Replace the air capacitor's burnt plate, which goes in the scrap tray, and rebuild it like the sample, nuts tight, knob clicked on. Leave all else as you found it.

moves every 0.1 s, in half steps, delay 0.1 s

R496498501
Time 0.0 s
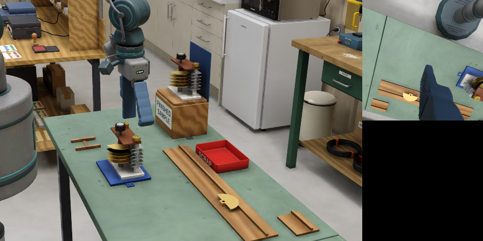C522 R473631566500600500455500589090e410498590

R496500501
R496510501e502514499
R498524501e502528499
R497536502e502542499
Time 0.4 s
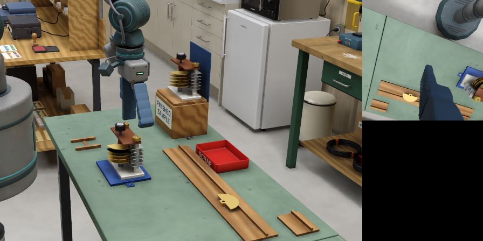C522 R473633566500600500455500589090e411499590

R498544501e504546499
R496552501e508550497
R496552501e508550497
R496546501e504548499
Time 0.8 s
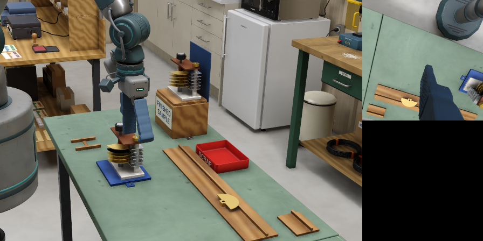C522 R473643566500600500455500589090e411508590

R498542501e502546499
R498540501e502546499
R498542501e502546499
R496542501e502546499
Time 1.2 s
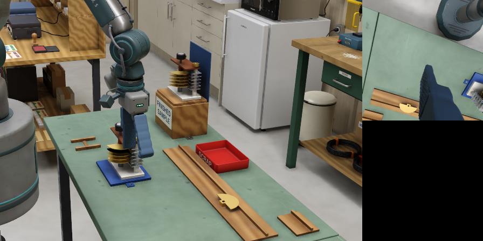C522 R473652566500600500455500589090e412517590

R496542501e502546499
R496538501e500544500
R498540501e502544499
R498540501e502544499
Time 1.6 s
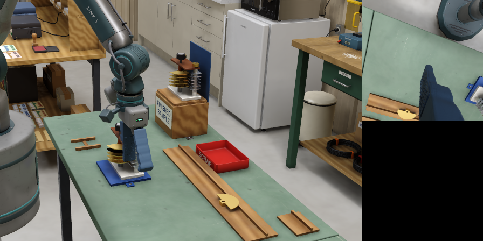C522 R473661566500600500455500589090e412526590

R498542501e503546500
R496540501e500546500
R496532501e496542501
R496520501e494532502
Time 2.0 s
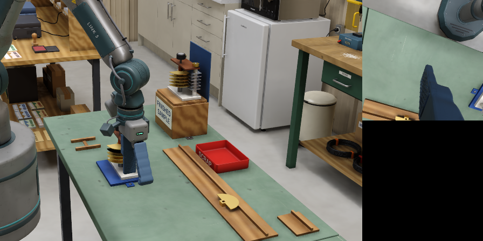C522 R473670566500600500455500589090e412535590

R498508501
R498500501
hold
hold
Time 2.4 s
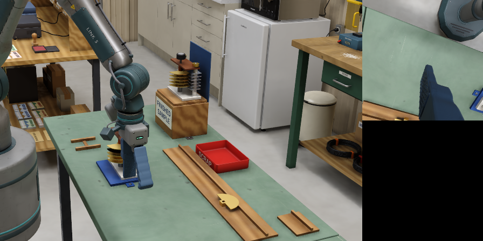C522 R473672566500600500455500589090e410539590

hold
R494492518500502500460
R489484539500504500460
R485480572500506500460
R482480598500510500500
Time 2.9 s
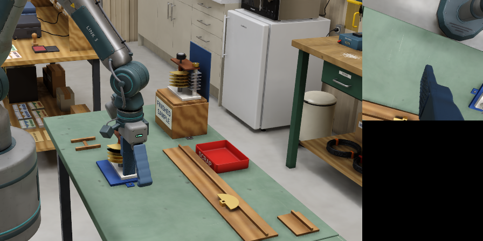C522 R472671569500600500456500590090e409538592

R478484616500512500500
R478486621502512499500
R477488624502510499500
R477490624503512500460
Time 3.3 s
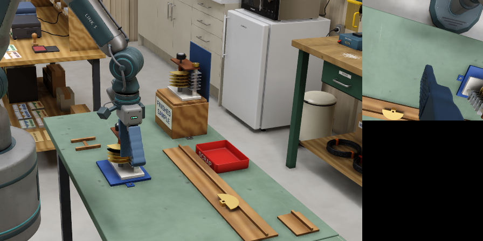C522 R468668591500600499463501593087e403534602

R477492624503512500478
R477494624503512500500
R477494624503512500500
R477494624503512500500
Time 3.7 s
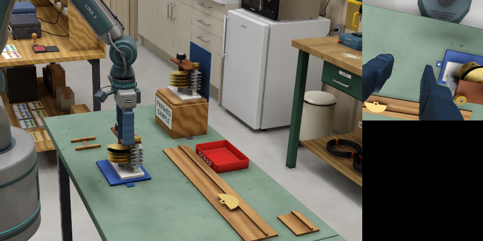C522 R464667616500600499471501596044e399532611

R477496624503512500500
R479498626504512499500
R479502620504512499500
R481506609503510500500
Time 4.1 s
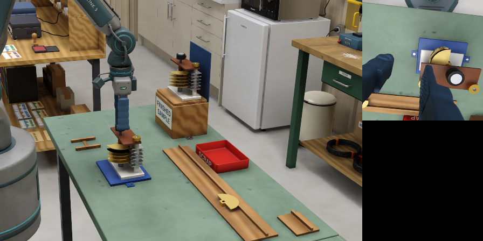C522 R460666638500600499479501598044e397532620

R485508582503508500500
R490510556503506500500
R494506525
hold
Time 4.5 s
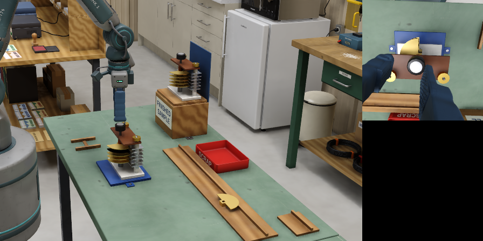C522 R456668659500600500486500599044e399534627

hold
hold
hold
hold
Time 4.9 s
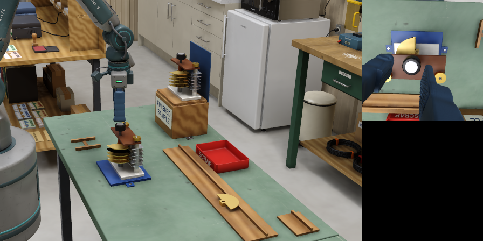C522 R456668660500600501486499599044e399534627

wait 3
R500516497
R502534496
R502544496
R501536494
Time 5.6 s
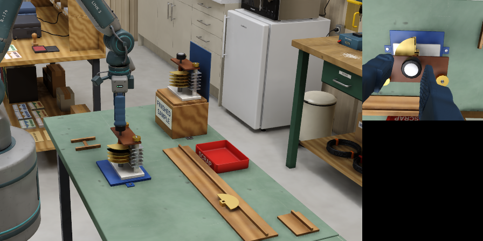C522 R457673660500600501486499599044e402535629

R498520494
R498506497
hold
hold
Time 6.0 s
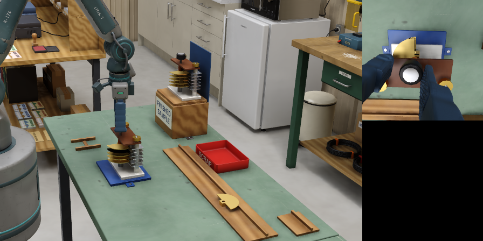C522 R457677659500600501486499599044e405537630

R498498497500500500460
R498498497500500500460
R498498497500500500460
hold
R499498498500500500467
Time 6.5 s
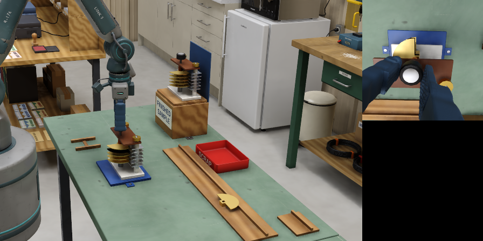C522 R457677659500600501486499599032e405537630

R499498498
hold
R499490498
R500482497
R500474497497500500500
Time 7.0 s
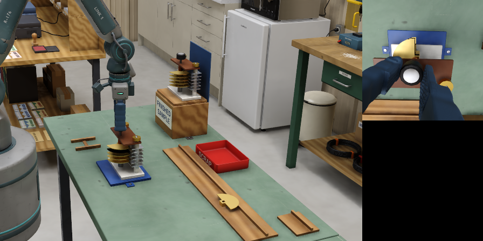C522 R457677659500600501486499599032e405537630

R499464498
R499466498
R496464501500502500500
R487470513500514500500
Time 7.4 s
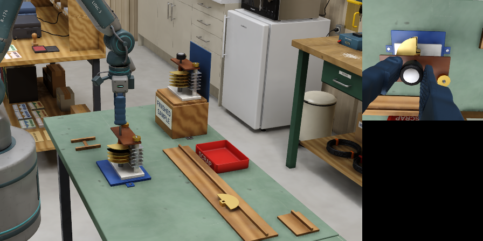C522 R457671659500600500486500599032e402535629

R474486528500528500500
R457514549500546500500
R445542563500560500500
R440568569500566500500
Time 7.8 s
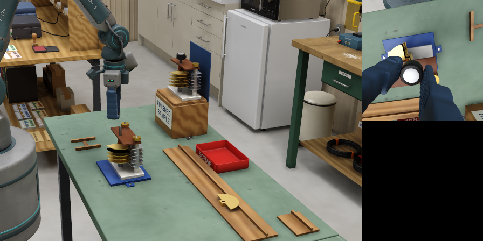C522 R451671666500600500510500599032e398534630

R443582567502564499500
R448594560502558499500
R454602551503550500500
R463610541503540500500
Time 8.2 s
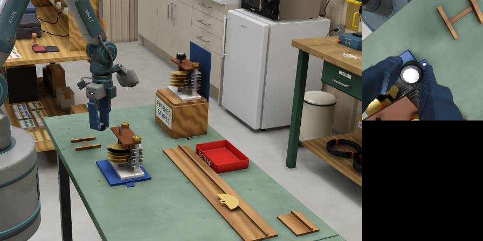C522 R440688679500600499551501586032e403541644

R474612528503530500500
R484598515502518499500
R492578506502510499500
R497550500
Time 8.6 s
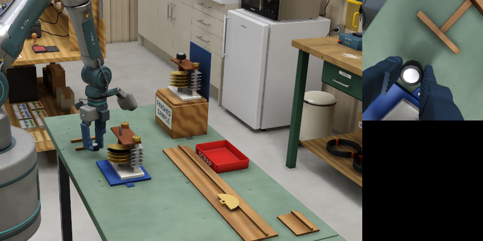C522 R435710685500600499567500575032e412554660

R499528498
R500510497
hold
hold
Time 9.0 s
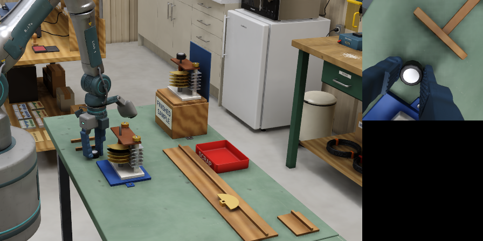C522 R435715685500600500567500574032e415560664

R500502497500500500510
R500502497500500500509
hold
hold
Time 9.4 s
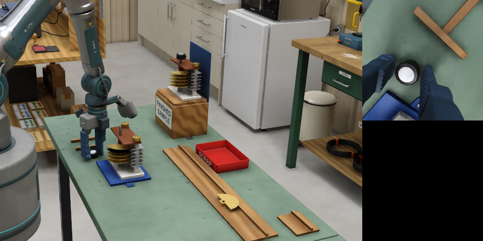C522 R435715685500600500567500574041e415560664

R499488498
R500468500
R503436498
R505404494502502499500
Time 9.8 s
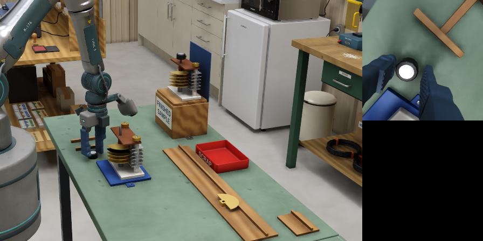C522 R435712685500600500567500574041e414558663

R514384482502510499500
R525378468502520499500
R543386454502530499500
R556398441502538496500
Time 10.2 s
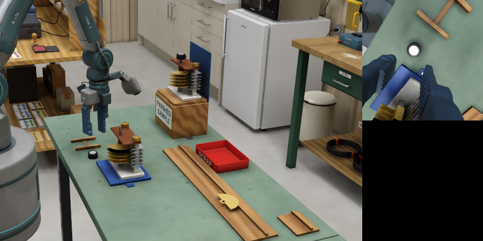C522 R439689681501600501574498567041e405544649

R568414427502546496500
R576428418502552496500
R582446411501556494500
R587464407501560492500
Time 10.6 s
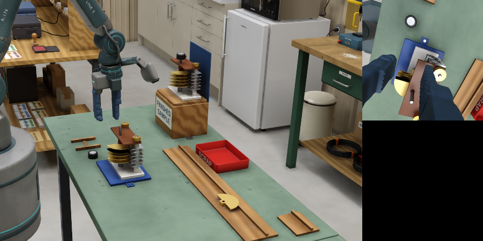C522 R453672667504600503592495540041e399535632

R587484407501560492500
R584504409499556493500
R568526427498546494500
R544546453496530495500
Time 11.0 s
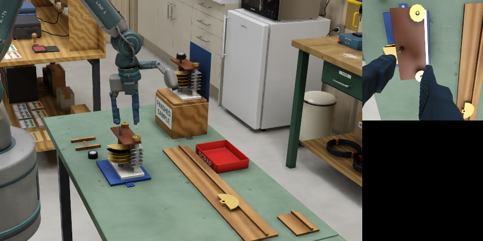C522 R471670649509600502600491501041e403535624

R519554475498516497500
R504550489498506497500
R498534497
R496516501
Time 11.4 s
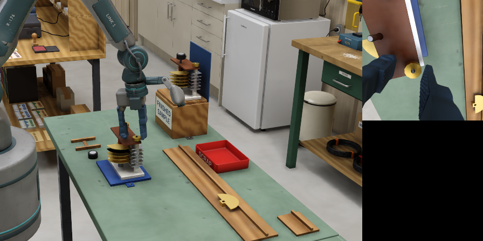C522 R475681644511599499599489491041e413540625

hold
hold
R497498502500476500460
R496498505500450500500
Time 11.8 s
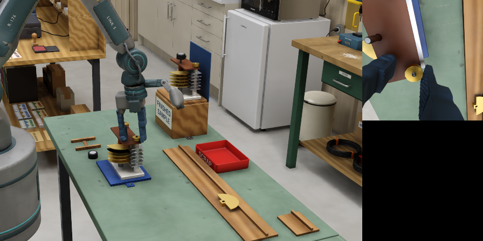C522 R475682645511599499599488492041e414541626

R493498508500420500500
R493498511500400500500
R490498510500388500500
R489498509500386500500
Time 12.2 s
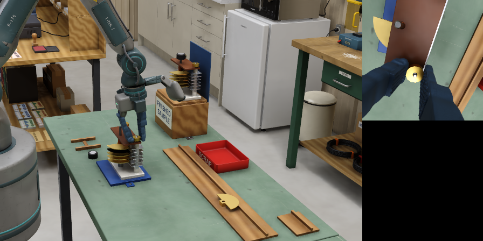C522 R474682646511599504591488540023e414541625

R488498507500384500500
R486498505500380500500
R484498502500380503500
R484498499498380501500
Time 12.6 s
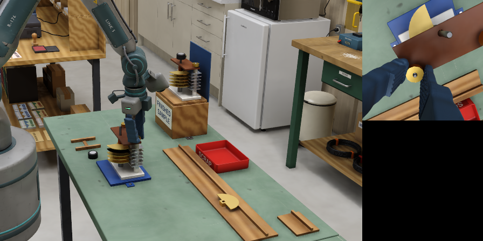C522 R472682648504599511522489597023e415541624

R485498497500380500500
R485498494500380500500
R487498493498380501500
R489498489498380501500
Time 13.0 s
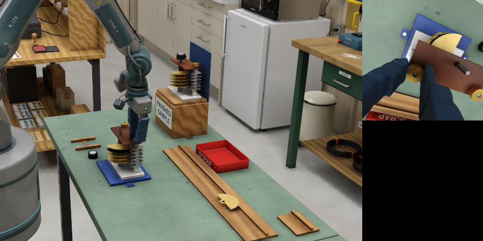C522 R469682648495599509442489581023e417542624

R490498487498380501500
R492498486500380500500
R496498485500382500500
R499498486498382501500
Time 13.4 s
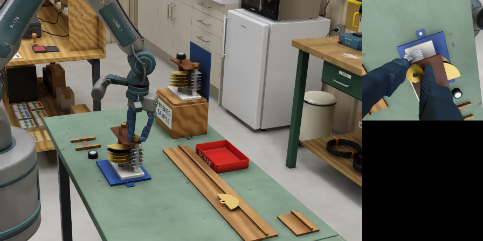C522 R468682645490599502401490510023e418543625

R502498486498380501500
R505498486498380501500
R506498488499382498500
R508498491499382498500
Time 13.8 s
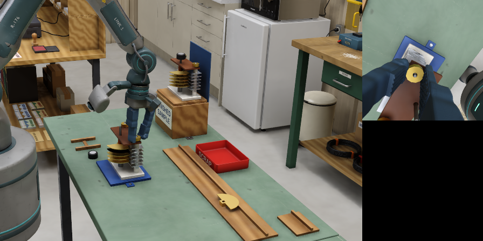C522 R469682643492599493427490433023e418543627

R509498493499380498500
R511498494500382500500
R510498497500392500500
R509498498499408498500
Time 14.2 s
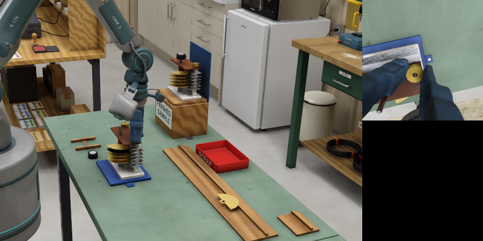C522 R471682642499599490491490401023e416542628

R504498499499442498500
R502498499499476498500
hold
hold
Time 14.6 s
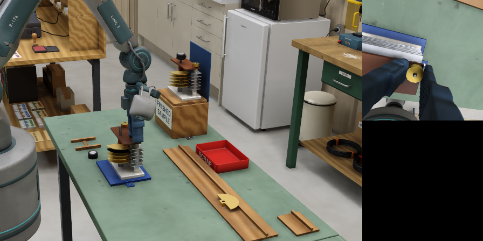C522 R472682642504599490535490407023e415542627

R496498495499524498510
R494498492499550498500
R488498491500582500500
R486498495500606500500
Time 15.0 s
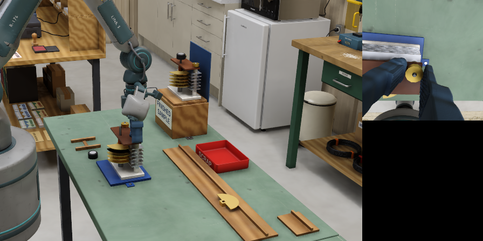C522 R472682642503599490520490403026e415542627

R484498502500620500500
R483498508500622500500
R485498509500620500500
R486498511500620500500
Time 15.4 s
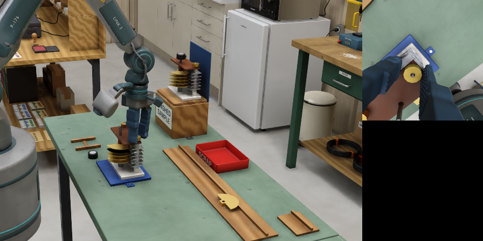C522 R469682642494600492436490424033e417543627

R490498513501620502500
R494498515501620502500
R498498517501618502500
R499498516500618500500
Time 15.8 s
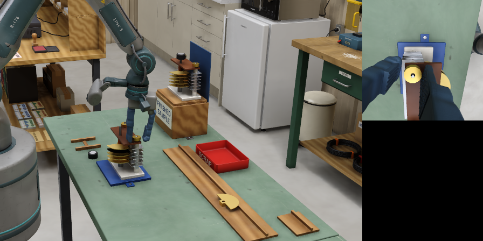C522 R467682645490599500401490497033e418543626

R504498515500620500500
R505496514502620499500
R509498511502620499500
R511498507502620499500
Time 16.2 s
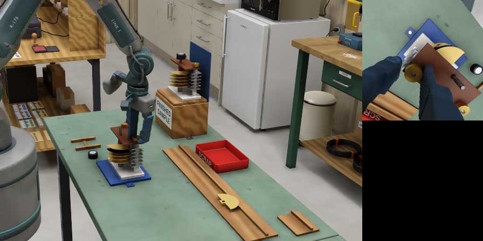C522 R468682648493599508432489573033e417543625

R514498505502620499500
R515496503502618499500
R513496500500618500500
R513498497500620500500
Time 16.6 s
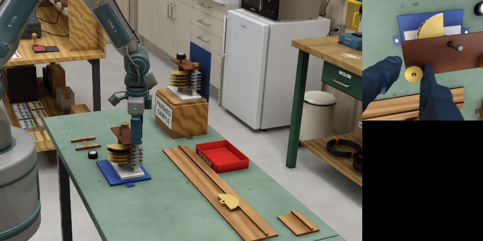C522 R472682649501599511510489599033e416542624

R512498493499618498500
R510498490499616498500
R507496487499614498500
R505498486502614499500
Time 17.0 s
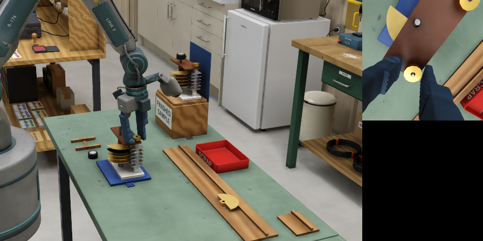C522 R474682647509599507580489559033e415541625

R502498486502614499500
R498498484500614500500
R495498486497606500500
R494498489497592500500
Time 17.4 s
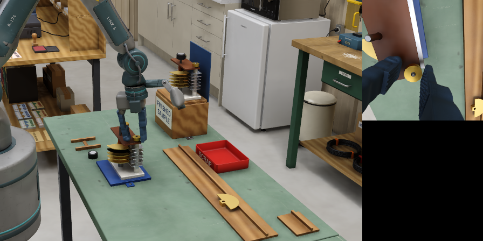C522 R475682644511599499598489484033e414541626

R494498492499562498500
R496498495500528500500
hold
R497498500500500500500
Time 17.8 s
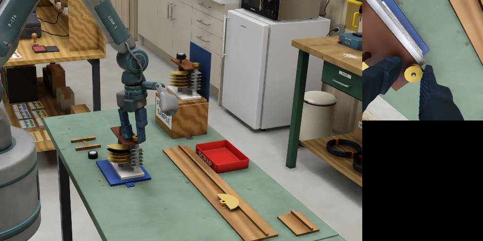C522 R474682643510599495586489450033e414541627

hold
hold
R498496504500476500467
R498496507500450500500
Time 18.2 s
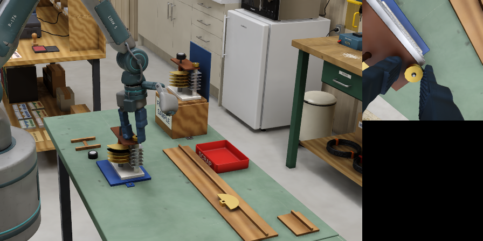C522 R474682643510599495586489451033e414541627

R499498508500420500500
R497498510500400500500
R496498511500388500500
R496498511500386500500
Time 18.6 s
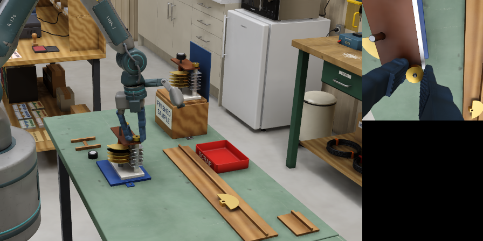C522 R474682645511599501599489508023e414541626

R493498511500384500500
R491498507500384500500
R489498506500384500500
R488498504500382500500
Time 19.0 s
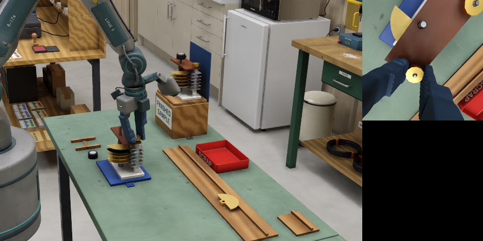C522 R473682648507599509562489577023e414541624

R487498503500380500500
R484498499500380500500
R485498497500380500500
R486498495500380500500
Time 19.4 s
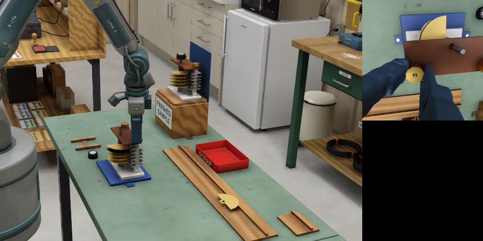C522 R471682648500599511494489599023e416541624

R487498493498380501500
R489498489498380501500
R491498489500380500500
R493498488500380500500
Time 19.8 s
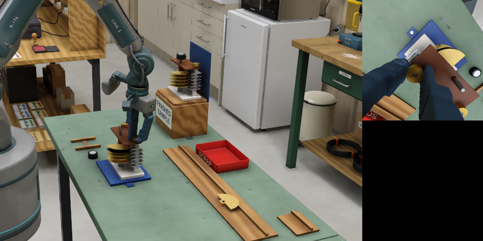C522 R468682647491599506416489553023e417543625

R496498485500380500500
R499498486500380500500
R502498486500380500500
R505498486499380498500
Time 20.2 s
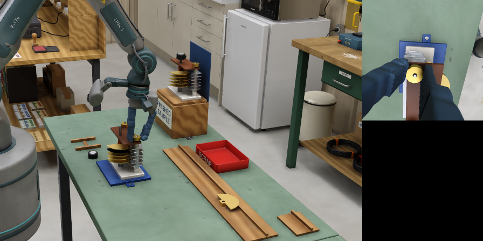C522 R468682644490599498405490471023e418543626

R506498488499380498500
R508498491499382498500
R509498493500382500500
R511498494499382498500
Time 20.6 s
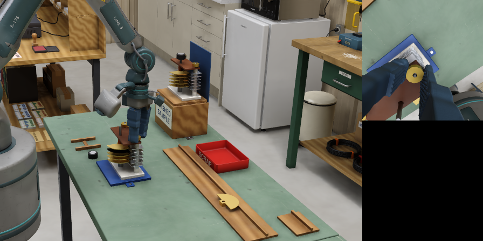C522 R470682642496599491459490410023e417543627

R510498497499390498500
R507498499499406498500
R504498499499438498500
R500498500499472498500
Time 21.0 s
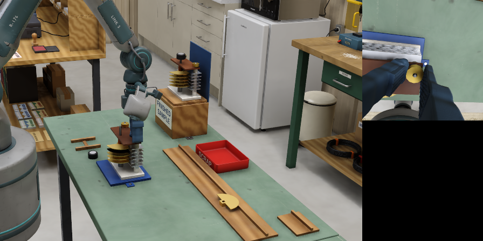C522 R472682642503599490529490405023e415542628

R499498498
hold
R499498498500502500510
R496498495500518500500
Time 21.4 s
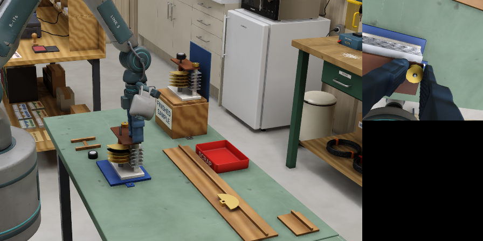C522 R472682642504599490535490407023e415542627

R494498492499540498500
R489498493499570498500
R486498498500598500500
R484498502500616500500
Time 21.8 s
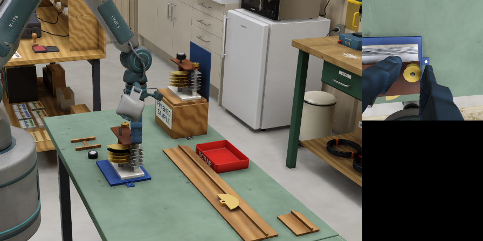C522 R471682641501599489501489401033e415542627

R484498505500620500500
R483496508501620502500
R486496511501620502500
R490498513501620502500
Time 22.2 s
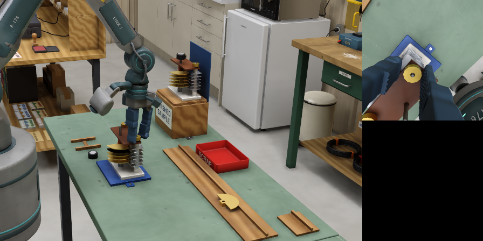C522 R468682642493599493426490434033e417543627

R492498516500620500500
R495498516500620500500
R499498516500618500500
R504498515502618499500
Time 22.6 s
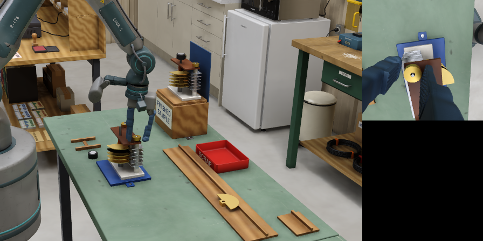C522 R467682645490599500401490502033e417543626

R505498514502620499500
R507498512502620499500
R510498510502620499500
R513496507502620499500
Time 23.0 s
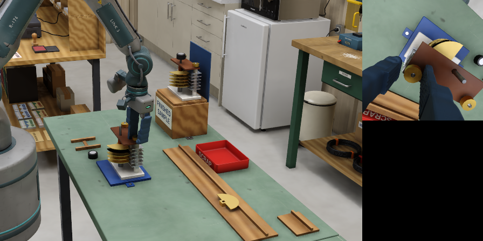C522 R469682648494599509444490582033e417542625

R515496503502620499500
R514498499500618500500
R512498496500618500500
R511498494502618499500
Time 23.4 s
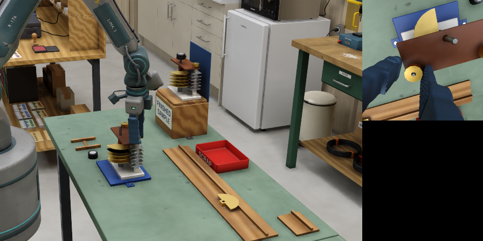C522 R472682649503599510524489596033e416541624

R511498491500616497500
R509498488499614498500
R505496486500614500500
R502496486500616500500
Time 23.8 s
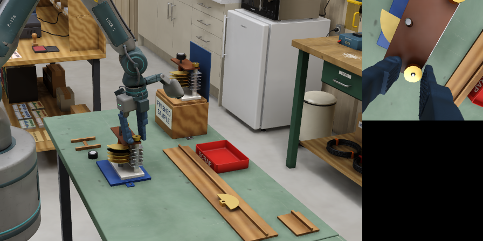C522 R475682647510599506587489548033e414541625

R501498484499616498500
R496498485499608498500
R493498488500596500500
R493498491500572500500
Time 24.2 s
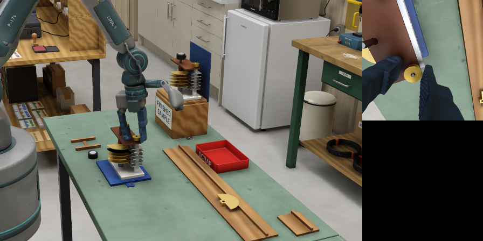C522 R475682644511599498595489473033e414541626

R496498495498538501500
hold
hold
hold
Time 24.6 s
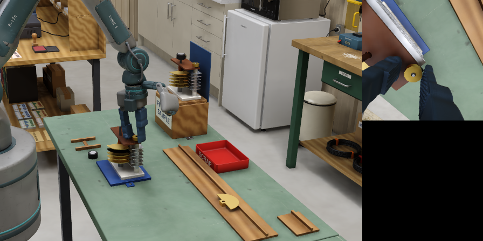C522 R474682643509599495586489450033e414541627

R497498502500476500467
R498498507502450499500
R497498510502420499500
R499496511500400500500
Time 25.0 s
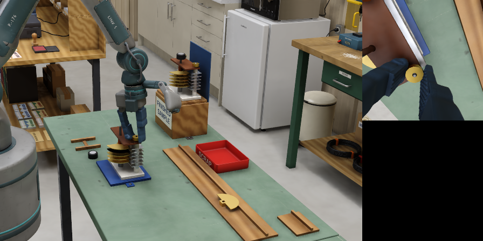C522 R474682644511599497595489471023e414541626

R496496511500388500500
R496496511500386500500
R493496511500386500500
R492496509500386500500
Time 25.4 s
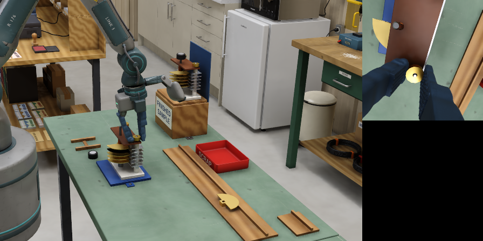C522 R474682646510599505588489546023e414541625

R488496507500384500500
R486496505500380500500
R485496504500380500500
R484496499500380500500
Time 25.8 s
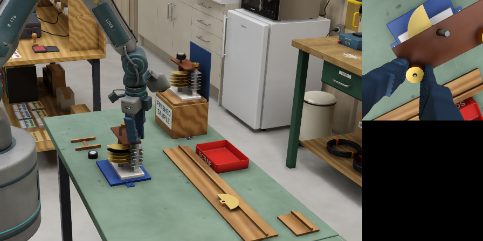C522 R472682648503599510526489596023e415541624

R485496497500380500500
R485496494500378500500
R487496493500380500500
R487496490500380500500
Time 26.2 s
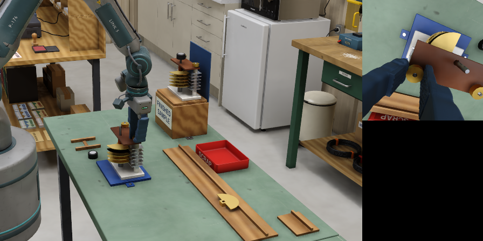C522 R469682648495599509445489583023e416542624

R490496487500380500500
R492496486498380501500
R496496485498380501500
R499496486498380501500
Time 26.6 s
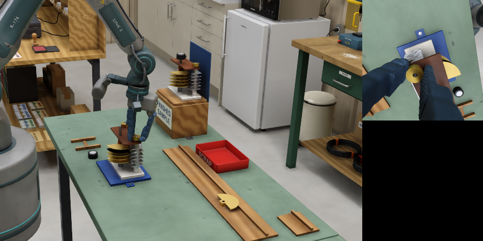C522 R468682646490599502401490513023e417543625

R502496486500380500500
R505496486500380500500
R506496488499380498500
R508496491499382498500
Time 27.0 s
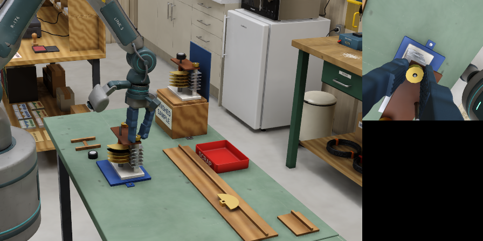C522 R469682643492599494425490434023e417543627

R509496493499382498500
R511496494499382498500
R510496497499390498500
R509496498499406498500
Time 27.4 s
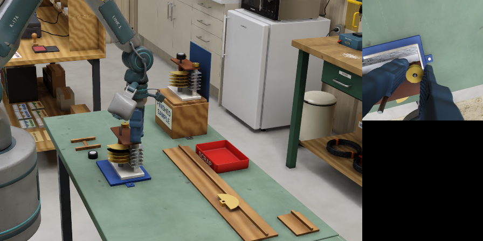C522 R471682642500599490499490401023e416542627

R504496499499438498500
R502496499499472498500
hold
hold
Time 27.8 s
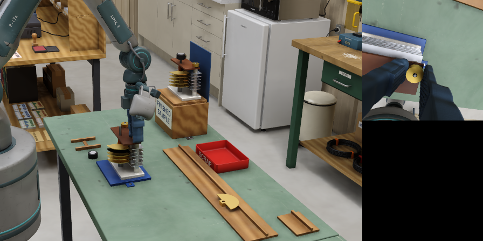C522 R472682642504599491535490407023e415542627

R496496495500524500510
R494496492500550500500
R488496491499584498500
R485498497499608498500
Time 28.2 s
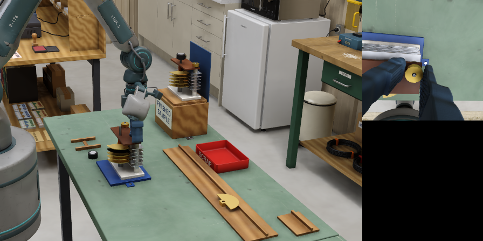C522 R472681641502599490514490402033e415542627

R482498503500618500500
R483498508501620502500
R485498509501620502500
R486498511501620502500
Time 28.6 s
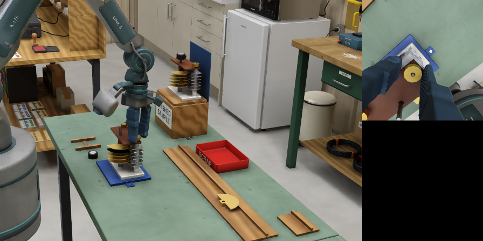C522 R469681642494600492437490423033e416542627

R490498513500620500500
R494498515500620500500
R498498517500620500500
R499498516501620502500
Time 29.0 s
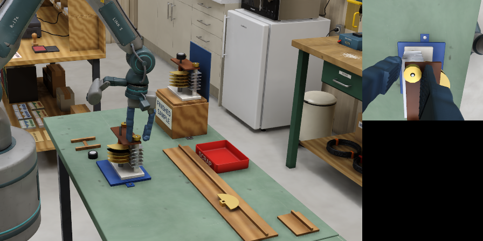C522 R467681645490599499401490497033e417543626

R504498515503620500500
R507498512502618499500
R509496511502618499500
R510496510500620500500
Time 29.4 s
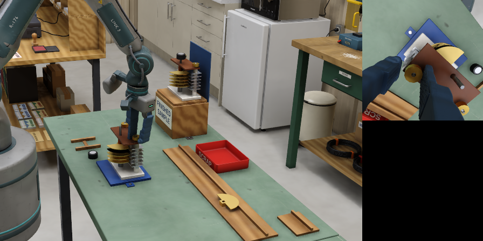C522 R469682648493599508432489573033e417542625

R514498505500620500500
R514498502502620499500
R513498497502620499500
R512498496499618498500
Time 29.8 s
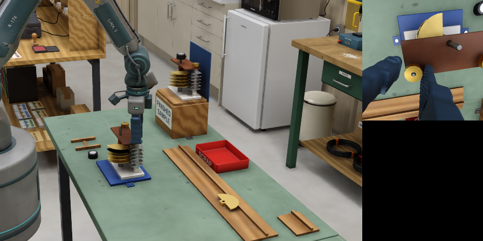C522 R472681649501599511510489599033e416541624

R512498493499616498500
R511496491499616498500
R509496488502616499500
R505498486500614500500
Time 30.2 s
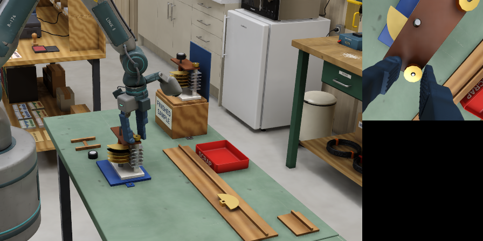C522 R474681647509599507580489559033e414541625

R501498484500614500500
R498498484499614498500
R495498486499606498500
R493498491499592498500
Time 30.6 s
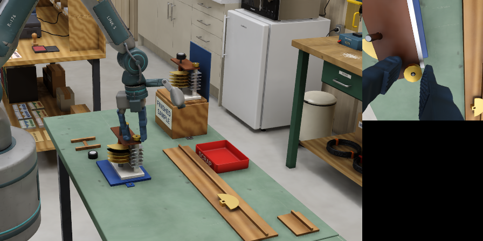C522 R475681644511599499598489484033e414541626

R494498492500562500500
R496498495500528500500
hold
hold
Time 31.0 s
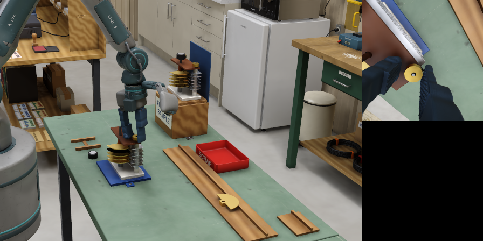C522 R474682643510599495586489450033e414541626

R498498504498476501467
R498498507500450500500
R497496510500420500500
R497496510500400500500
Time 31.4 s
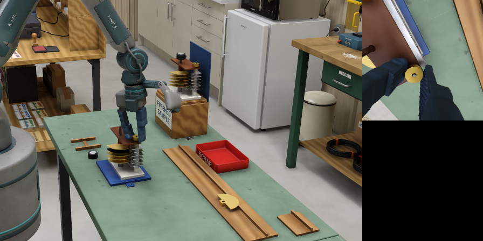C522 R474682644511599497595489471024e414541626

R496496511500388500500
R493496511500384500500
R492496509500384500500
R491496507500384500500
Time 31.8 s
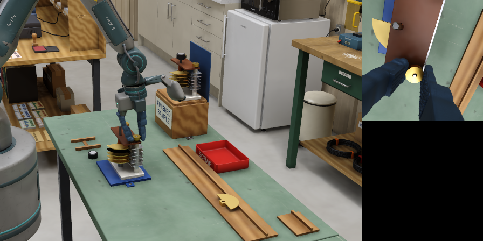C522 R474682647510599505588489546023e414540625

R488496507500384500500
R486496505500382500500
R487496503501380502500
R484496499501380502500
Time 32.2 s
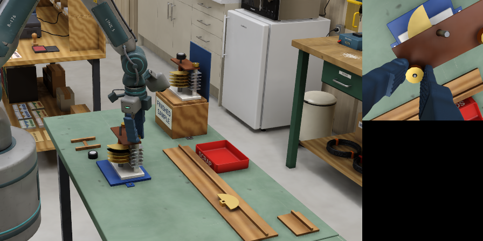C522 R472682648504599510525489596023e414541624

R485496497500380500500
R486496495500380500500
R487496493500380500500
R490496490500380500500
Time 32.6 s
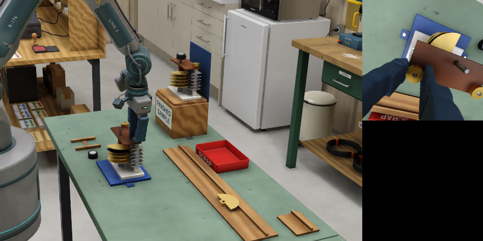C522 R469681648495599509445489583023e416542624

R491496489498380501500
R493496488498380501500
R496496485498380501500
R499496486500380500500
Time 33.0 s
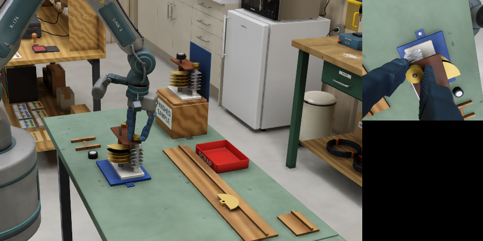C522 R468681645490599502401490513023e417543625

R500496487500380500500
R503496488500380500500
R507496489500382500500
R508496491499382498500
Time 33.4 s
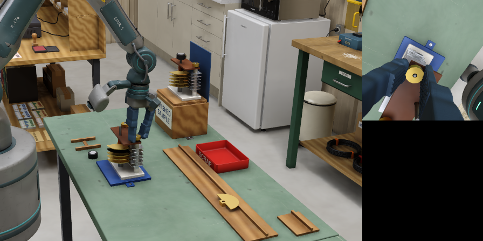C522 R469681643492599494425490434023e417543627

R509496493499380498500
R509496495499380498500
R509496498499392498500
R507496499500406500500
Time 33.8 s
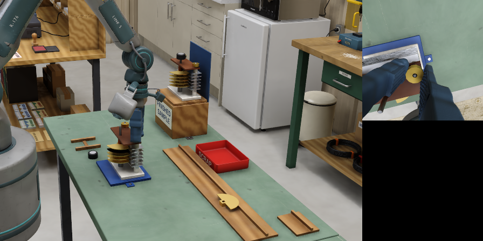C522 R471681642500599490499490401023e416542627

R503496500500438500500
R500496500499472498500
hold
hold
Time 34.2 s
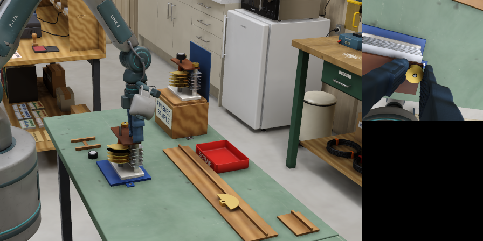C522 R472681642504599490535489407023e415542627

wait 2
R495496494500524500510
R493496491500550500500
R488496491500582500500
R485498497500606500500
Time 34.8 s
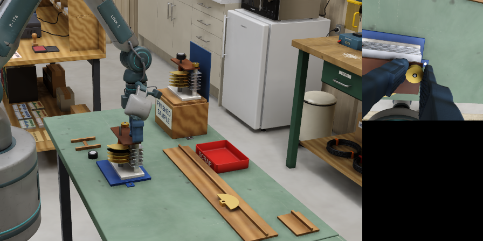C522 R472681642502599490520490403027e415542627

R482500503500618500500
R485498507500620500500
R485496509500620500500
R487498513501620502500
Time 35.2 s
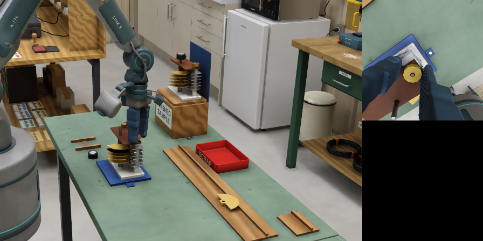C522 R469681642495599491445490417033e416542627

R491498515501620502500
R494498515501620502500
R497498515500618500500
R499498516500618500500
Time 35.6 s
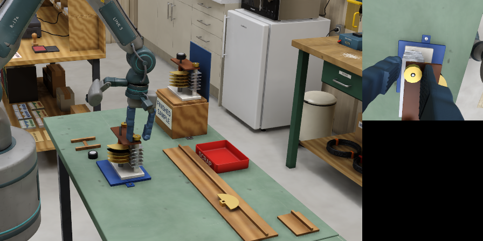C522 R467681644490599499401490487033e417543626

R504498515500620500500
R507496512502620499500
R509496511502620499500
R510496510502620499500
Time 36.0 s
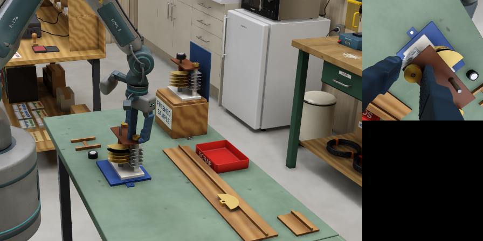C522 R468681648492599507425490565033e417542625

R512498506502620499500
R514498502502618499500
R514498499500618500500
R515498496500620500500
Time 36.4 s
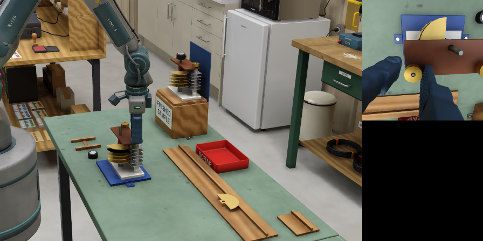C522 R471681649500599511500489599033e415541624

R512498493500618500500
R510498490500616497500
R506496488499614498500
R505496486499614498500
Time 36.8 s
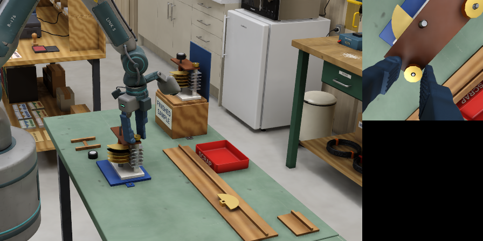C522 R474681647508599508573489567033e414541624

R502498486500614500500
R499498486500614500500
R495498486499606498500
R493498488499592498500
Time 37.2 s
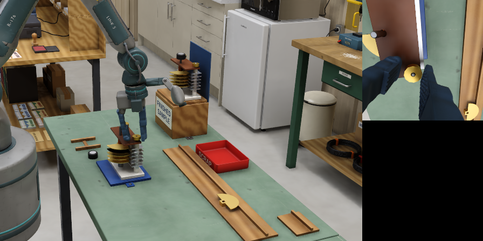C522 R475681645511599500599489494033e414541626

R494498492500562500500
R496498495500528500500
hold
hold
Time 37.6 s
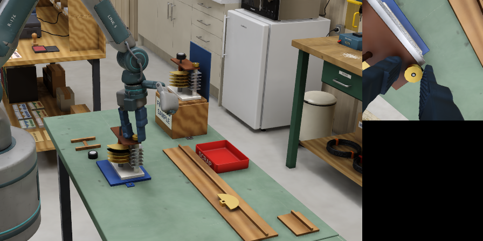C522 R474681643510599495586489450033e414541626

hold
hold
R498498504500478500467
R498498507500450500500
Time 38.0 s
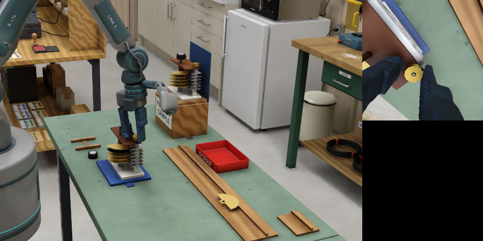C522 R474681643510599495586489451033e414541626

R497498510500420500500
R497496510500400500500
R496496511500390500500
R494496512500386500500
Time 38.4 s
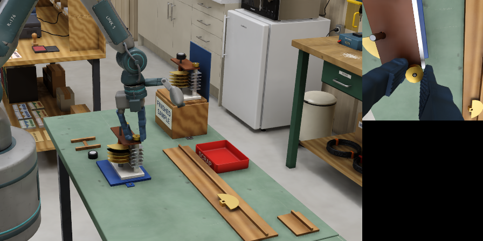C522 R474681645511599501599489507024e413540626

R493496511500386500500
R489496509500386500500
R488496507500384500500
R486496505500382500500
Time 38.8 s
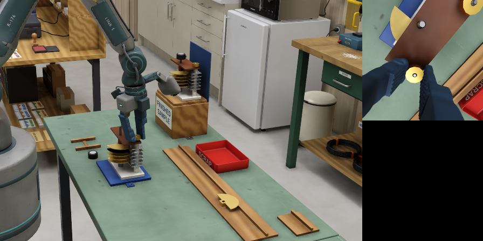C522 R473681648508599508563489577023e414540624

R487496503501382502500
R486496501501382502500
R486496498500380500500
R486496495500380500500
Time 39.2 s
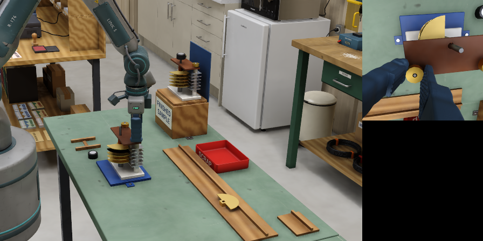C522 R471681648499599511485489598023e415541624

R487498493500380500500
R488498491500380500500
R491498489498380501500
R493498488498382501500
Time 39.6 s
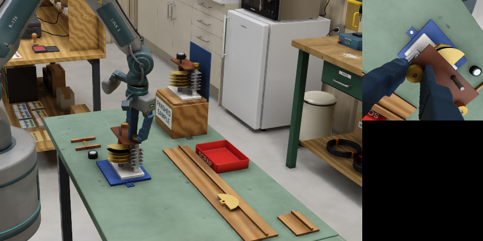C522 R468681647492599506416490554023e417542624

R495498486500382500500
R497498487500382500500
R500496487500380500500
R503496488498382501500
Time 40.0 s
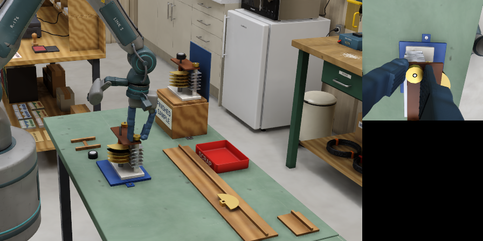C522 R468681644490599498404490474023e417543626

R504494489499392498500
R505494494499406498500
R502494496499438498500
R500496497
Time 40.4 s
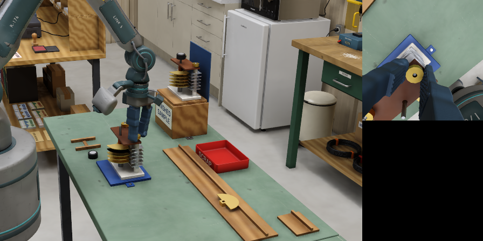C522 R469681642494599491446490416023e416542627

R499498498500496500500
hold
hold
R497478500
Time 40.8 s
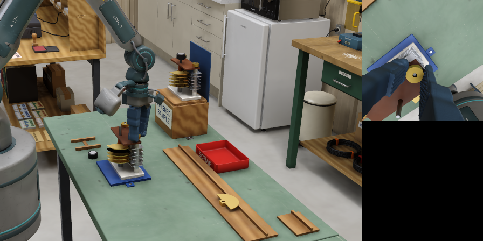C522 R469681642495599491450489414023e416542627

R496460498500502500500
R493452491500514500500
R484462479500532500500
R473486462500562500500
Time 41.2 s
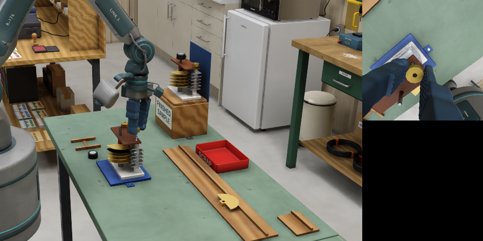C522 R469675642495599491447490416023e412540625

R465512449500588500500
R459542438500602500500
R458562436500604500500
R460584442500596500500
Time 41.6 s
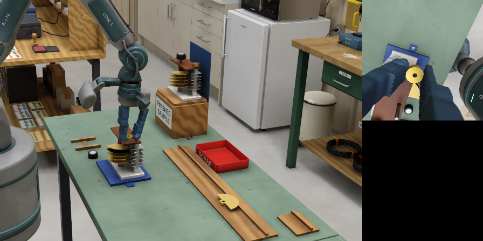C522 R462678630491599496407490465023e411538620

R465600451500582500500
R476612466500558500500
R484614479500536500500
R493598491500516500500
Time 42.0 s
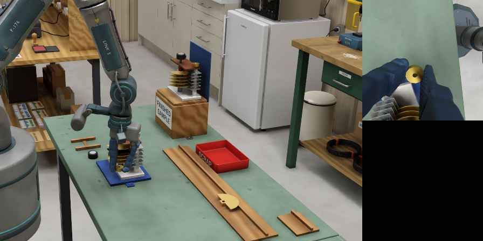C522 R457700621490599502402489516023e424546616

R495576496
R497548500499500498500
R496526501
R498510501
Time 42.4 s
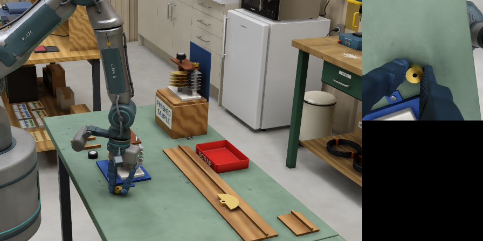C522 R456714620490599502403489520023e438558616

hold
hold
R498498501500500500513
hold
hold
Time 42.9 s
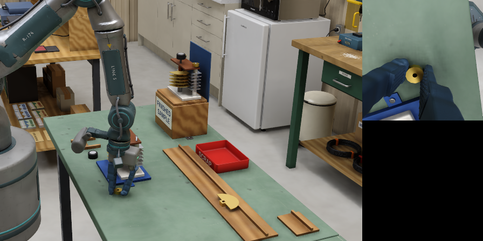C522 R456715620490599502403490520023e439559616

hold
R498494501
R497478500
R496454501500502500500
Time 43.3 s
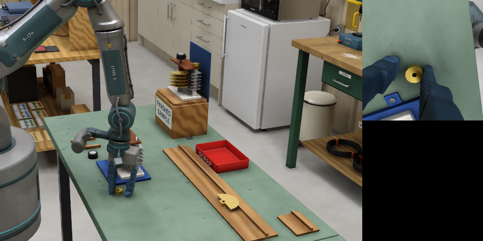C522 R456715620490599502403490520036e439559617

R496420508500512500500
R498392517500526500500
R501380534500552500500
R505384549500580500500
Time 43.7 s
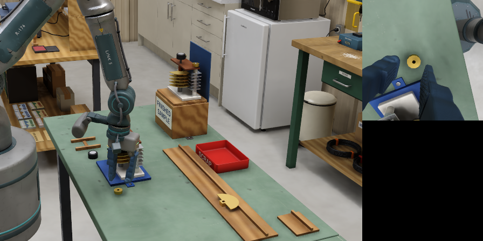C522 R456704621490599503404490526036e427548616

R508402562500600500500
R509418567501610502500
R510436568503614500500
R512448567502614499500
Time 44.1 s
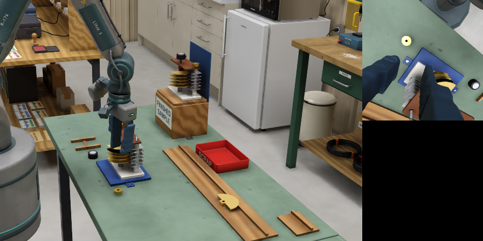C522 R457680633494599508441490580036e409537617

R510462565502612499500
R509468564502610499500
R508476562503608500500
R508480559502604499500
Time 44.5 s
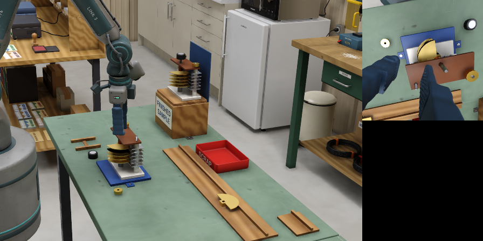C522 R460672647502599510516490598036e401534621

R510488558502604499500
R510492558502604499500
R508500559502604499500
R507508558502604499500
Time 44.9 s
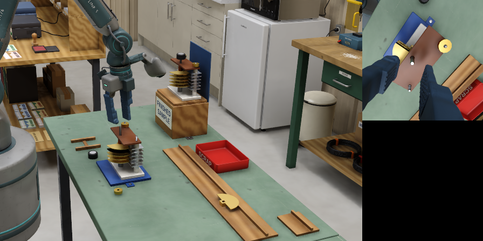C522 R462669659509599507578489562036e399534626

R506520554502596499500
R505538539500576500500
R501550524500550500500
R499550511500524500500
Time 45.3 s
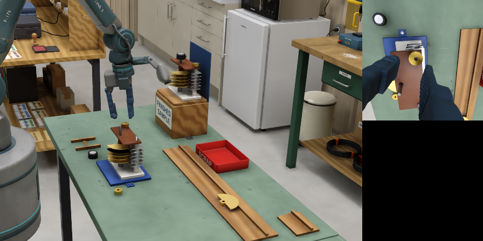C522 R463672669511599501599489507036e404538634

R497538502502508499500
hold
R498504497
R498498497
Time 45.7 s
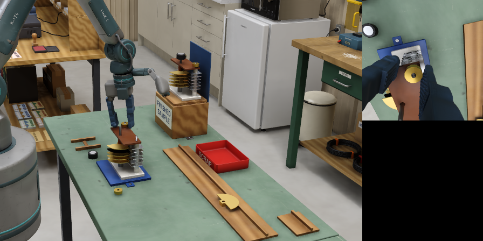C522 R463682672511599499599489490036e409542639

hold
R499498498500498500464
R498498501500484500500
R497498502500460500500
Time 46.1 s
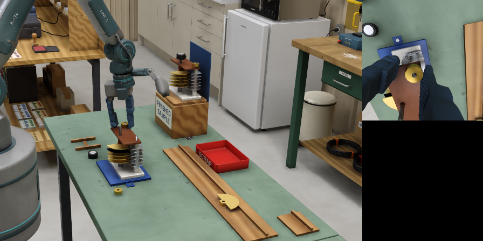C522 R463682672511599499599489492035e409542639

R495498506500430500500
R495496509500404500500
R493496511500390500500
R492496509500386500500
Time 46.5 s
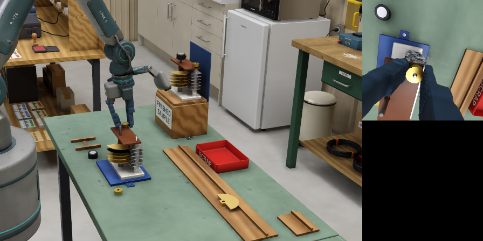C522 R462682673510599505589489543023e409541638

R489496506500384500500
R488496504500382500500
R487496503500380500500
R484496499500378500500
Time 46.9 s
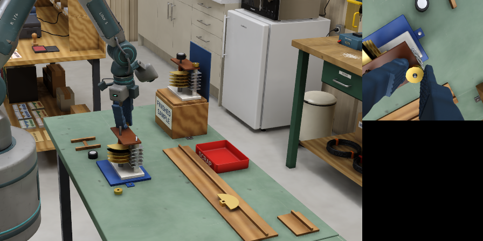C522 R461682675504599510529489595023e410541637

R485496497500376500500
R485496494500376500500
R487496493500374500500
R489496489500374500500
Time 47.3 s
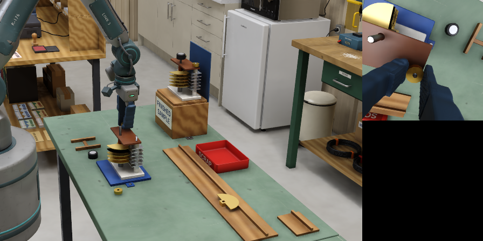C522 R458682675495599510446489584023e411542637

R490496487500374500500
R493496485498376501500
R496496485498376501500
R499496486500376500500
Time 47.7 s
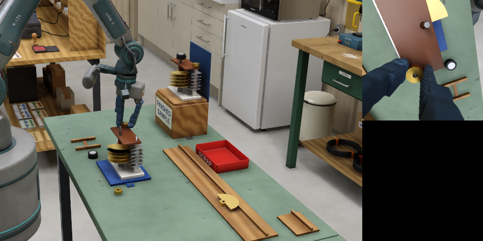C522 R456682672490599502401490511023e412543638

R502496486500374500500
R505496486500374500500
R509496488500376500500
R510496490499376498500
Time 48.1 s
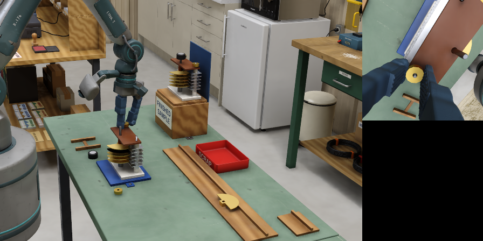C522 R457682670492599493429490430023e412544640

R511496494499376498500
R512496496499374498500
R512496499500378500500
R510496500500392500500
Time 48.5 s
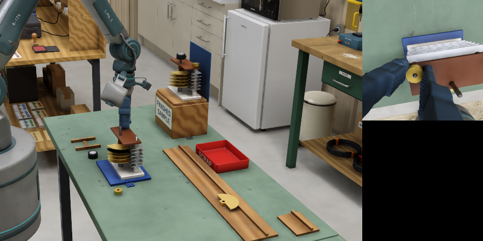C522 R460682669501599490509490401023e411543641

R507496502499412498500
R503496500499448498500
hold
hold
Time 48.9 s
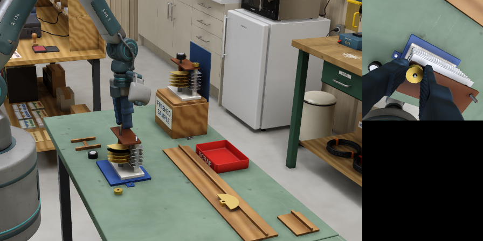C522 R461682669506599492557489419023e409543640

hold
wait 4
R497494492500522500510
R494494489500550500500
R489494489499582498500
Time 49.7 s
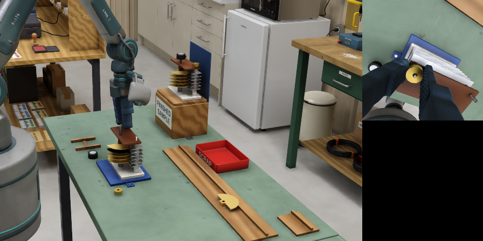C522 R461682669506599491553490416023e409543640

R485496491499606498500
R483498498500618500500
R484500502501620502500
R484498505500620500500
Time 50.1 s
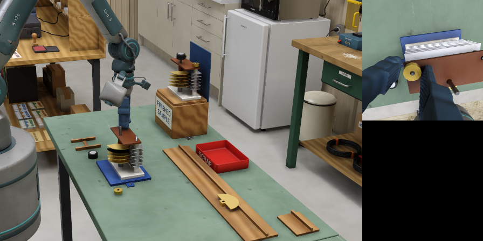C522 R459682668499599489488489401033e410543640

R485498507500620500500
R487498510500620500500
R491498512501620502500
R494498515501620502500
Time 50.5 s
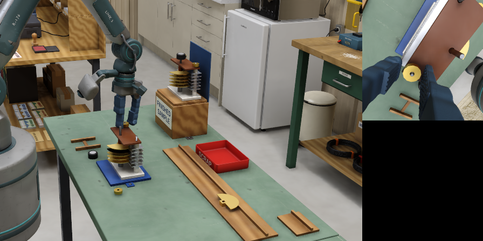C522 R456682670492599494418490444033e411543640

R497498515502620499500
R498498514502618499500
R503498513502618499500
R507498512501620502500
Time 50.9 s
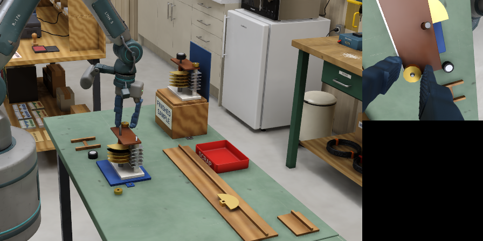C522 R455682673490599503404490525033e412543638

R510496510501620502500
R513496507502620499500
R512496506500620497500
R512498503502620499500
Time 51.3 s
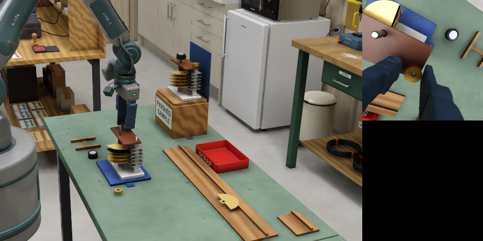C522 R458682675495599510455489589033e411542637

R514498499502618499500
R515498493500616500500
R512498493500616500500
R510498490500616500500
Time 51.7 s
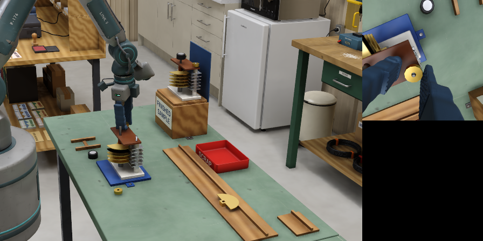C522 R461682675504599511536489593033e410541637

R509498488499614498500
R506496485499614498500
R503498485499614498500
R499498486500606500500
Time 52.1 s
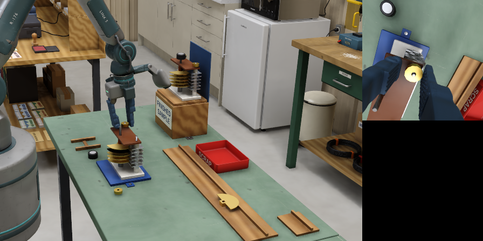C522 R463682673510599505592489538033e409541638

R497498487500592500500
R495498491499562498500
R495498494499528498500
hold
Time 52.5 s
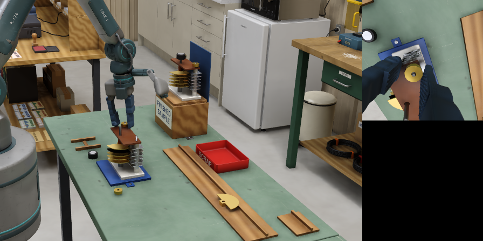C522 R463682671511599498596489475033e408541639

hold
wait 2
R500498500
hold
hold
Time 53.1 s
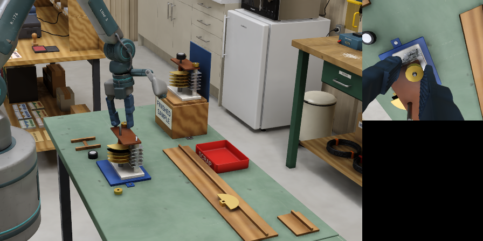C522 R463682671511599497596489473033e408541639

hold
R497498502500478500467
R496498505500450500500
R496498508500420500500
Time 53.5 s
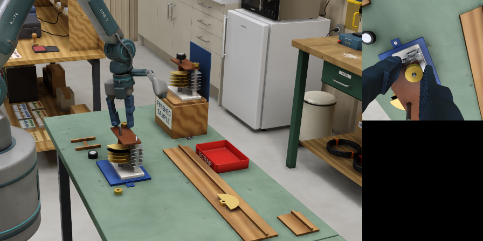C522 R463682671511599498597489478033e408542639

R495498509500398500500
R495498509500388500500
R492498509500386500500
R491498507500386500500
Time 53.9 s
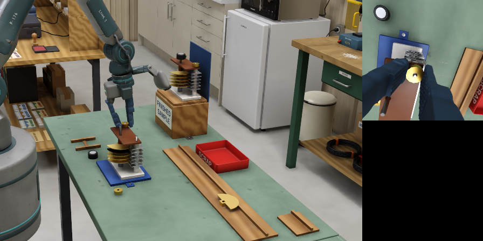C522 R462682673511599505590488542023e408541638

R489498506500386500500
R487498503498384501500
R486498501498382501500
R484498499500380500500
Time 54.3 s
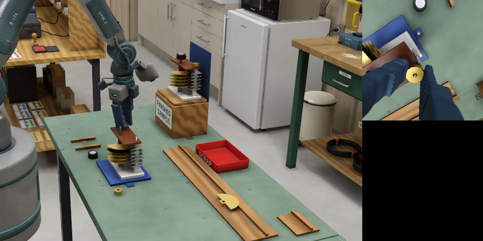C522 R461682675504599511532488594023e409541637

R485498497500378500500
R485498494500378500500
R488498491500380500500
R489498489498380501500
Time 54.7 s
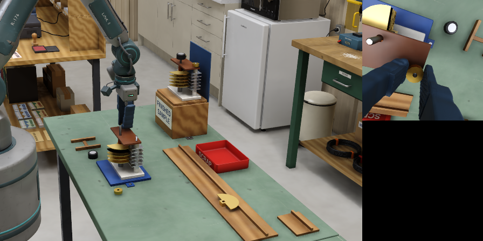C522 R458682675495599510450489586023e411542637

R490498487498380501500
R495498486500380500500
R496498485500380500500
R499498486500380500500
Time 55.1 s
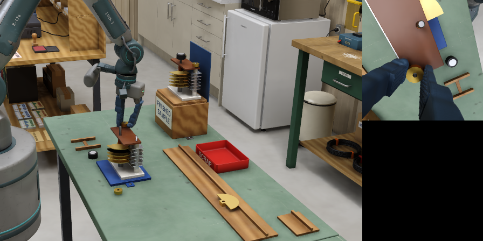C522 R456682672490599503402489519023e412543638

R502498486500382500500
R503498488500382500500
R506498488500380500500
R508498491499380498500
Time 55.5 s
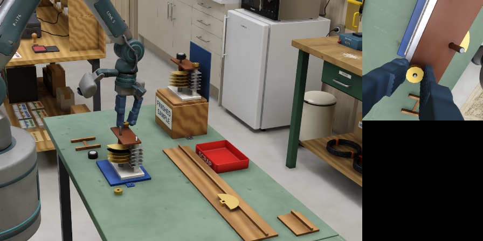C522 R457682670491599494421490440023e412544640

R509498493499380498500
R509498495500380500500
R510498497500380500500
R510498500500392500500
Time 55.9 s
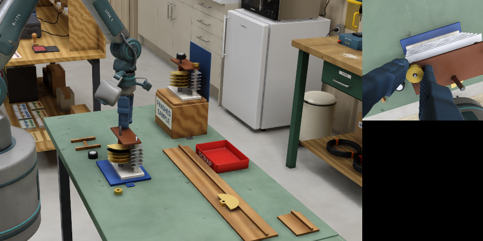C522 R459682669499599490493490401023e411543641

R507498502500406500500
R503498500499438498500
R500498500500472500500
hold
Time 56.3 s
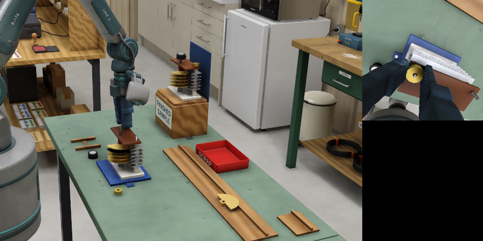C522 R461682669506599491555489417023e409542640

hold
R497498492500524500510
R494498489500550500500
R490498490500582500500
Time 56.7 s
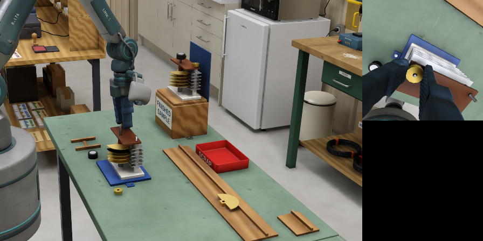C522 R461682669506599491553489416023e409542640

R486498495500606500500
R484498499500618500500
R483498501500620500500
R484498505500620500500
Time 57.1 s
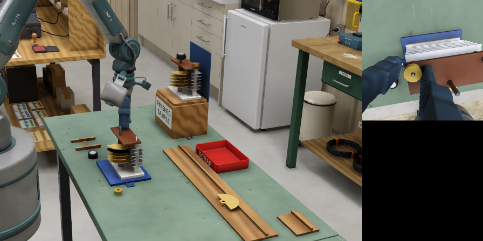C522 R459682668499599490488490401033e411543640

R485498507500620500500
R487498510500620500500
R489498511501620502500
R493498513501620502500
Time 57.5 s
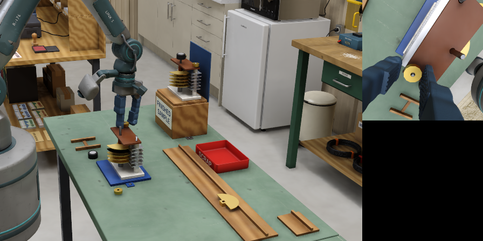C522 R456682670492599494418490444033e411543640

R497498515500620500500
R501498514500620500500
R504498515502618499500
R507496512502618499500
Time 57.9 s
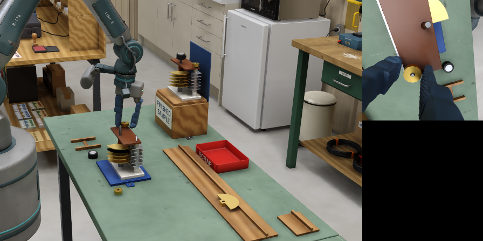C522 R456682673490599502404490525033e412543639

R509496511502620499500
R512496509502620499500
R514498505502620499500
R514498502502620499500
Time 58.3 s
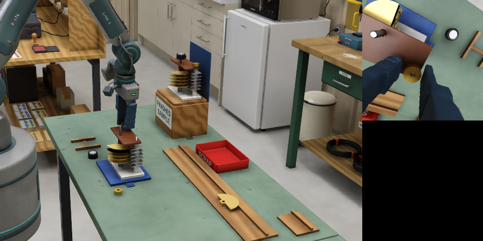C522 R458682675495599510455489589033e411542637

R514498499502618499500
R514498495500616500500
R512498493500616500500
R510498490500616500500
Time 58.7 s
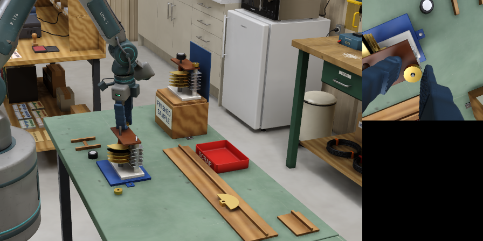C522 R461682675504599510536489593033e410542637

R509496488499614498500
R506496485499614498500
R503498485499614498500
R498498484499606498500
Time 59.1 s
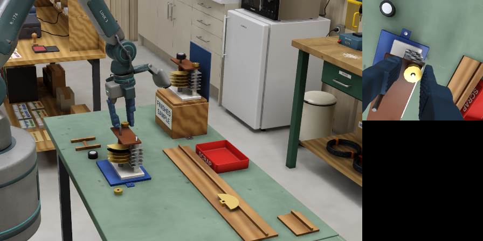C522 R463682673510599504592489538033e409541638

R496498485499592498500
R495498491500562500500
R496498495500528500500
R499498498
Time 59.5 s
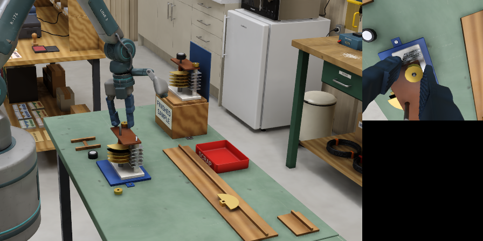C522 R463682671511599498597489479033e408542639

hold
R499498498500498500467
R497498500500484500500
R495498504500460500500
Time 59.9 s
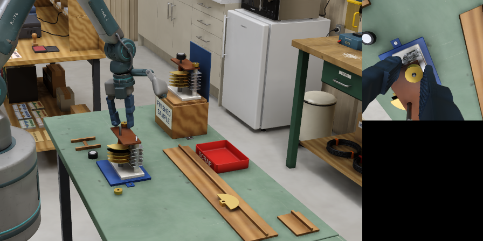C522 R463682671511599497596489473033e408542639

R498496507500430500500
R497496510500404500500
R496496511500390500500
R493496511500386500500
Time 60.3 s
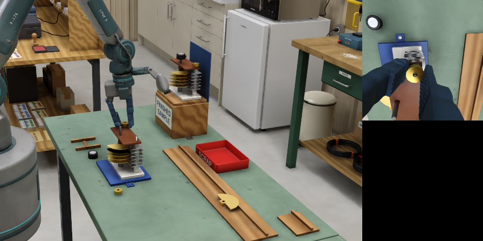C522 R463682672511599502598489517023e408541638

R489496509500386500500
R488496507500386500500
R486496505500384500500
R484496502500382500500
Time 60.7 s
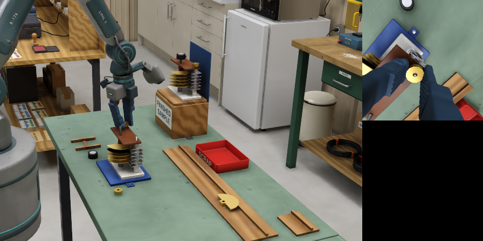C522 R462682674507599509556489582023e409541637

R484496499500380500500
R483496498498380501500
R484496495498380501500
R485496491498380501500
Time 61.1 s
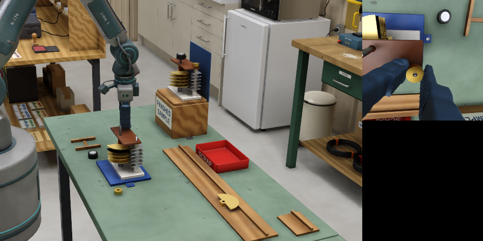C522 R459682675498599511476489596023e410542637

R487496490498380501500
R490496487498380501500
R492496486498380501500
R493496485498380501500
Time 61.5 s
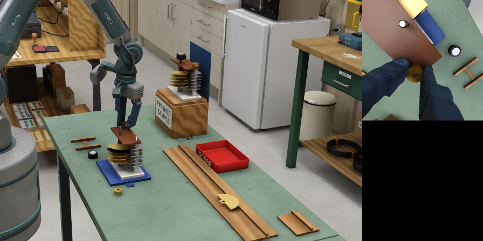C522 R457682673491599506412490546023e412543638

R498496484500380500500
R501496484500380500500
R503496485498380501500
R506496488498380501500
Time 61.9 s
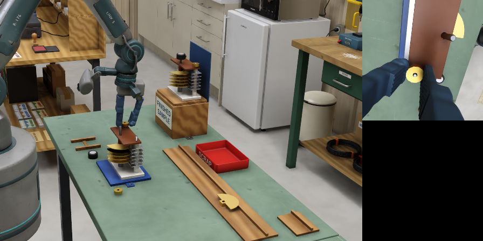C522 R457682671490599497407490464023e412544639

R509496488499380498500
R511496491499380498500
R511496494500380500500
R510496497500380500500
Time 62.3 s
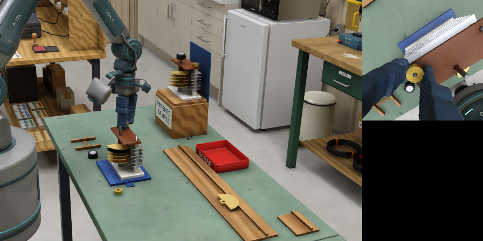C522 R458682669497599490466490406023e411543640

R510496500499388498500
R508496501499402498500
R506496501499428498500
R503496500500462500500
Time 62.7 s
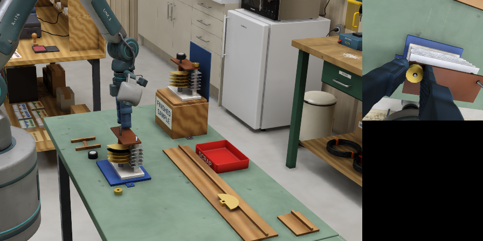C522 R461682669505599491543490410023e409543640

hold
hold
hold
hold
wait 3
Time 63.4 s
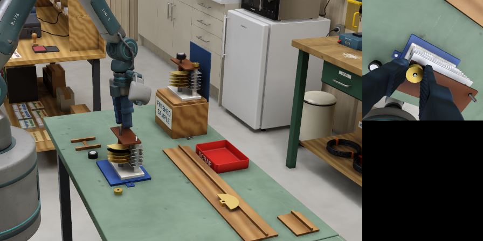C522 R461682669506599492557489419023e409542640

R498496494499522498510
R495496491500550500500
R491496489500582500500
R485496491500606500500
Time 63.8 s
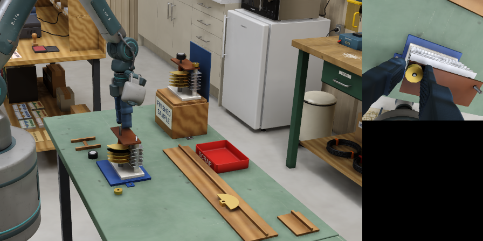C522 R461681668504599491537490408033e409542640

R483498498500618500500
R482498503500620500500
R484498505500620500500
R485498507500620500500
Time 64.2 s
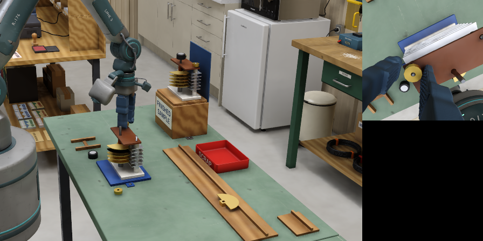C522 R458681668496599491458490410033e410543640

R487498510501620502500
R490498513501620502500
R493498513501620502500
R495498514500620500500
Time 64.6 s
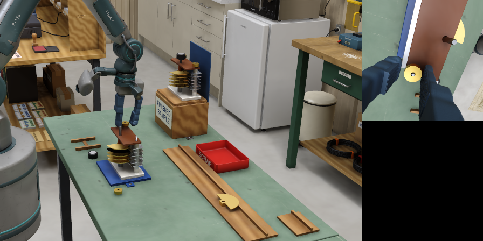C522 R456681671490599497404490473033e411543639

R500498513500618500500
R504498515502618499500
R507496512502620499500
R509496511502620499500
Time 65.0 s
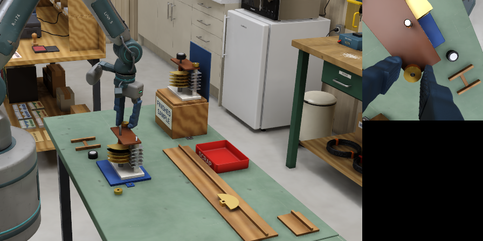C522 R456681674492599506416490554033e411543638

R512496509503620500500
R514498505502620499500
R516498501500620500500
R514498499500618500500
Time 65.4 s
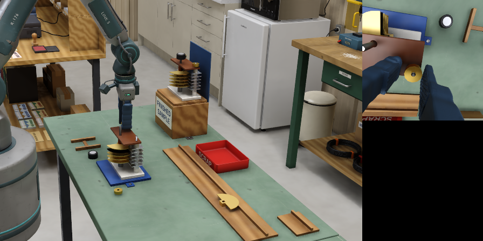C522 R459681676499599511485489598033e410542637

R513498497502616499500
R512498493500616497500
R509498488499614498500
R507498487500614500500
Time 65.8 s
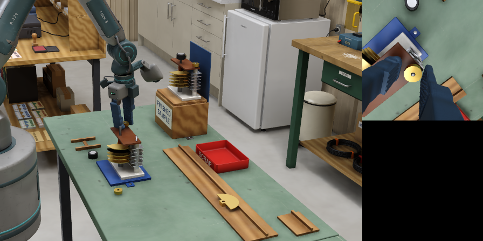C522 R462681675507599509563489577033e409541637

R506496485500614500500
R503496485499614498500
R499496486499606498500
R496498488499594498500
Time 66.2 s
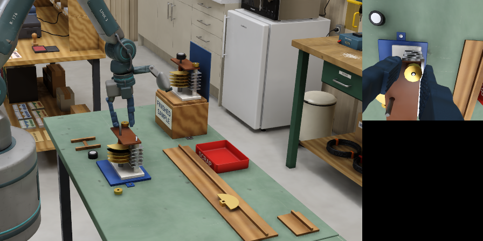C522 R463681672511599501599489509033e408541638

R495498491500562500500
R498498494500528500500
hold
R499498498
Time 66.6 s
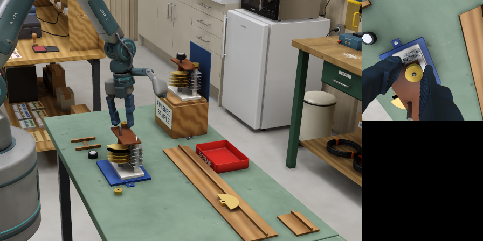C522 R463681671511599498596489473033e408541639

hold
hold
hold
R497500500
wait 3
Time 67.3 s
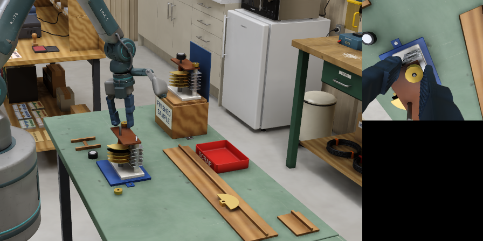C522 R463681671511599497596489473033e408541639

R497498500500476500467
R496498505500450500500
R496498508500420500500
R495498509500400500500
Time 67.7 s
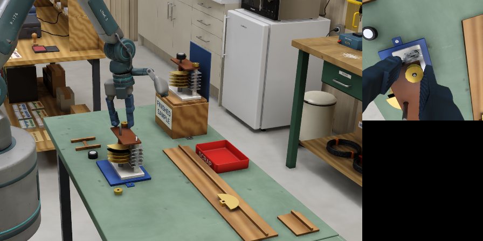C522 R463681671511599499599489489032e408541639

R493498511500388500500
R492498509500386500500
R489498509500384500500
R488496507500384500500
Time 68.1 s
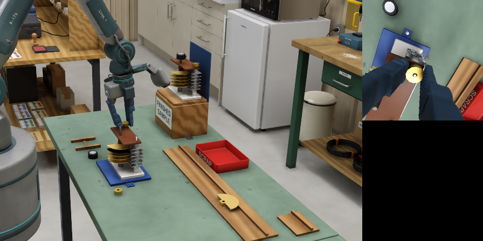C522 R462681674509599507580489559023e408541637

R485496504500384500500
R484496502500382500500
R484496499500380500500
R485496497498380501500
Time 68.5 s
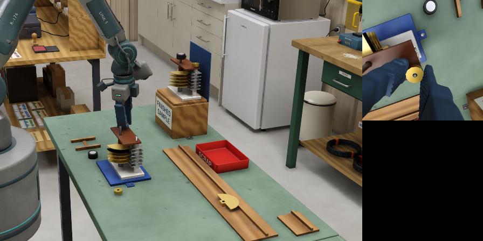C522 R460681675502599511511489599023e409541637

R485496494498380501500
R485496491500380500500
R487496490500380500500
R490496487500380500500
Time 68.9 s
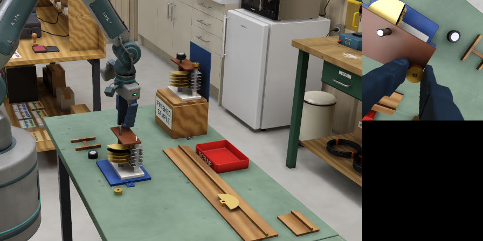C522 R457681674494599509433489574023e411542637

R492498486498380501500
R495498486498380501500
R499498486498380501500
R500498487498380501500
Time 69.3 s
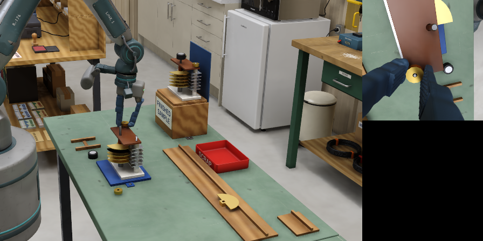C522 R456681672490599501401490498023e412543639

R503498488500380500500
R506498488500380500500
R508498491499380498500
R509498493499380498500
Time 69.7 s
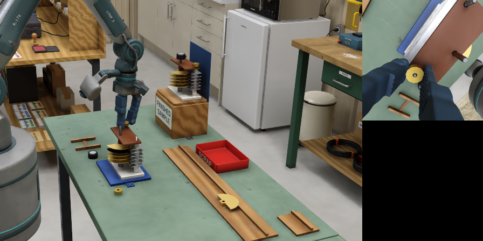C522 R457681669493599493435490424023e411543640

R509498495499380498500
R509496498499382498500
R508496501500392500500
R507498502500406500500
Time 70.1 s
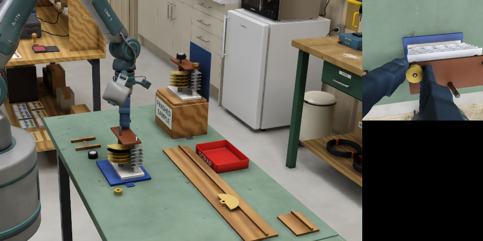C522 R460681669502599490514490401023e410543640

R504498502499436498500
hold
R497498500500494500500
hold
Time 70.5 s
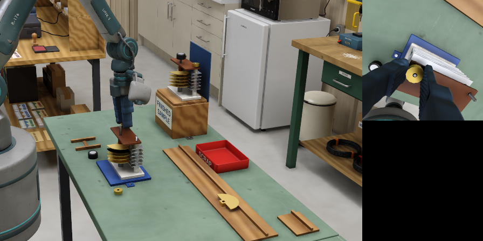C522 R461681669506599491557489418023e409542640

hold
R495498494500524500510
R493498491500552500500
R490498490499584498500
R486496495499606498500
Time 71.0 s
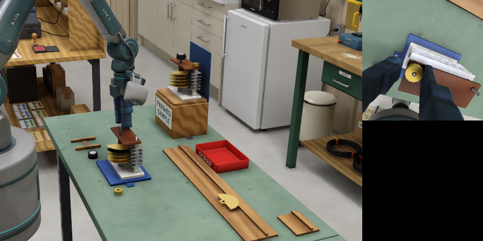C522 R461681668505599491543489410033e409542640

R484498499500620500500
R484498502500622500500
R484498505500622500500
R483498508500620500500
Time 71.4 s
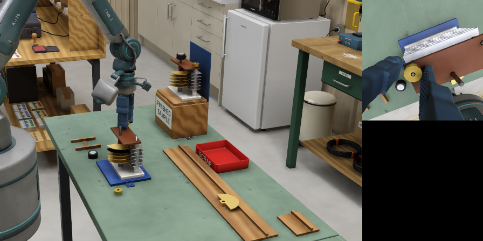C522 R458681668497599490466489407033e411543640

R487498510503620500500
R491498512503622500500
R495498514501622502500
R497498515500620500500
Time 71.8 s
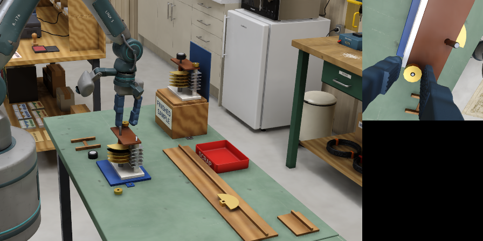C522 R456681670491599497407490465033e411543639

R499498516500620500500
R503496513502622499500
R507496512502622499500
R510496510502620499500
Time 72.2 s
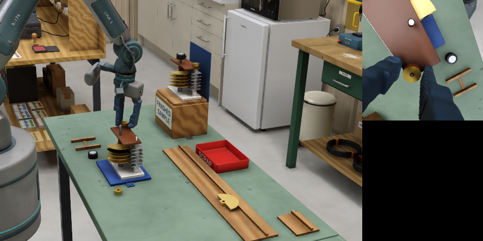C522 R456681674491599505413490548033e411543638

R513498507502620499500
R514498505502622499500
R514498502502622499500
R514498499502620499500
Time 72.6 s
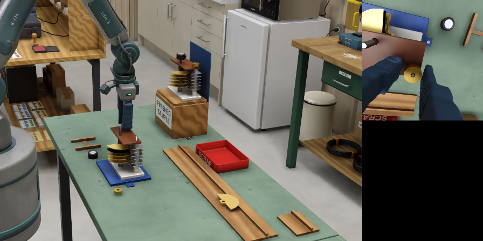C522 R459681676498599511480489597033e410542637

R512498493500618500500
R511498491500616500500
R509498488500604500500
R504496489500588497500
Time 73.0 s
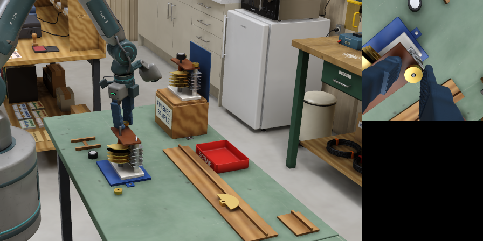C522 R462681675506599509559489580033e409541637

R501496492499556498500
hold
R499498498500504500500
hold
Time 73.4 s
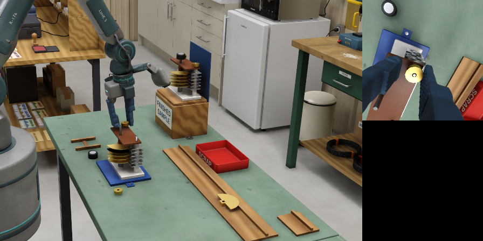C522 R462681674510599505587489548033e408541638

hold
R496498501500476500467
R494498502500448500500
R490498503500418500500
R488498504500398500500
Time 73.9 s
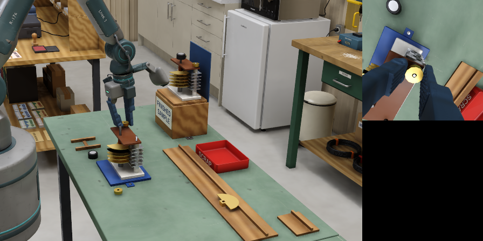C522 R462681674509599507578489562023e408541637

R487498503500384500500
R486498501500380500500
R484498499500378500500
R485498497500378500500
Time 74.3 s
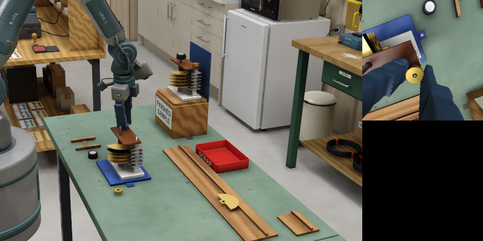C522 R460681675502599511512488599023e409541636

R485498494500378500500
R487498493500378500500
R490498490500378500500
R491498489500378500500
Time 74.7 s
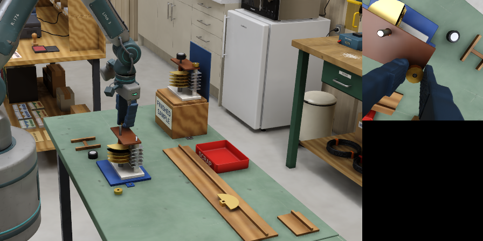C522 R457681674493599509433489574023e411542637

R493498488499378498500
R495498486499378498500
R497498487500378500500
R500498487500380500500
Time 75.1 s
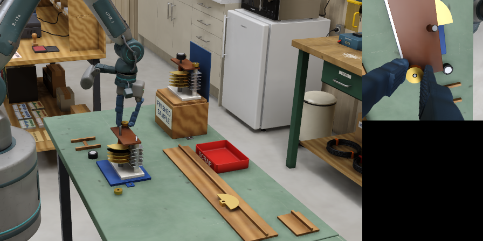C522 R456681672490599500401490497023e412543639

R503498488500380500500
R505498491499378498500
R507496492499378498500
R508496494500380500500
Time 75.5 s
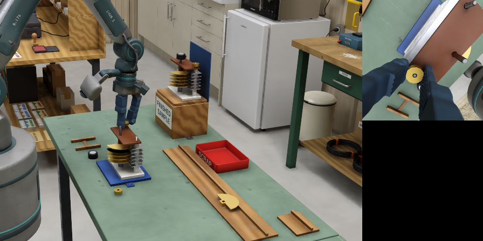C522 R458681669493599492437490423023e411543640

R508494497500392500500
R506494498500408500500
R502496499499444498500
hold
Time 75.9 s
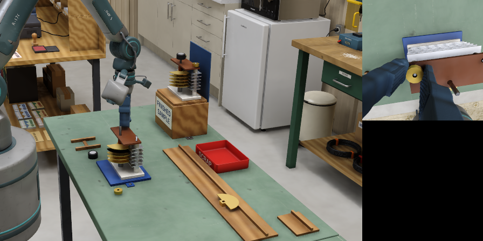C522 R460681669501599490508490401023e410543640

R497496500500496500500
hold
hold
R496480498
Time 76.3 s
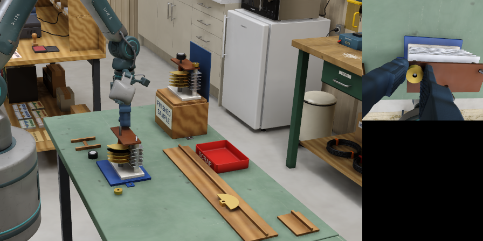C522 R460680669502599489518489402023e409542640

R497462500502504499500
R497454510502516499500
R496464524500532500500
R500490548500560500500
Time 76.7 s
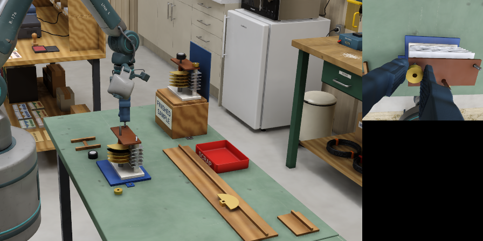C522 R460675669502599490514490402023e406540638

R500518568500584500500
R499544580500600500500
R497564581501604502500
R497582578503600500500
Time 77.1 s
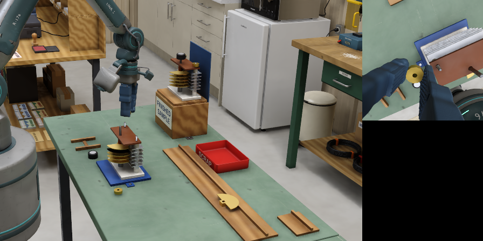C522 R460677682496599489462489408023e410545646

R498596570503590500500
R497608555503572498500
R498612540503554498500
R499598521502530499500
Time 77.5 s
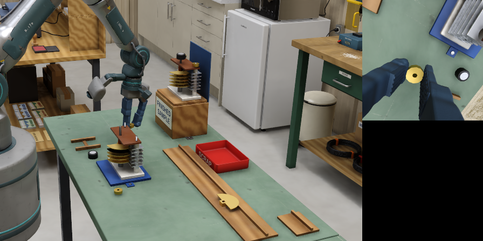C522 R459697697491599493415488449023e420559659

R501578507503514500500
R499550498
R500528497
hold
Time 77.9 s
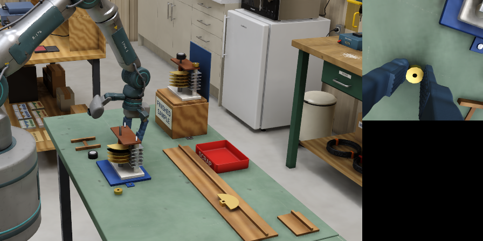C522 R459714700490599496408489462023e426571665

R499500498
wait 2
R499498498500500500540
R499498498500500500540
R499498498500500500540
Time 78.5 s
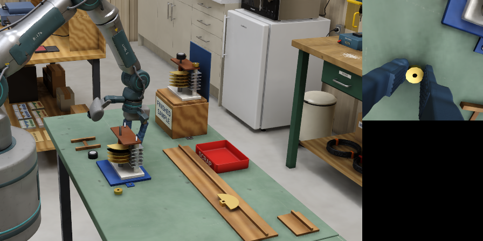C522 R459715700490599496408489462023e427571666

R500498497500500500538
hold
R500500497
hold
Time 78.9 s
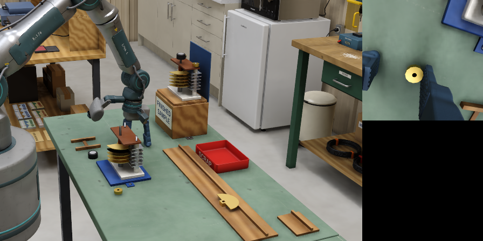C522 R459715700490599496408489461070e427571666

hold
R498488497
R495468496
R495438494
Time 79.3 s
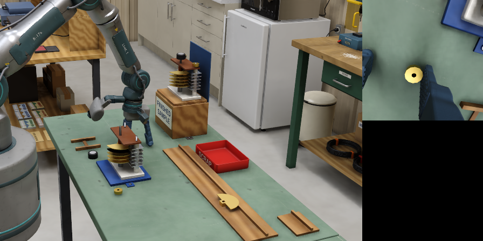C522 R459714700490599496408489462070e427571666

R497408490
R497388480502500499500
R494380466
R492386448500500497500
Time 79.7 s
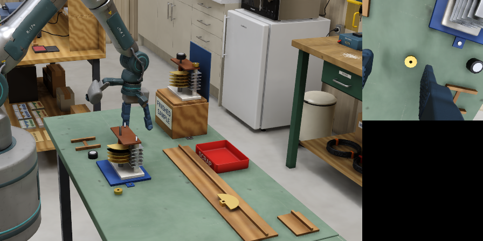C522 R459696697491600497408490462070e420560659

R492394431500500497500
R489408415500500497500
R488422400500500497500
R487444389501500494500
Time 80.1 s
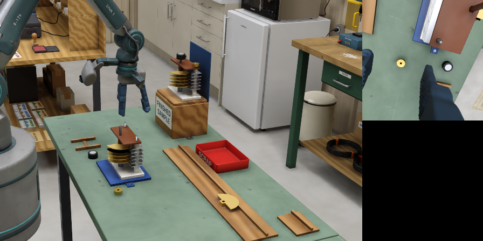C522 R457675683493600498408493461070e410544645

R485468383501500494500
R484496391
R488524410500498497500
R494548436
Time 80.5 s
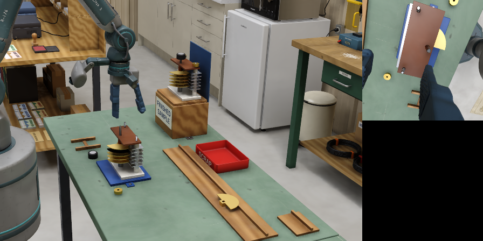C522 R454670661496600500408496461070e401536630

R495568461499500498500
R497568482
R501554494
R502532499
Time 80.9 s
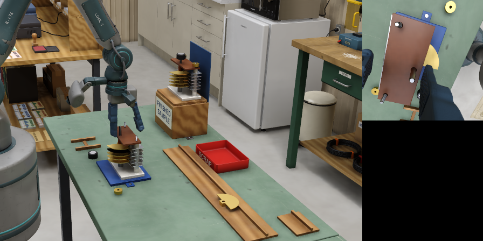C522 R454683654497600500408497461070e408539630

hold
hold
hold
hold
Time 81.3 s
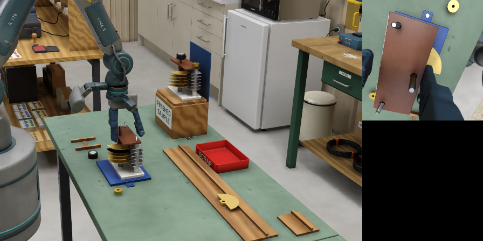C522 R454686654497600499408497461070e411541632

R498498501500500500460
R498498501500500500460
R499498498500500500460
R499498498500500500460
R499494498500500500490
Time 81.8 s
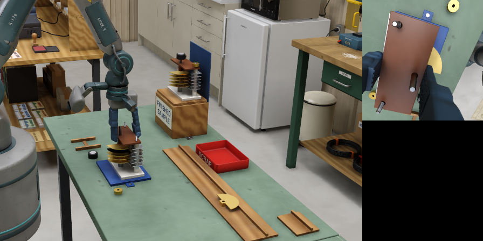C522 R455686654497600499408497461057e411541632

R497480500500500500490
R497460500499500498490
R497438500
R496424501
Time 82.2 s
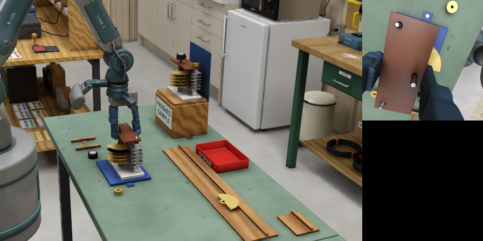C522 R454683654497600499408497461057e409539631

R489422509
R480428520
R465452540
R450478559
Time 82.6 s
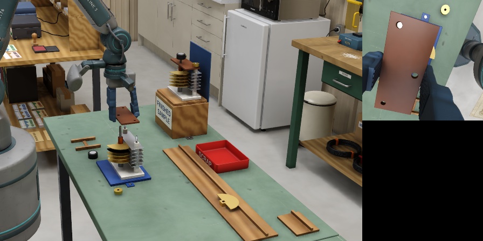C522 R453670655498600499408498461057e397533626

R435510576501500502500
R428532586
R423552587
R425564586
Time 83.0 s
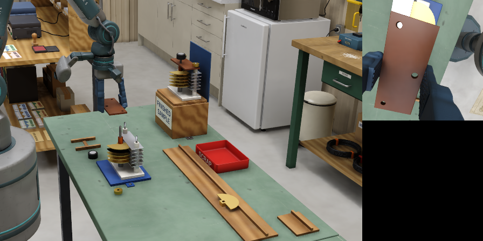C522 R441668670498600498408497461057e393533631

R429572581
R433578577
R438584573
R440590569
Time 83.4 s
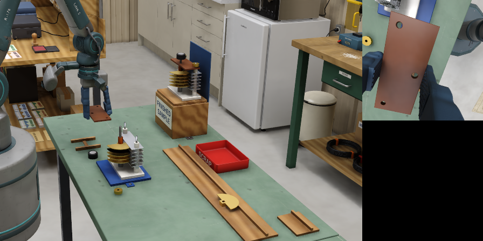C522 R426683687498600498408497461057e395539647

R445598563
R452602552
R469594535
R482578519
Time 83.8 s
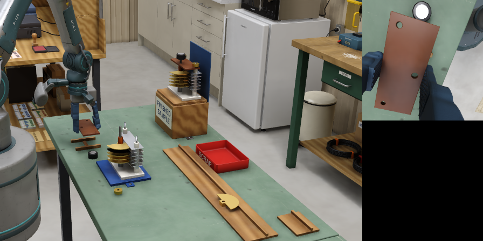C522 R416700699498600498408497461057e397551667

R494552505503502500500
R497530500
R500512497
hold
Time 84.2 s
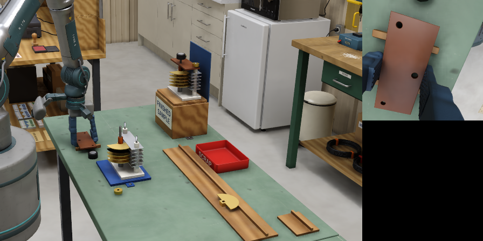C522 R413715703497600499408497462057e400560675

hold
R498502497500500500510
R498502497500500500509
hold
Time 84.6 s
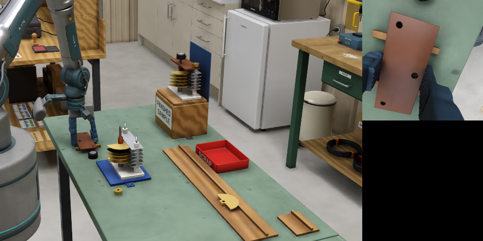C522 R413715703498600499408498462057e400560676

hold
R500496497
R498480497
R499460496
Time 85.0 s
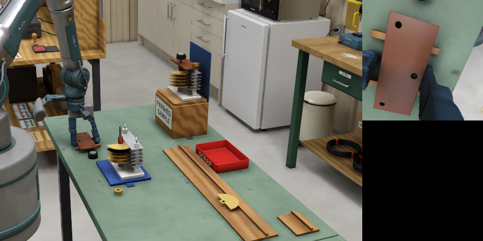C522 R413715703498600499408497462066e400561676

R505434491500498500500
R518418484500494500500
R537410469500490500500
R557414453498484501500
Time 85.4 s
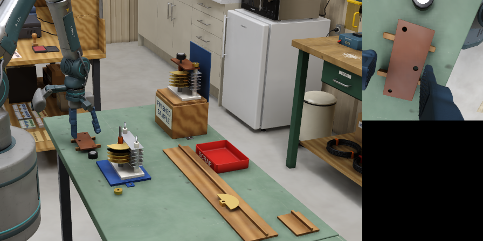C522 R414704702498600499408497460066e397552668

R574422442500482503500
R583432438497480502500
R587444433497478502500
R590452430497476500500
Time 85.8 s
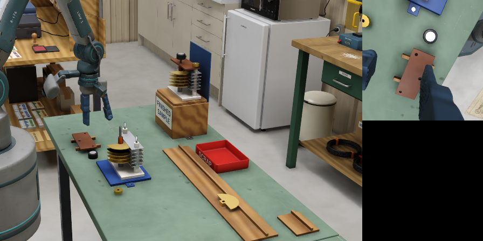C522 R428688692496600499414496450066e399543652

R593458428497476500500
R592466429497476500500
R584482435497478500500
R569498446497482500500
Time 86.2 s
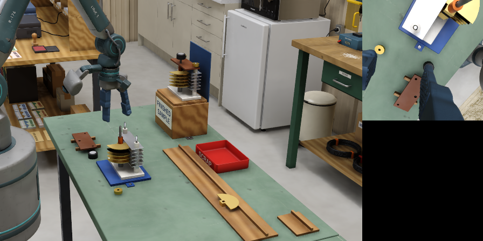C522 R447679678495600497424495436066e404540641

R544520466497488500500
R524536482
R509542495
R506536501
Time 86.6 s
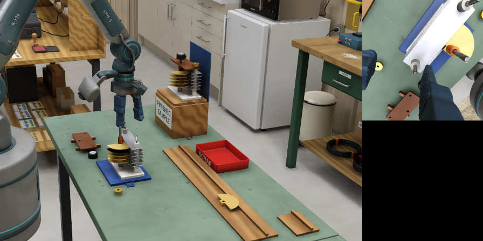C522 R457683670495600496430493429066e411543640

R501520502
hold
R497498500
hold
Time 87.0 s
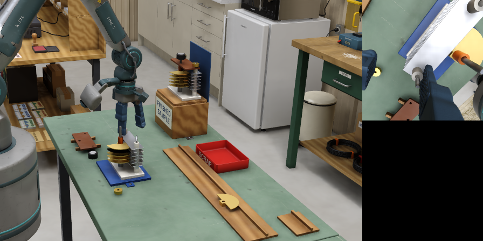C522 R458688670495600495430493429066e414546642

R499498498500500500460
R499498498500500500460
R499498498500500500460
R499498498500500500460
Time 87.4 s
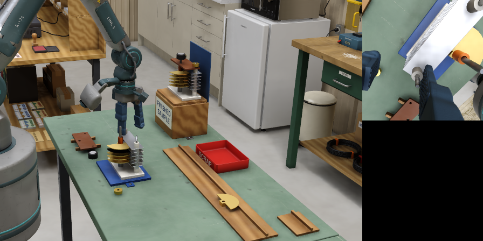C522 R458688670496600495430493429052e414546642

R499498498500500500473
hold
hold
hold
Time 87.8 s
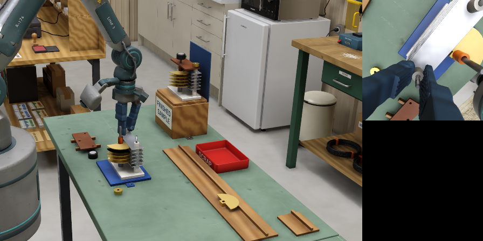C522 R458688670495600495430493429014e415546642

R499494498
R499478498
R499458498
R499438498
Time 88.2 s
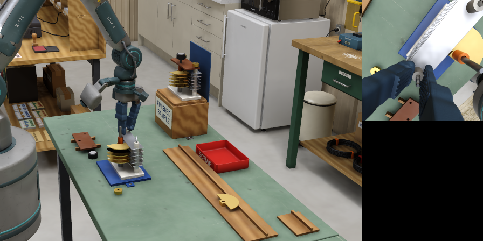C522 R458687670495600495430493429014e414545642

R497428500
R492430506500498500500
R487444515500496500500
R478476530500492500500
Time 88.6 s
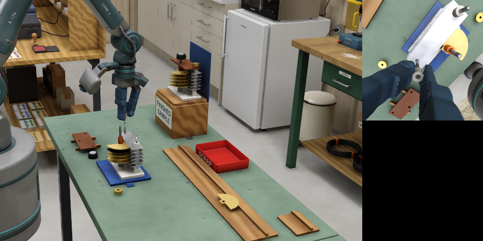C522 R458673671496600495430494429014e406540637

R470512543500488500500
R461552553500486500500
R457580562501484502500
R457598559501486502500
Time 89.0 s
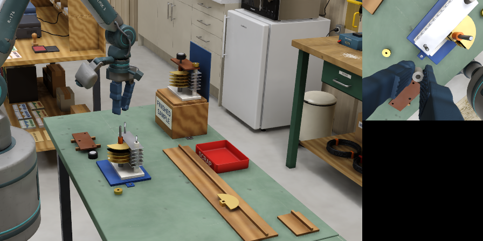C522 R452675679496600494436493424014e404540641

R461606553503486500500
R468612543502488499500
R473612534502490499500
R483600521
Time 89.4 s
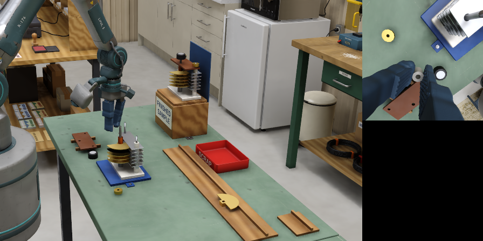C522 R444696690496600494444493418014e411552657

R490580510503498500500
R496552501
R499528498
R500510497
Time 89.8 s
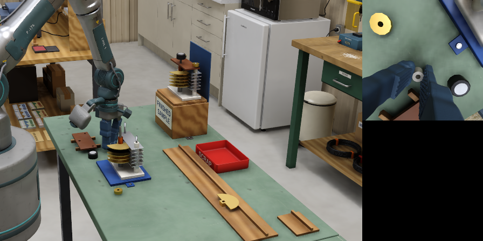C522 R442714694496600494446493416014e417563667

hold
hold
R500500497500500500513
hold
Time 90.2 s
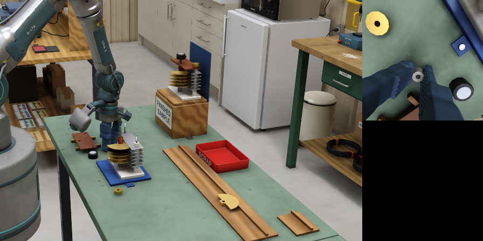C522 R442715694496600494446493416014e417564667

hold
hold
R500488497
R499468496
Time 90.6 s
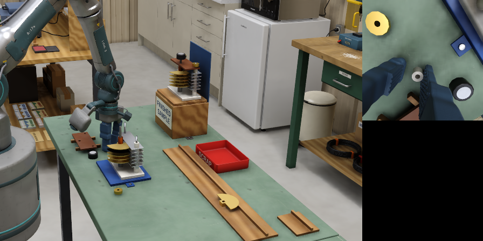C522 R442715694496600494446493416027e417564667

R499434493
R502400486
R509380475500502500500
R518376458500506500500
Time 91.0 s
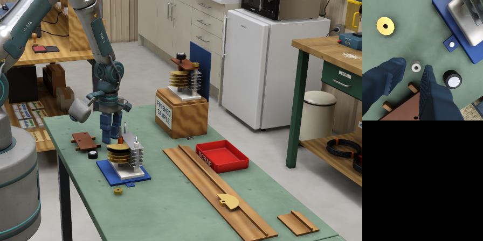C522 R442704693497600495446494416027e413556661

R531384438500508500500
R540398421500508500500
R549414406498510501500
R556432396498512501500
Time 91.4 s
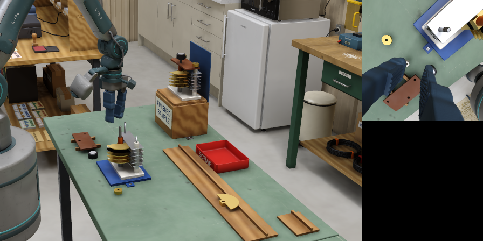C522 R448681682497600496442495419027e405542644

R560454388497514500500
R560474382497514500500
R558498386497512500500
R551524397499512498500
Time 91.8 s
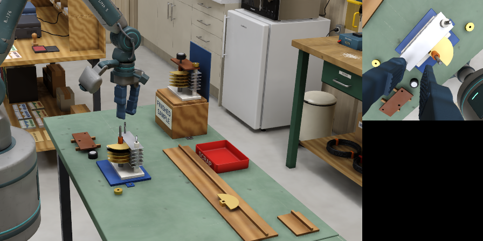C522 R460670660496600496435494424027e405537631

R540550421499510498500
R523568452
R511570479497502500500
R504558492
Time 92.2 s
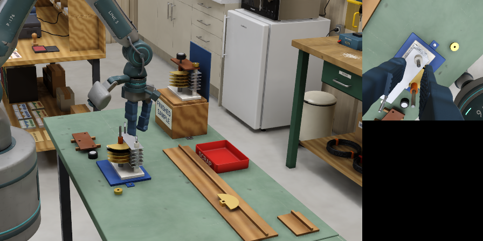C522 R469679644496600496430494428027e414541626

R502536499
R498516501
hold
R497498500
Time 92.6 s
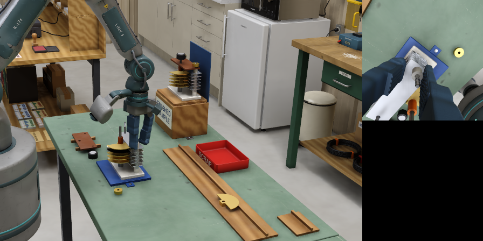C522 R470688644495600495430494429027e420545628

hold
R499498498500500500473
hold
hold
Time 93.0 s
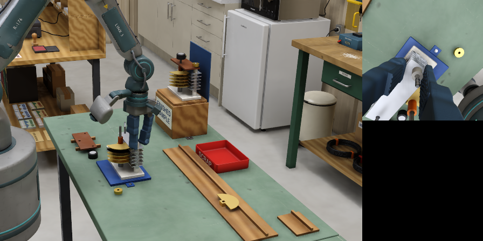C522 R470688644496600495430494429021e420545628

hold
hold
hold
R497488500
R497468500
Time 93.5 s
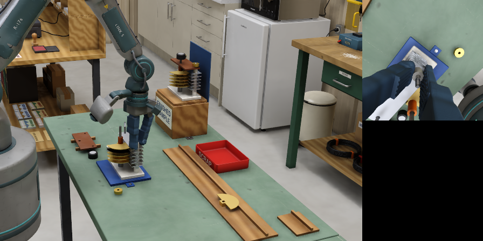C522 R470688644496600495430493429013e420545628

R497446500
R497430500
R502436496
R509456488500502500500
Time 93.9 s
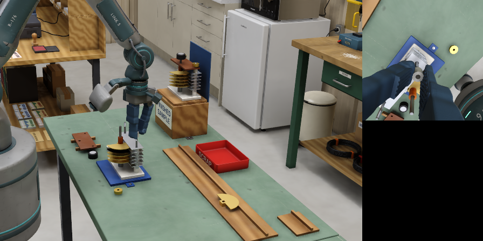C522 R469677644496600495430494429013e414541626

R516492475500506500500
R525532463500508500500
R530572457500508500500
R530600454500508500500
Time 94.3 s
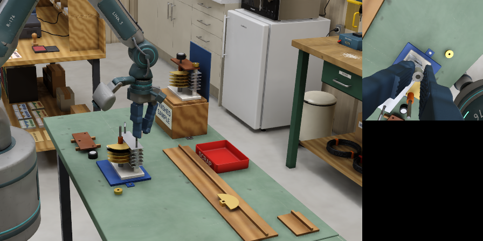C522 R473678638495600496427494432013e415541623

R528614458499508498500
R522620463499506498500
R515612473499504498500
R508596484
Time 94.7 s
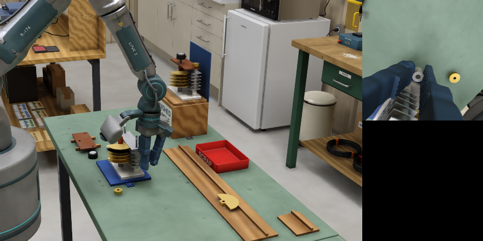C522 R479702630494600496424493435013e432553623

R502570493500502497500
R499542498
R498518501
R498504501
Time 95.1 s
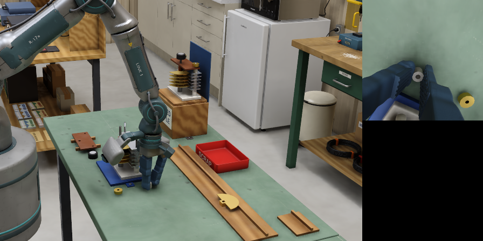C522 R480715628495600496423494436013e443564623

hold
hold
R497500500500500500538
hold
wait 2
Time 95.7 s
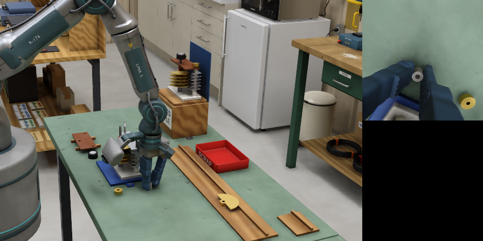C522 R480715628495600496423494436021e443565623

hold
hold
R497488500
R496466501
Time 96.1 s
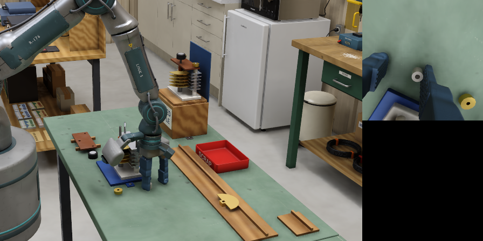C522 R480715628495600496423494436052e443565623

R494432502
R492398506500502500500
R487378515500504500500
R478372530500508500500
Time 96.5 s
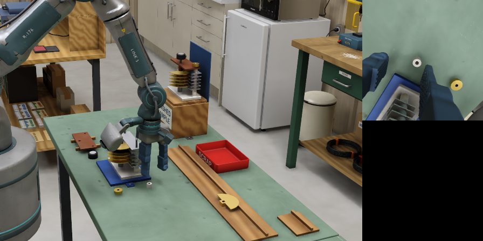C522 R480700629495600496423494437052e436556622

R467378549500510500500
R458386566500514500500
R449402580500518500500
R438422593501522502500
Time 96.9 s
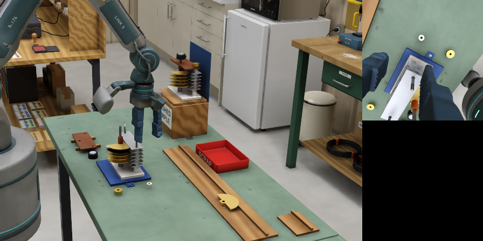C522 R473676639496600496418495443052e417542623

R435450599501524502500
R435480596501524502500
R447512579501518502500
R465538553501512502500
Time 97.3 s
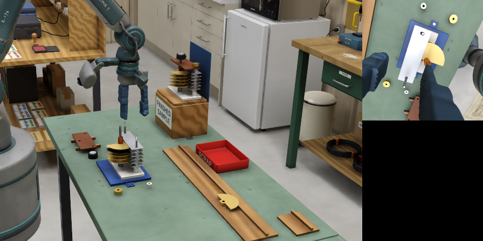C522 R460668658495600497410495457052e404536628

R481566528503508500500
R490592510
R496592501
R502570499
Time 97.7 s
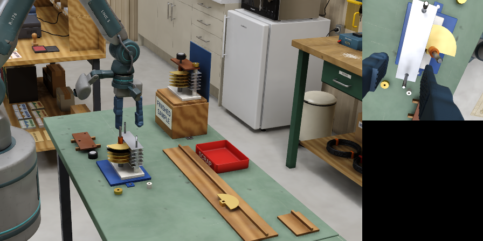C522 R457683664495600498408494461052e410541635

R503538500
R500514500
hold
hold
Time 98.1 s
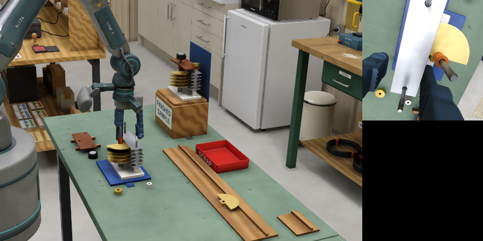C522 R457691664495600498408495461052e416546639

hold
R499498498500500500460
R499498498500500500460
R499498498500500500460
R499498498500500500460
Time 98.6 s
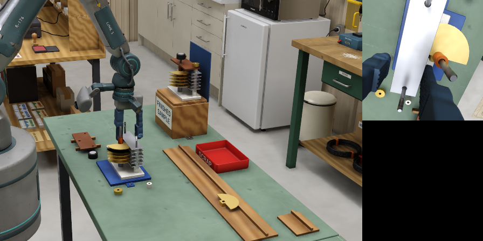C522 R457691664495600498408495461041e416546639

R499498498500500500490
R499498498500500500490
R499486498500500500490
R499466498
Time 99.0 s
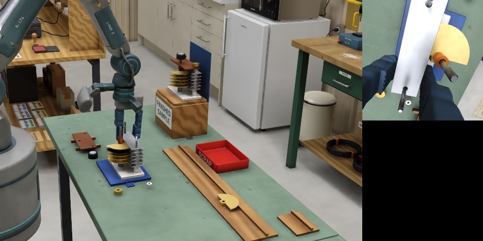C522 R457691664495600498408494461038e416546639

R499442498
R497426500
R499416496
R501412489
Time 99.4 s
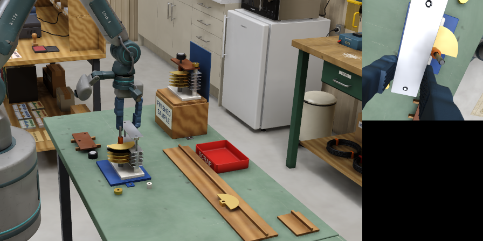C522 R457679664495600498408495461038e410541635

R506422472
R512442450
R521474423
R530506398
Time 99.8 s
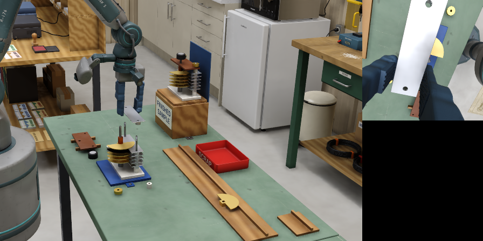C522 R459665657495600499408495461038e401535627

R536534383
R534552380
R532566384
R529576391
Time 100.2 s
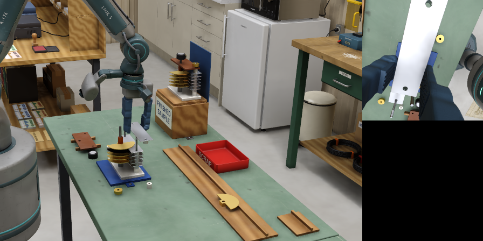C522 R467673634494600499408494461038e407536620

R529586397
R528594405
R521598423
R514600449
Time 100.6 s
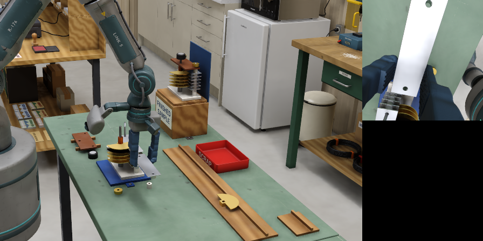C522 R473691614494600499408494461038e423545612

R506598472
R501594492
R497574500
R496548501
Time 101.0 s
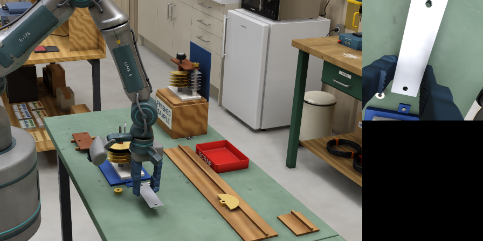C522 R475708608494600498408494461038e438557609

R497522500
hold
hold
hold
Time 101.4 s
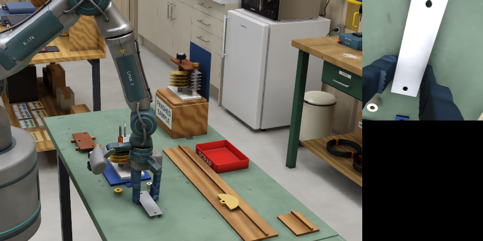C522 R475715608495600498408494461038e442562609

hold
hold
R498498504
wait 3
R497496500
R497496500500500500510
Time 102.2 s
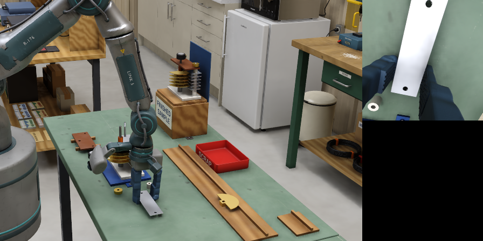C522 R475715608495600498408494461038e442562609

hold
hold
hold
R498494501
R496480501
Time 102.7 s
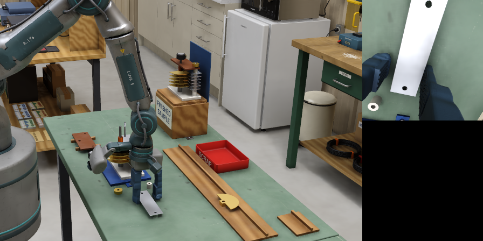C522 R475715608495600498408494461048e442562609

R494458502
R492426509499498498500
R489400519499494498500
R482390539502490499500
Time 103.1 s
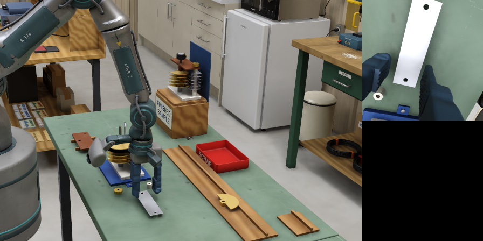C522 R474708609495600498408495461048e437556610

R475392555502486499500
R470402572502482499500
R464414584502478499500
R461428596503476498500
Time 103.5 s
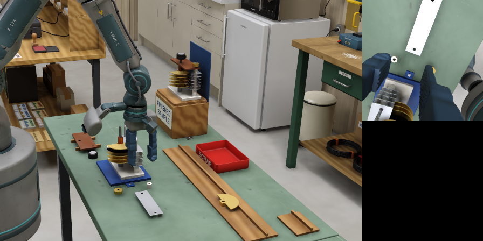C522 R470686619497600498412496453048e419542614

R457440604503474498500
R454460607503474498500
R456480603503474498500
R462508585504478499500
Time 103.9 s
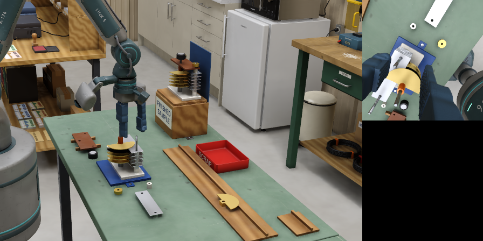C522 R463674636499600498420498440048e405535621

R473530564503484500500
R485554537503492500500
R492568519503496500500
R498562507
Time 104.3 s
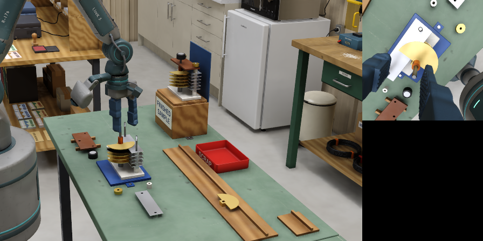C522 R456679653501600499429500429048e406537628

R500544503
R500520500
hold
hold
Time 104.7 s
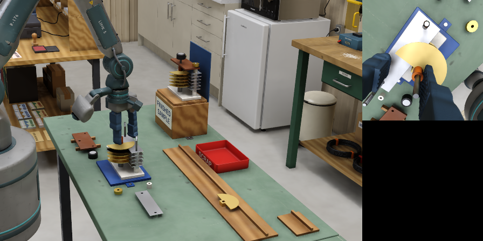C522 R456689654500600500430500429048e413542632

hold
hold
hold
R499500498
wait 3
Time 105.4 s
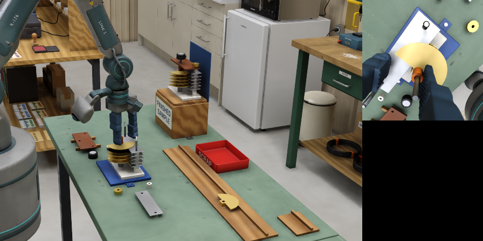C522 R456689654500600500430501429048e413542632

R497496500500500500460
R497496500500500500460
R499498498500500500460
R499498498500500500460
R499498498500500500481
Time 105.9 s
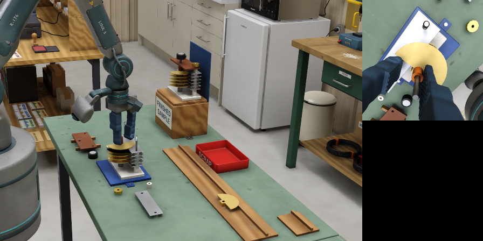C522 R456689654500600500430500429019e413542632

hold
R497496500
R497478500
R497458500
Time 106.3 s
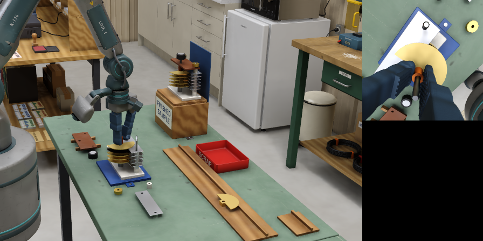C522 R456689654500600500430500429013e413542632

R499438498
R499426498
R500420503500502500500
R502424506500510500500
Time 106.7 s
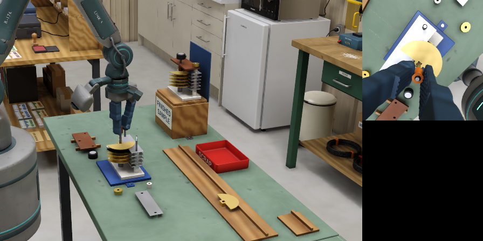C522 R456678654500600500430500429013e405537628

R510444520500532500500
R519468534500556500500
R528500552500582500500
R533522563500600500500
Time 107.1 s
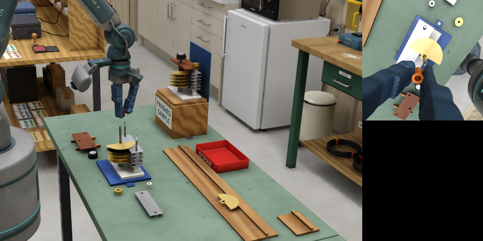C522 R458666658501600500416500445013e399534626

R536542566502610499500
R536554566502612499500
R536566566503612498500
R536574569503610498500
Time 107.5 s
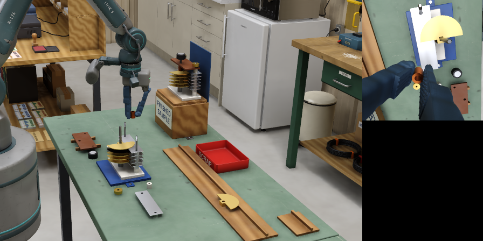C522 R465674671500600499401500517013e409541636

R536584566502610499500
R535592564502608499500
R533602558503600498500
R526606550502586496500
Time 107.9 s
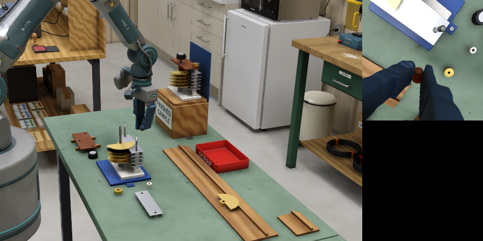C522 R473691685499600499441500581013e422555649

R517596532502558496500
R509580515502532499500
R502552503
R500530500
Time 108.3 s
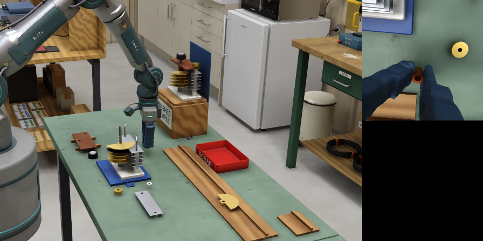C522 R477711693500600499482500598013e431570658

R499510498
R499502498502500499500
hold
hold
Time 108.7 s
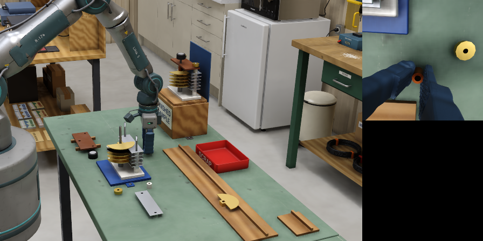C522 R477715693500600500483500599013e433572659

R499500498500500500540
R499500498500500500540
R499500498500500500540
R499498498500500500540
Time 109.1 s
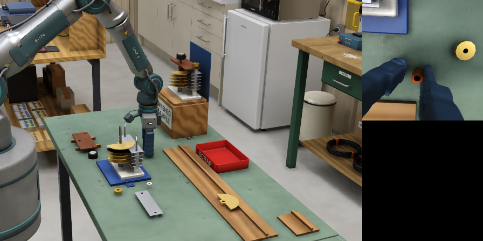C522 R477715693500600501484499599037e433572659

hold
hold
hold
hold
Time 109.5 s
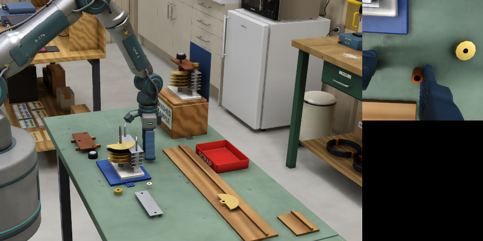C522 R477715693500600500484500599065e433572659

R499496498
R499480498
R497458500
R495424496
R493400491500498500500
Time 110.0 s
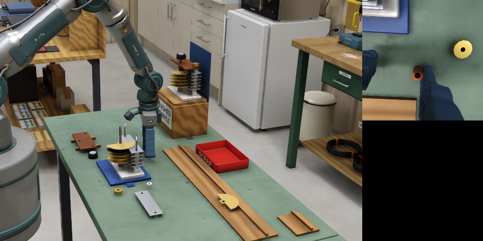C522 R477712693500600500484500599065e432570658

R486388475500494500500
R475388461500492500500
R464394444501490502500
R457404432501488502500
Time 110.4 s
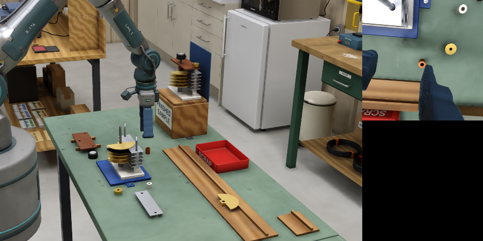C522 R474691689501600501480499598065e422555650

R449422418501486502500
R444438412501484502500
R444464412501484502500
R450490420501486502500
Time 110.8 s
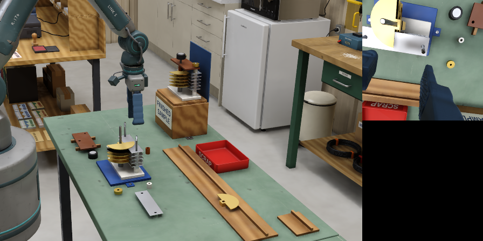C522 R465674674500600503471498596065e409541636

R458522433500488503500
R468548449500490503500
R477572467498494501500
R487582480
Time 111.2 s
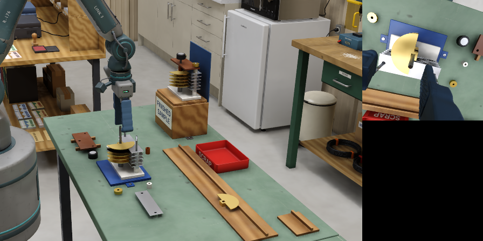C522 R457677660499600504462496592065e406537630

R493568488
R498546491
R499520496
hold
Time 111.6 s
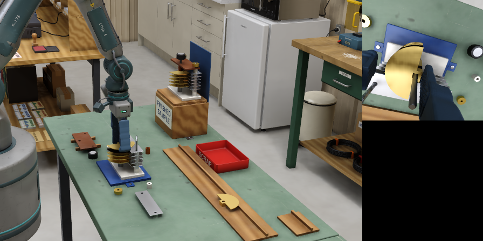C522 R455692657499600503461497592065e415543634

hold
hold
R499498498500500500483
hold
hold
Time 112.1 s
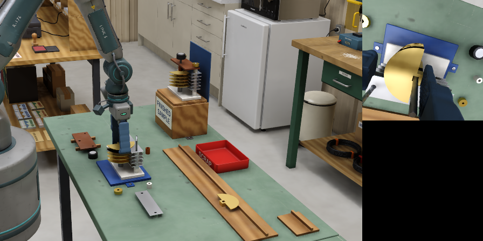C522 R455692657499600503461497592065e416544634

hold
hold
R497496500500500500494
R497486500
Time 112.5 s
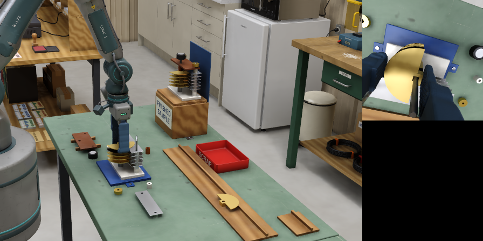C522 R455693657499600503461497592053e416544634

R497470500
R499450498
R497432500
R499422498
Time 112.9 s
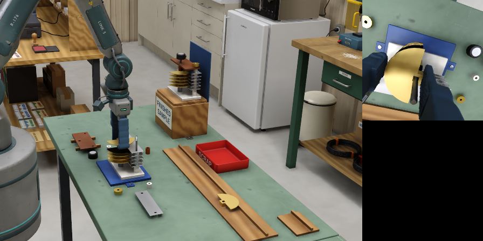C522 R455687657499600503461497592053e412541632

R499418498
R506426498500494500500
R518438497500486500500
R541458488500470500500
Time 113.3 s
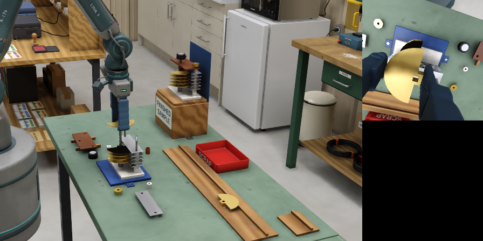C522 R456672656499600503460497592053e401535626

R571482480500452500500
R593506473500436500500
R608528469500426500500
R611542467499422498500
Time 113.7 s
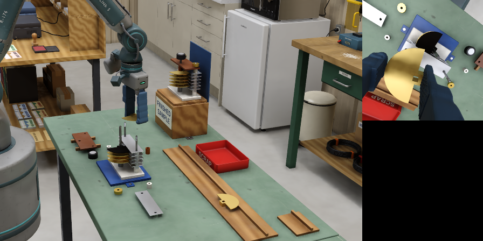C522 R469667653498600503434496575053e406537625

R609552468499422498500
R605560469499426498500
R602566471500428497500
R599572471500430497500
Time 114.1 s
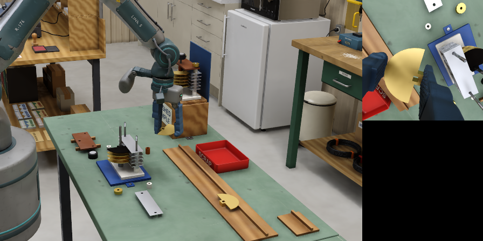C522 R491678647496600502405495530053e426549626

R596576474499432496500
R587584475499438496500
R580590479500444497500
R561590483500456497500
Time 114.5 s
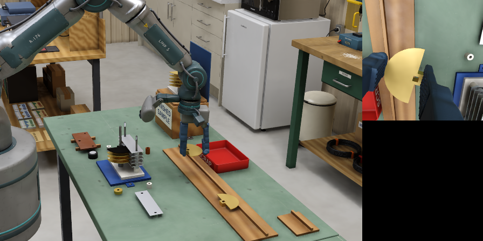C522 R511694642496600500402496482053e443566626

R537582492500472497500
R516562498499488496500
R503538500
R498518501
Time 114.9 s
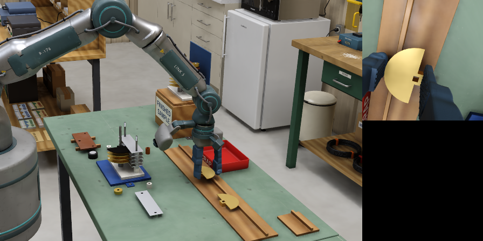C522 R521711639496600499408496461053e453581626

hold
hold
hold
hold
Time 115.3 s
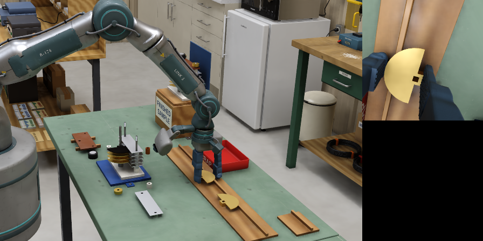C522 R521713639497600499408497461053e454583626

R498500501500498500510
R498500501500500500509
R496500501500500500500
hold
R496488501
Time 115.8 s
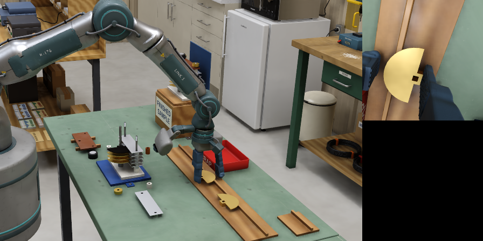C522 R521713639497600499408497461062e454583626

R494468499
R485436504
R469410512
R444398523
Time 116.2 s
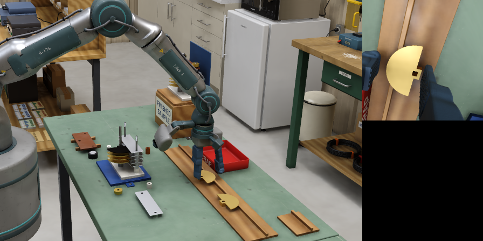C522 R520708639497600499408497461062e452578626

R421400531
R403410538500500503500
R395418541
R390426545
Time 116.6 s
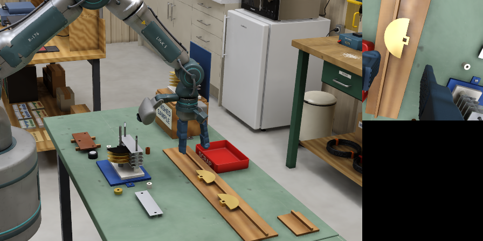C522 R506688645498600499408498461062e438560627

R384434547500500503500
R380442548498500504500
R377452547
R380468545
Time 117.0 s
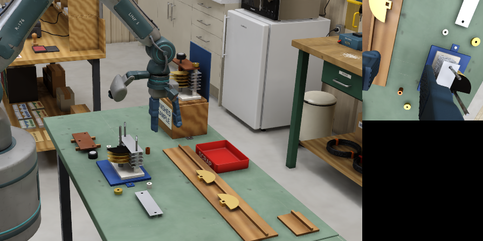C522 R483675654497600498408497461062e420545629

R386486543
R409510536501500504500
R440538524
R469568512
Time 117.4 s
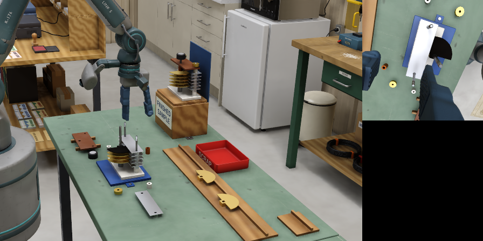C522 R461671662496600498408496461062e406538631

R487594503
R496592501
R502570499
R503538500
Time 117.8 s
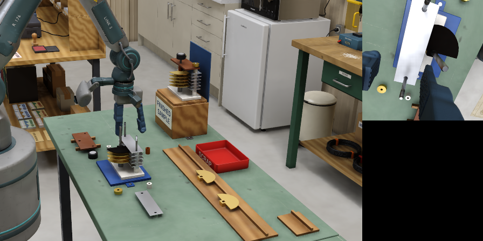C522 R457689664495600498408494461062e415545638

hold
hold
hold
hold
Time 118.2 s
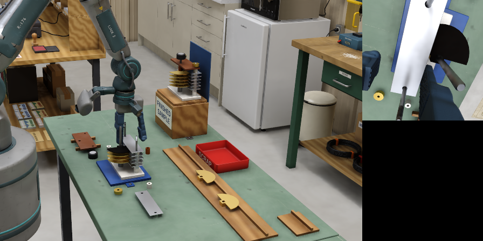C522 R457694664495600498408494461062e418547640

R499498498500500500460
R499498498500500500460
R499498498500500500460
hold
R497498500
hold
R497498500500500500460
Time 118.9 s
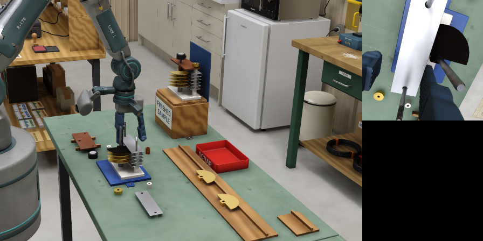C522 R458694664495600498408494461052e418548640

R499498498500500500490
R499494498500500500490
R499476498500500500490
R499456498
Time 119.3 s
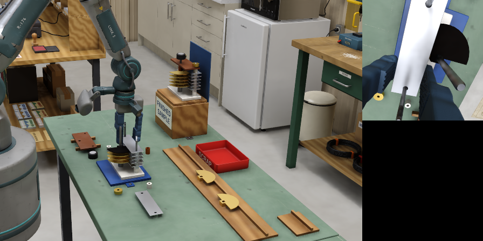C522 R457694664494600498408494461038e418547640

R499434498
R499420498
R499412498
R502412493
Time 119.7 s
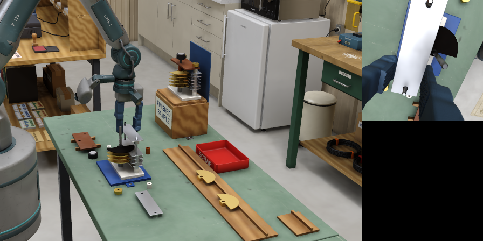C522 R458682664495600498408494461038e411542635

R514424482
R527442464
R546476442
R561504422
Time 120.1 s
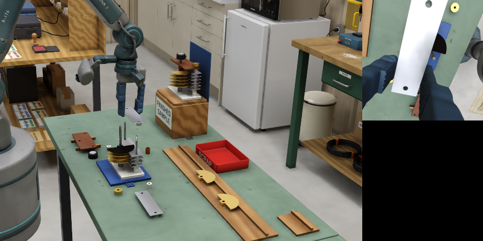C522 R460667660494600498408494461038e403536629

R570536410499500498500
R572556406
R570572408
R567580413
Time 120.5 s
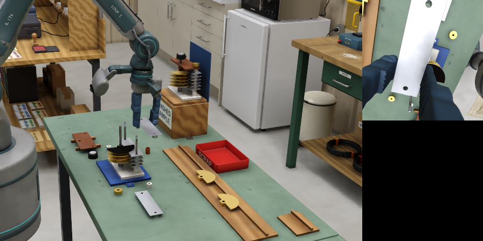C522 R474672644494600499408494461038e414540624

R561588419
R559594426
R553602431
R546606439
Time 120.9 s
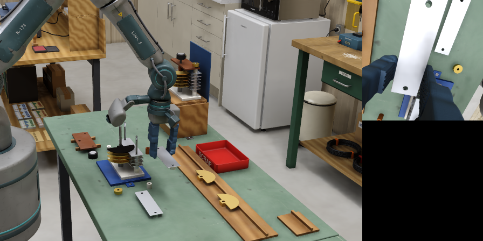C522 R488690627494600498408494461038e431552619

R532602457
R517588477
R505560494
R500534500
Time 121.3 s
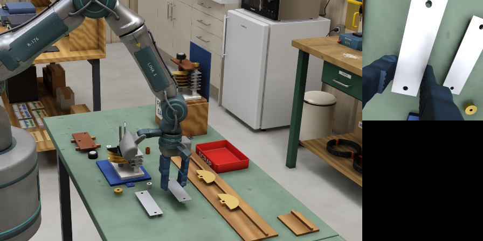C522 R495710617494600498408494461038e446566614

hold
hold
R497498500
hold
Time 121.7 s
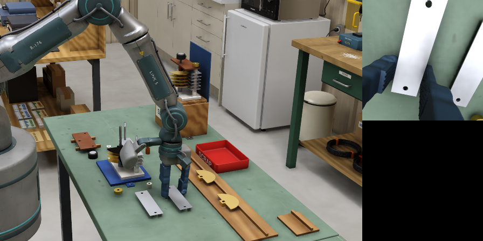C522 R496715617495600498408495461038e448570615

R497500502500500500528
R497498502
hold
hold
R497494500
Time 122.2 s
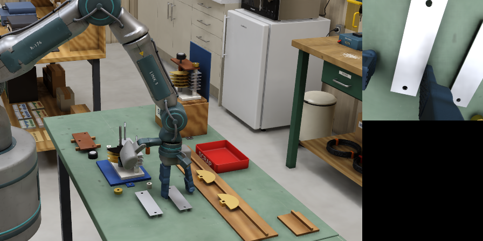C522 R496715617495600498408495461066e448570615

R497476500
R494452502500502500500
R486418511500512500500
R474392522500524500500
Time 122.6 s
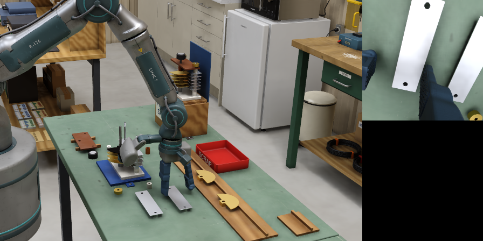C522 R495711617495600498408495461066e446567614

R459384539499542498500
R445392556499560498500
R432406568502574499500
R423416577502584499500
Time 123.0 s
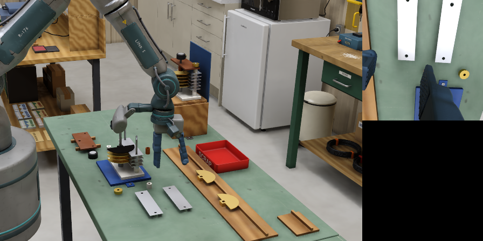C522 R488690624496600499401496488066e431551617

R415428583501592502500
R413438587501596502500
R410452590500598500500
R412464589500598500500
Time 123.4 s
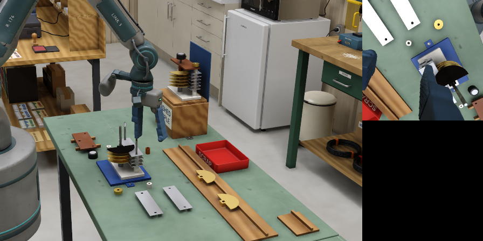C522 R472675640497600502413496549066e412539622

R424482575502584499500
R443502557503564500500
R466536531503536500500
R485566514501516502500
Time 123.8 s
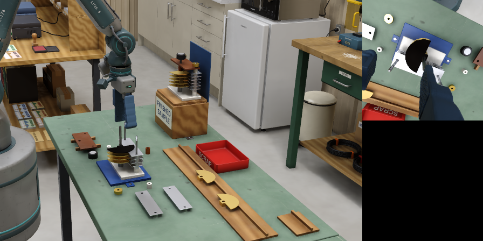C522 R457671655500600503454497589066e401535626

R494592502
R499602498
R499584496
R499554496
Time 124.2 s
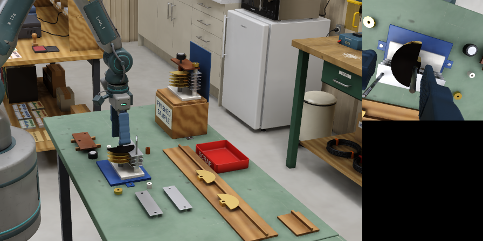C522 R455688657499600503461497592066e412542633

R499524496
R498506497
hold
hold
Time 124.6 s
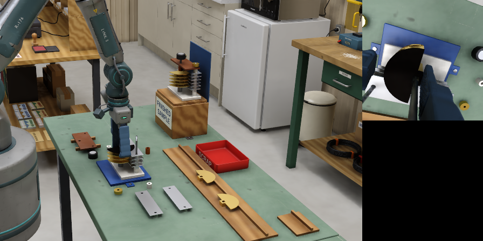C522 R455696657499600503461497592066e418546635

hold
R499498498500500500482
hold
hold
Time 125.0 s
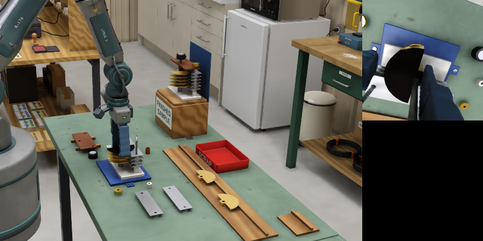C522 R455695657499600503461497592057e418546635

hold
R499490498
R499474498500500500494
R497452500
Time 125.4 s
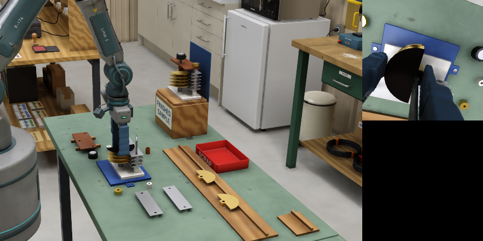C522 R455694657499600503461497592053e418545635

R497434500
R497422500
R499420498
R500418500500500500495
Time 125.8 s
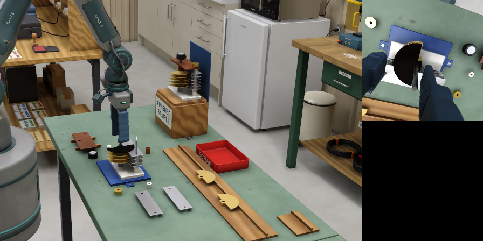C522 R455681657499600503461497592048e409539631

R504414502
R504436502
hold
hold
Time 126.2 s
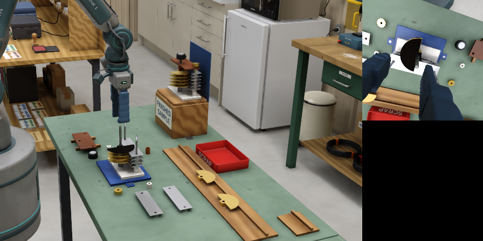C522 R456667657499600504461496592049e398533625

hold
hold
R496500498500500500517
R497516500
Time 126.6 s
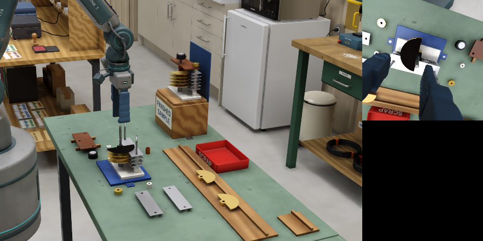C522 R456667657499600503461496592049e398533625

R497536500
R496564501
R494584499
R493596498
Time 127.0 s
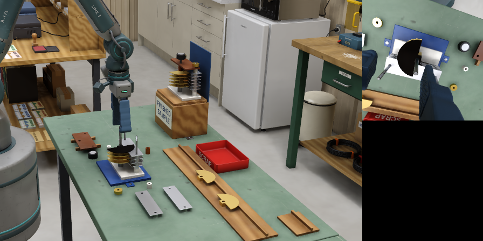C522 R456675657499600503461497592066e403536628

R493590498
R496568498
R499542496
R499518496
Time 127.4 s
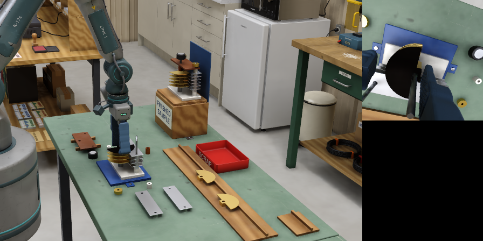C522 R455694657499600503461497592066e416544634

hold
hold
R499498498
R499498498500500500483
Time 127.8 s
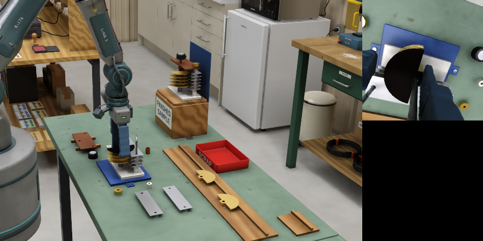C522 R455695657499600503461497592066e418545635

hold
hold
hold
hold
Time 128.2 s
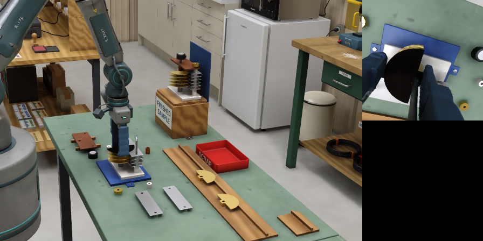C522 R455695657499600503461497592053e418546635

hold
R499496498500500500494
R499480498
R500460500502500499500
R499438498
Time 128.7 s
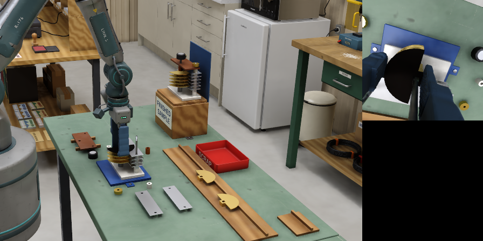C522 R455694656499600503461496592053e417545635

R500424500
R497418500
R498418501
R503414500
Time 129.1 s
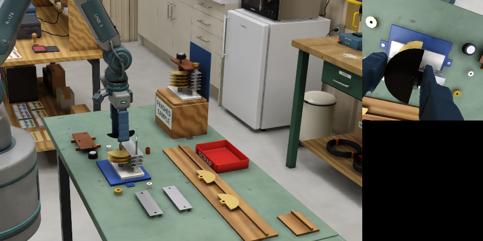C522 R455681657499600504461496592053e407538629

R510408503
R526414510
R545428518
R572454528
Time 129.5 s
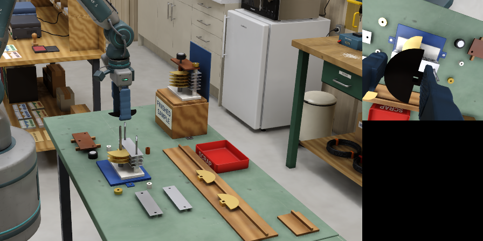C522 R457663658500600504461496592053e396533624

R594476536
R608502541501500502500
R613522544
R612538543
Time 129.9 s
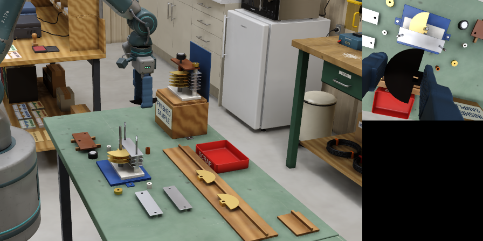C522 R475657665498600504461496592053e407538628

R609546542503500498500
R606552542
R605560540
R602566540
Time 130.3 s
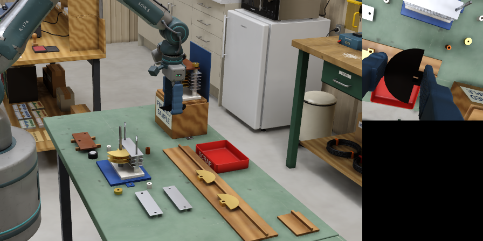C522 R498666674497600505461494592053e426552636

R599570540
R595574538503500498500
R591578536
R586582532
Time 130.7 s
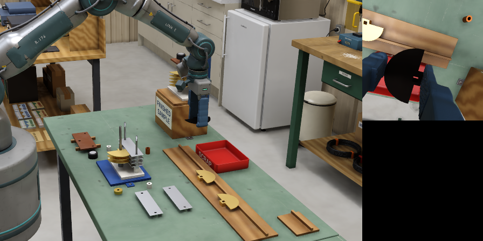C522 R519681682497600505461494592053e443573643

R573580529
R550568519
R526548510
R510524503
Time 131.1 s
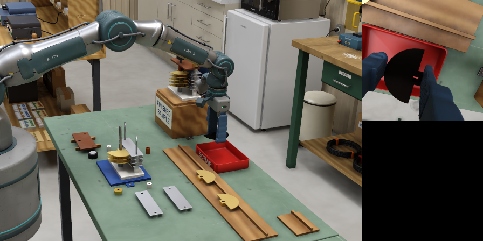C522 R534697688497600506461493592053e454598648

hold
hold
hold
hold
R499516493500494500500
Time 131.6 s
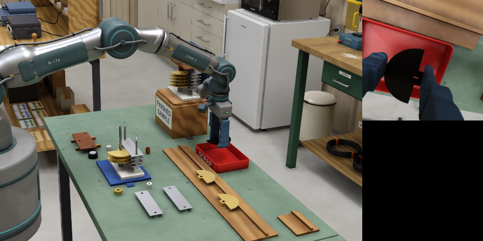C522 R535700689498600506461493592053e455601648

R503536488501488502500
R503556488501488502500
R502558493
R499546498
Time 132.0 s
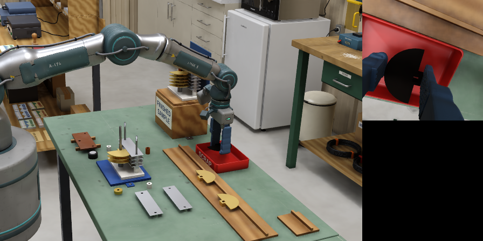C522 R536707687496600507456492589053e456607647

R497526500
hold
R494500499
hold
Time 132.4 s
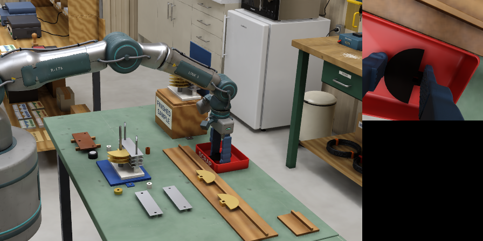C522 R536714687497600507455493589053e457612648

hold
R497498500500500500513
hold
hold
hold
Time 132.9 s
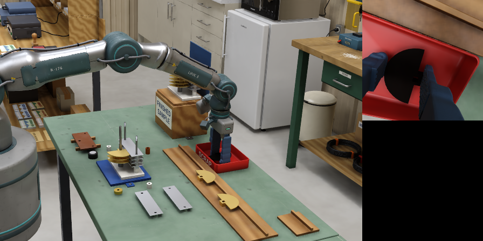C522 R536714687497600507455493589053e457612648

hold
hold
R496494498
R496476501
R496454501
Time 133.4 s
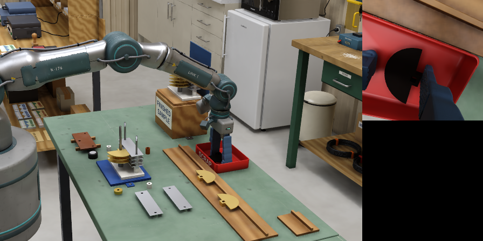C522 R536714687497600507455493589066e457612648

R496442495500498500500
R495444481500492500500
R495458448497476500500
R497472414499458498500
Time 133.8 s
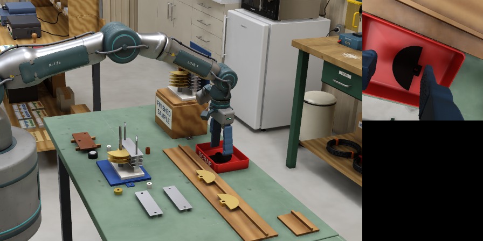C522 R536704685497600507451493587066e456604647

R496486384500444500500
R497492368500436500500
R496494361499432498500
R494496362499432498500
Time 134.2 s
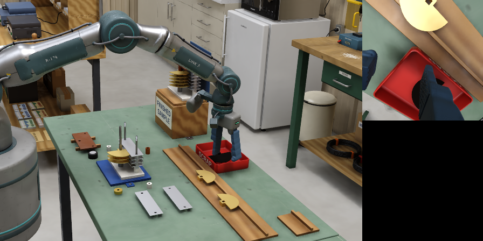C522 R536701661496600505421494561066e457594636

R494498362497432500500
R494500362497432500500
R496502361499432498500
R496504364499432498500
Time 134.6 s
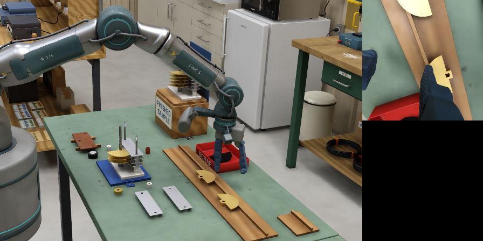C522 R536702633496600502402495517066e457588622

R494508368498434497500
R495512380498440497500
R496514407499454498500
R497514441497470500500
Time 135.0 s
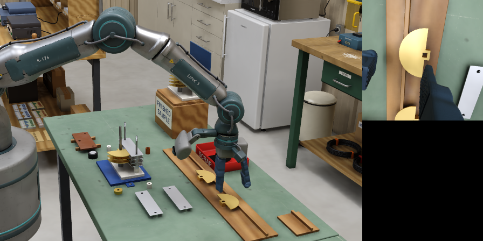C522 R536704606497600500404497473066e458586609

R498508474497484500500
R497500492
hold
hold
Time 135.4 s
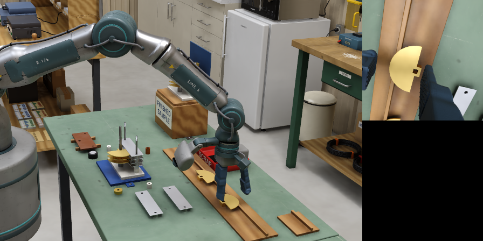C522 R536706601497600499407497463066e458587605

hold
hold
R497496502
hold
R497496502
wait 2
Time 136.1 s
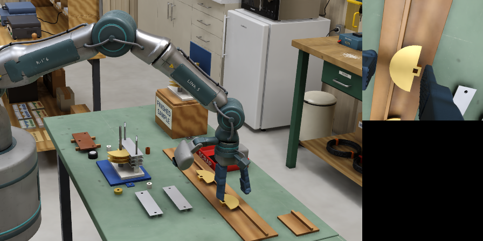C522 R536706601497600499407497463066e458587605

R496514501500498500500
R494530502500494500500
R497536502
R501528504
R500516503
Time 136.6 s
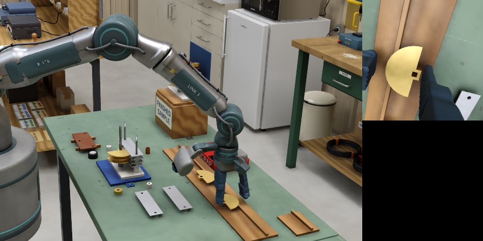C522 R535711601497600499408497461066e459590605

hold
hold
R497496500500500500483
hold
hold
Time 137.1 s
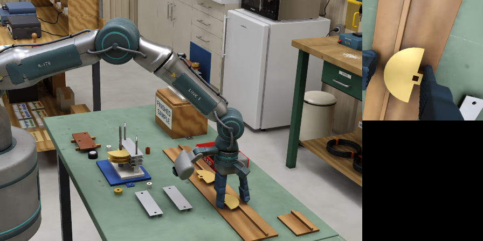C522 R536713602497600499408497461066e460592605

hold
R496494501
R496478501
R494454505502502499496
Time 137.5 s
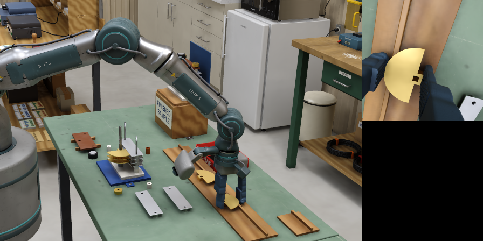C522 R536713602497600499408497461052e460592605

R480426513502510499500
R461408525500520500500
R439404542498532501500
R422414556498542501500
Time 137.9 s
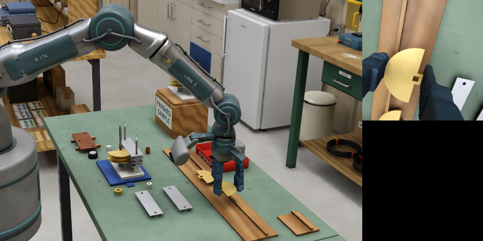C522 R532701604498600500405498467052e455581606

R408428564501550502500
R400438567501554502500
R396446571501556502500
R394452572501558502500
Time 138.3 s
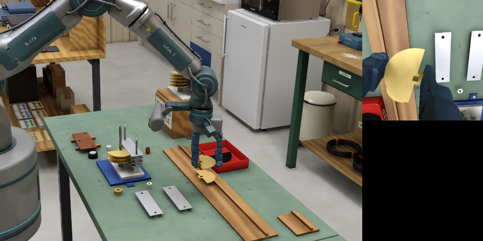C522 R515686616498600500400498500052e442561612

R394458575502558503500
R394462575502560503500
R392466576501560502500
R391470575501560502500
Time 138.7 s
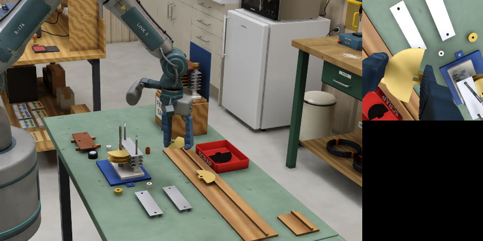C522 R494677630498600502409497540052e426548618

R389474576501560502500
R389478576501560502500
R394484575501558502500
R402488569501554502500
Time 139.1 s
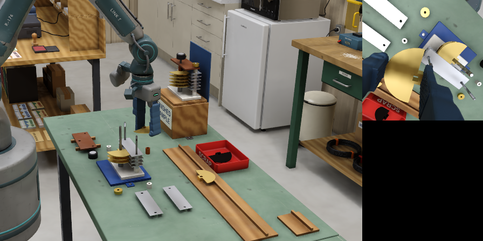C522 R472672645499600502433497575052e410538623

R425498550501542502500
R450504534503528500500
R475504517503514500500
hold
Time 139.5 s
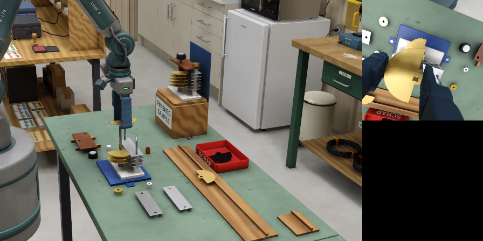C522 R457671655499600503457497590052e401535626

R497498500
hold
hold
hold
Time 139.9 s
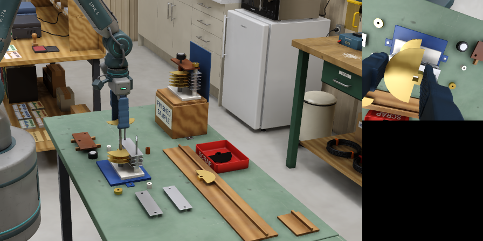C522 R455672657499600504461496592052e401535626

R499498498
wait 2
R498506497501500502500
R498514497503500500500
R498516497
R497512500
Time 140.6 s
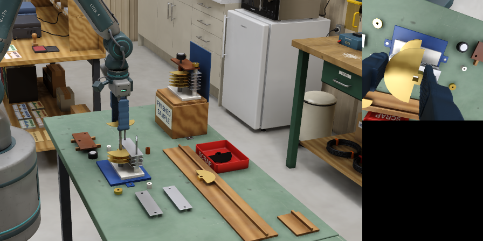C522 R455674657499600505461495592052e402535627

hold
hold
hold
R499516498
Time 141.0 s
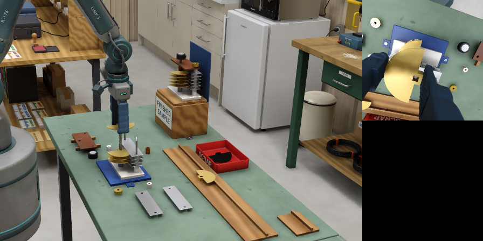C522 R455676657499600505461495592052e403536627

R499538498
R499556498
R499560498
R497560500
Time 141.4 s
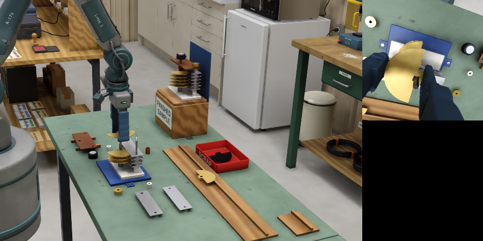C522 R455684657499600505461495592052e408539630

R497554500
R499540498
R499524498
hold
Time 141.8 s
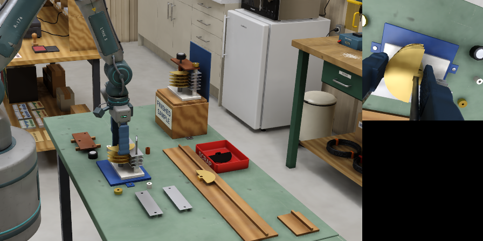C522 R455694657499600505461495592052e417545634

hold
R498500497
hold
R499500498500500500510
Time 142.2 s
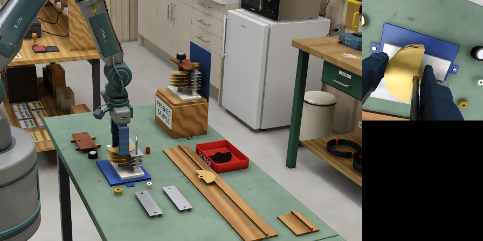C522 R455695657499600505461495592052e418545634

hold
hold
hold
R498496497
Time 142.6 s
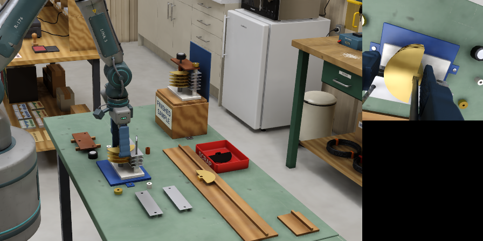C522 R455695657499600505461495592062e418545634

R497480500
R497458500
R497428500
R497410500
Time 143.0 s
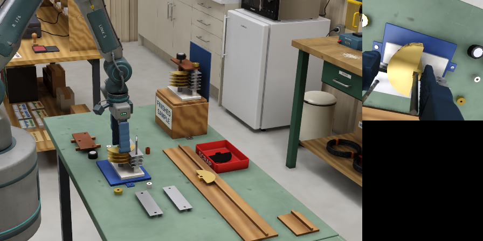C522 R455690657499600505461495592062e415543633

R497406500
R500418497500498500500
R513446485500484503500
R531474468500464503500
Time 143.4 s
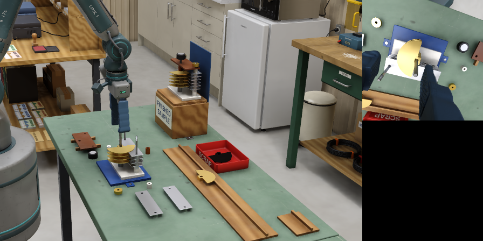C522 R455673656499600505459495591062e402535627

R555500444500438500500
R572514426500418500500
R579528416500408500500
R582538413500404500500
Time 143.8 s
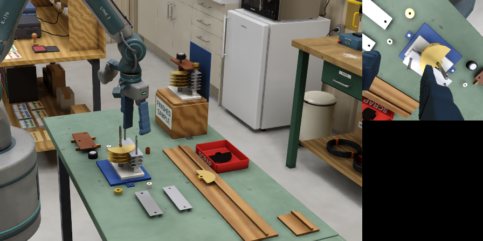C522 R467673645496600504423494563062e407537623

R581548415499406498500
R579556416499408498500
R574570422499416498500
R566582428497424500500
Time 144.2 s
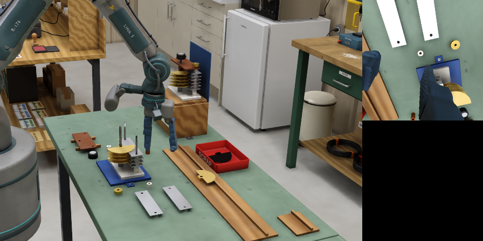C522 R484684628494600502400494503062e424546618

R551592445496438498500
R538594461498454497500
R520580477498474497500
R508556491499488498500
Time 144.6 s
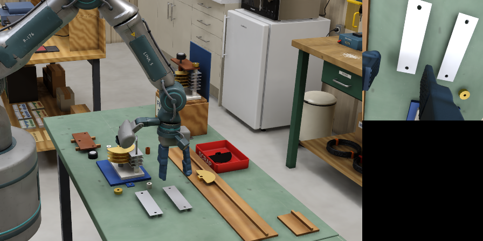C522 R495702617494600499407494464062e440559614

R499526498
R498506501
hold
R498498501
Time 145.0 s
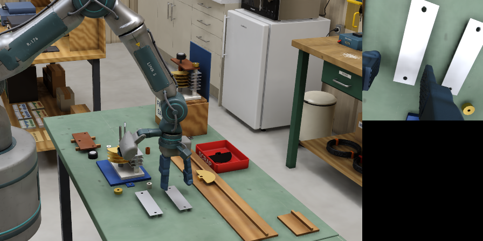C522 R495708617494600498408494461062e444565614

hold
hold
hold
R497498502
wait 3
R497514500499500498490
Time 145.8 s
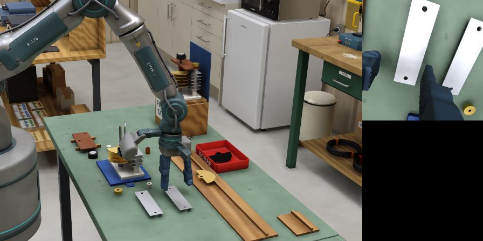C522 R495708617494600498408494461062e444565614

R498530501
R500538503
R502528503
R498516501
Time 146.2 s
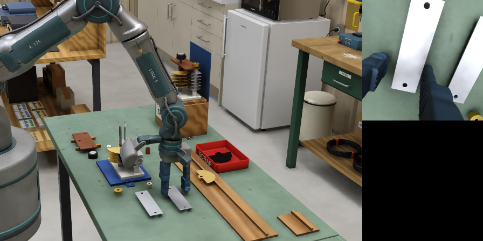C522 R495714617495600498408494461052e447568614

hold
hold
R497498500500500500460
R497498500500500500460
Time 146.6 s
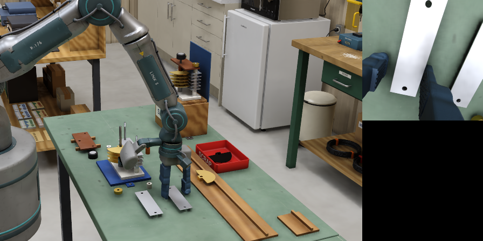C522 R496715617495600498408494461052e448570615

R497498500500500500460
R498498501500500500490
R498494501500500500490
R497476502500500500490
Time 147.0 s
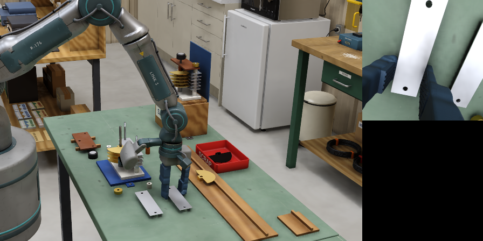C522 R496715617495600498408494461038e448570614

R495452504
R485418514
R475392527
R461384548
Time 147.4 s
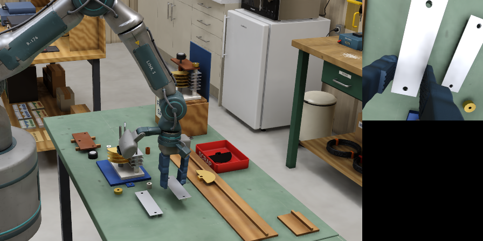C522 R494704619495600498408495461038e443564615

R449390562
R439402575
R433410583
R426422590
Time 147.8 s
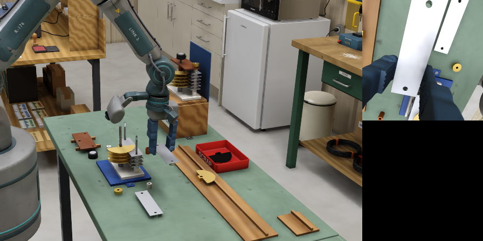C522 R484683631495600497408495461038e427548620

R422432596
R419448598
R418464599
R426488588
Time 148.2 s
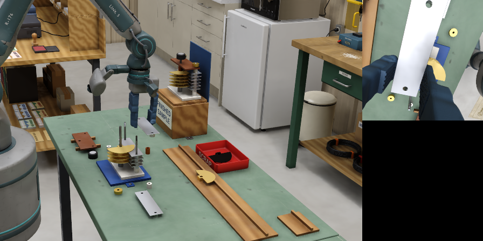C522 R468670650495600497408495461038e410539626

R440510572
R463530547
R478538524
R492526509
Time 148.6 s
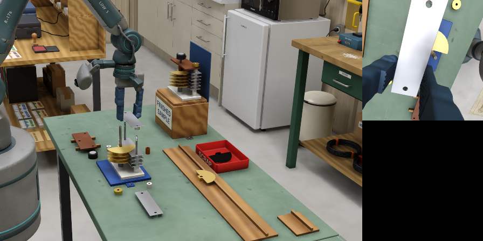C522 R458673663495600497408494461038e405538632

hold
R499498498502498499500
hold
hold
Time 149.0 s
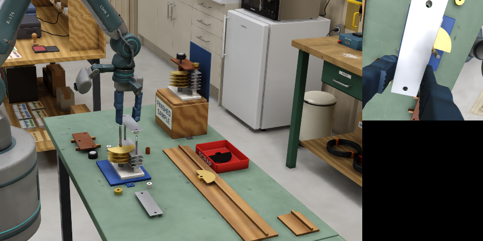C522 R457676664495600498408495460038e407539633

hold
hold
hold
R499496496
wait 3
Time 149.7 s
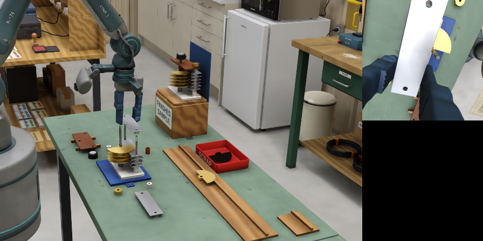C522 R457676664495600498408495460038e407539633

R498508501500502500500
R498518501
R499526498497502500500
R499526498
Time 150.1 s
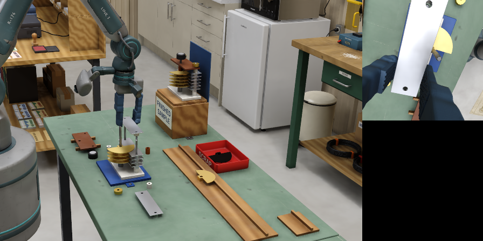C522 R457678664495600498408494461038e408540634

R499522498
R499514498
R499506498
hold
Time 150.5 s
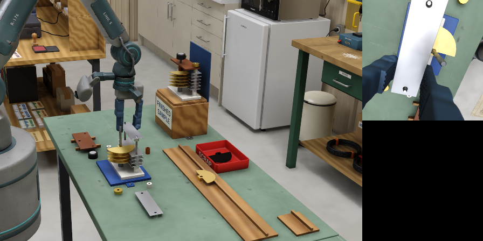C522 R458683664495600497408494462038e411542636

hold
hold
R497516500
R497534500
R499544498
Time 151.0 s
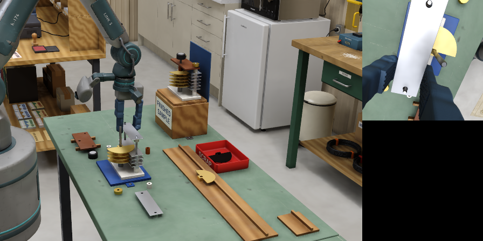C522 R458684664495600497408494462038e412543637

R499542498
R498532497
R498522497
hold
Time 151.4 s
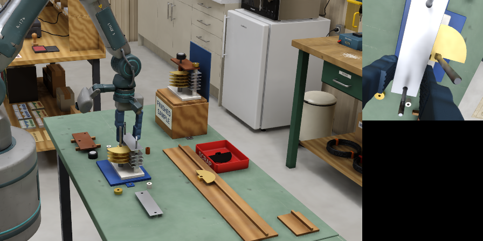C522 R458693664495600497408494462038e418547640

hold
hold
R499500498500500500528
hold
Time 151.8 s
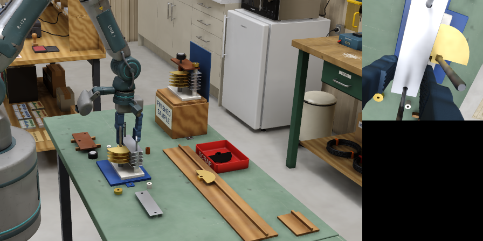C522 R458694664495600497408494461038e418548640

hold
hold
hold
hold
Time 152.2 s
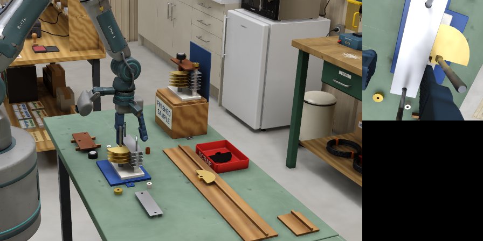C522 R458694664495600497408494461066e419548640

R497486500
R496468498
R496444498
R496422498
R500418497
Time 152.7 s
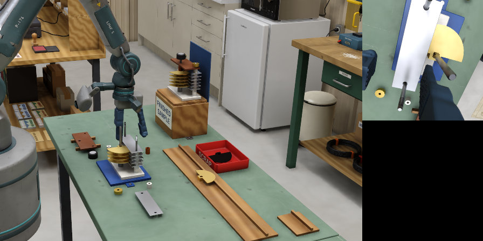C522 R457689664495600497408494461066e415545638

R505434496
R523462490
R548488480
R577508468
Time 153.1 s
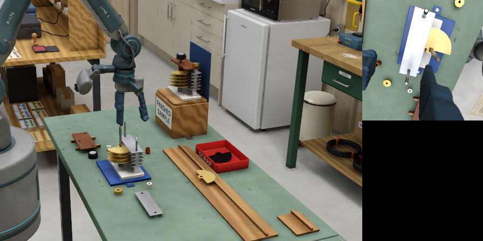C522 R459676663495600497408494461066e408539633

R595524459502500499500
R607532455
R608536454
R608540454500500497500
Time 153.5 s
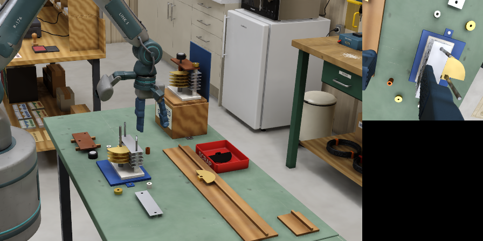C522 R477680656495600498408494461066e420546631

R607544455
R605548456
R604552457499500496500
R598558460501500494500
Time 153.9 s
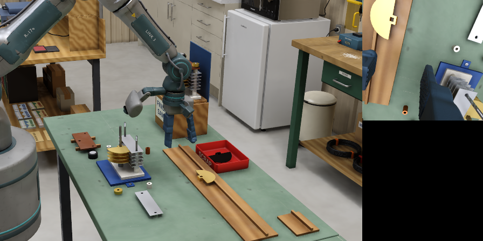C522 R500689647495600499408495461066e436558629

R587564463
R566560471
R541550484
R516532495
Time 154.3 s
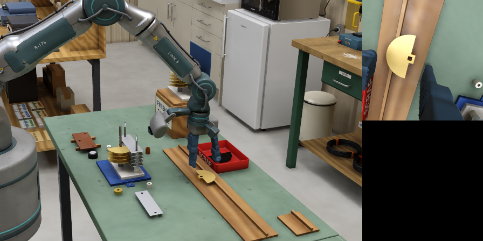C522 R518701639496600499408496461066e449574625

R503514500
hold
hold
hold
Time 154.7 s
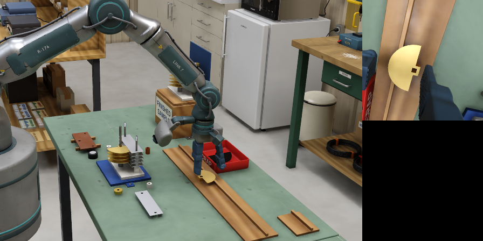C522 R520706638497600499408497461066e452578625

hold
hold
R497496502
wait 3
R498514501
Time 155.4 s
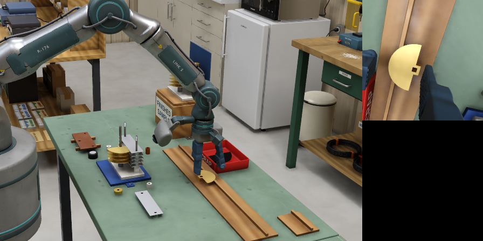C522 R520706639497600499408497461066e452578625

R498530501
R500538503
R502528503
R501516502
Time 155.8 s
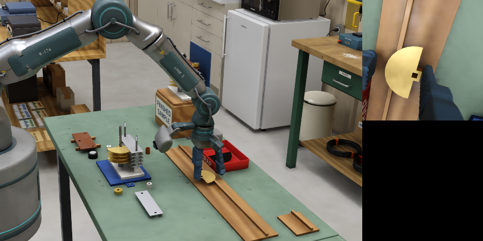C522 R521712639497600499408497461066e453581626

hold
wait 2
R496498501500500500482
hold
hold
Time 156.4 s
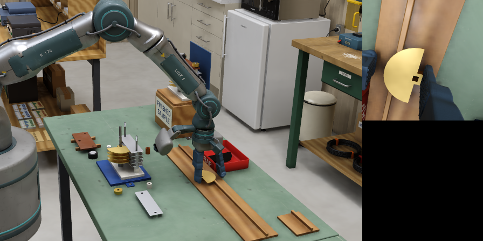C522 R521713639497600499408497461066e454583626

hold
hold
hold
R497486500500500500496
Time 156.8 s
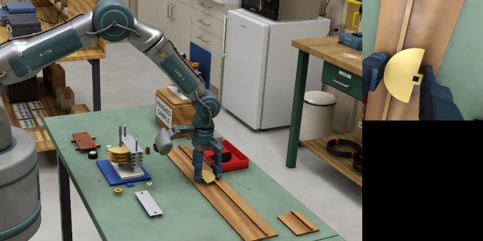C522 R521713639497600499408497461052e454583626

R497468500
R490438503500506500500
R473408508500518500500
R448394515500532500500
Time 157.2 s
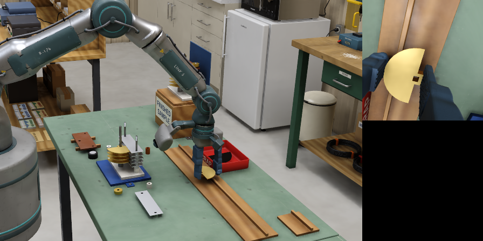C522 R520708639497600499407497462052e452579626

R423396522500548500500
R405410528500562500500
R395422531501572502500
R386434533501576502500
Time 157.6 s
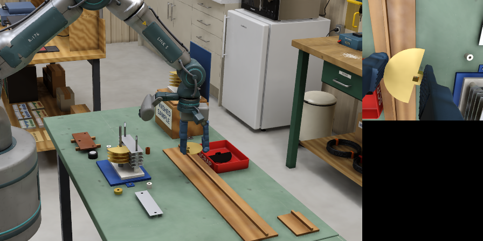C522 R507688643498600500400498493052e438560626

R381444532500580503500
R377452534500582503500
R376458536501584502500
R377466534501582502500
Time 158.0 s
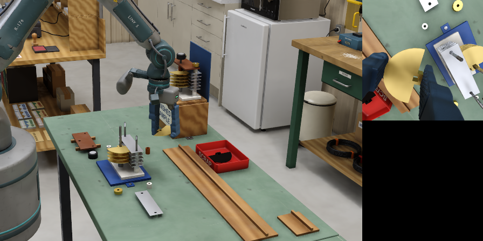C522 R484676649498600501412498547052e420545627

R381474532501580502500
R400486527501568502500
R426498519501548502500
R457504510501528502500
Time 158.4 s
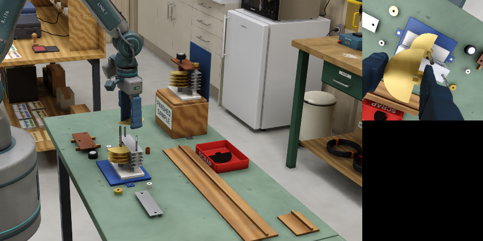C522 R460671655499600503449497586052e403536626

R482504503
hold
hold
hold
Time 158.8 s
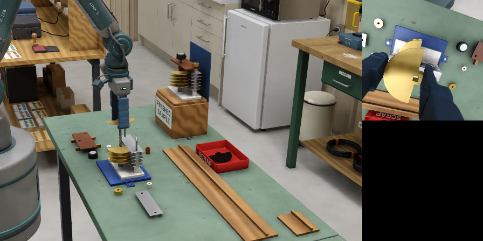C522 R455672657499600503460496592052e401535627

hold
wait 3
R499506498504500502500
R499514498508502504500
R499516498508502504500
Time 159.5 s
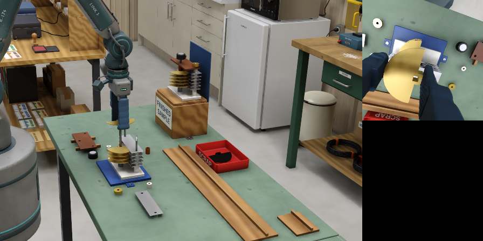C522 R455673657498600504460495592052e401535626

R499512498
hold
R497500500
hold
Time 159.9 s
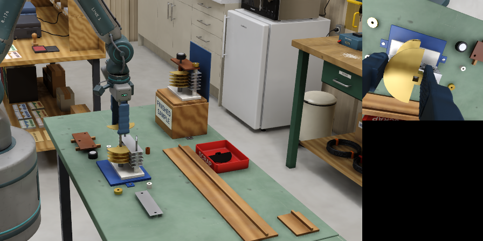C522 R455676657497600508461491592052e404536627

hold
R499514498
R499532498
R499548498
R497552500
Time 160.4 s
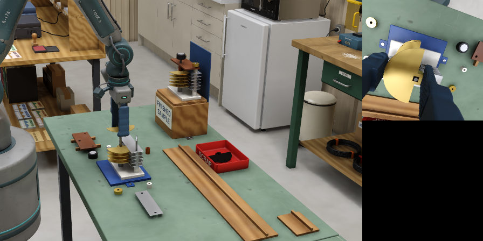C522 R455679657497600508461491592052e407537628

R497550500
R497544500
R499532498
R498520497
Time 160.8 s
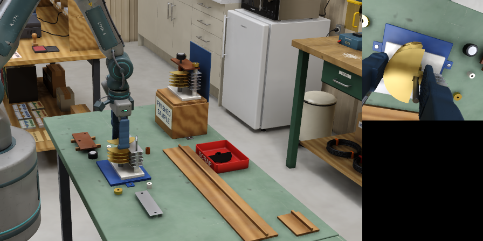C522 R455690657496600508461492592052e414542632

hold
R499500498
R499500498
hold
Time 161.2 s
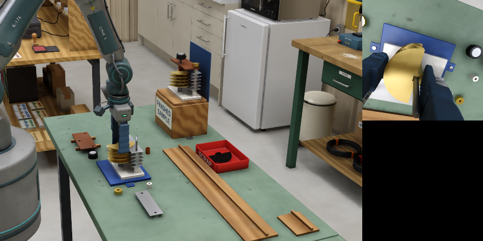C522 R455692657497600508461492592052e416544632

R499500498500500500510
hold
hold
hold
R499494498
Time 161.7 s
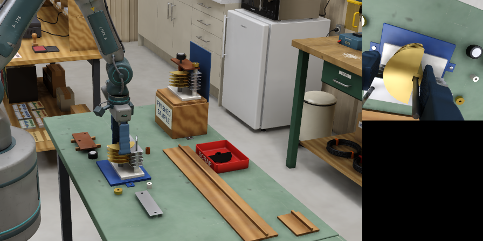C522 R455693657497600508461492592062e417544633

R497478500
R497456500
R496430501
R498412501
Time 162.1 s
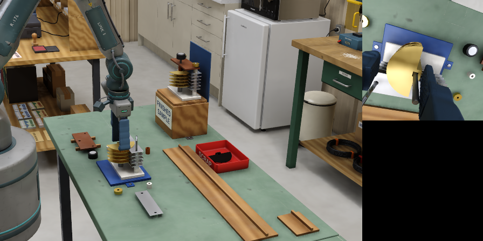C522 R455687657497600508461492592062e414542631

R500412503
R503428508
R516456528497504500500
R530482548497510500500
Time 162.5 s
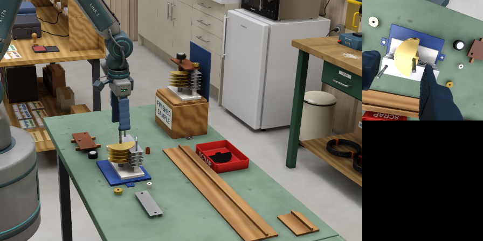C522 R456671658497600508461492592062e402535626

R545512574496514498500
R553534588496516498500
R555554594494516499500
R554566589496516498500
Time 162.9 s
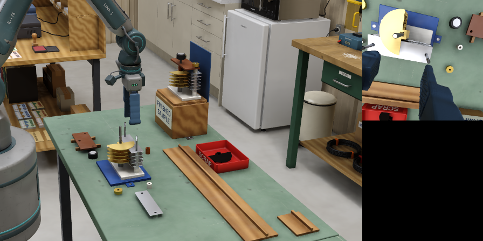C522 R465675674498600504471495596062e408540634

R547580580496516498500
R540592568498514497500
R530602552498510497500
R523602536500506497500
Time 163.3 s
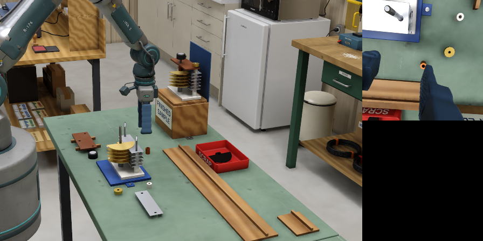C522 R474689688499600501480499598062e422554649

R512582519500504497500
R505554506
R500524500
hold
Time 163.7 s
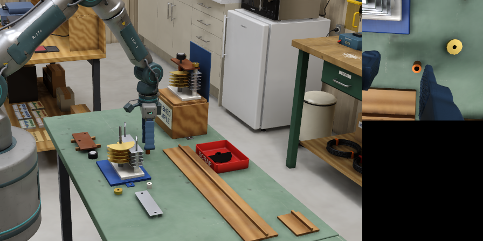C522 R477707693500600500484500599062e429567657

R499500498
hold
hold
hold
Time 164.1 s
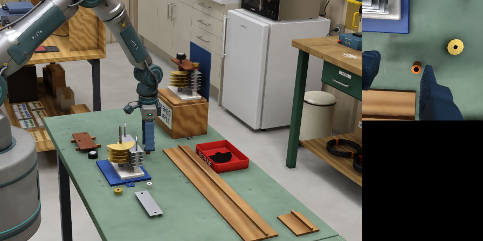C522 R477708694500600500483500599062e430568658

R500514497500500500465
R499530496
R501538494
R501530494502500499500
R499516496
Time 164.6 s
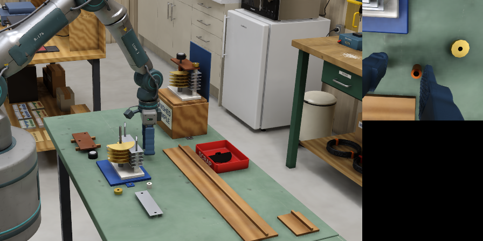C522 R477713693500600500483500599041e432571659

R498504497
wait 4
R498498497500500500473
hold
hold
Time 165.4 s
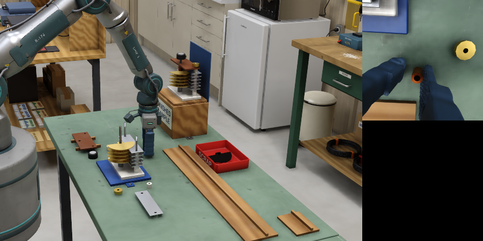C522 R477715693500600500483500599027e433572659

hold
hold
hold
R499488498
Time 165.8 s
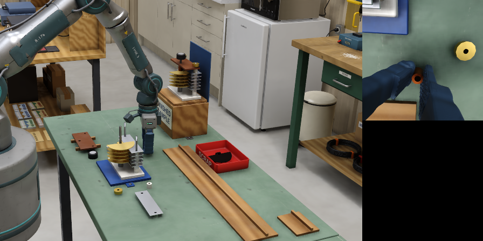C522 R477715693500600500483500599013e433572659

R499470498
R497440492500490500500
R491410485500476500500
R481390469500454500500
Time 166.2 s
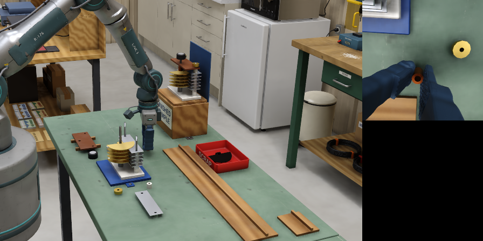C522 R477710692500600500481500598013e431568658

R474386454500428500500
R468398439498406501500
R464412431498394501500
R462426431498390501500
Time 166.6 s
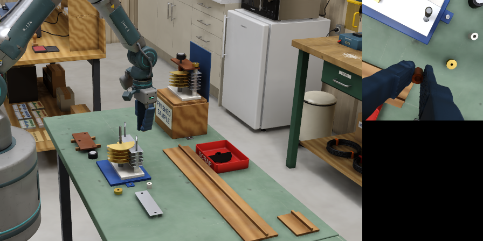C522 R472688684501600501439500579013e420552647

R462438431498390501500
R462448431498390501500
R460456429498388501500
R460464429498388501500
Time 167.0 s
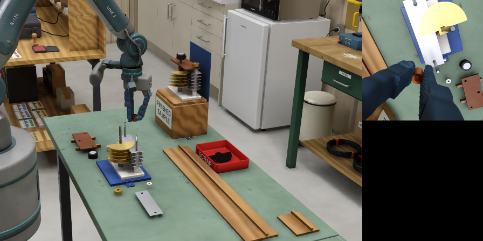C522 R466677672501600501403501523013e409541635

R462474431497390500500
R467490442497406500500
R474506457497432500500
R485512474497462500500
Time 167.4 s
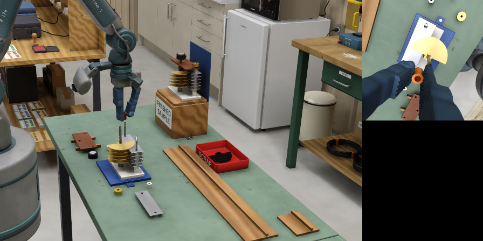C522 R458670657501600501419501442013e401535627

R494506489498484501500
hold
R497498500500500500500
R497498500
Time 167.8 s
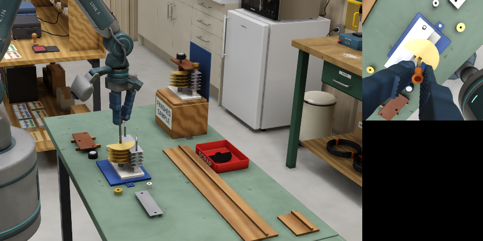C522 R456672654500600500430500429013e401535626

hold
R499502498
R499510498497500502500
R499516498
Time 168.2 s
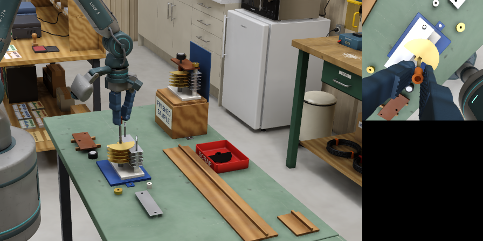C522 R456672654500600500430500429013e401535626

R500516500
R497510500
hold
hold
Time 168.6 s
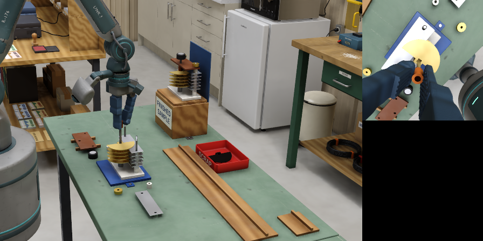C522 R456676654499600499430498429013e404536628

R499498498
hold
R499506498
R499518498
R499532498
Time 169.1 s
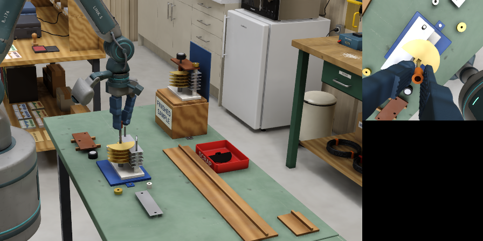C522 R456676654499600499430498429013e404536628

R497544500
R497544500
R497538500
R499528498
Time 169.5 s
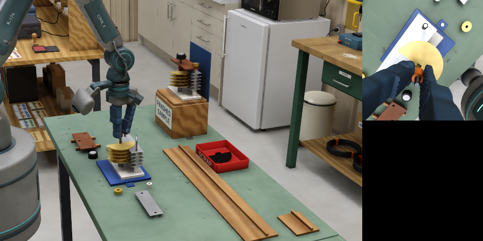C522 R456685654499600499430498429013e410540631

R499518498
R499510498
hold
R497500500
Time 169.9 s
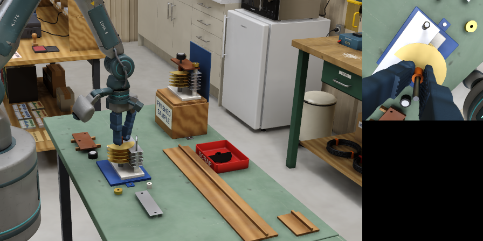C522 R456689654499600499430498429013e414542633

hold
hold
R497500500500500500538
hold
hold
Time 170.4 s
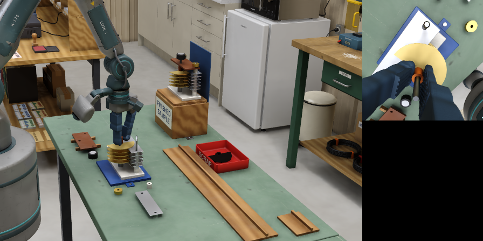C522 R456689654499600499430499429014e414542633

hold
hold
hold
R497490500
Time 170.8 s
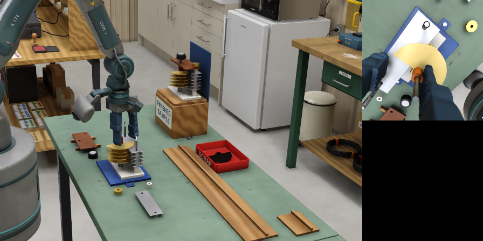C522 R456689654499600499430499429052e414542633

R496472498
R496444498
R498420497
R501418494
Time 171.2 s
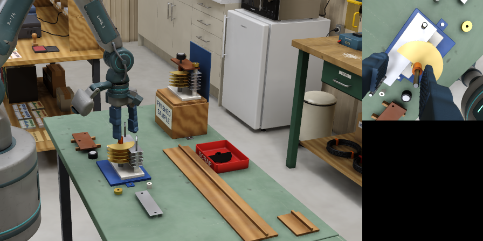C522 R456682654499600499430499429052e410540631

R503436488498502501500
R511466469498508501500
R523492442500516503500
R532512414500522503500
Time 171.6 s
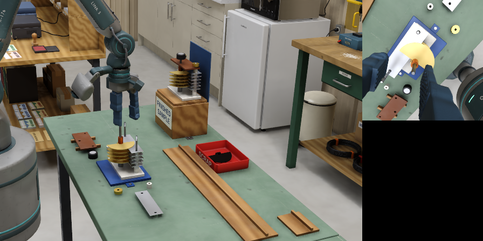C522 R458671649499600499427498431052e401535625

R539528397498526501500
R539542391498526501500
R539554394497526502500
R537566401496524501500
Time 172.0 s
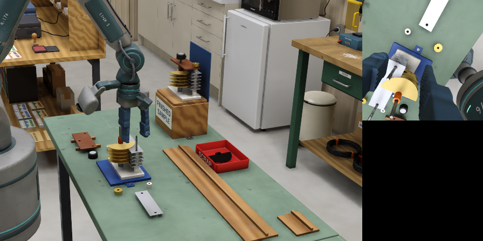C522 R466678629496600499417497445052e409537619

R534580410496522501500
R527590424497518500500
R520598441497514500500
R512590463499510498500
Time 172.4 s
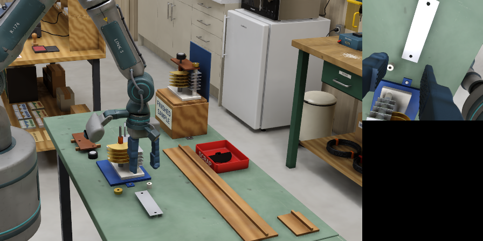C522 R473695612494600499409494458052e426547611

R505568484
R499540496499502498500
hold
R498502501
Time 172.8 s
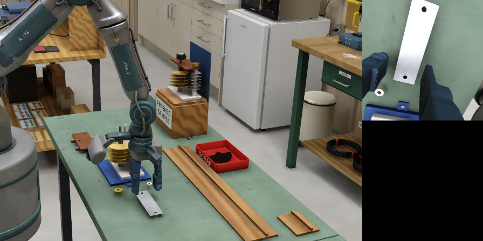C522 R474708608494600498408494461052e437556609

hold
hold
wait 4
R497514502
R500532503
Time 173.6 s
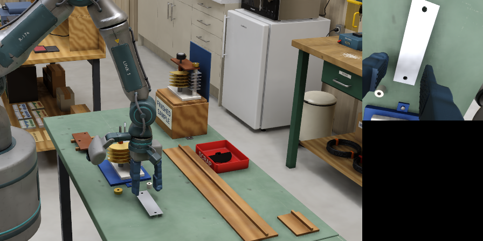C522 R474708608495600498408495461052e437557609

R500538503500502500500
R502530503
R500516503
hold
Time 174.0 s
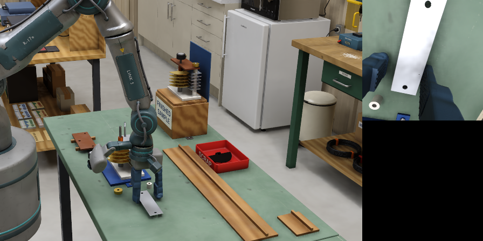C522 R475715609495600498408494462052e442562609

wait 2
R497498500500500500460
R497498500500500500460
R497498500500500500460
R497498500499500498460
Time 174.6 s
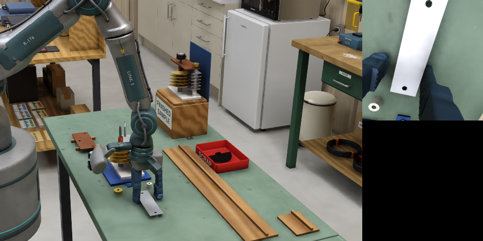C522 R475715609495600498408494462049e443562609

R498498501499500498490
R498498501500500500490
R498486501500500500490
R497468500
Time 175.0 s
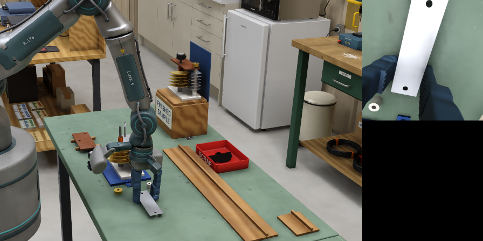C522 R475715609495600498408495462038e443562609

R495436506
R491404515
R489384531
R484380548
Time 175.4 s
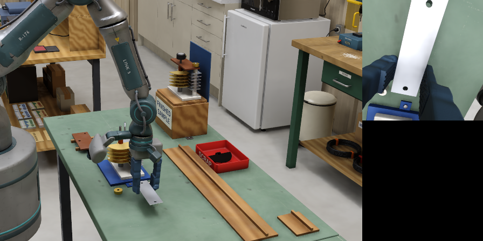C522 R475704610495600498408495462038e435554610

R479390567
R472400585501498502500
R468416599
R463430609
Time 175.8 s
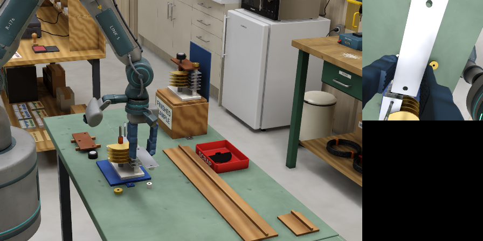C522 R471682622495600498408495462038e417541616

R462448618
R462462623
R462484621501498502500
R465504611
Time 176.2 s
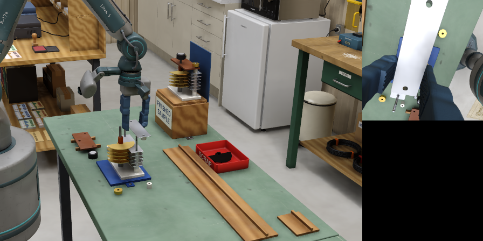C522 R463670645495600497408495461038e406536624

R471522586
R482532555
R490528526
R496514508
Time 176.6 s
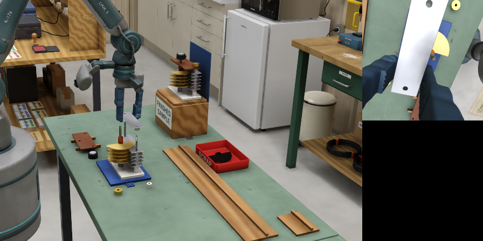C522 R458673663495600497408494461038e406538632

hold
hold
hold
hold
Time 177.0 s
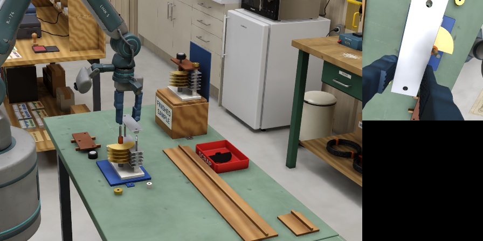C522 R457675664495600498408494461038e407539633

hold
R500498497
hold
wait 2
R497508500
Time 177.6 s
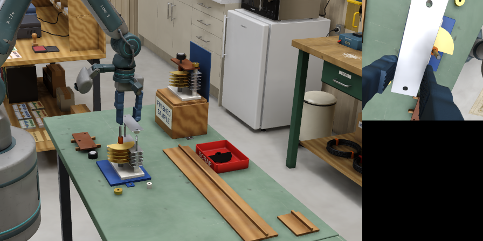C522 R458676664494600498408494461038e407539633

R498518497500502500500
R498526497
R499526498
R497522500
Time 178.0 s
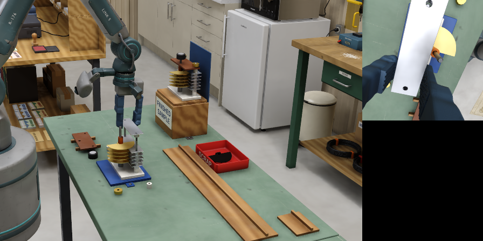C522 R457680664494600498408494461038e409540634

R499514498
R498506497
hold
hold
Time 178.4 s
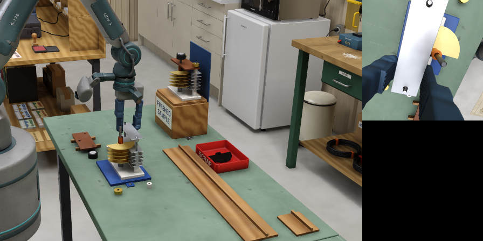C522 R458683664494600498408494461038e412542636

R499498498
hold
R499506498
R499518498
R499528498
R499530498
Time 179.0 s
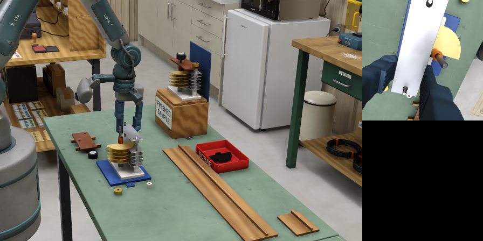C522 R458685664494600498408494461038e413543637

R499526498
R499518498
R499510498
hold
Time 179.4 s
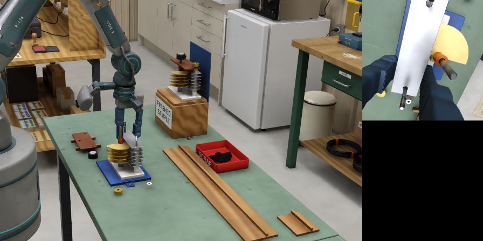C522 R458690664494600498408494461038e416546639

hold
R499500498499500498510
hold
hold
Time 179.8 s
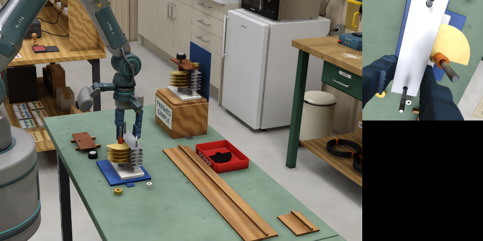C522 R458691664495600498408494461038e417546639

R499498498500500500500
R499494498
R496478498
R496458498
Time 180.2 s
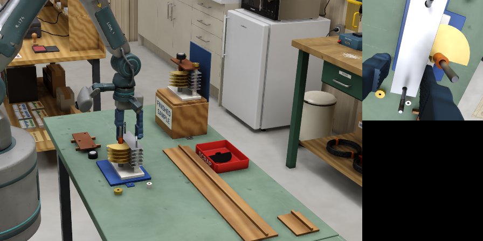C522 R458691664495600498408494461048e417546639

R496432498
R498416497
R504418489500498500500
R513432477500494500500
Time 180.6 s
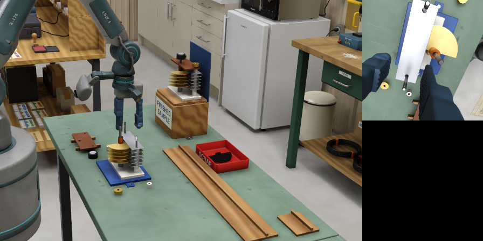C522 R457679664495600498408495461048e409540634

R529456452500488500500
R543474431498484501500
R552502411500480503500
R558528405498478501500
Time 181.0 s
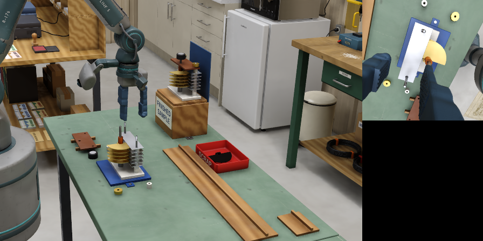C522 R463669655495600498411494455048e405537628

R557554407500478500500
R550574418499480498500
R540592431499484498500
R531604445499488498500
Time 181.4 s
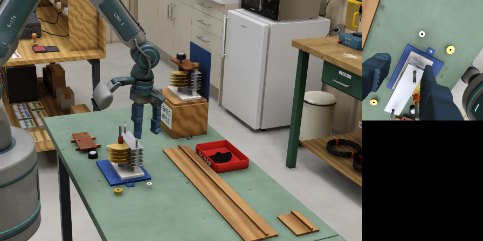C522 R474679637494600497419494442048e417542622

R520608464499492498500
R511606479
R504582489498498497500
R501554494
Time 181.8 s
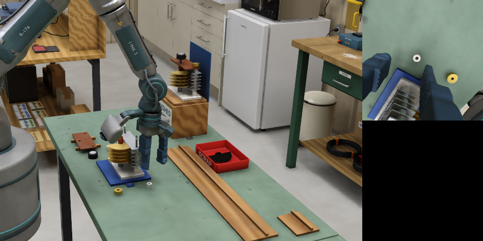C522 R480700629494600497423493437048e434554621

R497524500499498498500
hold
hold
R498498501
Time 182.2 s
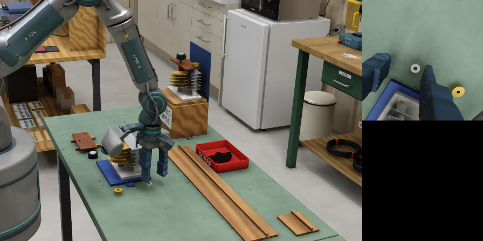C522 R480708628495600496424493436048e439559622

hold
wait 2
R497498502
hold
hold
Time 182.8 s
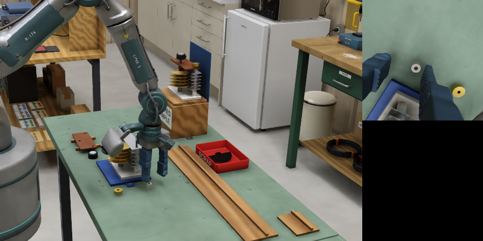C522 R480708628495600496424493436048e439559622

hold
R497514500500500500479
R497530500
R498538501
R501530504
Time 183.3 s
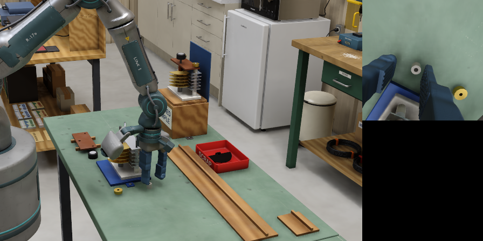C522 R480711628495600496424493436030e441562623

R500516503
hold
hold
R497498500500500500473
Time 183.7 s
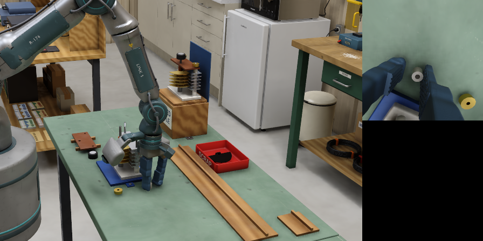C522 R480715628495600496424493436027e443565623

hold
hold
hold
hold
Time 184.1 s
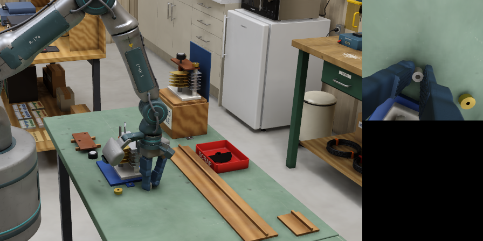C522 R480715628495600496424493436014e443565623

hold
R498490501
R498474501
R497446502
R494418505
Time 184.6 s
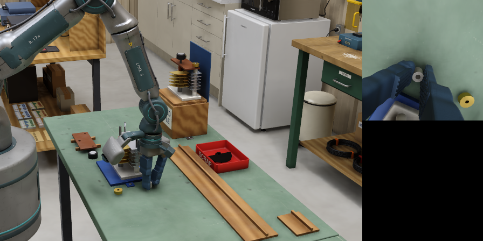C522 R480714629495600496424493436014e442563623

R489398511500498500500
R483388521500496500500
R476386531500494500500
R469392542500494500500
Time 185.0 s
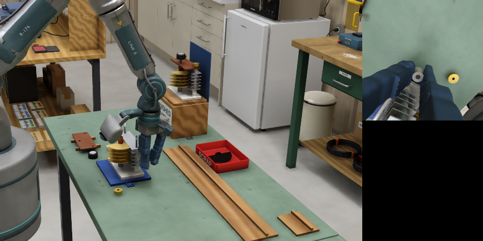C522 R479695631495600496424494435014e430551622

R466408547500492500500
R465430550501490502500
R469460542501492502500
R478490530501496502500
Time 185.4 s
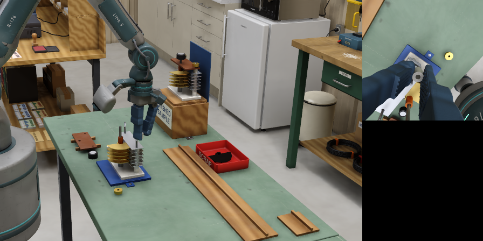C522 R472676639496600495428494431014e414540624

R485508517501498502500
hold
hold
hold
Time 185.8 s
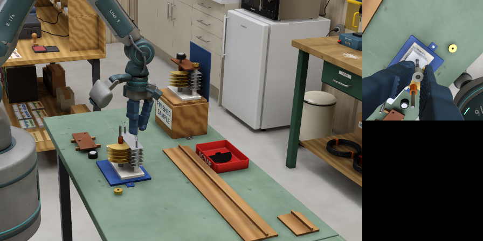C522 R469676644495600496430494429014e413540625

hold
R500508500497500502500
R500518500494500505500
R500526500
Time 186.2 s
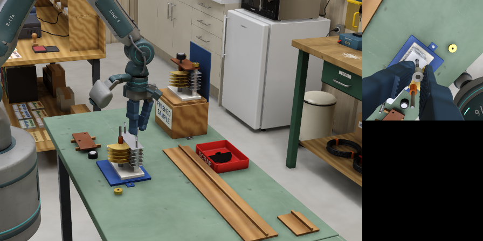C522 R469676644495600495430493429014e413540625

R497526500
R496522498500500500500
R496514498
R497508500
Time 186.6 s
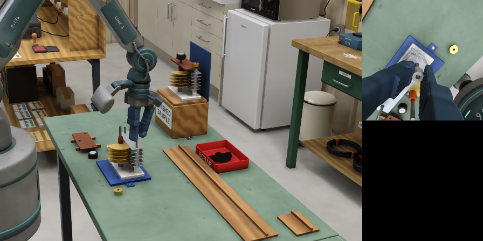C522 R469682644493599493430490429013e417543627

hold
hold
R499502498
R500500497
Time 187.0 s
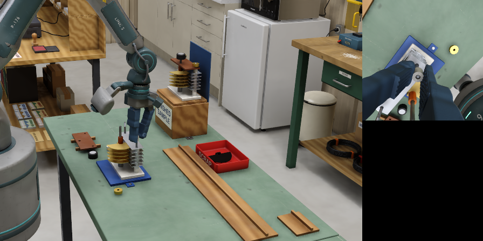C522 R469682644493600493430490429013e418543628

R497500500
R494498502
R497496502
hold
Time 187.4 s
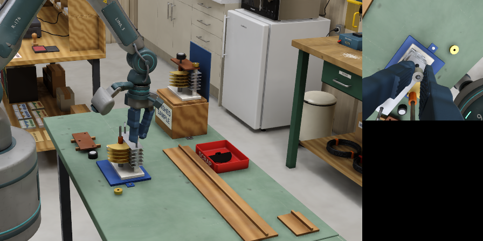C522 R469682644493599493430490429013e418544628

R497496500
R496498498
R496500498
R497502500
hold
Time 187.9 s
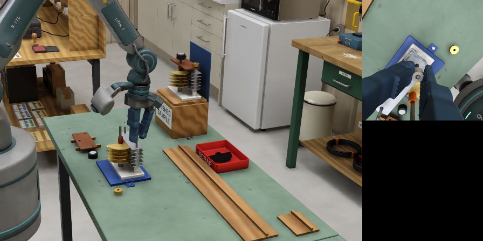C522 R469682644493600493430490429013e418544628

hold
hold
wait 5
R496510498
R496522498
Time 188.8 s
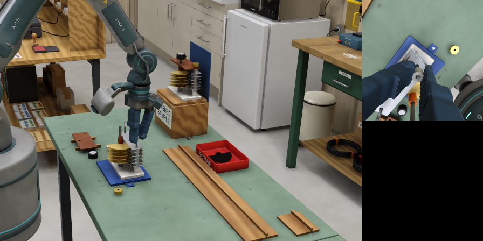C522 R469683644493599493430490429013e418544628

R496526498
R497520500
R497510500
hold
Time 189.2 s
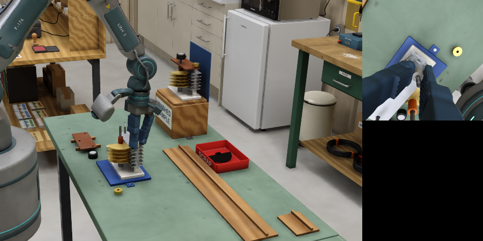C522 R469688644493599493430490429013e421546629

hold
R497498500500500500513
hold
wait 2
R499494498
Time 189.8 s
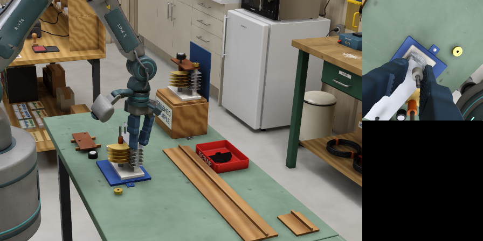C522 R469688644493599493430490429027e421546629

R496476498
R496454498
R496430501
R493420508500506500500
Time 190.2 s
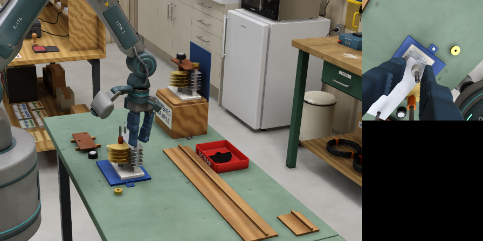C522 R469684643493599493430490429027e419544628

R482428532500522500500
R467448559500542500500
R452472588500564500500
R441490609502580499500
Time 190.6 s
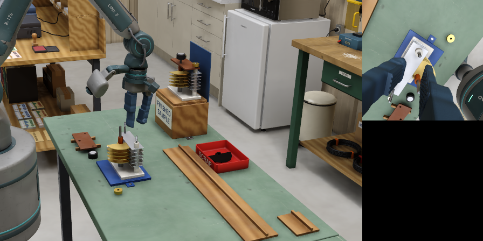C522 R466670649492600494420490440027e409538627

R434512617502586499500
R434528617502586499500
R439548611502582499500
R444564604503576498500
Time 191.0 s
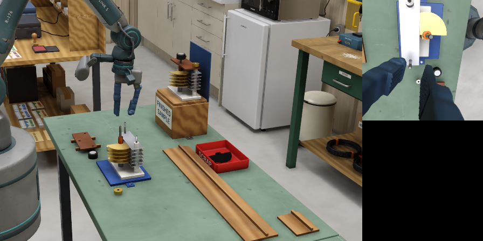C522 R454671672492600499401492494027e404538635

R450584592503568498500
R457598579502558499500
R467610559502544499500
R478612540502530499500
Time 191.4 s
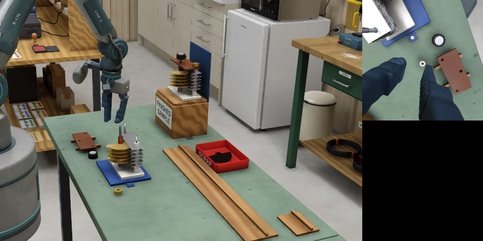C522 R443687691493600502409493541027e407546650

R486592518504516499500
R494562505504506499500
R498530497
hold
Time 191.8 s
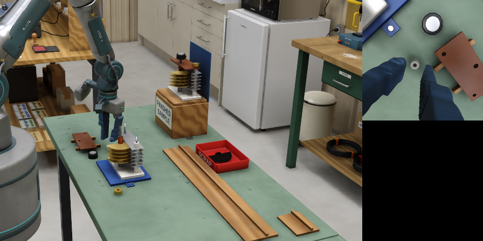C522 R440706697494600504416493554027e414557662

R499500498500500500500
hold
hold
R500498497
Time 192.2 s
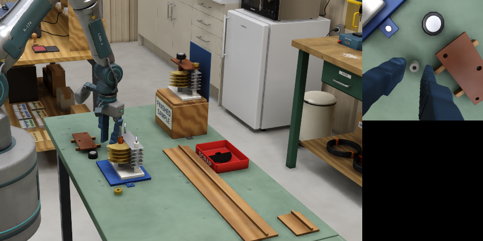C522 R440708697494600504416493554027e415558663

hold
R502498496
R502498496
hold
hold
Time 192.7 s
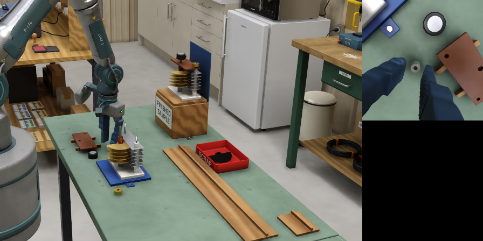C522 R441708697494600504416493554027e415558663

R500514497
R502530496
R502538496
R505530496
R502516496
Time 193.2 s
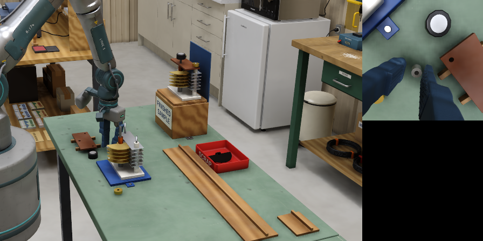C522 R441713697494600504416493554027e417562665

hold
hold
hold
R498498497500500500473
hold
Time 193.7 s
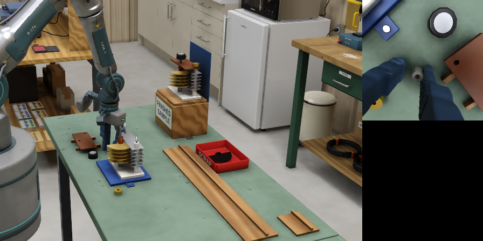C522 R441715696494600504416493554027e419564666

hold
hold
R500496497
R500480497
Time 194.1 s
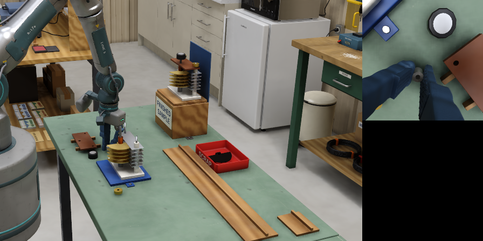C522 R441715696495600504416493554014e418563666

R502458496500498500500
R506426488500484500500
R513404475500466500500
R524394459500440500500
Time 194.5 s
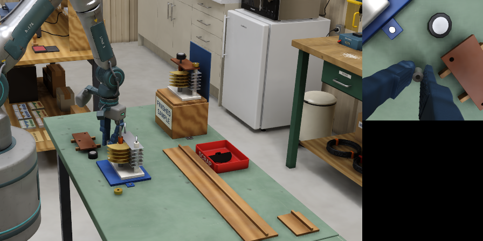C522 R442710696494600504415493553014e416558662

R531396443500420500500
R541404432498404501500
R545414427498396501500
R545428427497394500500
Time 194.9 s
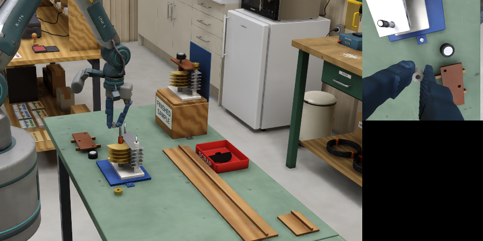C522 R448687686494600502400494501014e410546647

R542442430497400500500
R533466444497420500500
R522488463497446500500
R511498481499472498500
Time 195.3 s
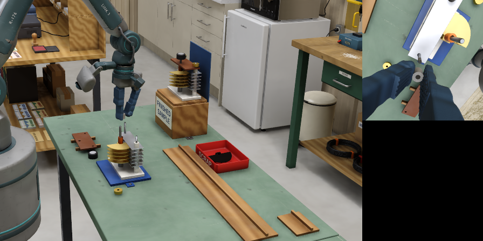C522 R457675672494600497422494438014e407541638

hold
hold
hold
hold
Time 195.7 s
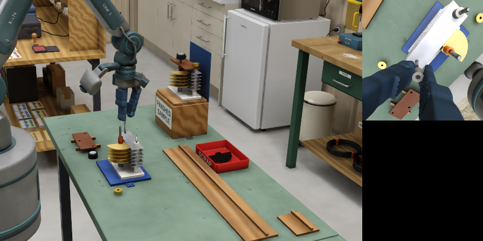C522 R458675670495600496430494429014e408540637

hold
hold
R497498500
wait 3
R499510498497500502500
R499520498495500504500
R499526498
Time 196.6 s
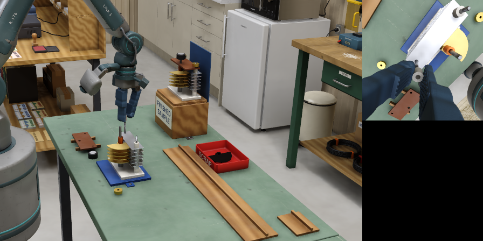C522 R458677670494600494430492429014e408541638

R499526498
R496520498
R499516498
R499506498
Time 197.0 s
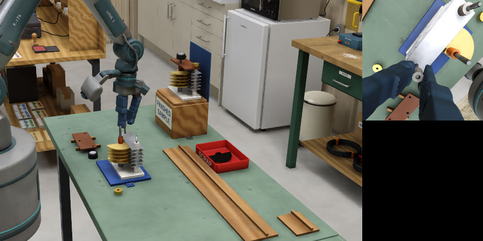C522 R458682670494600493430491429014e412544640

hold
hold
R502502499
R503500500
R499500498
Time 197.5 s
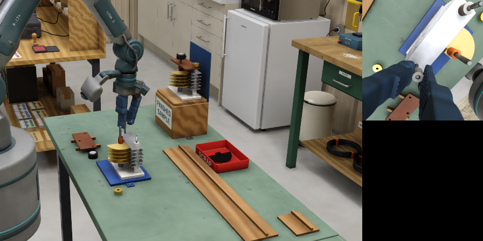C522 R458682670494600494430491429013e412544640

R493498498
R494496499
hold
R499496498
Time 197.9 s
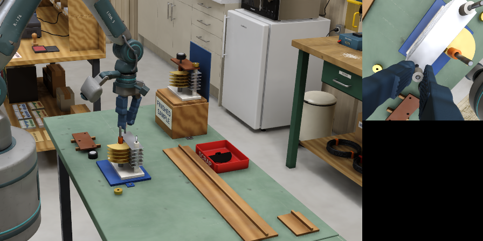C522 R458682670494600493430491429014e412544641

R501498494
R499500496
R499502498
hold
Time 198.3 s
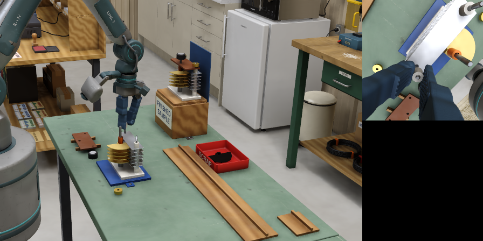C522 R458683670494600494430491429014e412544640

hold
hold
R497510500
R497522500
R499526498
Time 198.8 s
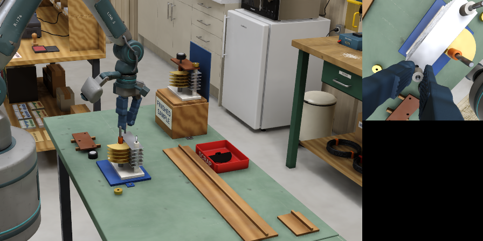C522 R458684670494600493430491429014e413545641

R499520498
hold
hold
hold
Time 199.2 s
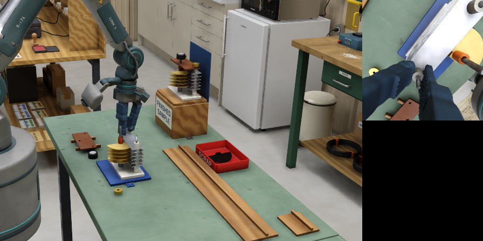C522 R458688670494600493430491429014e415547643

hold
R499500498500500500540
R499500498500500500540
R499500498500500500540
R499498498500500500540
R499498498500500500535
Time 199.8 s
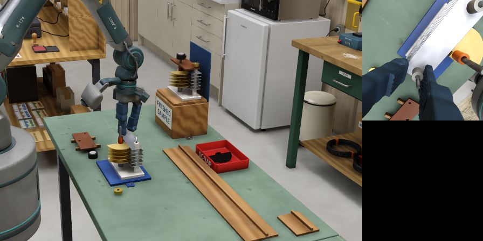C522 R458688670494600493430491429035e415547643

hold
hold
hold
R498488497
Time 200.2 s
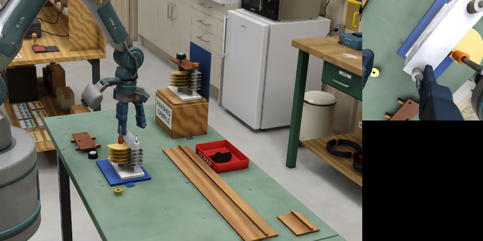C522 R458688670494600493430491429070e415547643

R498466497
R496444498
R494430499
R482444509500504500500
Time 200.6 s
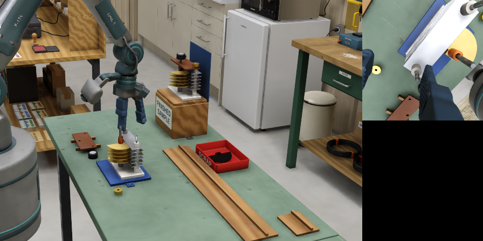C522 R458682670494600493430491429070e412544640

R461472525502510499500
R434504546502516499500
R411522564503520498500
R398536574503524498500
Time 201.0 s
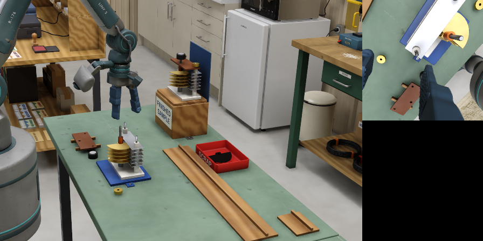C522 R451676675494600495426492434070e405540640

R395546574503526498500
R398556571503526498500
R402564569503524498500
R408576564503522498500
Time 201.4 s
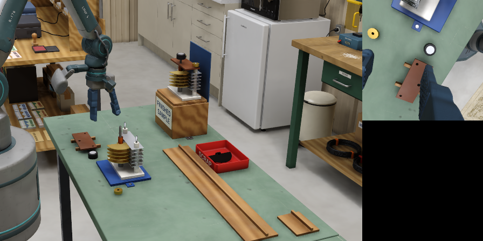C522 R433683688496600496416494446070e399542650

R419586555504520499500
R439582539504516499500
R466566521
R485542507503504500500
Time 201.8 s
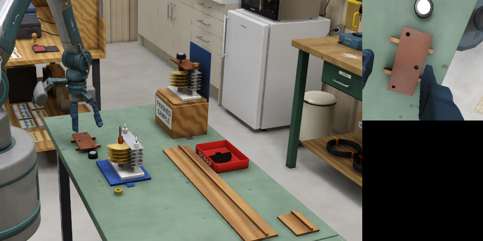C522 R414702702498600498408497460070e396551667

R496518501
R499502498
hold
hold
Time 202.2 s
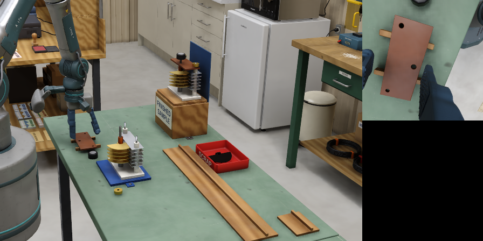C522 R412707703498600499408497462070e397555671

hold
R500516497
R502532499
R503538500
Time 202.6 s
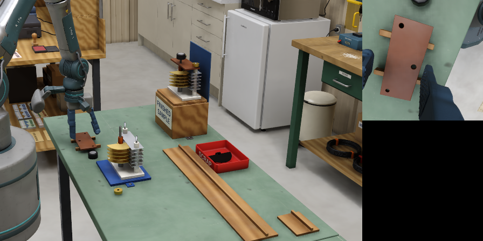C522 R412708703498600499408497462070e397555671

R503528500
R500516497
hold
hold
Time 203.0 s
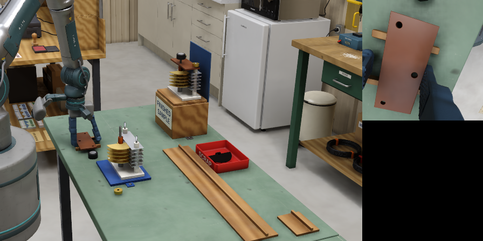C522 R413715703497600499408497462070e400560676

hold
hold
R500496497
hold
R500496497
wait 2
R499498498500500500460
R499498498500500500460
R499498498500500500460
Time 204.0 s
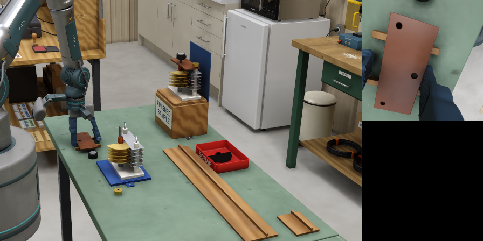C522 R413715703497600499408497462070e400560675

hold
R499496496500500500460
R499496496500500500490
R500486497500500500490
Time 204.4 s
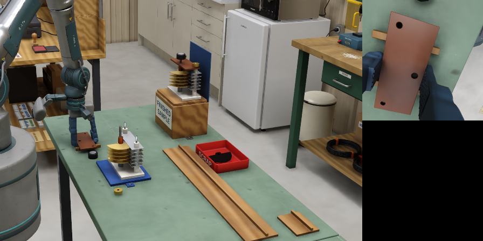C522 R413715703497600499408497462057e400560676

R500468497500500500490
R509442488
R521416471
R537402453
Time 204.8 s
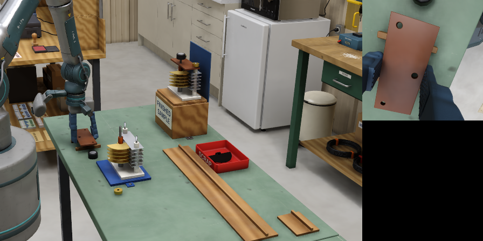C522 R413709702497600499408497462057e398556672

R551404435500500500500
R562412424
R567420417
R569428413
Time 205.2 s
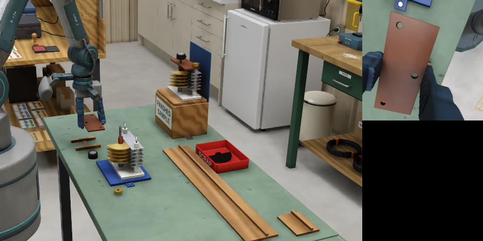C522 R423690691497600500408497462057e398543653

R571434409499498498500
R574440407
R579446406
R578460409
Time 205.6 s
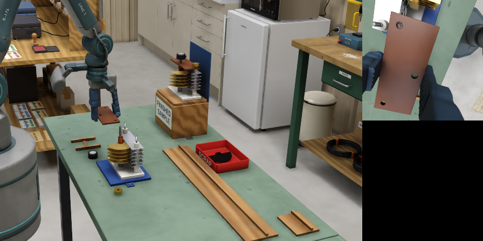C522 R438677673497600500408497461057e397536636

R572476414
R556496431
R534514456
R517520479
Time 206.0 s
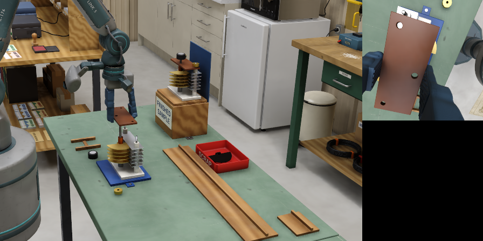C522 R452671656497600500408497461057e400534627

R505512491
hold
hold
hold
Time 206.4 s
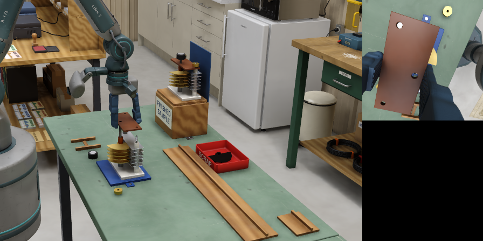C522 R455674654497600499408497461057e403536627

R498498501
hold
R497498502
hold
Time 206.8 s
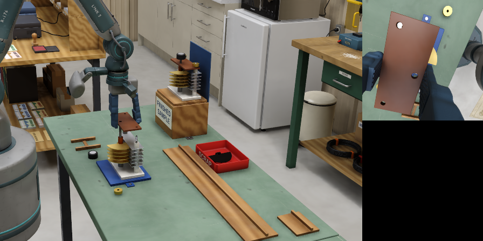C522 R455674654498600499408497461057e403536627

R498498501
hold
hold
R499508498
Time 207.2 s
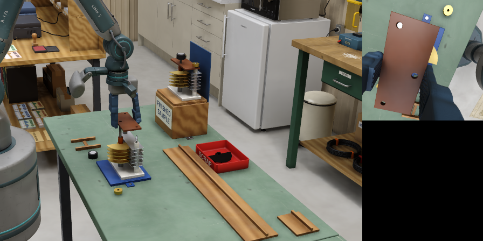C522 R455675654497600499408497461057e403536628

R497520500
R497524500
R497522500
R499522498
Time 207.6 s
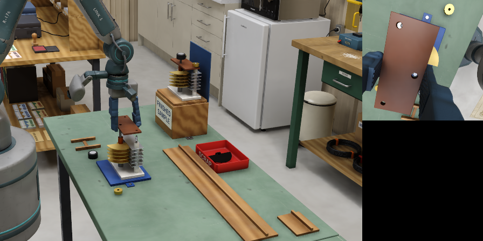C522 R455678654497600499408497461057e405537629

R499522498
R499522498
R497522500
R499518498
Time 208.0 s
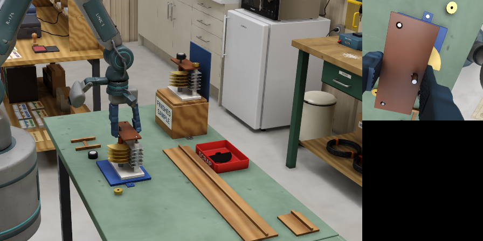C522 R455682654497600499408497461057e409539631

R499514498
R499506498
hold
hold
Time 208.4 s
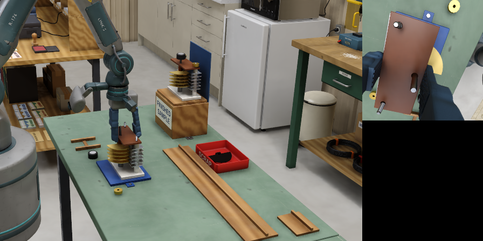C522 R455686654498600499408498461057e411541632

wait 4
R498498497
hold
hold
hold
R497498500499500498510
R497498500499500498509
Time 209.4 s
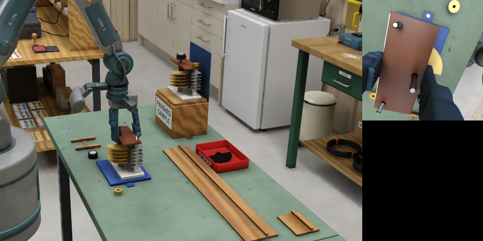C522 R455686654498600499408498461057e411541632

R497498500500500500500
hold
hold
R499498498
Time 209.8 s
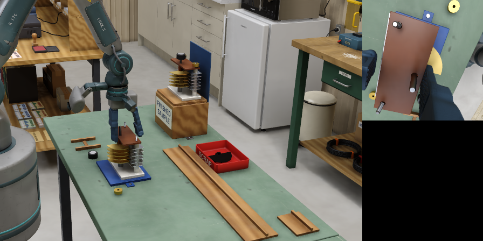C522 R455687654498600499408498461066e411541632

R499488498
R496468498
R496444501
R495428504
R500432520
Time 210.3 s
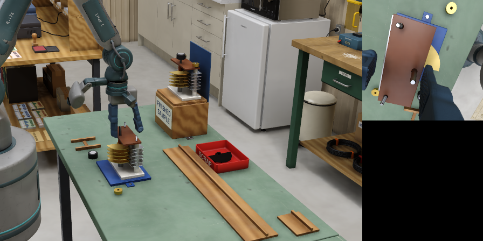C522 R454681654498600499408498461066e407538630

R503452543500500503500
R506482574498500504500
R511510603498500507500
R511536615498500507500
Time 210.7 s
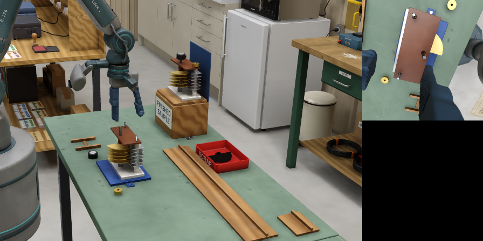C522 R455671662497600499408497461066e402536630

R510556617499500506500
R508572605499500506500
R507584593
R507598578501502502500
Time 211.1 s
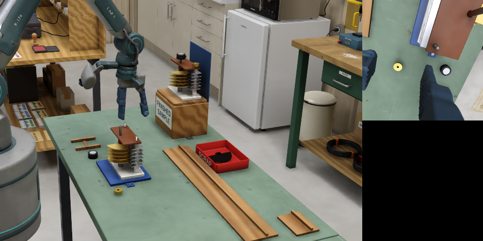C522 R457681685492600496408491461066e412547647

R504606560501502502500
R503596536
R501572517
R500542503
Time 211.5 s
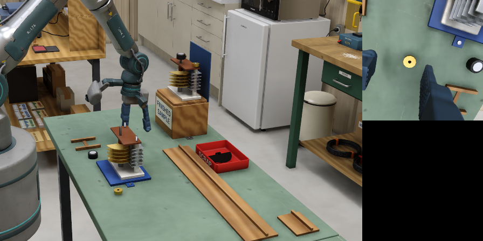C522 R458702699490599495408489462066e421563661

R500518497
hold
hold
hold
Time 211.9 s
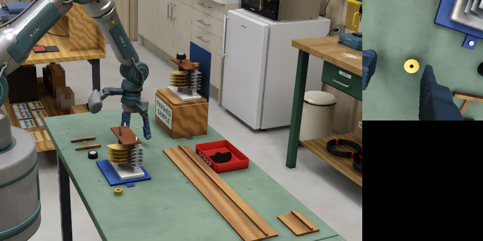C522 R458708700490599496408489462066e424566664

hold
hold
R499496496
hold
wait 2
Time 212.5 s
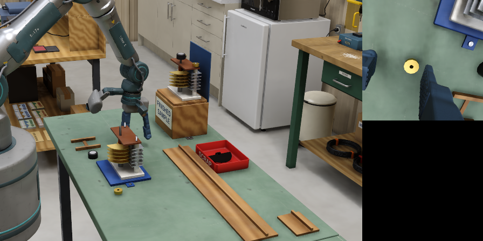C522 R458708699490599496408490462066e424566663

R500514500500500500470
R503532500
R504538502
R504530499
R502516499
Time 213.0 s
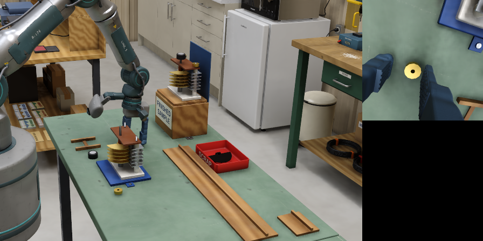C522 R459713700490599496408489462036e426570665

hold
hold
R499498498501500502464
hold
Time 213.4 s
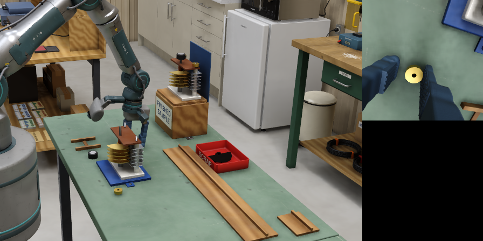C522 R459715700491599496408490462036e427572666

hold
hold
hold
hold
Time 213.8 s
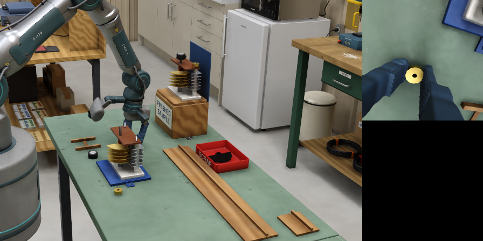C522 R459715700490599496408489462023e427572666

R499496498
R499480498
R499458496500496500500
R499424488500486500500
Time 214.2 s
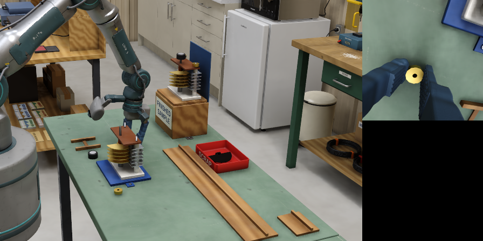C522 R459713700490599496408489462023e426571666

R500400480500472500500
R502386463500446500500
R502390448500420500500
R502406438499402498500
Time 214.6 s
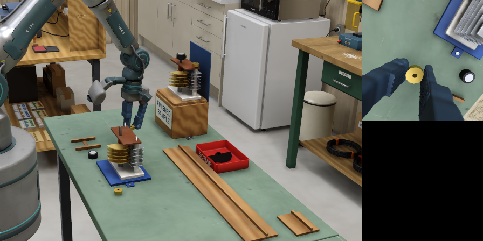C522 R460694695492599494423490438023e420559658

R504424434497394500500
R503440432497392500500
R504450434497392500500
R503462432499392498500
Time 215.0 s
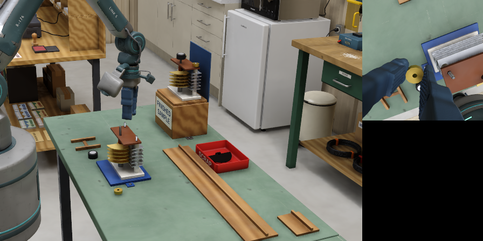C522 R461679682498600490485490402023e412547647

R504472436499396498500
R502488448500414500500
R502500463500438500500
R500504480499468498500
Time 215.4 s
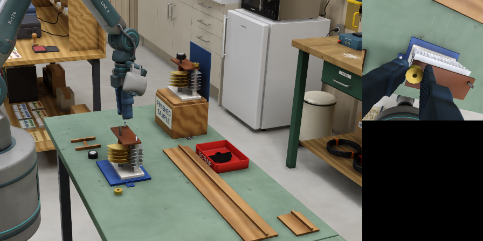C522 R461675671505600492549490414023e406540639

hold
hold
R499498498500500500500
R499498498
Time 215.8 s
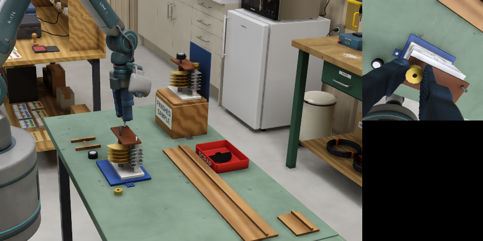C522 R462675669507599491557489418023e406540638

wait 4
R497498500
hold
hold
hold
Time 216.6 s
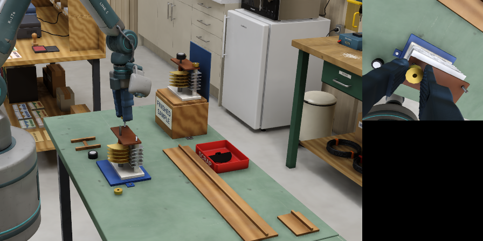C522 R461675669507599491557489419023e406540638

R499506498
R499514498499500498500
R499520498
R499520498499500498500
R499516498
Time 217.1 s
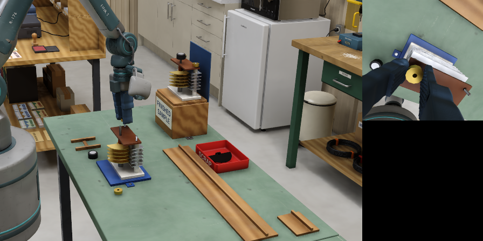C522 R461678669507599491557488419023e407541639

R498512497
R499506498
hold
hold
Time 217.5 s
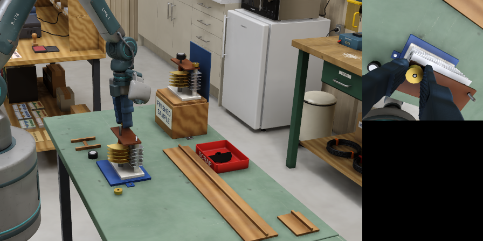C522 R461681669507599490557488419023e409542640

R495500496501522502500
R492500496503548500500
R489500496503580500500
R486500495501604502500
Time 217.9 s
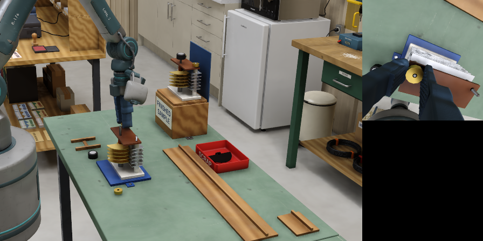C522 R461681669506599490544489411023e409542640

R485500497501616502500
R484500499501618502500
R485500504501618502500
R486500505501620502500
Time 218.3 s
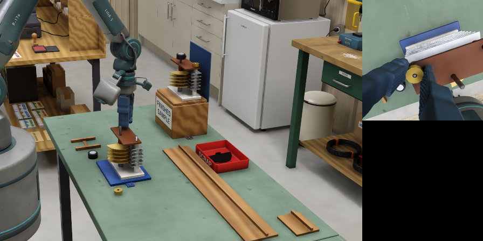C522 R459681669497599490470489405023e411543640

R489500509500620500500
R490500510500620500500
R494500512500620500500
R497500512501618502500
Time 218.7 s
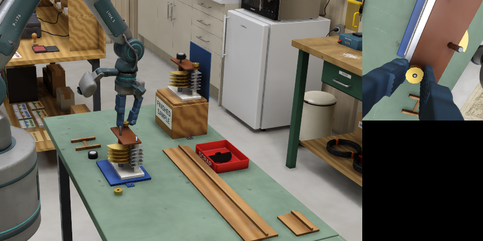C522 R457681670491599495409490459023e412544640

R500500513502618499500
R501500512502620499500
R506500511502620499500
R507500509500618500500
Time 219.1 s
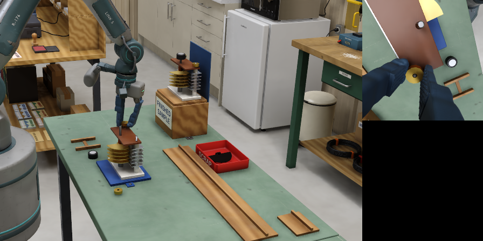C522 R457681673490599504409489540023e412543638

R511500507502618499500
R511500504502620499500
R511500501502620499500
R512500499502618499500
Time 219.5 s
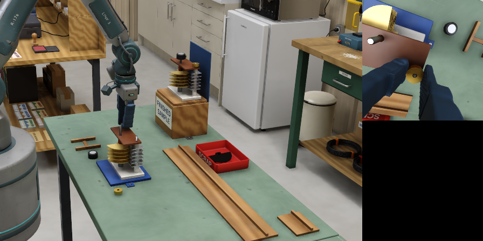C522 R458681675496599510459489590023e411542637

R512500496500618500500
R512500493500618500500
R510500490502616499500
R509500488499614498500
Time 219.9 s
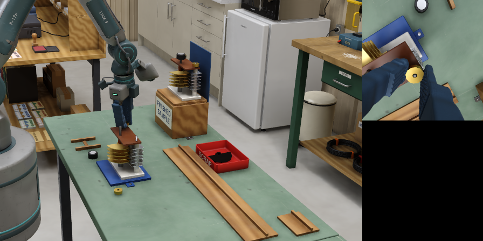C522 R461681675504599510540489591023e409541637

R506500488500614500500
R503500485500614500500
R501500484500614500500
R498500484499616498500
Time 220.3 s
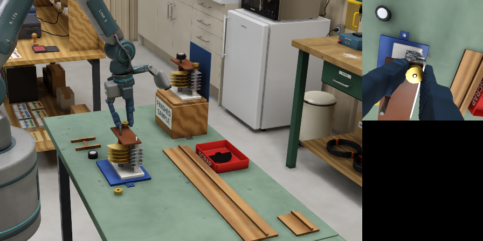C522 R463681673510599503596489525023e408541638

R496500485499606498500
R495500486500590500500
R495500491500558500500
hold
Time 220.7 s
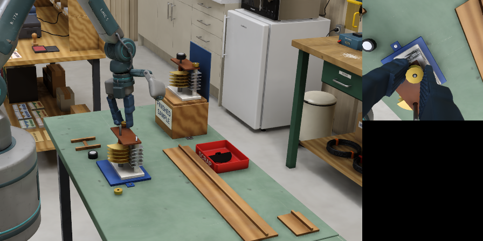C522 R462681671510599496588489454023e408542639

hold
hold
R502500499498478501510
R506500501500450500500
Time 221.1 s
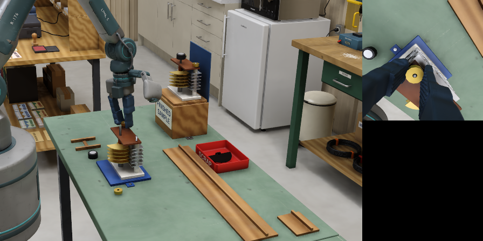C522 R462681670509599495582490444023e409542639

R506498505499418498500
R505496509499396498500
R498496514500384500500
R495498514500384500500
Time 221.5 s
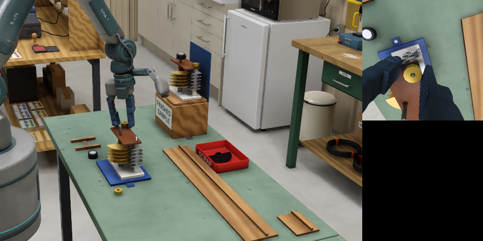C522 R463682672511599499599489492033e409542639

R494498512502384499500
R491498512503386500500
R487496510501386502500
R486496508500384500500
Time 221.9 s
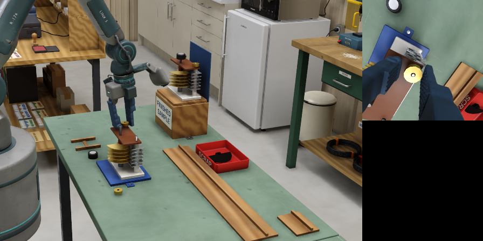C522 R462682674508599507574489566033e409541638

R484496505502382499500
R483498501503382500500
R482498496501380502500
R484498495500380500500
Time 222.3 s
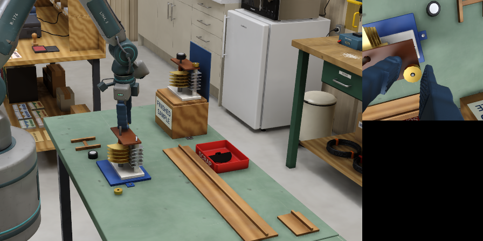C522 R460681676501599511501489599033e410542637

R484498492500380500500
R484498489500380500500
R489496486498380501500
R491496485498380501500
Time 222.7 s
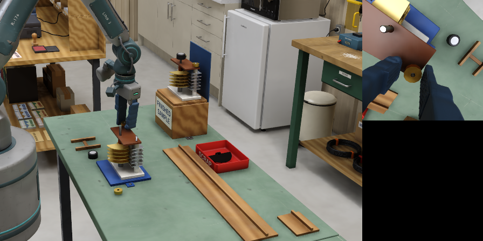C522 R457681674493599508426489567033e411542637

R495498484500380500500
R497498482500380500500
R501498482500380500500
R505498484500380500500
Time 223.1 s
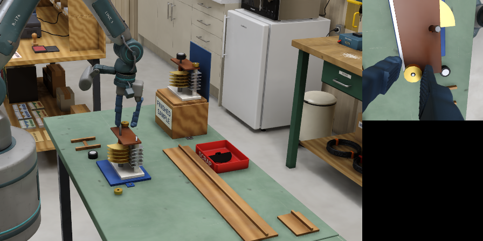C522 R456681671490599500401490488033e412543639

R506498485498380501500
R509498488497380500500
R513496490499380498500
R514496492500382500500
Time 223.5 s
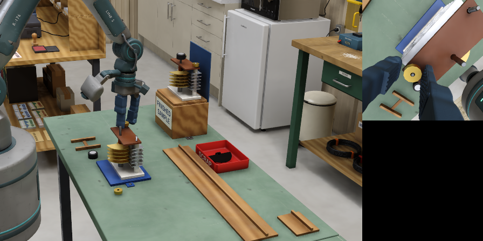C522 R457681669494599491444489418033e411543640

R512496496500392500500
R510498500500406500500
R507498502500438497500
R503498500500474497500
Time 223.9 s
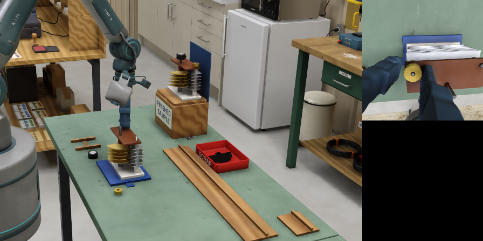C522 R460681668501599490517489402033e410543640

hold
R499498498500500500500
hold
hold
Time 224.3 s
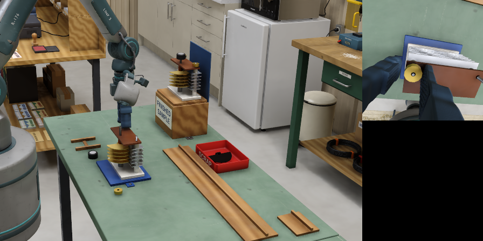C522 R461681668503599490529489405033e410543640

R496496501500524500467
R491496502500552500500
R488498501500584500500
R486498501500606500500
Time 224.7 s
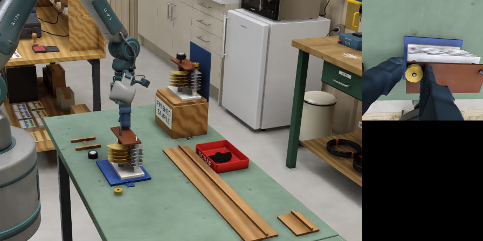C522 R460681669501599489513489401024e410543640

R487498503500616500500
R486498505502620499500
R488498507502620499500
R492498509502620499500
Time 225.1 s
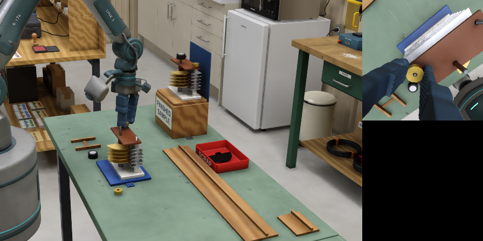C522 R458681669494599491439489421023e411543640

R493498511500620500500
R496498511500620500500
R499498511502620499500
R501498512502618499500
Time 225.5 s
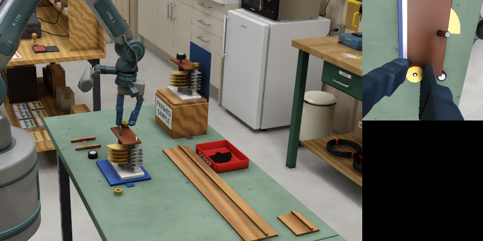C522 R456681672489599499401489494022e412543639

R505498509500618500500
R506498508500620500500
R508498507500620500500
R511498504500620500500
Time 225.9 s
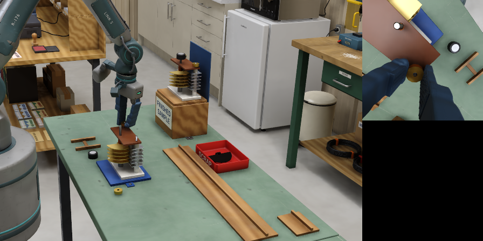C522 R457681674492599508430489570022e412543637

R511498501500620500500
R512498499499620498500
R512498496499618498500
R511498494500618500500
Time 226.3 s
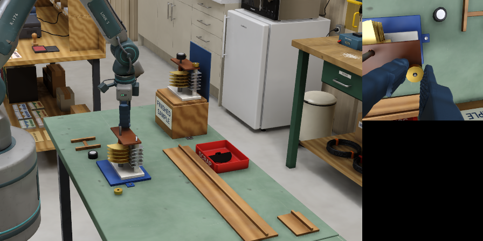C522 R460681675501599511507489599022e410541636

R508498491500618500500
R507498489500616500500
R506498488500614500500
R505498486500614500500
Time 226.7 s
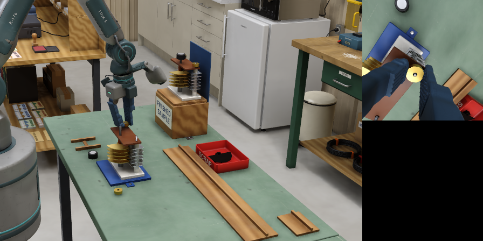C522 R462681674509599508578489562022e408541637

R502498486500618500500
R499498486500618500500
R496498485500608500500
R496498488500592500500
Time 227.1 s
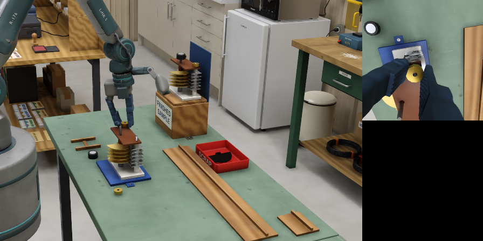C522 R463681671511599499598489486022e408541638

R495498491498560501500
hold
R498498497500506500500
R499498498500500500500
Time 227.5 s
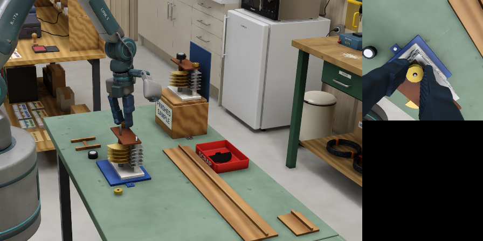C522 R462681670509599494582489444022e408542639

R499498498500498500510
R502498499500480500500
R507498499500458500500
R508498504500426500500
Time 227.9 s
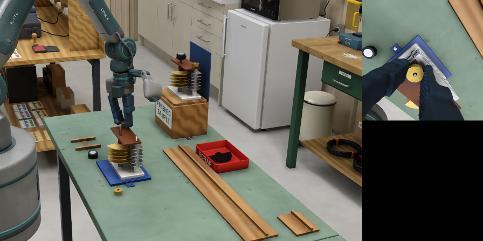C522 R462681670509599495585489448024e408542639

R503498510500400500500
R498498514502386499500
R497498515502384499500
R494498512502384499500
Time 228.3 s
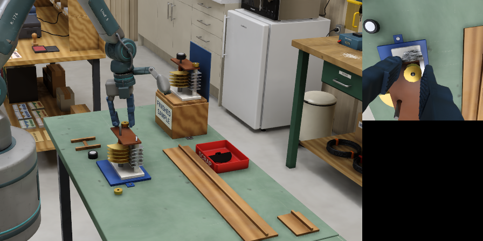C522 R463681672511599501599489508033e408541638

R491496512500386500500
R489496509500386500500
R486498508501386502500
R484498505501384502500
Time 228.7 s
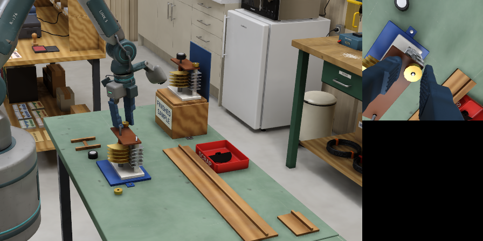C522 R462681675507599508562489577033e409541637

R482498503501380502500
R482498499500380500500
R484498495500380500500
R484498492501380502500
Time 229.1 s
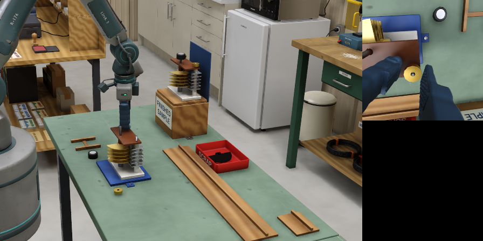C522 R459681676500599511495489599033e410542637

R486498488501380502500
R487498487501380502500
R491498485500380500500
R492498483500380500500
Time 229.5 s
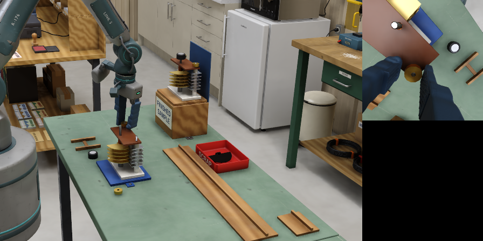C522 R456681674491599506416489553033e411543638

R497498482500380500500
R499498483500380500500
R505498484500380500500
R506498485499380498500
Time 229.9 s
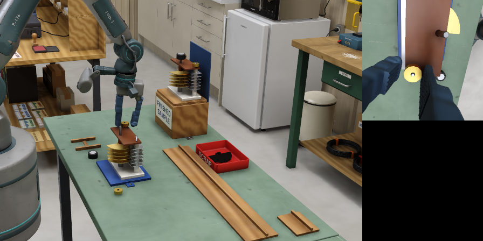C522 R456681671490599498405490472033e412543639

R509498485499380498500
R510498490499380498500
R512498493500380500500
R513498497499388498500
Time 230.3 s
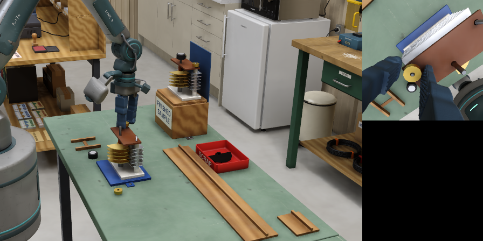C522 R458681668495600492449490414033e411543640

R512496499499404498500
R508496501499432498500
R503496500500466500500
R500498500
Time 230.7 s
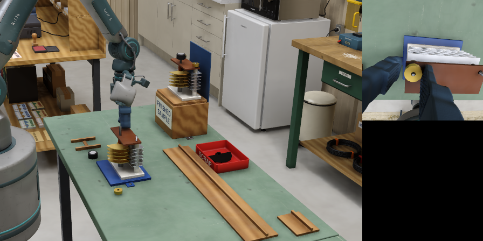C522 R460681668503599490525489404033e410543640

hold
hold
R494498499500524500467
R493498501500552500500
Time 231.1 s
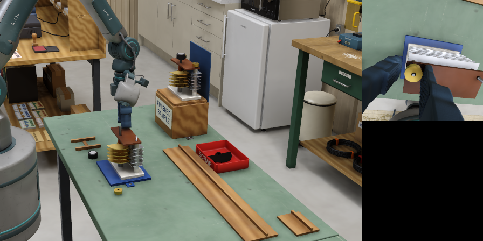C522 R461681668503599490528490405033e410543640

R488498501500584500500
R486498501500606500500
R487498503500618500500
R488498504500620500500
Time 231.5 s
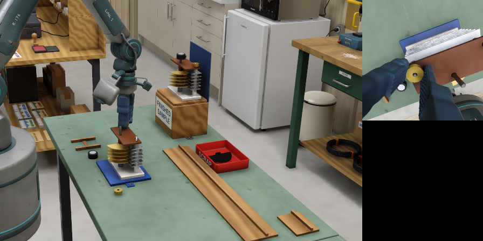C522 R458681669497599490467489406023e411543641

R489498506500620500500
R492498509500620500500
R493498511500620500500
R496498511500620500500
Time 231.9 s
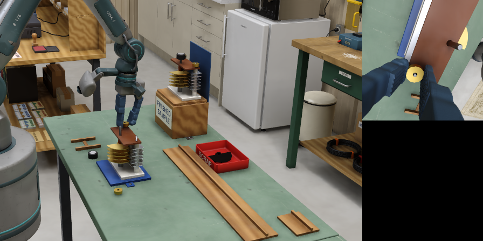C522 R457681670490599495412489454023e412544640

R499498511502620499500
R501498512502620499500
R505498509500618500500
R506498508500618500500
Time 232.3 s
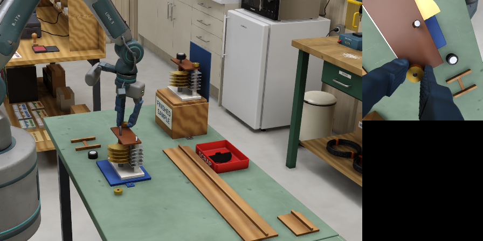C522 R457681673490599505411489545023e412543638

R508498507500620500500
R511498504500620500500
R511498501500620500500
R512498499499618498500
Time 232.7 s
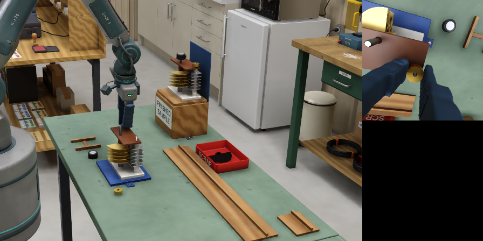C522 R459681675497599511475489596023e411542637

R512498496499618498500
R511498494499616498500
R508498491500614500500
R507498489500614500500
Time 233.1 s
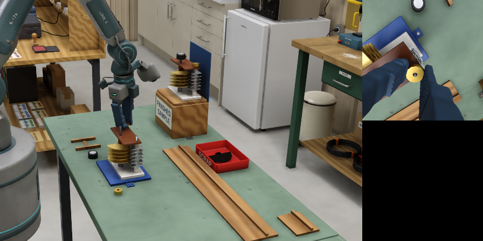C522 R461681674506599509554489583023e409541637

R506498488500614500500
R503498488500614500500
R502498486500616500500
R499498486500618500500
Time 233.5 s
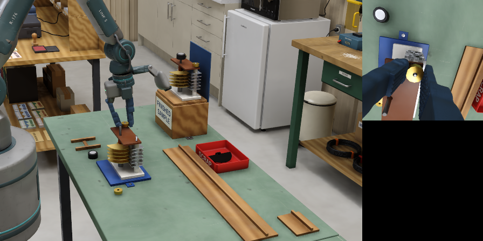C522 R463681672511599503598489519023e408541638

R497498487500610500500
R496498488500596500500
R497498492500564500500
hold
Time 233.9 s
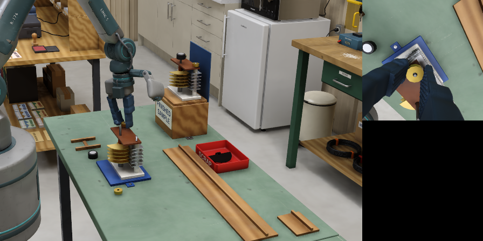C522 R462682670510599495585489449023e408542639

hold
R499498498500500500500
hold
R499498498500500500510
R502498499500484500500
R506498501500460500500
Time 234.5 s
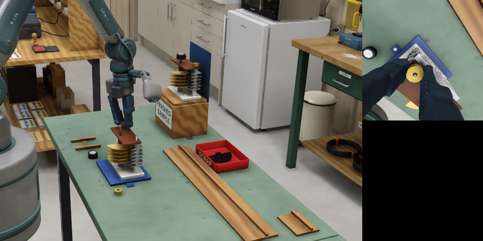C522 R462682670509599495583489445026e409542639

R506498505500428500500
R505498509500402500500
R500496513500388500500
R495496514502384499500
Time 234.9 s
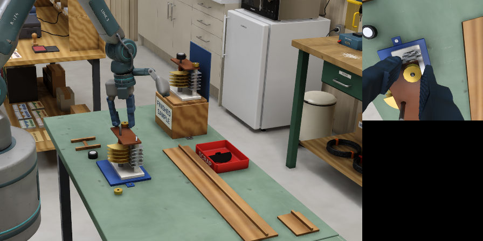C522 R464682671511599499598489486033e409542639

R493498513502384499500
R491498512502386499500
R490498510500386500500
R486498508500386500500
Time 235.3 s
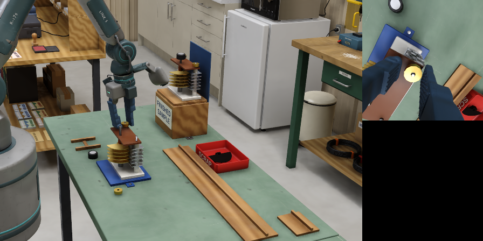C522 R462681675508599508571489569033e409541638

R484498505501384502500
R484498502501382502500
R483498498501380502500
R482498496500378500500
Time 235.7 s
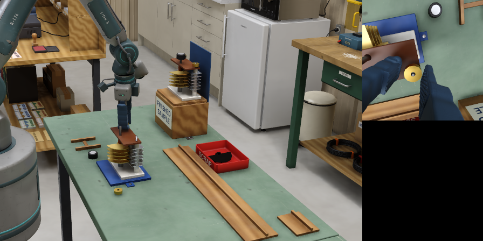C522 R460682676500599511497489599033e410542637

R482496494502380499500
R484496489501380502500
R487498487501380502500
R491498485500380500500
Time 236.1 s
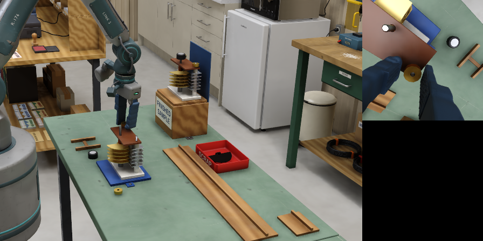C522 R457681674492599508423489563033e411542637

R492498483500380500500
R497498482500380500500
R501498482500380500500
R504498482499380498500
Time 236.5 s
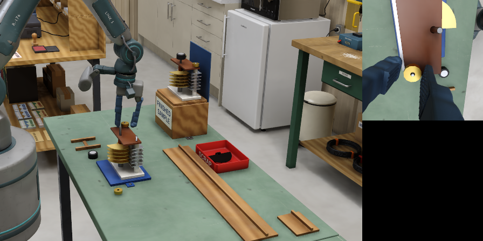C522 R456681671489599500402489484033e412543639

R506498485499380498500
R509498488497380500500
R510498490497380500500
R512498493500380500500
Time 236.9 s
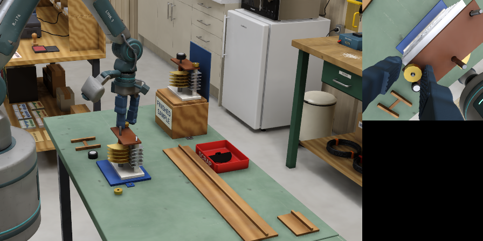C522 R457681669494599491448489416033e411543640

R514498495500388500500
R512498499500402500500
R508498501499428498500
R504496502500464497500
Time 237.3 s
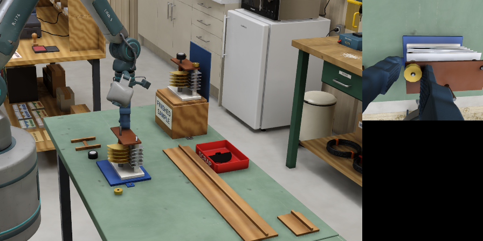C522 R460682668502599490519490402033e410543640

R500496500502490499500
hold
R499498498500500500500
hold
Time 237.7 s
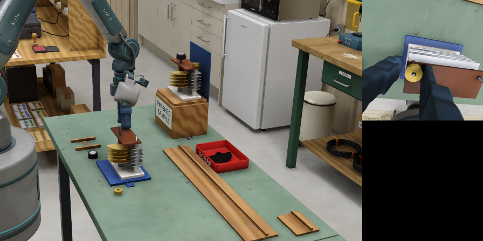C522 R461681668503599490528490405033e410543640

hold
R494498499500524500467
R492498499500552500500
R490498500500584500500
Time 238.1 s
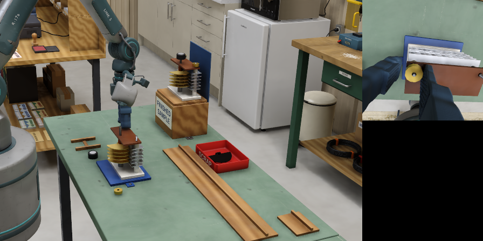C522 R460681669502599490519489402033e410543640

R488498501500606500500
R487498503500616500500
R486498505500620500500
R488498507500620500500
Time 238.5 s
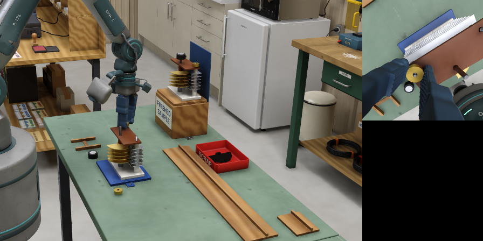C522 R458682669494599491448489415023e411544641

R492498509502620499500
R493498511502620499500
R496498511502620499500
R499498511500620500500
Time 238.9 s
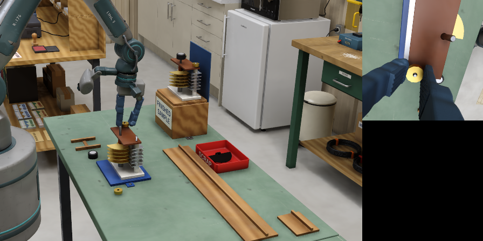C522 R456682671489599498402489483023e412544639

R501498512500620500500
R505498509500620500500
R506498508502618499500
R508498507500618500500
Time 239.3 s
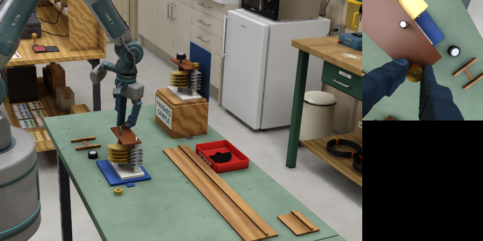C522 R457682674491599507423489563023e412543638

R511498504500620500500
R511498501500620500500
R512498499499620498500
R512498496499616498500
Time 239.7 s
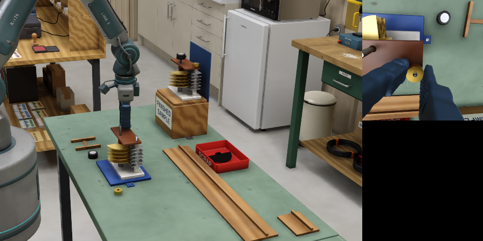C522 R459682675499599511496489599023e411542637

R511498494499614498500
R509498493500614500500
R507498489500614500500
R506498488500614500500
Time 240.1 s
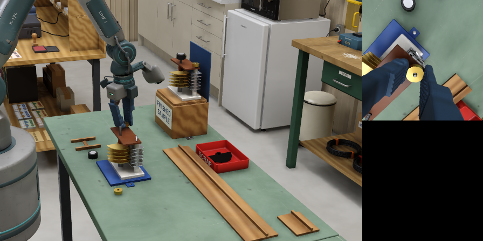C522 R462682674508599508570489571023e409541637

R505498486500616500500
R502498486500618500500
R499498486500618500500
R497498487500608500500
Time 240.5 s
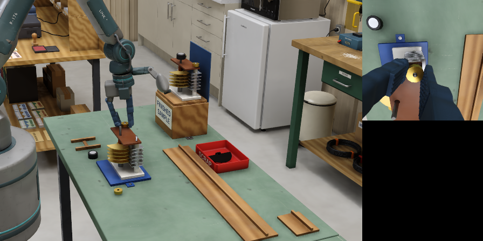C522 R463682672511599501599489498023e408541638

R496498488500594500500
R495498491500564500500
hold
R498498497500506500500
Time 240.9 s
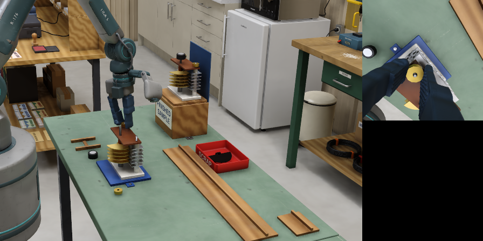C522 R462682670510599495584489447023e409542639

hold
R499498498500500500510
R502498499500484500500
R506498501500460500500
R508498504500426500500
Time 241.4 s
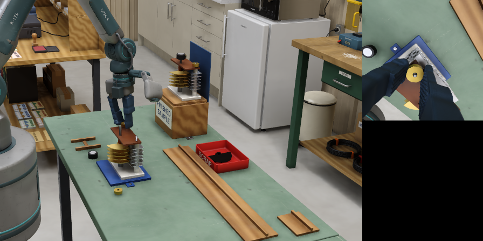C522 R462682670510599495586489450029e409542640

R505498509500400500500
R500498513500386500500
R495498514500382500500
R493498513502382499500
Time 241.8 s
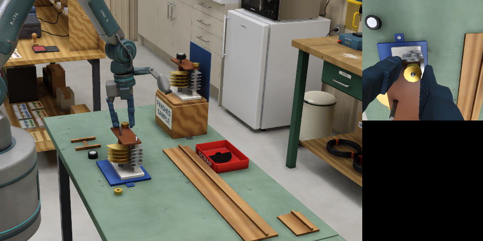C522 R463682672511599502598489518033e409542639

R491496512502384499500
R490496510502384499500
R487496510500384500500
R484498505501384502500
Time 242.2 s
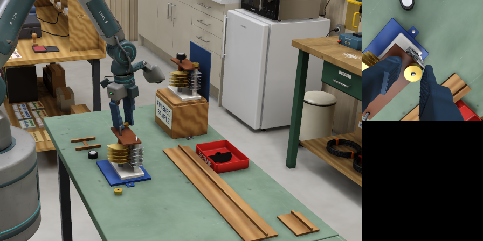C522 R462682675507599509553488584033e409541637

R481498502501380502500
R482498499501378502500
R484498495500378500500
R484498492500378500500
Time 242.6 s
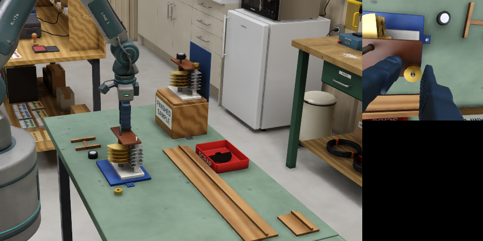C522 R459682676497599511473489596033e410542637

R486498488500378500500
R486498485501378502500
R491498485501380502500
R495498484500378500500
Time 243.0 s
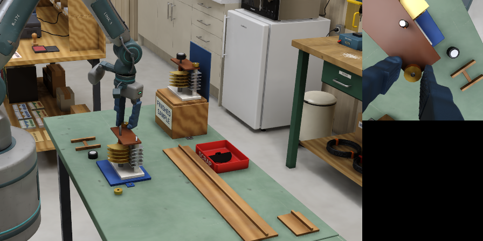C522 R456682673490599505410489542033e412543638

R497498482499378498500
R499498483499378498500
R505498484498380501500
R507498487498386501500
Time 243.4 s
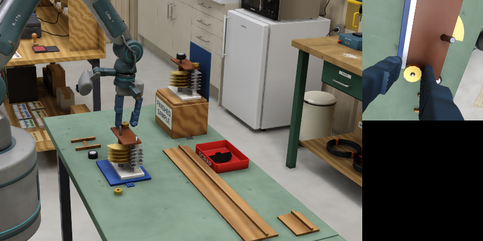C522 R456682670491600496410490458033e412543639

R508498491500400500500
R505498494500426500500
R504496495499462498500
R500498497
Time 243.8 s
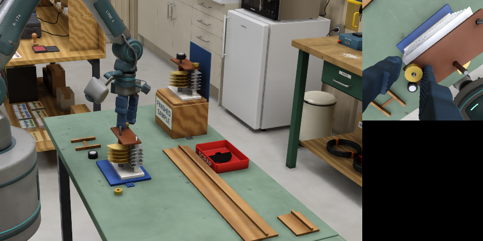C522 R458682669494599491452489413033e411544640

hold
hold
R498498501500526500467
R495498504500552500500
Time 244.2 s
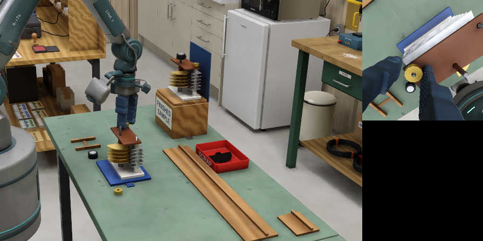C522 R458682669495599491452489413033e411544640

R493498508500584500500
R492498509500608500500
R493496511500620500500
R496496511502622499500
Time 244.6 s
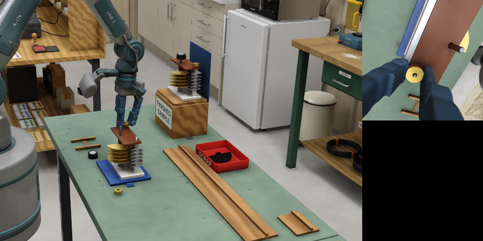C522 R457682670490599495410489458023e412544640

R499496511502622499500
R501496512502622499500
R503496510502622499500
R507496509500622500500
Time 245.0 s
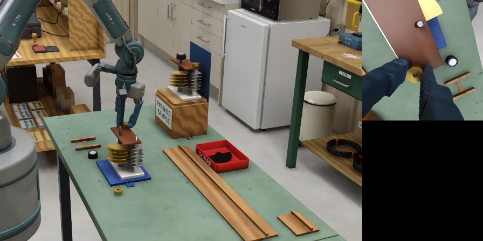C522 R457682673490599505410489542023e412543638

R509496508500622500500
R511496504500620500500
R511496501500620497500
R513496500499620498500
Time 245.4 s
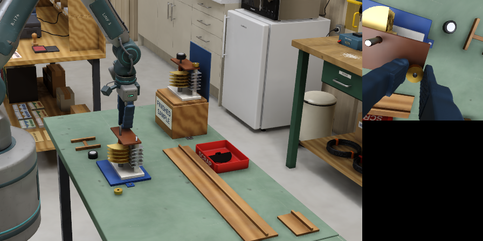C522 R459682675496599511473489595023e411542637

R510496497500614500500
R509496495500604500500
R508496494499588498500
R505496494499574498500
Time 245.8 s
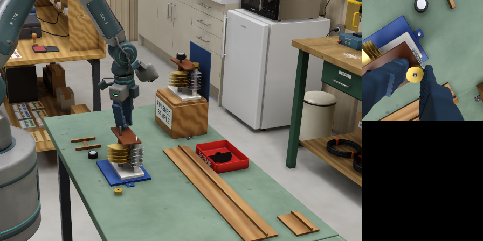C522 R461682675505599510547489587023e410541637

R505496494500566500500
R504496492502566499500
R504496492500562500500
R502496493500556500500
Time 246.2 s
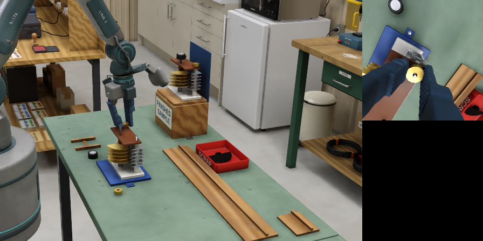C522 R462682674509599507582489555023e409541637

R501496494500534500500
hold
R499496498500502500500
hold
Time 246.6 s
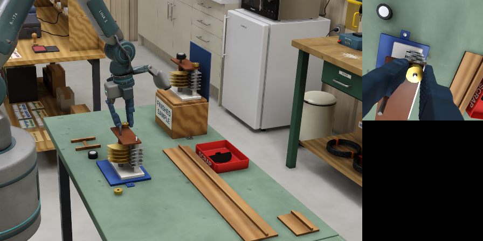C522 R462682673510599505592489538023e409541638

hold
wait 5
R500496497500516500500
R501496494500532500500
R501496494500542500500
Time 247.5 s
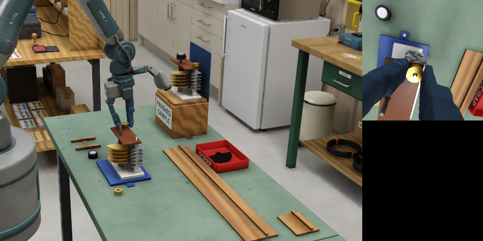C522 R463682673510599504594489531023e409541638

R501496494500540500500
R501496494500526500500
hold
hold
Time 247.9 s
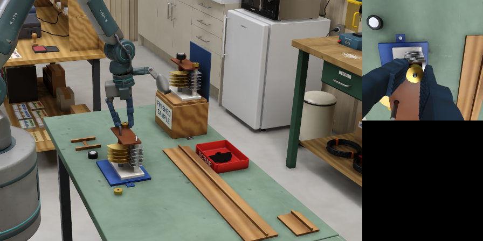C522 R463682672511599502599489509023e409541638

hold
R499496496500516500500
R501496494500532500500
R499496493500542500500
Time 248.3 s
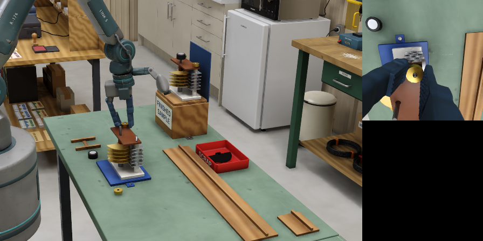C522 R463682672511599501599489502023e409541638

R499496493499540498500
R499496496499526498500
hold
R499496498
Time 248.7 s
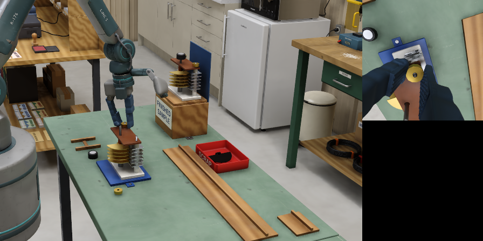C522 R463682671511599498598489481023e408542639

hold
R499496498501504502513
hold
hold
hold
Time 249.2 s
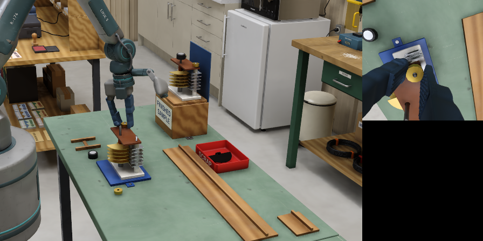C522 R463682671511599498597489480029e409542639

R498494497
R499478498
R499460496500496500500
R499452486502478499500
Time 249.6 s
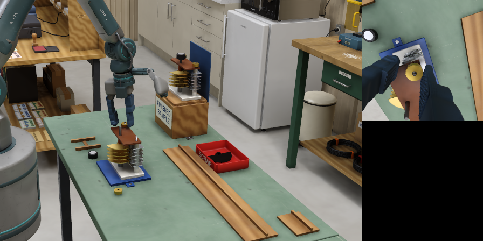C522 R463680671510599498597489479036e408541638

R496454472502454499500
R492466458500428500500
R491476449500410500500
R490488445500400500500
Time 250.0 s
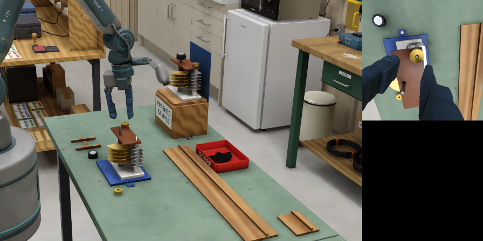C522 R462672666511599502599489508036e402536631

R490494445500398500500
R490500445499398498500
R489504443500398500500
R489508443500396500500
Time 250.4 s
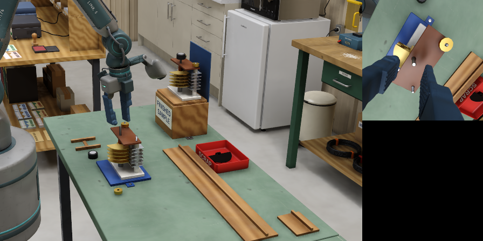C522 R461670655508599508570489571036e399534624

R487512441500396500500
R487516441500394500500
R486522440500390500500
R485532438500388500500
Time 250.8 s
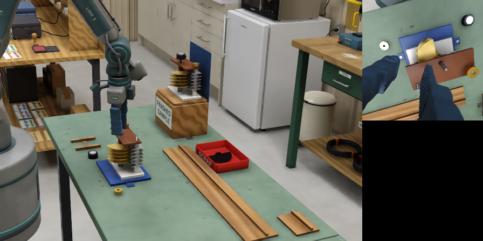C522 R459673643501599512505488599036e402534619

R487540437499388498500
R488552436499388498500
R487570437497390500500
R487588444497400500500
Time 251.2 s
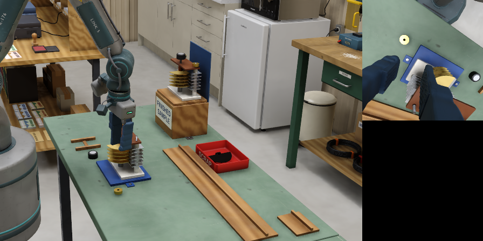C522 R457680632494599510440489579036e410537616

R491600456497422500500
R492596471498448501500
R495574484500472500500
R496546495499488498500
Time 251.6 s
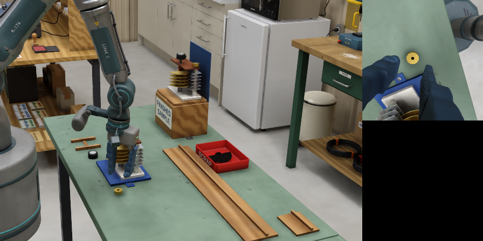C522 R455701621489599503404489525036e427548615

R497520500
hold
hold
R497496500
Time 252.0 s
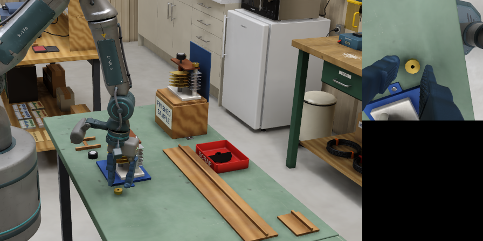C522 R455708620490599502403489520036e433553616

hold
hold
R497498502
hold
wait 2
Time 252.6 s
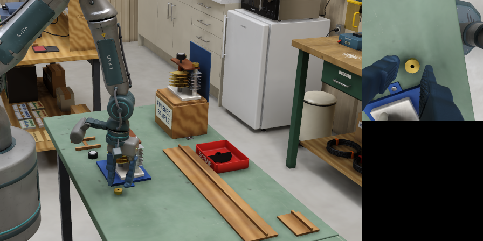C522 R455708620490599502403489520036e433553616

R498516501
R500534500
R503540500
R503530500
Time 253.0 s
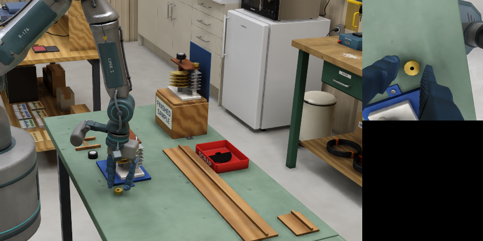C522 R455710621489599502403489520036e436555616

R500514500
hold
hold
hold
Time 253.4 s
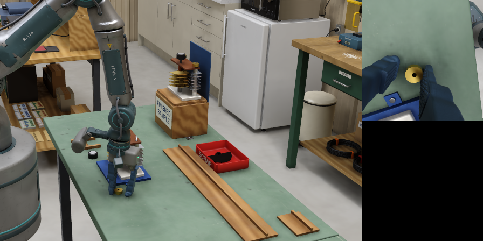C522 R456715620490599502403489520036e439559616

hold
hold
R498498501500500500464
hold
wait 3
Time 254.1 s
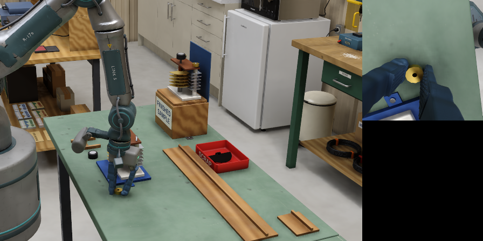C522 R456715620490599502403489520023e439559616

hold
R497488500
R497470500
R500440503500496500500
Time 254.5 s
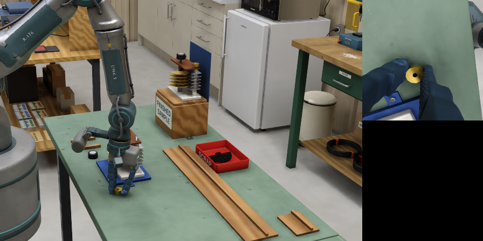C522 R456714620489599502403489520023e438558616

R502410506500486500500
R507388512500466500500
R513380520500442500500
R519390528500420500500
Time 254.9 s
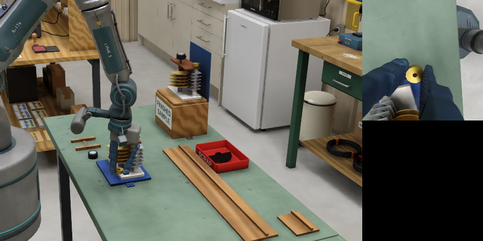C522 R457696622490599501401490504023e426547616

R524408534500402500500
R527430538500392500500
R528446539500390500500
R528460539500390500500
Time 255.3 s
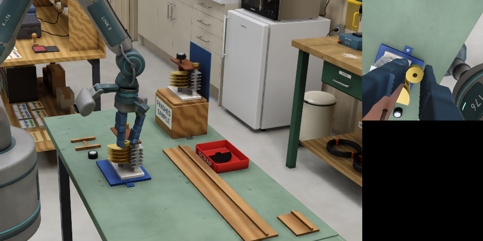C522 R462678629492599494421490439023e412539619

R527472538500390500500
R529482538499390498500
R529492538500392497500
R527500535502402499500
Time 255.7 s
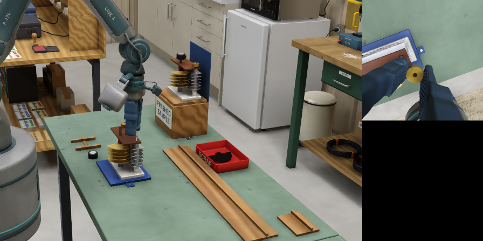C522 R468673637499599489487489401023e409538623

R519510528502422499500
R511512517502450499500
hold
hold
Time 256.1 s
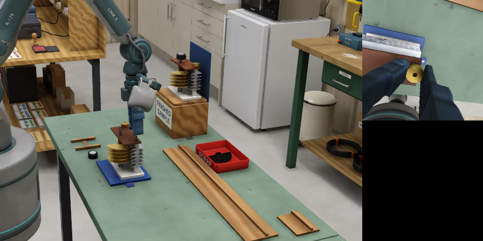C522 R472675642504599490534490407023e411539626

R499496498500500500500
hold
hold
R497506500503508500500
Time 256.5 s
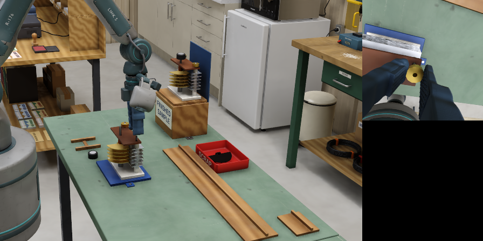C522 R472675642504599490535490407023e411539626

R494514499506514501500
R494520499
R497520500
R497518500500502500500
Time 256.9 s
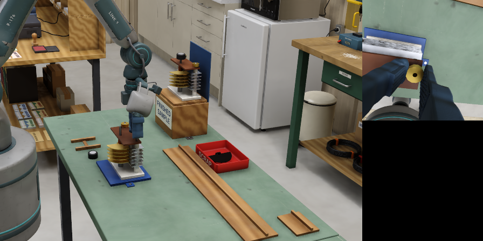C522 R472679642503600493529492405023e413540626

R497514500
R497506500
hold
hold
R496500498497524500500
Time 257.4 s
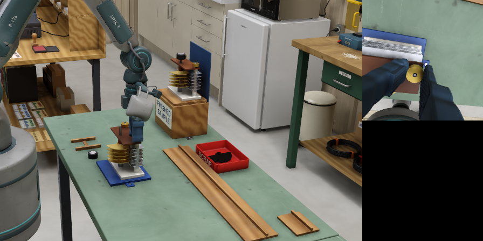C522 R472681642503600493528492404023e415541627

R493500498494552499500
R489500499494586499500
R486500501496610501500
R485500504498624501500
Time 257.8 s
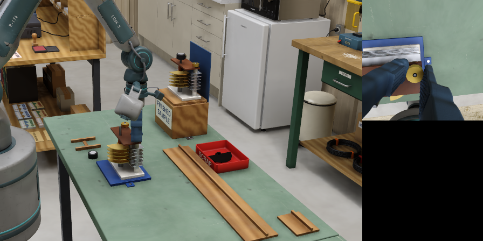C522 R471681642501600491505491401023e415542627

R488500507498626501500
R489500509498626501500
R491500512500626503500
R494500512500626503500
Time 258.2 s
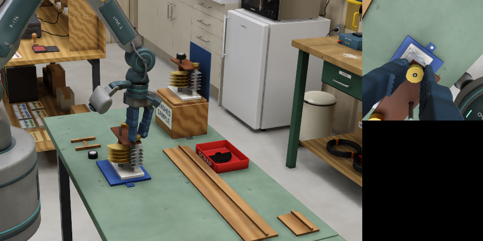C522 R469681643493600494421491439023e417543627

R495500514500626503500
R500500513500626503500
R503500513501626502500
R504500512501626502500
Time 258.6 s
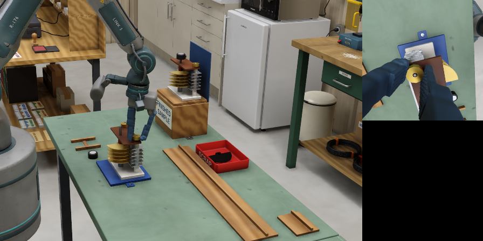C522 R468681646490600502403490522023e417543625

R507500509501628502500
R509500508503628500500
R512500506503626500500
R511500501503626500500
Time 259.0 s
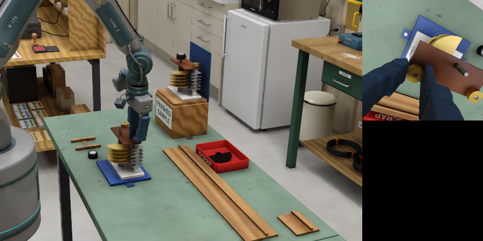C522 R470681648496599509457490590023e416542624

R512500499502626499500
R512500496502624499500
R511500494502622499500
R508500491502618499500
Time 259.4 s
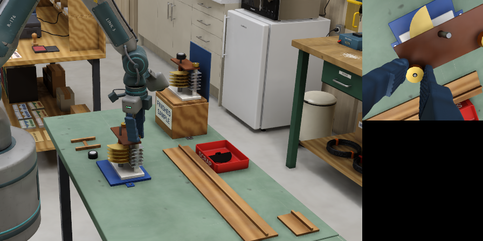C522 R472681648504599510541489590023e415541624

R507500489502616499500
R504500489500614500500
R501500489499614498500
R500500487499616498500
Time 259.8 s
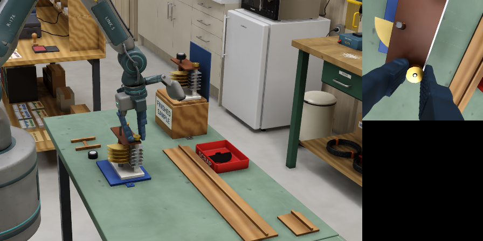C522 R474681646510599504594489531023e414540625

R497500487500618500500
R493500488500614500500
R493500491499604498500
R494500492499578498500
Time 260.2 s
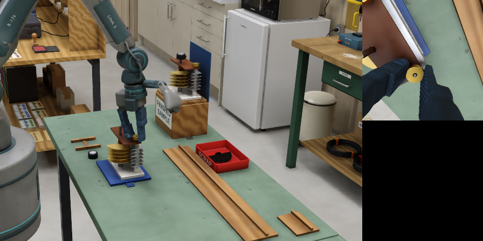C522 R474681644510599496588489453023e414541626

R495500496500542500500
hold
hold
R503500500499476498510
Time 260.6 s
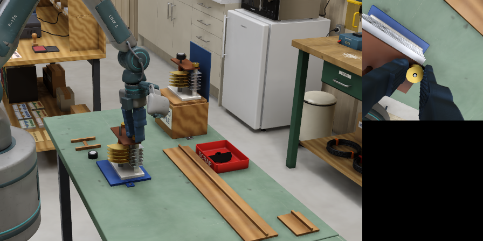C522 R473681643507599493566490425023e414541627

R507500499499450498500
R509500505500418500500
R507500509500396500500
R504496515502384499500
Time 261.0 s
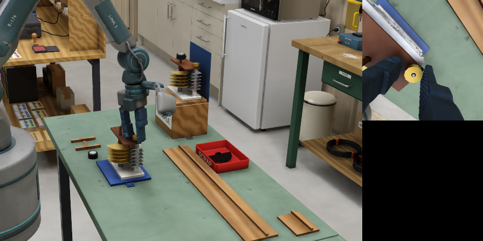C522 R474682643509599495586490450033e414541627

R498496514500384497500
R495496514500384497500
R493496513500386500500
R491496515500386500500
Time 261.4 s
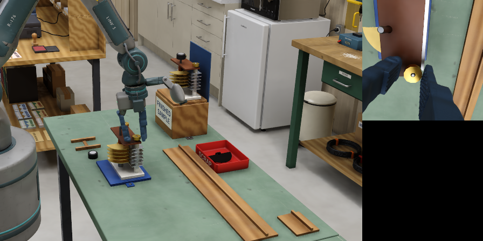C522 R475682646511599503595489528033e414541625

R490498513502386499500
R485498509503384500500
R484498505501380502500
R482496503500378500500
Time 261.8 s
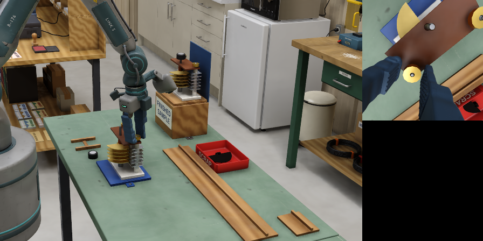C522 R473681649506599510546489588033e415541624

R483498501500380500500
R482498496500380500500
R481498492501380502500
R484496489500380500500
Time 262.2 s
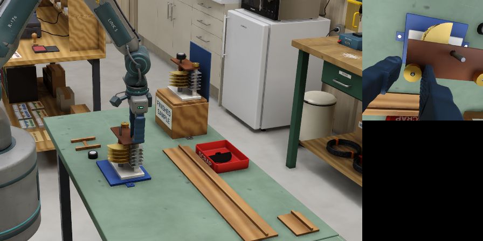C522 R470681649497599510464489593033e416542624

R487498487500380500500
R490498487500380500500
R493498485498380501500
R498496484500380500500
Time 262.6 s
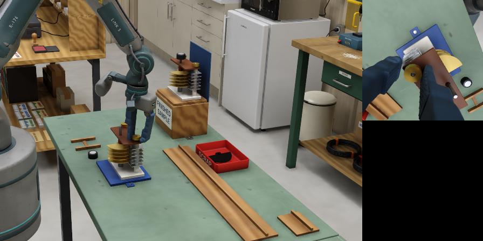C522 R467681646490599505406489533033e417542625

R499498483500380500500
R502498483499380498500
R505498486499380498500
R510496490499380498500
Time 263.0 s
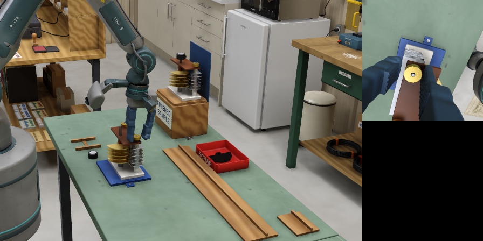C522 R468681643491599496413490451033e417543626

R511496491499382498500
R511498494499392498500
R510498497500406500500
R507498499498438501500
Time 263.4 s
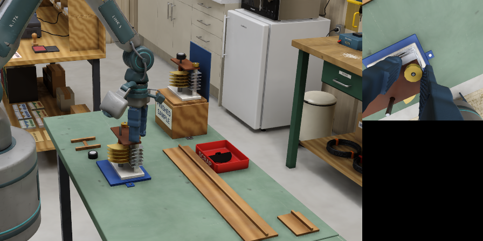C522 R470681642498600490477490403033e416542627

R503496500499474498500
hold
hold
R496498501500524500467
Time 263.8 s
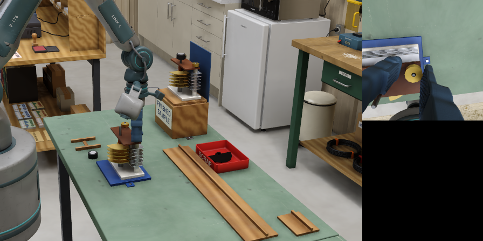C522 R471681642501599490504490401033e415542627

R492498503500550500500
R489500506500582500500
R486498505500606500500
R486498508501618502500
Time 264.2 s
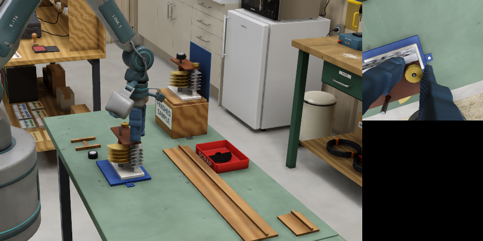C522 R470681642498599490473489404024e416542627

R487498510501620502500
R491498512500620500500
R493498513500620500500
R497498515502620499500
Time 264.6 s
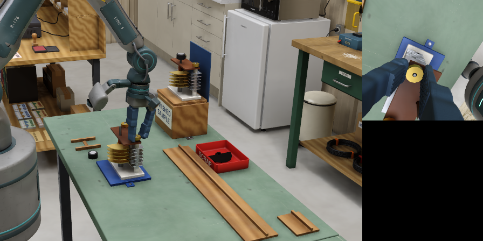C522 R468681644490599495411489456023e417543627

R498498514502620499500
R503498513500620500500
R504498512500620500500
R507498509502620499500
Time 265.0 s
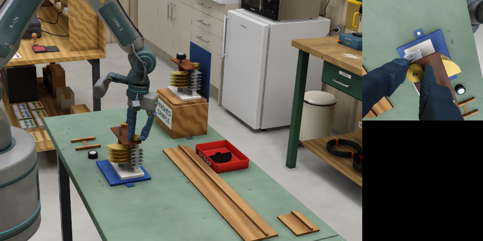C522 R468681646490599504408489539023e417543625

R509498508502618499500
R509498505500618500500
R511498504500620500500
R511498501500620500500
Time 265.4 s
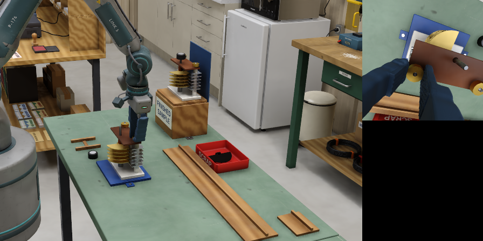C522 R470681648496599511468489594023e416542624

R512498499499620498500
R511498494499618498500
R509498493499614498500
R507498492500614500500
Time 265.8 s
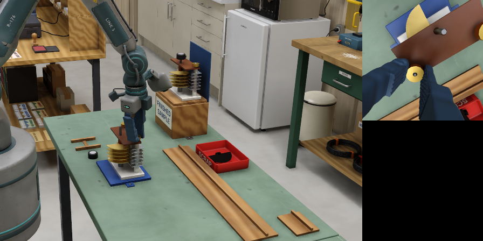C522 R473681648506599510550489586023e414541624

R505498491500614500500
R503498488500614500500
R500498487500614500500
R499498488500616500500
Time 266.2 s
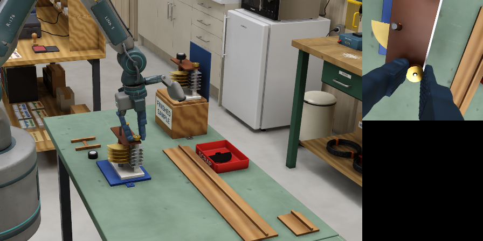C522 R474681646511599503596489524023e413540625

R496498488500618500500
R494498489500610500500
R493498491498594501500
R495498494498562501500
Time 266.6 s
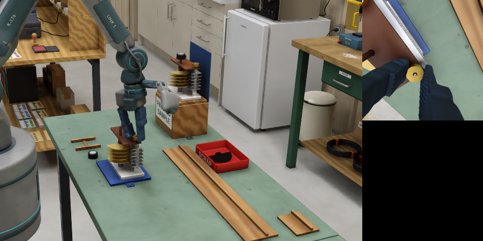C522 R474681643510599495584489447023e413541626

R498498497500528500500
hold
R500498500500500500500
hold
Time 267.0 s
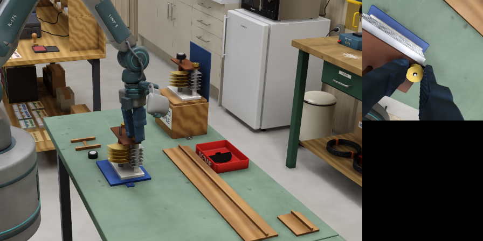C522 R473681643508599492566489426022e414541627

R500498500500500500510
R503498500500484500500
R507498499500460500500
R507498502500428500500
R505498509500400500500
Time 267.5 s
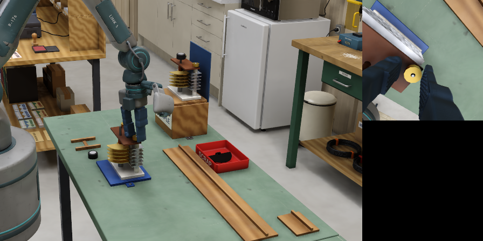C522 R474681643509599494578489439033e414541627

R501498514500386500500
R499498516502384499500
R498498514502386499500
R494498512502386499500
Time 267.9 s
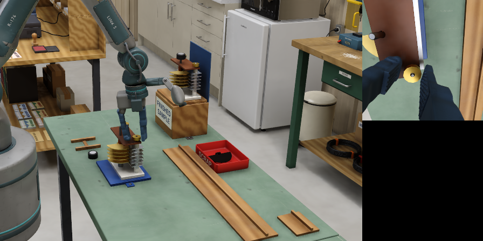C522 R475681646511599502599489512033e414541626

R490498513500384500500
R489496511500384500500
R486496511500384500500
R483498508503382500500
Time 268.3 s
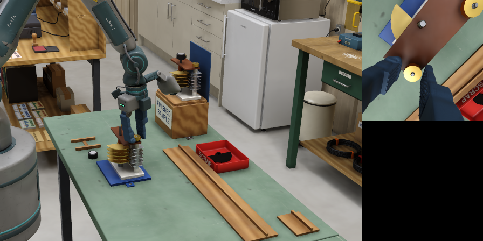C522 R474681648507599508559489580033e414541625

R482498503501380502500
R483498501500380500500
R483498498500380500500
R481498495501380502500
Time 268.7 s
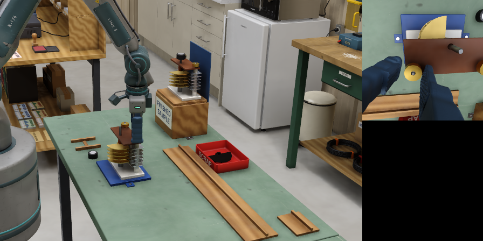C522 R470681649499599511480489597033e415541624

R484498489501380502500
R486498488500380500500
R489498486500380500500
R492498486500380500500
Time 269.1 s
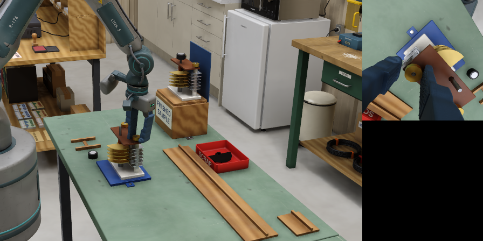C522 R468681647491599506413489549033e417542625

R495498484500380500500
R498498484500380500500
R502498483499380498500
R506498485499380498500
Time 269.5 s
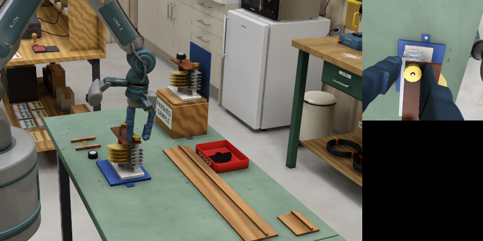C522 R467681644490599498406490467033e417543626

R509498488499382498500
R511498491499382498500
R511498494499388498500
R510496497500400500500
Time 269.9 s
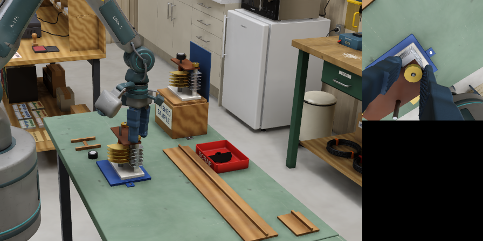C522 R470681642496600491462490408033e416542627

R507496499500428500500
R504498499499464498500
R500498500499490498500
hold
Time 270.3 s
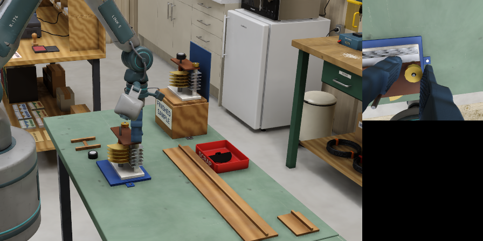C522 R471681641501599490504490401033e415542627

hold
R496498501500524500467
R492498503500550500500
R488498504500582500500
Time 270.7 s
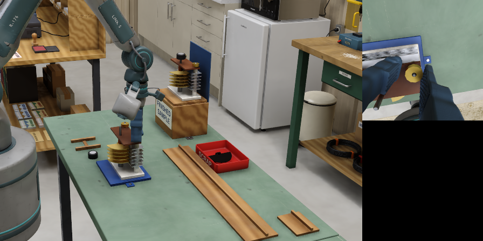C522 R471681642500599490494490401032e416542627

R486498505500606500500
R486498508500618500500
R487498510500620500500
R491498512500620500500
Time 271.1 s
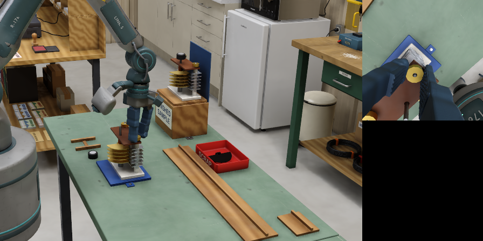C522 R469681643493599492429489431023e417543627

R493498513502620499500
R495498514502620499500
R498498514502620499500
R503498513500620500500
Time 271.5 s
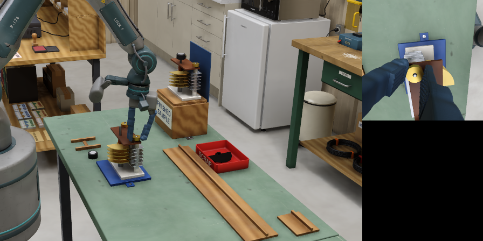C522 R468681645489599501401489508023e418543626

R505498514500618500500
R507498512502618499500
R510498510502620499500
R511498507502620499500
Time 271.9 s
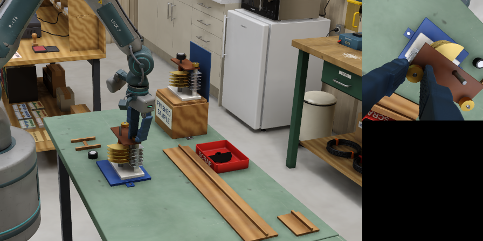C522 R469681647493599509441489580022e417542624

R512498503500620500500
R513498500500618500500
R513498497499618498500
R512498496499618498500
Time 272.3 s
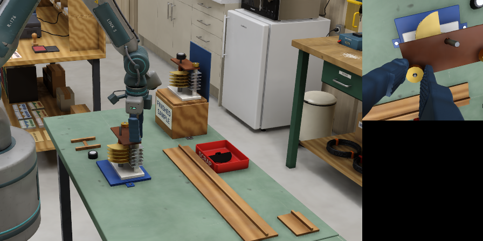C522 R472681648502599511520489597023e416541624

R509498493499616498500
R508498491499614498500
R507498489499614498500
R503498488500614500500
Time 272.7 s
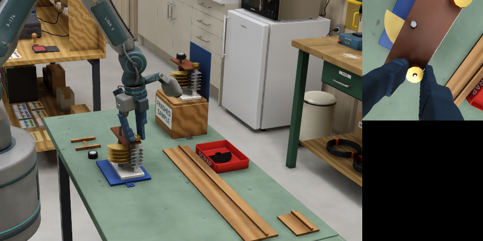C522 R474681647509599506585489551023e414541624

R502498486500614500500
R499498486500614500500
R496498485500618500500
R493498488500610500500
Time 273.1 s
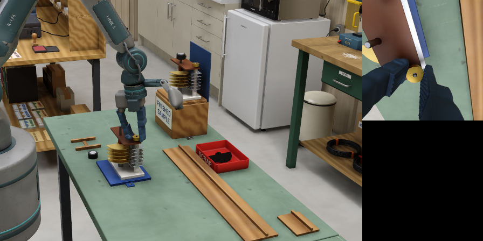C522 R474681645511599499598489484022e414541626

R493498491500594500500
R495498494498562501500
R495498496498528501500
hold
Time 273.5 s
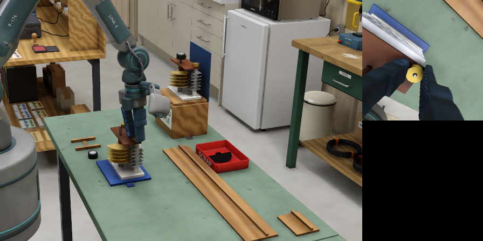C522 R473681643507599492567489426022e414541627

R499498498500500500500
hold
R499498498500500500510
R502498499500484500500
R504498499500460500500
R507498502500428500500
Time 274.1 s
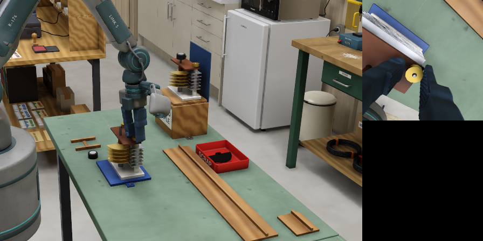C522 R474681643508599493571489431033e414541627

R506498508500402500500
R504498515502388499500
R499498516502384499500
R497496515502384499500
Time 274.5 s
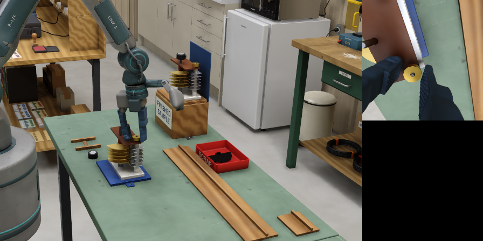C522 R475682645511599499599489492033e414541626

R494496515502386499500
R493498513502386499500
R489498511500384500500
R486498508500384500500
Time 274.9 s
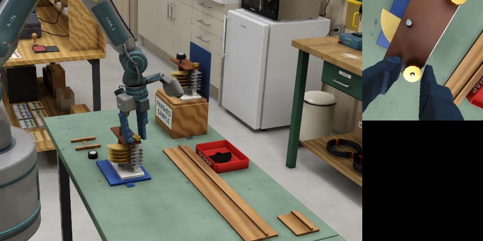C522 R474681648509599507574489566033e414541625

R483498508500382500500
R482498503502380499500
R481498502501380502500
R482498496501380502500
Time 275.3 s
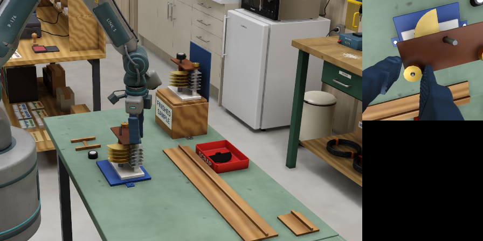C522 R471681649501599511501489599033e415541624

R484498495500380500500
R484498492500380500500
R486498488500380500500
R489498486500380500500
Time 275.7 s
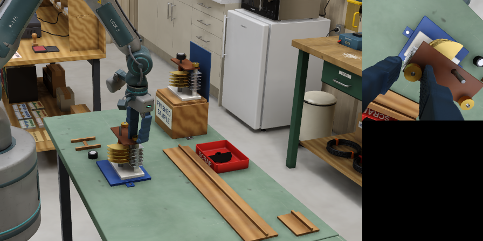C522 R468681648493599508426489566033e417542625

R492498483500380500500
R495498484498380501500
R498498484498380501500
R503496485500380500500
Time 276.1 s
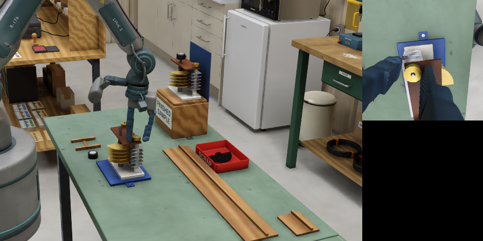C522 R467682645489599499401489488033e417543626

R506496485499380498500
R509498488499380498500
R511498491499380498500
R511498494500388500500
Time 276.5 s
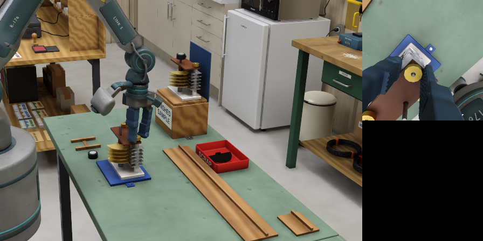C522 R469681642494599492444490417033e417543627

R510498497500402500500
R507498499499428498500
R503498500499462498500
hold
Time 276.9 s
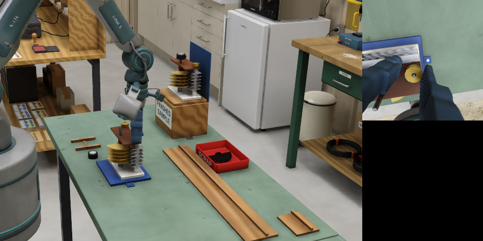C522 R471682642500599489503489401033e416542627

hold
R496498501500526500467
R491496502500552500500
R490498503500584500500
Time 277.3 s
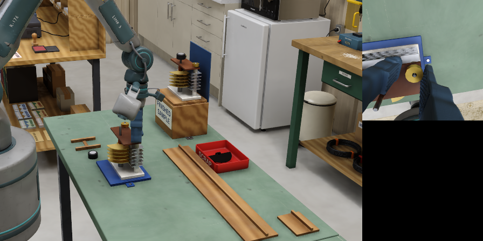C522 R471682642499599489494489401030e416542628

R486498505500606500500
R486498508500618500500
R487498510502620499500
R491498512502620499500
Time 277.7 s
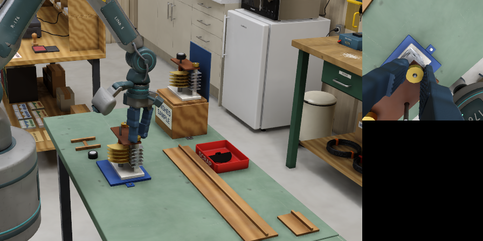C522 R469682643493599492436489424023e417543627

R493498513500620500500
R495498514500620500500
R498498514500620500500
R503498513502618499500
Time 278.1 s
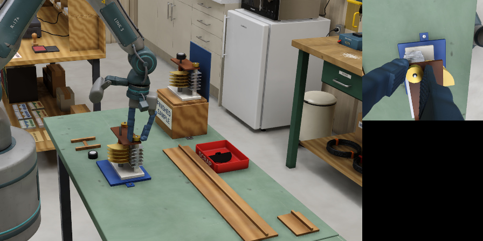C522 R468682645489599501401489508023e418543626

R505498514502618499500
R509498511500618500500
R510498510500620500500
R511498507500620500500
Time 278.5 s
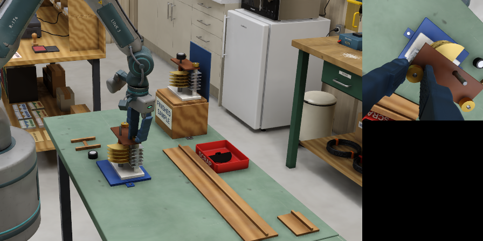C522 R469682647493599509441489580023e417543625

R512498503500620497500
R513498500500618497500
R513498497499618498500
R512498496500618500500
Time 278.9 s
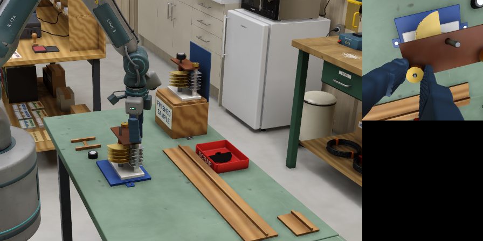C522 R472682648502599511520489597023e416541624

R509498493499616498500
R508498491499614498500
R507498489500612500500
R503498488500614500500
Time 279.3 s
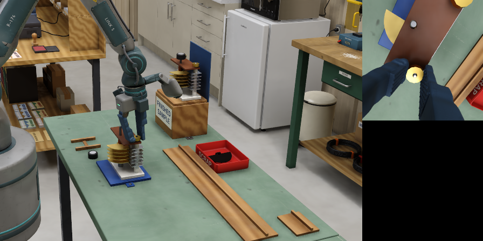C522 R474682647509599506585489551023e414541625

R502498486500614500500
R499498486500616500500
R496498485500618500500
R493498488498608501500
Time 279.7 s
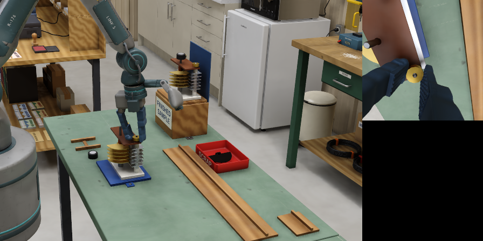C522 R474682644511599498596489473023e414541626

R493498491498594501500
R494498492500562500500
R495498496500528500500
hold
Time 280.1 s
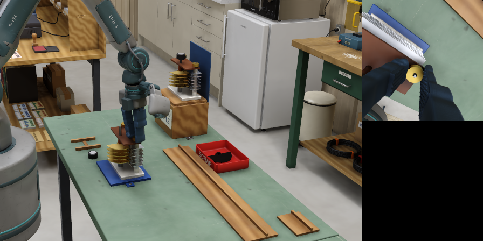C522 R473682643508599493567489426023e414541627

hold
R502498499500476500510
R507498499500450500500
R508498504500416500500
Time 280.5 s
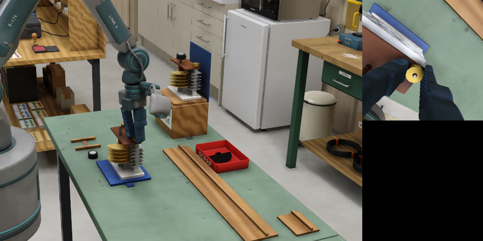C522 R474682643508599493573489433030e414541627

R506496511500394500500
R501496514499382498500
R499496516500382497500
R497498515502384499500
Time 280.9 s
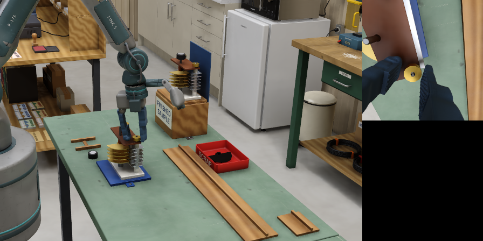C522 R475682645511599500599489500033e414541626

R494498515500384500500
R490498513500384500500
R487498513500384500500
R486498508501382502500
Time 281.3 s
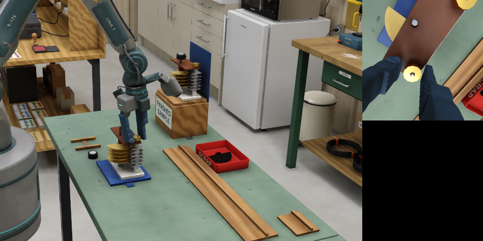C522 R474682648508599508568489572033e414541625

R484498505501380502500
R481498502503378500500
R480498500503378500500
R482498496500378500500
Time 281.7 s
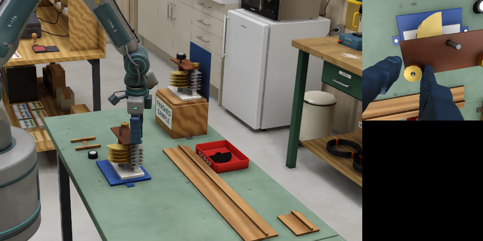C522 R471682649500599511491489599033e416541624

R484498492500378500500
R484498489500378500500
R487498487500378500500
R491498485500378500500
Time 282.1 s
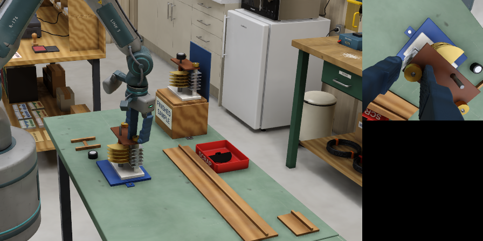C522 R468682647492599507419489557033e417542625

R493498485498380501500
R498498484498380501500
R501498484499380498500
R505498486499390498500
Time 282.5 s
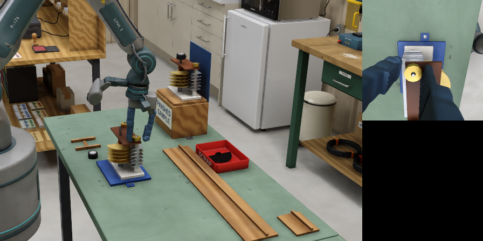C522 R467682644489599498404489476033e418543626

R505496491500404500500
R505496494500436500500
R502498496
hold
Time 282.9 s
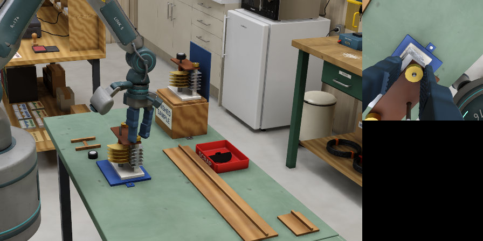C522 R469682643492599493431490428033e417543627

hold
R497498502500526500467
R496498508500554500500
R496498511500586500500
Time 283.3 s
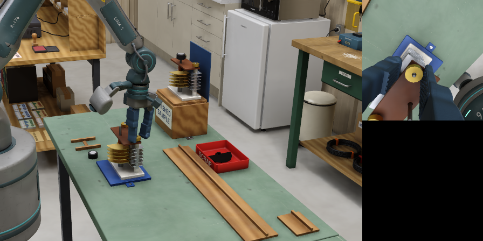C522 R469682643492599494425490435033e417543627

R494498512500608500500
R497498512500622500500
R498498514500626500500
R503498513500624500500
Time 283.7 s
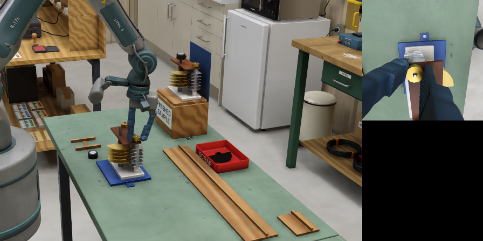C522 R468682645489599501401489505023e418543626

R504498512500624500500
R507498509500624500500
R509498508500624500500
R512498506499624498500
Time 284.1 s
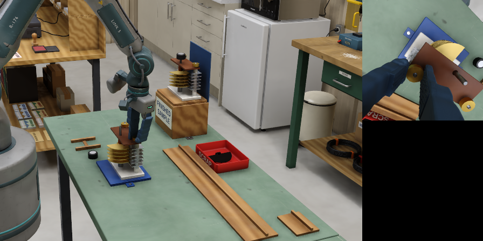C522 R469682648493599509441489580023e417543624

R512498503499624498500
R513498500499622498500
R512498499500622500500
R511498494500616500500
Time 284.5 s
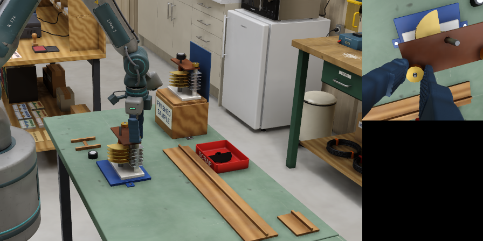C522 R472682648502599511523489597023e416541624

R508498494499608498500
R507498492499592498500
R505498494500576500500
R502498493500570500500
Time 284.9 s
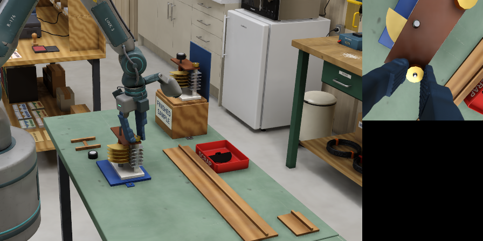C522 R474682647509599507581489558023e414541625

R502498493500568500500
R502498493500566500500
R501498494500560500500
R499498496499540498500
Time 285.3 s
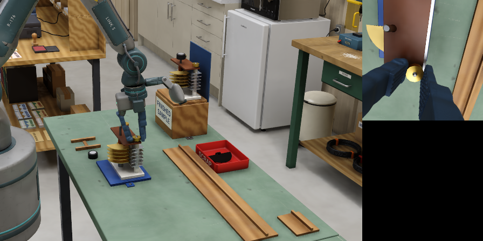C522 R474682645510599503598489518024e414541625

hold
hold
hold
R499498498500518500500
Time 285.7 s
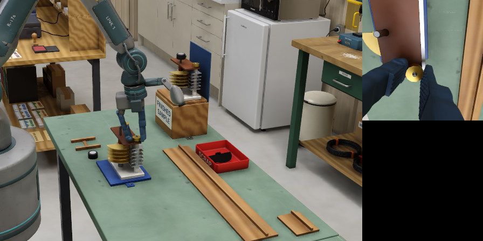C522 R474682645511599501599489507024e414541626

R498498497500536500500
R496498495502544499500
R496498495502542499500
R496498495500528500500
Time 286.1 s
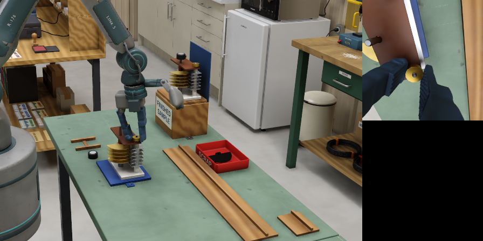C522 R474682645511599499598489484024e414541626

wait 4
R499500498
hold
hold
R498500497500516500500
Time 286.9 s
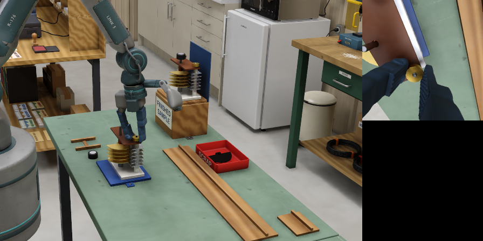C522 R474682644511599498596489476024e414541626

R496500495500532500500
R496500495500542500500
R496500495500540500500
R498500497500528500500
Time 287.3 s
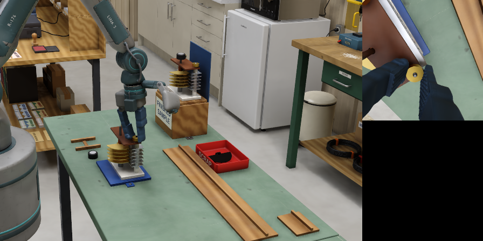C522 R474682644510599496589489457023e414541626

hold
hold
hold
R500500500500506500521
hold
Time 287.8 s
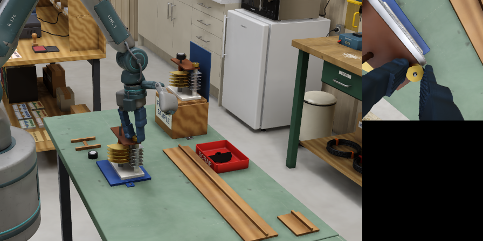C522 R474682643510599495586489450023e414541627

R500500500500504500500
hold
R497498500
hold
R499488498
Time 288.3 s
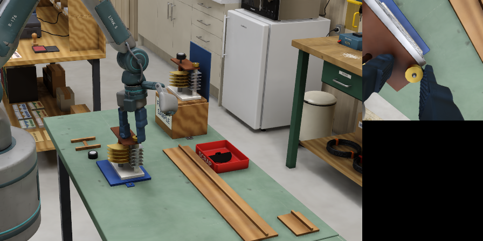C522 R474682643510599495585489449044e414541627

R499470498
R497452502500496500500
R489444511500490500500
R472448529501474502500
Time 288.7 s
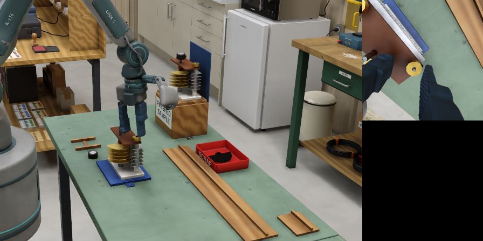C522 R474676644510599495586489450044e411539625

R451458554502452503500
R432476573502432506500
R419494585501420507500
R418514589501416507500
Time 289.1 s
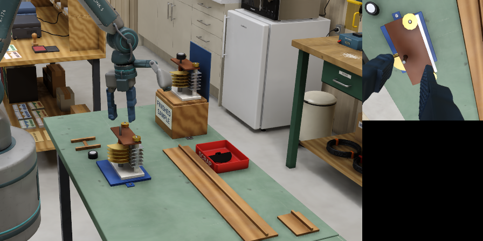C522 R463669655508600499598492484044e401535626

R418530589501418507500
R421548584501422507500
R426562578501426507500
R434578569501434507500
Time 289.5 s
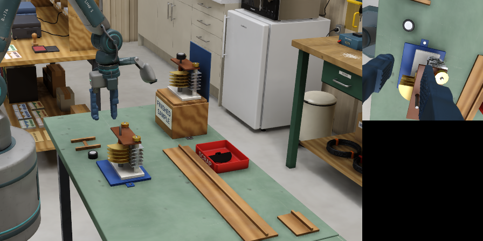C522 R447676673504600501592496540044e398536634

R444592559499444506500
R456602544500458503500
R469606529500470503500
R481592515501482502500
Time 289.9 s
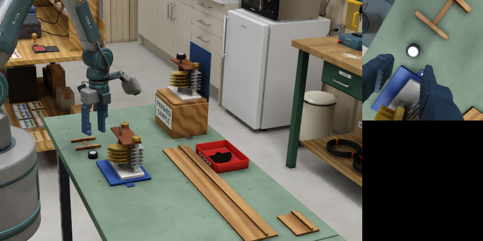C522 R437695684501600500571499570044e405544650

R492568506
R496538501503498500500
hold
R499502498
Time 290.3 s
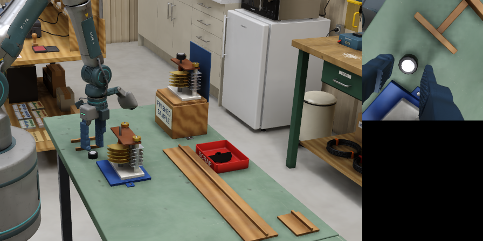C522 R435708686500600500567500574044e411554660

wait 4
R500496497
hold
hold
hold
R497516492
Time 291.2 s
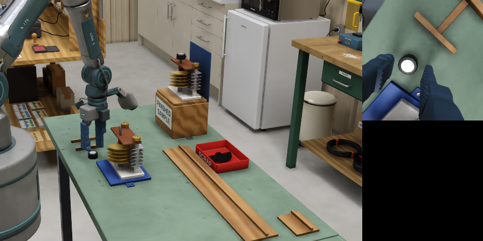C522 R435708686500600500567500574044e412554660

R493532488
R492538486
R493530491
R495518494
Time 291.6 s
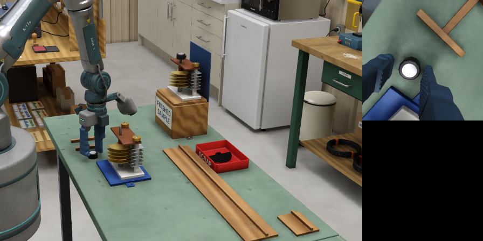C522 R435713684500600500567500574044e414558662

hold
hold
R500498497500500500460
R500498497500500500460
R499498498500500500460
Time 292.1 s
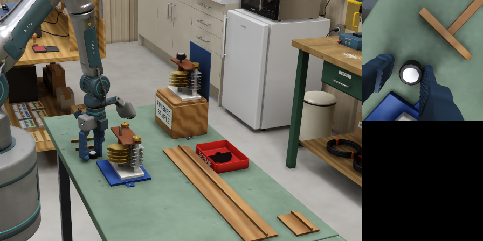C522 R434715684500600500567500574044e415559663

R499498498500500500460
R499498498500500500490
R499498496500500500490
R499496496500500500490
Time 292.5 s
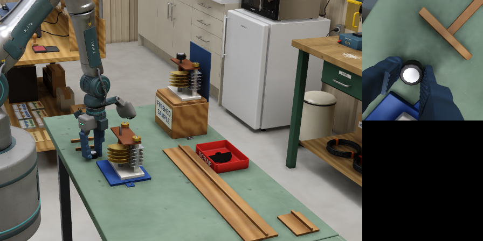C522 R434715684500600500567500574032e415559664

R499482498
R500460497500498500500
R502430493500492500500
R509406485500482500500
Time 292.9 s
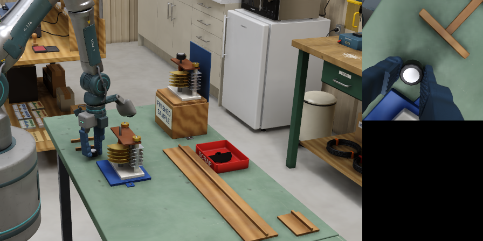C522 R434712684500600500567500574032e414557662

R519392475500464500500
R527390464500448500500
R536396452500430500500
R543402444500416500500
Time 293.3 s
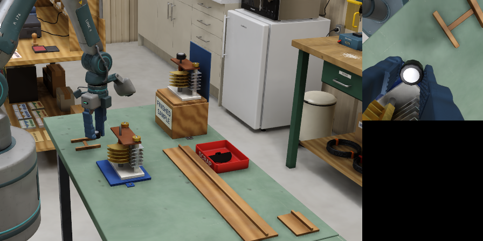C522 R438692679501600501548499588032e405543647

R551414438500404500500
R552428434498400501500
R551448435497402500500
R546466442497412500500
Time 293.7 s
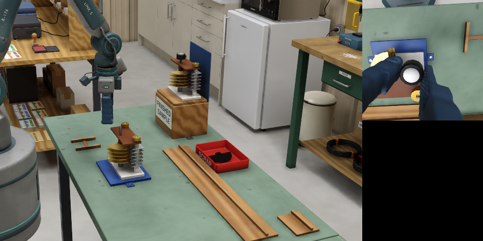C522 R447674668500600501485499599032e399535632

R534490459499434498500
R520508474500458500500
R509512488499480498500
hold
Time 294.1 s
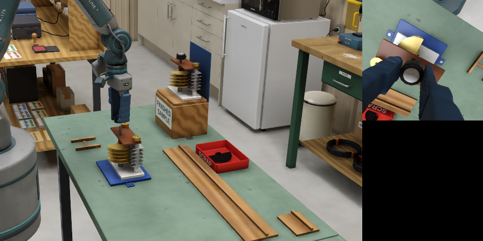C522 R455671659500600501441499580032e400535628

hold
R496496498500500500500
R499498498
hold
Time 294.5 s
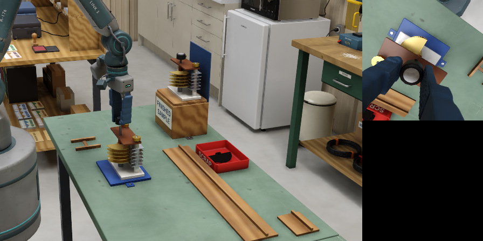C522 R455672658501600500438500579032e401535628

R499500498
R497508500501500502500
R497518500501500504500
R497522500
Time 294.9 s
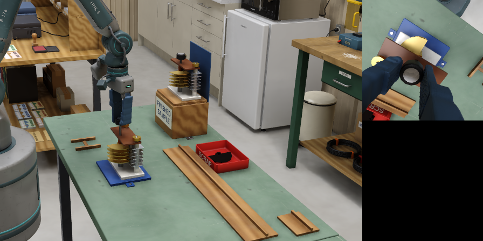C522 R455673658500600501438500579032e401535628

R497522500
R499522498
R499520498
R499520498
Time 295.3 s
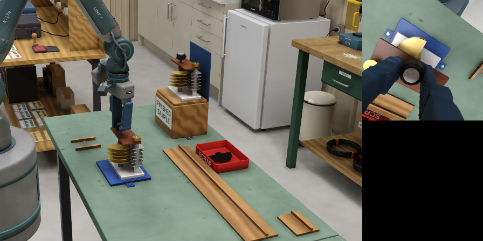C522 R455677658498600501438499579032e405537630

R499526498
hold
R499526498
hold
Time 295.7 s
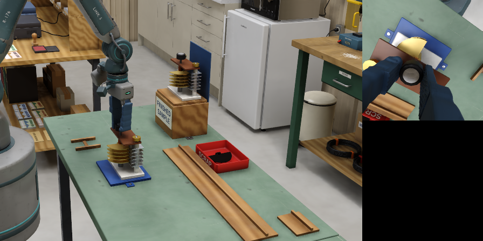C522 R455678659500600500439500579032e406538631

hold
R499516498
R499508498
R499500498
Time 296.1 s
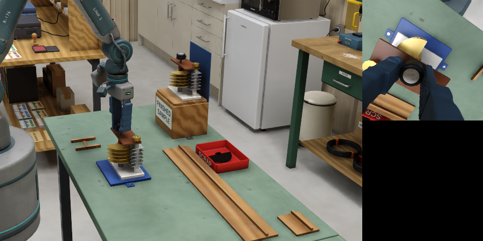C522 R455678658500600500439500579032e406538631

R499494498
hold
R499492498
hold
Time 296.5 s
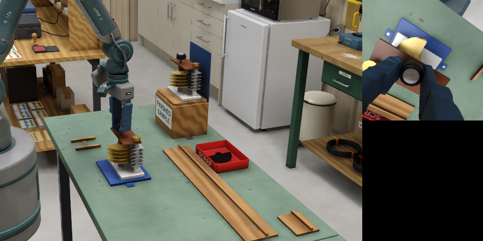C522 R455678658499600500438500579032e405538631

hold
R499492498502500503518
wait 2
R500494497503500500500
hold
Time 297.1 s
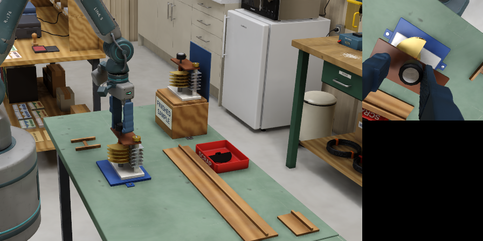C522 R455678659498600500438499579050e405537630

hold
R500486497
R499464498
R499434498
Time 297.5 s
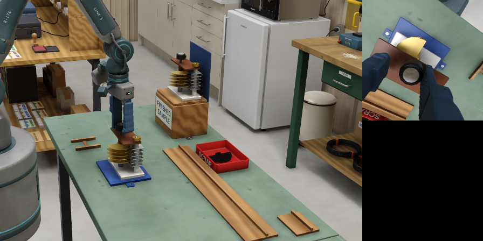C522 R455677659498600501438498579050e405537630

R496406498
R496404498
R497424500
R500454500
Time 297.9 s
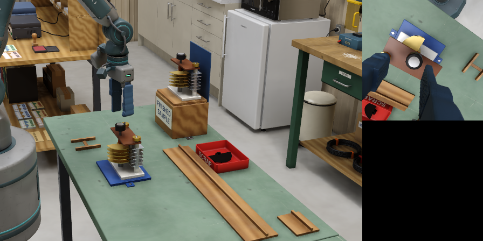C522 R455661659499600501438498579050e394532624

R500478500
hold
hold
hold
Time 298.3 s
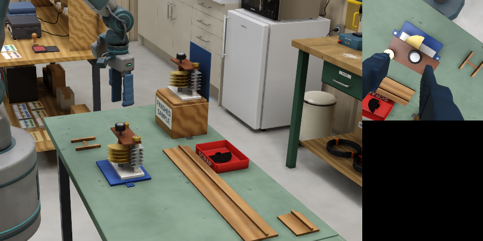C522 R455655659498600501438498579050e391531622

hold
hold
R497500500
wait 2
R497498500
hold
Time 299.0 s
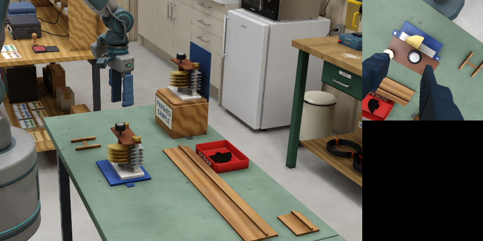C522 R455656659498600501438498579050e391531622

hold
hold
hold
hold
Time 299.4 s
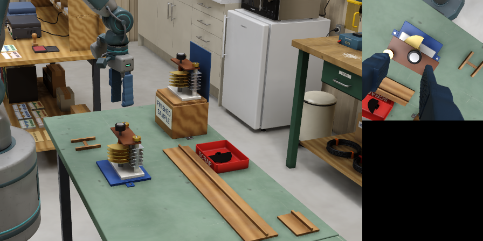C522 R455656659498600501438498579050e391531622

hold
hold
hold
hold
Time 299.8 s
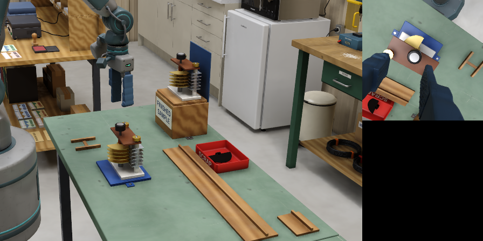C522 R455656659498600501438498579050e391531622

done
